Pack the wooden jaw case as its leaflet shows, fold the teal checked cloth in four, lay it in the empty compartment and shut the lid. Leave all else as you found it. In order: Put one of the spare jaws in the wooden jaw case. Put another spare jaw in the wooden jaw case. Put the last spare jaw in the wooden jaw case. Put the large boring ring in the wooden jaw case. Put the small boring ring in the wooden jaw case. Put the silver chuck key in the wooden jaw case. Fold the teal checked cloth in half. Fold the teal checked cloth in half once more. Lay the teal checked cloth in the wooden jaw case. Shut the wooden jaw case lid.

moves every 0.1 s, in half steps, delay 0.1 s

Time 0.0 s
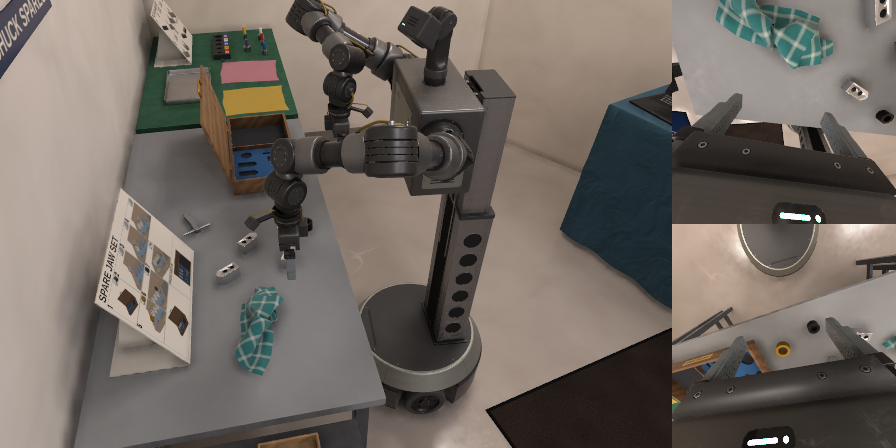C539 R500711595500600500510500400110e475623649 L469718481500600500490500600110e523626460

hold
R500494500 L500494500
R500482500e500484500 L500482500e500484500
R500468500e500466500 L500468500e500466500
R501454501e501454501 L501454501e500454500
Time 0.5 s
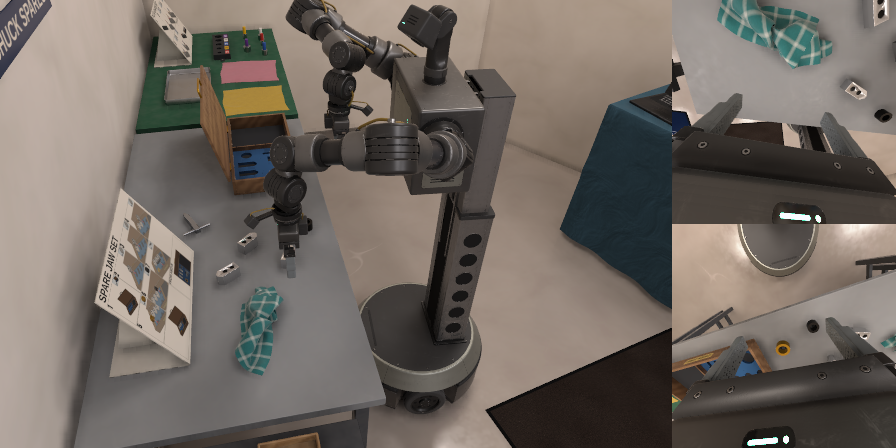C539 R500708595500600500510500400110e476622650 L469716481500600500490500600110e524625460

R501448501e503450503 L501446501e501452501
R501448501e503452503 L501448501e501452501
R500454500e501456501 L500454500e501456501
R500460500e500460500 L500460500e500460500
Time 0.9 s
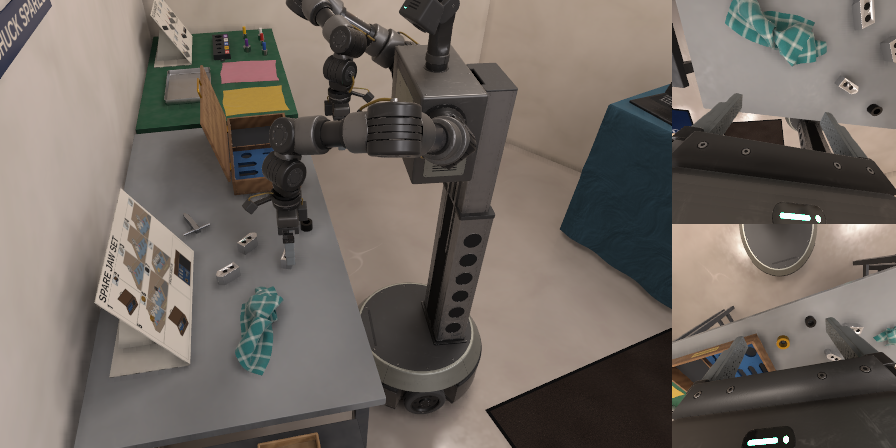C539 R500698595500600500510500400110e476611650 L470705481500600500490500600110e524615460

R500462500e499462499 L500462500e499460499
R500460500e499460499 L500460500e500458500
R500462500e499462499 L500462500e499460499
R500474500e496468496 L501472501e496468499
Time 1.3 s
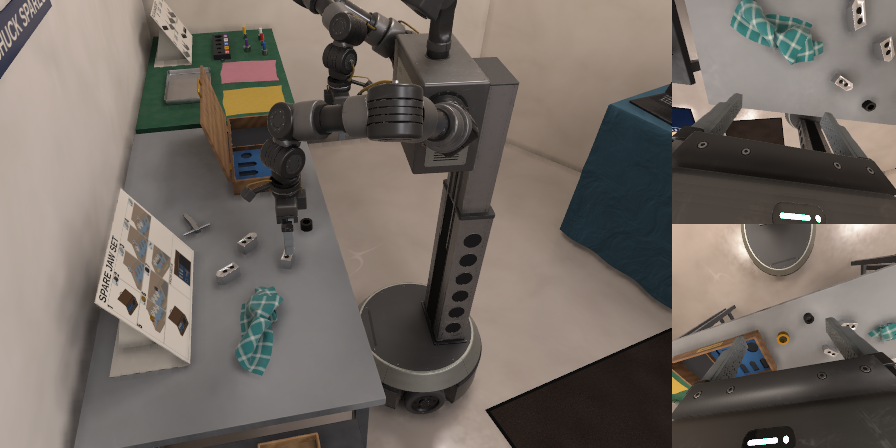C539 R500690595500600500510500400110e476603650 L469698481500600500490500600110e524606460

R501490501e496486496
hold
hold
hold
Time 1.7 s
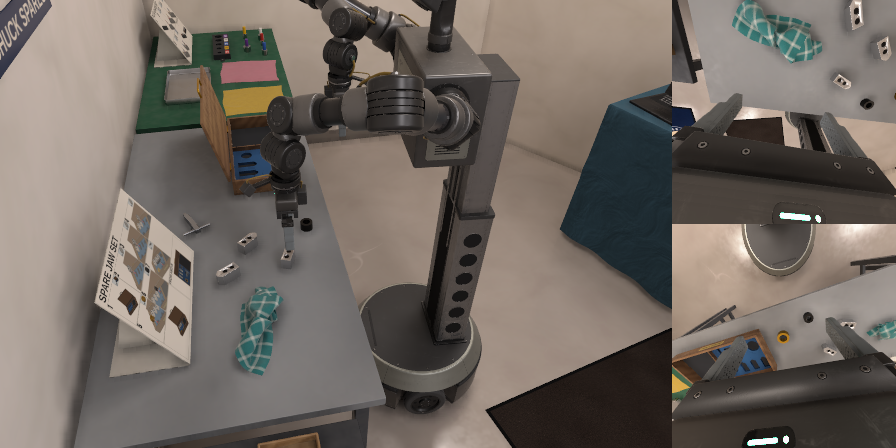C539 R500687595500600500510500400110e475599649 L470695481500600500490500600110e523602459

hold
hold
L501498499
L503496491
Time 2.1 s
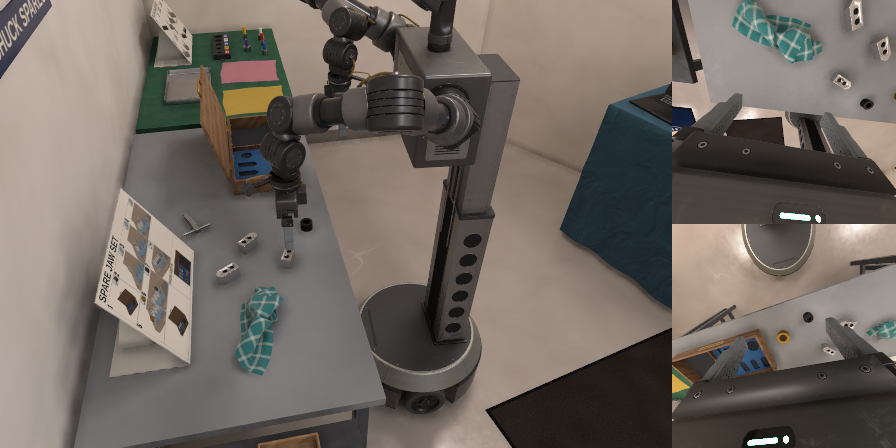C539 R500687595500600500510500400110e475599649 L470694481500600500490500600110e523602460

L508494480497498500500
L517492466493496501500e521484496
R500498500 L525488452492496503500e532478495
L533486443492494503500e542478491
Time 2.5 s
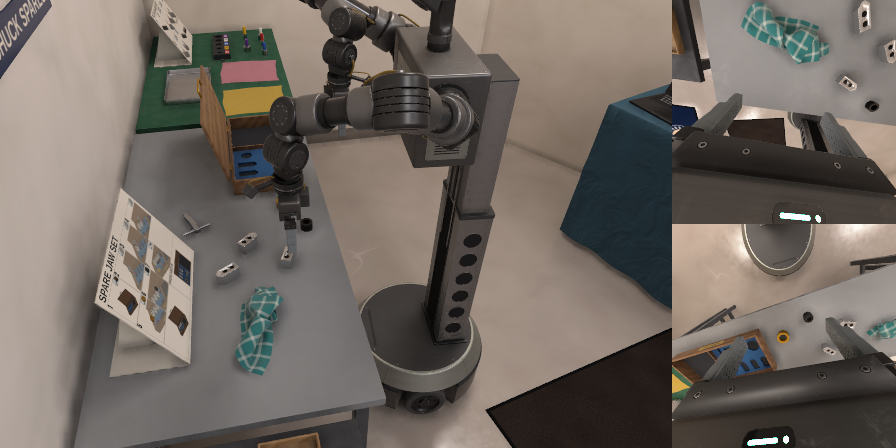C539 R500687595500600500510500400110e475599649 L472693476500600497488503599110e526601459

L542486434492492503500e549480490
L550486426490492502500e558478489
L560486422490492502500e564478489
L568490421490490502500e569480489
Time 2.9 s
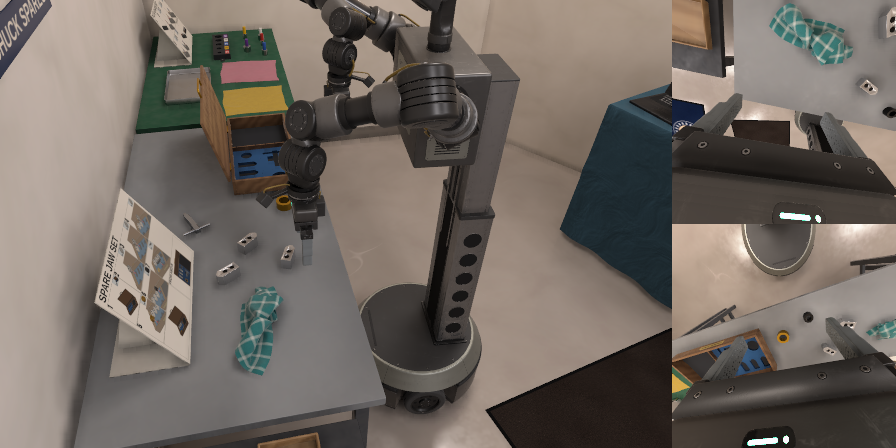C539 R500687595500600500510500400110e475599649 L479691463498600491484508598110e537597456

L577494421492488500500e573484488
L585498424492488500500e578488489
L593504431494488500500e579492491
L597512438496488499500e581498492
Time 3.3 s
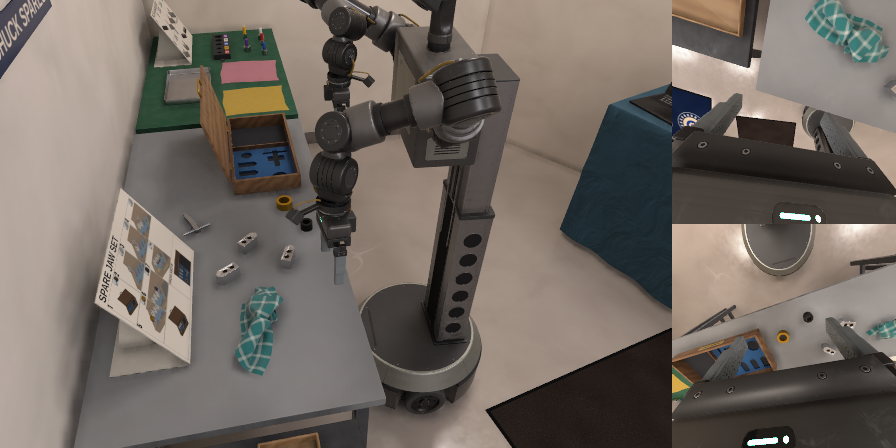C539 R500687595500600500510500400110e475599649 L498690445498599485475514596110e553593453

L600520447499488499500e579504491
L601526456500488497500e579510491
L599532471501490499500e578514492
L593540482504490499500
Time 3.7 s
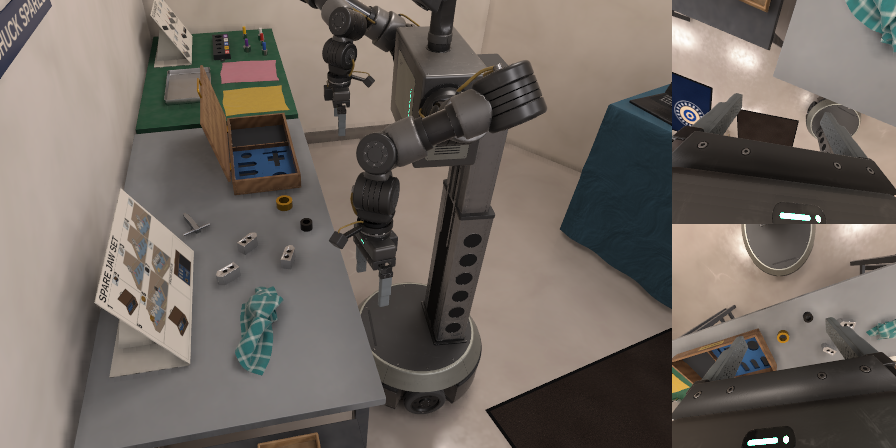C539 R500687595500600500510500400110e475599649 L518694435500599484467515593110e570594451

L588544493507492499500
L579546502508492500500
L571546511508494500500e559532494
L562546516510496498500e552536492
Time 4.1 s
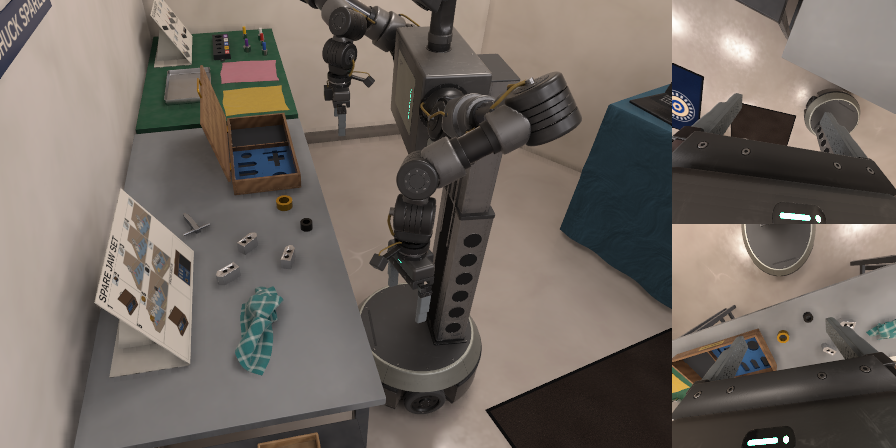C539 R500687595500600500510500400110e475599649 L536704433500599490462510592110e585599450

L551544519510498498500e544532492
L543540522508498500500e535528495
L534534522507498501500e531524497
L526526520506498500500e523520497
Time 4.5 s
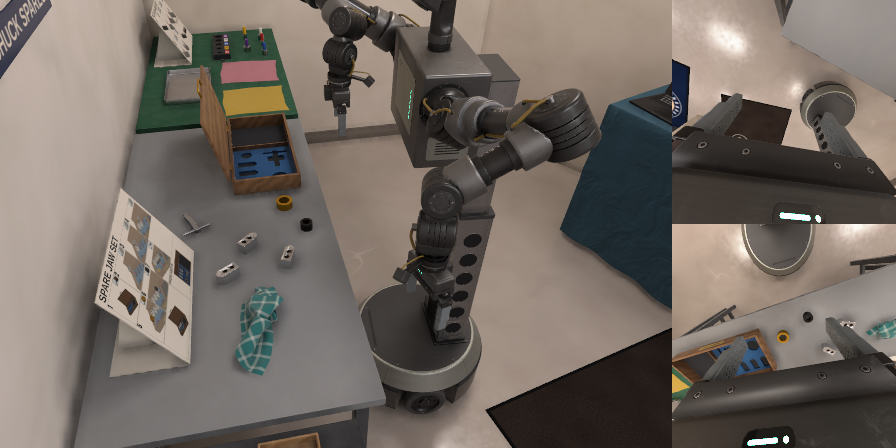C539 R500687595500600500510500400110e475599649 L547713438500600497460503592110e595606448

L519518515506500500500e516516498
L511514511e510512498
L506508506
hold
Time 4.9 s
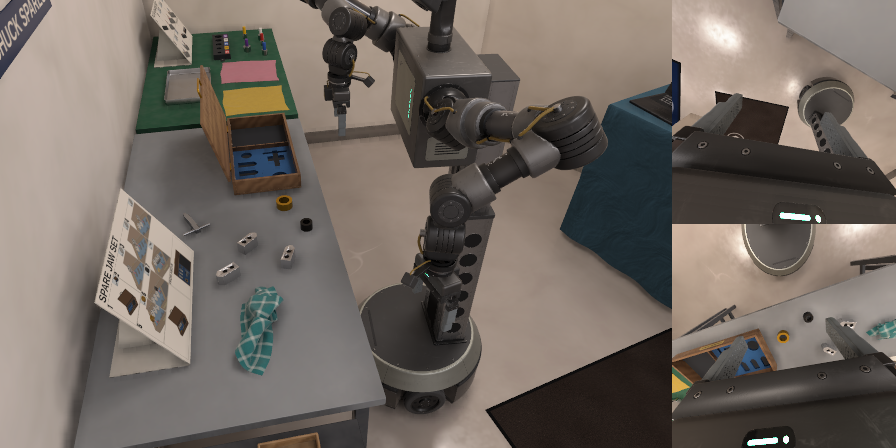C539 R500687595500600500510500400110e475599649 L550717440500600500460500592110e599610448

hold
L500498500
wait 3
R473538482499536496492 L463504523500504500487
R446576461498572490483 L426506545500510500474
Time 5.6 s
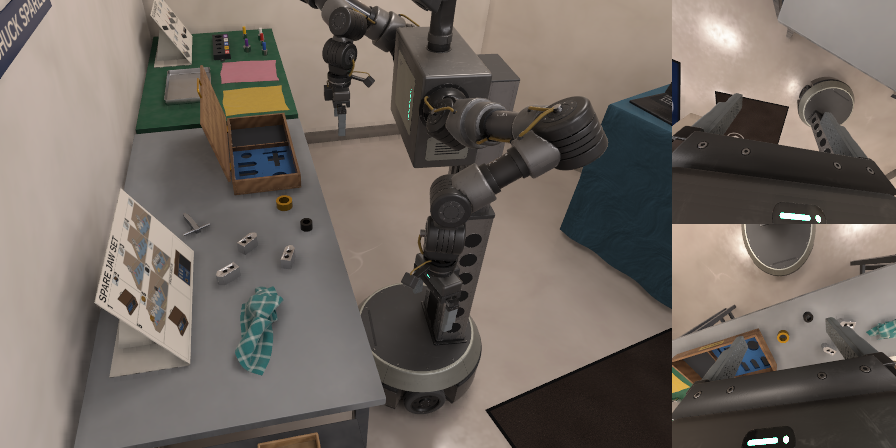C539 R500687595500600500510500400110e475599649 L550717440500600500460500592110e599610448

R426596450498588487500 L403510556501514499500
R422596449497590489481 L402510555501514499471
R429592450494586492500 L409510553500512500500
R439586454494582494491 L420508550500512500487e419586466
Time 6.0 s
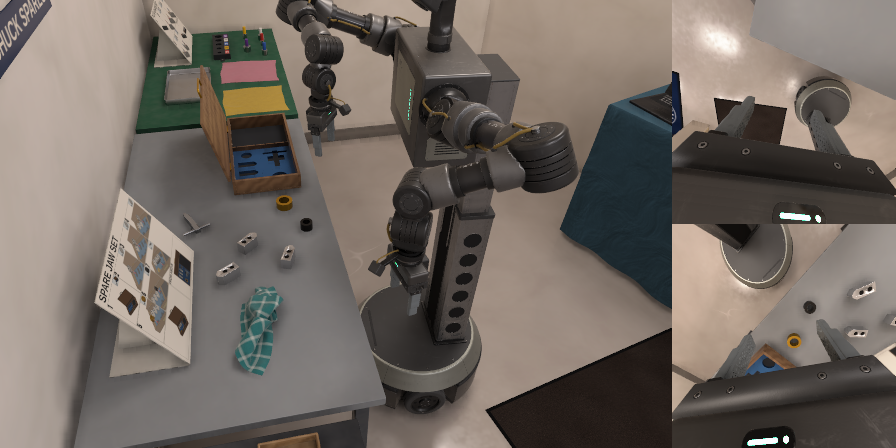C539 R487704586507600497455501411085e467617645 L533718451501600500468500595072e586620440

R454564467494564497500 L441504540500510500500
R470540479496540499500 L464502526
R479526485494526500500 L473500516500504503500e476542493
R483524486496522499500 L476502513e473508499
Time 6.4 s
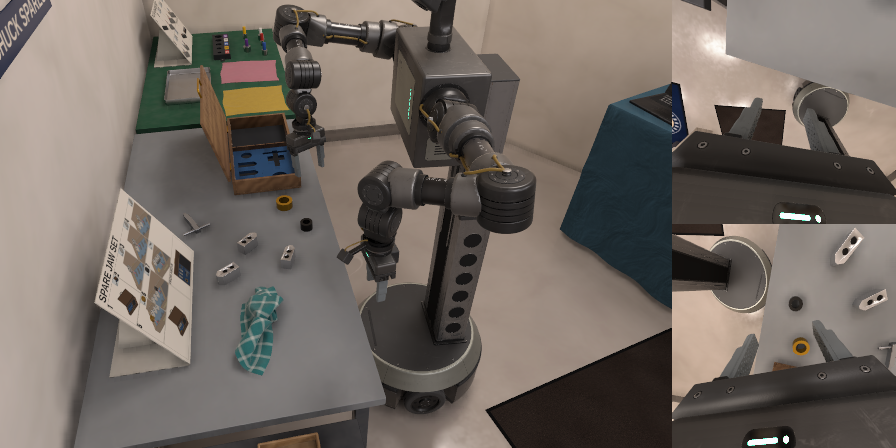C539 R478717579508599491421501438076e464631643 L521720458501600500474500597059e572638435

R481522487497522500500 L479502513500504500500
R481524487497522500500 L476502516
R481524487497522500500 L475500514500504500500
R480528486496526499492 L472500517500504500487
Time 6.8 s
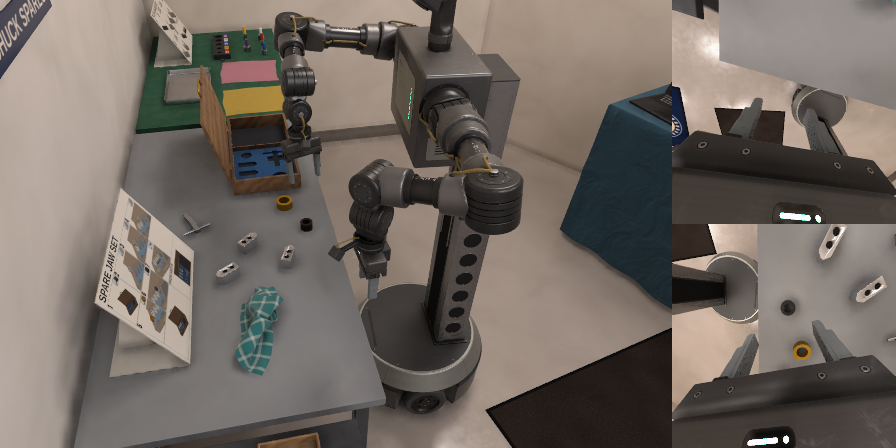C539 R473723576507599487411500454076e463636643 L515720461500600500476500597059e566634435

R460548472493548499500 L452502529500508500500e424430523
R440574458490572499483 L427506543501510501481e391426537
R425590451490584499500 L426506545501510501500
R422592451489586500497 L442504536501508501500
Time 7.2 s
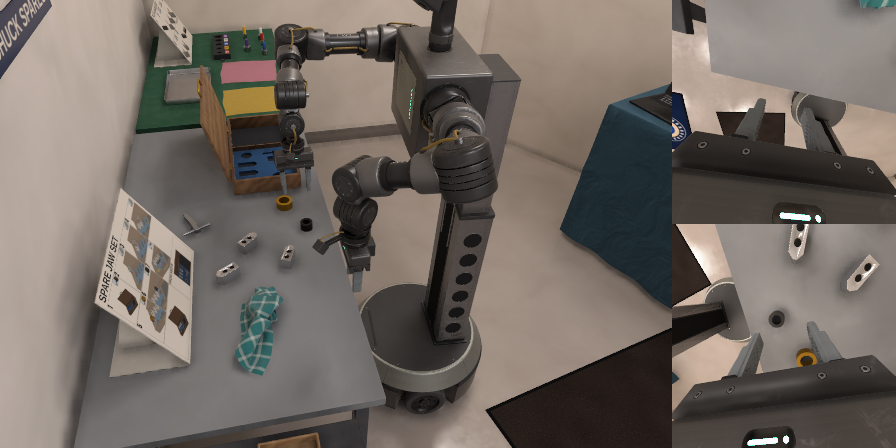C539 R467730571504598482402500478062e462646641 L508721466501600500480501598050e550621440

R437574461492572503500 L471502519
R460550469493552504500
R480524483496528504500
R494508494497510503500
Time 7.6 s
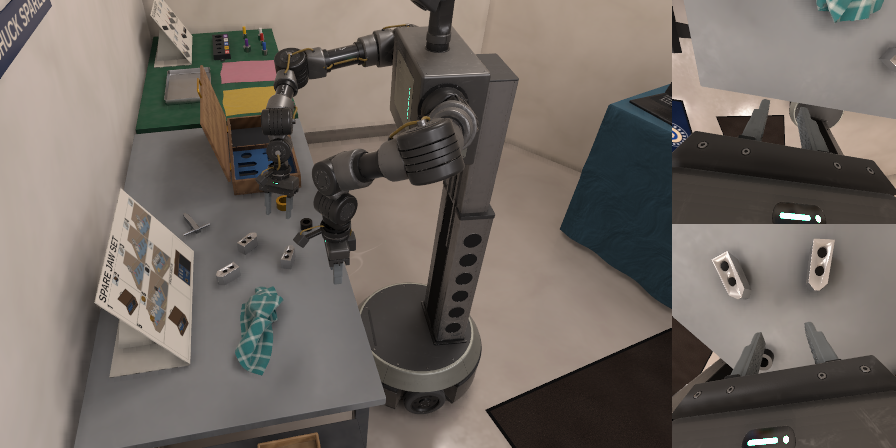C539 R453748563493597477406501533056e464661635 L497722472501600500485500599040e540617444

hold
hold
R500500500
B500500504
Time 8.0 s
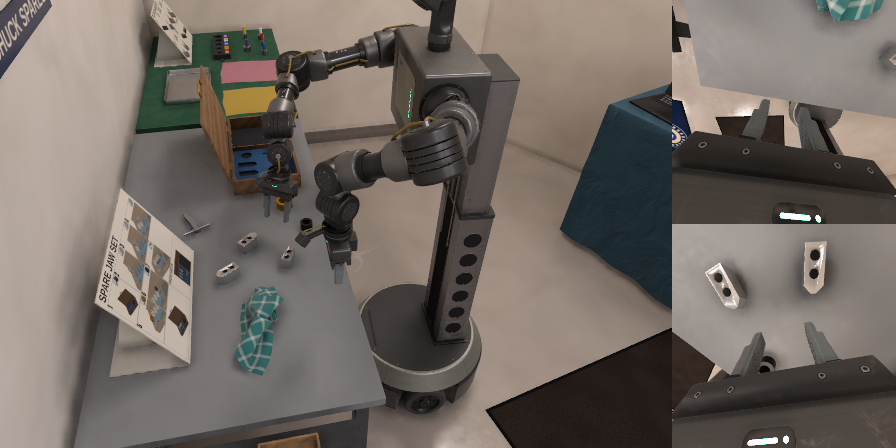C539 R451750561490597476409500540056e464662635 L498722472500600500485500599040e540617444

B500500517
B500500535
R503500497 L503500497 B500500550
R503500494 B500500557
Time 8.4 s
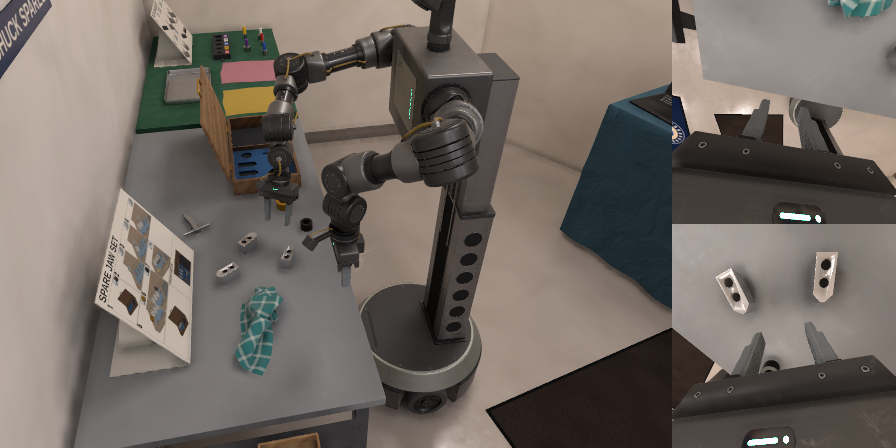C539 R453750555491596475407500536056e462662629 L504722468500600500480500598040e548617442

L504500496 B500500556
B500500545
B500500528
L496498507
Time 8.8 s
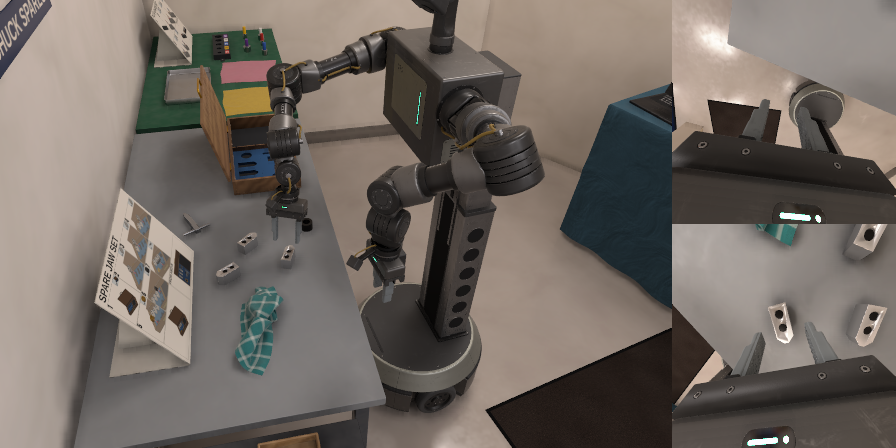C539 R462750534495597475402500520056e459662609 L526722457500600501464499593040e573617439

R496500507 L493498507
hold
hold
hold
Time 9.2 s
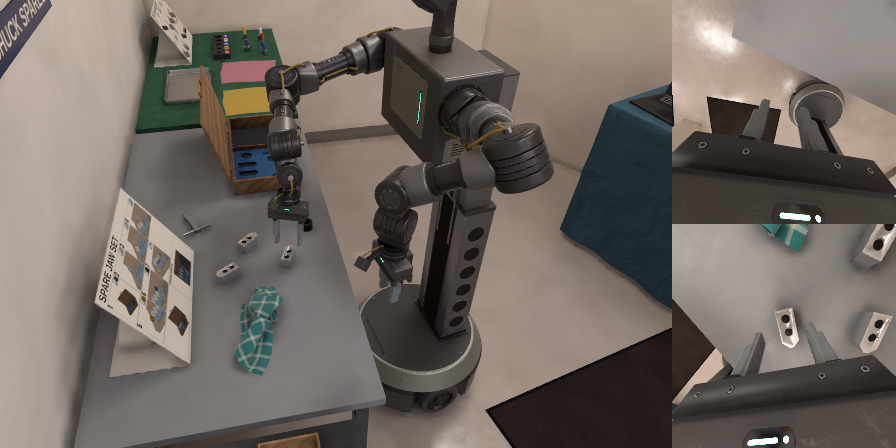C539 R462750533495597474402500518056e458662608 L528722457500600500463500593040e576617439

hold
L500500500
hold
hold
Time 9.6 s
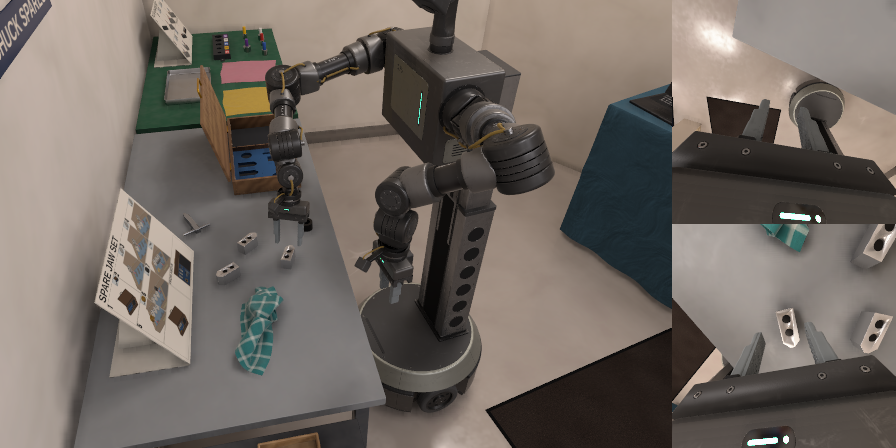C539 R462750533495597474402500518056e458662608 L528722457500600500463500593040e575617439

hold
R499524501
R499550504500498500500
R499558504
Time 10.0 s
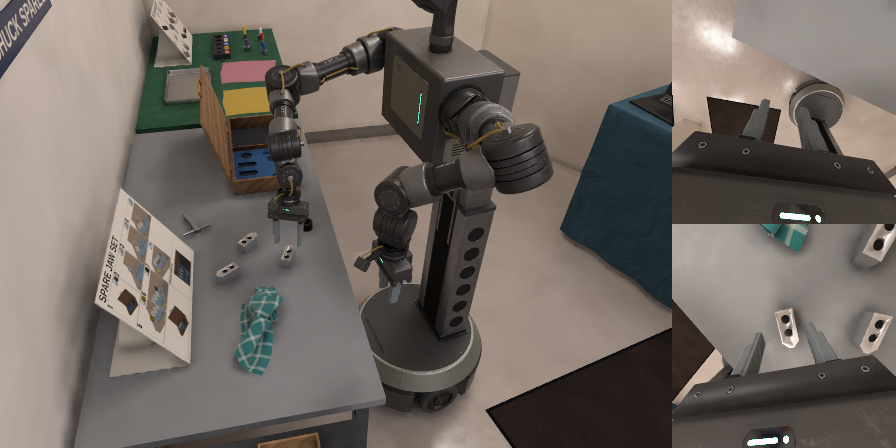C539 R462751533495597474402500519056e459663608 L528722457500600500463500593040e575617439

R497552503
R499542501
R501532501
R500516500
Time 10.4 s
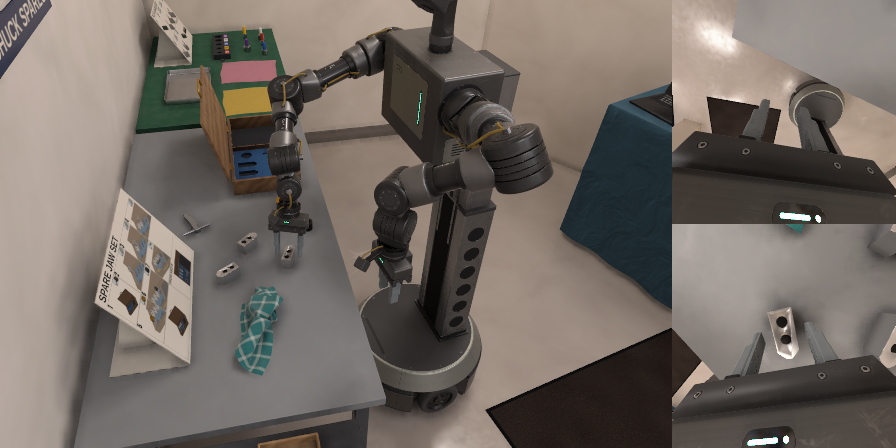C539 R462762534496597475402500518056e460670607 L528722457500600500463500593040e575617439

hold
hold
R499500501500500500464
hold
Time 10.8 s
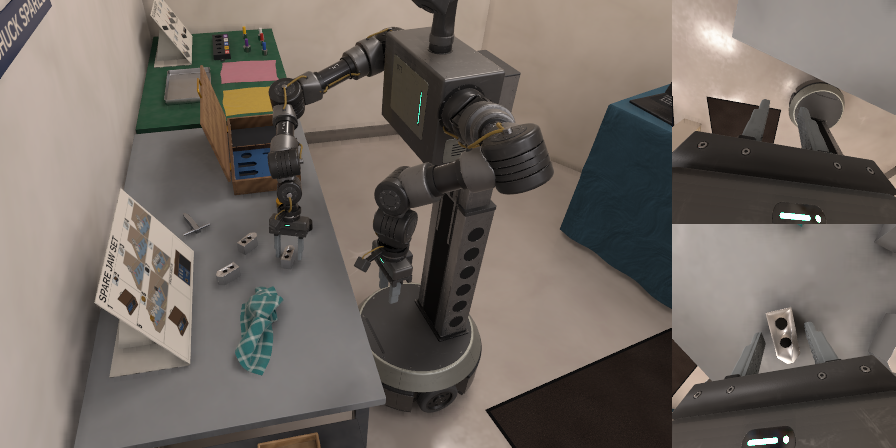C539 R462765534496597474402500518056e461672607 L528722457500600500463500593040e575617439

hold
hold
hold
hold
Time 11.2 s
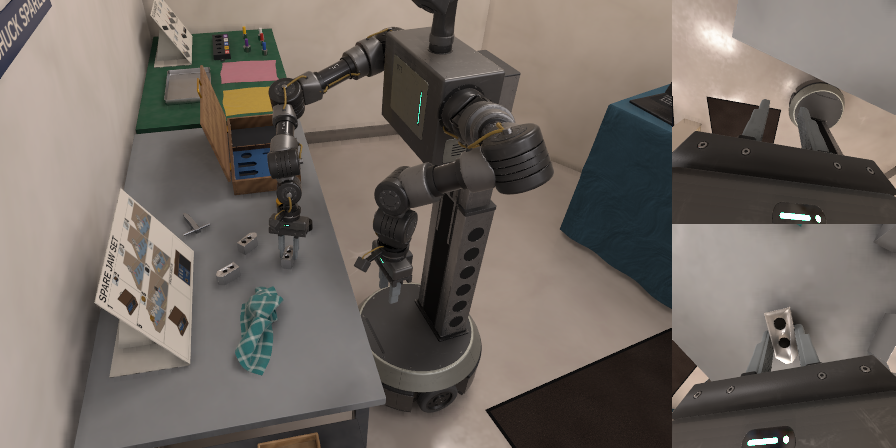C539 R462765534496597474402500518030e461672607 L528722457500600500463500593040e575617439

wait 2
R501460501
R501422501
R499404504
R496408516500502500500
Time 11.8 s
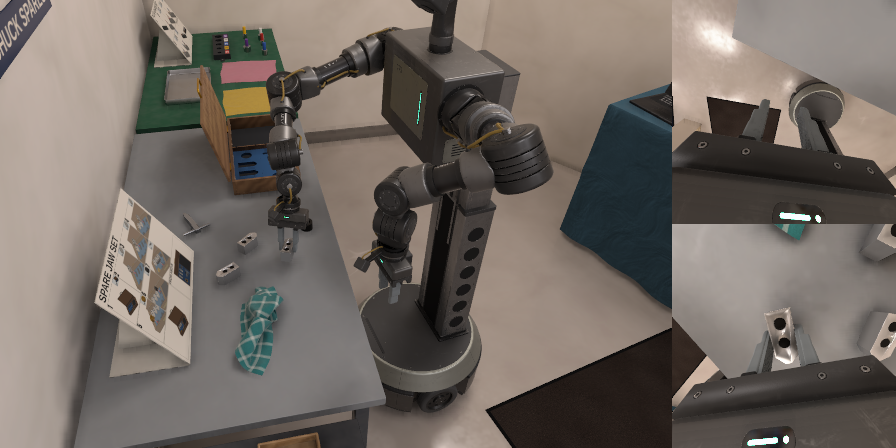C539 R462757534495597474402500518030e459667608 L528722457500600500463500593040e575617439

R485434544500514500500
R471464578500528500500
R460488607500540500500
R455498624500544500500
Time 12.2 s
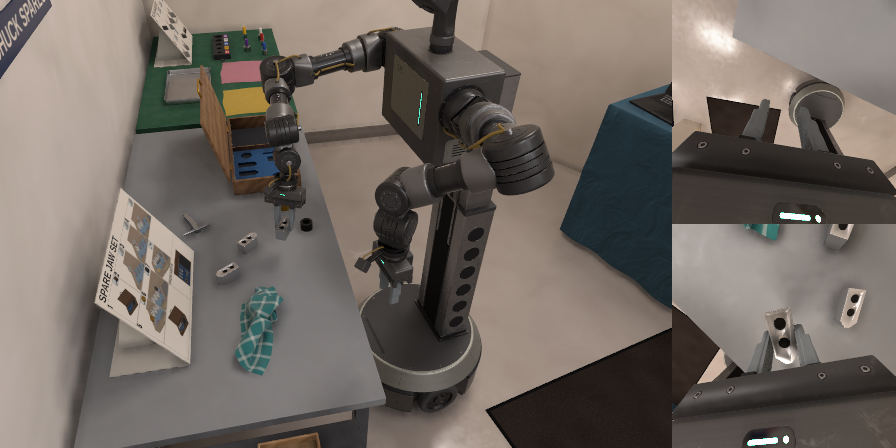C539 R459744542492597475404500527030e454659617 L528722456500600500463500593040e575617439

R455502629499544499500
R456504631501544499500
R456504628501546499500e488496606
R456504628500546500500e496494608
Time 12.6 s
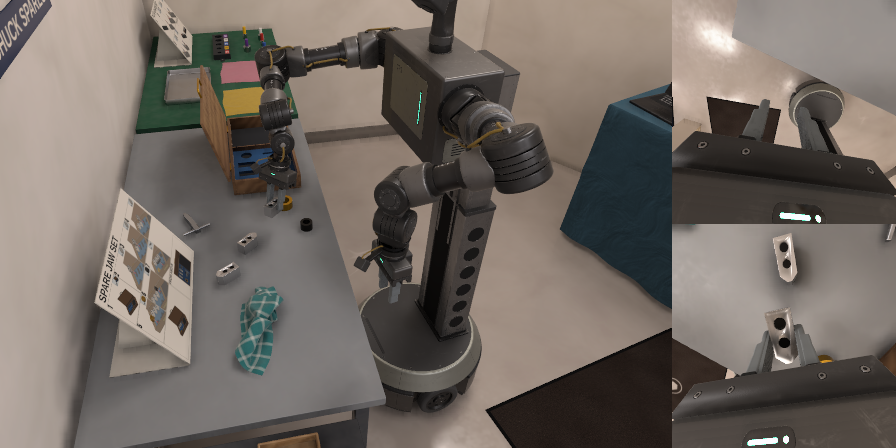C539 R449744569485596478417500556030e448659641 L528722457500600500463500593040e575617439

R456502628500544500500e501492610
R456504631501544499500
R455504632500546500500
R456504631501546501500
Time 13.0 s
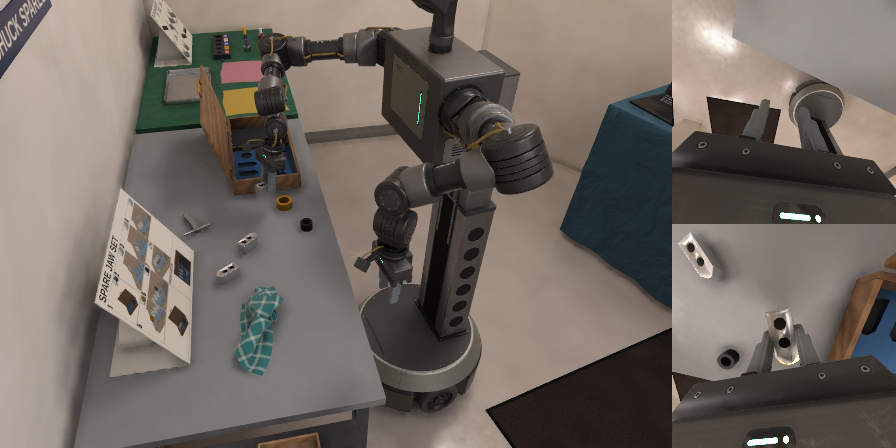C539 R439745599479597485444501583030e448658664 L528722457500600500463500593040e575617439

R456504631501544501500
R459502625500542500500
R466502601500536500500
R477500570500526500500
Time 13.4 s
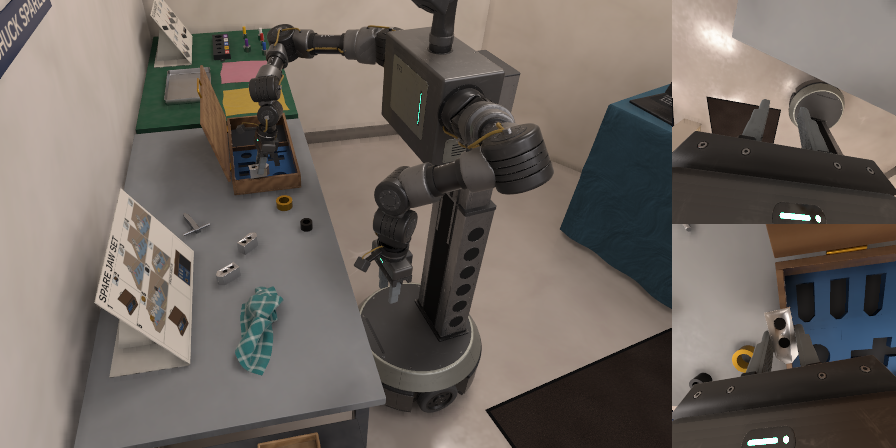C539 R431746623475597492469500595030e454658685 L528722457500600500463500593040e575617439

R488500535
R496498510
hold
hold
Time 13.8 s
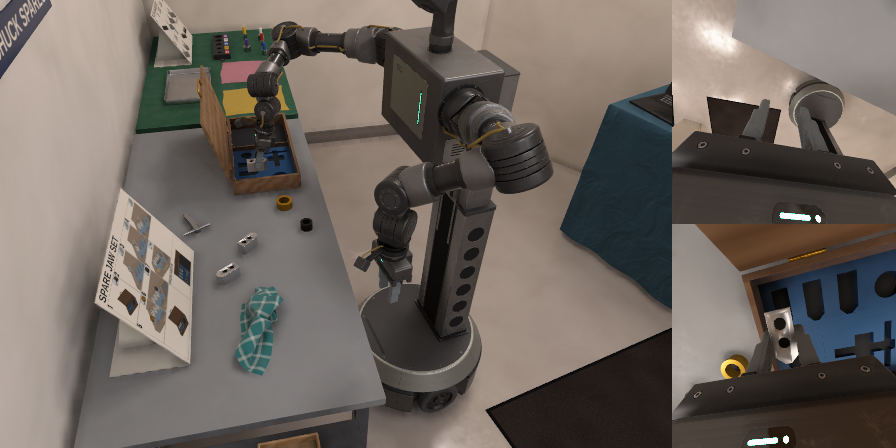C539 R428746632475597495480500598030e457658692 L528722457500600500463500593040e575617439

hold
R477518495e494504486
R456538491e490512473
R459546493e493522476
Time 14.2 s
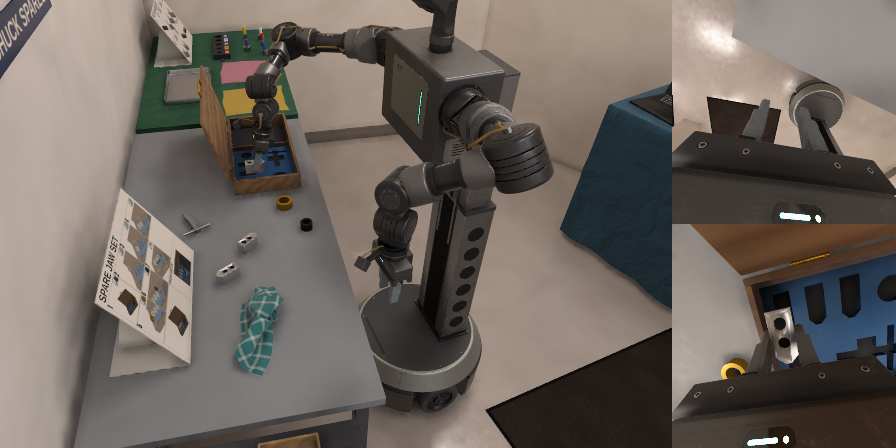C539 R425749632475597494480500598030e456659691 L528722457500600500463500593040e575617439

R476542496
R490534499
R499528501
R501520501
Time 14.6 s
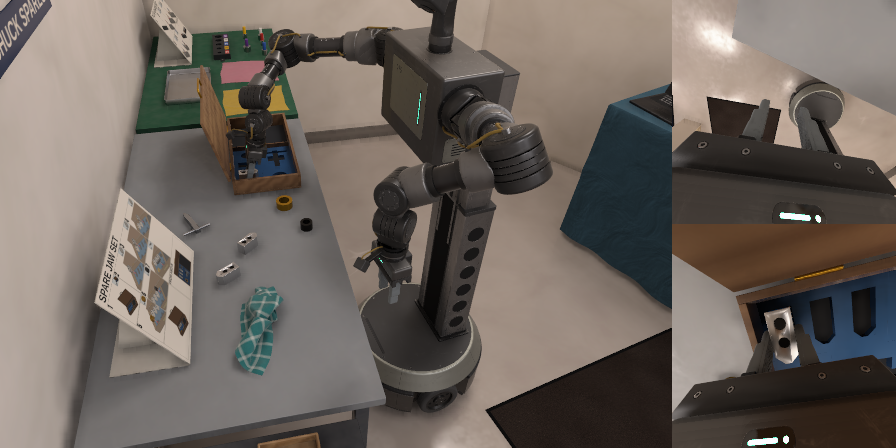C539 R420757631475597495480500598030e455663687 L528722457500600500463500593040e575617439

R503516500
hold
R499502499
R500498500
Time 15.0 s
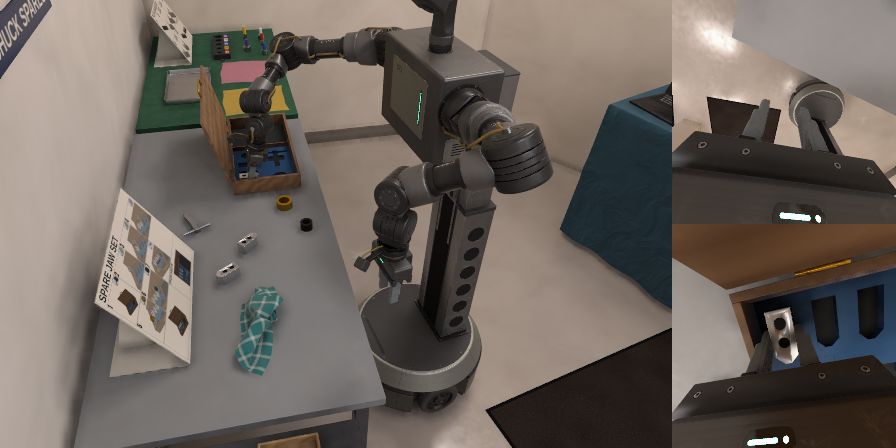C539 R420760631475597495480500598030e455666687 L528722457500600500463500593040e575617439

hold
hold
hold
R500504500
R500512500500500500510
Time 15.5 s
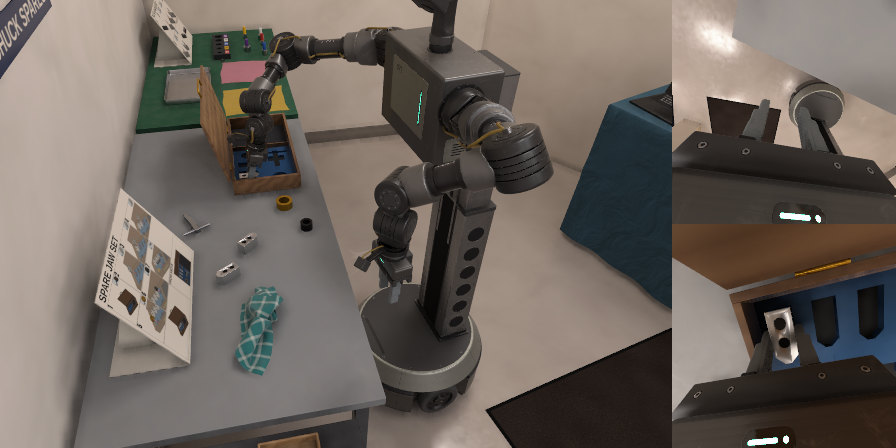C539 R420760631475597494480500598030e455666686 L528722457500600500463500593040e575617439

R500510500500500500508
hold
hold
hold
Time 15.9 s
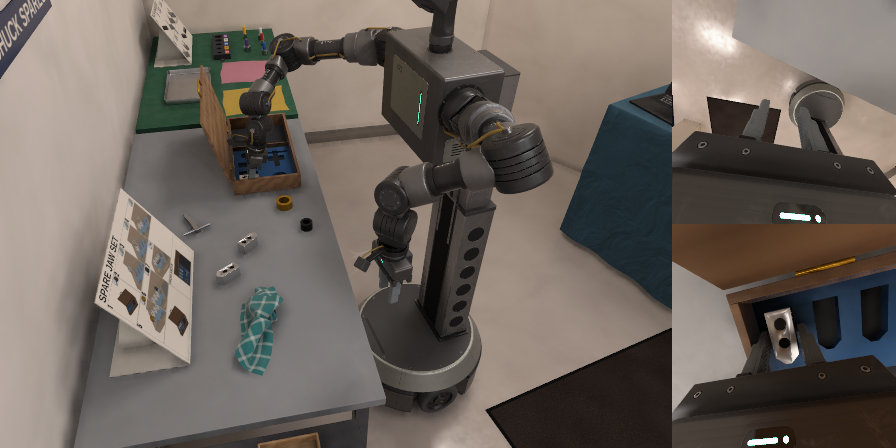C539 R420762631475597494480500598038e455667686 L528722457500600500463500593040e575617439

hold
R501462501
R501426496
R503420475500494500500
R508442449501486499504
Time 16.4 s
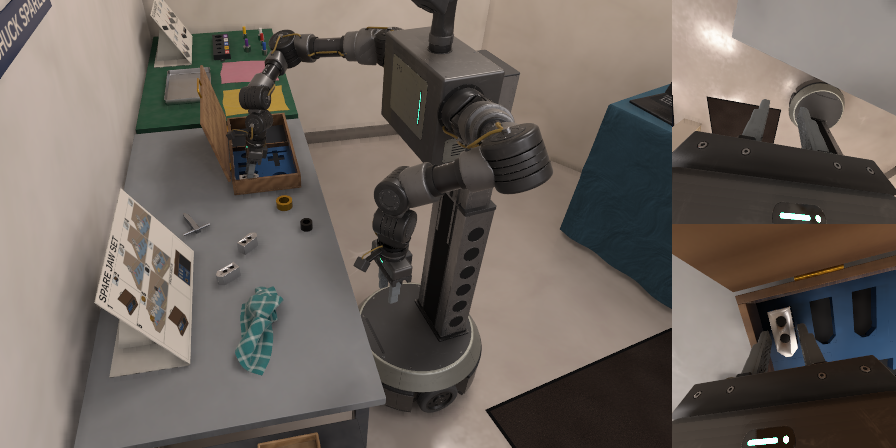C539 R420755631474596494480500598038e455663687 L528722457500600500463500593040e575617439

R510470412501476499500
R511492382500470500507e472496411
R513502370500466500500e473498396
R514502368501464501504
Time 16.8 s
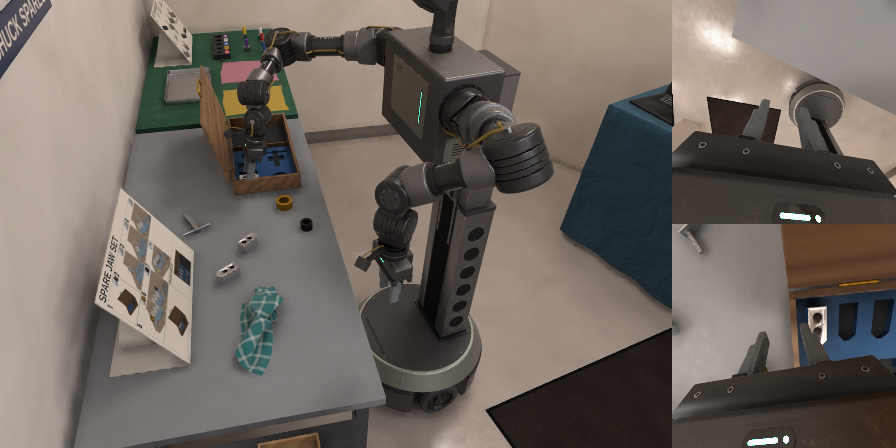C539 R422747614476597491465500594045e451659676 L528722457500600500463500593040e575617439

R517502368500464500500
R517504368500464500503
R516504370500464500500
R517504368500464500503
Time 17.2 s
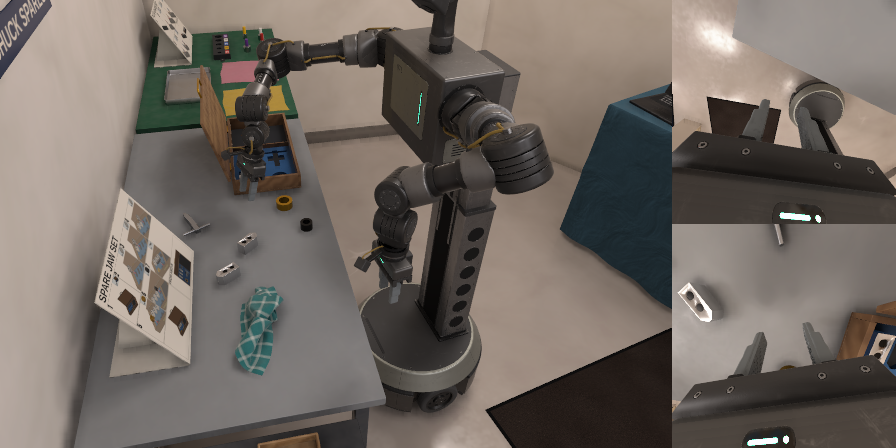C539 R424748590479597486445500583052e447660653 L528722457500600500463500593040e575617439

R517504368499464501500
R516502373499466501500
R512500399499472501500
R509500431499480501500
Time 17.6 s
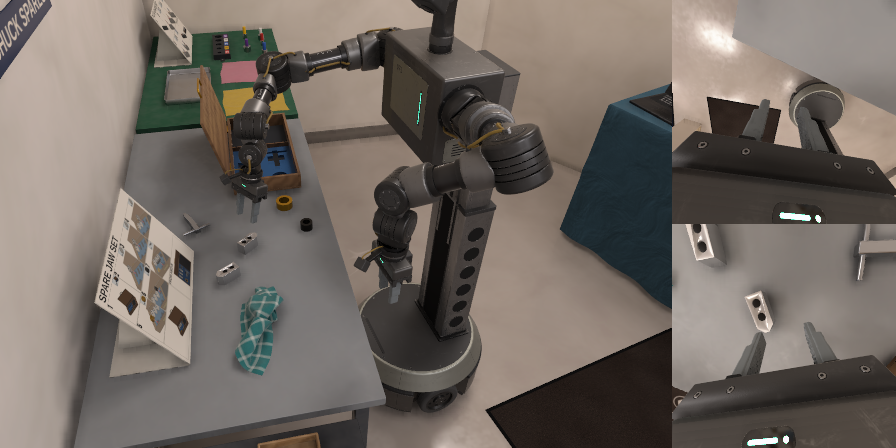C539 R428749559484597481423500564055e450661628 L528722457500600500463500593040e575617439

R504500465499490501500
hold
hold
hold
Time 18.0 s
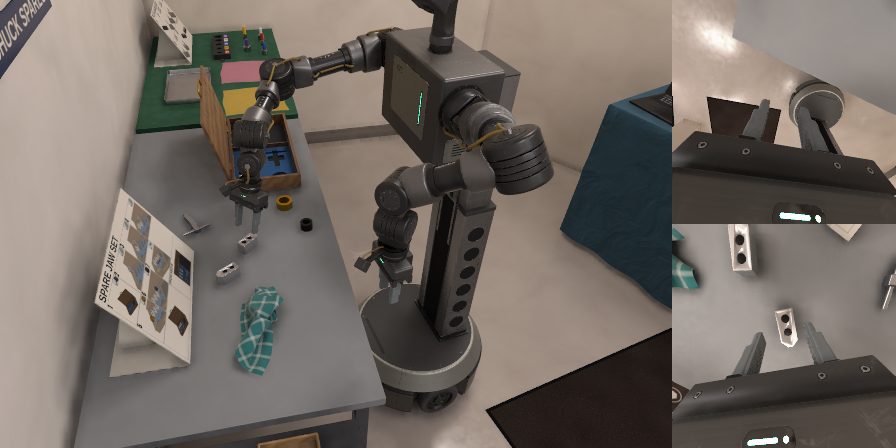C539 R429749549485597479417499556055e453661619 L528722456500600500463500593040e575617439

hold
R501526501
R501550501500502500500
R501560504
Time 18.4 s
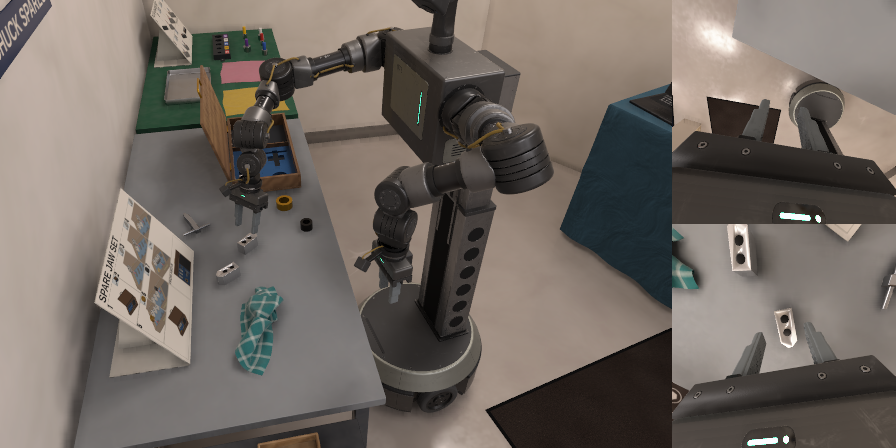C539 R429749549485596479418500557055e453662620 L528722457500600500463500593040e575617439

R500554503500502500500
R500546503
R500532500
R500518500
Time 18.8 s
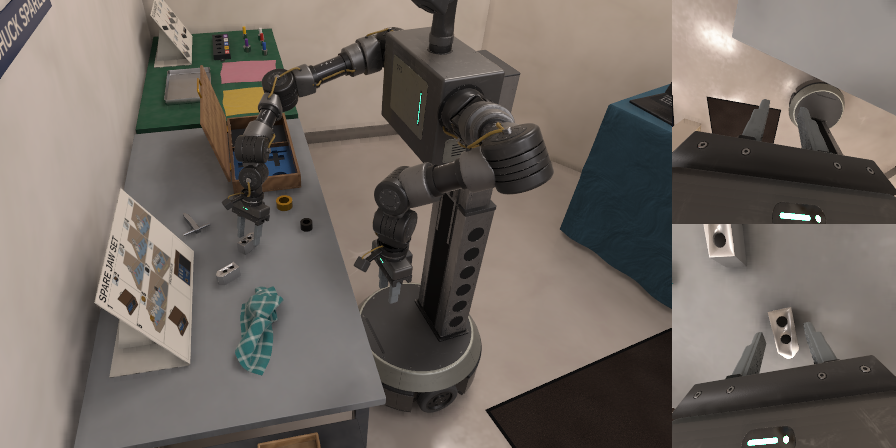C539 R429762550485597479418500558055e455670618 L528722457500600500463500593040e575617439

hold
hold
R501498501500500500466
hold
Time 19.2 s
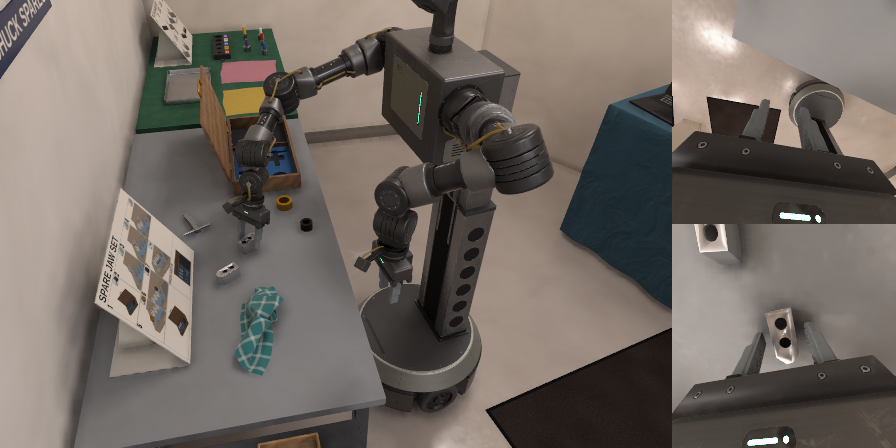C539 R429765550485597479418499558055e456671617 L528722457500600500463500593040e575617439

hold
R500500500
hold
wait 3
R500464500
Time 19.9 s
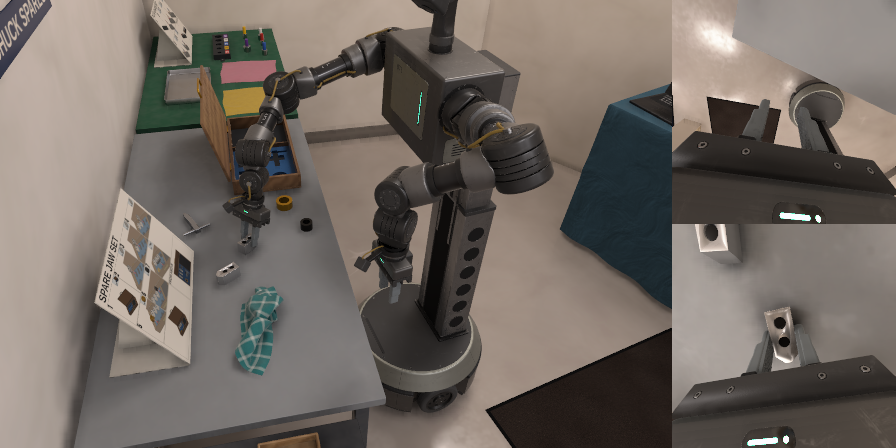C539 R429765550485597479418500558030e456671617 L528722457500600500463500593040e575617439

R500426500
R497404503
R500410514499502499500
R498432540499508499500e478450543
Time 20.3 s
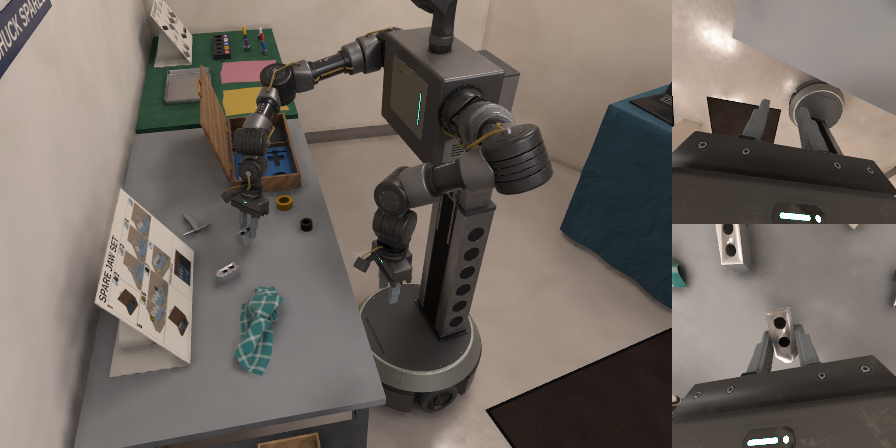C539 R429753550485597479418499558030e453664620 L528722457500600500463500593040e575617439

R495458571500516500500
R494484600501524499500
R493496619500528500500
R492504632500528500500
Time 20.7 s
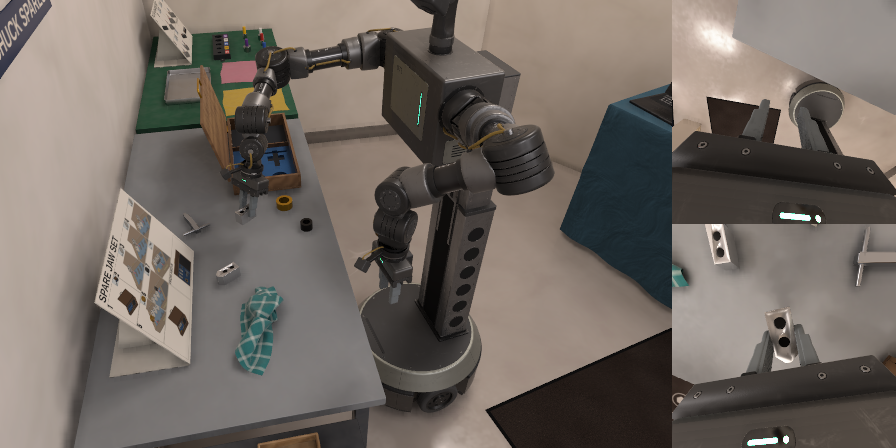C539 R429743563483597481425500566030e449657633 L528722456500600500463500593040e576617439

R493504633500528500500
R494502629500528500500
R494502629501528499500
R493504627501528499500
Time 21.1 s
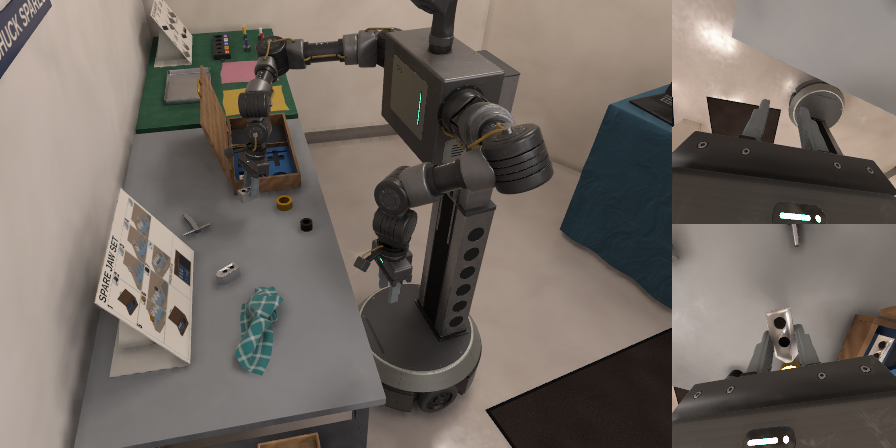C539 R427744587479596484438500579030e447658658 L528722457500600500463500593040e576617439

R493504630500530500500
R494504629500528500500e528492606
R493502630500528500500
R494502629500530500500
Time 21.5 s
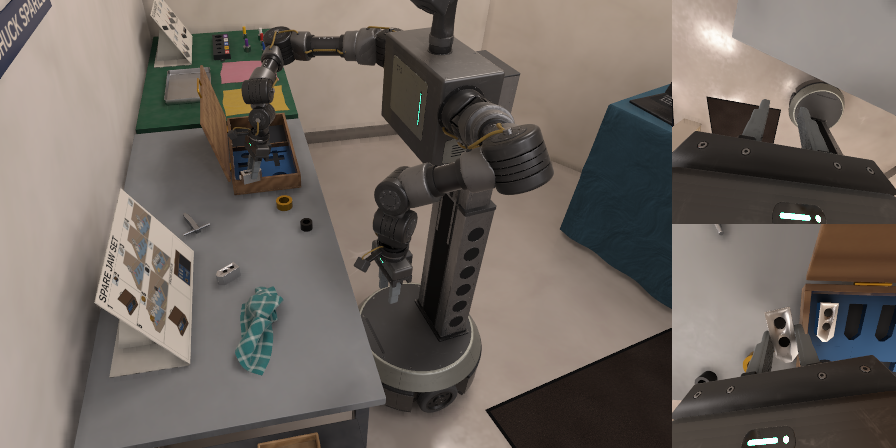C539 R426745617476597489458500591030e452657681 L528722457500600500463500593040e576617439

R494504623500528500500
R495502599500522500500
R498500571500516500500
R499500535
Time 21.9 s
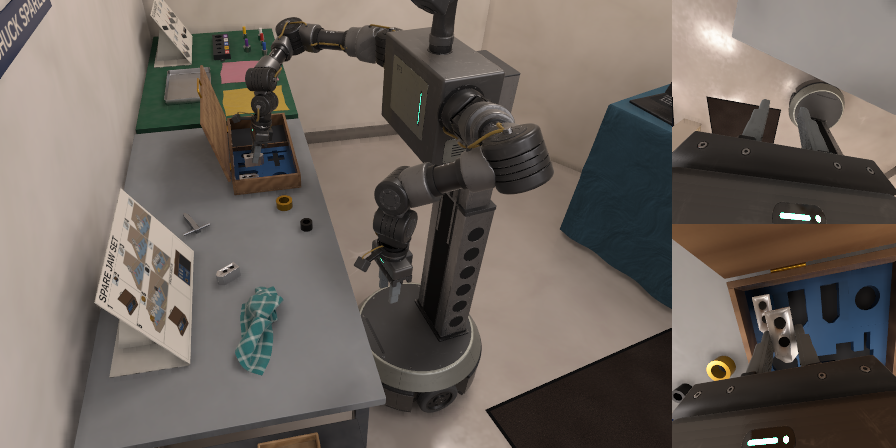C539 R424746642475596493476500597030e461657700 L528722457500600500463500593040e576617439

R500500511
hold
hold
R500498500
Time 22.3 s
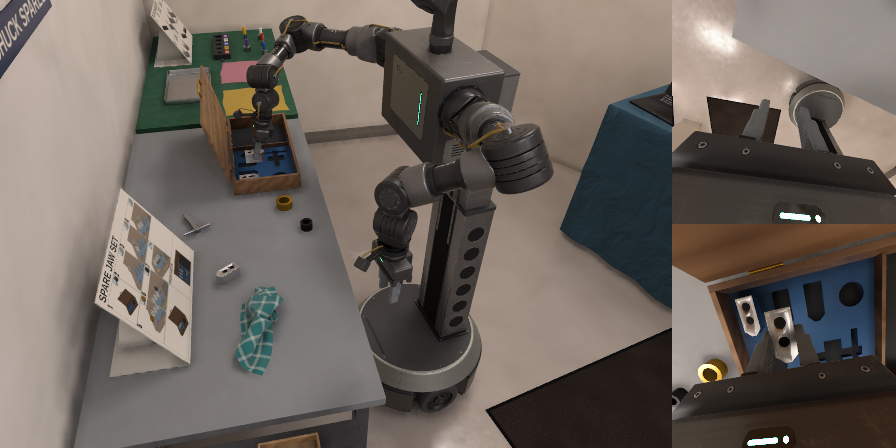C539 R424746647474597495480500598030e463657703 L528722457500600500463500593040e576617439

R487508499
R466528495
R460544492
R470546493e487518473
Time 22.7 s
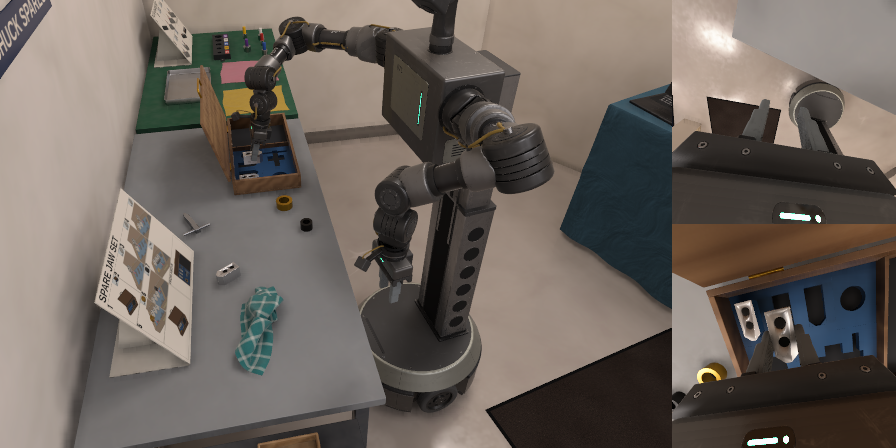C539 R421749646474597494480500598030e462658702 L528722457500600500463500593040e575617439

R483538497
R494530500
R503522503
R503516500
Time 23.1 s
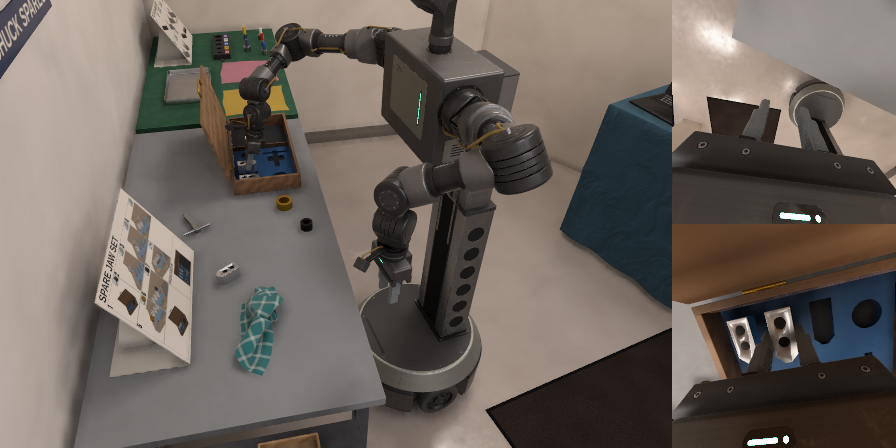C539 R417757646475597495480500598030e460662698 L528722457500600500463500593040e575617439

R501512499
hold
R500500500500502500500
R500496500
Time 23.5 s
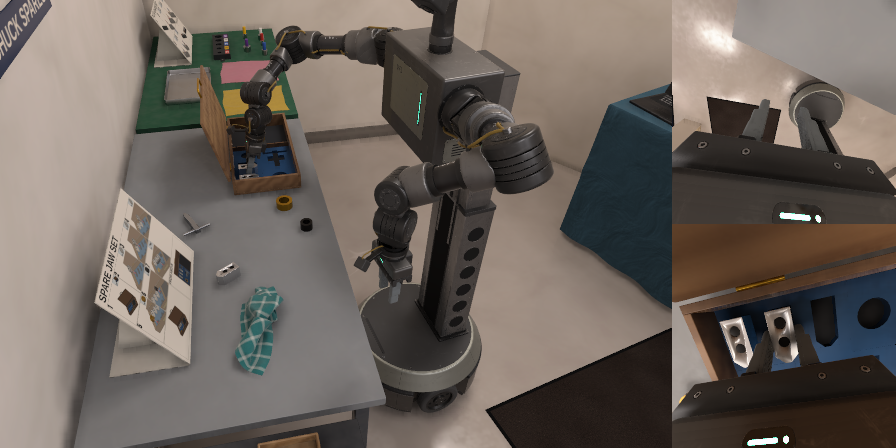C539 R417760645474597495480500598030e460664697 L528722457500600500463500593040e575617439

hold
R500498500
R500506500
R500512500500500500510
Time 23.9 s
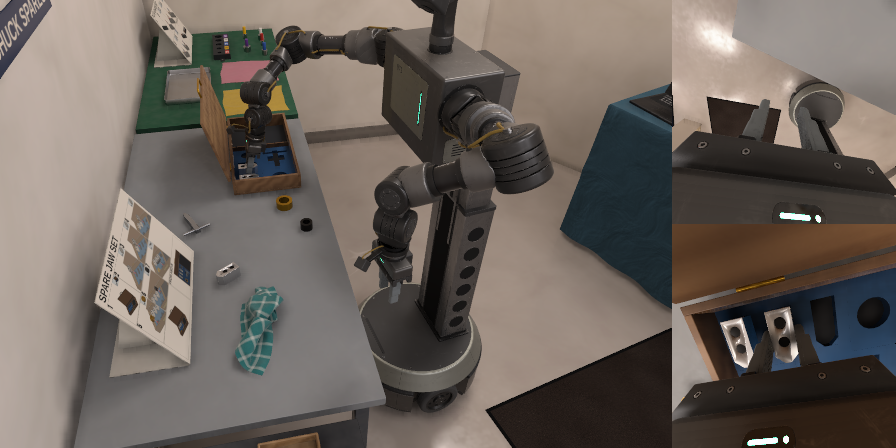C539 R417760645474597495480500598030e460664697 L528722457500600500463500593040e575617439

R500510500500500500508
hold
hold
hold
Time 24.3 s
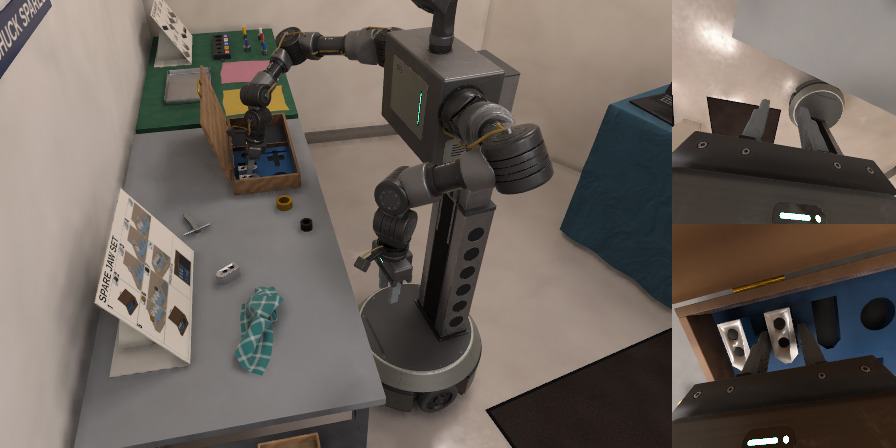C539 R417762645474597495480500598038e460665697 L528722457500600500463500593040e575617439

hold
R501468501
R503440500
R507428490
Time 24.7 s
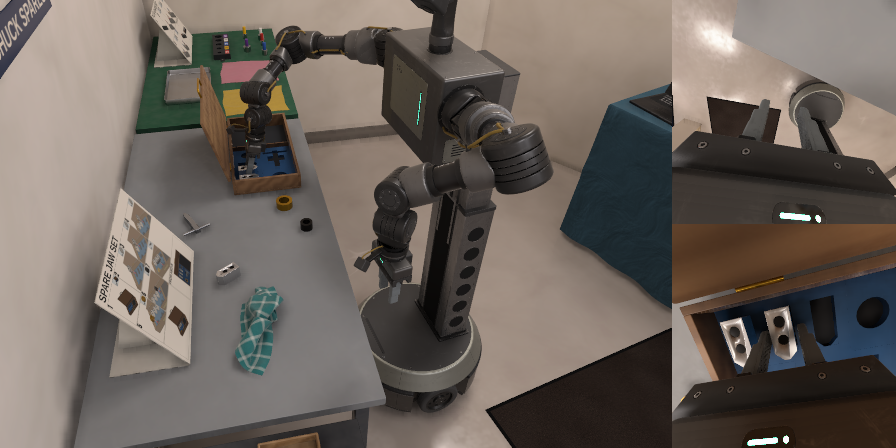C539 R417760646475597495480500598038e460664697 L528722457500600500463500593040e575617439

R518440481501500499513
R535460464503502491500
R550480451503502486519
R549494450503502486500
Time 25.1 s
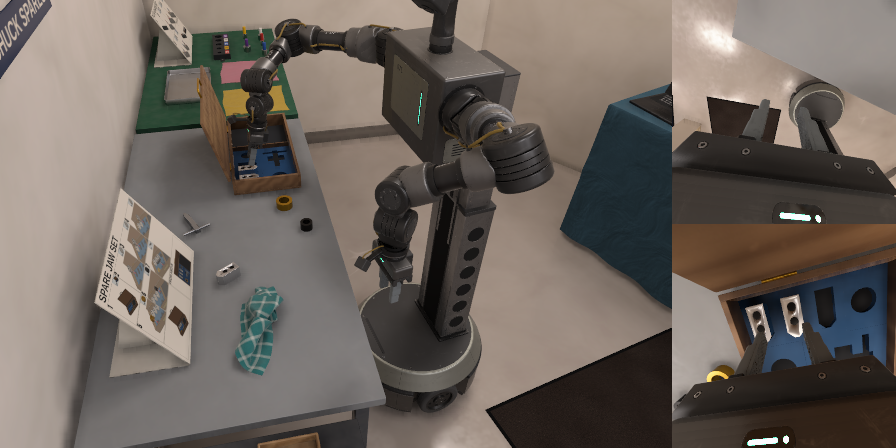C539 R422747640478597496481500598056e459658697 L528722457500600500463500593040e575617439

R538500461503502489500
R522500480
R510500493
hold
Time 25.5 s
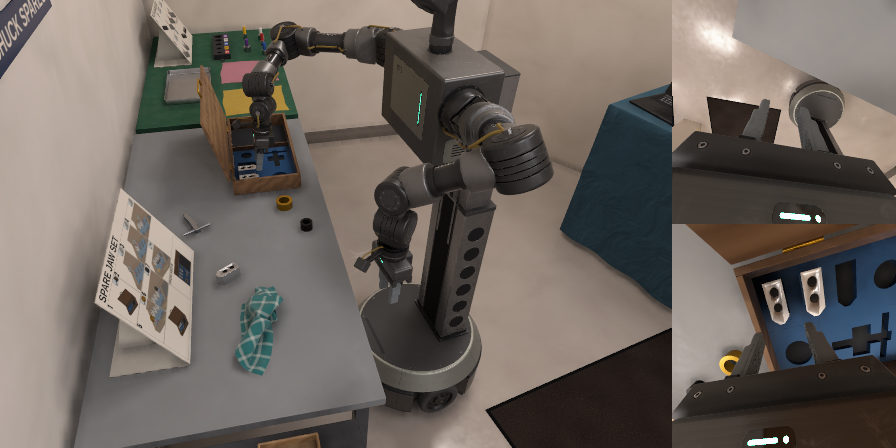C539 R429747634484599497482500598057e456658690 L528722456500600500463500593040e575617439

hold
hold
B500500503
B500500512
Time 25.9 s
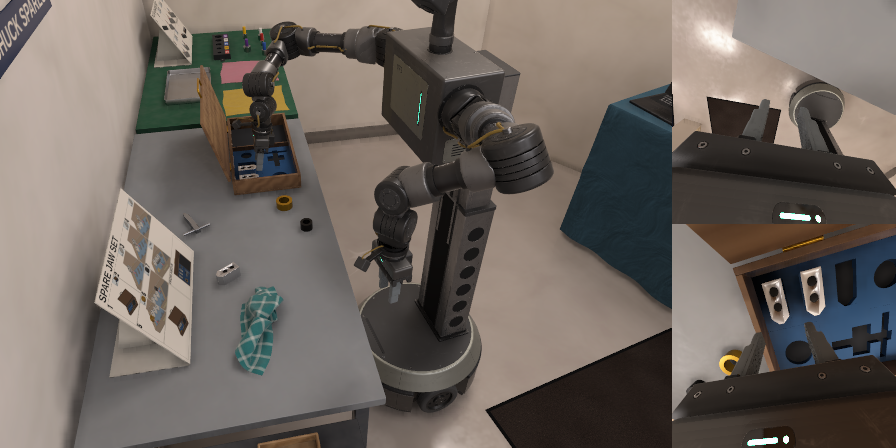C539 R429747634484599497482500598057e456658690 L528722457500600500463500593040e575617439

B500500525
B500500538
R501498496 L503502497 B500500549
L506502497 B500500558
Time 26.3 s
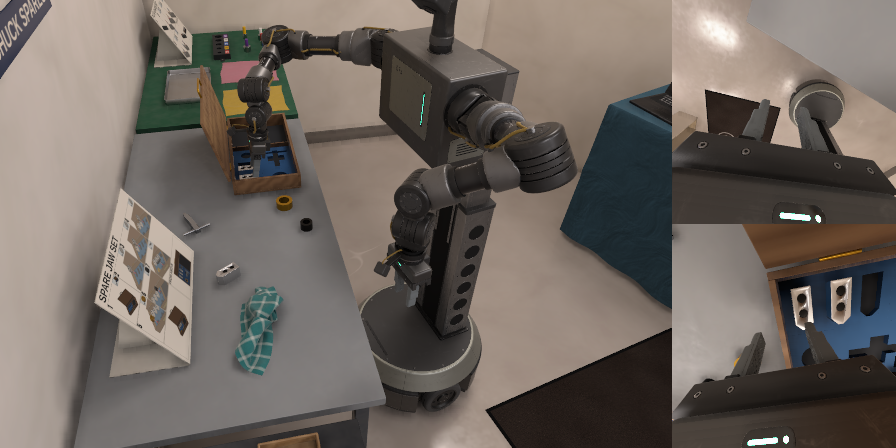C539 R426747621484599496474500596057e450658682 L540722453500600500455500589040e586617439

L504500499 B500500565
R501500499 B500500571
R500500500 B500500574
B500500575
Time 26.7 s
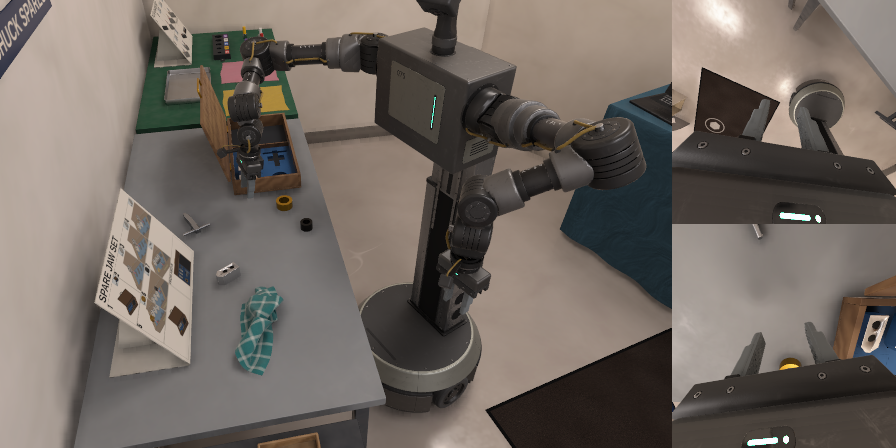C539 R424747588485599493455500589057e435658654 L570722448500600500438500578040e617617443

B500500575
L503500500 B500500571
B500500565
B500500557
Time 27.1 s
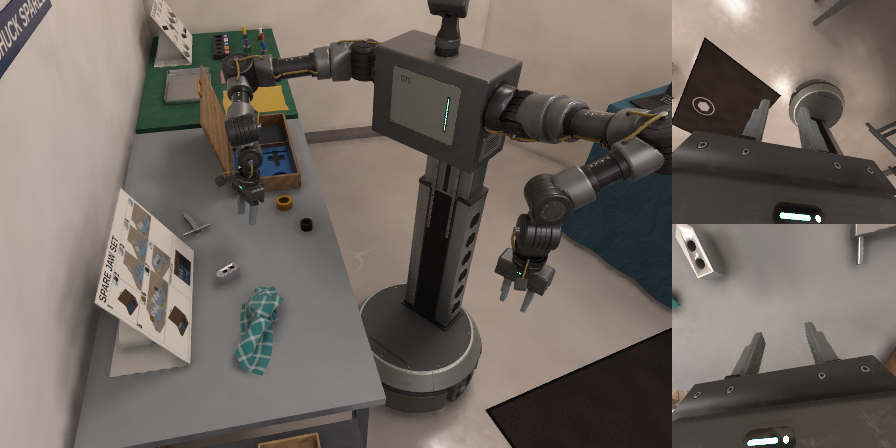C539 R430747555487599490436500577057e426658621 L603722449500600500422500563040e650617456

L497498503 B500500548
L496498501 B500500536
B500500524
R497500503 L497500500 B500500511
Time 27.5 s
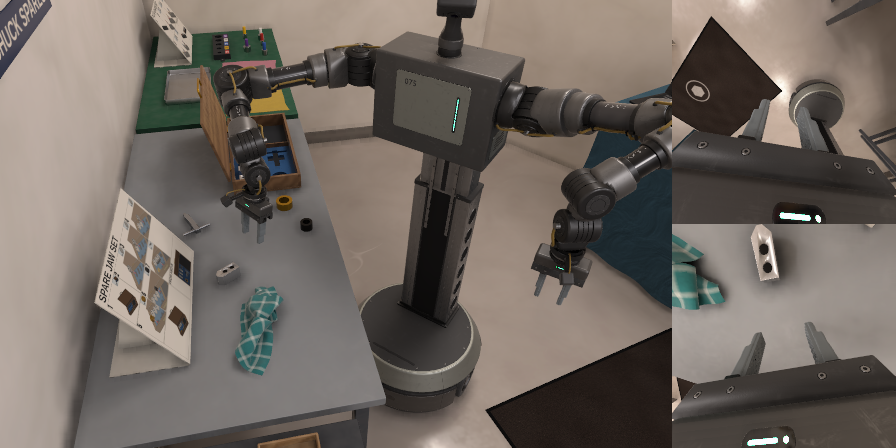C539 R436747535489599488427500568057e424658598 L622722454500600500414500552040e669617468

L496500499
R497500503
hold
hold
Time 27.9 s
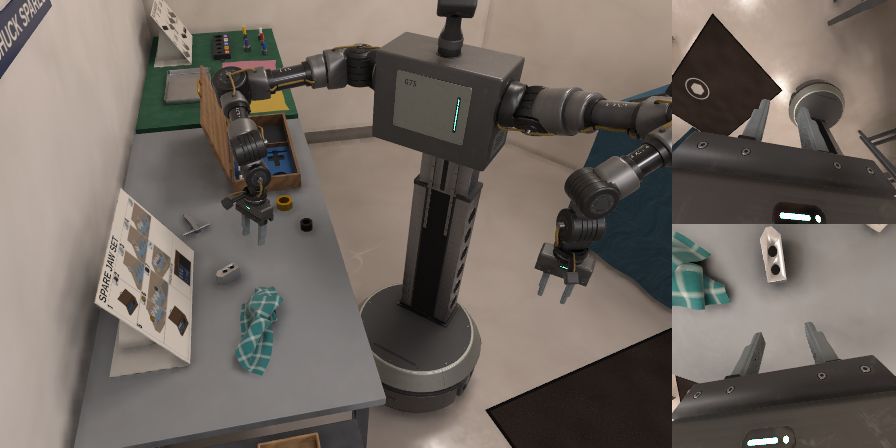C539 R437747534489599488426500567057e423658595 L623722454500600500414500551040e671617469

hold
R471504469506502494500
R441508440511504489500
R427510423513504487500
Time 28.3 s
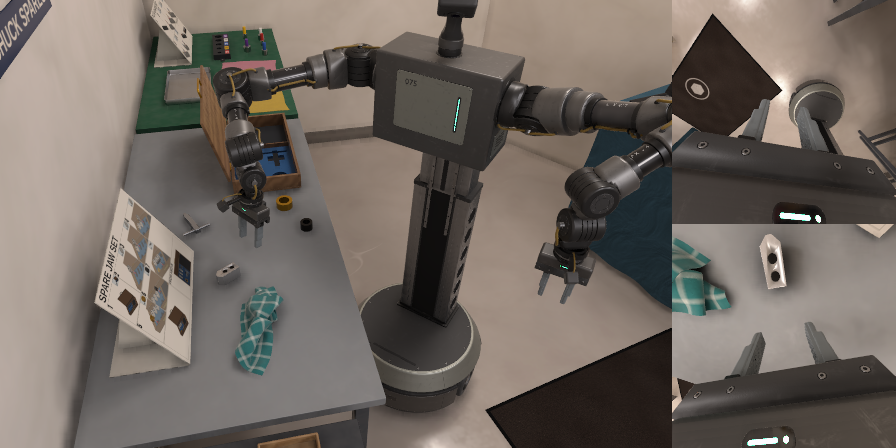C539 R435747532490599489426500568057e424658593 L623722454500600500414500551040e671617469

R430510426514504489500e538492395
R444508440511504491500e543484402
R460500458507502496500e539492429
R480498480
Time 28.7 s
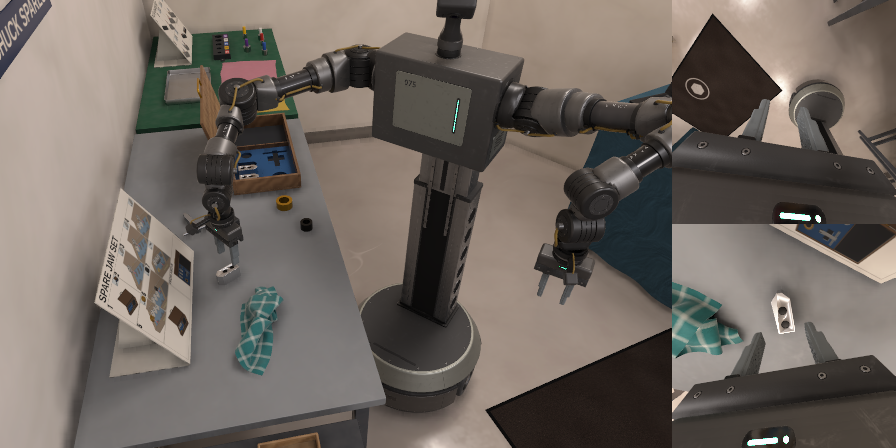C539 R420749517500600500429500570057e431657574 L623722454500600500414500551040e671617469

R493500496500500500500
hold
hold
hold
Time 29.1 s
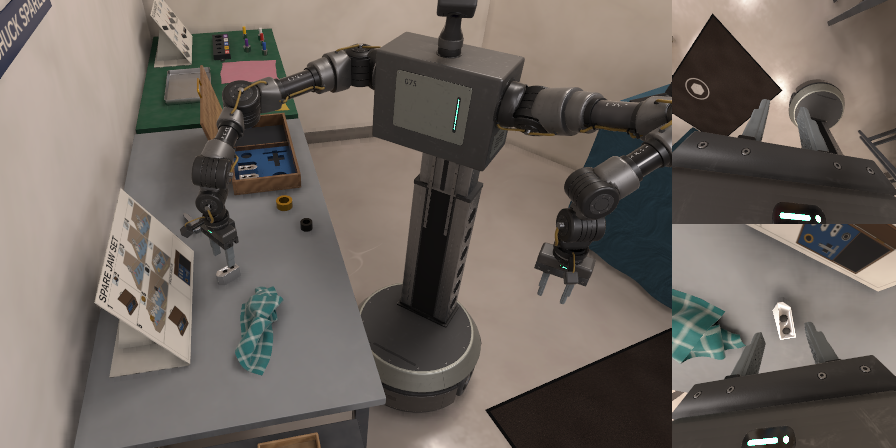C539 R418749515500600500429500570057e434657569 L623722454500600500414500551040e671617469

hold
hold
R501498499
hold
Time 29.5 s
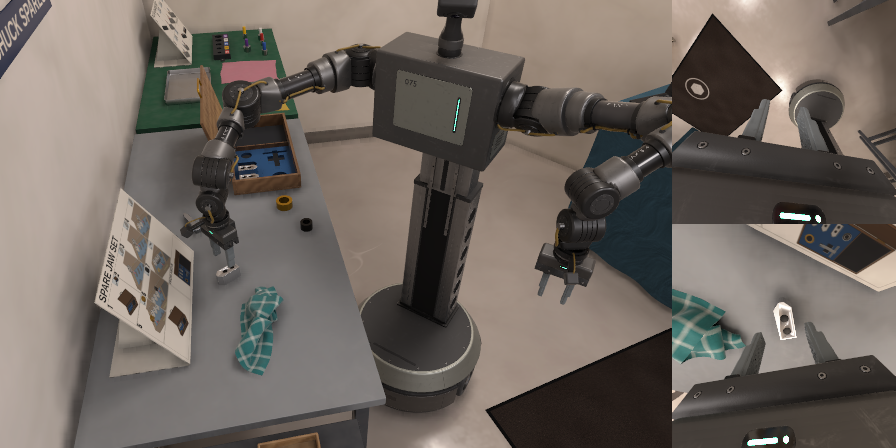C539 R418749515500600500429500570057e434657569 L623722454500600500414500551040e671617469

hold
hold
R501526501500502500500
R501552501500504500500
R500560503500504500500
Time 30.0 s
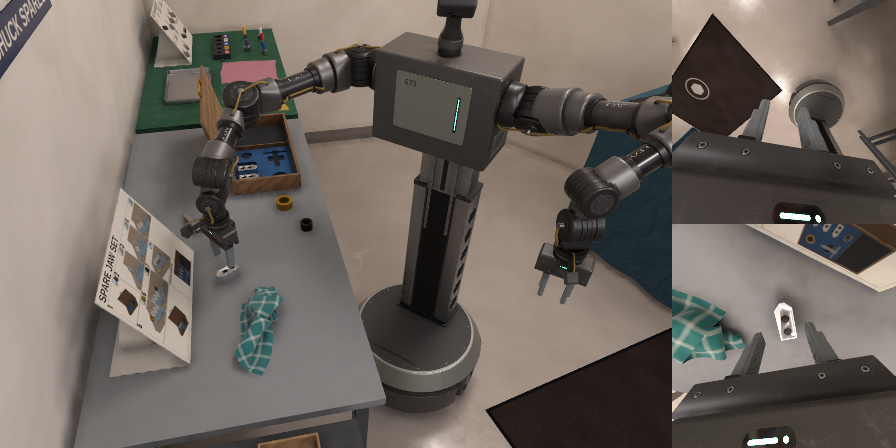C539 R418749515500600500429500570057e434658569 L623722454500600500414500551040e671617469

R499552501
R501544501500502500500
R501534501
R500518500
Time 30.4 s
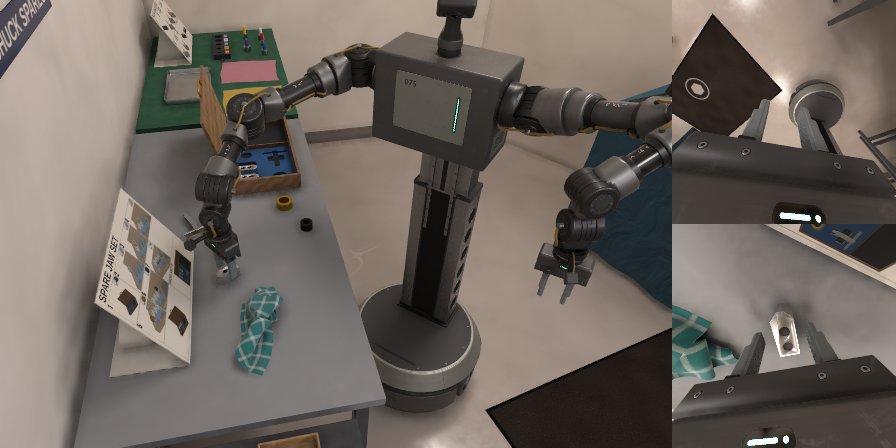C539 R418761515500600500430500572057e437665566 L623722454500600500414500551040e671617469

R500506500
hold
R500500500500500500464
hold
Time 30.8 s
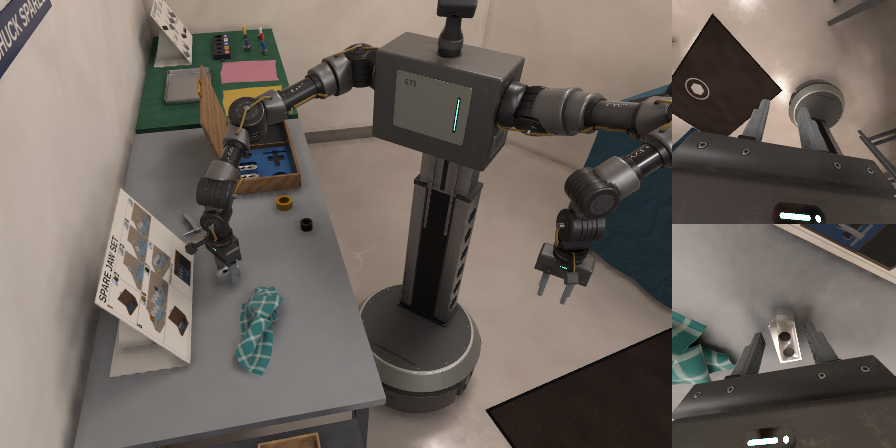C539 R418765515500600500431500572057e437667566 L623722454500600500414500551040e671617469

hold
hold
hold
hold
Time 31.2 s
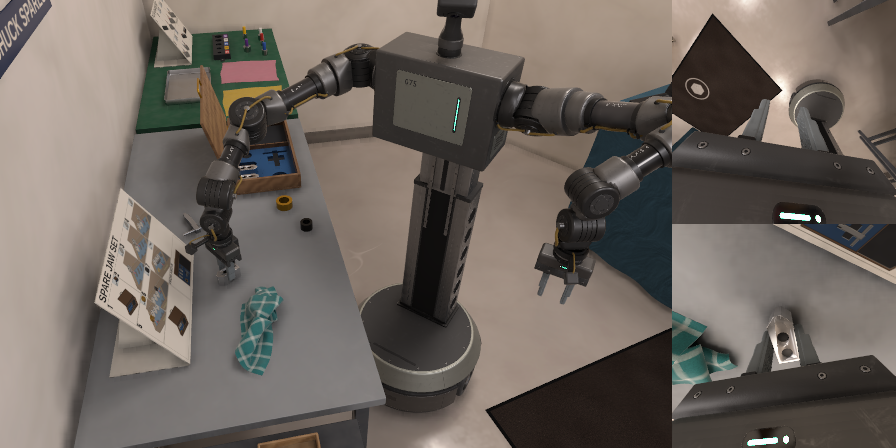C539 R418765515500600500431500572030e437667566 L623722454500600500414500551040e671617469

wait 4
R499500501
hold
hold
R499462501
R500426503
R501404504
R504408513500504500500
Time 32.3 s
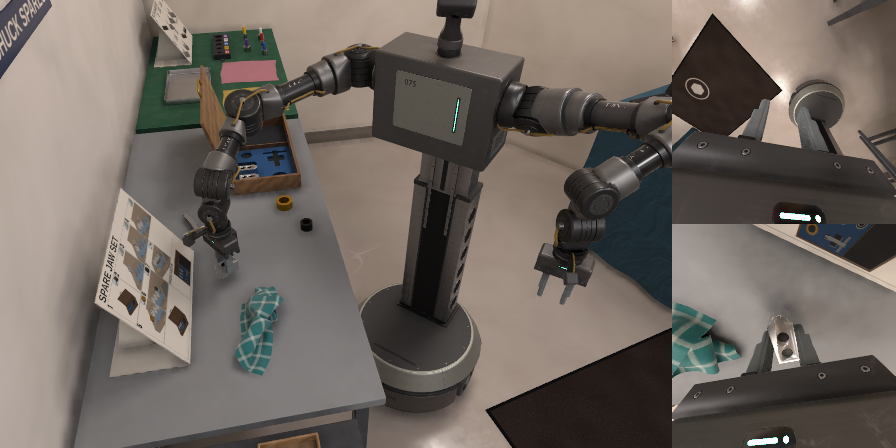C539 R418755515500600500431500572030e435662568 L623722454500600500414500551040e671617469

R510430538500526500500e468448550
R516456566500552500500e461452574
R522482597500574500500e457472598
R528494617500586497500e459500616
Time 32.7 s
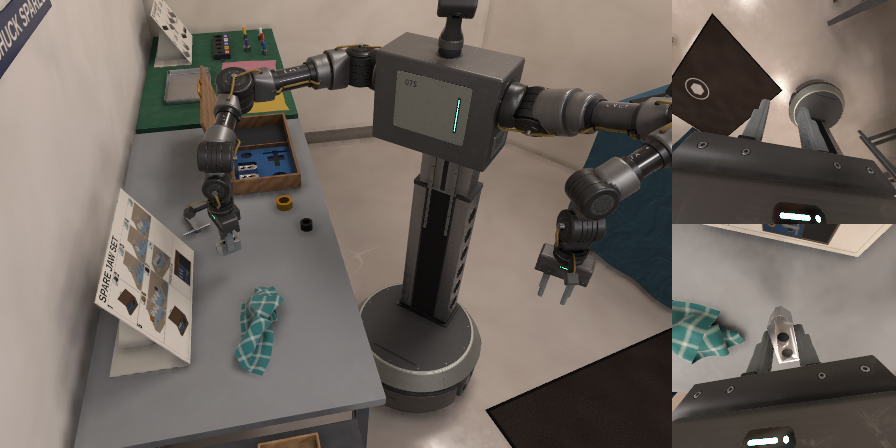C539 R421743525499600500451500587030e429651579 L623722454500600500414500551040e671617469

R531498628500590497500
R531500628500590497500
R531500628501592499500
R528500626501594499500
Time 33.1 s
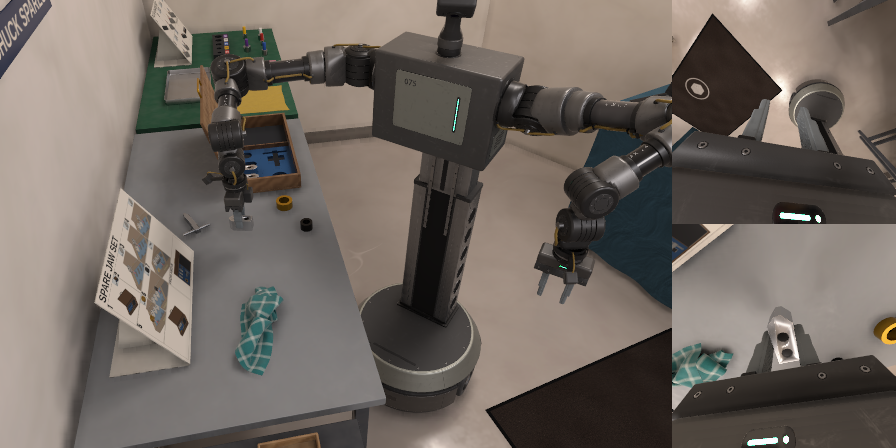C539 R427743551500600499513501599030e421652604 L623722454500600500414500551040e671617469

R523500626500594500500
R517500626500592500500
R510502627501590499500
R504502627501592499500
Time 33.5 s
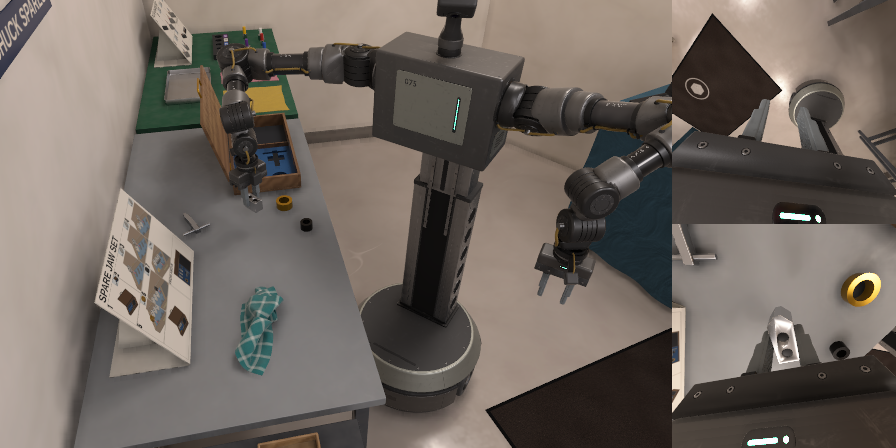C539 R431743574499600499566501575030e422654630 L623722454500600500414500551040e671617469

R497502623501590499500
R490502622500590500500
R484502622500590500500
R479502622500590500500
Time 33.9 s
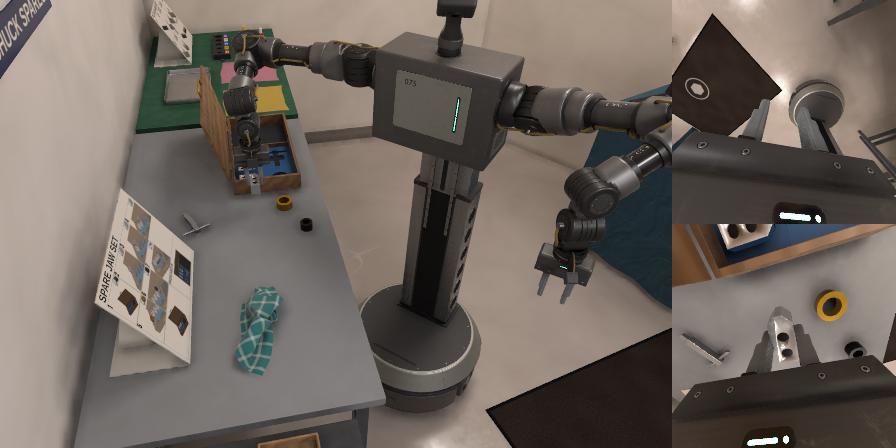C539 R430744603500600500599500510030e429653656 L623722454500600500414500551040e671617469

R472504623500592500500e566488604 Le500500500
R465504625500592500500e570492594
R462504622500590500500e569494581
R463504623500590500500e564490566
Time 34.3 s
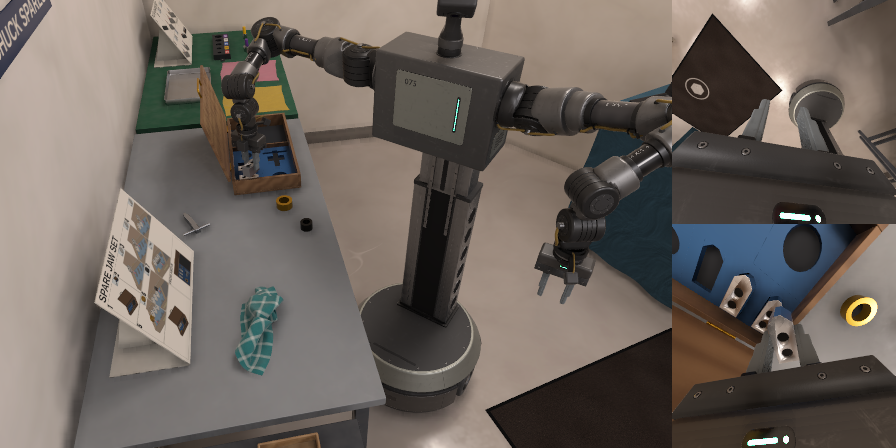C539 R424744629500600500584500446030e443650678 L623722454500600500414500551040e671617469

R463504623500590500500e559494560
R465502616501586501500e550498543
R471502595501572501500
R480500567501550501500
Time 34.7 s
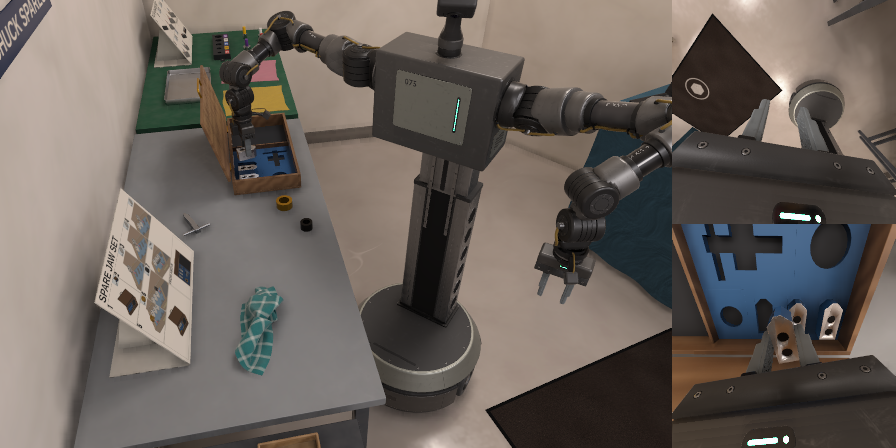C539 R416746654500600500536500407030e455649690 L623722454500600500414500551040e671617469

R489500534500524500500
R496498510500508500500
hold
R501498499
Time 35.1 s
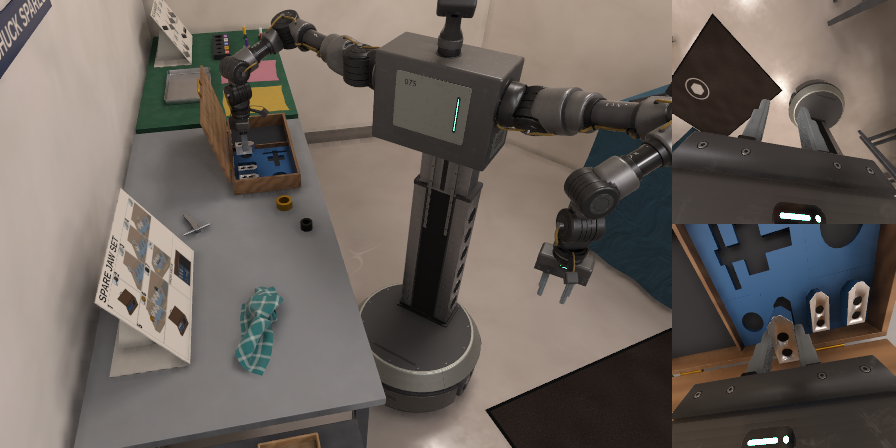C539 R414746660500600500520500402030e458649692 L623722454500600500414500551040e671617469

hold
R501516501
R501548499
R500562497
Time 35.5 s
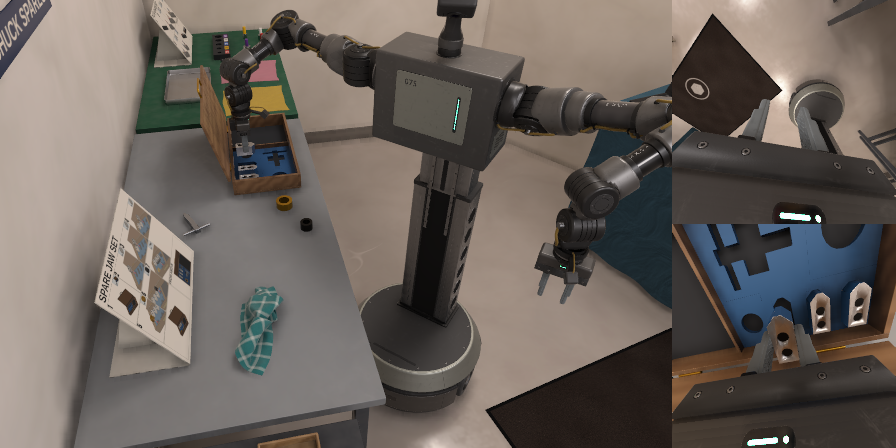C539 R414747660500600500520500402030e457649692 L623722454500600500414500551040e671617469

R500552500
R500534500
R503524500e494512494
R503514500
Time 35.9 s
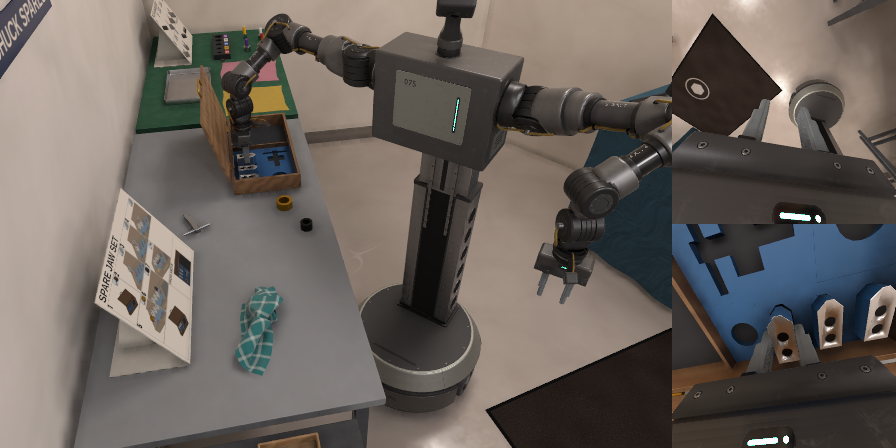C539 R414759660500600500520500402030e454651689 L623722454500600500414500551040e671617469

hold
R500500500
hold
hold
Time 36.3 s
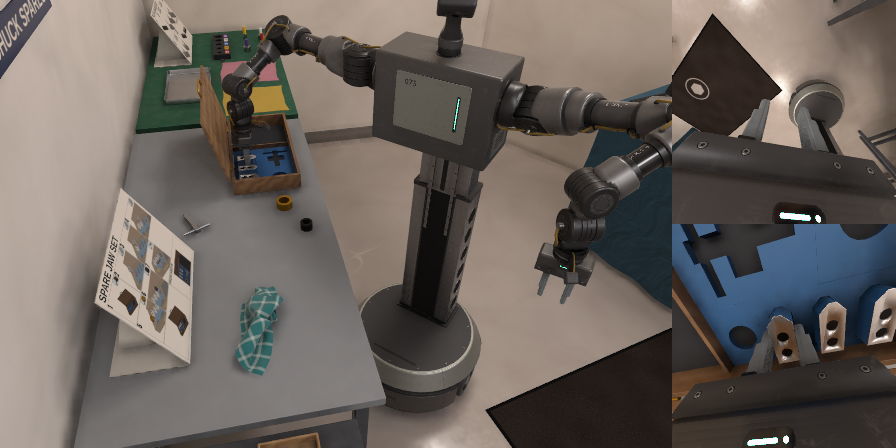C539 R414760660500600500520500402030e453652688 L623722454500600500414500551040e671617469

R500504500
R501510501500500500510
R500508500500500500508
hold
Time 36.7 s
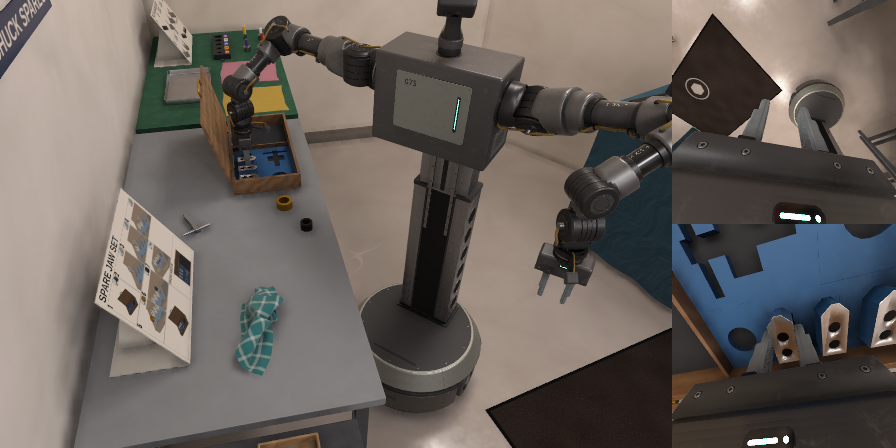C539 R414762660500600500520500402030e453653688 L623722454500600500414500551040e671617469

R501502499
hold
hold
hold
R500464500
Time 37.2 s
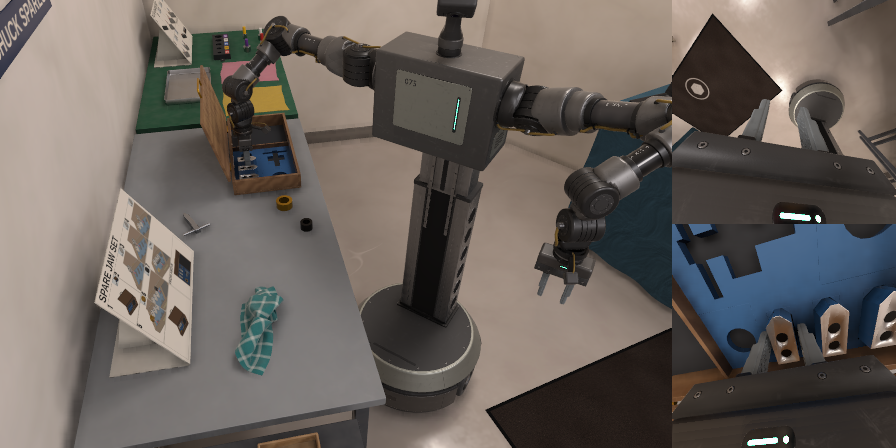C539 R414762660500600500520500402038e452653688 L623722454500600500414500551040e671617469

R500430497500500500503
R508424486501496499500
R517438466501490496514
R528462435504480490500
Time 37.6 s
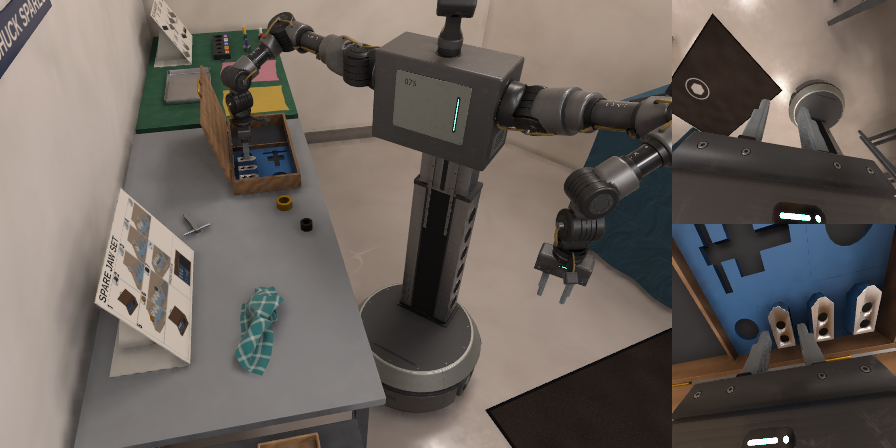C539 R415751659500600500521500402040e456650691 L623722454500600500414500551040e671617469

R536486409505470483512e446508453
R544498389507464482500
R550500381507462482511
R560500382508462483500
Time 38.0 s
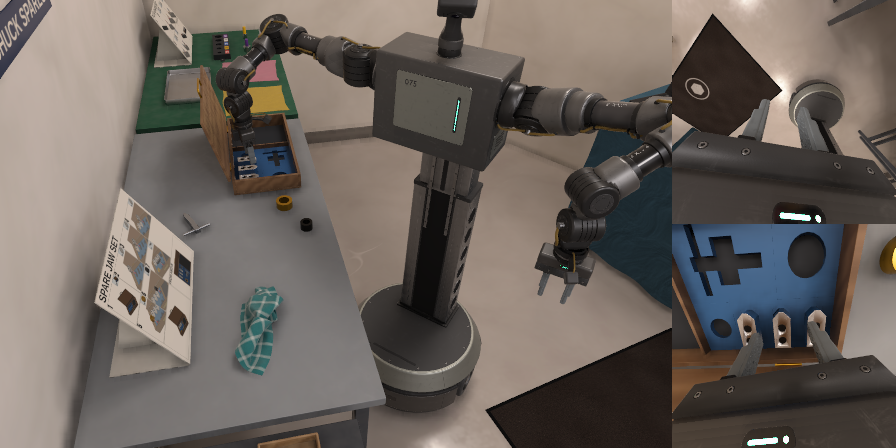C539 R422747642509600504540500408064e447650682 L623722454500600500414500551040e671617469

R565500385510464484507
R567502397510468487500
R566506413508476489500
R571508430504486493500
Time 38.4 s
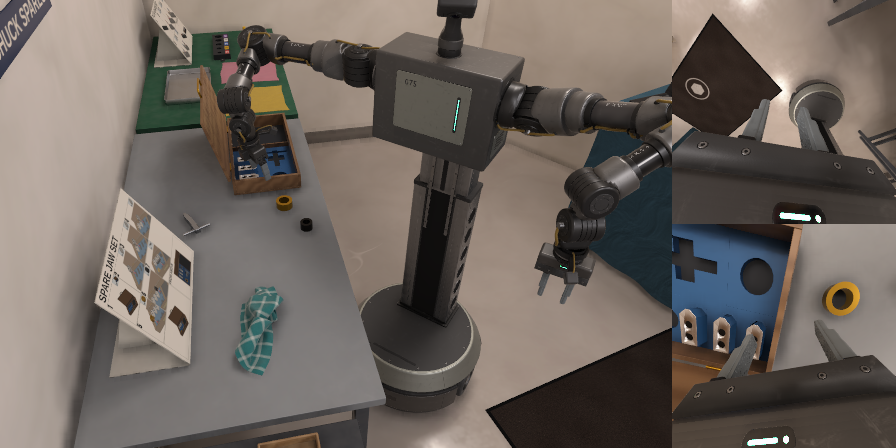C539 R433747621516598513560501420082e432653661 L623722454500600500414500551040e671617469

R576510443e474510432
R567508457e481502448
R551506468e487504459
R528504483
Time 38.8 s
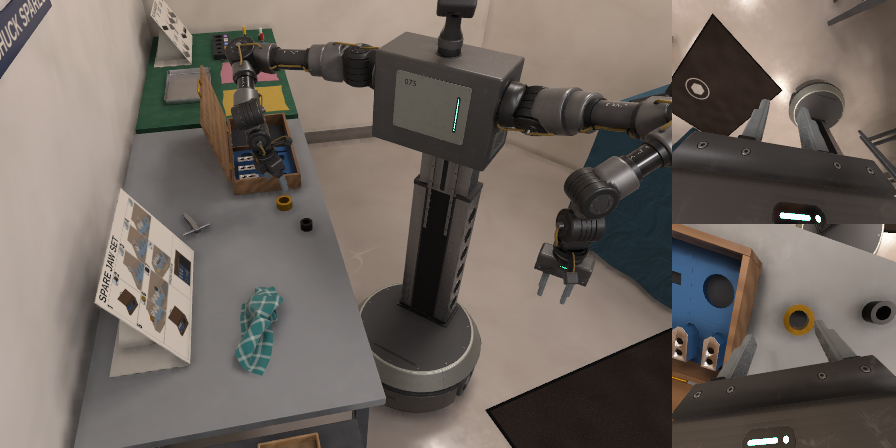C539 R448749606519597518567501425082e425655646 L623722454500600500414500551040e671617469

hold
hold
hold
hold
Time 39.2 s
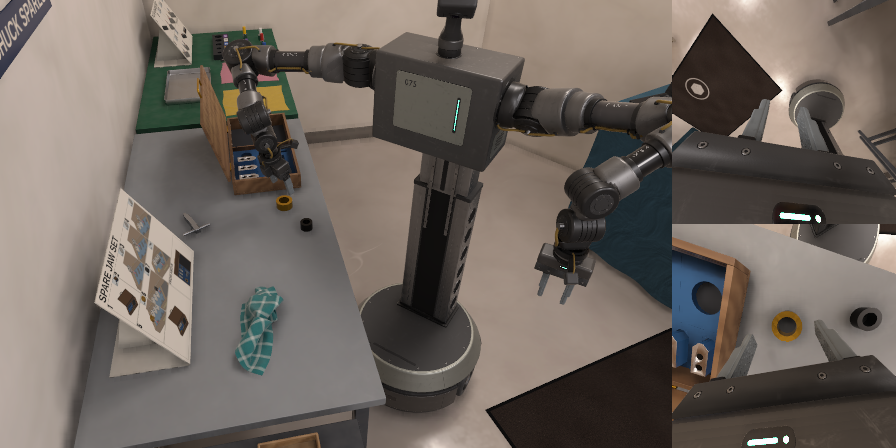C539 R453749603519597517566500425082e424656643 L623722454500600500414500551040e671617469

R501524499
R501550499
R499560499
R497556500
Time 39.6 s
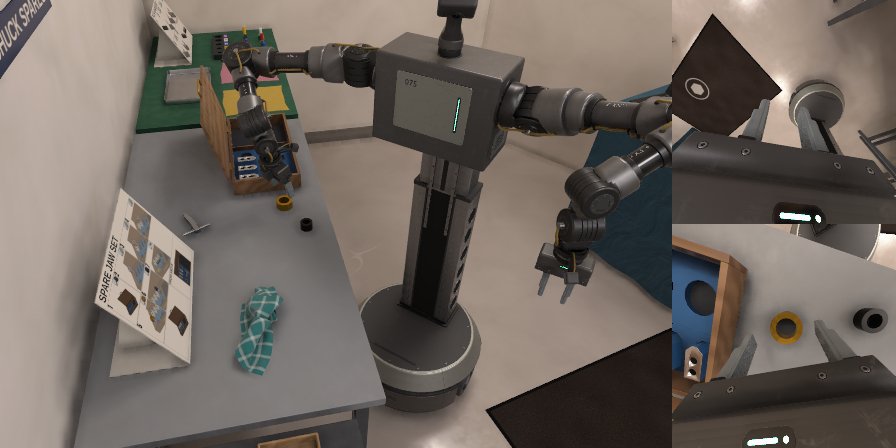C539 R453752603519597517566500425082e424658641 L623722454500600500414500551040e671617469

R499544501
R500534500
R500518500
hold
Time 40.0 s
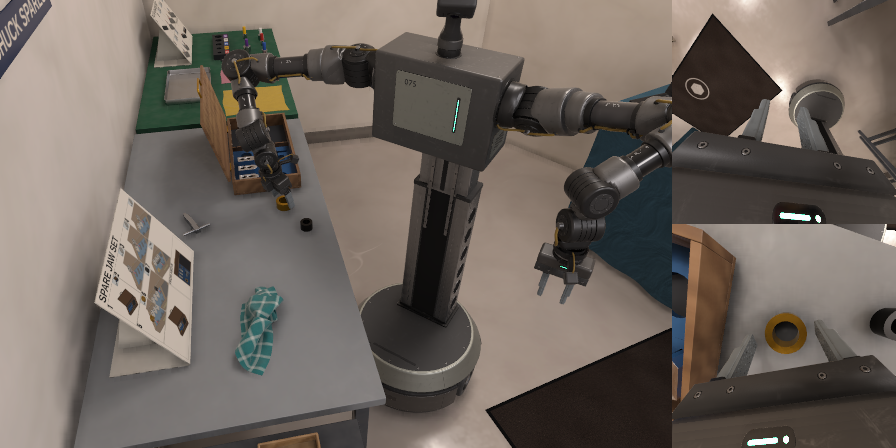C539 R453764603519597517566500425082e424662638 L623722454500600500414500551040e671617469

hold
R500500500500500500464
hold
hold
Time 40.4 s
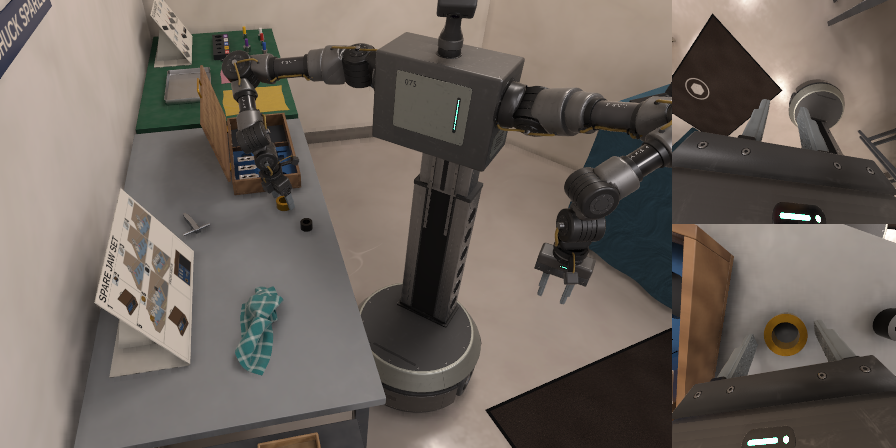C539 R453765603519597517567500425073e424663638 L623722454500600500414500551040e671617469

hold
hold
hold
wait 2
R500466500
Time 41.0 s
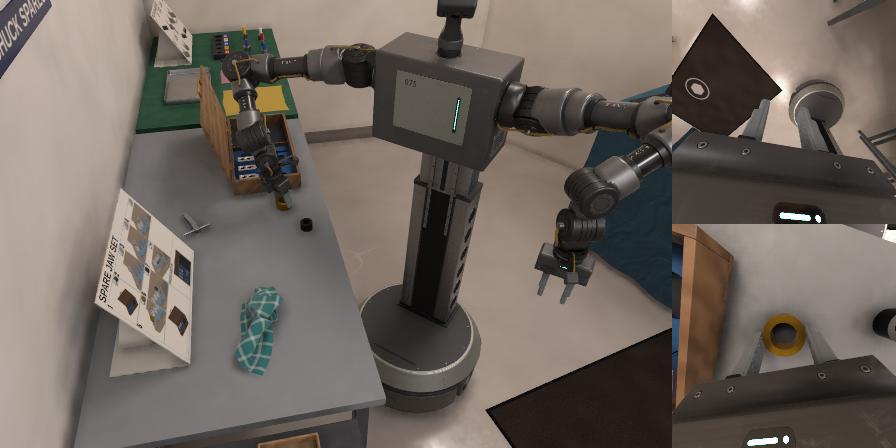C539 R453765603519597517567500425055e424663638 L623722454500600500414500551040e671617469

R500432500
R501416501
R500416506
R493432521
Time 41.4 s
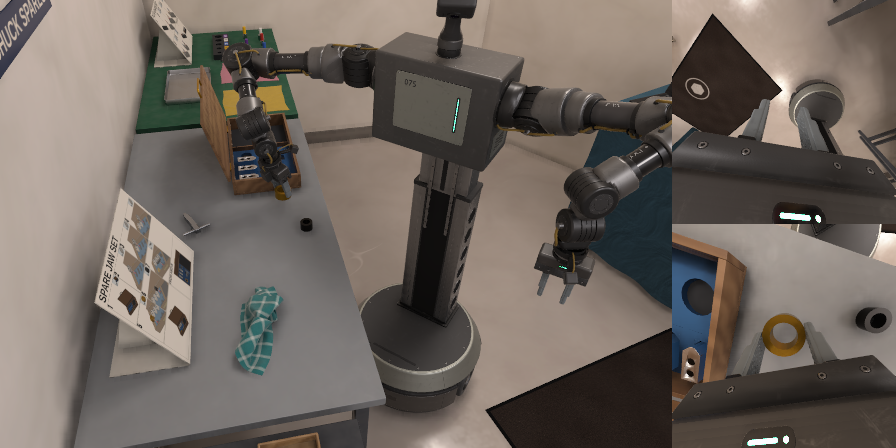C539 R453752603519597517566500425055e424658642 L623722454500600500414500551040e671617469

R485454541
R472480571
R466498592
R463508606
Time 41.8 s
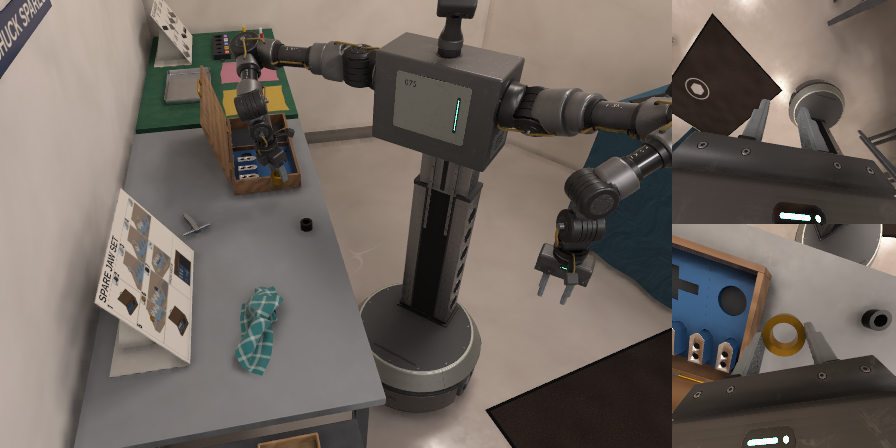C539 R449744614519597517567500425055e428654654 L623722454500600500414500551040e671617469

R463510604
R468506584
R479502558
R489500528
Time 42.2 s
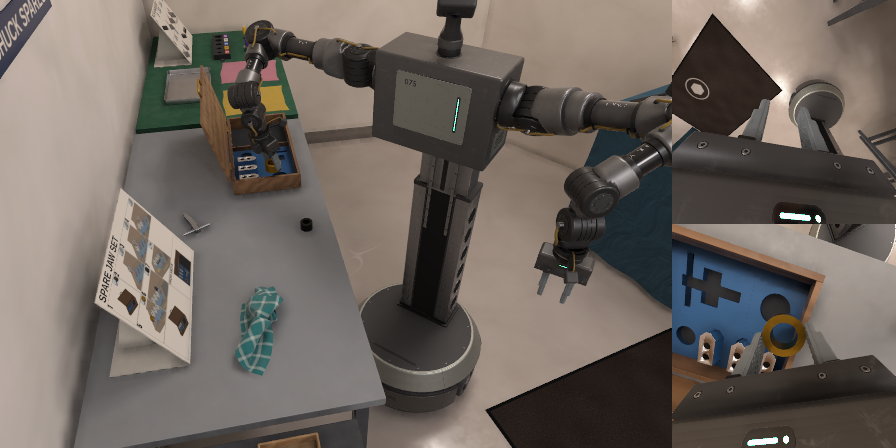C539 R442746634520597517566500425055e438651672 L623722454500600500414500551040e671617469

hold
hold
hold
R519524515
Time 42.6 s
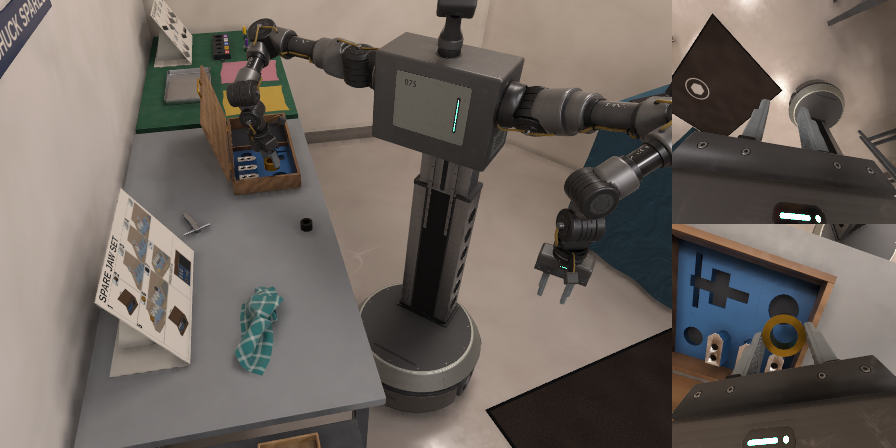C539 R441746636519597517567500425055e440650675 L623722454500600500414500551040e671617469

R536548529
R531552528
R517542514
R504534504
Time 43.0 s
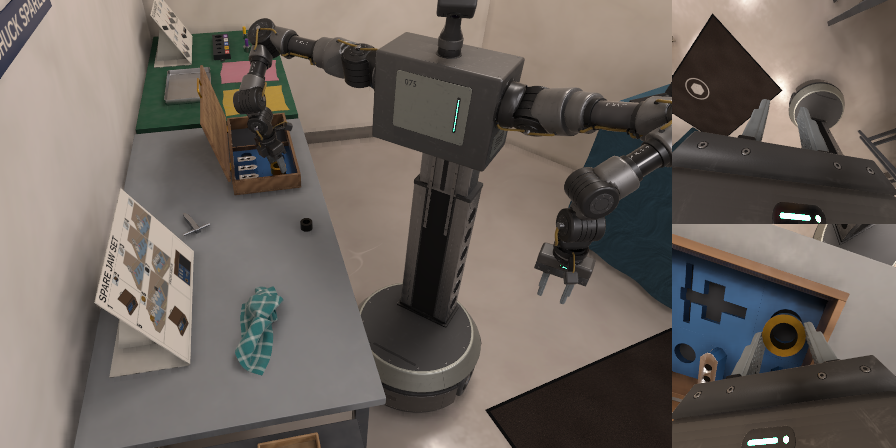C539 R446755640519597517567500425055e441651675 L623722454500600500414500551040e671617469

R500528500
R501522499
R501516499
R501508501
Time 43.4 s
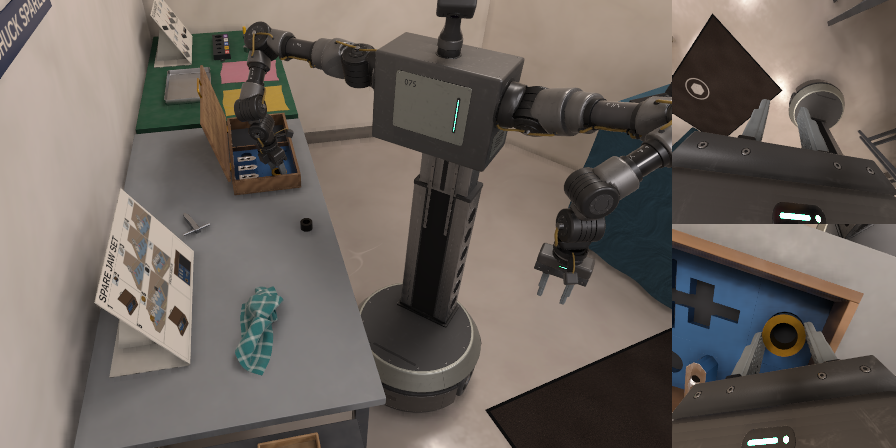C539 R446761640519597517566500425055e438652672 L623722454500600500414500551040e671617469

hold
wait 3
R500502500500500500510
hold
hold
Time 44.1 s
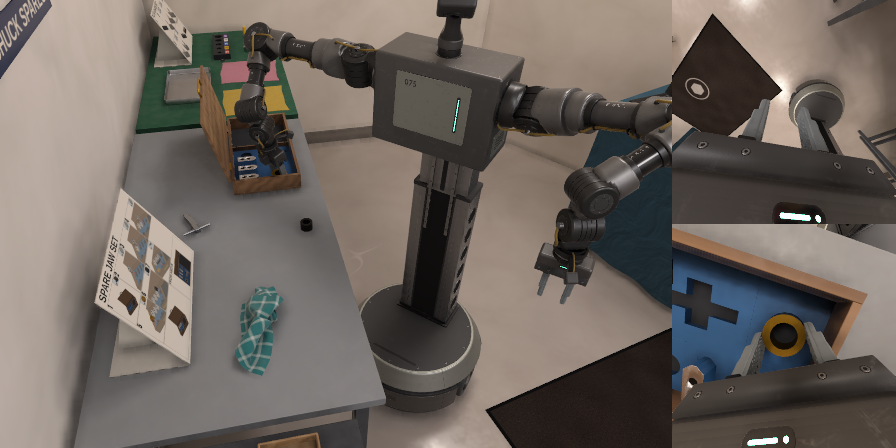C539 R446762640519597517567500425055e438652671 L623722454500600500414500551040e671617469

hold
hold
hold
R501464499
R501432496
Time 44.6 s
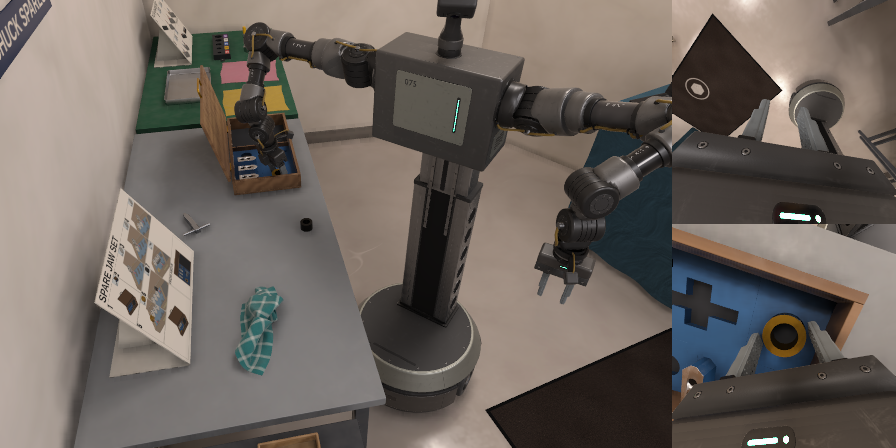C539 R446762641519597517567500425065e438652671 L623722454500600500414500551040e671617469

R507424484e520492525
R514438469500498500500
R523462445500492500500
R530484423501488499500
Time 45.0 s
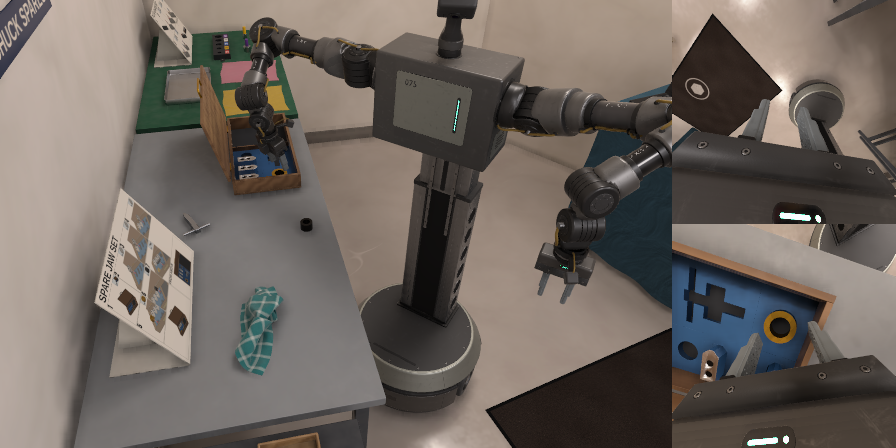C539 R448749637519597517567500426065e441651676 L623722454500600500414500551040e671618469

R534498411501488499500
R537502402501488499500
R544504392500488500500e441524366
R550506381499488499500e444512339
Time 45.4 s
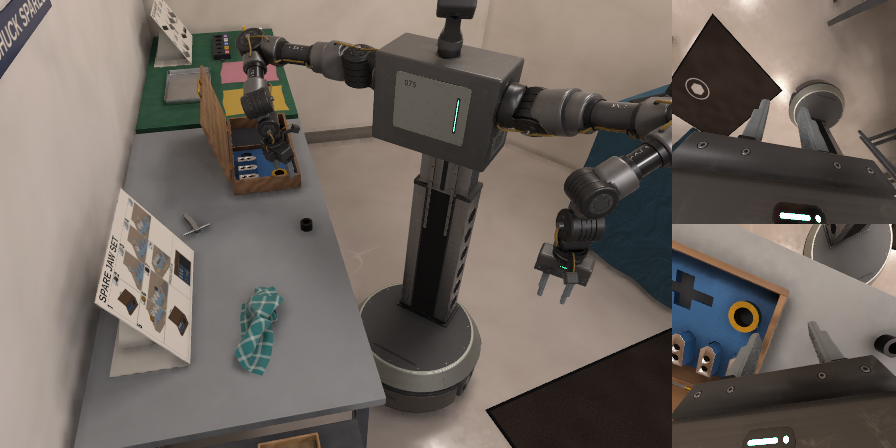C539 R454747619517597519573500432065e430655659 L623722454500600500414500551040e671617469

R551506374499488499500e456498317
R550504372500486500500e471490309
R548504379500486500500e492494322
R544504389500488500500e507498347
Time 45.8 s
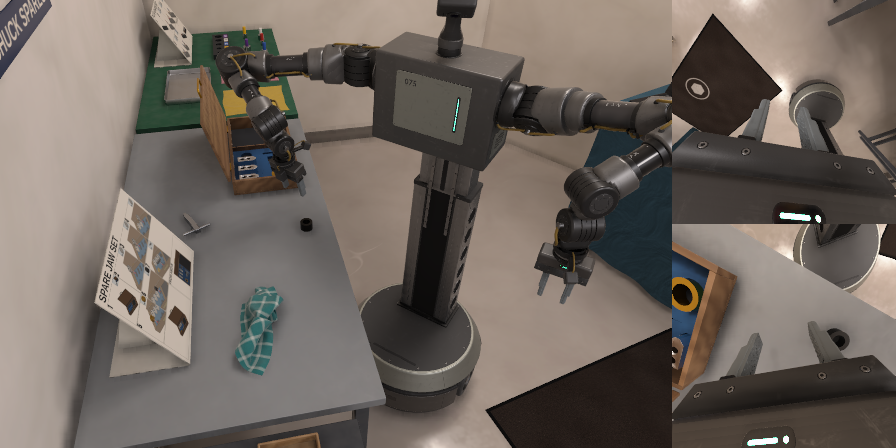C539 R465748594515597521579500439065e421655622 L623722454500600500414500551040e671617469

R534504413499492499500e514500385
R523504442499494499500e513506429
R512502470499496499500e507502467
Re503500489
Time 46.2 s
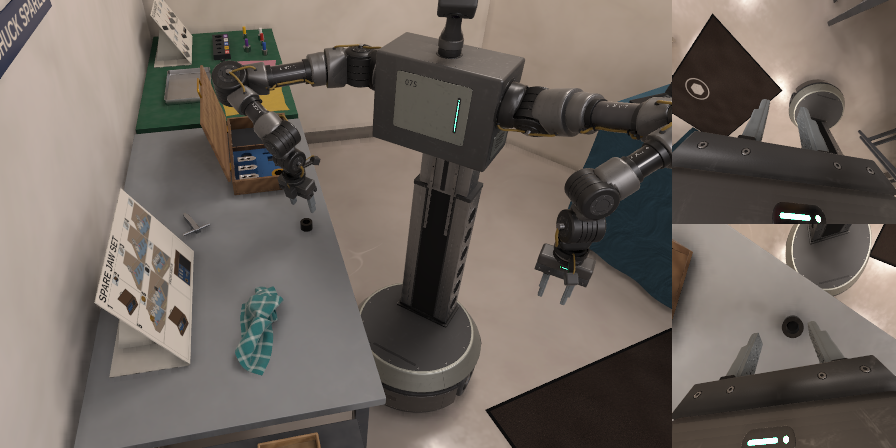C539 R472749576514597522583501444065e423655597 L623722454500600500414500551040e671617469

hold
hold
hold
R501526501
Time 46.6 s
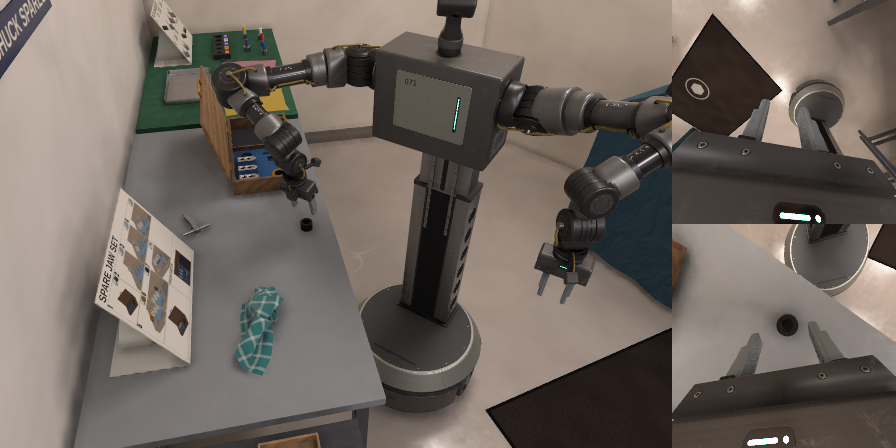C539 R473749574514597522583500445065e423655595 L623722454500600500414500551040e671617469

R501552501
R501562501
R500554500
R501544501
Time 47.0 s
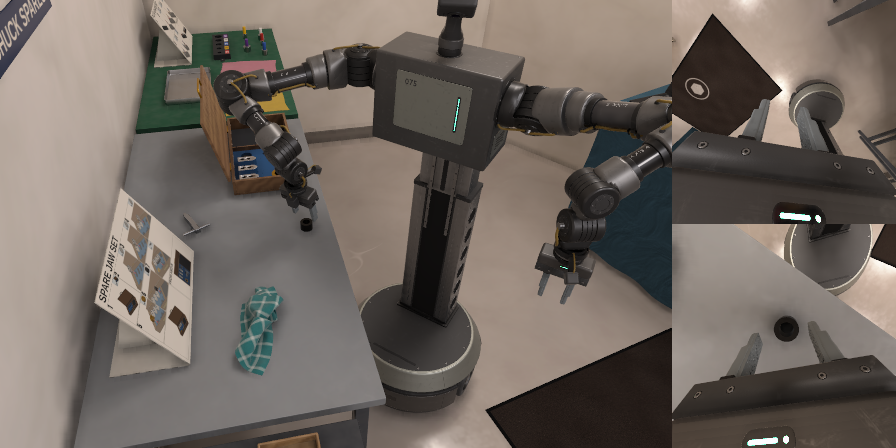C539 R473758574514597522583500445065e424661594 L623722454500600500414500551040e671617469

R501532501
R501518501
R500506500
hold
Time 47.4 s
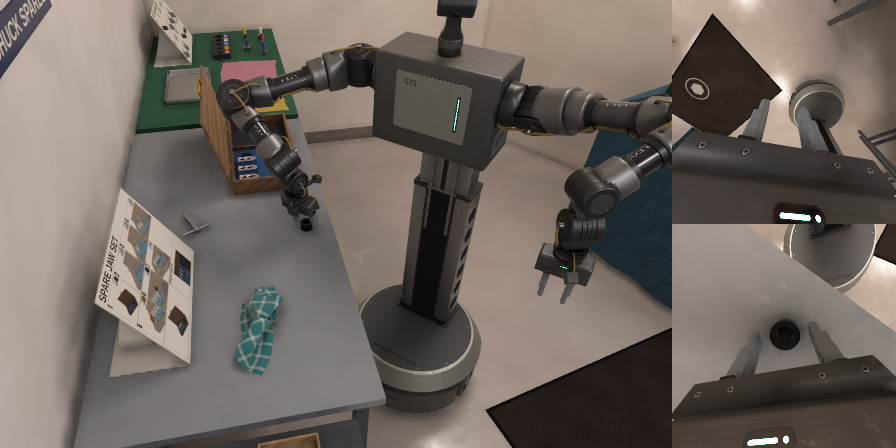C539 R473764574514597522583500445065e425667594 L623722454500600500414500551040e671617469

R500500500500500500465
R500500500
hold
hold
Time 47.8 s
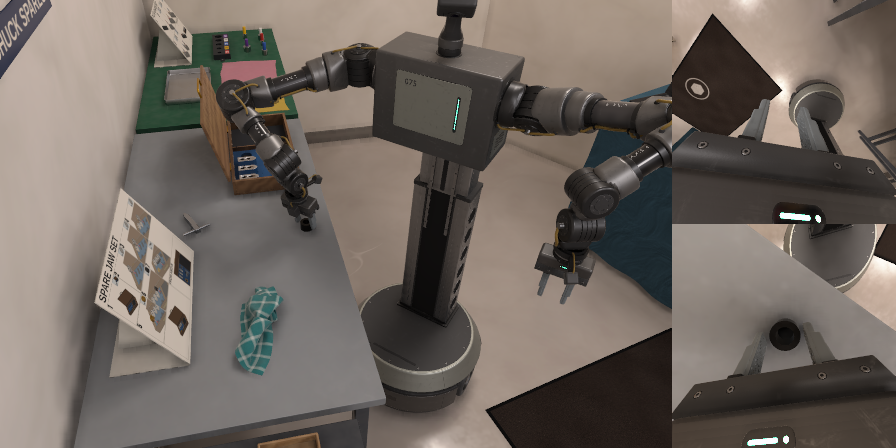C539 R473765574514597522583500445045e425667594 L623722454500600500414500551040e671617469

hold
hold
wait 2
R500462500
R500424500
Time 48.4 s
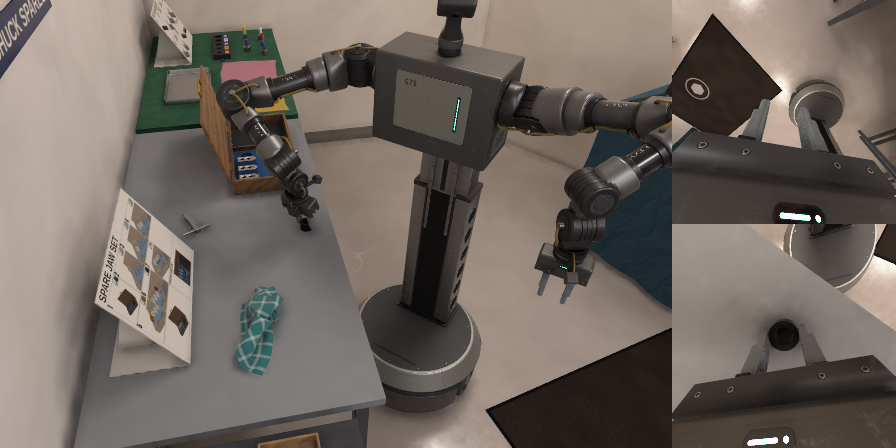C539 R473765574514597522583500445039e425667594 L623722454500600500414500551040e671617469

R497404503e487430513
R492410514500496500500e490432516
R472434537501472501500e492430526
R450462560501444499500e489446543
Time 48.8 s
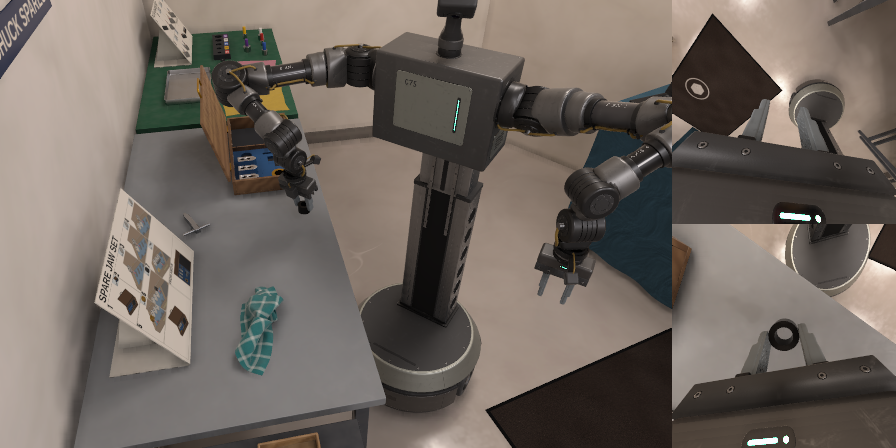C539 R472748575514597521584500446039e423654597 L623722454500600500414500551040e671617469

R427484583501424499500
R416494597501414501500e488484589
R412498604501410501500e494484603
R412498604501410501500e501490624
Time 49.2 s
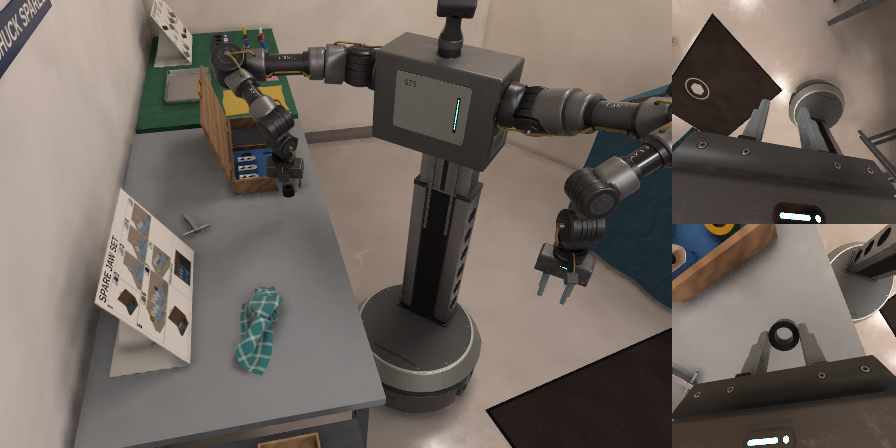C539 R456743593500597526600500501039e421647611 L623722454500600500414500551040e671617469

R416498600501412501500e513506647
R419500594501414501500e529518665
R443500567501440501500e531516623
R471500536500470503500
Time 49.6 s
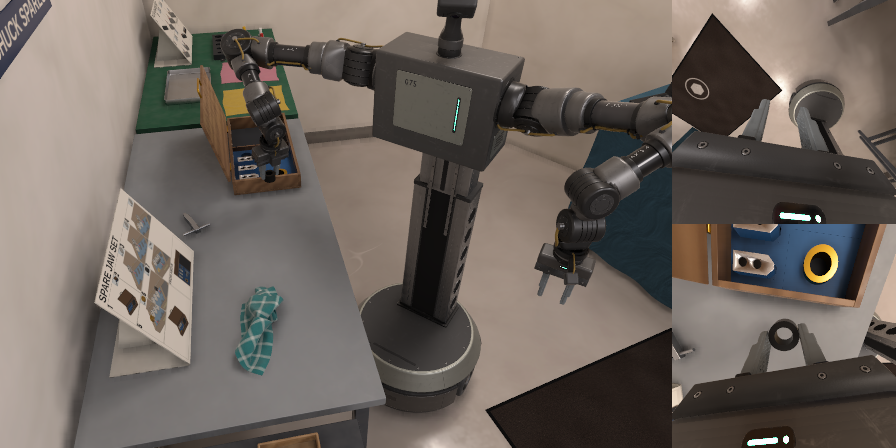C539 R440743613486597521581499558039e424647641 L623722454500600500414500551040e671617469

R486498511500486503500
R490498507501490501500
R490498507500490500500
R489498511500490500500
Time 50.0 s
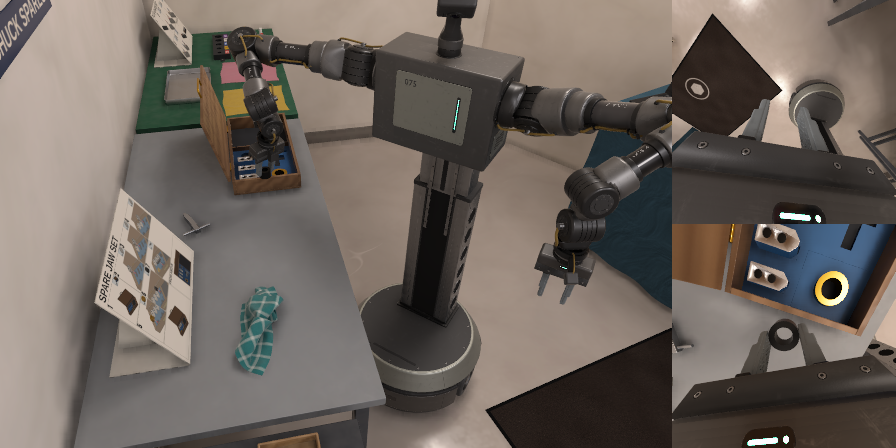C539 R436743617482596519574500567039e427649651 L623722454500600500414500551040e671617469

R489500514500490500500
R490500513500490500500
R490498510499490501500
R490498510499490501500
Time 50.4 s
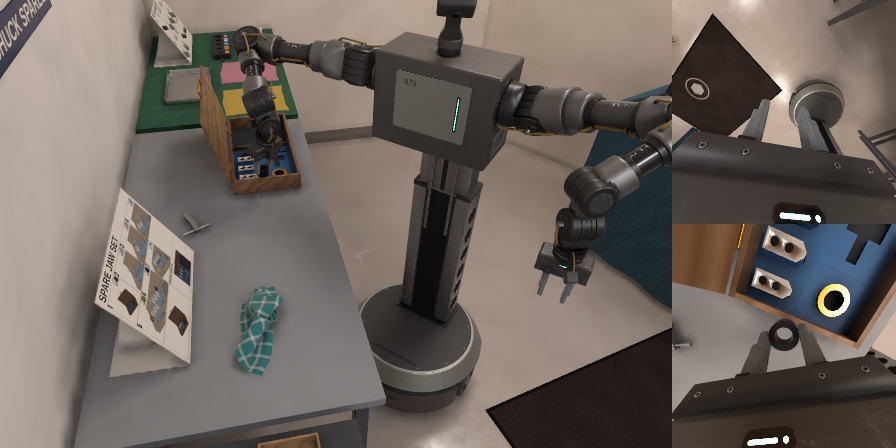C539 R434743619481597518569500573039e429650657 L623722454500600500414500551040e671617469

R494500509500490500500
R496504507500490500500
R494504509500490500500
R490498513500490500500
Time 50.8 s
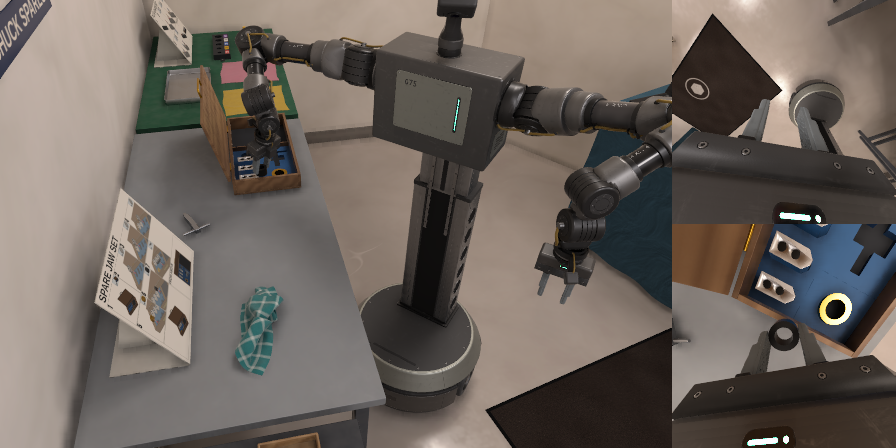C539 R433743621480597516563500578039e432652661 L623722454500600500414500551040e671617469

R486494514500490500500e516502527
R489494514501490501500e513500524
R490498513501490501500e510492518 Le497498500
R486498517500486500500e516492527
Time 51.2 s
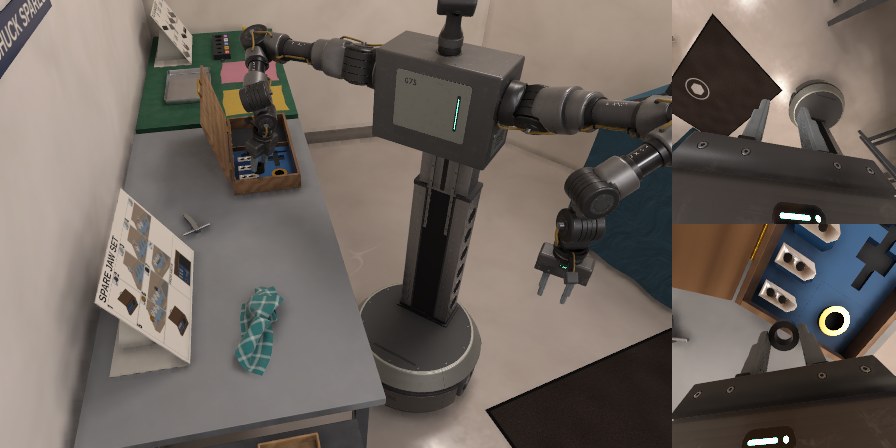C539 R430743624478597515557500582039e435652666 L623722454500600500414500551040e671617469

R466500540500464500500e545484566
R447498560500444500500e575482595
R443496567499440501500
R451496559499448501500
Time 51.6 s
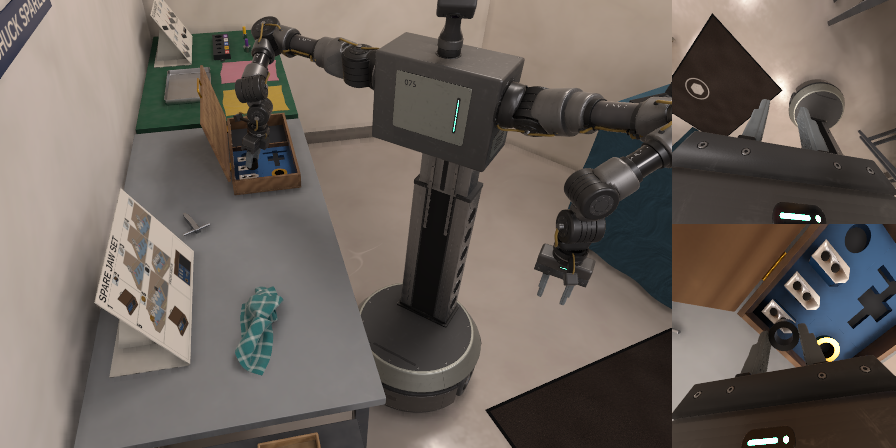C539 R422743633476597509532499595039e443650678 L623722454500600500414500551040e671617469

R466498540499462501500
R483498517499480501500
hold
hold
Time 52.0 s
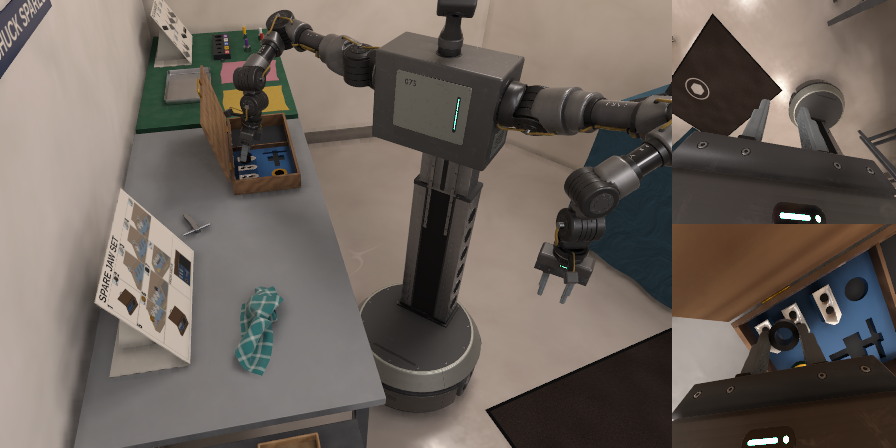C539 R416743640474597502509500600039e454648689 L623722454500600500414500551040e671617469

hold
hold
R500500500 B500500490
B500500474
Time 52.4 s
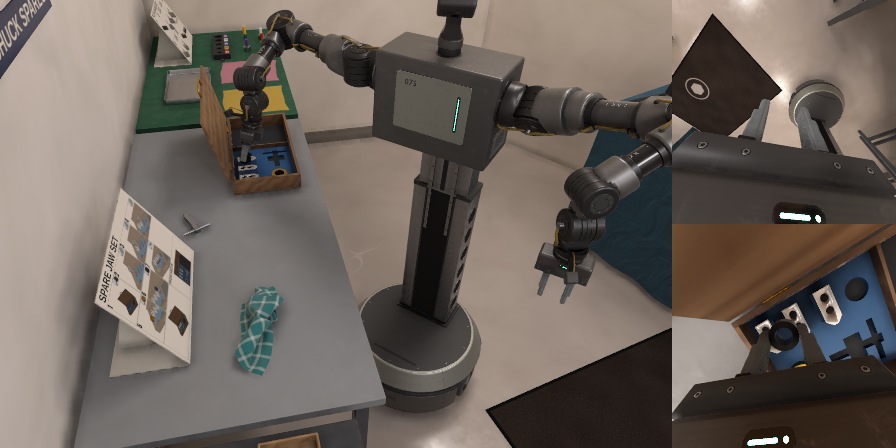C539 R417743640474596502510500600039e454648689 L623722454500600500414500551040e671617469

R500500503 L499500499 B500500459
L496498501 B500500456
B500500464
B500500482
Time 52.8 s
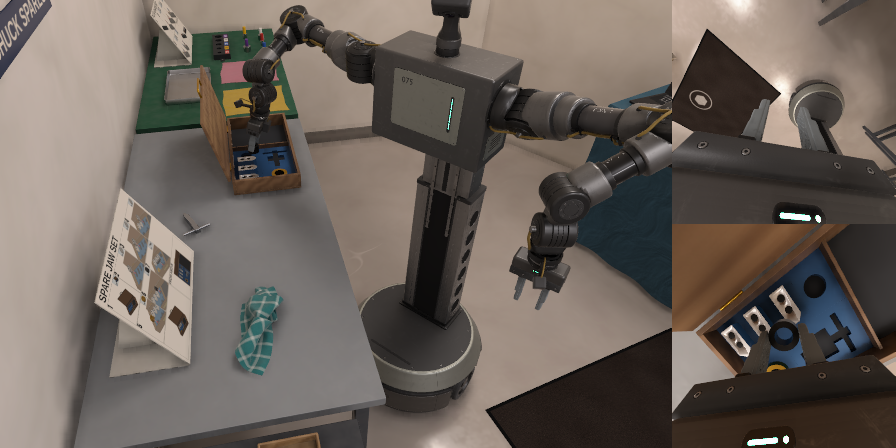C539 R422743656474596505520500598039e465648702 L608722450500600500420500560040e657617460

R501496496 L506502497
hold
L503502497
hold
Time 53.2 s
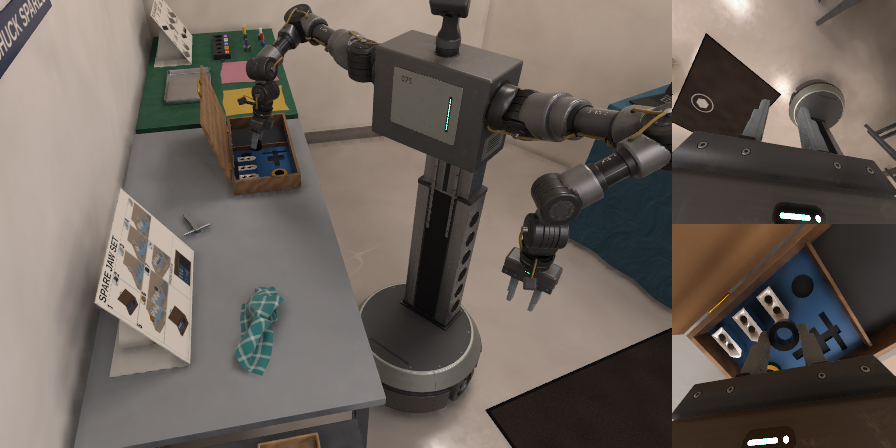C539 R424743661474596506523500597039e468648705 L603722449500600500422500562040e653617458

hold
hold
hold
hold
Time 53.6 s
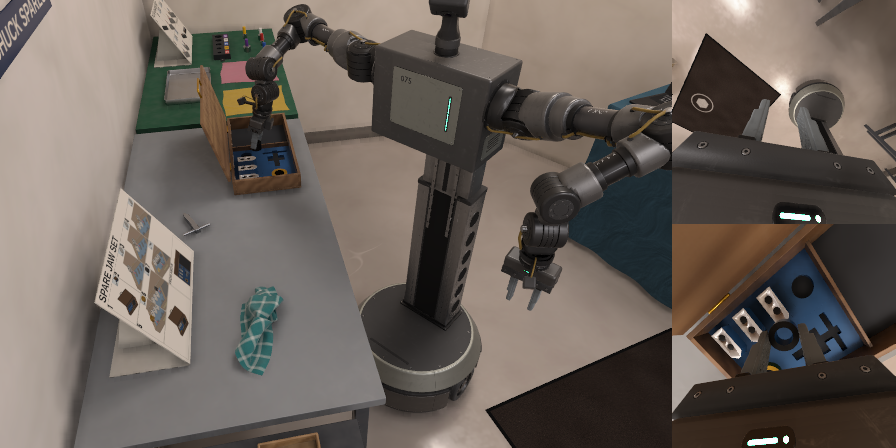C539 R424743661474597506523500597039e468648705 L603722450500600500422500562040e653617458

R489506537500472500500
R475514574500444500500e557480533
R474516584500440500500e551476528
R478510568500450500500
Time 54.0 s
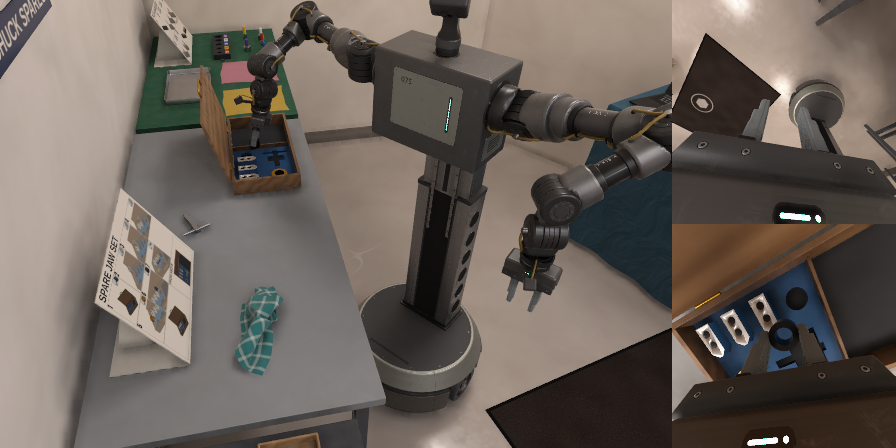C539 R421745670474597500498500600039e474647709 L603722449500600500422500562040e653617458

R486504540501468501500
R494500514
hold
hold
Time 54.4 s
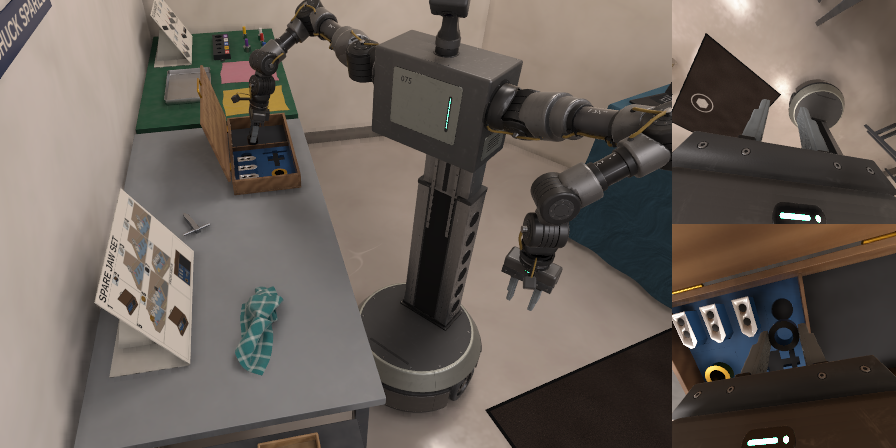C539 R418746677474597495480499598039e478644711 L603722449500600500422500562040e653617458

hold
hold
R477520495
R457538489
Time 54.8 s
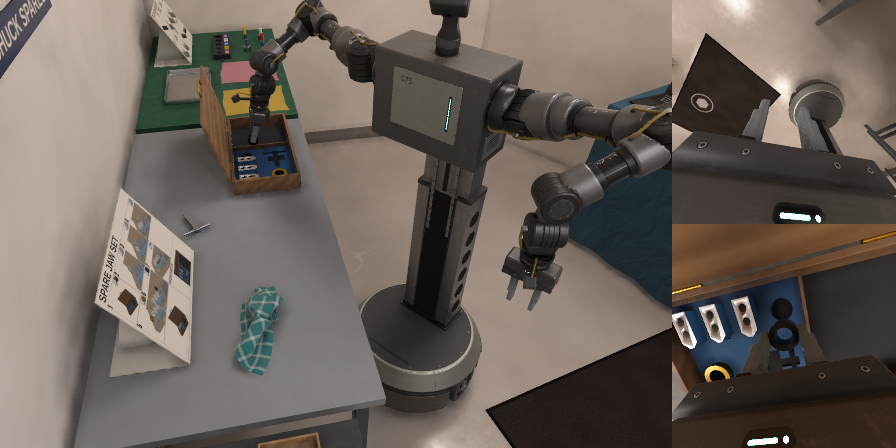C539 R418746678474597495480499598039e478644711 L603722450500600500422500562040e653617458

R457546486
R473542493500500500500
R490536499
R501526501
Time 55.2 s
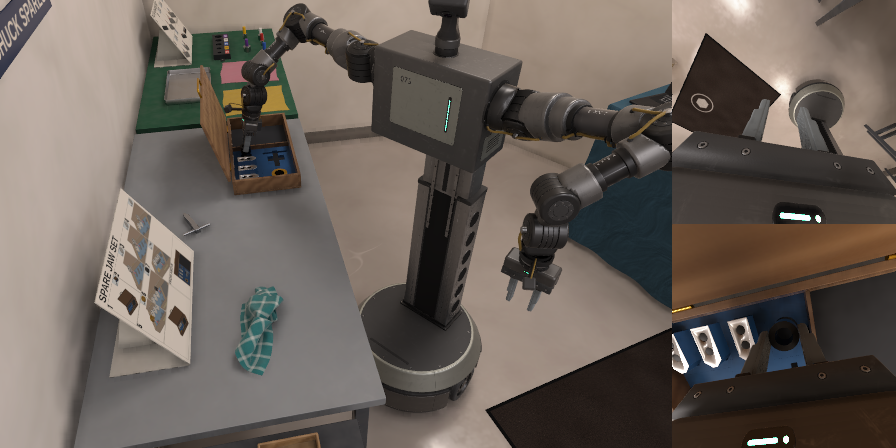C539 R411755675475597495480500598039e468648706 L603722449500600500422500562040e653617458

R503518500e496510499
R500514500
hold
R500502500
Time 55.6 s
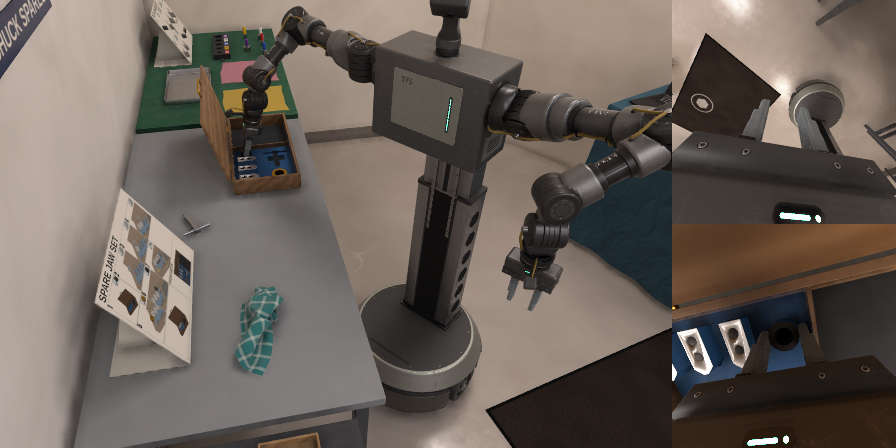C539 R411760676474597495480500598039e466650704 L604722449500600500422500562040e653617458

hold
hold
hold
R500506500
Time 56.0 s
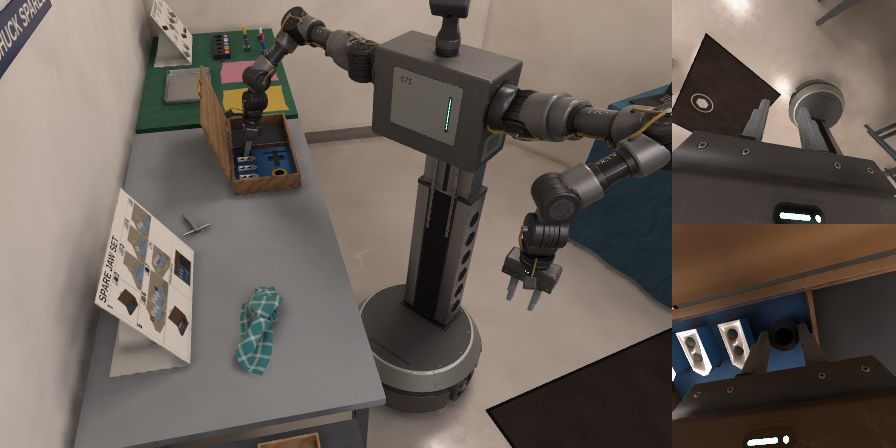C539 R411760676475597495480500598039e466650704 L603722449500600500422500562040e653617458

R500514500500500500510
R500512500500500500508
hold
hold
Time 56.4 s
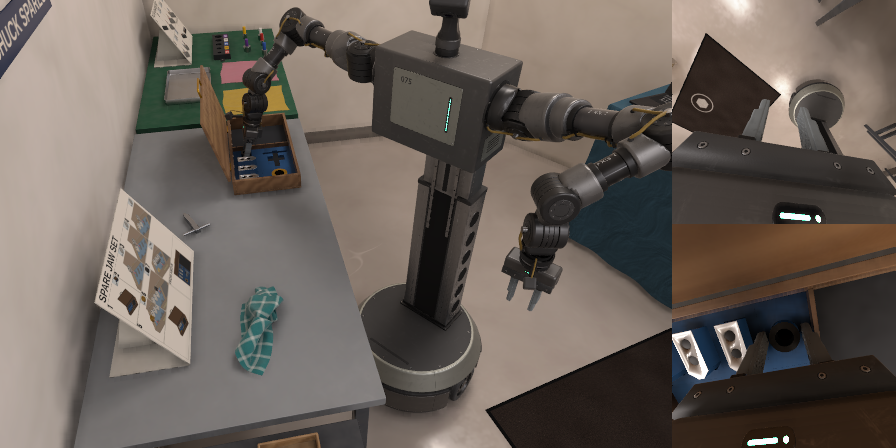C539 R410762675475597495480500598047e465651703 L603722449500600500422500562040e653617458

hold
hold
hold
R500462500
R501428496500498500500
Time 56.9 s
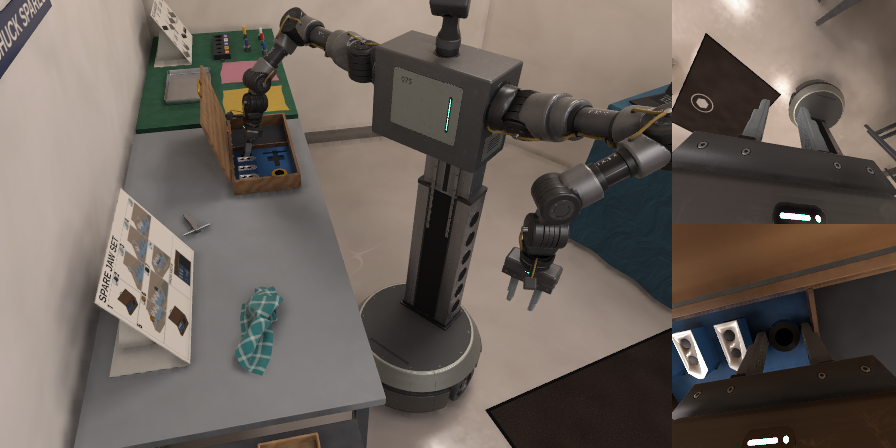C539 R411762676474597495480500598047e465651703 L603722449500600500422500562040e653617458

R513422481500490497500
R525438460501478496500e521484512
R540464430503458494500e500496500
R554488405503440491500e483498489
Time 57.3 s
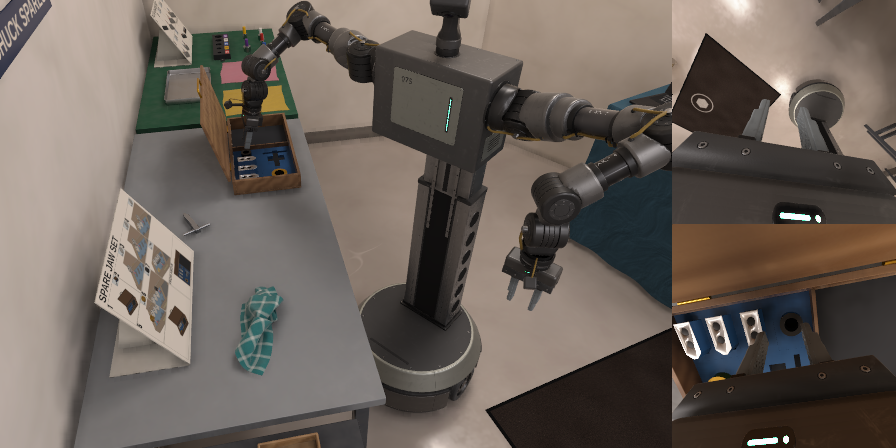C539 R413748672476597493472500596047e471646707 L604722450500600500422500562040e653617458

R564500392504430490500e460502475
R567502392507430490500e453506468
R554500413506444494500
R539502440504462496500
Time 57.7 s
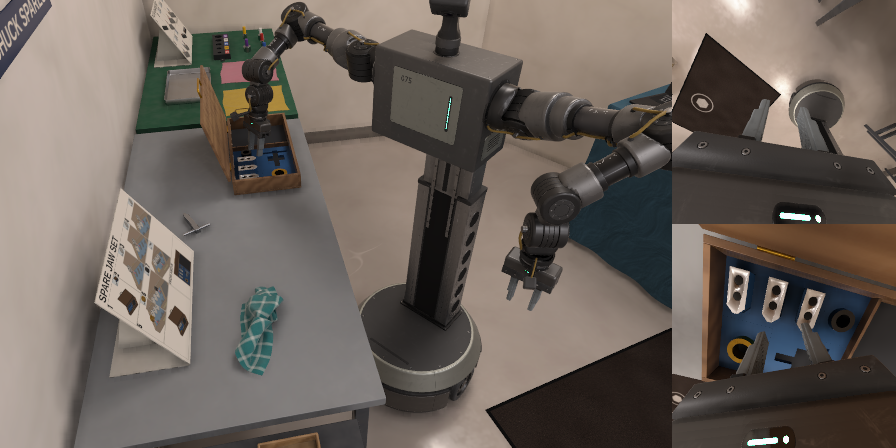C539 R425747651486598488432499574047e464646703 L603722449500600500422500562040e653617458

R521498470501480496500
R507500490
hold
hold
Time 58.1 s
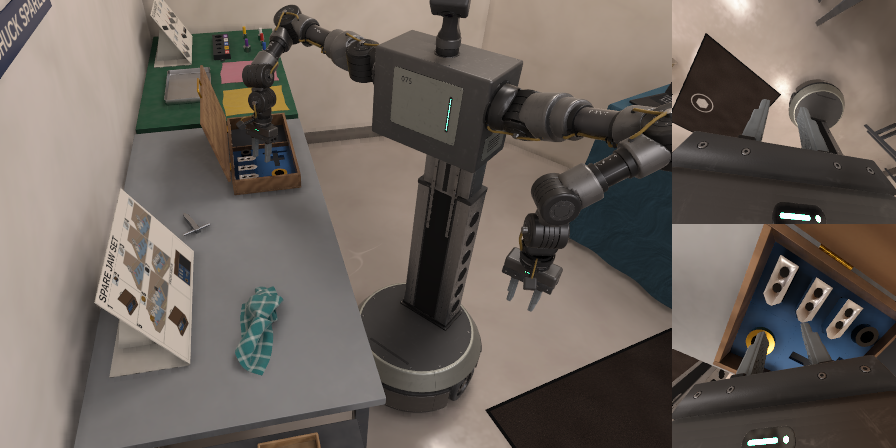C539 R431747643491599488420500560047e460647699 L603722449500600500422500562040e653617458

hold
B500500505
B500500518
R499498499 B500500536
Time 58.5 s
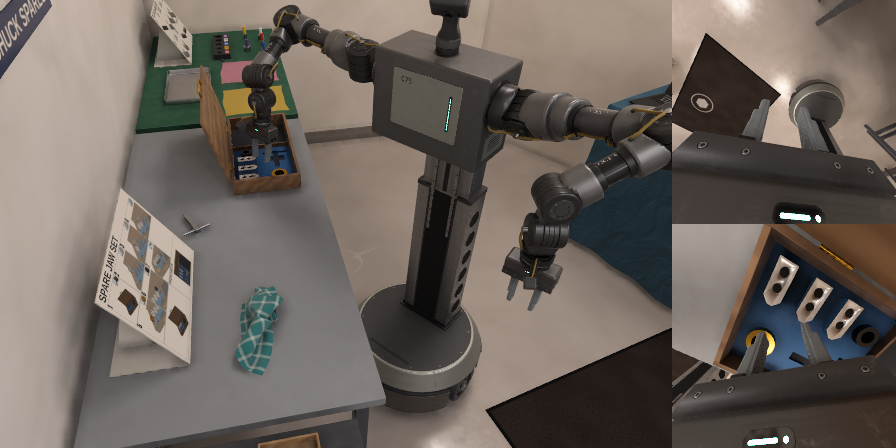C539 R430747642491599488420500560047e459647699 L604722450500600500421500562040e654617458

R500498497 L503500500 B500500551
R501498496 B500500559
L504502499 B500500560
L503500500 B500500555
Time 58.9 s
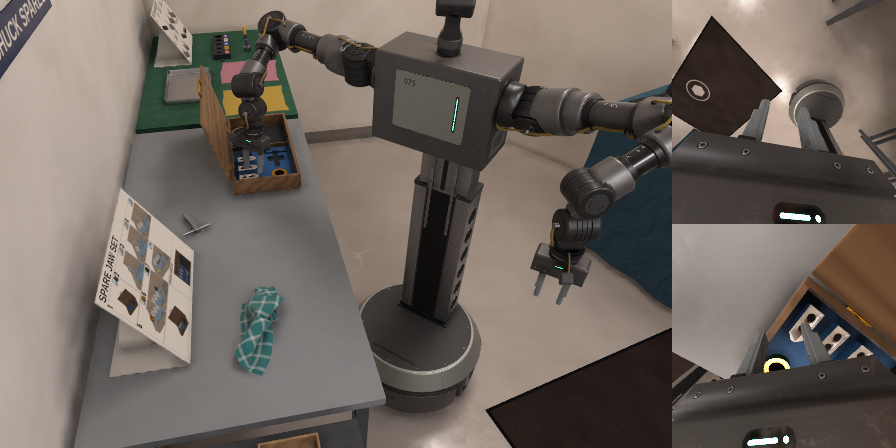C539 R425747621493599487412500548047e446647681 L624722454500600500414500550040e672617470

B500500543
B500500524
L496500501
R499502504 L494500500
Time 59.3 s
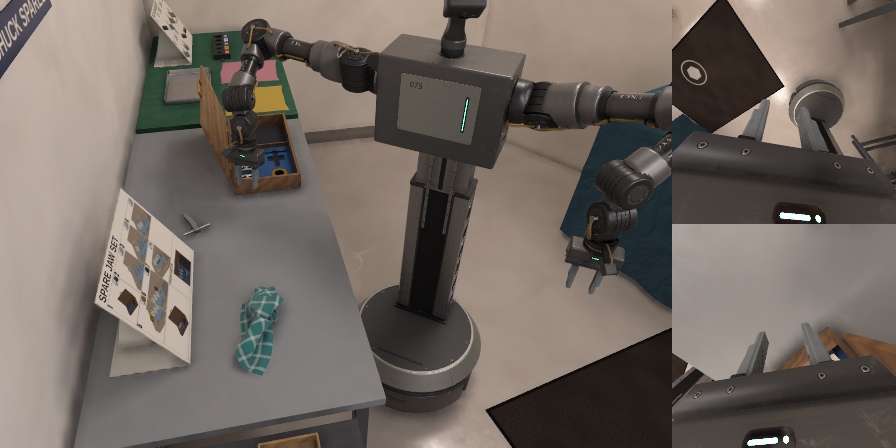C539 R424747601494599486407500537047e436647663 L642722461499600500408500539040e688617483

hold
hold
hold
R471498464504474499500
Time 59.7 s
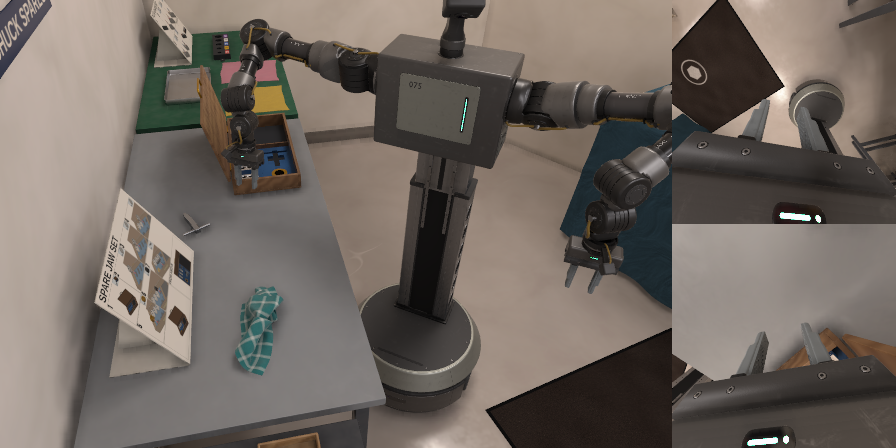C539 R423747601495599486407500537047e436647663 L641722461500600500408500539040e687617482

R440500427507448499500
R420502410510438498500
R414504419511438500500
R409504436510438501500
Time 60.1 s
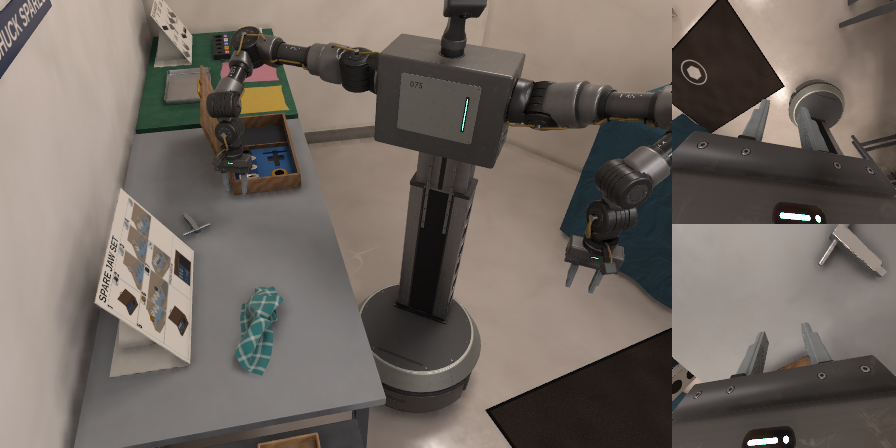C539 R413747590499599489400500508047e428650650 L642722461500600500408500539040e687617483

R403504453509438503500
R394504469507436504500
R389506479509438506500
R407508487507452504500e486508417
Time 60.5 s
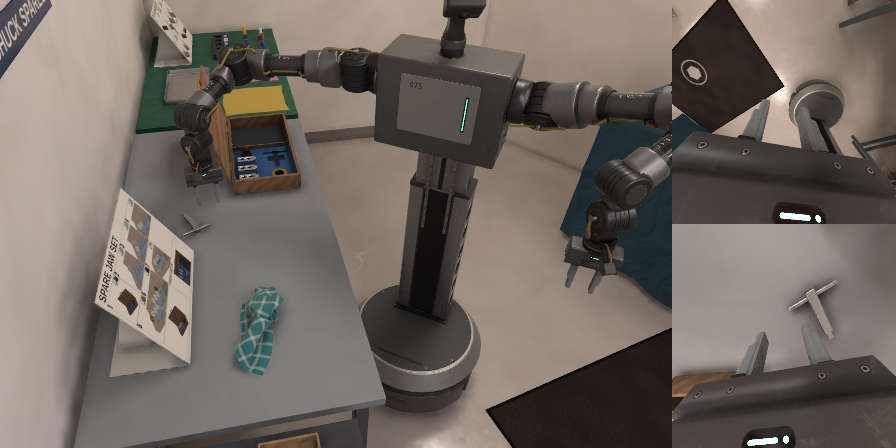C539 R396748580502600495405500469047e421655629 L641722461500600500408500539040e687617482

R433506491504466504500e491504438
R466500498503482506500e495500470
R489498503
hold
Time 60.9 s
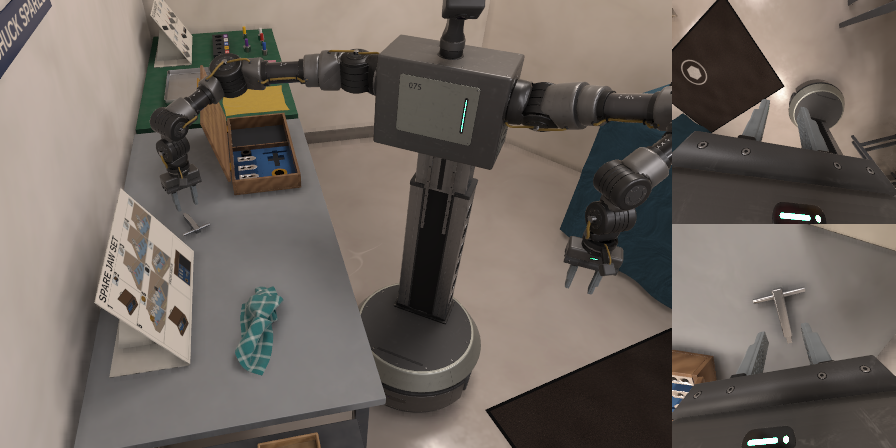C539 R378749577501600500420500440047e419656616 L641722461500600500408500539040e687617483

hold
hold
hold
hold
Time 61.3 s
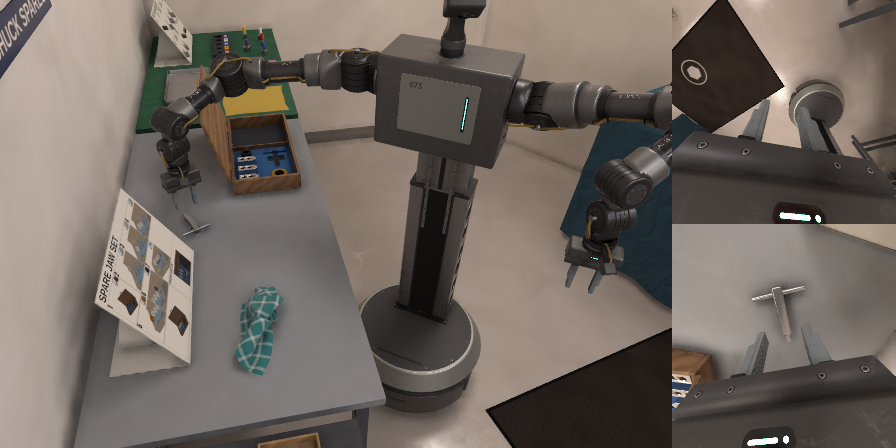C539 R378749577499600500420500440047e419656616 L641722461500600500408500539040e687617482

R500500500
hold
R499502499
hold
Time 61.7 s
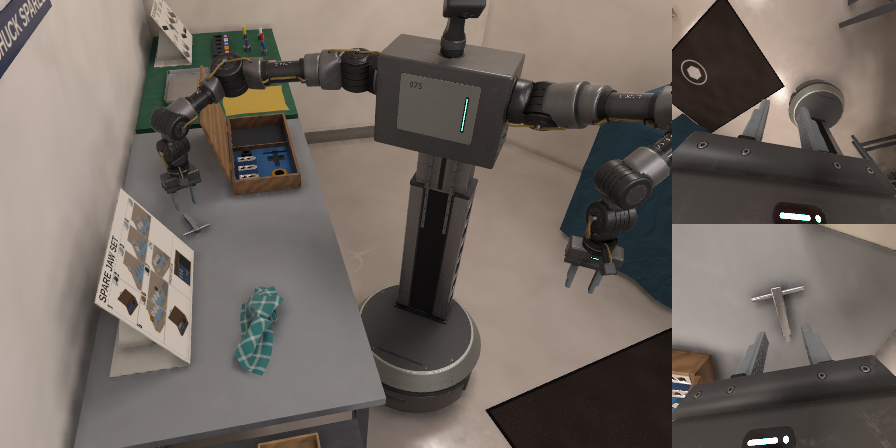C539 R378749577499600500420499440047e419656616 L641722461500600500408500539040e687617482

hold
hold
R501528504
R503556506
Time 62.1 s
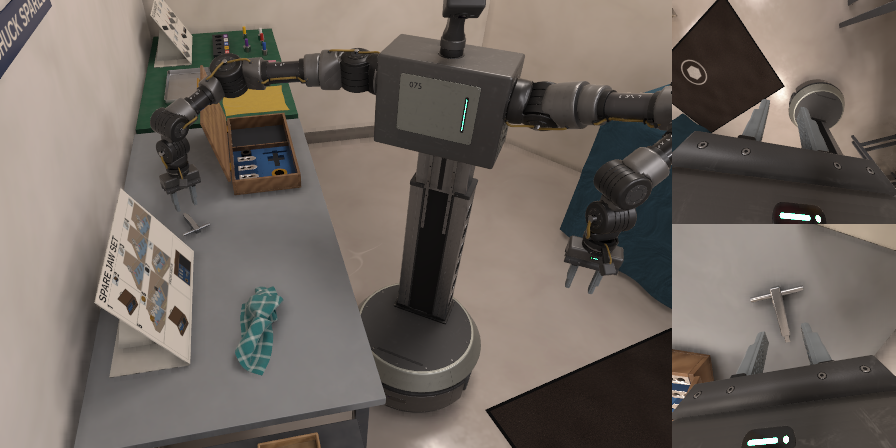C539 R378749577499600500420499440047e419656615 L641722461500600500408500539040e687617482

R501568504
R500564503500502500500
R500552503
R501540501
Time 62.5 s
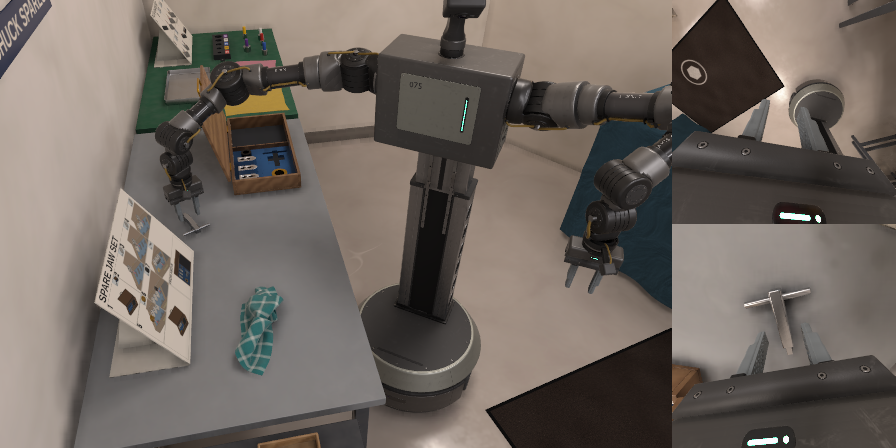C539 R378762578500600500420500440047e419662612 L641722461500600500408500539040e687617482

R501520501
hold
R500500500
R500500500500500500462
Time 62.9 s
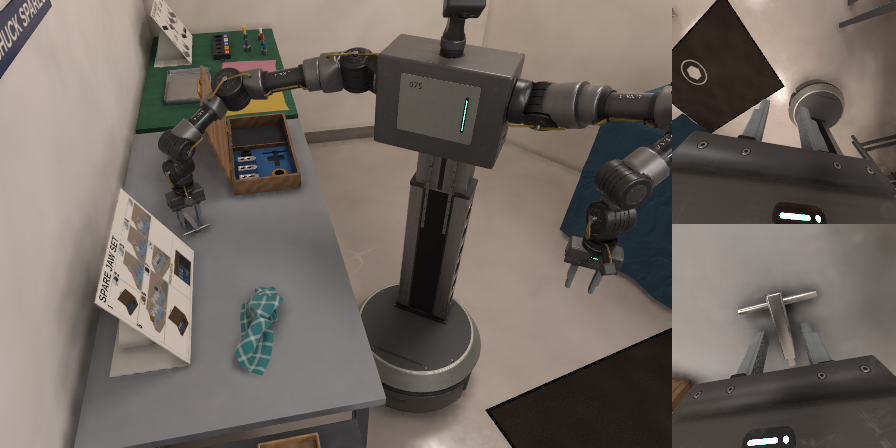C539 R378767578500600500420500441047e420665610 L641722461500600500408500539040e687617482

hold
hold
hold
hold
hold
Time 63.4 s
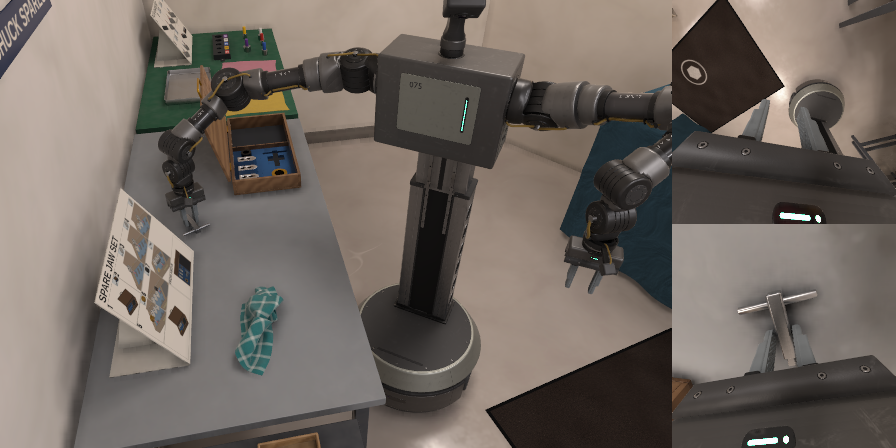C539 R378767578500600500420500441018e420665610 L641722461500600500408500539040e687617482

hold
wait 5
R500462500
R501424501
R504404501
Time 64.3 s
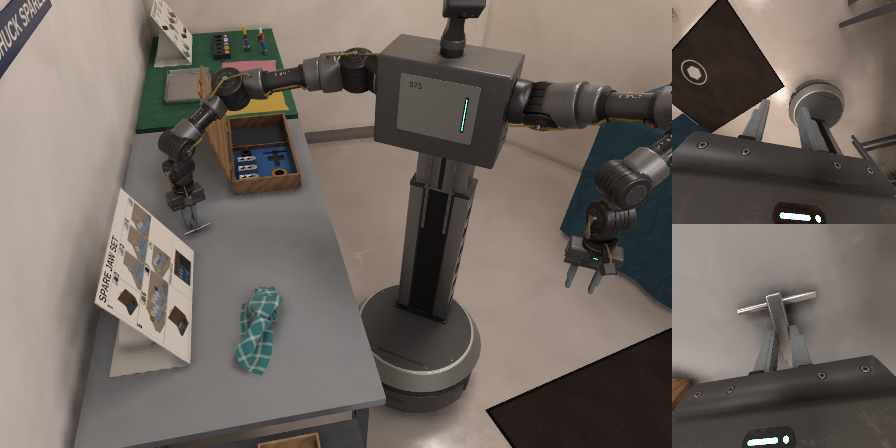C539 R378765578500600500420500441018e419664611 L641722461500600500408500539040e687617482

R513410504499504499500
R533430510499526499500
R554456519500552500500
R577480527500572500500
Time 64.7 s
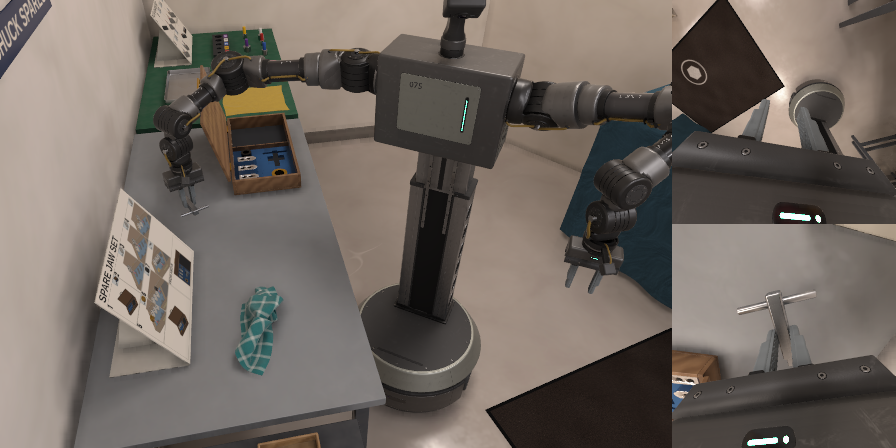C539 R381747579500600500415499447018e419655621 L641722461500600500408500539040e687617482

R595492534499584499500
R605498536499592499500
R609498537500594497500
R609498540500592497500
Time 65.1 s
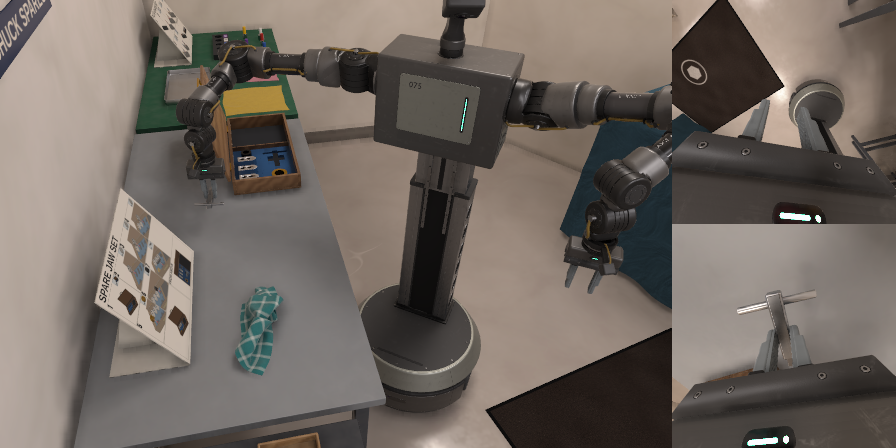C539 R399745585499600500400499502018e423653636 L641722461500600500408500539040e687617482

R611500544499592499500
R601500548499592499500
R588500556500592497500e527492555 Le500500500
R571502559500592497500
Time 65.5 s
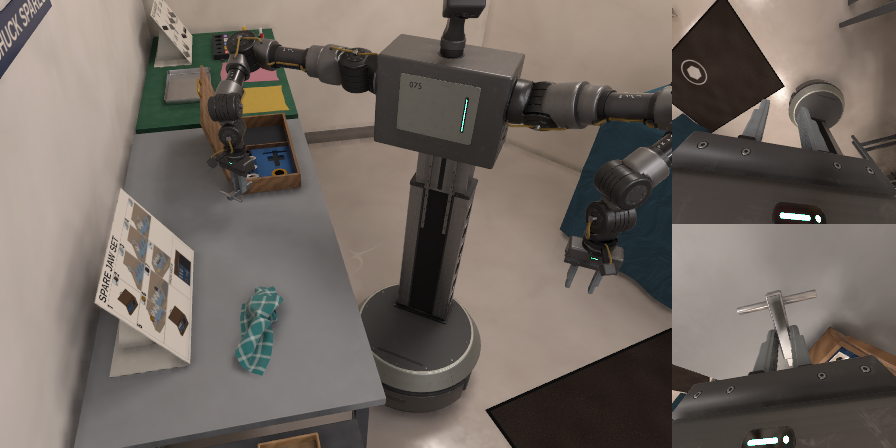C539 R421745594499600500423499563018e427650649 L641722461500600500408500539040e687617482

R557504562499592499500
R542504569500592500500
R525502572500592500500
R507504579500592500500e547484563
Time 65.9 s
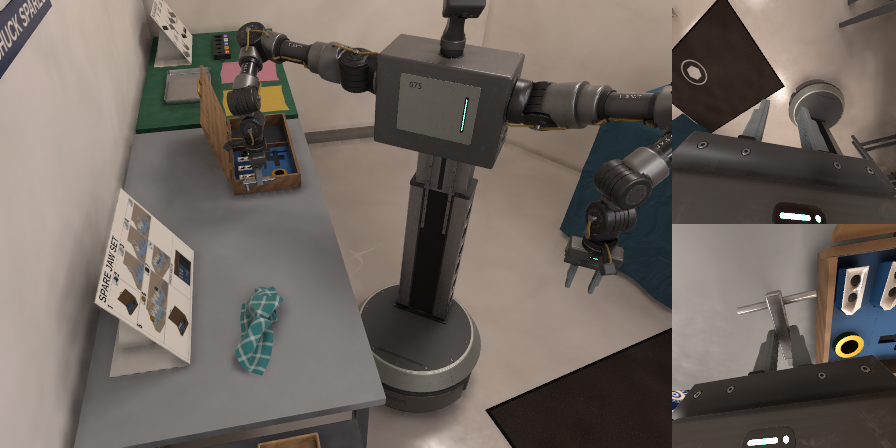C539 R434746607499600500478500598018e434648661 L641722461500600500408500539040e687617482

R492506585500592500500e556484569
R483506595500592500500e563482570
R478506599500588500500e561486560
R481504582500570500500
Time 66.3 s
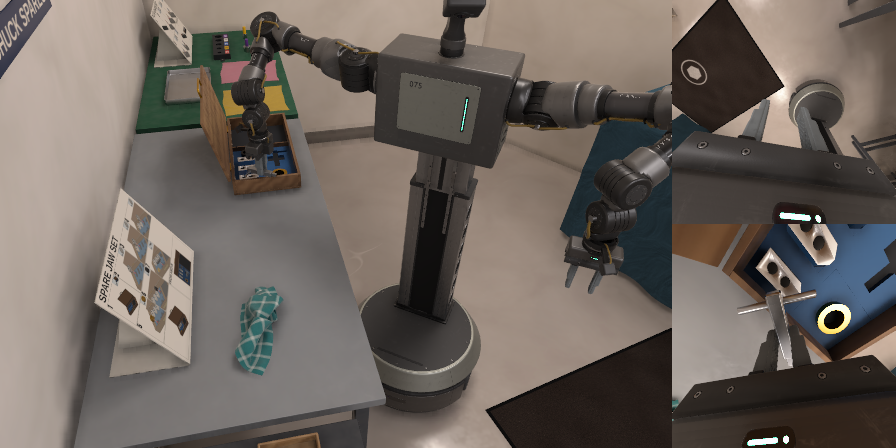C539 R434747622500600500536500593018e445644674 L641722461500600500408500539040e687617482

R488502558500548500500
R495500528500526500500
R497498509
hold
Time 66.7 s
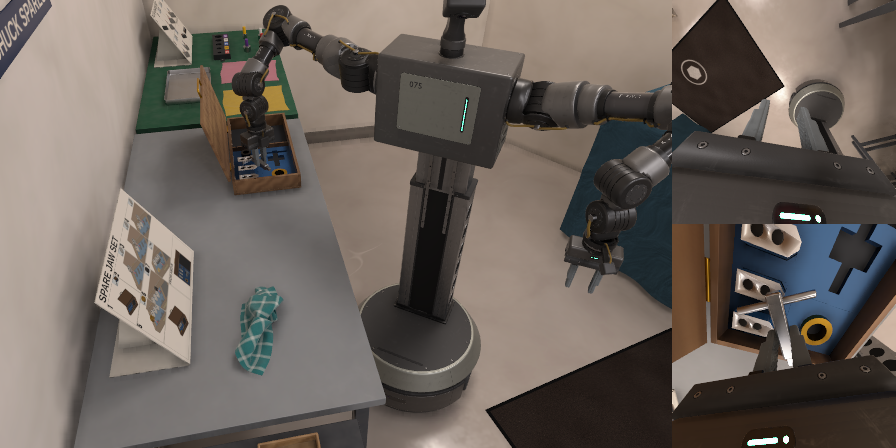C539 R430748638500600500575500567018e453642681 L641722461500600500408500539040e687617482

R500498500
hold
B502500497
B508500487
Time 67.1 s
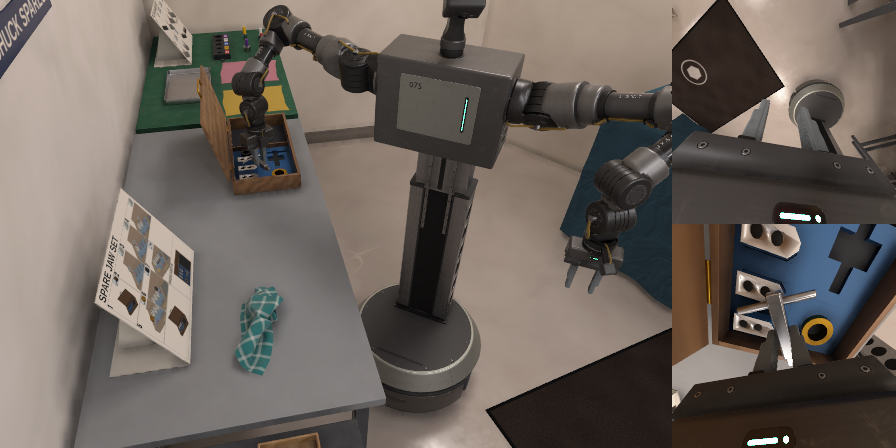C539 R430748638500600500575500566018e453642681 L641722461500600500408500539040e687617482

B517500472
L494502494 B526499458
R497500497 B534498446
B540498437
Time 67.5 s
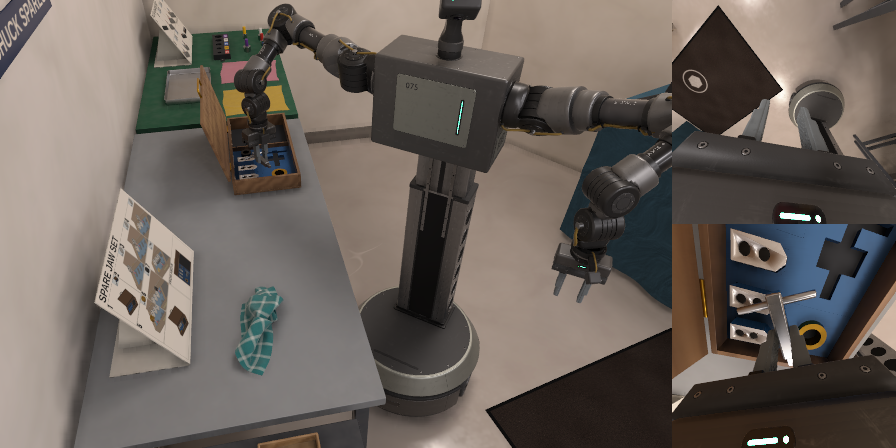C539 R431748644500600499580501561018e457642685 L628722452499600500411500546040e675617469

L497500497 B544497432
B545497428
B545497428
B543497432
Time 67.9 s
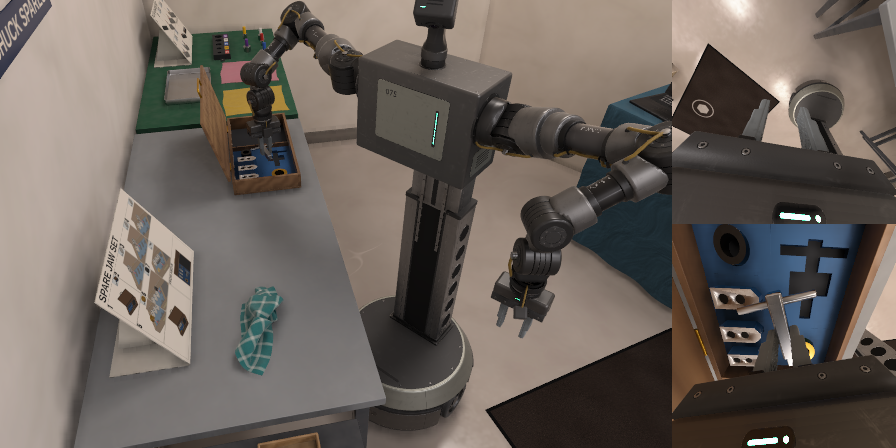C539 R434748657500600500590500543018e469642692 L587722428500600500422500563040e637617436

B540498437
B535498446
B527499458
B518499470
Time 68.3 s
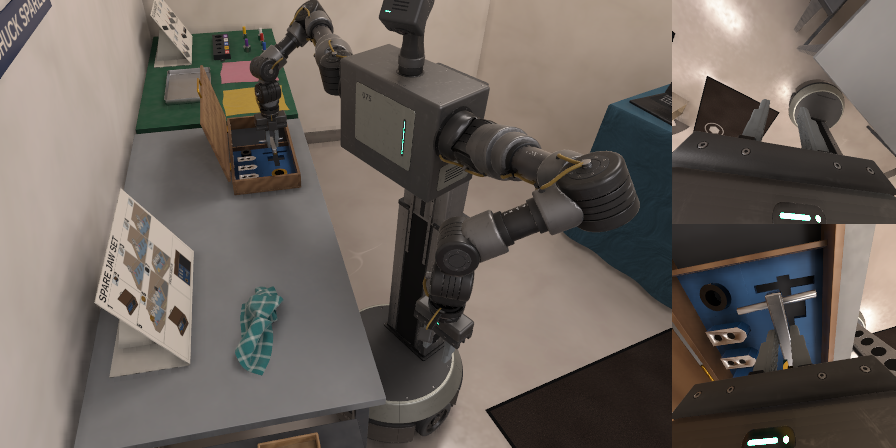C539 R439749668500600500596500527018e480642697 L550722416500600500434500575040e596617413

R504496501 L509498503 B510499485
R503496500
hold
L503500500
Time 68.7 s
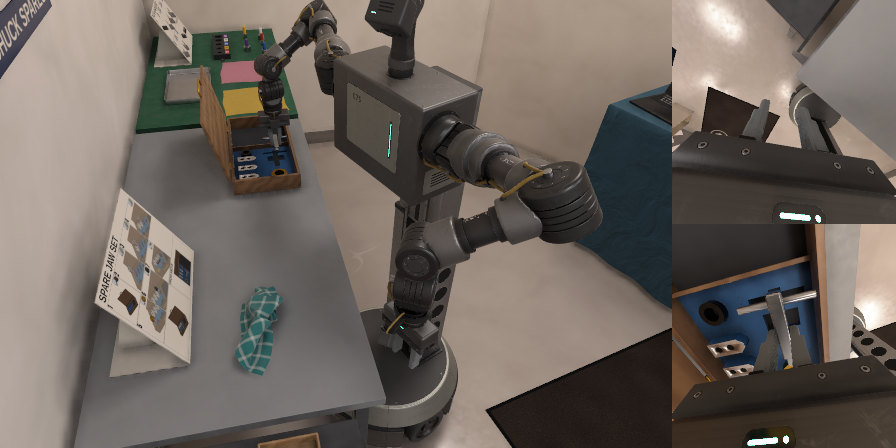C539 R441749672500600500598500519018e483642697 L533722412500600500440500580040e584617408

hold
hold
R496526496 B500500500
R494550494
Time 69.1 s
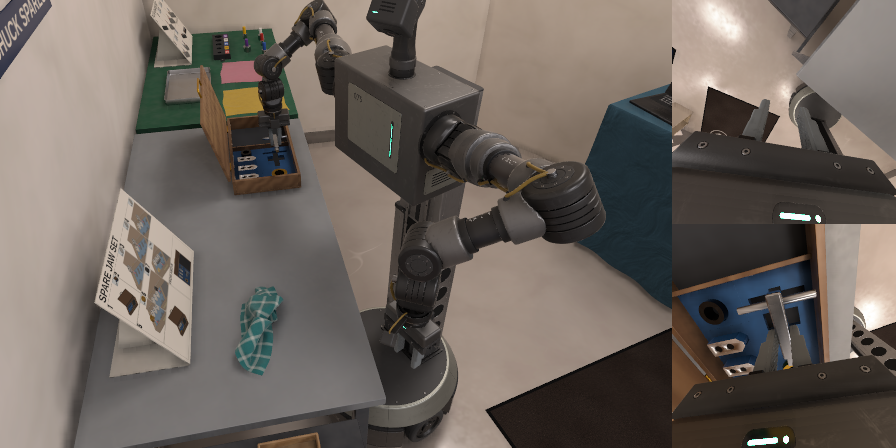C539 R441748672500600500598500520018e483642697 L534722413500600500440500580040e584617408

R494552497
R496540499
R499528499
R501520499
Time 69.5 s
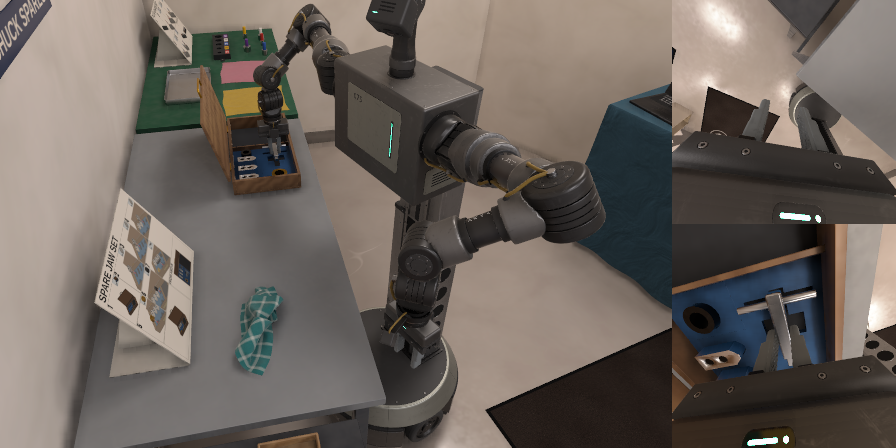C539 R440759671500600500598500520018e476646696 L534722413500600500440500580040e584617408

R501516499e497512500
R501512499
R500508500
hold
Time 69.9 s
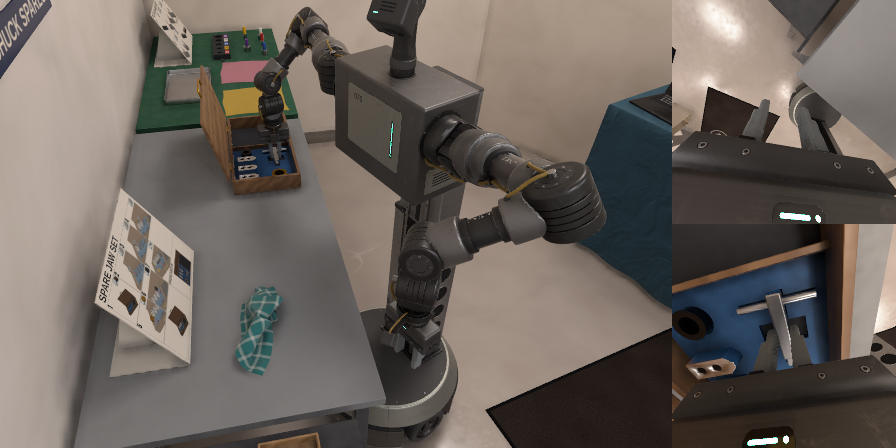C539 R440762671500600501598500519018e474648696 L534722412500600500440500580040e584617408

hold
hold
R501502501
R504502501
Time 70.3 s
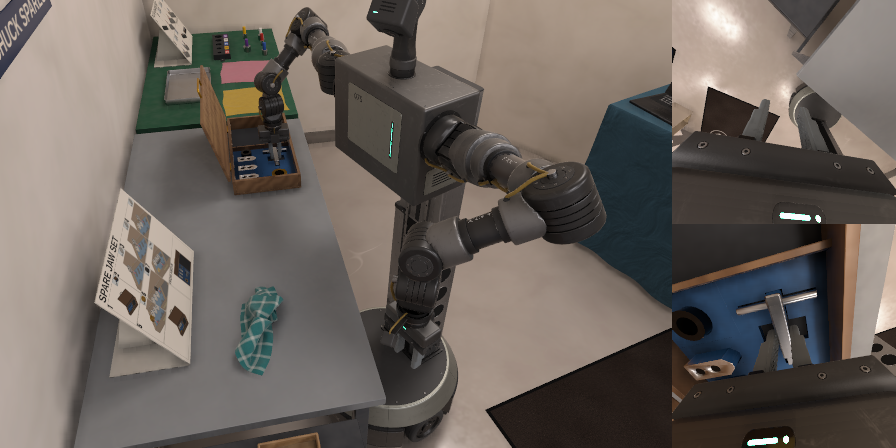C539 R440763671500600501598500520018e474648696 L534722412500600500440500580040e584617408

R503502503
R500502506
R497502503
R494502500
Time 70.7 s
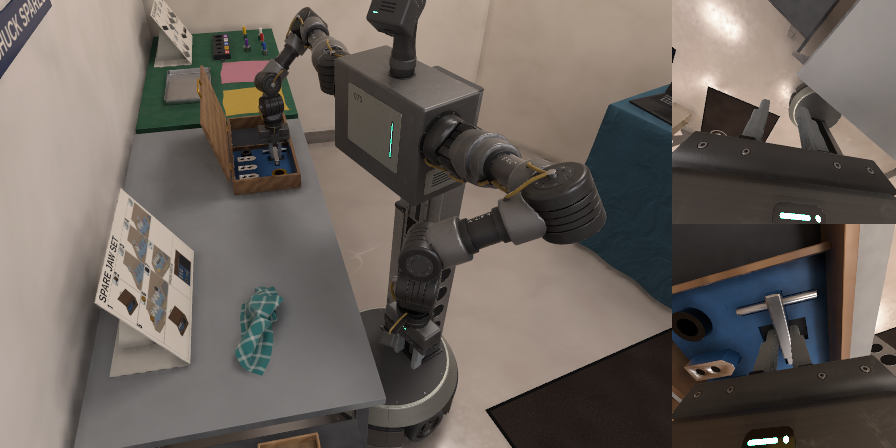C539 R440763671500600501598500520018e475648696 L534722412500600500440500580040e584617408

R494502497
R496502496
R499502493
R500502492
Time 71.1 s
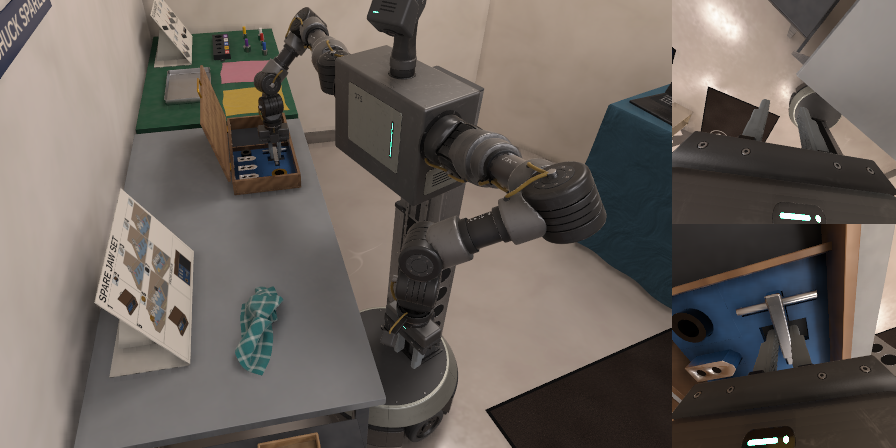C539 R440763671500600501598500519018e474648696 L534722413500600500440500580040e584617408

R501502493
R503500497
R503498503
R504496504
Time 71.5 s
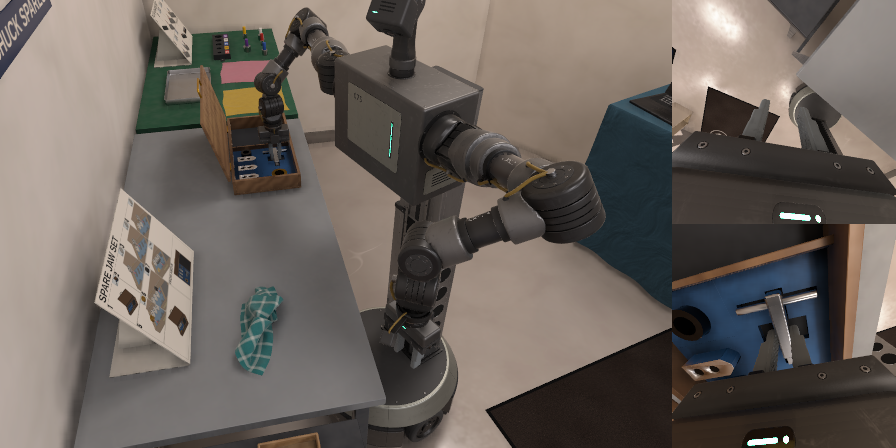C539 R440763670500600500598500520018e474648696 L534722413500600500440500580040e584617408

R501498501
R497498500
hold
hold
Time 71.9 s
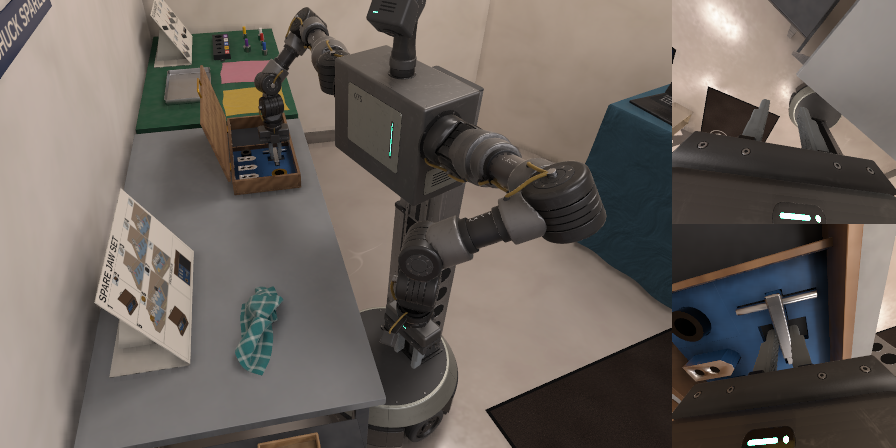C539 R440763671500600500598500520018e474648696 L534722413500600500440500580040e584617408

hold
hold
R500504500
R500510500500500500511
R500508500
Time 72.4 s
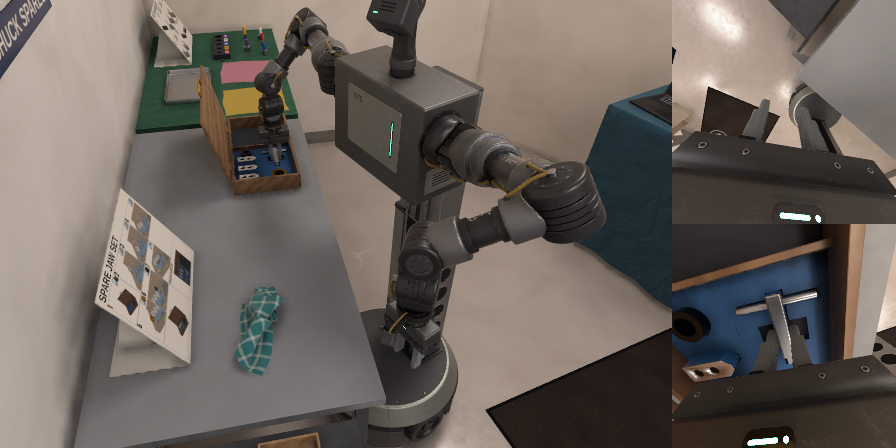C539 R440764671500600500598500520018e474648696 L534722413500600500440500580040e584617408

hold
hold
R500500500
R500500500
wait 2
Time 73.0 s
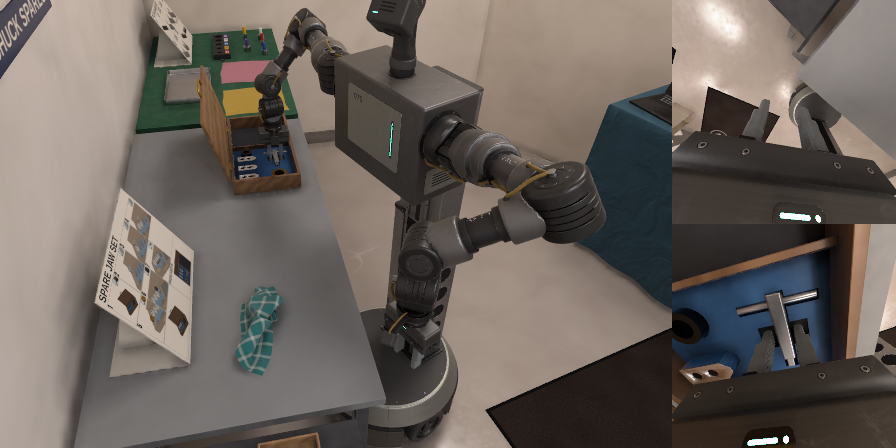C539 R440765671500600500598500520029e473649696 L534722413500600500440500580040e584617408

R500462500
R500426497
R501416487500498500500e540472508
R497428469500494500500
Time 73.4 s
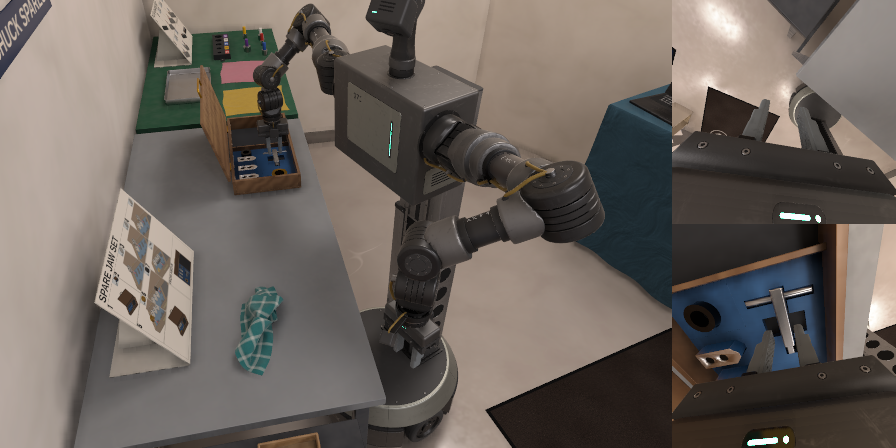C539 R440755670500600499598500520029e477646696 L534722413500600500440500580040e584617408

R491454435500486500500
R485480404501476499503
R480496383501472499500
R480500372501470499503
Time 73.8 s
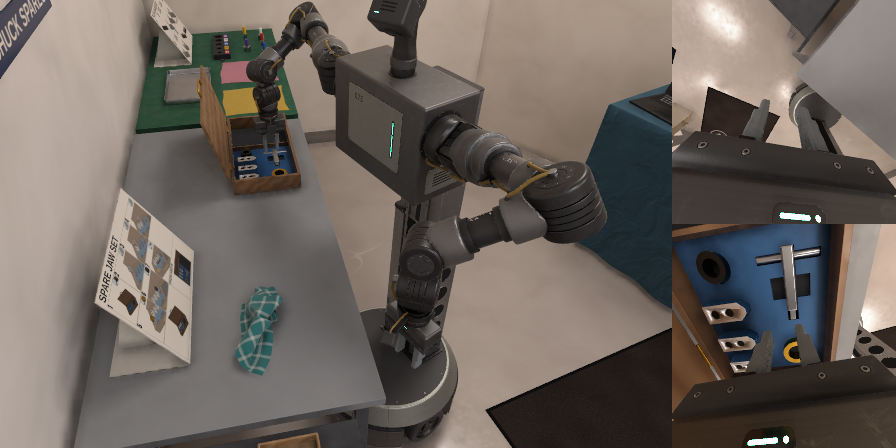C539 R438747658499600500596501529031e473644695 L535722413500600500440500580040e584617408

R483500371500470500500
R483500371499470499500
R483500371499470499500
R482500373500470500503
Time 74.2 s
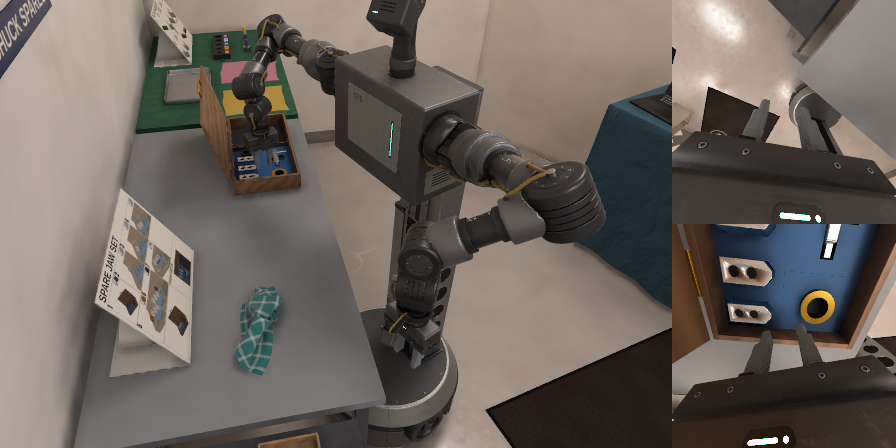C539 R434747632500600500587500549034e447650684 L534722412500600500440500580040e584617408

R483500371500472500500
R486500371500472500500e390524373
R487500370500470500500e397502357
R490500373500470500503e409478350
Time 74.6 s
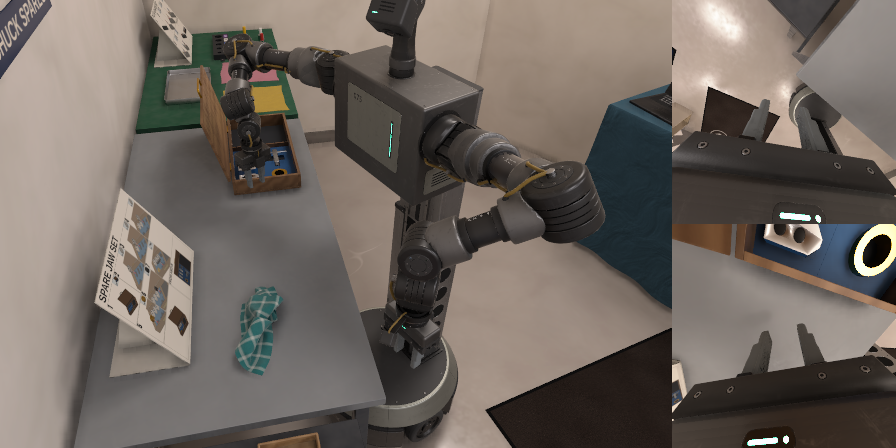C539 R430747601500600500573500568037e422658661 L534722413500600500440500580040e584617408

R493500373500470500500e426472344
R493500373500470500500e446480346
R496500373500472500500e463496358
R500502371500472500500e476502362
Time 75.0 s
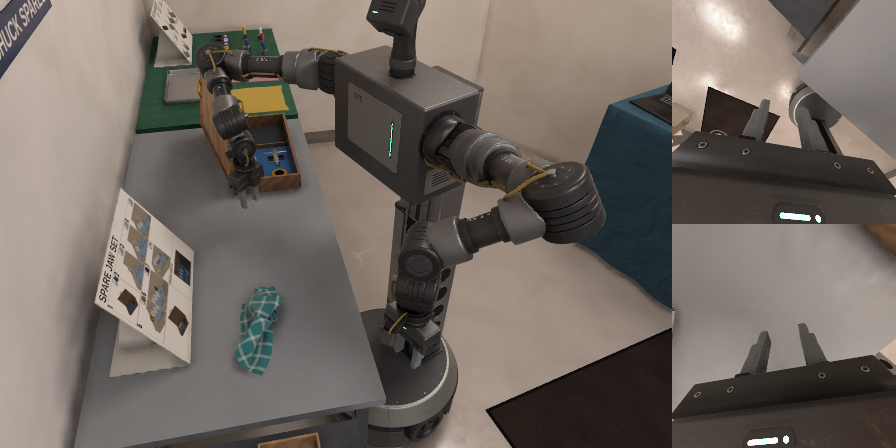C539 R428747575500600500556500583040e406654628 L534722412500600500440500580040e584617408

R506502374500470500500e487502367
R507500373497470500500e500502371
R508502371497470500500e509498374
R508502371500472500500e517500374
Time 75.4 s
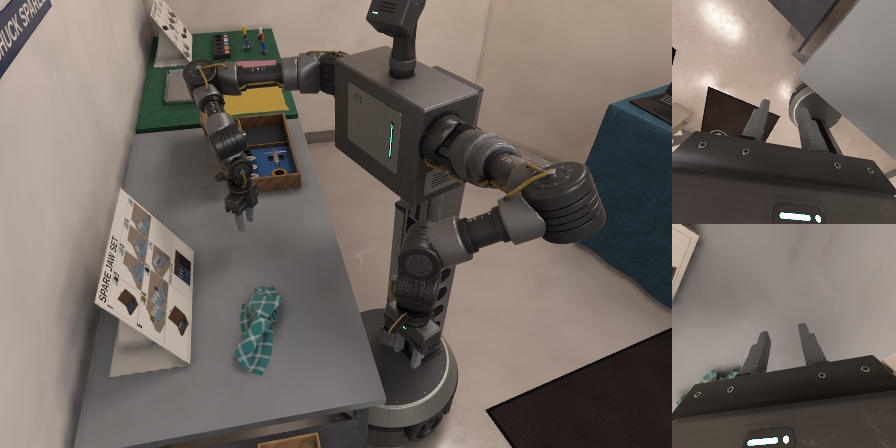C539 R429748551500600500540500592040e403654599 L534722412500600500440500580040e584617408

R510502373500472500500e524500381
R510502373499470501500
R510502373499470501500
R511502374500472500500
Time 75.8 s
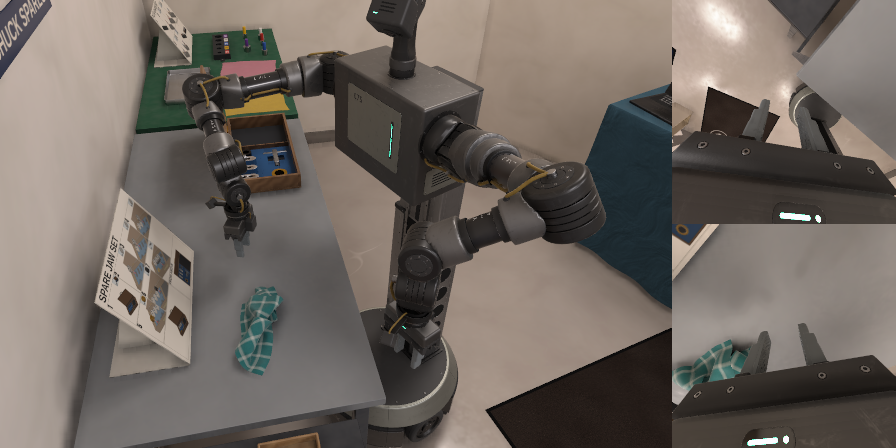C539 R431748520500600501517499599040e408654574 L534722412500600500440500580040e584617408

R510502373500472500500
R509504377497472500500
R507502401497476500500
R505500432499484501500
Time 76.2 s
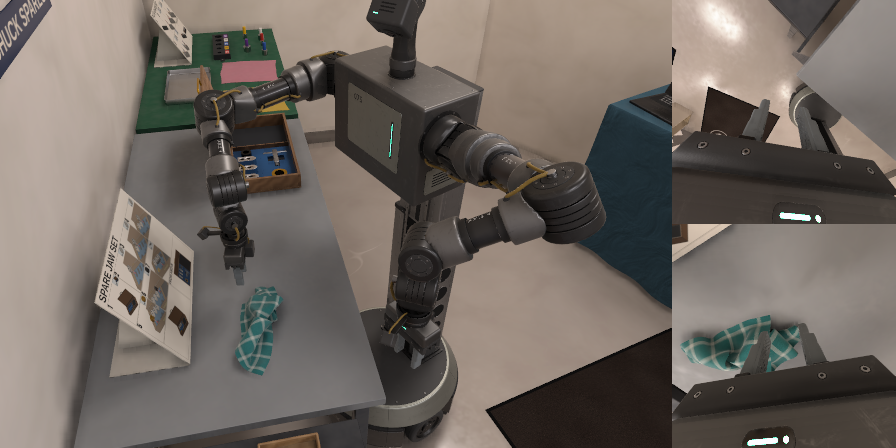C539 R433749494501600501497499600040e419655550 L534722412500600500440500580040e584617408

R501500467499492501500
R498500490
hold
hold
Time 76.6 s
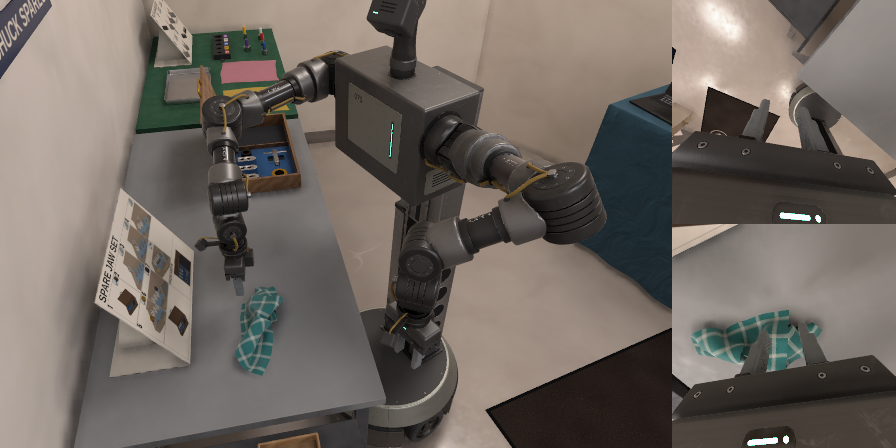C539 R434749488500600500491500600040e425655543 L534722412500600500440500580040e584617408

hold
hold
hold
hold
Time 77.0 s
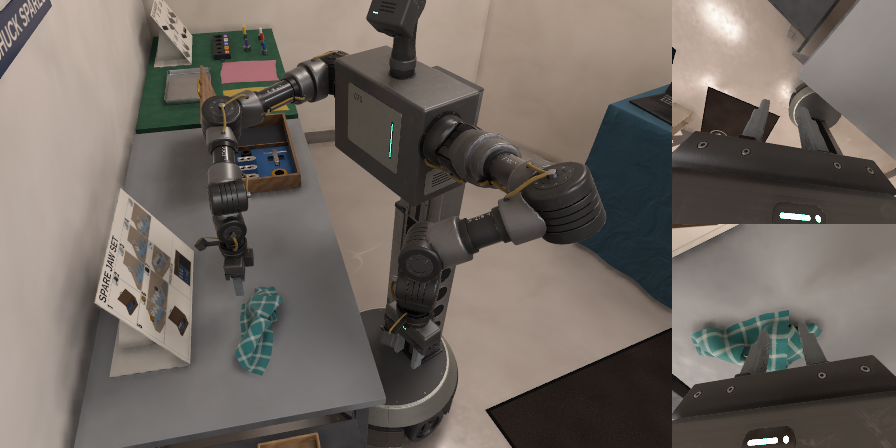C539 R434749488500600500491500600040e425655543 L534722412500600500440500580040e584617408

L504500499500498500500
L508500494501496501500
L513500490501496504500
L515502487503496506500e535510504
L520506486504494507500e540512505
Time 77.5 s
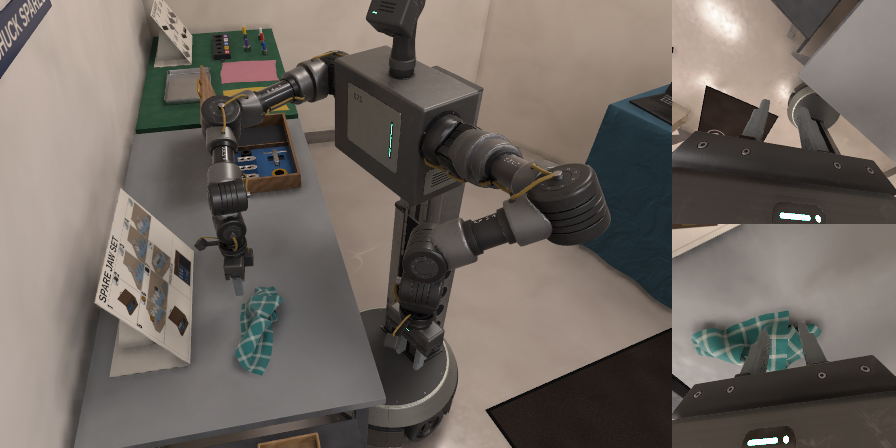C539 R433749488500600500491500600040e425655543 L535722412499600501439499579040e588618408

L521508487506492508500e547520507
L521510490507490510500e555530506
L520516491509492511500e555540506
L520522494510492513500e557546508
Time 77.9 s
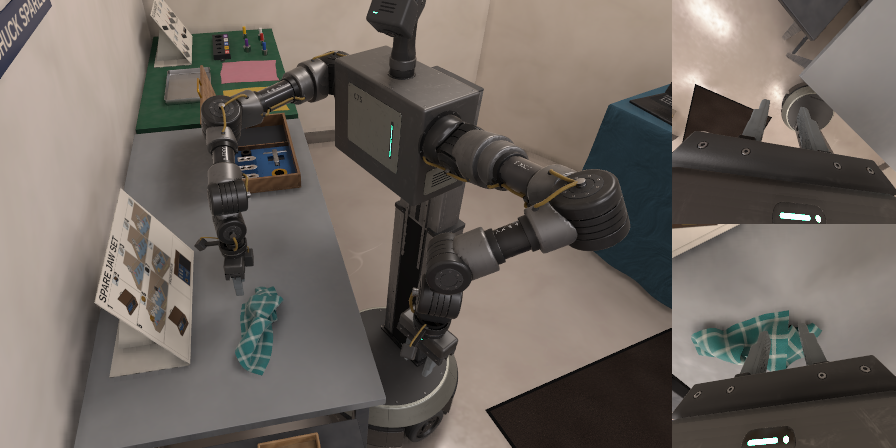C539 R434749488500600500491500600040e425655543 L539723409493600504435492576040e598623409

L516528501511492514500e555558509
L507534507514494517500e557566511
L497540514514496520500
L486546523516500521500e543588511
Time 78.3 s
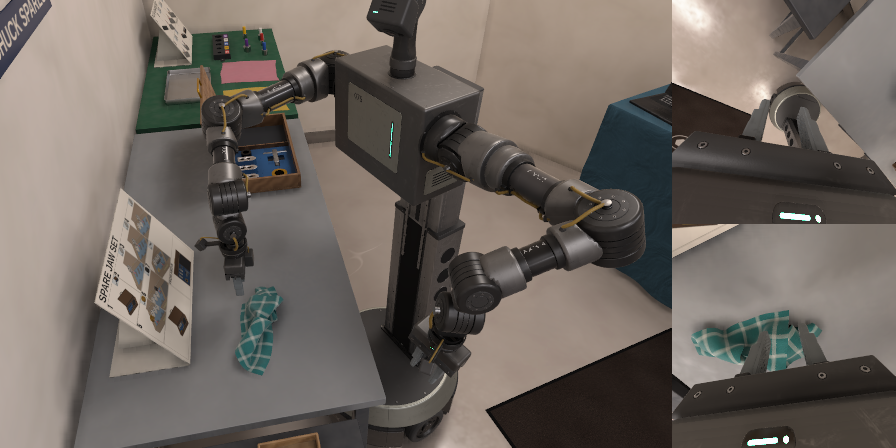C539 R434749488500600500491500600040e425655543 L543728408483598512432480571040e610634411

L472550534519502524500e528598508
L457552544520506525500e516606510
Re501496499 L438552554520510528500e499610507
L419548563522514529500e479612504
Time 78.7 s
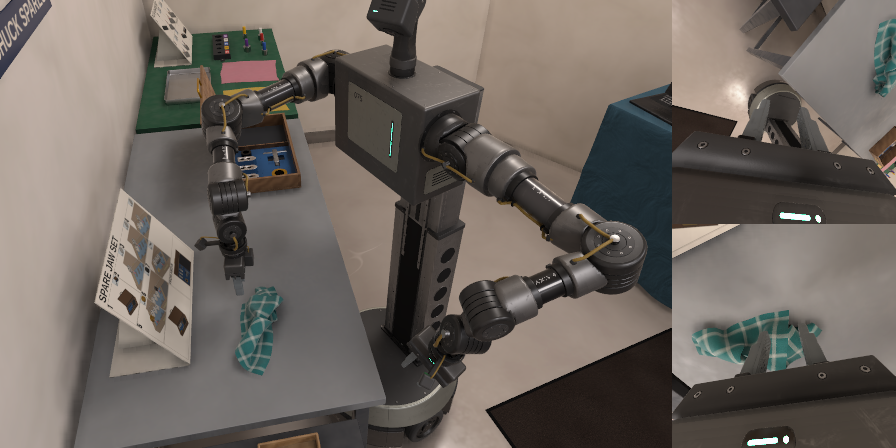C539 R434749488500600500491500600040e425655543 L538739415466590526439458567040e617654413

L400540573520520531500e458612503
L389536585517526531500e439612502
L377524592516530532500e419600499
L372514599513534532500e404588498
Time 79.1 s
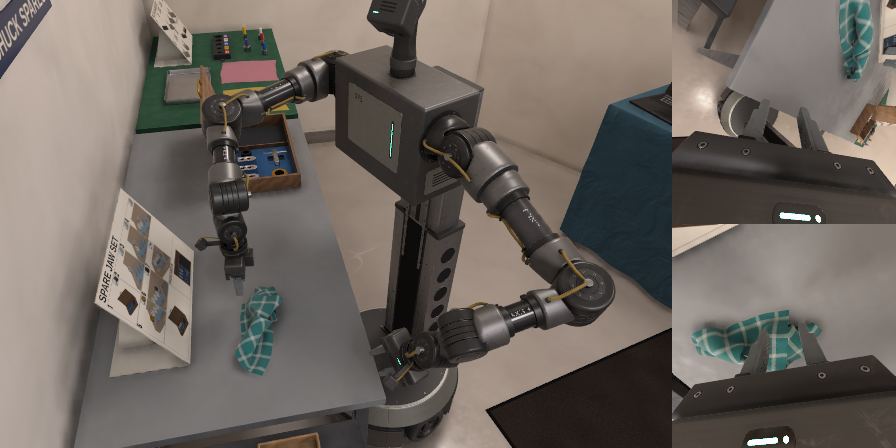C539 R434749488500600500491500600040e425654543 L518749430453576544460437566040e608678414

L368502606509540534500e387576498
L371494609503544534500e373560499
L377488609496548533500e361542502
L387486604488552533500e354522503
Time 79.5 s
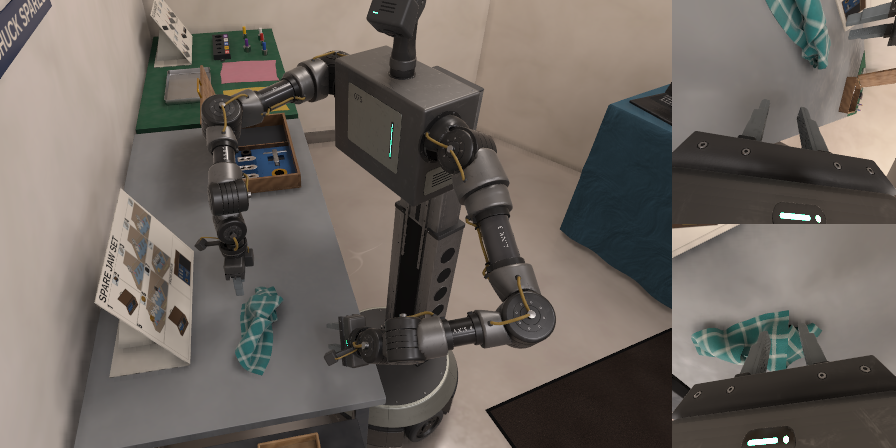C539 R434749488500600500491500600040e425654543 L491750452452560563496426567040e585695414

L399488597479556533500e352502503
L416496580471558533500e359482504
L433502560465562533500e364464507
L447510535459564533500e376450510
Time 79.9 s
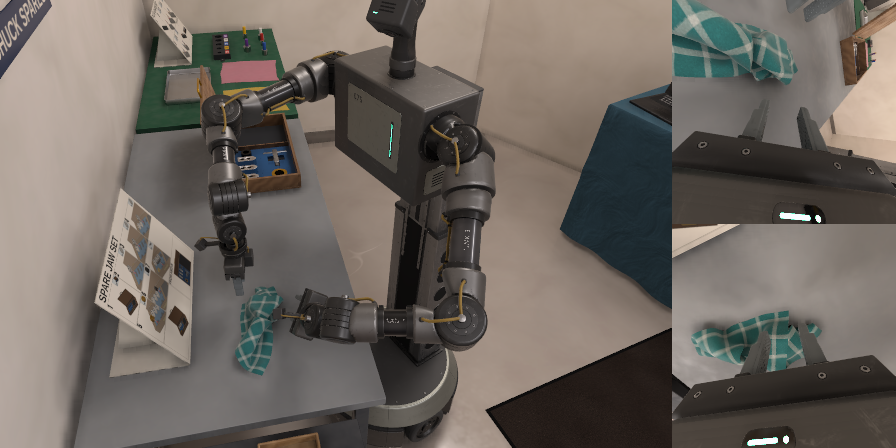C539 R433749488500600500491500600040e425654543 L469748472466560572541440569040e554696415

L459516508452566532500e386438511
L467518485449566529500e398430512
L473514465449564526500e411426514
L475510448452562523500e424426515
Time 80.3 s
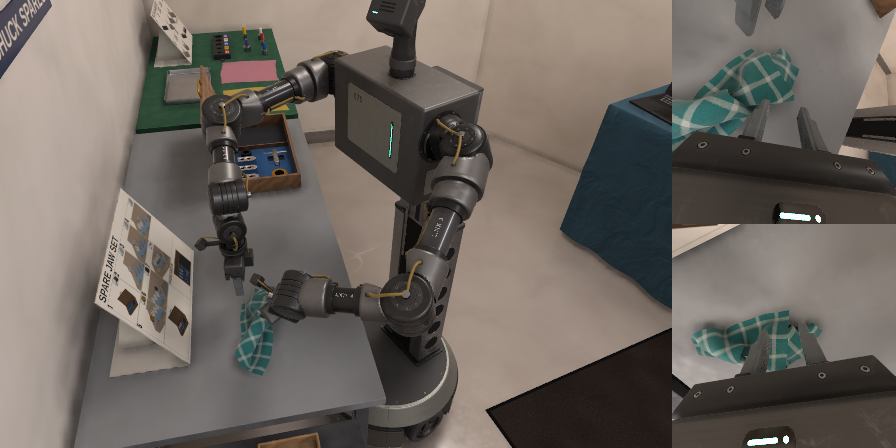C539 R434749488500600500491500600040e425654543 L460751475483576563581474553040e530684417

L478502437454560519500e429426518
L479494430455556515500e439428519
L479486427458552512500e446434520
L479480427460548509500e455436520
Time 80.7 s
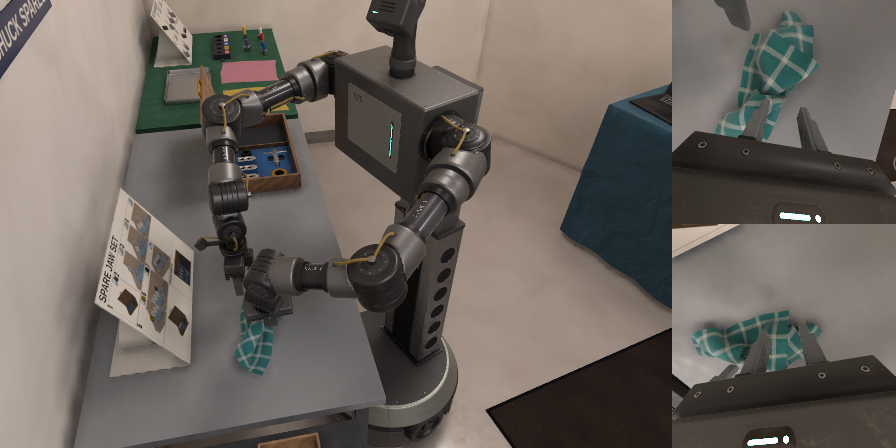C539 R434749488500600500491500600040e425654543 L455752462494592540599499517040e515669420

L482476429465542505500e463442520
L482472432469536503500e468448519
L485472438473532502500e472452517
L487472448476526502500
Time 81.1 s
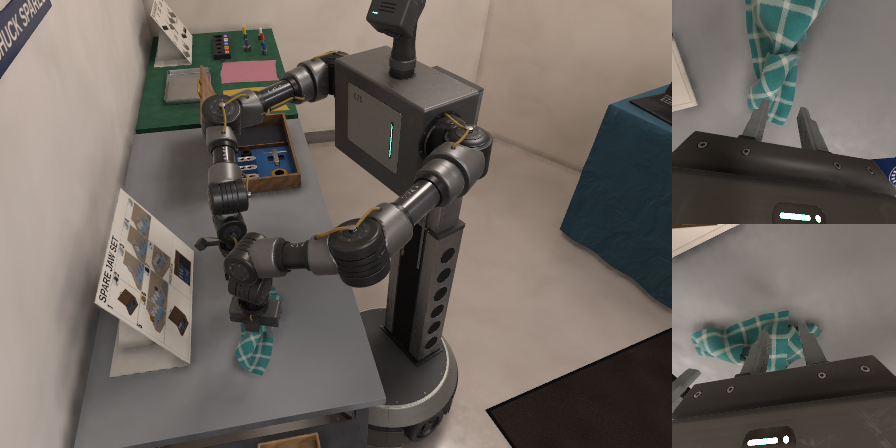C539 R434749488500600500491500600040e425654543 L451748449498598519599504487040e507657424

L491474458480520500500
L493480468484514499500
L496486479490510499500
L497492489494506500500
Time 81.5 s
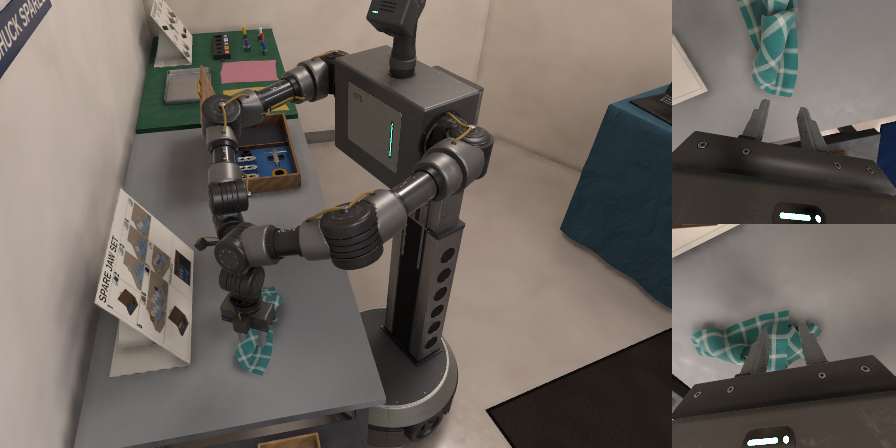C539 R434749488500600500491500600040e425654543 L449742438500600502595501468040e504650427

hold
hold
hold
R501520499 L503532500
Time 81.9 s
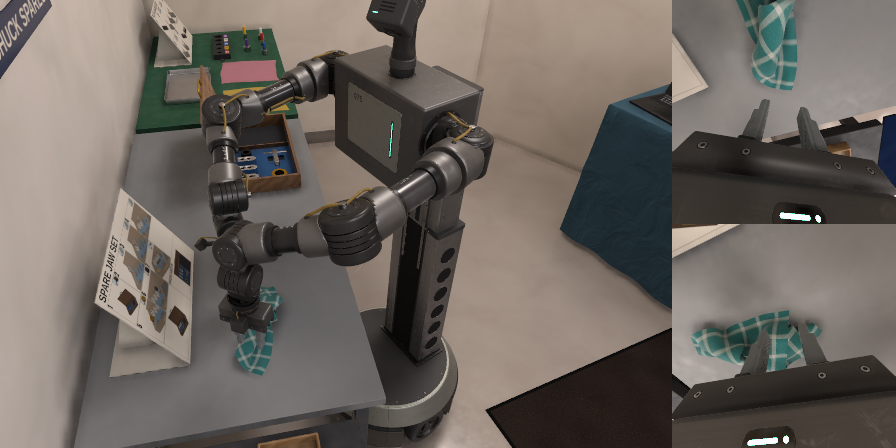C539 R434749488500600500491500600040e425654543 L448741436500600500594500466040e504648428

R501542499500498500500 L506566494500502500500
R501554499500496500500 L508584491500504500500
R500554497 L506582491
R503554497499498501500 L506576494500502500500
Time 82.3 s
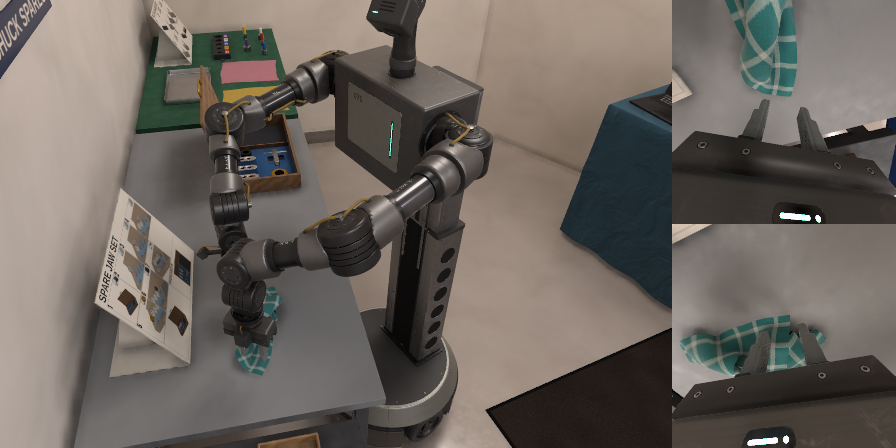C539 R434756488500600500490500599040e427659542 L449752435500600500593500465040e503656428

R503554500499498501500 L506570497
R501548501 L503558500
R500540503 L501544501
R500522500 L500522500
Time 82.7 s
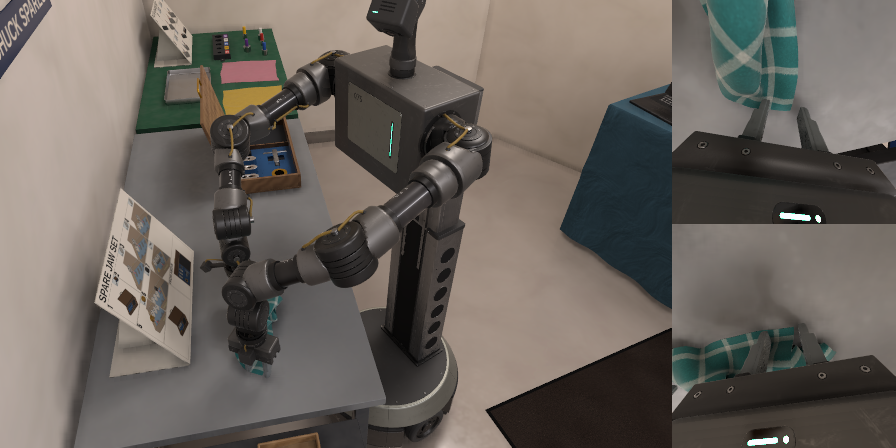C539 R434768488500600500489500599040e429667540 L450768435500600500593500464040e502666431

hold
R500510500503500500500
hold
hold
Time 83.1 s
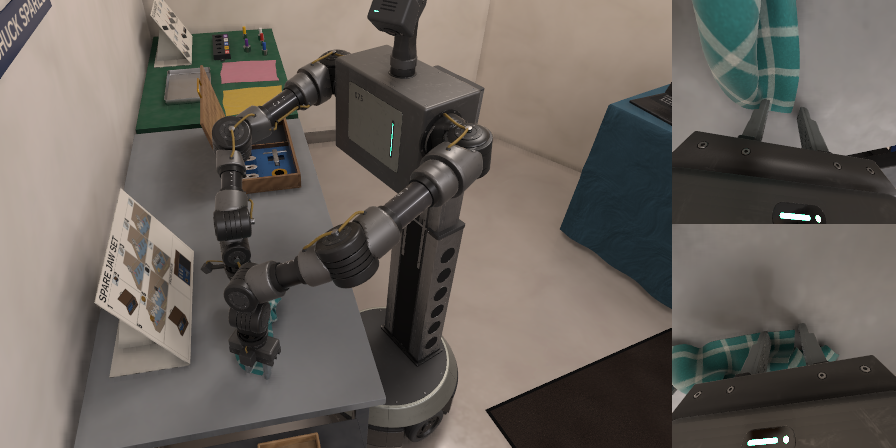C539 R434769487500600499489501599040e430668540 L450769435499600500593501464040e502667432

hold
R500508500 L501506499
R500506500503500500460 L501504499500500497460
R500504500
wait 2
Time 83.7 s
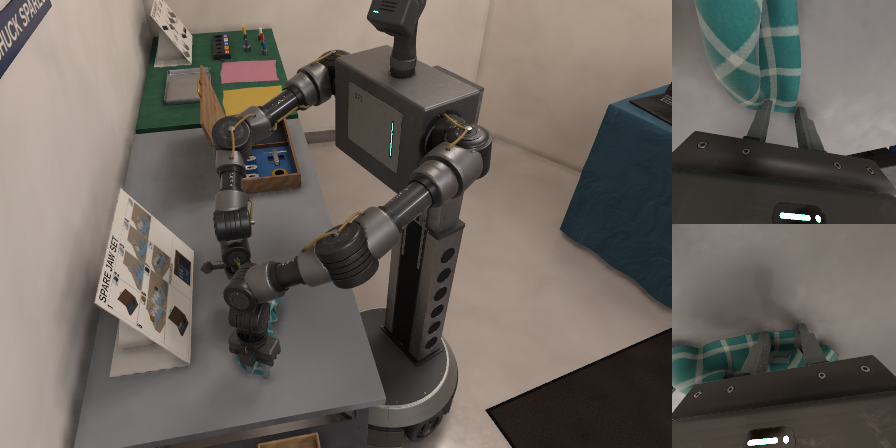C539 R434769487500600499489501599040e430668540 L450769435499600500593501464033e502667432

hold
hold
hold
hold
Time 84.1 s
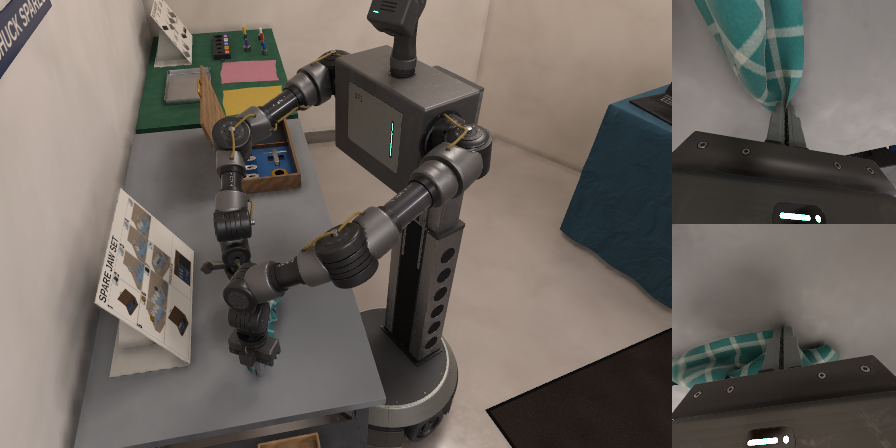C539 R434768487500600500489500599002e430668540 L450769435500600500593500464002e502667432

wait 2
R500468503 L501468499
R499432504500498500500 L501432501500502500500e510446479
R492408506499492501500 L501408507499510501500
R486408514500486503500 L507408515497518500500
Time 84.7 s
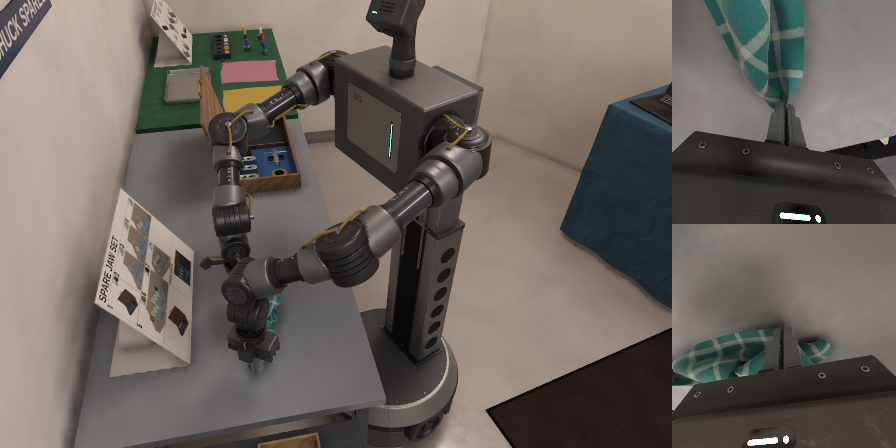C539 R434762487499600500488500599002e428663541 L450762434500600500593500463002e503662430

R475406520500476506500 L510404524496532501500
R468408524500466506500e473418530 L509406531494544503500
R462406527499462507500e474414538 L509406534493550504500
R461404529499460507500e475416546 L510404535493550504500
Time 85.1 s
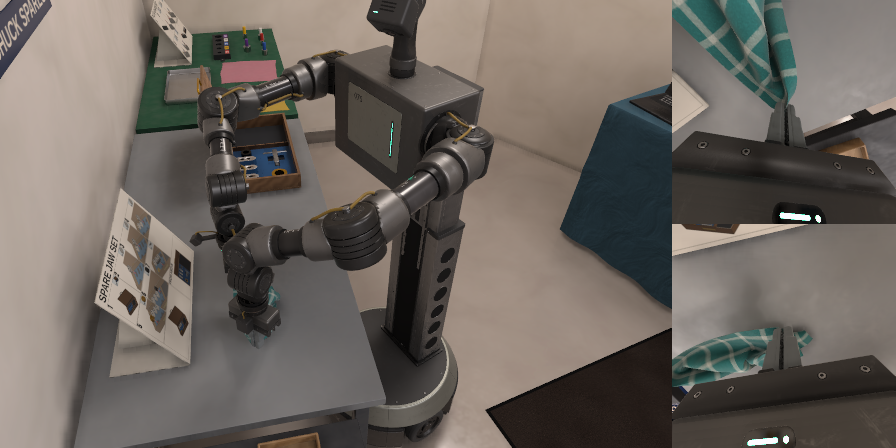C539 R429743491496600498472500596002e422648546 L451743439497600497583500444002e506648426

R468404527499462507500e481420545 L509402534494548506500
R472402526496466507500 L506402531494544506500
R478402523496478507500 L503402525494528506500e516420507
R480402523496492507500e502418541 L502400521494510506500e516408515
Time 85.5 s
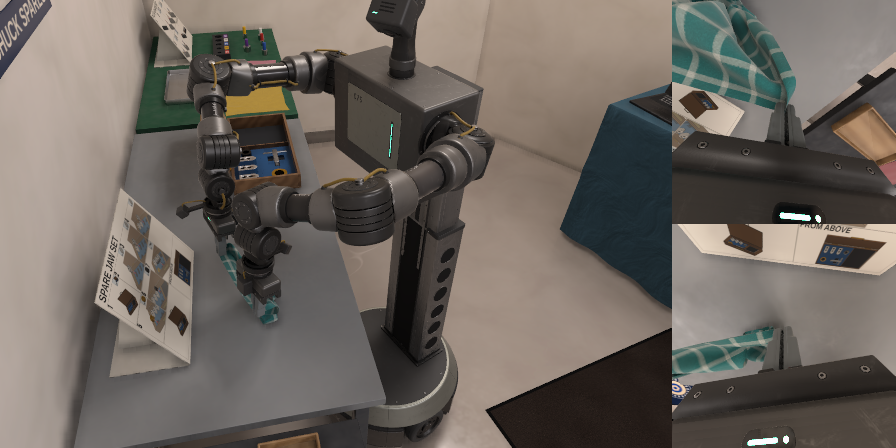C539 R422722497491599494447500585002e418631556 L453723446491599494559500420002e510632424

R488398521496498507500e512408537 L502398518496502507500e517410520
R492396523496500507500e516414538 L502396516496500507500e521410524
R493394521496500507500e517422539 L502394513494500506500e524410529
R493400521497500509500e526418536 L500398511494500506500e523422528
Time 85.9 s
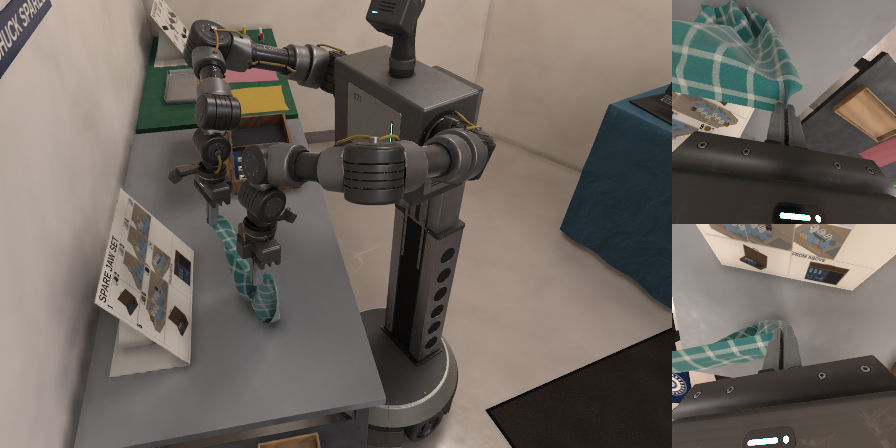C539 R419701501486599490444501583002e419613565 L453701450485599491556501417002e514614428

R493436516e523440522 L500436506e514456517
R496478507500502503500
hold
hold
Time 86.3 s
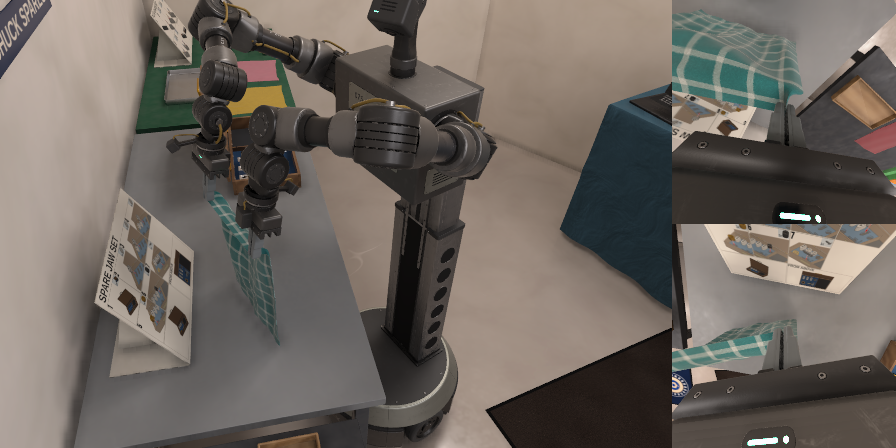C539 R419687504483598488444501583002e423602570 L453687453482598489555501417002e517603432

hold
hold
hold
hold
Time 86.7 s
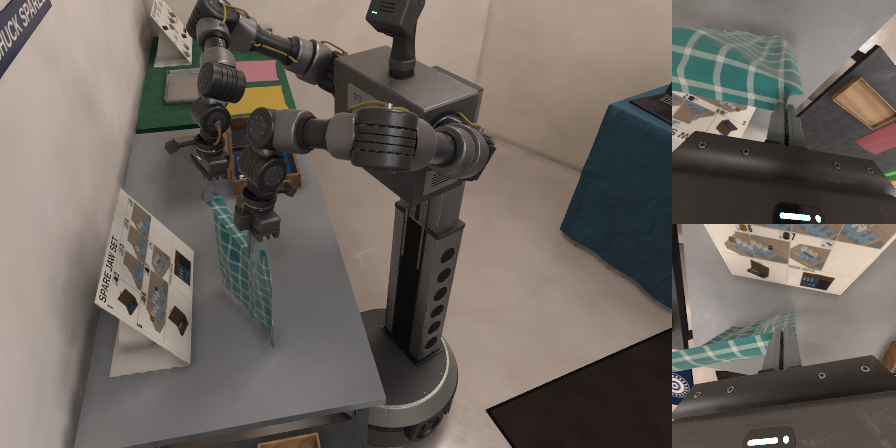C539 R418687503483598488444501583002e422602570 L452688452482598489555501417002e517603432

hold
hold
hold
hold
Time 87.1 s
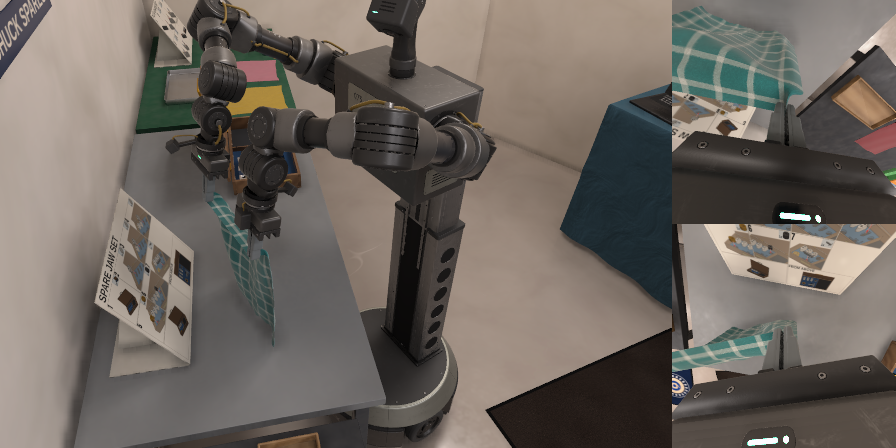C539 R418687503483598488444501583002e422602570 L453687452482598489555501417002e517603432

hold
R514530514504500499500 L517530505500500497500
R527560524506500497500 L533558515501500496500
R537574531504500496500 L543572522503498494500
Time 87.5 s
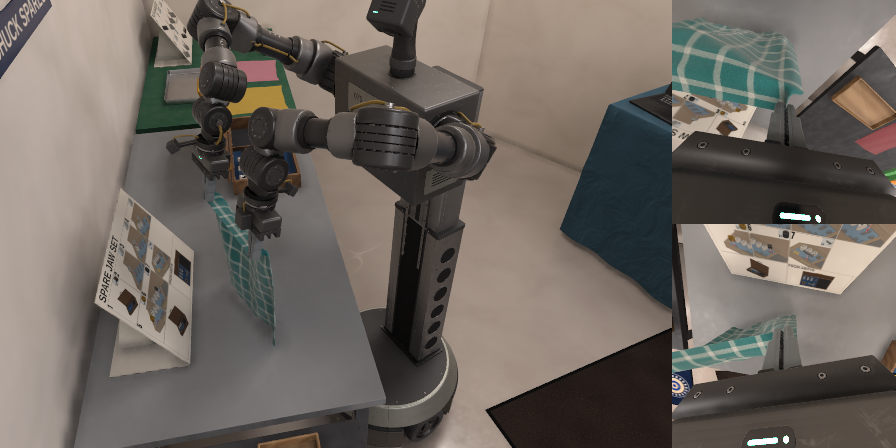C539 R419687504483598488444501583002e422603570 L453688452482598489555501417002e517604431

R543574533504500496500 L550572526501498493500
R553570540506500494500 L557570533503500491500
R561568546508502491500e489532489 L565568539504500490500e490532490
R566564550510502490500 L571564542506500489500
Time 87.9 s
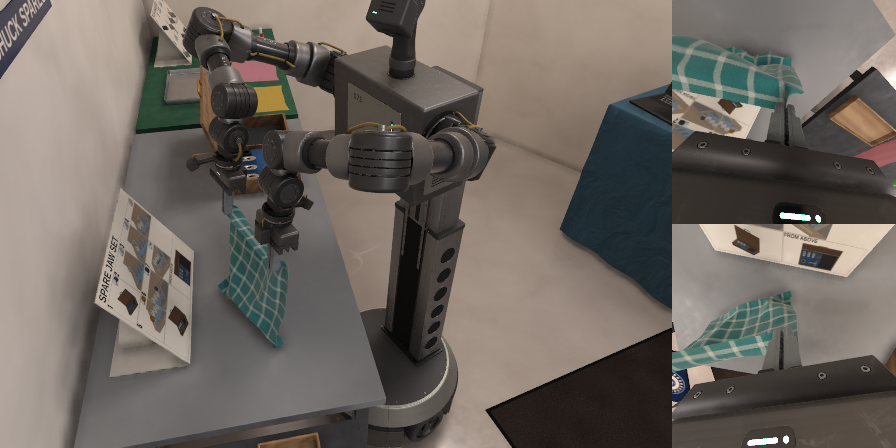C539 R429704510487599490444501583002e418611570 L463704459486599492555501417002e515612428

R568564550510500490500 L574564542506500489500
R568564550508500491500 L573564543506500489500
R567564552508500491500 L571564542506500489500
R568566553510500490500 L574564544506500489500
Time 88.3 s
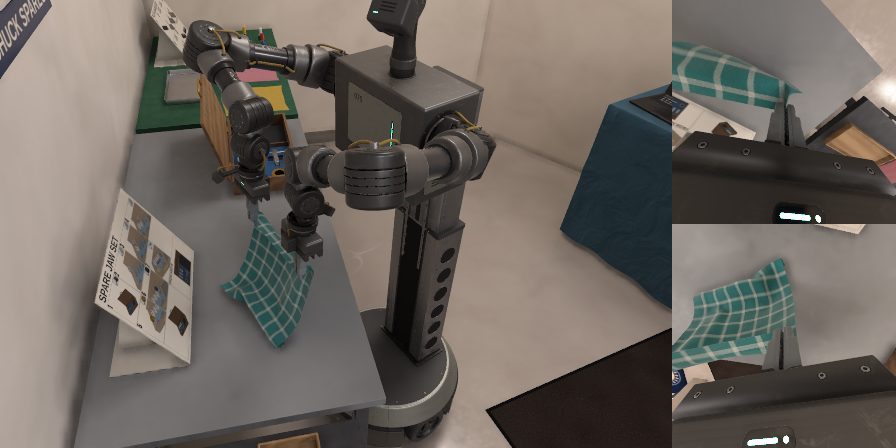C539 R443716520494600495444501583002e416618567 L477716468493600496555501417002e512619426

R566562550508500491500e498548473 L571560542506500489500e475546506
R543540533506500494500e504528479 L548540525503500491500
Re501510493
hold
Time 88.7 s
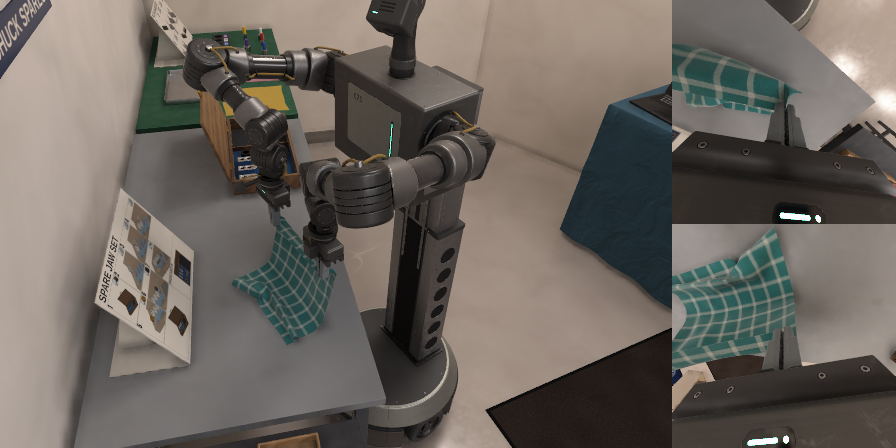C539 R455727528500600499444501583002e415626562 L490727477499600501555501417002e508628427

L503502497
R499504504
hold
hold
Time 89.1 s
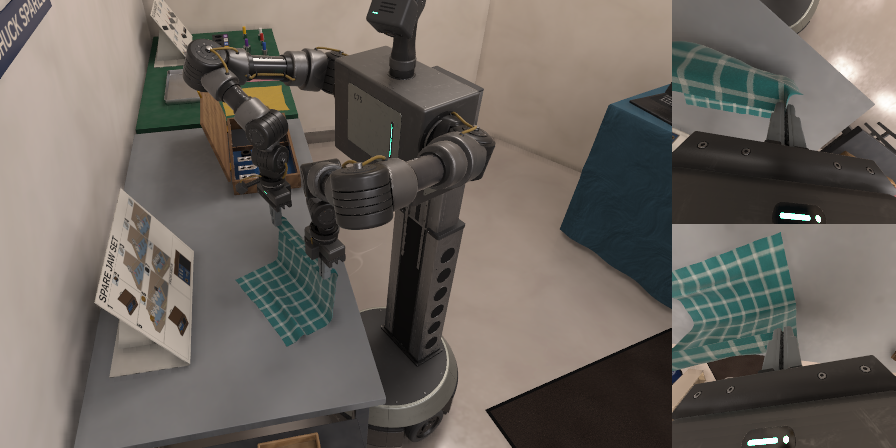C539 R456727529500600499444501583002e415627562 L490727477499600501555501417002e508628427

hold
hold
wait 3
R493516504501496501500 L501516499499496499500
R484534502501494501500 L496534499499494499500
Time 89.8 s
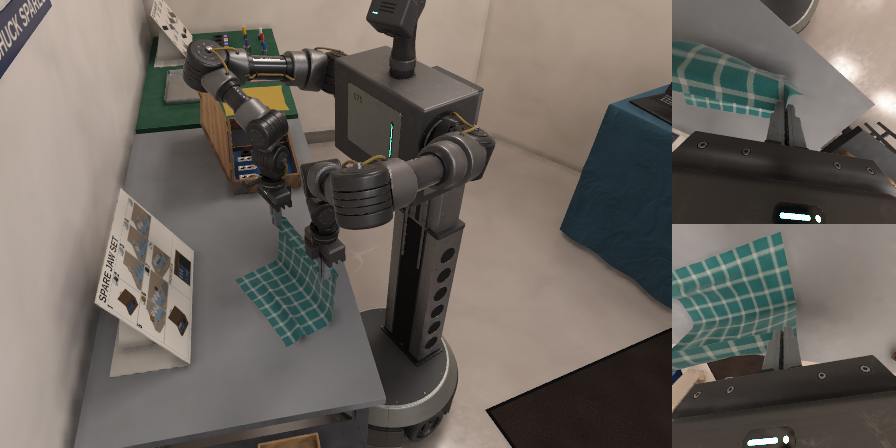C539 R456727529500600499444501583002e415627562 L490727477499600501555501417002e508628427

R466556489 L477556486
R450570474 L459570471
R443576467 L451576461
R446572467 L451572458
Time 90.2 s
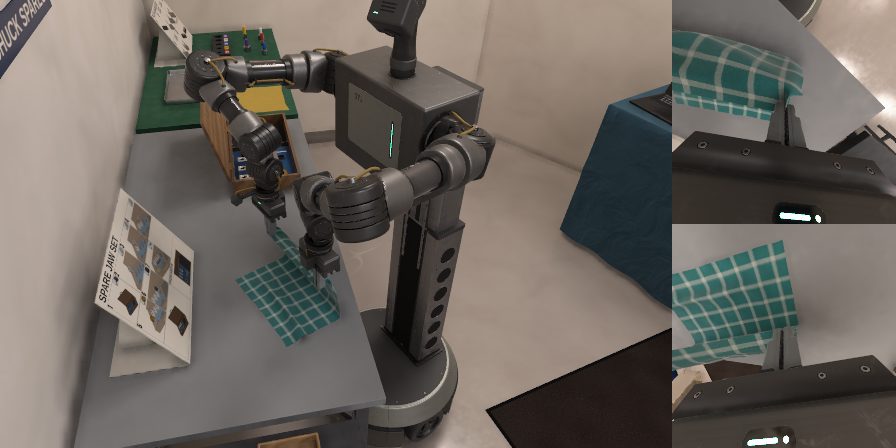C539 R450737526500600499442501582002e413635563 L486737475500600501558501418002e506637426

R450566471501500501500 L457566461e494542500
R456564474 L461562465e490540507
R462562479 L467560471
R469560483 L473560476
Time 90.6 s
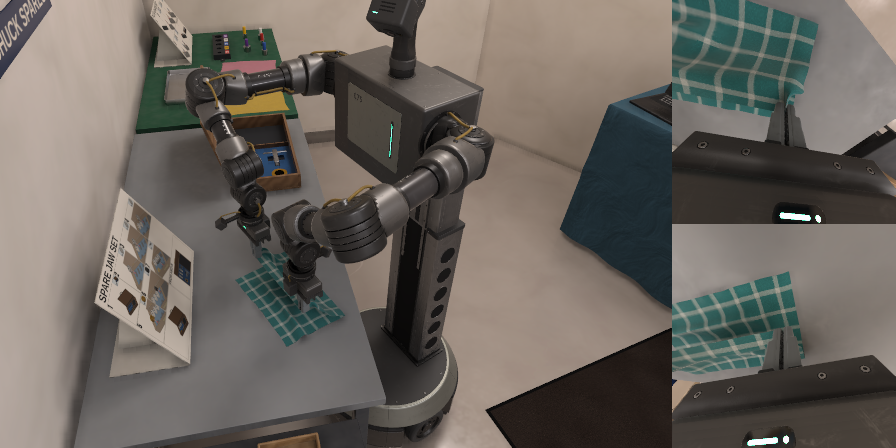C539 R441749519501600500442501582002e413646561 L477749469500600501558501418002e505647427

R473556488e508534486 L479556479
R480550492e510528484 L486550480
R484540493e507530490 L489540483
R486530494501500501520e504528496 L491530486497500500520
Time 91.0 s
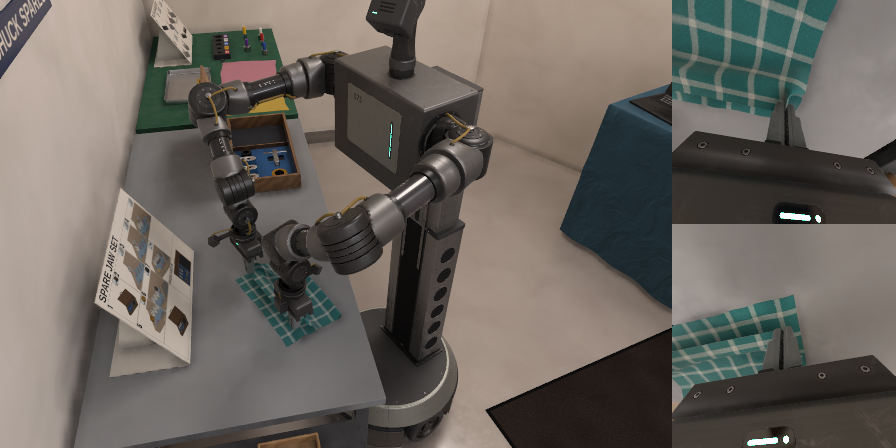C539 R435761515501600500442501582002e414654559 L471760465500600501558501418002e503655428

R489518500e503514497 L496518490
R494508503 L499508493
hold
hold
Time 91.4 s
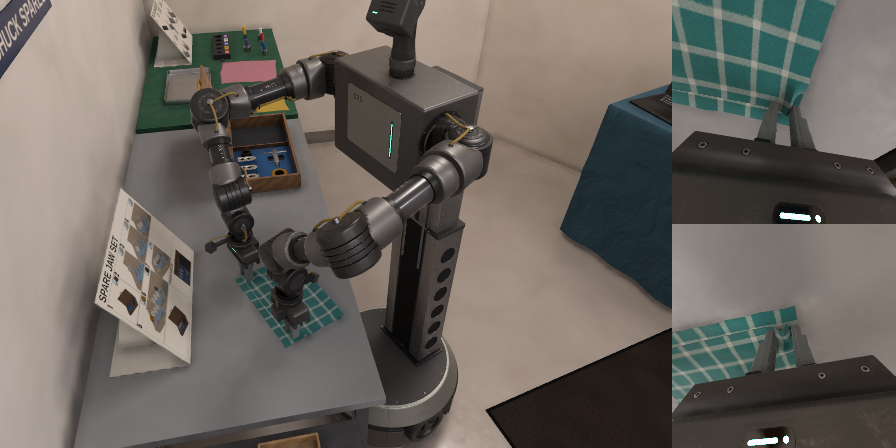C539 R433766514500600500442500582022e415657558 L469765463500600500558500418022e503657429

hold
hold
R493476501 L503474494
R489452503 L506450491
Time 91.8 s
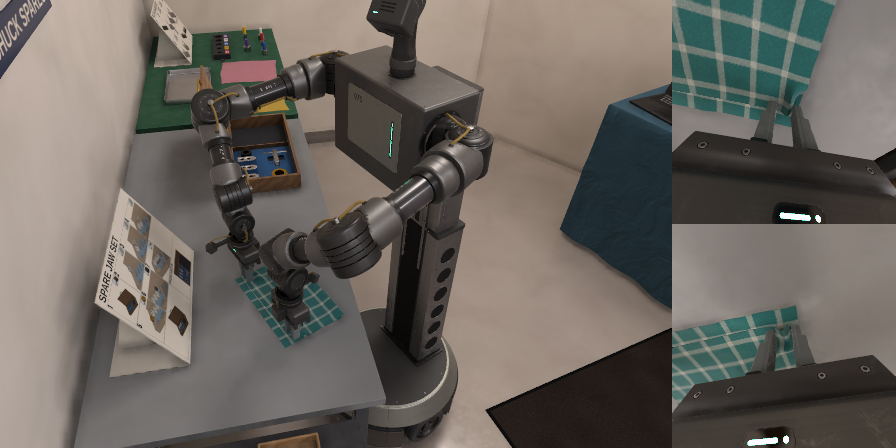C539 R433766514500600500442500582022e415657558 L469766463500600500558500418022e503658429

R493446490 L516446510
R505458474501500499500 L529458539499500501500
R515468453503500497500 L538468567496500504500
R522474440504500496500 L541474584496500504500
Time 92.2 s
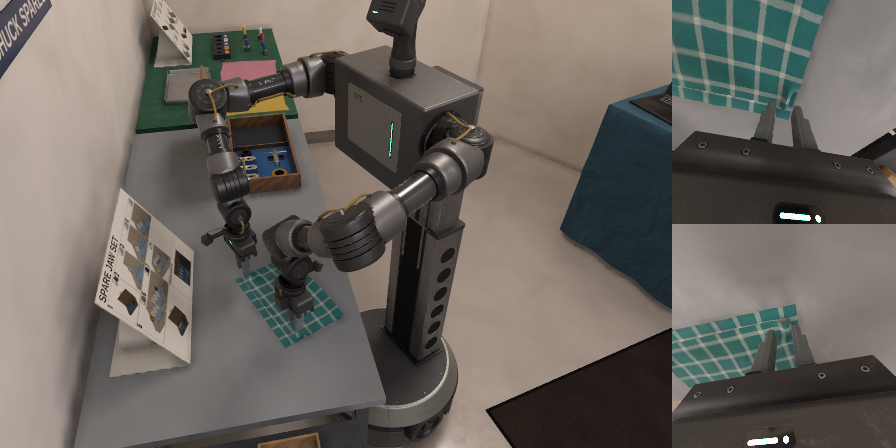C539 R432756512500600500442500582022e414650558 L472756465499600500558500418022e504651427

R526478433504500496500 L539478597496500504500e451492550
R530480435503500497513 L532480599496500504513
R533486437500500497500 L517486597
R535492442500500497528 L501492596499500501528
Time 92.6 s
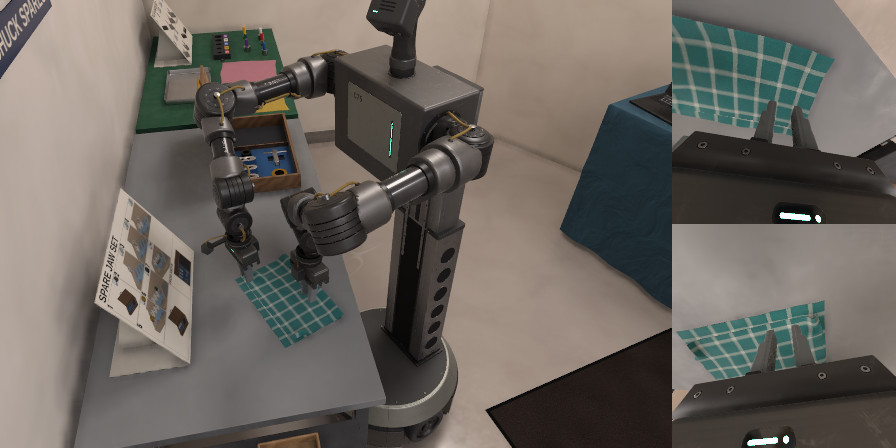C539 R437751499503600503442500582022e422648547 L480751484495600496558500418022e495649437

R538496442 L484496596e443500590
R539498443 L476498594
R526500464 L481498560
R510498487 L493498524
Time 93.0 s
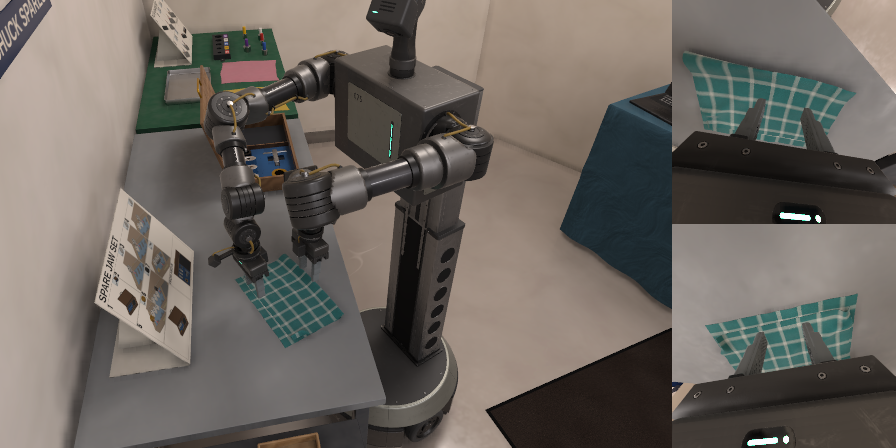C539 R444750488505600503442500582050e431650537 L479750502494600495558500418050e484650455

R501500499
hold
hold
hold
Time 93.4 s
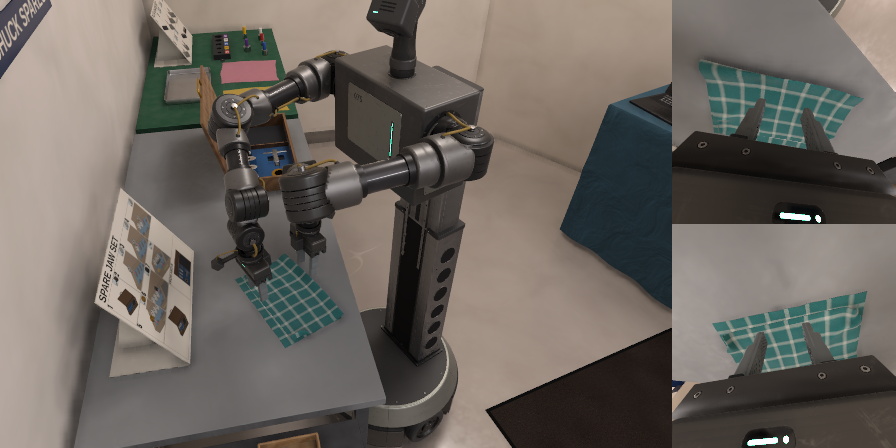C539 R446750485504600503442500582050e432650535 L477750507494600496558500418050e483650458

hold
hold
R499500501
hold
hold
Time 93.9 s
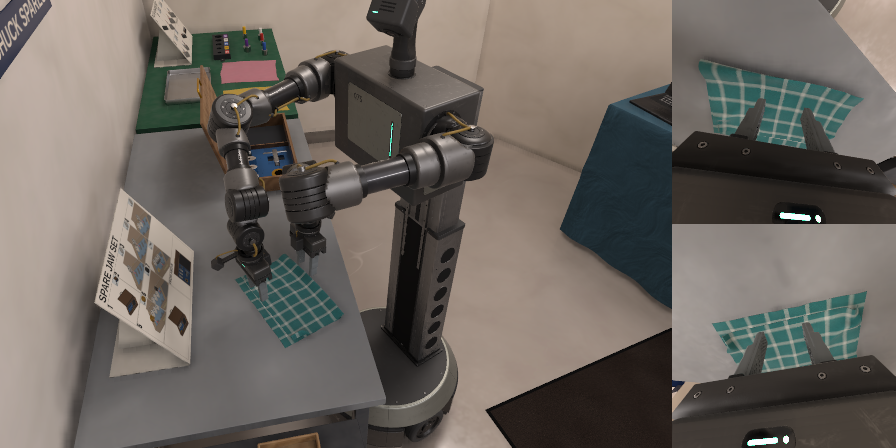C539 R446750485504600503442500582050e432650535 L477750507494600496558500418050e483650458

hold
R500530497 L506532500
R500562494 L510562501
R501576496 L510576501
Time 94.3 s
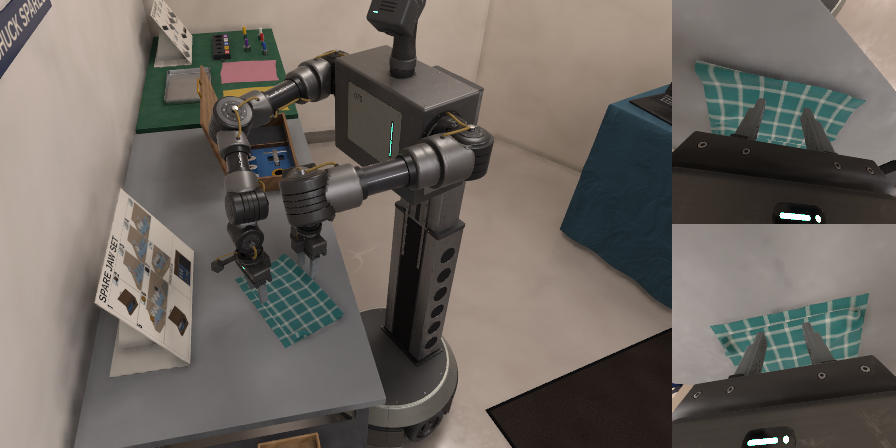C539 R446754485505600503442500582050e432652535 L478754507494600495558499418050e483652458

R499566496 L504566501
R499554499 L503554503
R501540501 L503540503
R501520501 L501520501
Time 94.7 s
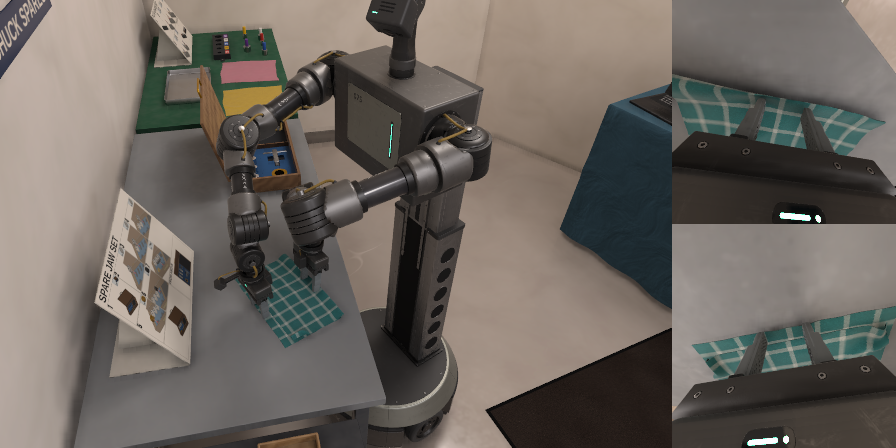C539 R445766484505600503442500582050e436663533 L478766507495600496558499418050e484664459

hold
hold
R500506500500500500490 L499502499500500500490
R500506500500500500490 L499502499500500500490
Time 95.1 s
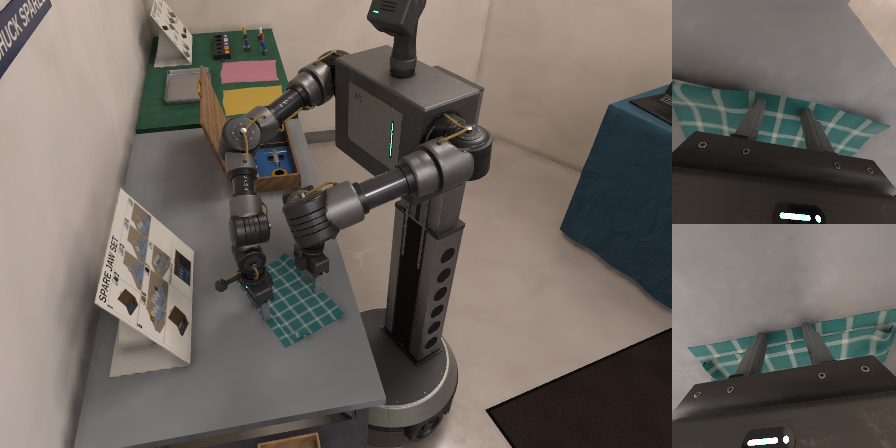C539 R446768484504600503442500582050e437664533 L479768507494600496558500418050e484666459

R500506500500500500490 L499502499500500500490
R500506500500500500490 L500502500500500500490
R500506500500500500490 L500502500500500500490
R499506501501500499490 L499502499500500500490
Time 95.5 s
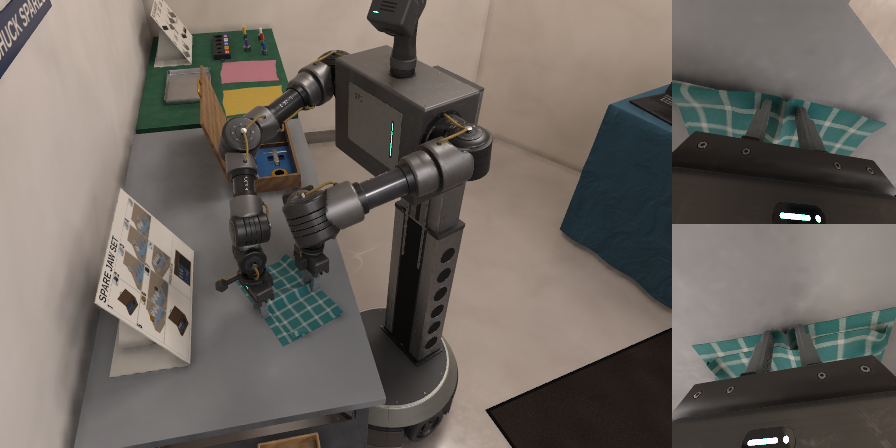C539 R446768484504600503442500582031e437664533 L479768507494600496558500418031e484666459

R499506501501500499490 L500502497500500500490
R499506501500500500490 L500502497500500500490
R500506500500500500490 L500502500501500499490
R501506501500500500494 L500502500501500499492
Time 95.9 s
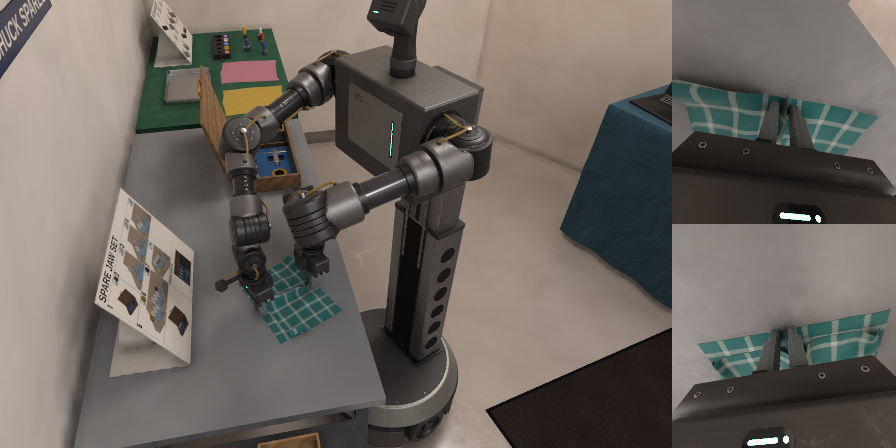C539 R446768484504600503442500581012e437664533 L479768507494600496558500418016e484667459

R500506503500500500494 L499502499500500500494
hold
hold
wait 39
R500476500 L500474500e494474500
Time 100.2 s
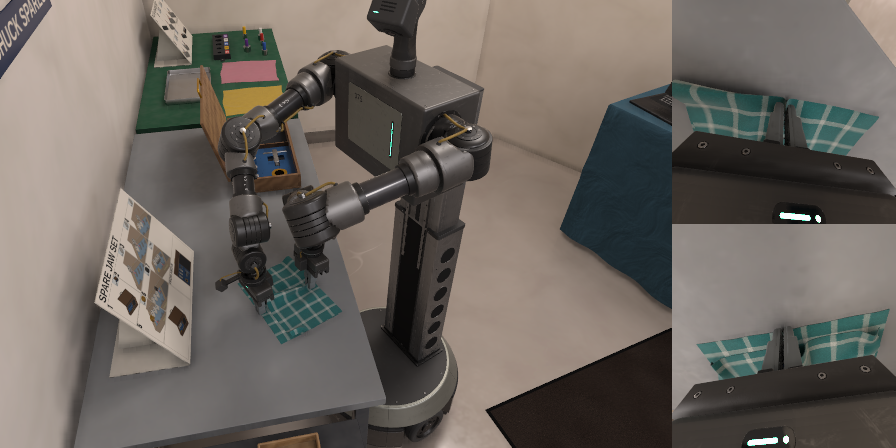C539 R446768484504600502442500581003e436664533 L479768507494600496557500418004e484667459

R500448500 L501446499e492448500
R501428496 L501430496
R508426494 L507430493
R514424486 L513426484
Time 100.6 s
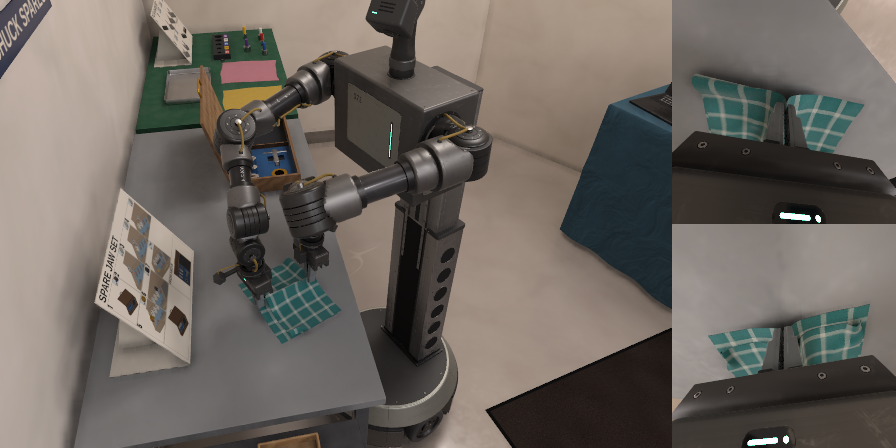C539 R446760484504600502442500581003e434658534 L479759507494600496558500418004e483658458

R518422476 L518422476
R521422470 L519424472
R522422469 L522424469
R524422470 L524422470
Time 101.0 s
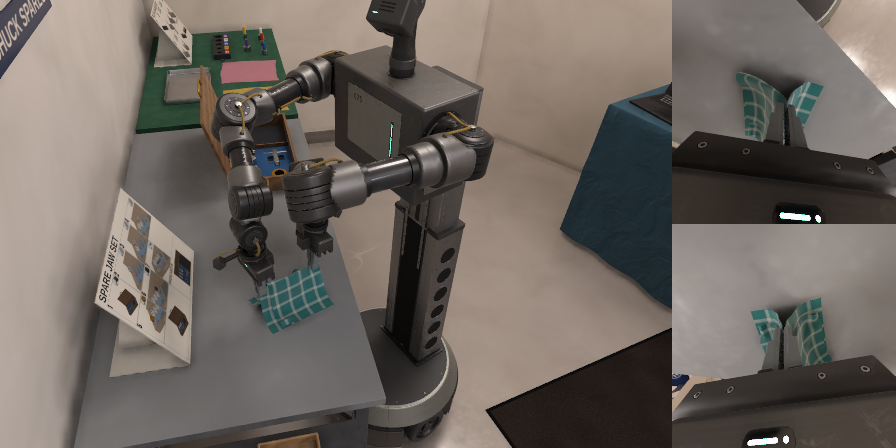C539 R448745480504600502442500582003e436647532 L481745503494600496558500418004e485645453

R521426473 L522426471
R515454481 L513454481
hold
R500500500501500499500
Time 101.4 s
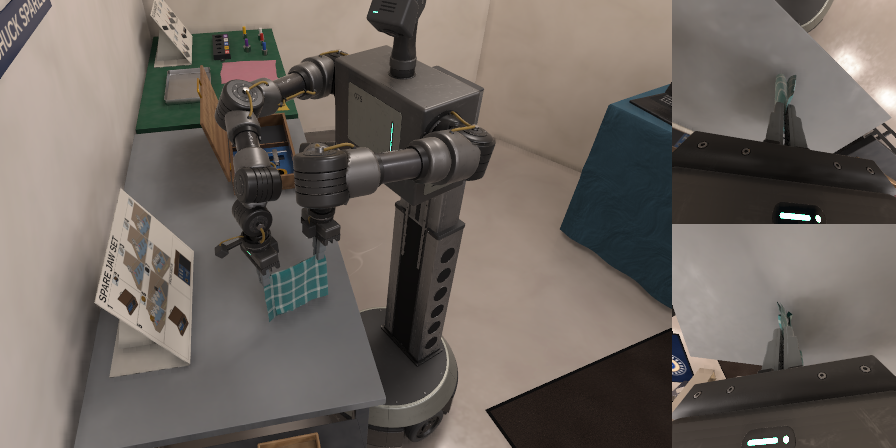C539 R453730474504600502442500582003e440638529 L486730497494600496558500418004e490632446

hold
L500500500
hold
hold
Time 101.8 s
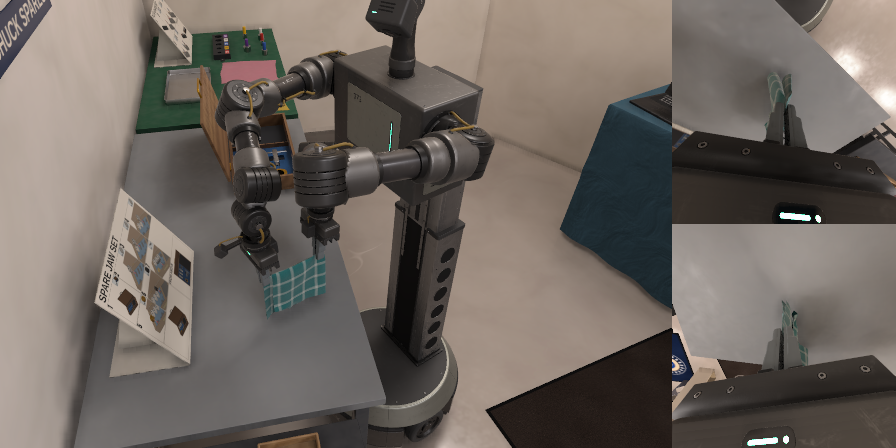C539 R453729474504600503442500582003e441638529 L485729497494600496558500418004e491632446

hold
hold
L499500501
hold
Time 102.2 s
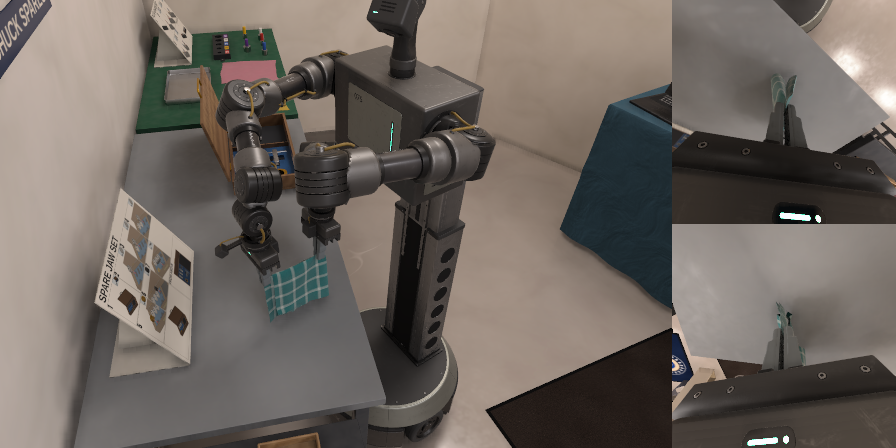C539 R453729474504600503442500582003e441638529 L486729497494600496558500418004e491632446

hold
hold
hold
hold
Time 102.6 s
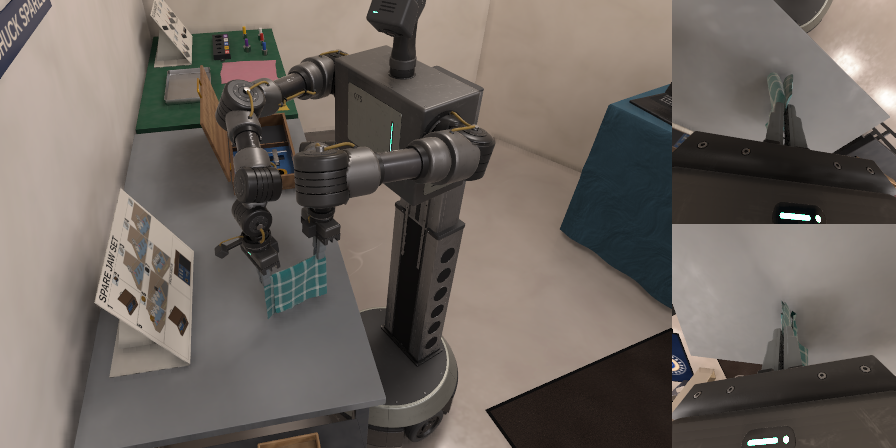C539 R453729474504600503442500582003e441638529 L486729497494600496558500418004e491632446

hold
hold
R500500500
hold
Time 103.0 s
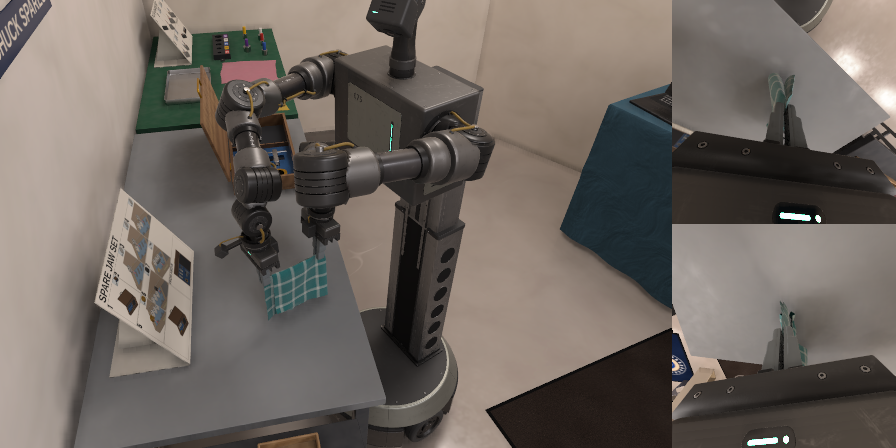C539 R453729474504600503442500582003e441638529 L486729497494600496558500418004e491632446

hold
hold
hold
hold
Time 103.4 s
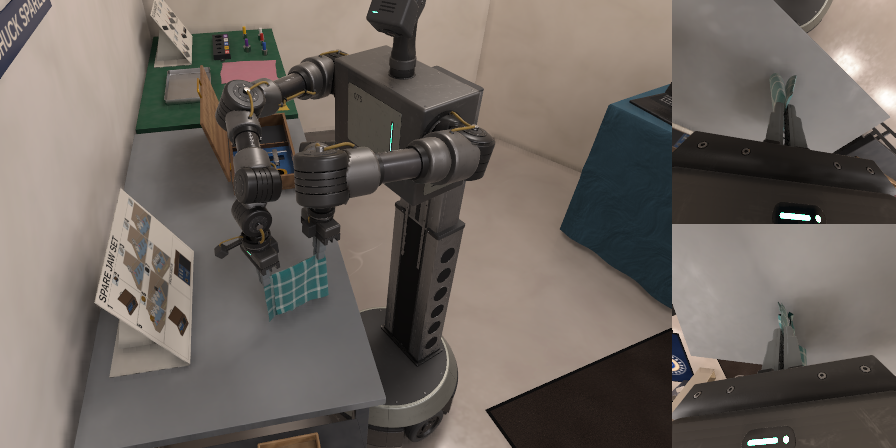C539 R453730474504600503442500582003e441638529 L486729497494600496558500418004e491632446

hold
hold
hold
hold
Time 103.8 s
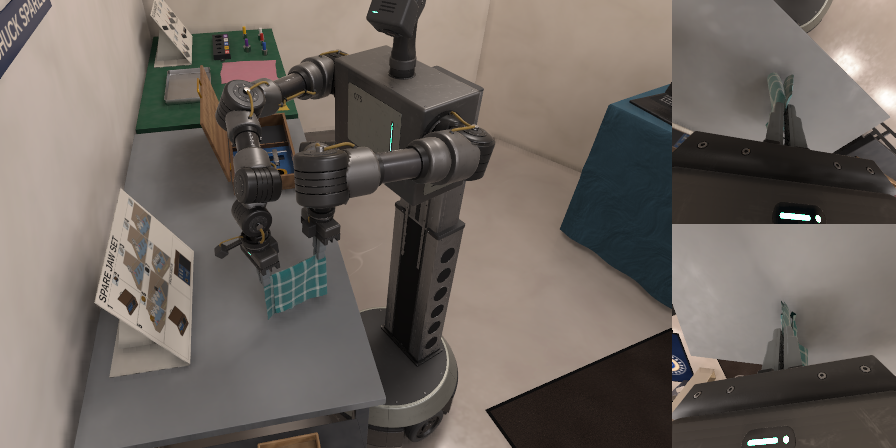C539 R453730474504600503442500582003e441638529 L486729497494600496558500418004e491632446

hold
hold
hold
hold
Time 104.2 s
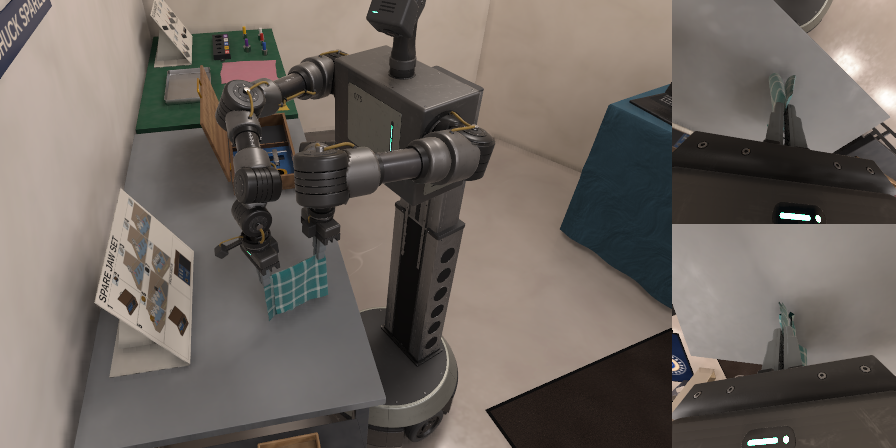C539 R453730474504600503442500582003e441638529 L486729497494600496558500418004e491632446

hold
R485524521 L485524521e482518524
R471548541 L469550543e467540543
R461562554 L461562554
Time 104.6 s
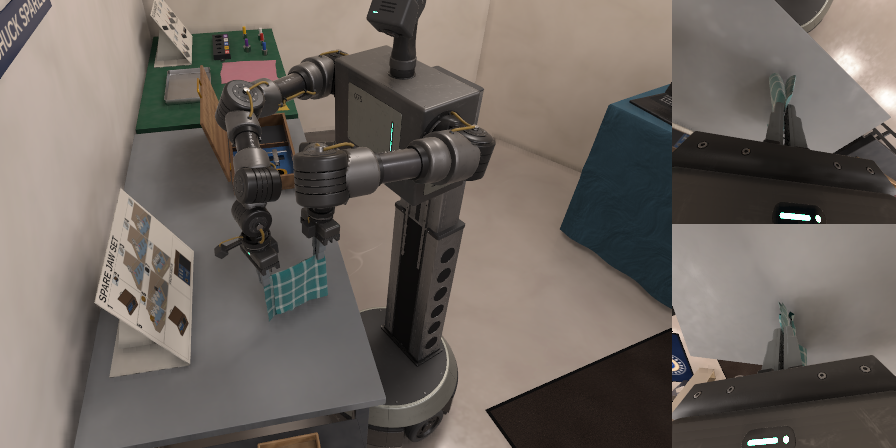C539 R452731475504600503442500582003e439639530 L485731498494600496558500418004e489633448

R458562554 L461562554
R461566554 L464564554
R467566551 L467566551
R469564548e469534534 L467564548
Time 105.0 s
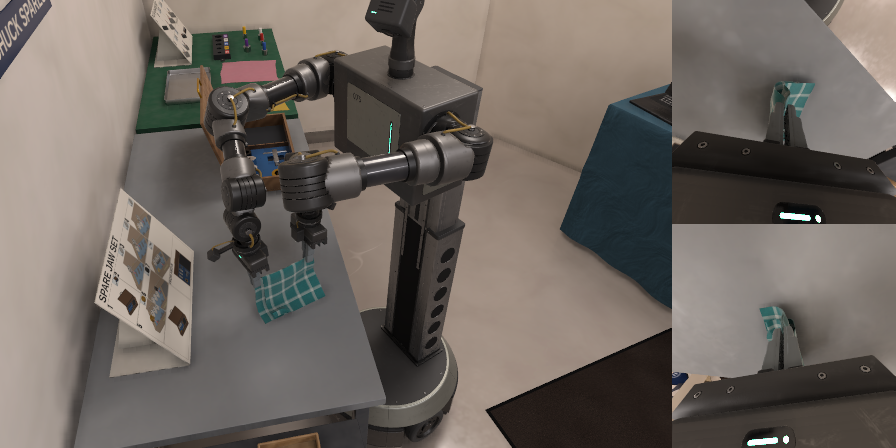C539 R444744486504600503442500582003e430647537 L477744509495600496558500418004e482645460

R469560546 L468560544
R471554539 L472554540
R475548534 L476548533
R482542527 L482542527e497542528
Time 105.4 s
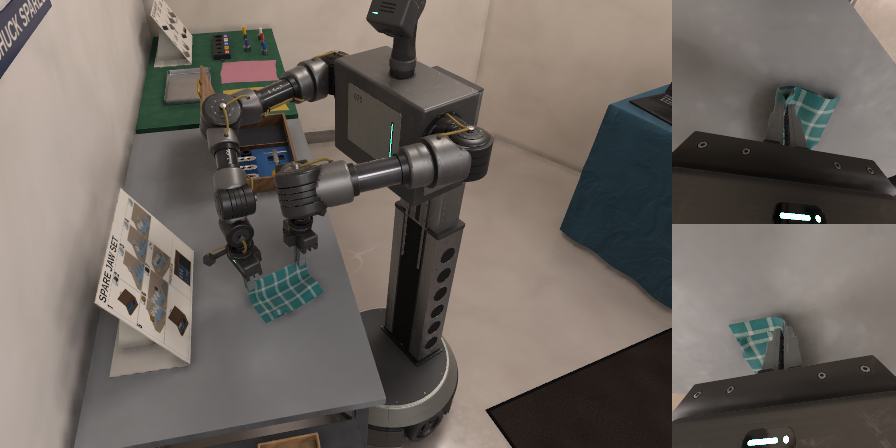C539 R438756495504600503442500582003e424655544 L471756518495600496558500418004e479657470

R488536521500500500521 L486536520501500501520e503548517
R492522511 L492522511e504536507
R496508504
hold
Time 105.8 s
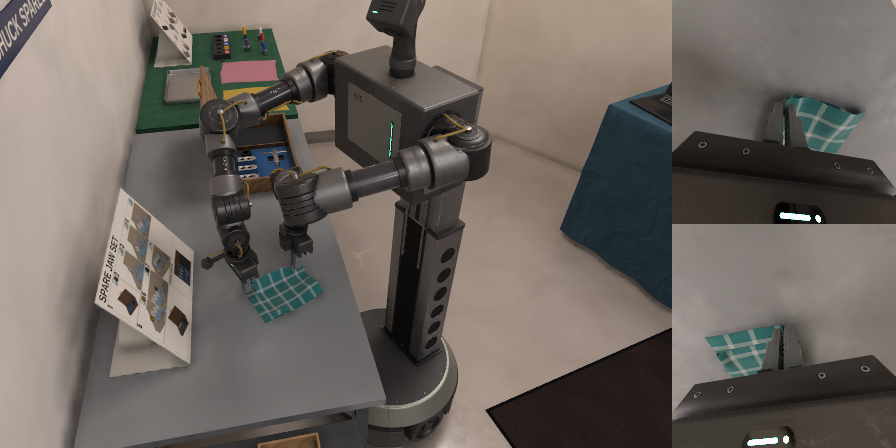C539 R435764500505600503442500582003e422659547 L467764523495600496558500418005e479666474

hold
hold
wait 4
R501500499
hold
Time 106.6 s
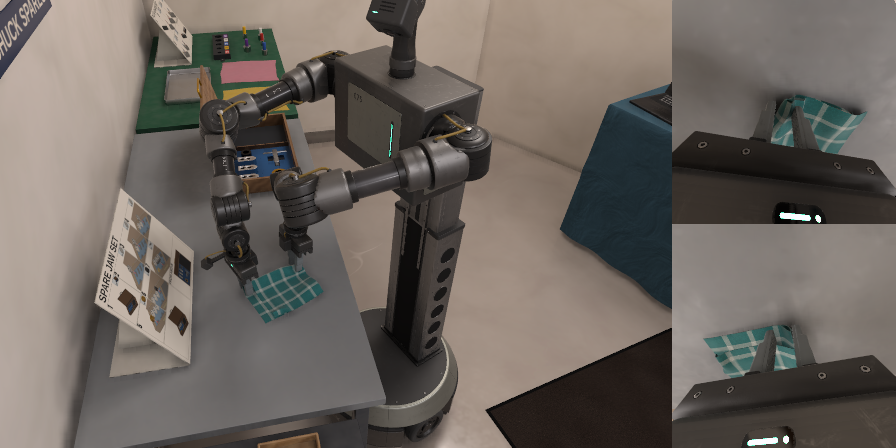C539 R434765500505600503442500582024e422659547 L467765523494600496558500418024e479666474

hold
hold
R499476504 L499474504
R494456509 L501446501
R494448509 L521438473
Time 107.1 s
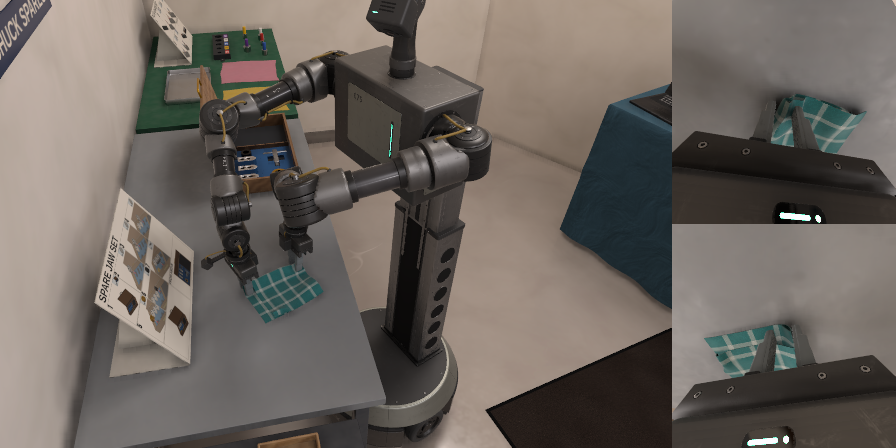C539 R434765500505600503442500581024e422658548 L467764523494600496558500418024e479664474

R497456506 L543446439
R500462503 L561452412
R506468503501500501506 L571452393499498499500e532432408
R516476510 L577454387500492497500
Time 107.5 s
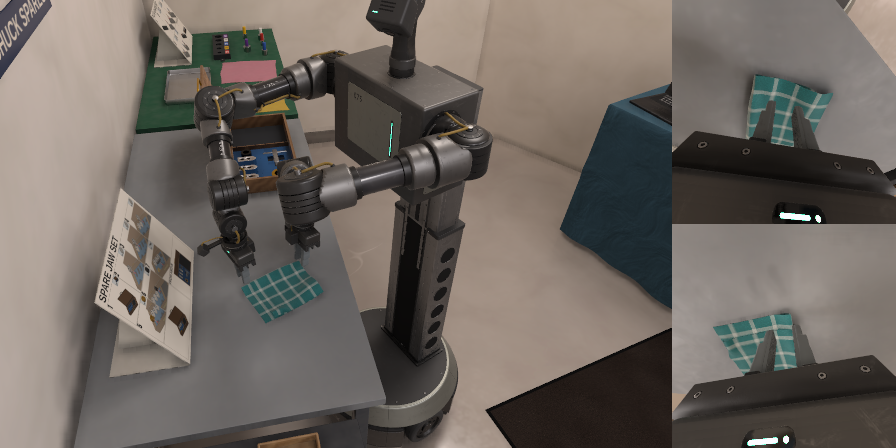C539 R433755502504600503442500582024e419651550 L473752516494600496558501418024e481655461

R527482521499500501519 L577456387500482497500e560438393
R540490534497500503500 L575462386501470496500e575452389
R550496540496500504514 L571466382501462496500
R557500545 L571470379503456497500
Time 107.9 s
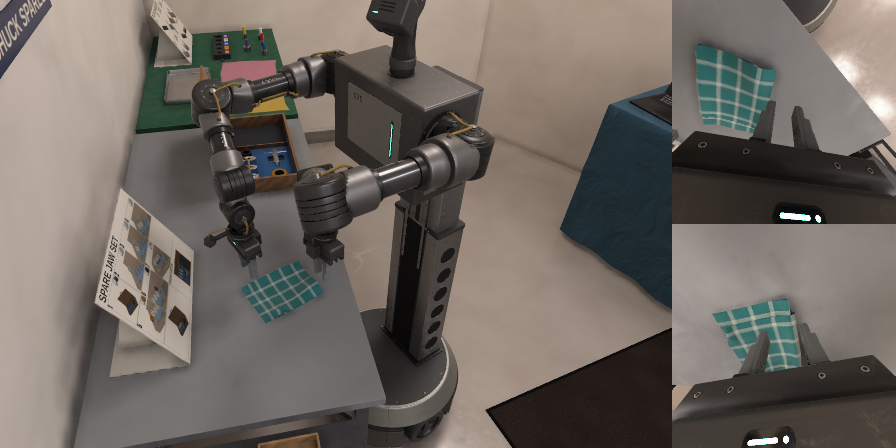C539 R438750506503600502442500582043e417648553 L490742490495600496567500426024e493643440

R557502545499500504500e496500504 L572470378503456497504
R539502529e500496497 L574468379503464497500
R517500511 L572468380503472497506
L569468380501474499500
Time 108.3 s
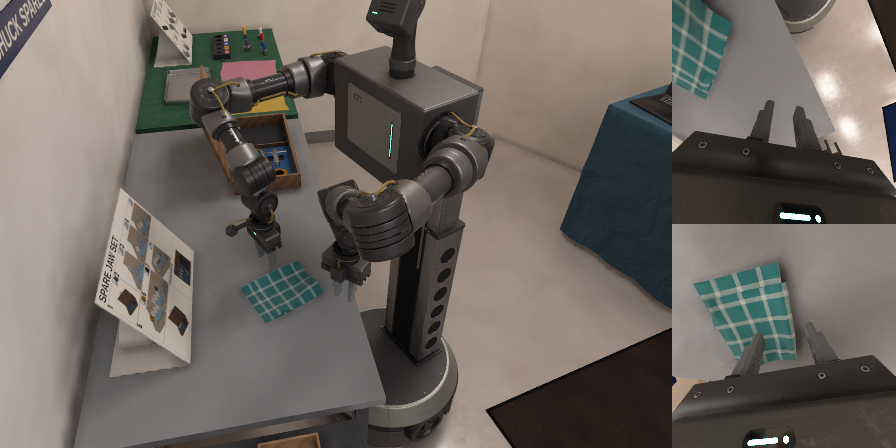C539 R449750514500600500442500582056e417648554 L504735465498600498586501448028e520636416

L569468380500476497504e680478444
L569468380500476497500e675482467
L569468380501476499503e677494483
L569468380501476499500
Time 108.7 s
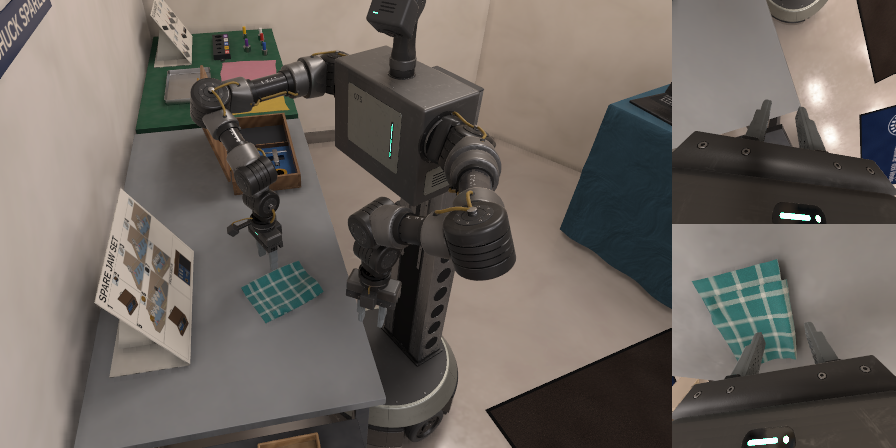C539 R449750514500600500442500582056e417648554 L519728439499600499594500465035e559632403

L568470385501476499500
L556476406500480497500
L537482433499486499500
L517490466499494499500
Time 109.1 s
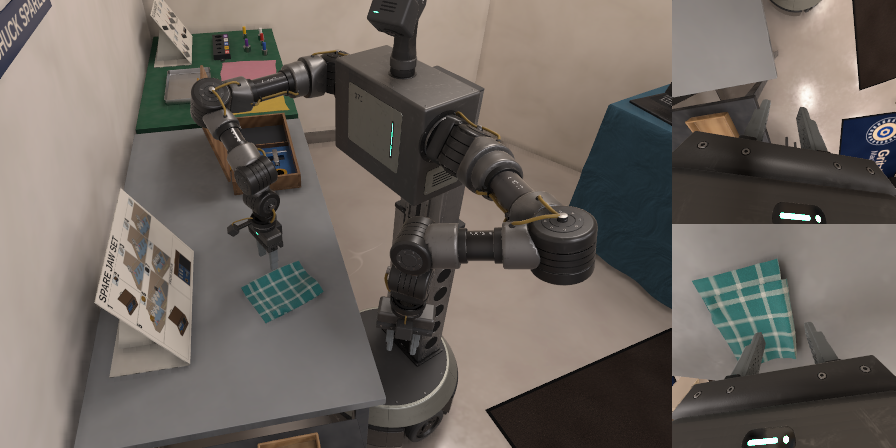C539 R450750514500600500442499582056e417648554 L533723416499600501598501480038e589635404

L503496489499498499503
L499498499
hold
hold
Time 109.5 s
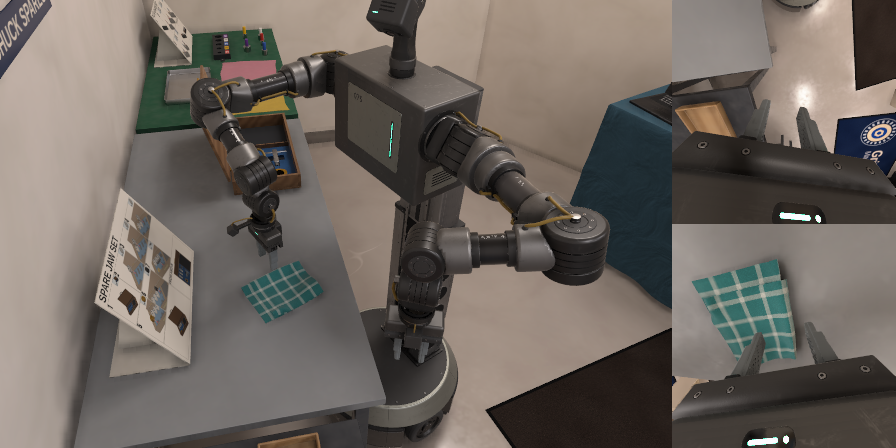C539 R449750514500600500442500582056e417648554 L535721412500600501599500483038e592636404

hold
hold
R504532496
R510562493500502500500
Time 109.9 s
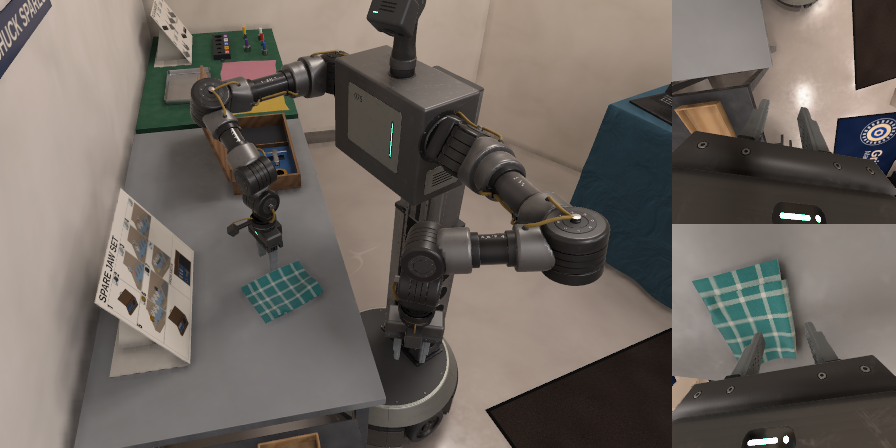C539 R449750514500600500442500582056e417648554 L535721412500600500599500483041e592636404

R511576494
R506568494
R503556497
R501540501
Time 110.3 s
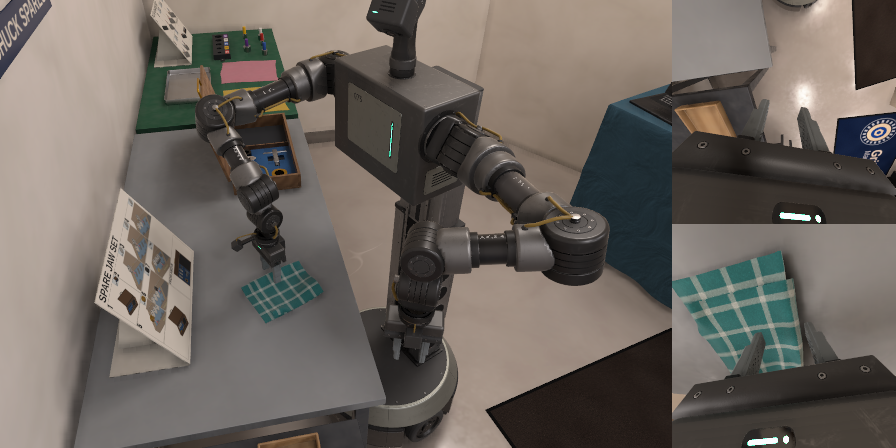C539 R451764513500600501443499582056e419660551 L535721412500600500599500483041e592636404

R501522501
hold
R500508500500500500460
R500508500500500500460
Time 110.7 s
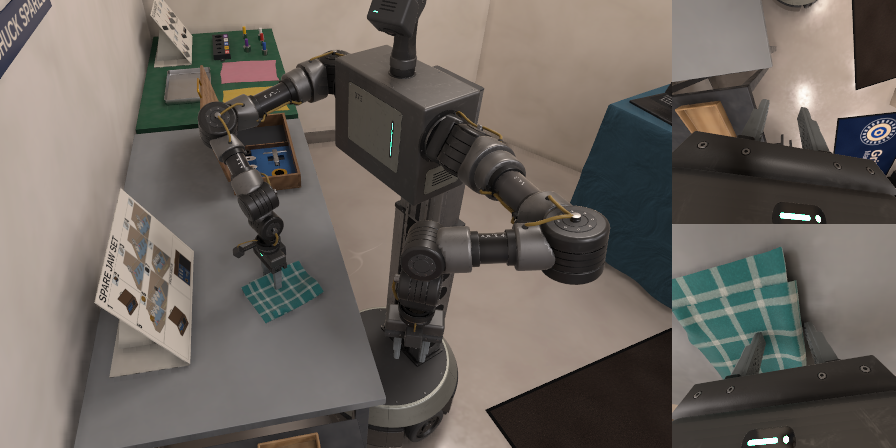C539 R451768513500600500443500582056e420663551 L535721412500600500599500483041e592636404

R500508503501500501460
R497508506504500501490
R496508507504500501490
R497508503501500501493
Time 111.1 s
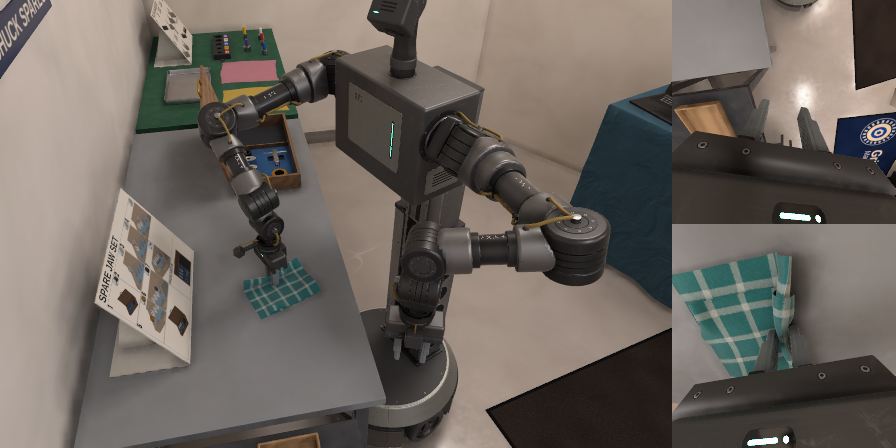C539 R451768512500600499443501582014e420663552 L535721412500600500599500483041e592636404

R499508501501500501493
R499508501503500500493
R499508501501500499495
R500510500
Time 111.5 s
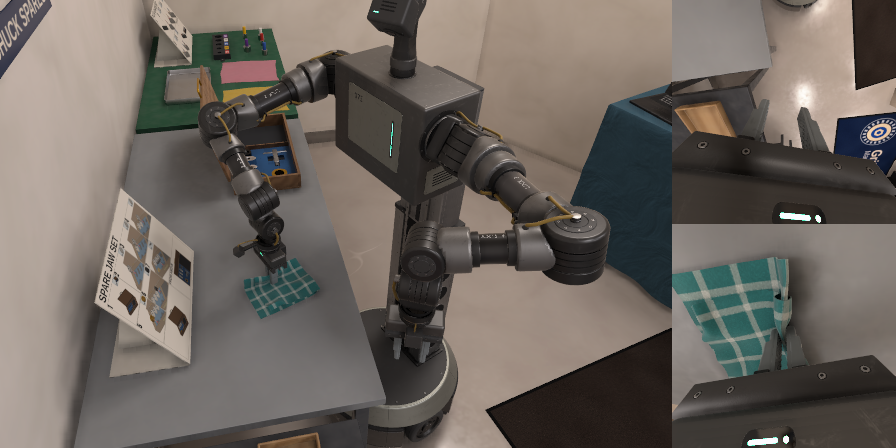C539 R451768513500600500443500582009e420663551 L535721412500600500599500483041e592636404

R500510500500500500500
hold
hold
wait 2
R500500500e504492496 L497490500e499484501
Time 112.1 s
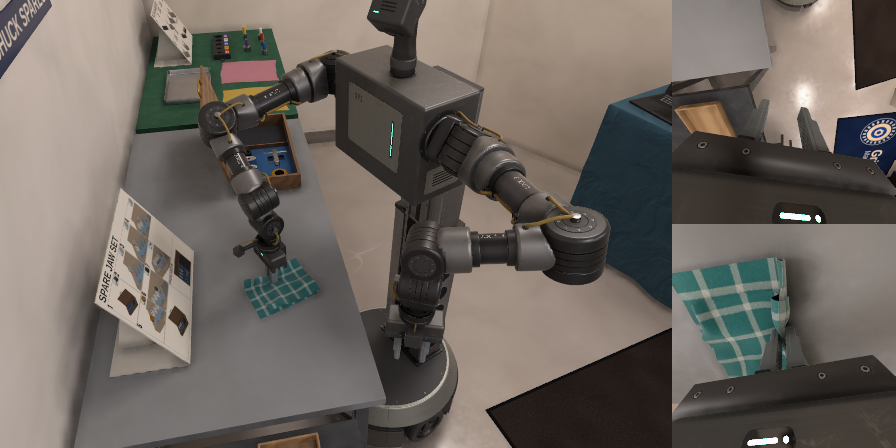C539 R451768513500600500443500582008e420663551 L535721412500600500599500483041e592636404

R500484500e504476496 L499474499e499468501
R499464499e503462497 L499456499e500456500
R500450500e500452500 L500446500e500452500
R501442501e499446501 L500444503e500450500
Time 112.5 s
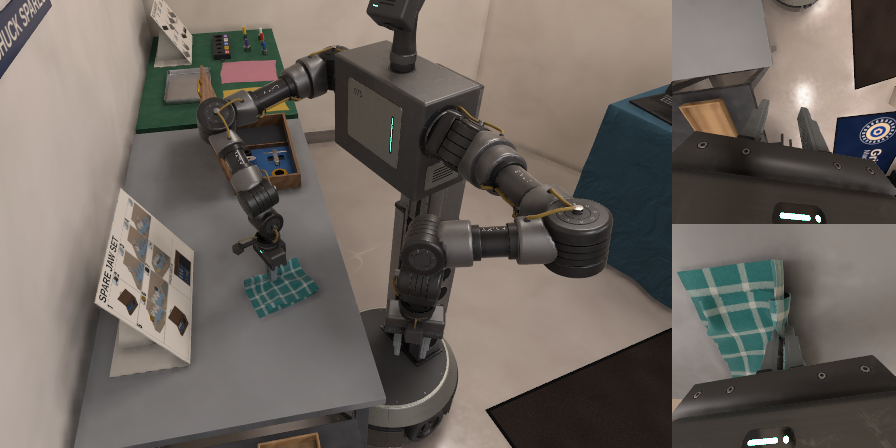C539 R451765513500600500443500582005e420658551 L535717412500600500599500483041e592631405

R500444503e500448500 L500446503e500450500
R499454501500500500490e500452500 L501454501e500452500
R500472500e503466497 L500472500e499460499
R500488500e504484496 L500488500
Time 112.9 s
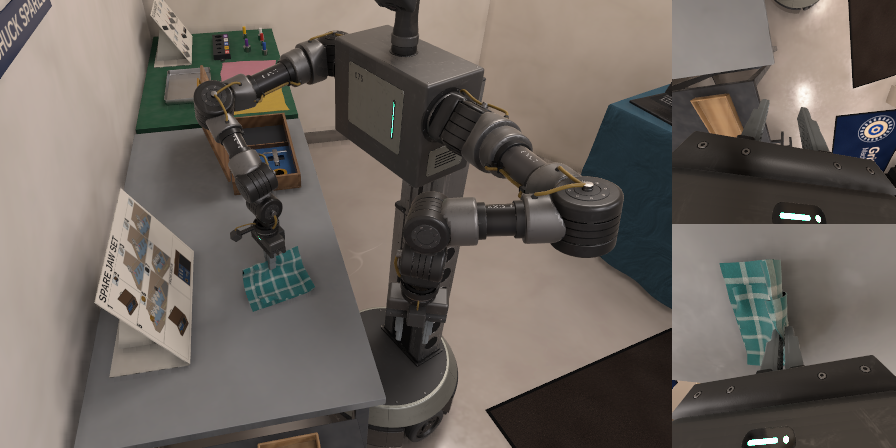C539 R451753513500600500443500582005e420648551 L535705412500600500599500483041e592620405

Re501496499
hold
hold
R500498500
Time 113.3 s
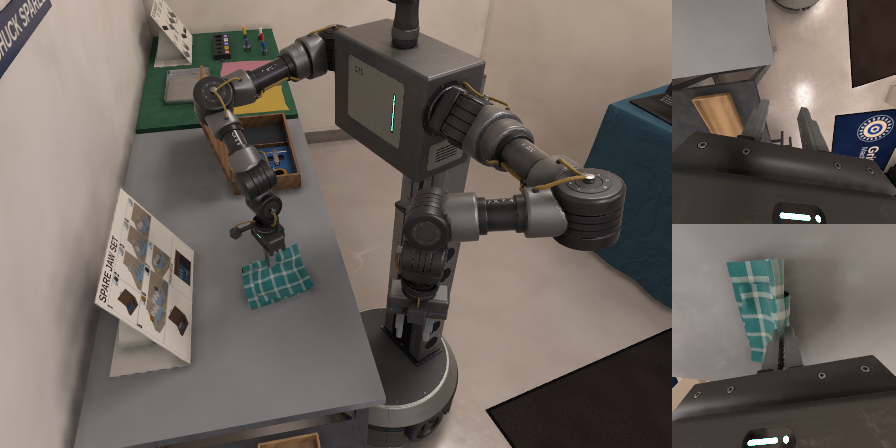C539 R451751513500600500443500582004e420645551 L535703412500600500599500483041e592618404

L500500500
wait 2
R501494499
R507466490
R513436481
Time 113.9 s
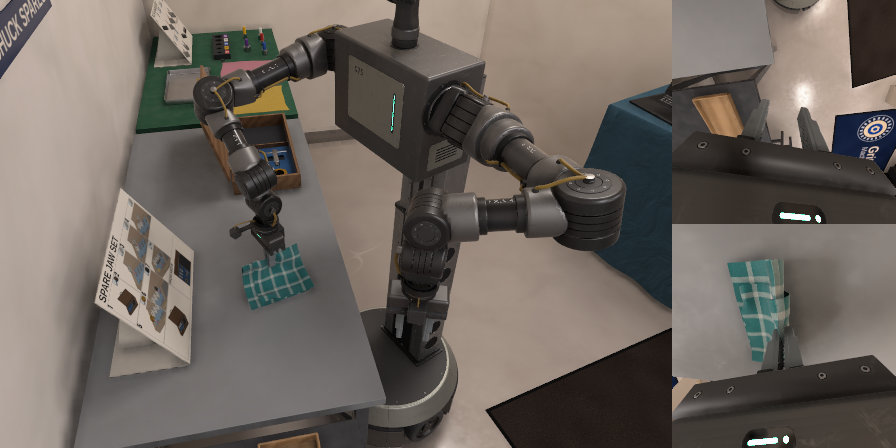C539 R451751513500600500443500582004e420645551 L535703412500600500599500483041e592618404

R513418484
R506414494
R499416507
R493422518
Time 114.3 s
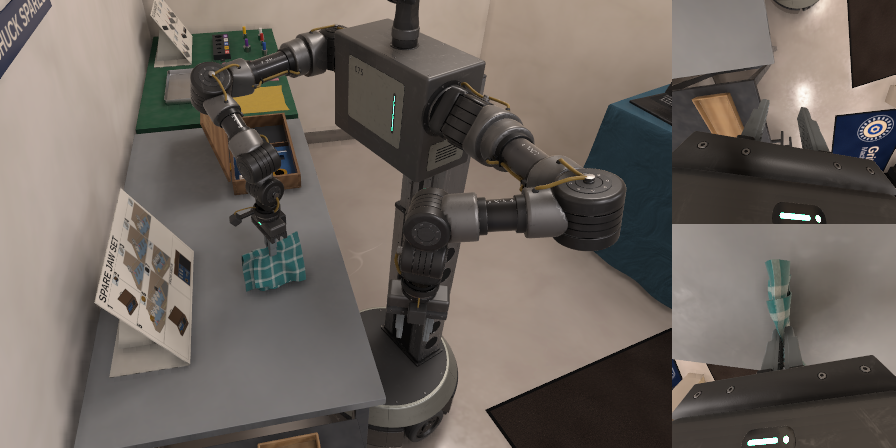C539 R453738510500600500443500582004e420634549 L535703412500600500599500483041e592618404

R486446545
R477470572503502500500
R469488598504502501500e463480570
R464496611504502501500e463486581
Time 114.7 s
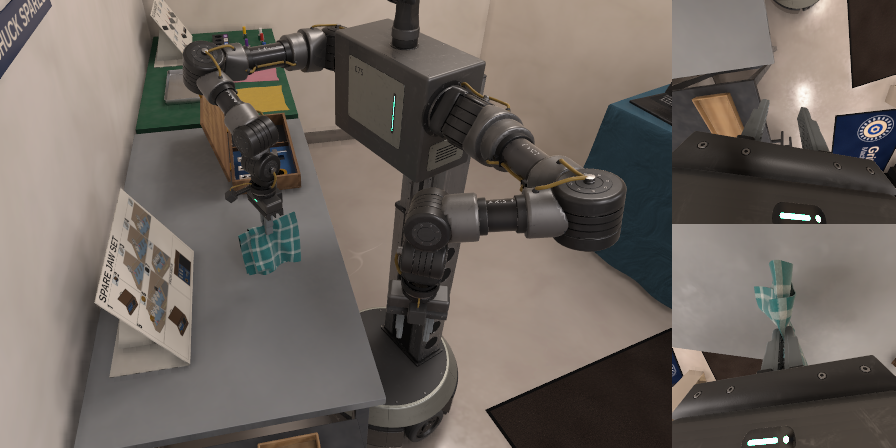C539 R450724518499600500443499582004e415625558 L535703412500600500599500483041e592618404

R462500616503502503500e461494594
R462502616503504503500e466496598
R463500618504504501500
R463500618504502501500
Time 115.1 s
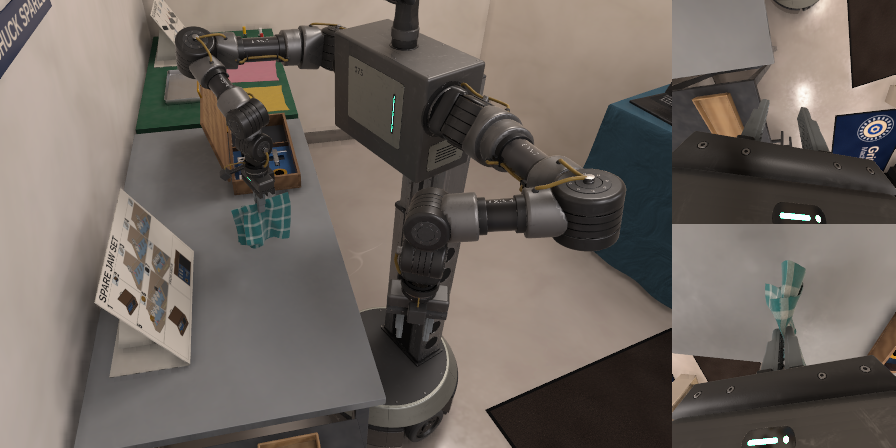C539 R443723542498600502445497583004e407623577 L535703412500600500599500483041e592618405

R462500616504502501500
R463500615504502501500
R463500618504502501500e500496629
R465500616503502503500
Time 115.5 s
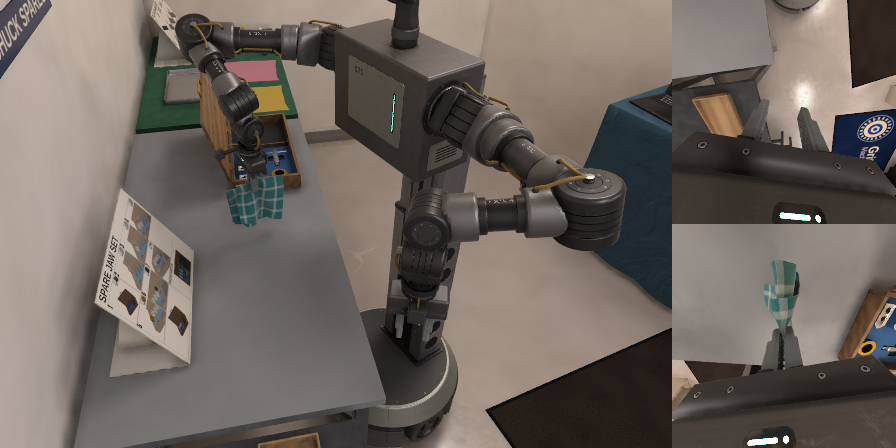C539 R435723566497600505447494584004e403623602 L535703412500600500599500483041e592618405

R465500616503504503500
R466500612504504501500
R471500589504502501500
R479500564
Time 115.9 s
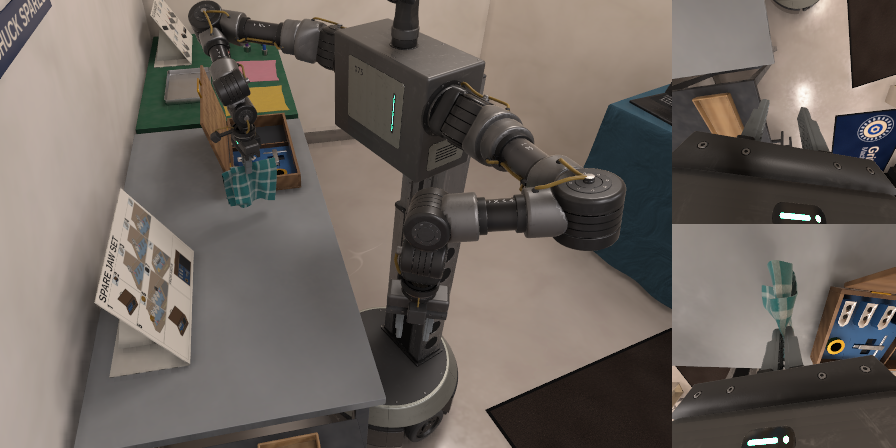C539 R428723588496600507448492585004e407624632 L535703412500600500599500483041e592618405

R489500531
hold
R499498499501500501500
hold
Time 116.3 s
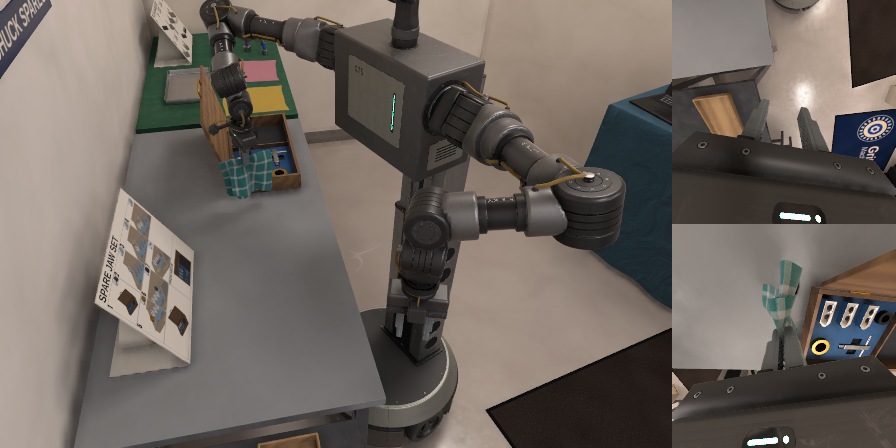C539 R425723599495600508448491585004e411625643 L535703412500600500599500483041e592618404

hold
R501500501
hold
B500500491
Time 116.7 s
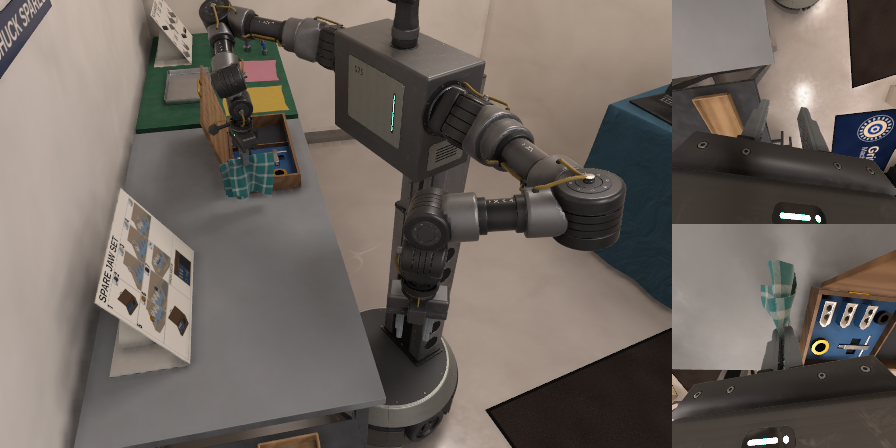C539 R425723599495600508449490585004e411624643 L535703412500600500599500483041e592618404

B500500475
L497500500 B500500457
R499502504 B500500445
R499502507500502500500 B500500440
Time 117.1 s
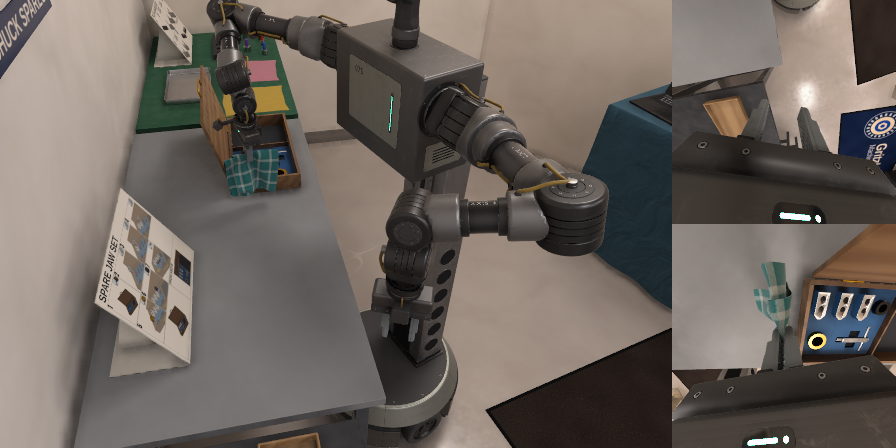C539 R428723607495599509455490588004e417624652 L525704413500600500597500477041e581618402

L499498504 B500500443
B500500453
B500500470
B500500488
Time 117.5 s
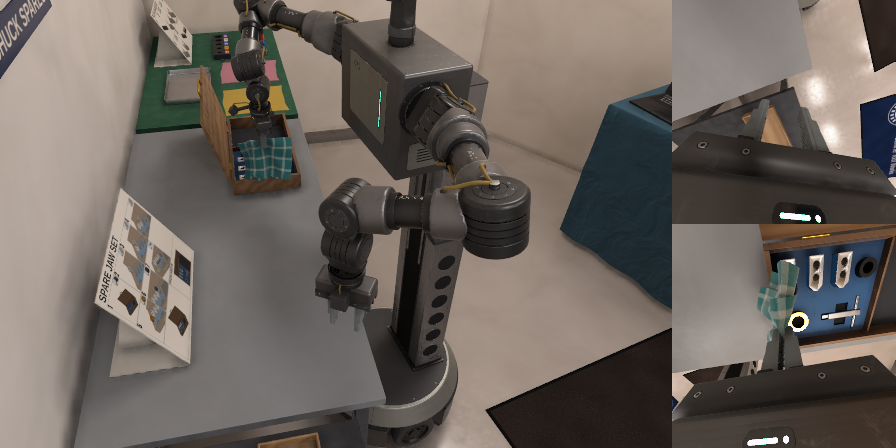C539 R437724628497600509471490595004e435625673 L500703420500600500592500461041e554617399

R500498494 L504500496
L503500497
hold
hold
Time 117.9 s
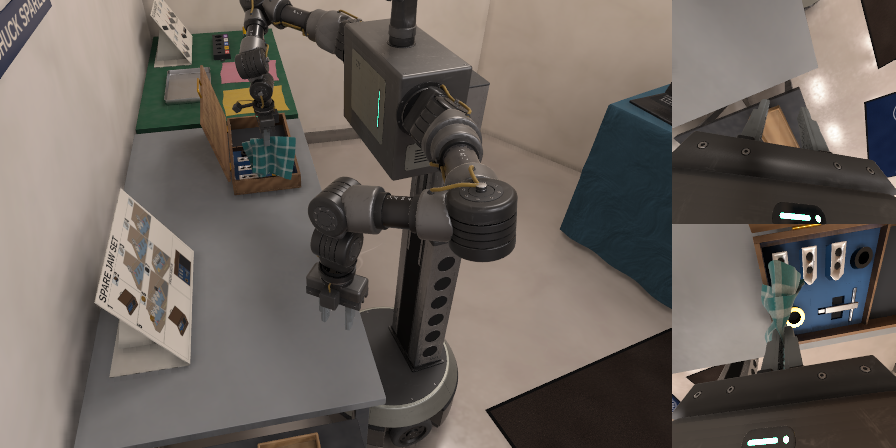C539 R439723629497599510473490596004e437624675 L498703420500600500591500459041e551617398

hold
hold
hold
hold
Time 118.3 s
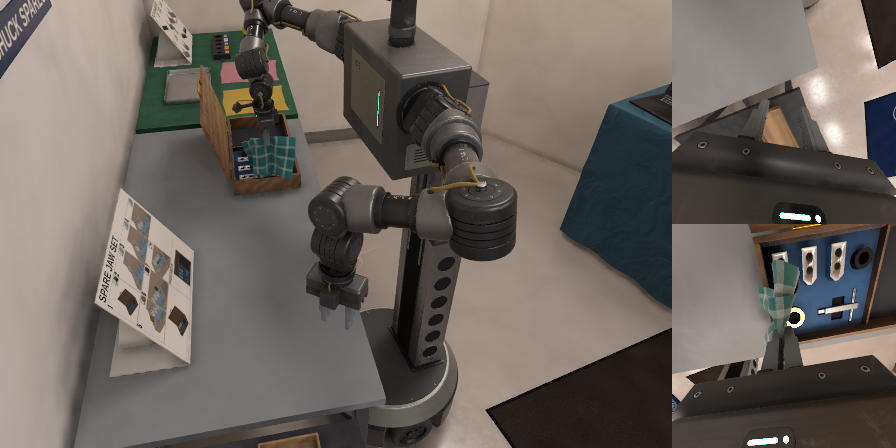C539 R439723629497599510473490596004e437625675 L498703420500600500591500459041e551618398

hold
R488500552
R473500605
R470500633
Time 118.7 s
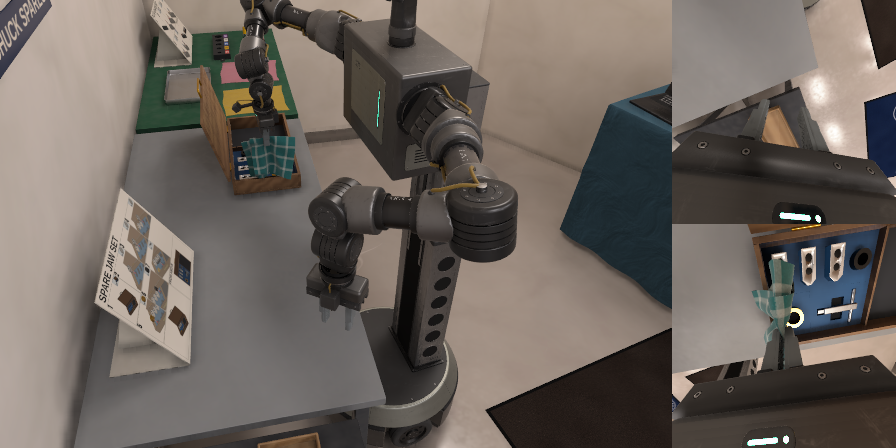C539 R438723632497599510472489595004e440625678 L498704420500600500591500459041e551618398

R472502635
R470502630
R467498628
R466498626
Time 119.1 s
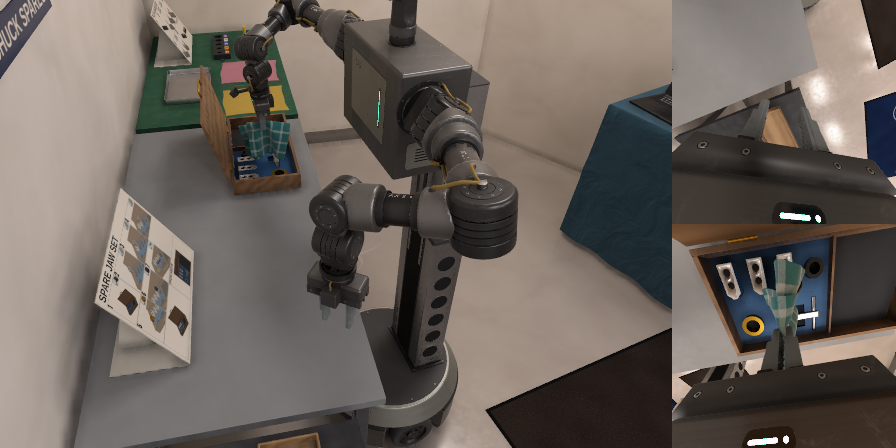C539 R432724660498600509473491596004e464631698 L498703421500600500591500459041e551618398

R466498629504502501500
R468500633506504503500
R468500633509504503500
R468500633510506504500
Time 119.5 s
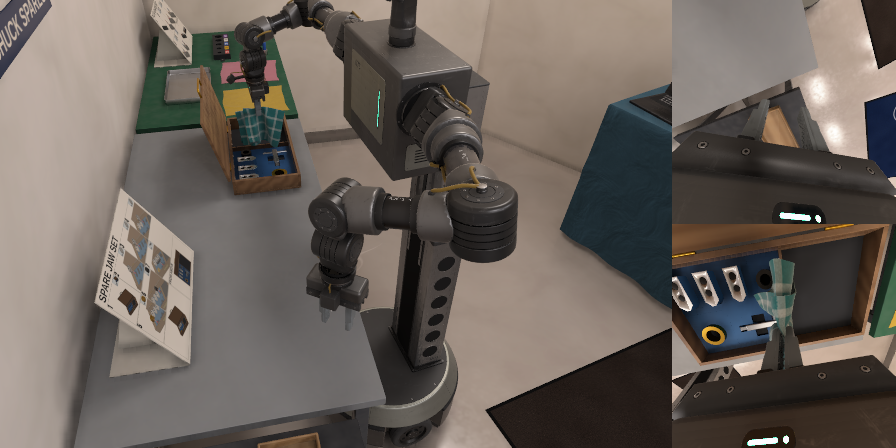C539 R426723683498599510473490596004e477635704 L498703420500600500591500459041e551618398

R466498629510506504500
R466498629510506501500
R466498623510506501500
R473498602509504503500
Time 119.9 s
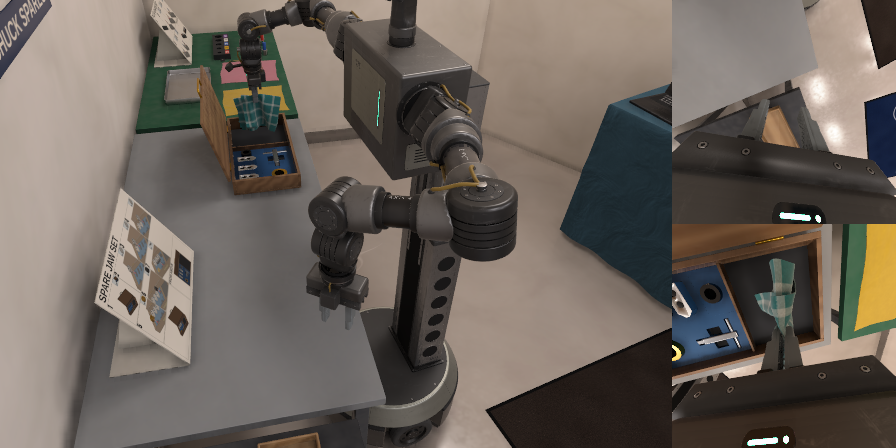C539 R419724714497599516478484596004e477635704 L498703420500600500591500459041e551618398

R480500572507502504500
R488498538
hold
hold
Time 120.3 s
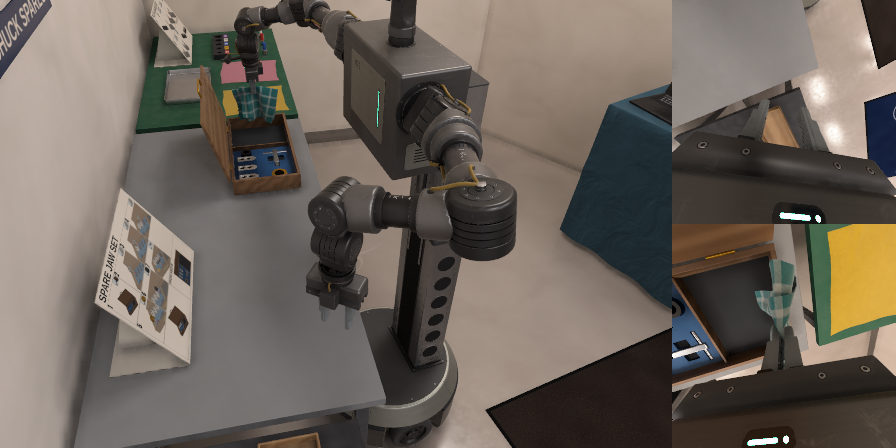C539 R415724730496598519480480596004e473634702 L498703420500600500591500459041e551618398

hold
hold
hold
hold
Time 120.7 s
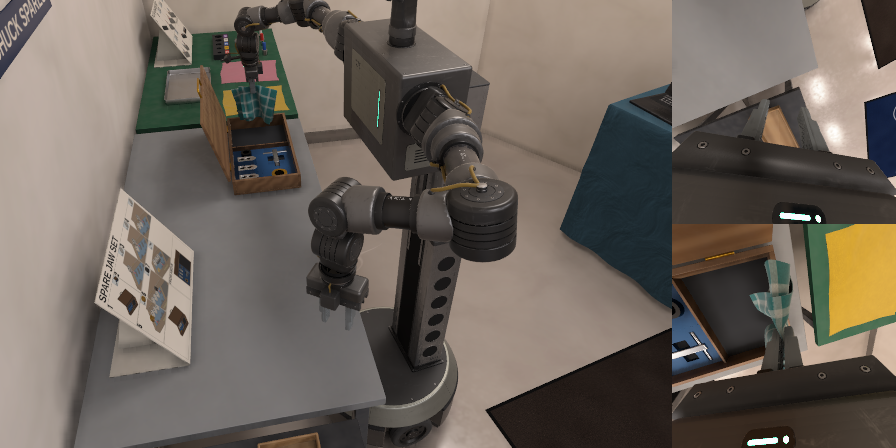C539 R415723730495598520480480596004e473634702 L498703420500600500591500459041e551618398

R499502499
hold
hold
hold
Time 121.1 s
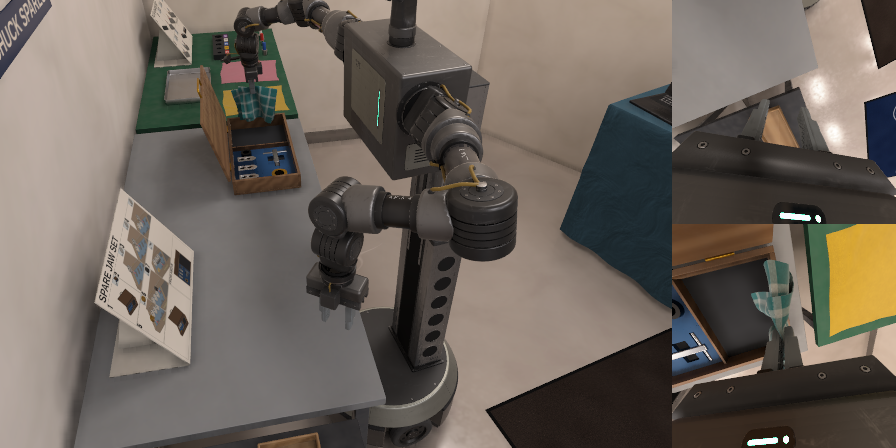C539 R414724730495598520480480596004e472634702 L498703420500600500591500459041e551618398

hold
hold
hold
hold
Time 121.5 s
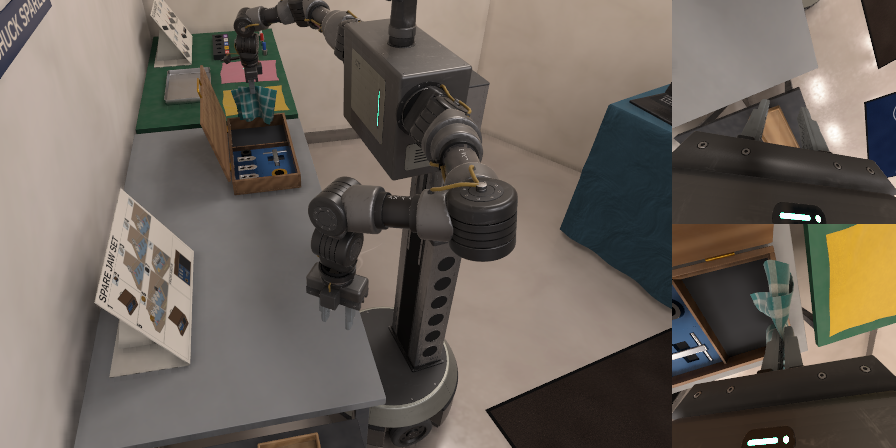C539 R414724730495598520480480596004e472634702 L498703420500600500591500459041e551618398

hold
hold
hold
hold
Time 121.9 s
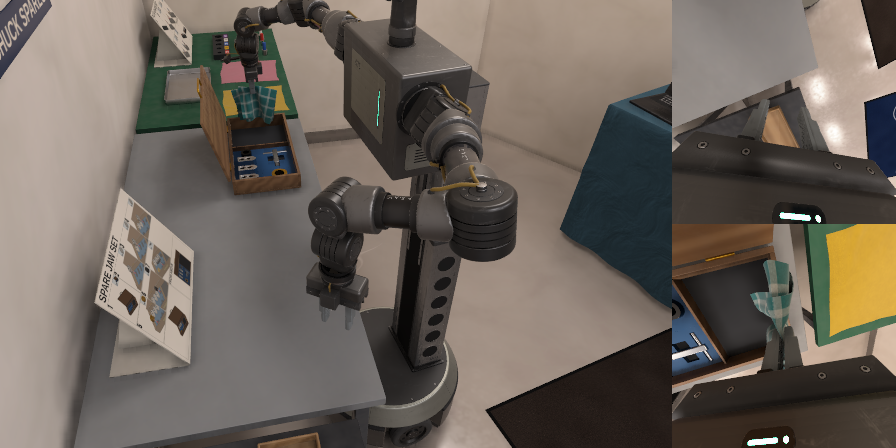C539 R414724730495598520480480596004e472634702 L498703420500600500591500459041e551618398

hold
hold
hold
hold
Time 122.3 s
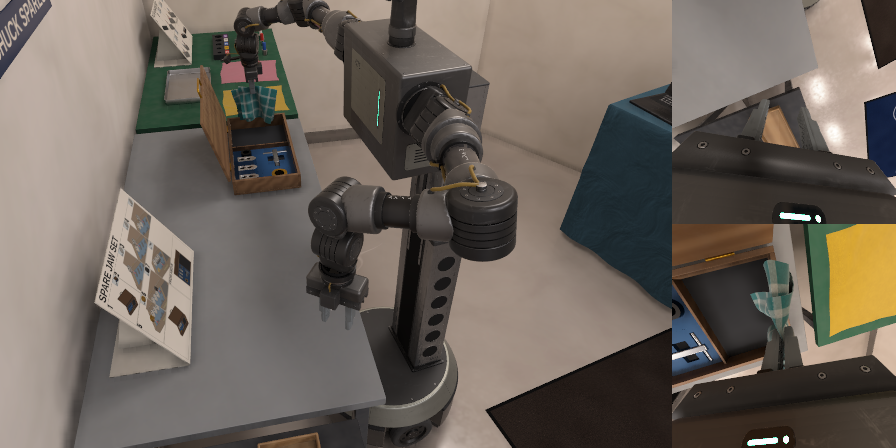C539 R414724730495598520480480596004e472634702 L498703420500600500591500459041e551618398

hold
hold
hold
R503530497501502499500
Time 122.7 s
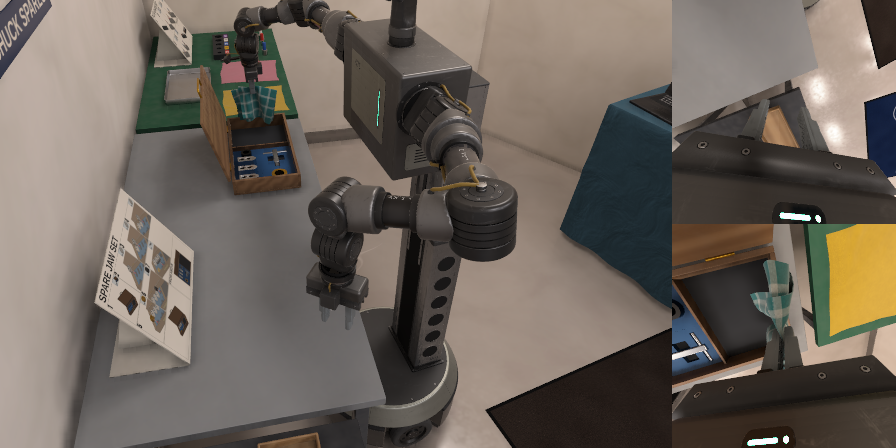C539 R414724730495598520480480596004e472634702 L498703420500600500591500459041e551618398

R507560490
R508572477499500499500
R508566466496500501500
R511558457496500501500
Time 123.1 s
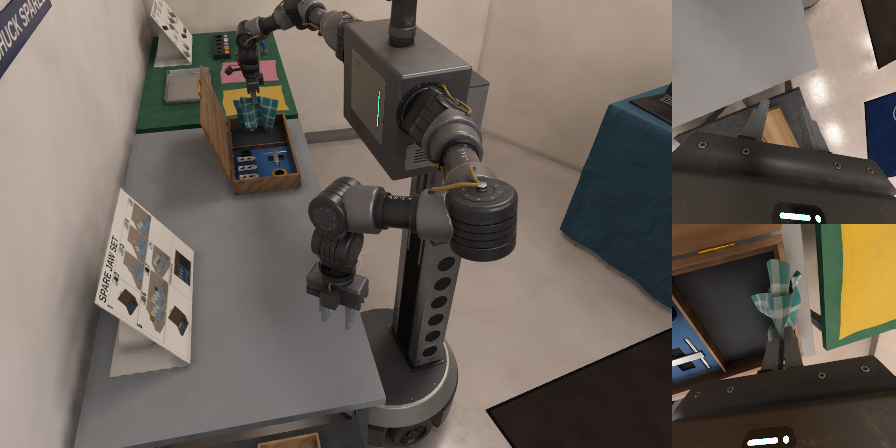C539 R415734728497598520480480596004e469635701 L498703420500600500591500459041e551618398

R514554452494500500500
R511550449493500499500
R509550453493500499500
R508552455494500500500
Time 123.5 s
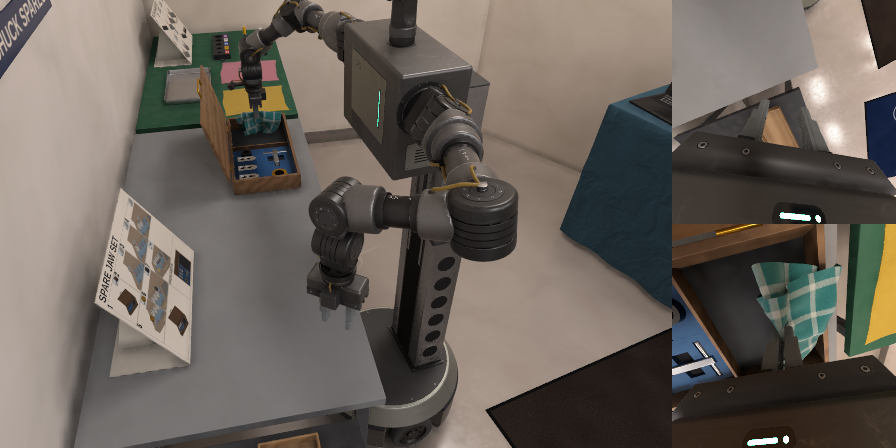C539 R418747717497599516480484597004e466637699 L498703420500600500591500459041e551618398

R509552456494500500500e487522490
R509550459494500500500
R510546465493500499500
R505534472
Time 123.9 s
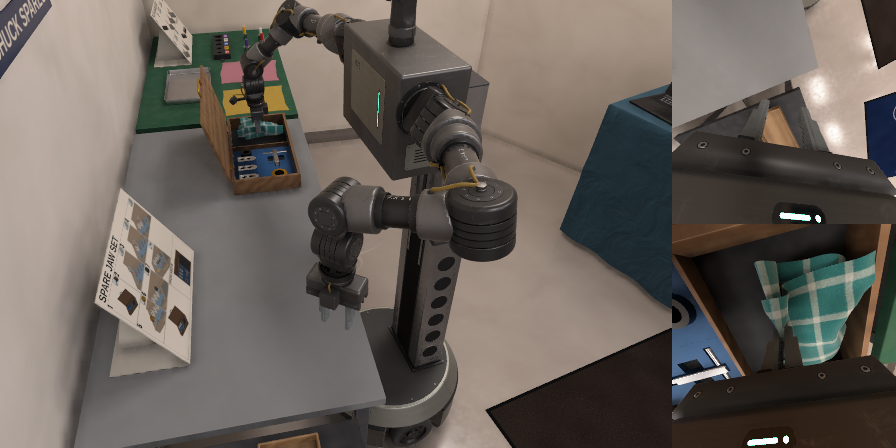C539 R420758708497599512480488597004e463641697 L498703420500600500591500459041e551618398

R503524480497500500522
R503512489
hold
hold
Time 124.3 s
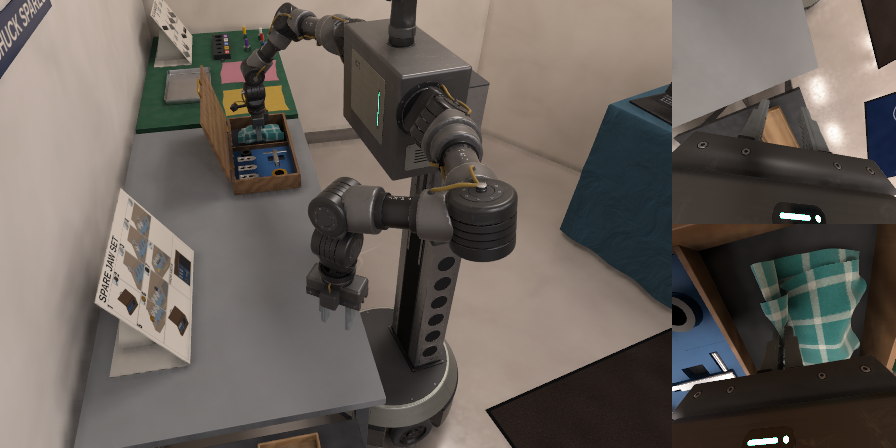C539 R420762705498599510480490597012e460644695 L498703420500600500591500459041e551618398

hold
hold
hold
hold
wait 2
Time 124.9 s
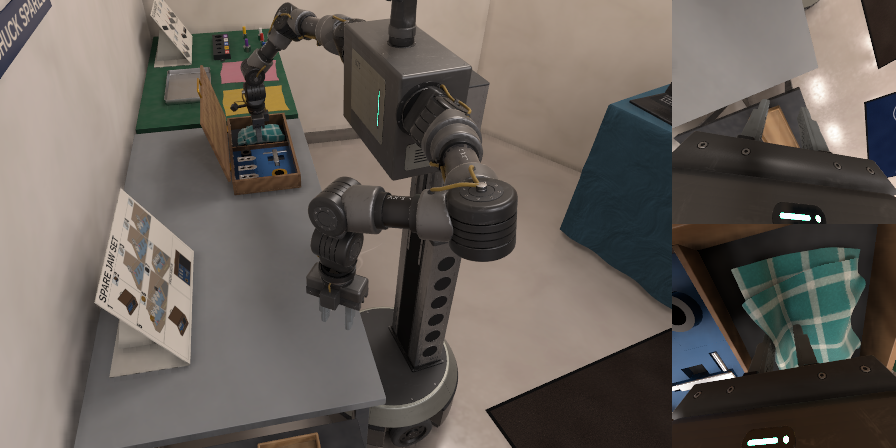C539 R420762705498599510480490597026e461644695 L498703420500600500591500459041e551618398

hold
R500498500
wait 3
R501480496
R503458491
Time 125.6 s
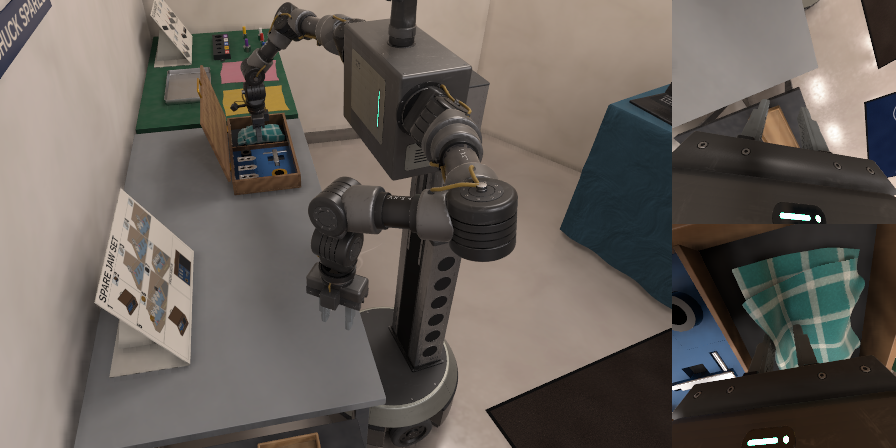C539 R420762705498599510480490597026e461644695 L498703420500600500591500459041e551618398

R506444486499500499500
R508438480496500499500
R514428472491500497500
R519422469487502496500
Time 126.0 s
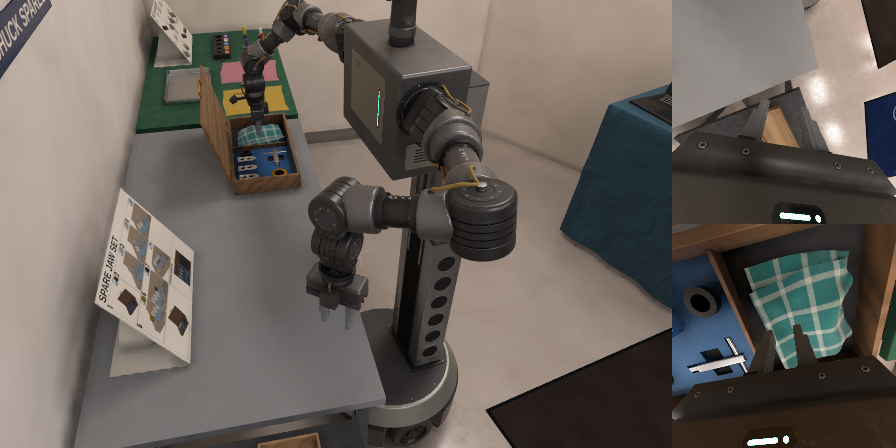C539 R421751702498600509480491598026e467639699 L498703420500600500591500459041e551618398

R517432472487500496500
R512450479489500497500
R506476489
R503492497
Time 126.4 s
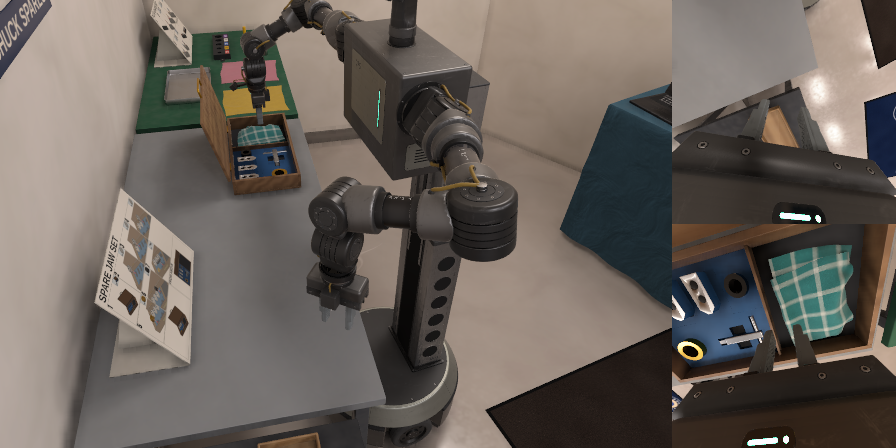C539 R424737696499600501480499598026e476635704 L498703420500600500591500459041e551618398

hold
hold
hold
R473460499496524499503
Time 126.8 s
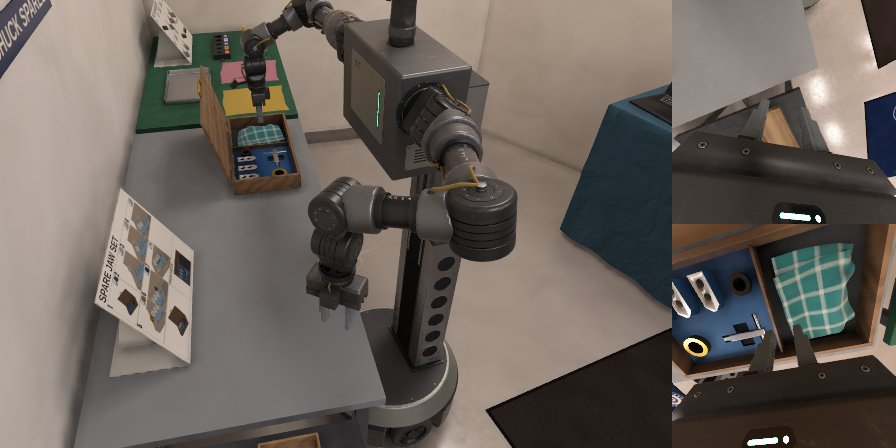C539 R425736696500600500480500598026e476635704 L498703420500600500591500459041e551618398

R445420499490546499507
R429400498486558500500
R432404498486556500503
R446424498492544500500
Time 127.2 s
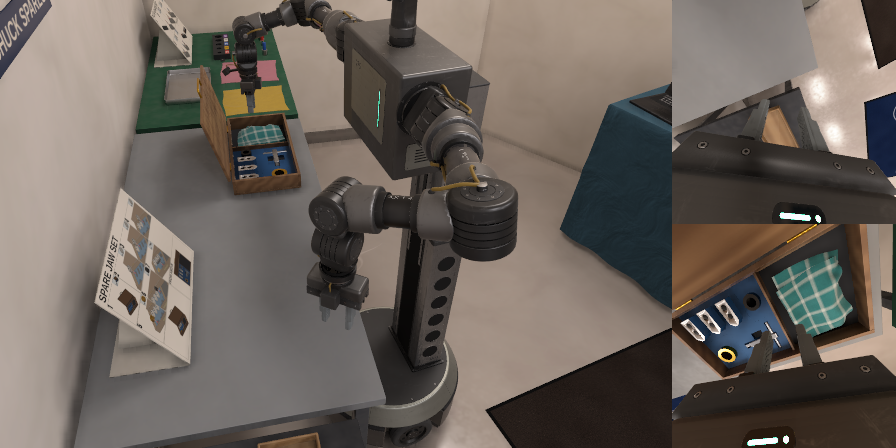C539 R416723696499600494506506600033e473633703 L498703420500600500591500459041e551618398

R463446498494530500500
R470458499496524501500
R470460499496522501500
R470460499496522501504e482478490 Le501500501
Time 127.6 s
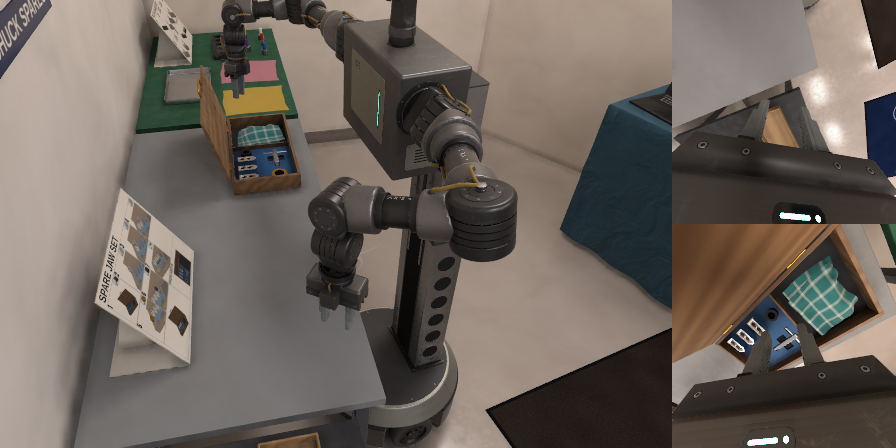C539 R407710696496599489531512594036e468632700 L498703420500600500591500459041e551618398

R465450496496526501500e479464488 Le499500501
R452434495494532503500e473454482
R446422495493538504500e473448479
R445420488492544506503e473452479
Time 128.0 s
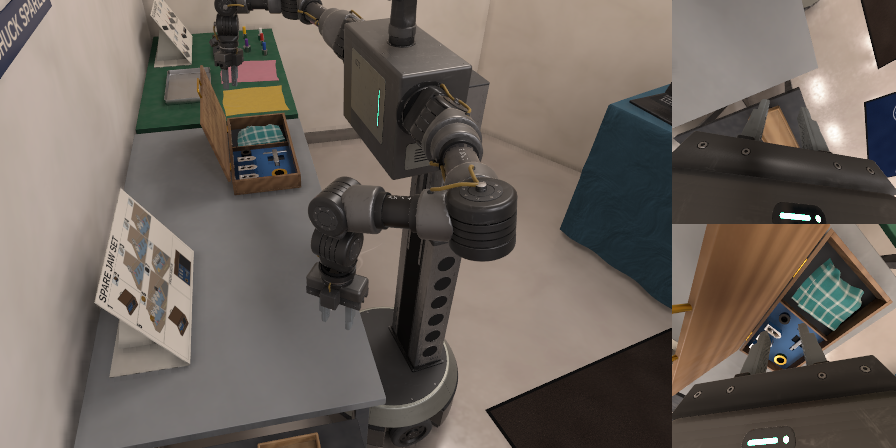C539 R399700695493599486548516586040e463626698 L498703420500600500591500459041e551618398

R445422479493550507500e479462482
R447432471492554509500e489472489
R456446462493558510500
R467464448493558510500
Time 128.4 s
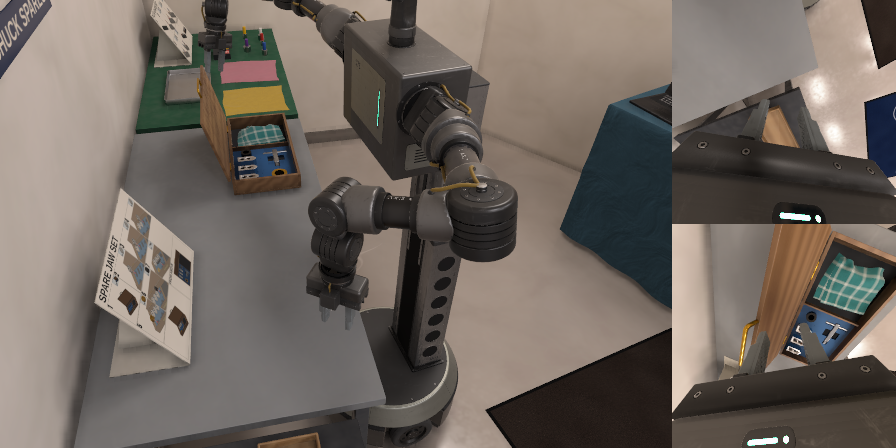C539 R387684691482597485574523563043e459617694 L498703420500600500591500459041e551618398

R477480430494558511500
R484494425494550511503
R489498434496538510500
R494498455497524506500
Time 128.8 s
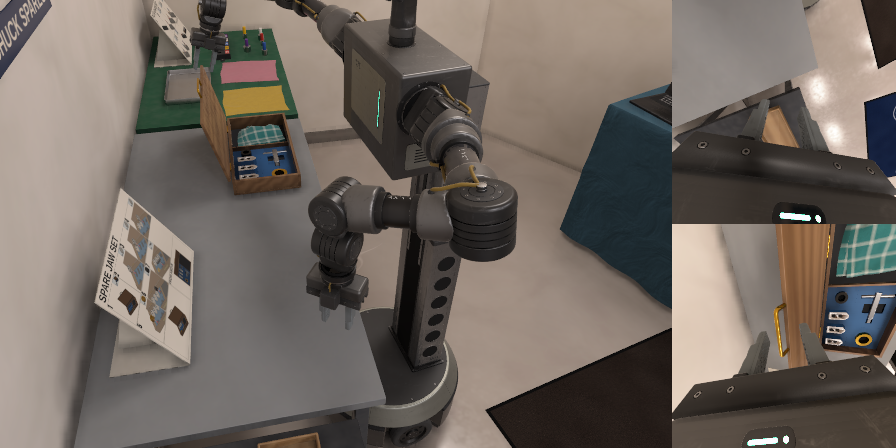C539 R382679678470595491590532529046e461619696 L498703420500600500591500459041e551618398

R498500479
hold
hold
hold
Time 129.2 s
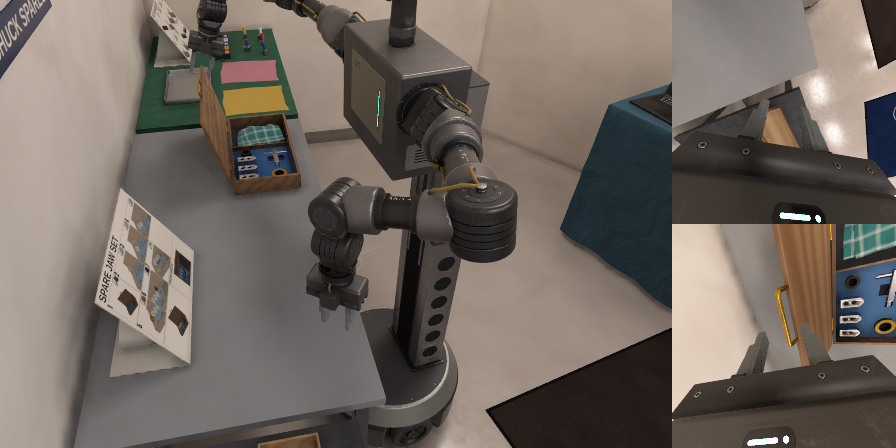C539 R381679672467594493592534519046e461619695 L498703420500600500591500459041e551618398

hold
hold
R493514499
R487530499
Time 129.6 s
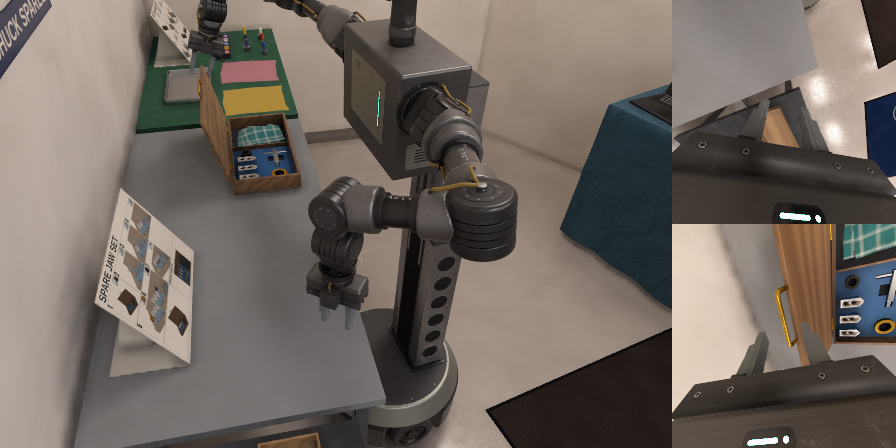C539 R381679672467594493592534519046e461619695 L498703420500600500591500459041e551618398

R486538500
R486538500
R486538500
R487534499
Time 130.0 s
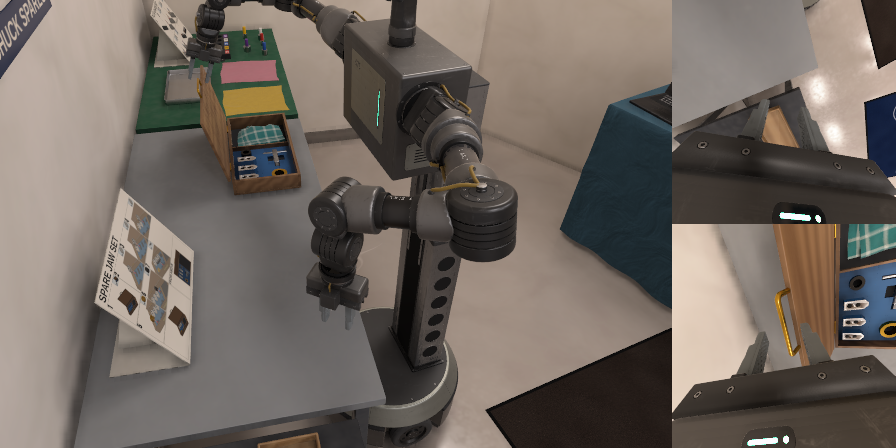C539 R378686672467594493592534519046e459620694 L498703420500600500591500459041e551618398

R492520500
R497506500
hold
R501500499500500500496
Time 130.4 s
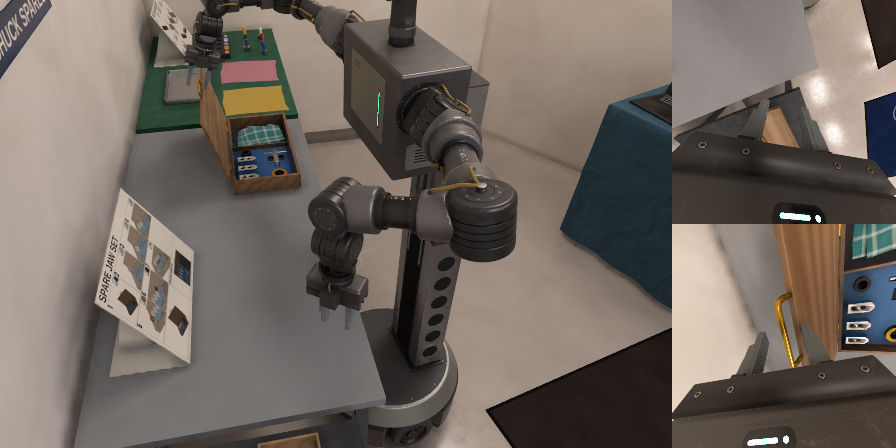C539 R376691672467594493592534519046e458621693 L498703420500600500591500459041e551618398

R500500500
R500500500500500500496
hold
R500500500500500500496
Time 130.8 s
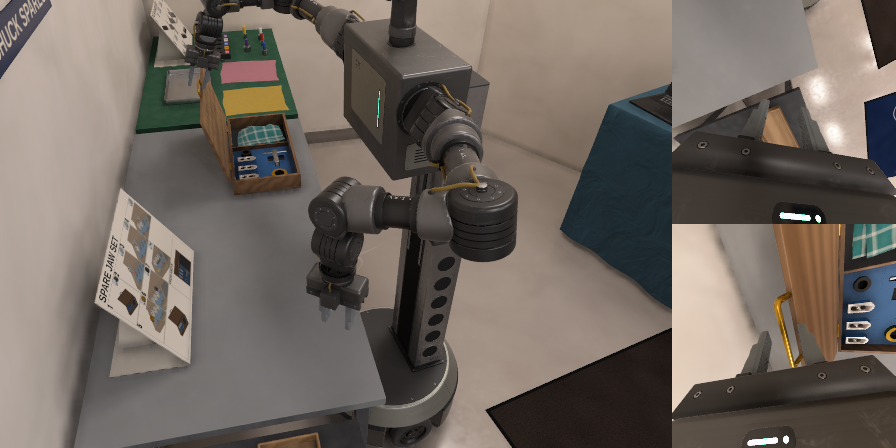C539 R376691672467594493592534519038e458621693 L498703420500600500591500459041e551618398

hold
R500498500500500500496
hold
R500500500500500500496
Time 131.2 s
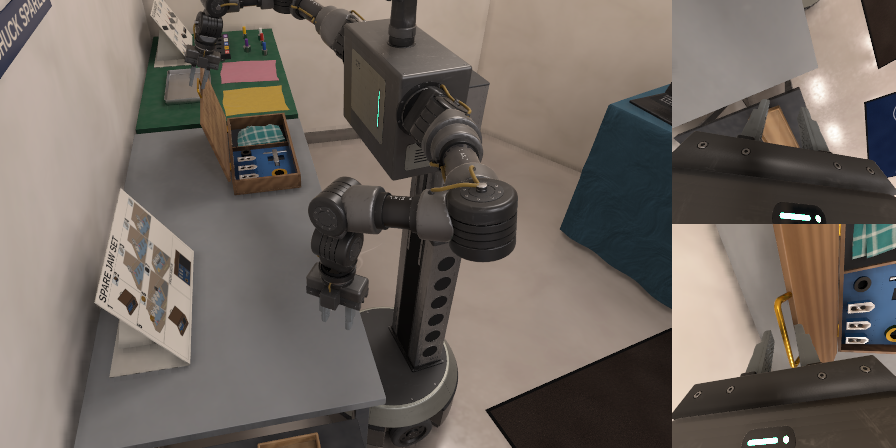C539 R376691672467594493592534519030e457621693 L498703420500600500591500459041e551618398

hold
R500500500500500500496
hold
R500500500500500500496
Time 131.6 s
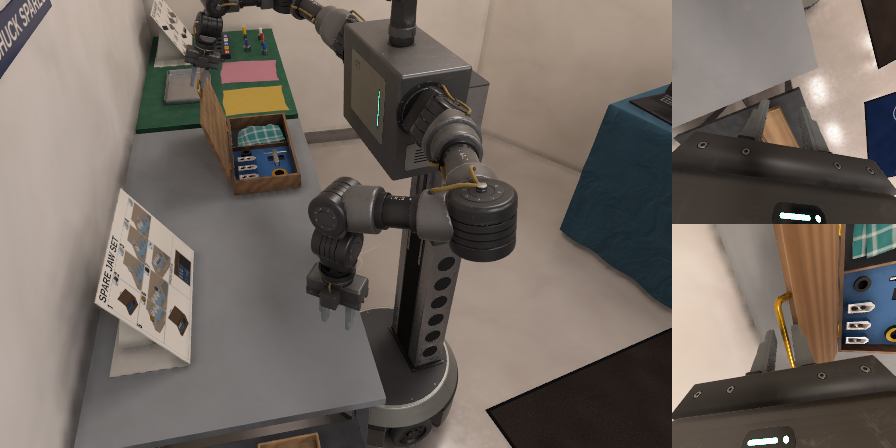C539 R376691672467594493592534519022e457621693 L498703420500600500591500459041e551618398

hold
R501500499500500500496
hold
R500498500500500500496
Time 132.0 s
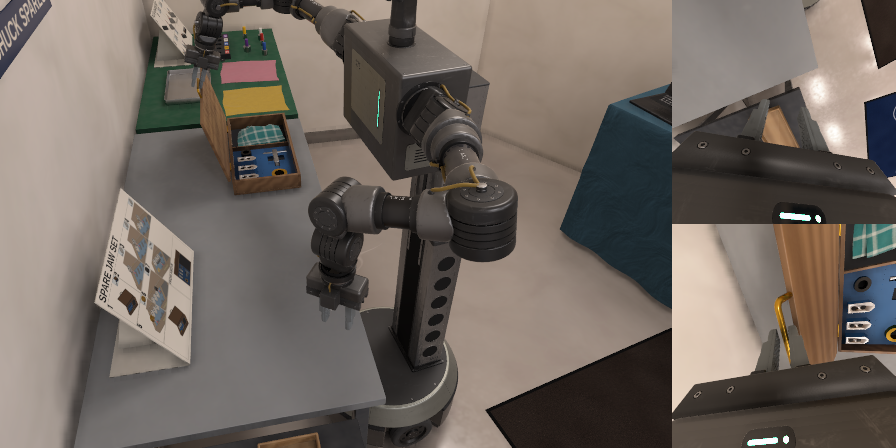C539 R376691672467594493592534519014e457621693 L498703420500600500591500459041e551618398

hold
R499498501500500500497
hold
hold
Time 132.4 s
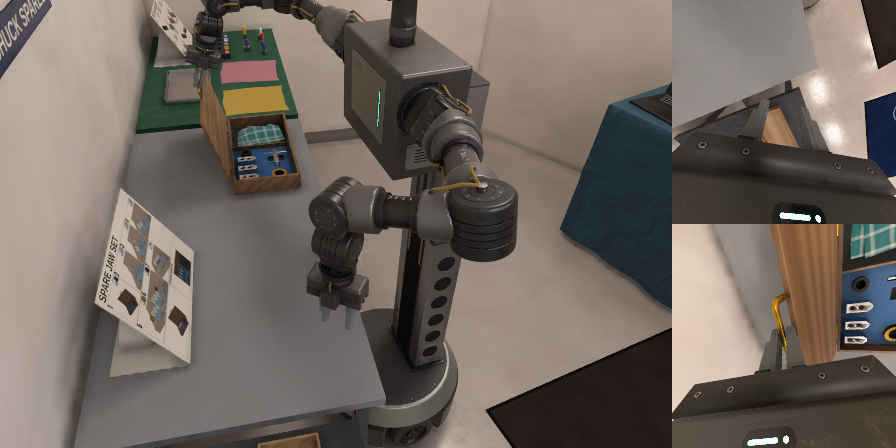C539 R377691672467594493592533519008e458621693 L498703420500600500591500459041e551618398

hold
R497498500500500503497
R496498499500500503506
hold
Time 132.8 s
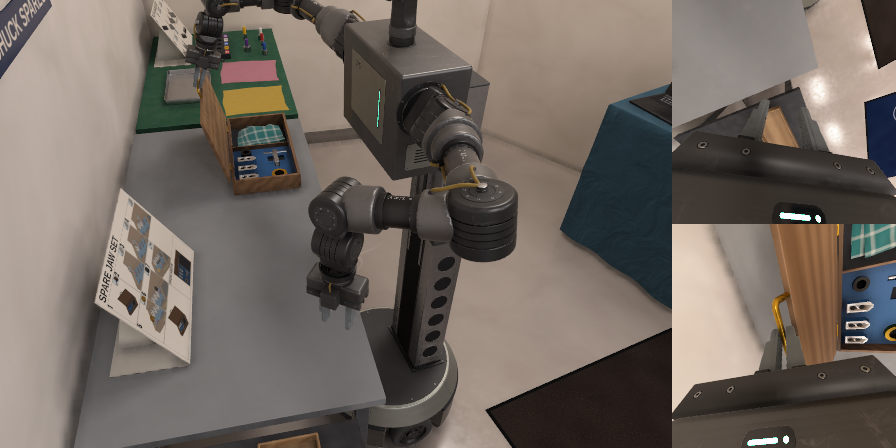C539 R377691672467594493592534518008e458621693 L498703420500600500591500459041e551618398

hold
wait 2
R514494503
R533490507
R557486511
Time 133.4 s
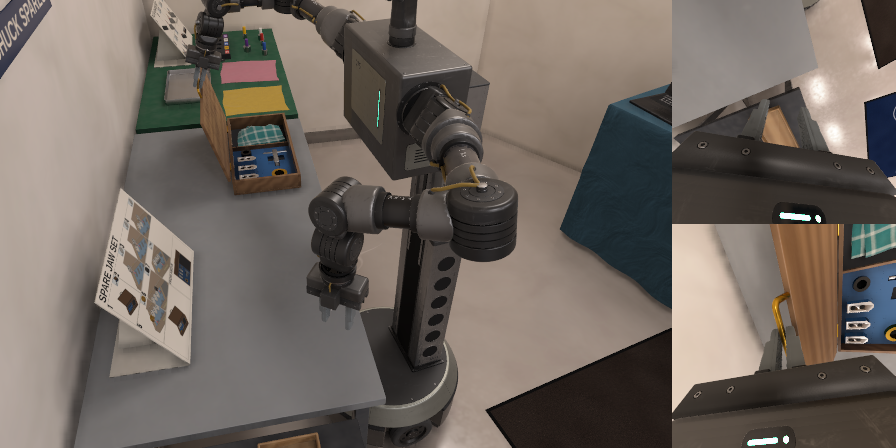C539 R378691672466594493592534518008e459621694 L498703420500600500591500459041e551618398

R569488515
R564492512
R547498509500498500500
R534500505
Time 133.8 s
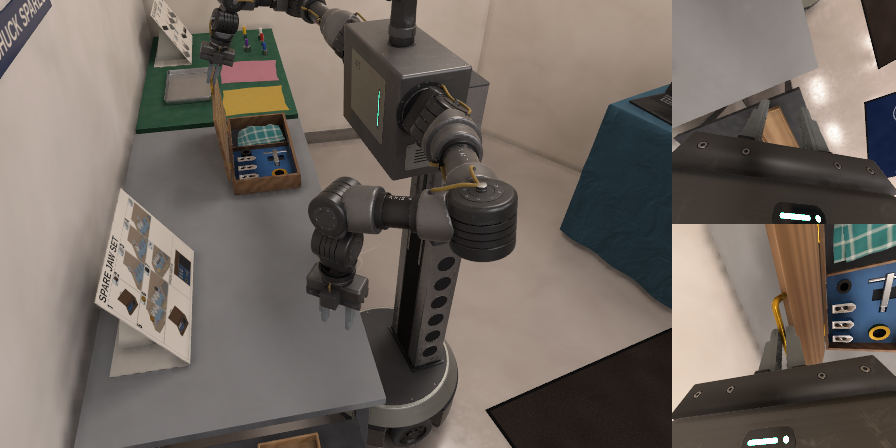C539 R390689674466594493592535518008e469627701 L498703420500600500591500459041e551618398

R533502507500500500500
R534502505
R547506509500500500500e541518515 Le499500501
R575512515e568518525
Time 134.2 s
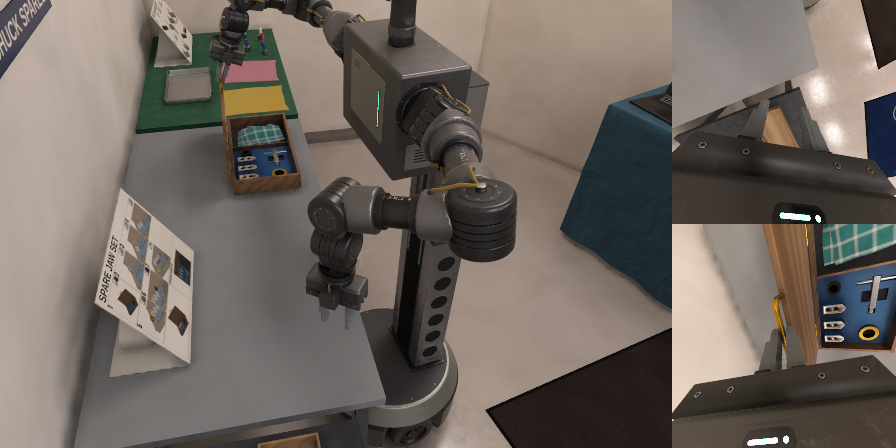C539 R396688676465593493592536518008e476632704 L498703420500600500591500459041e551618398

R601522520500500500500e599516530
R608532521e612512526
R605542521499500501500e618496520
R596550519e619480513
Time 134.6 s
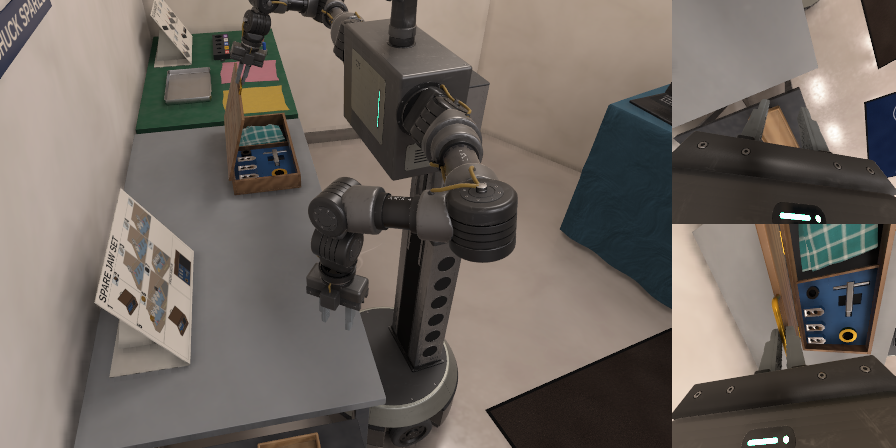C539 R416692680464593493591537518008e494636709 L498703420500600500591500459041e551618398

R594558519499500501500e612474506
R588564519
R581572517499500501500
R574578516
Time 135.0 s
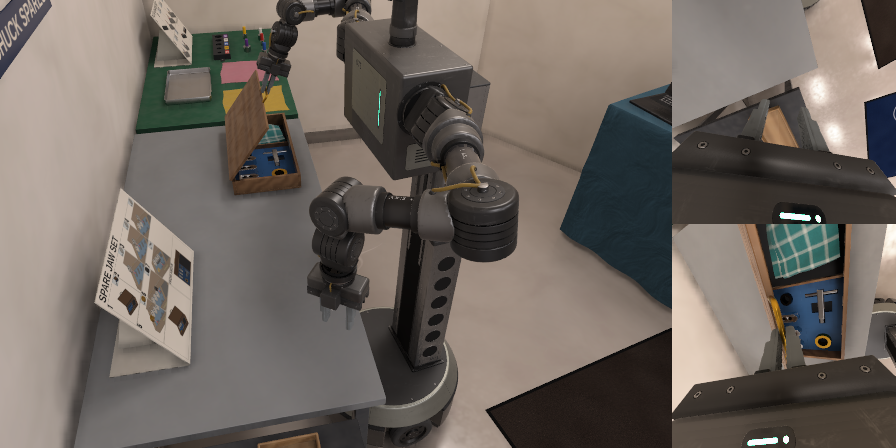C539 R433702683462592492590538519008e518632710 L498703420500600500591500459041e551618398

R567584515499500501500e576538485
R560586513
R548582511499502501500
R540580508
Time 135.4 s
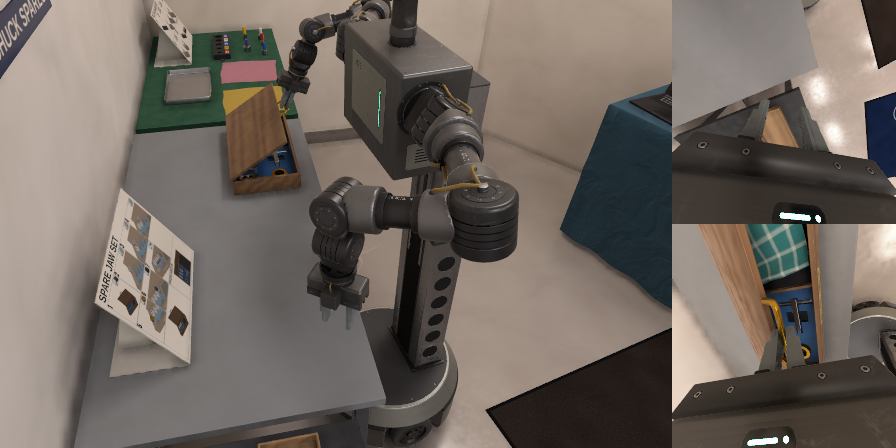C539 R450721687461592492590540519008e534639707 L498703420500600500591500459041e551618398

R533578507499502501500e534548483
R526576505e525552483
R518570504e515550484
R513562504500500500500
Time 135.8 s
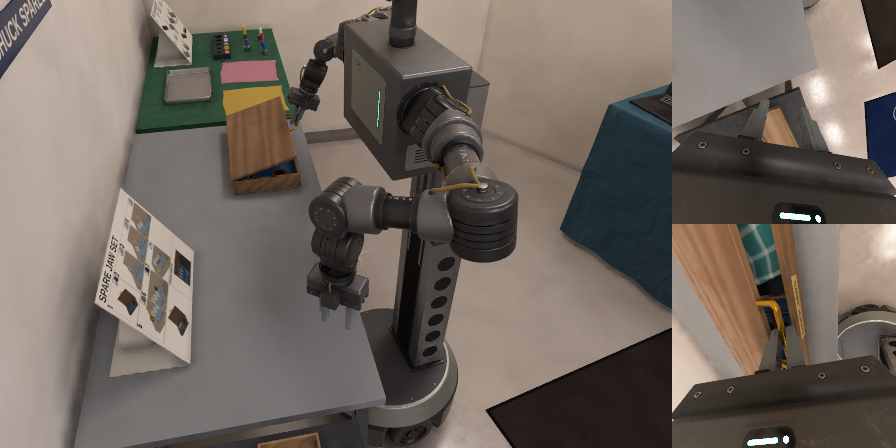C539 R457738688459591492589542518008e542649703 L498703420500600500591500459041e551618398

R509552503
R504542501
R503532500
R501526501499502501500
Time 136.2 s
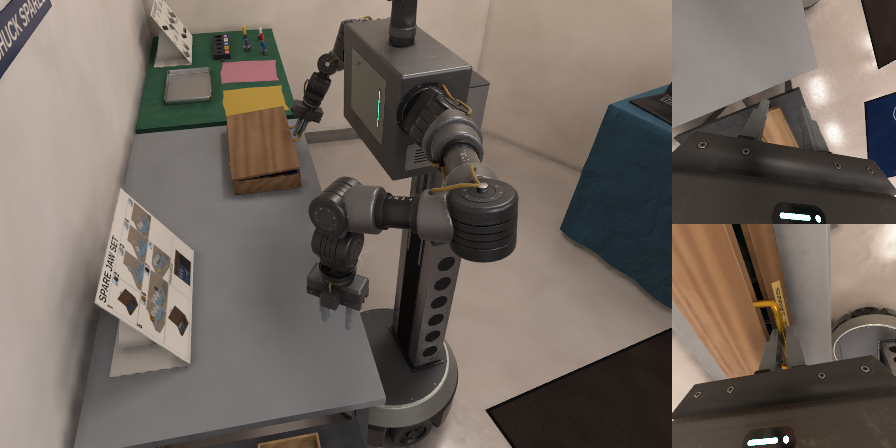C539 R460750688459591492589542519008e543657701 L498703420500600500591500459041e551618398

R500520500499502501512
R500510500
hold
hold
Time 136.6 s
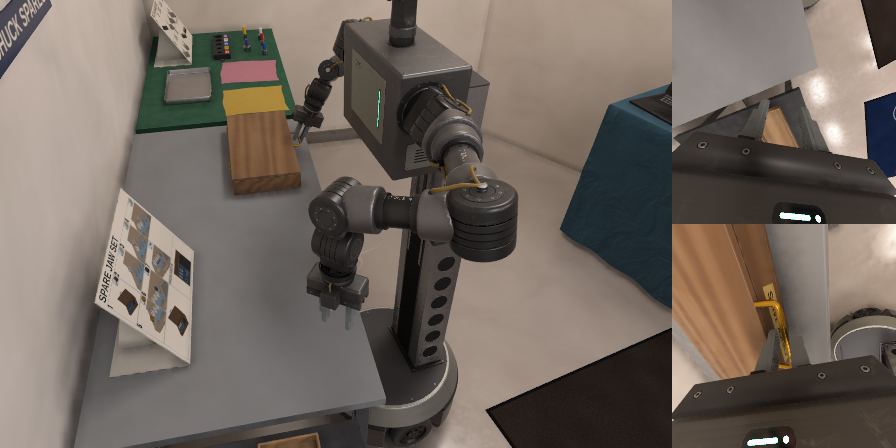C539 R460754689458590492589543518020e543660700 L498703420500600500591500459041e551618398

hold
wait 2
R507484501
R516466504
R521452504
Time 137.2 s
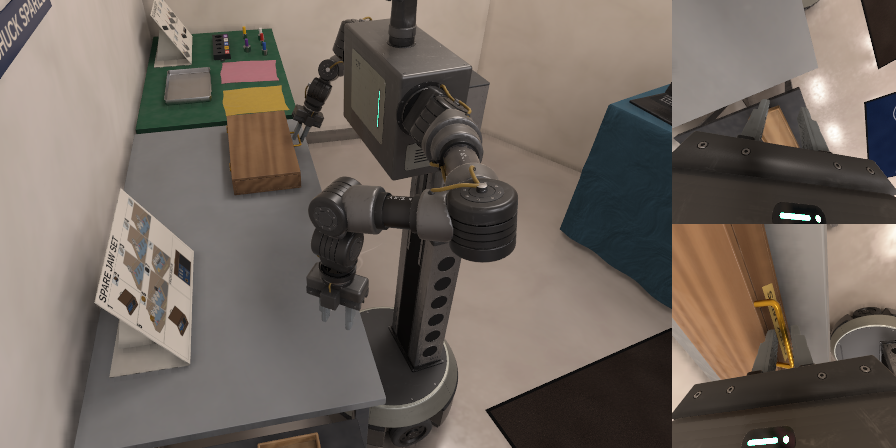C539 R460753689458591491589542518020e543659700 L498703420500600500591500459041e551618398

R521446504500500500515e524458501
R518438504e525456500
R518432504500500500532
R518422504
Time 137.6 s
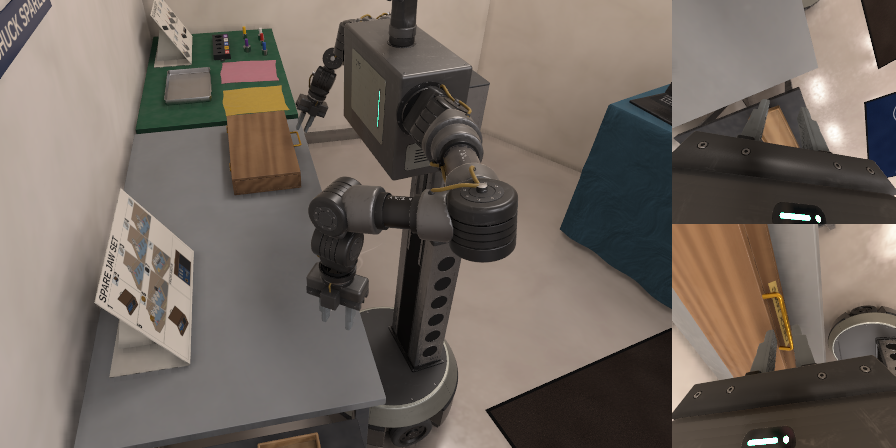C539 R464742690458591492589542518030e548650700 L498703420500600500591500459041e551618398

R518416504500500500516
R514430503e514430500
R510452501e507452499
R504476501
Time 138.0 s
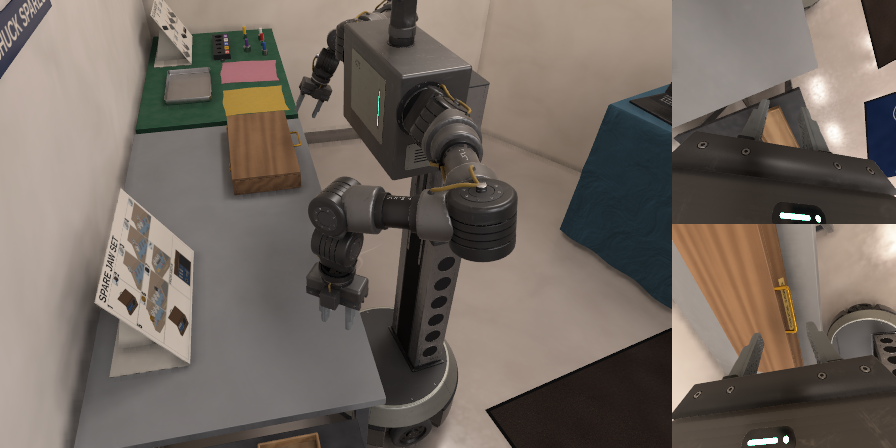C539 R468726690458591492589542518060e553636700 L498703420500600500591500459041e551618398

R501492501
hold
hold
hold
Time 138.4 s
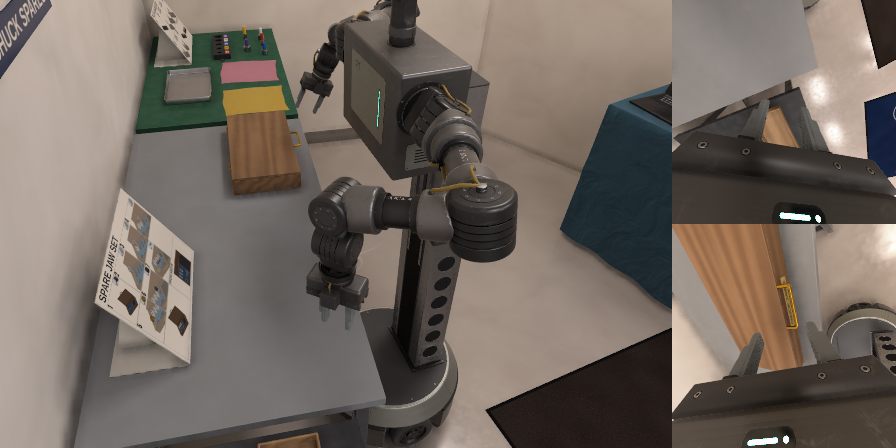C539 R469723691458591492589542518060e554633700 L498703420500600500591500459041e551618398

hold
hold
hold
hold
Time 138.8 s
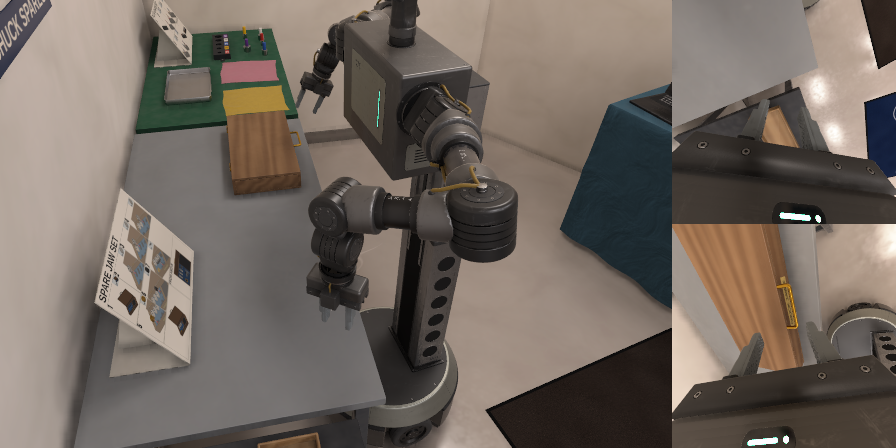C539 R469723690458591492589542518060e554633700 L498703420500600500591500459041e551618398

hold
hold
hold
hold
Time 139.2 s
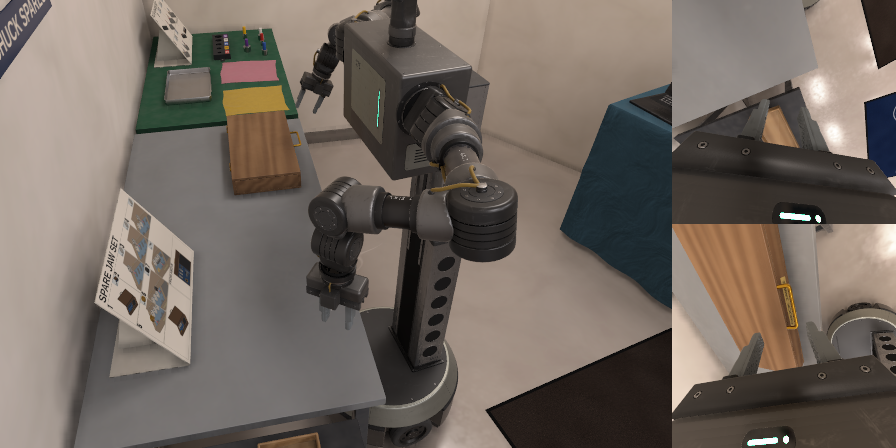C539 R469723691458591492589542518060e554633700 L498703420500600500591500459041e551618398

hold
hold
hold
hold
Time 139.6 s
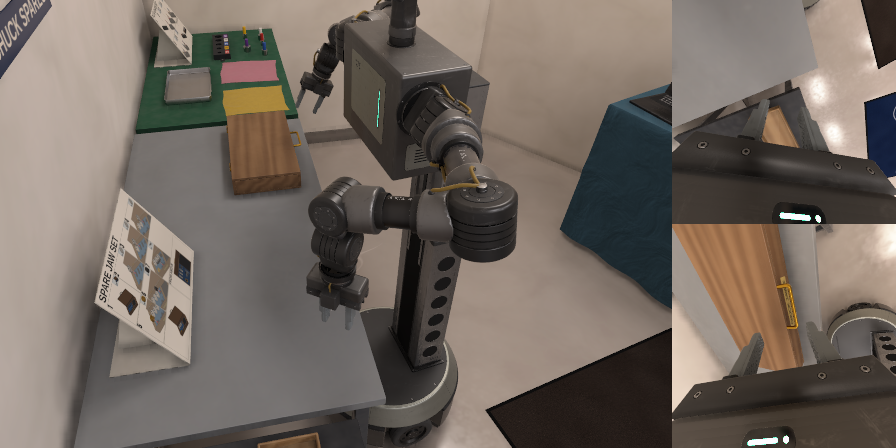C539 R469723690458591492589542518060e554633700 L498703420500600500591500459041e551618398

done
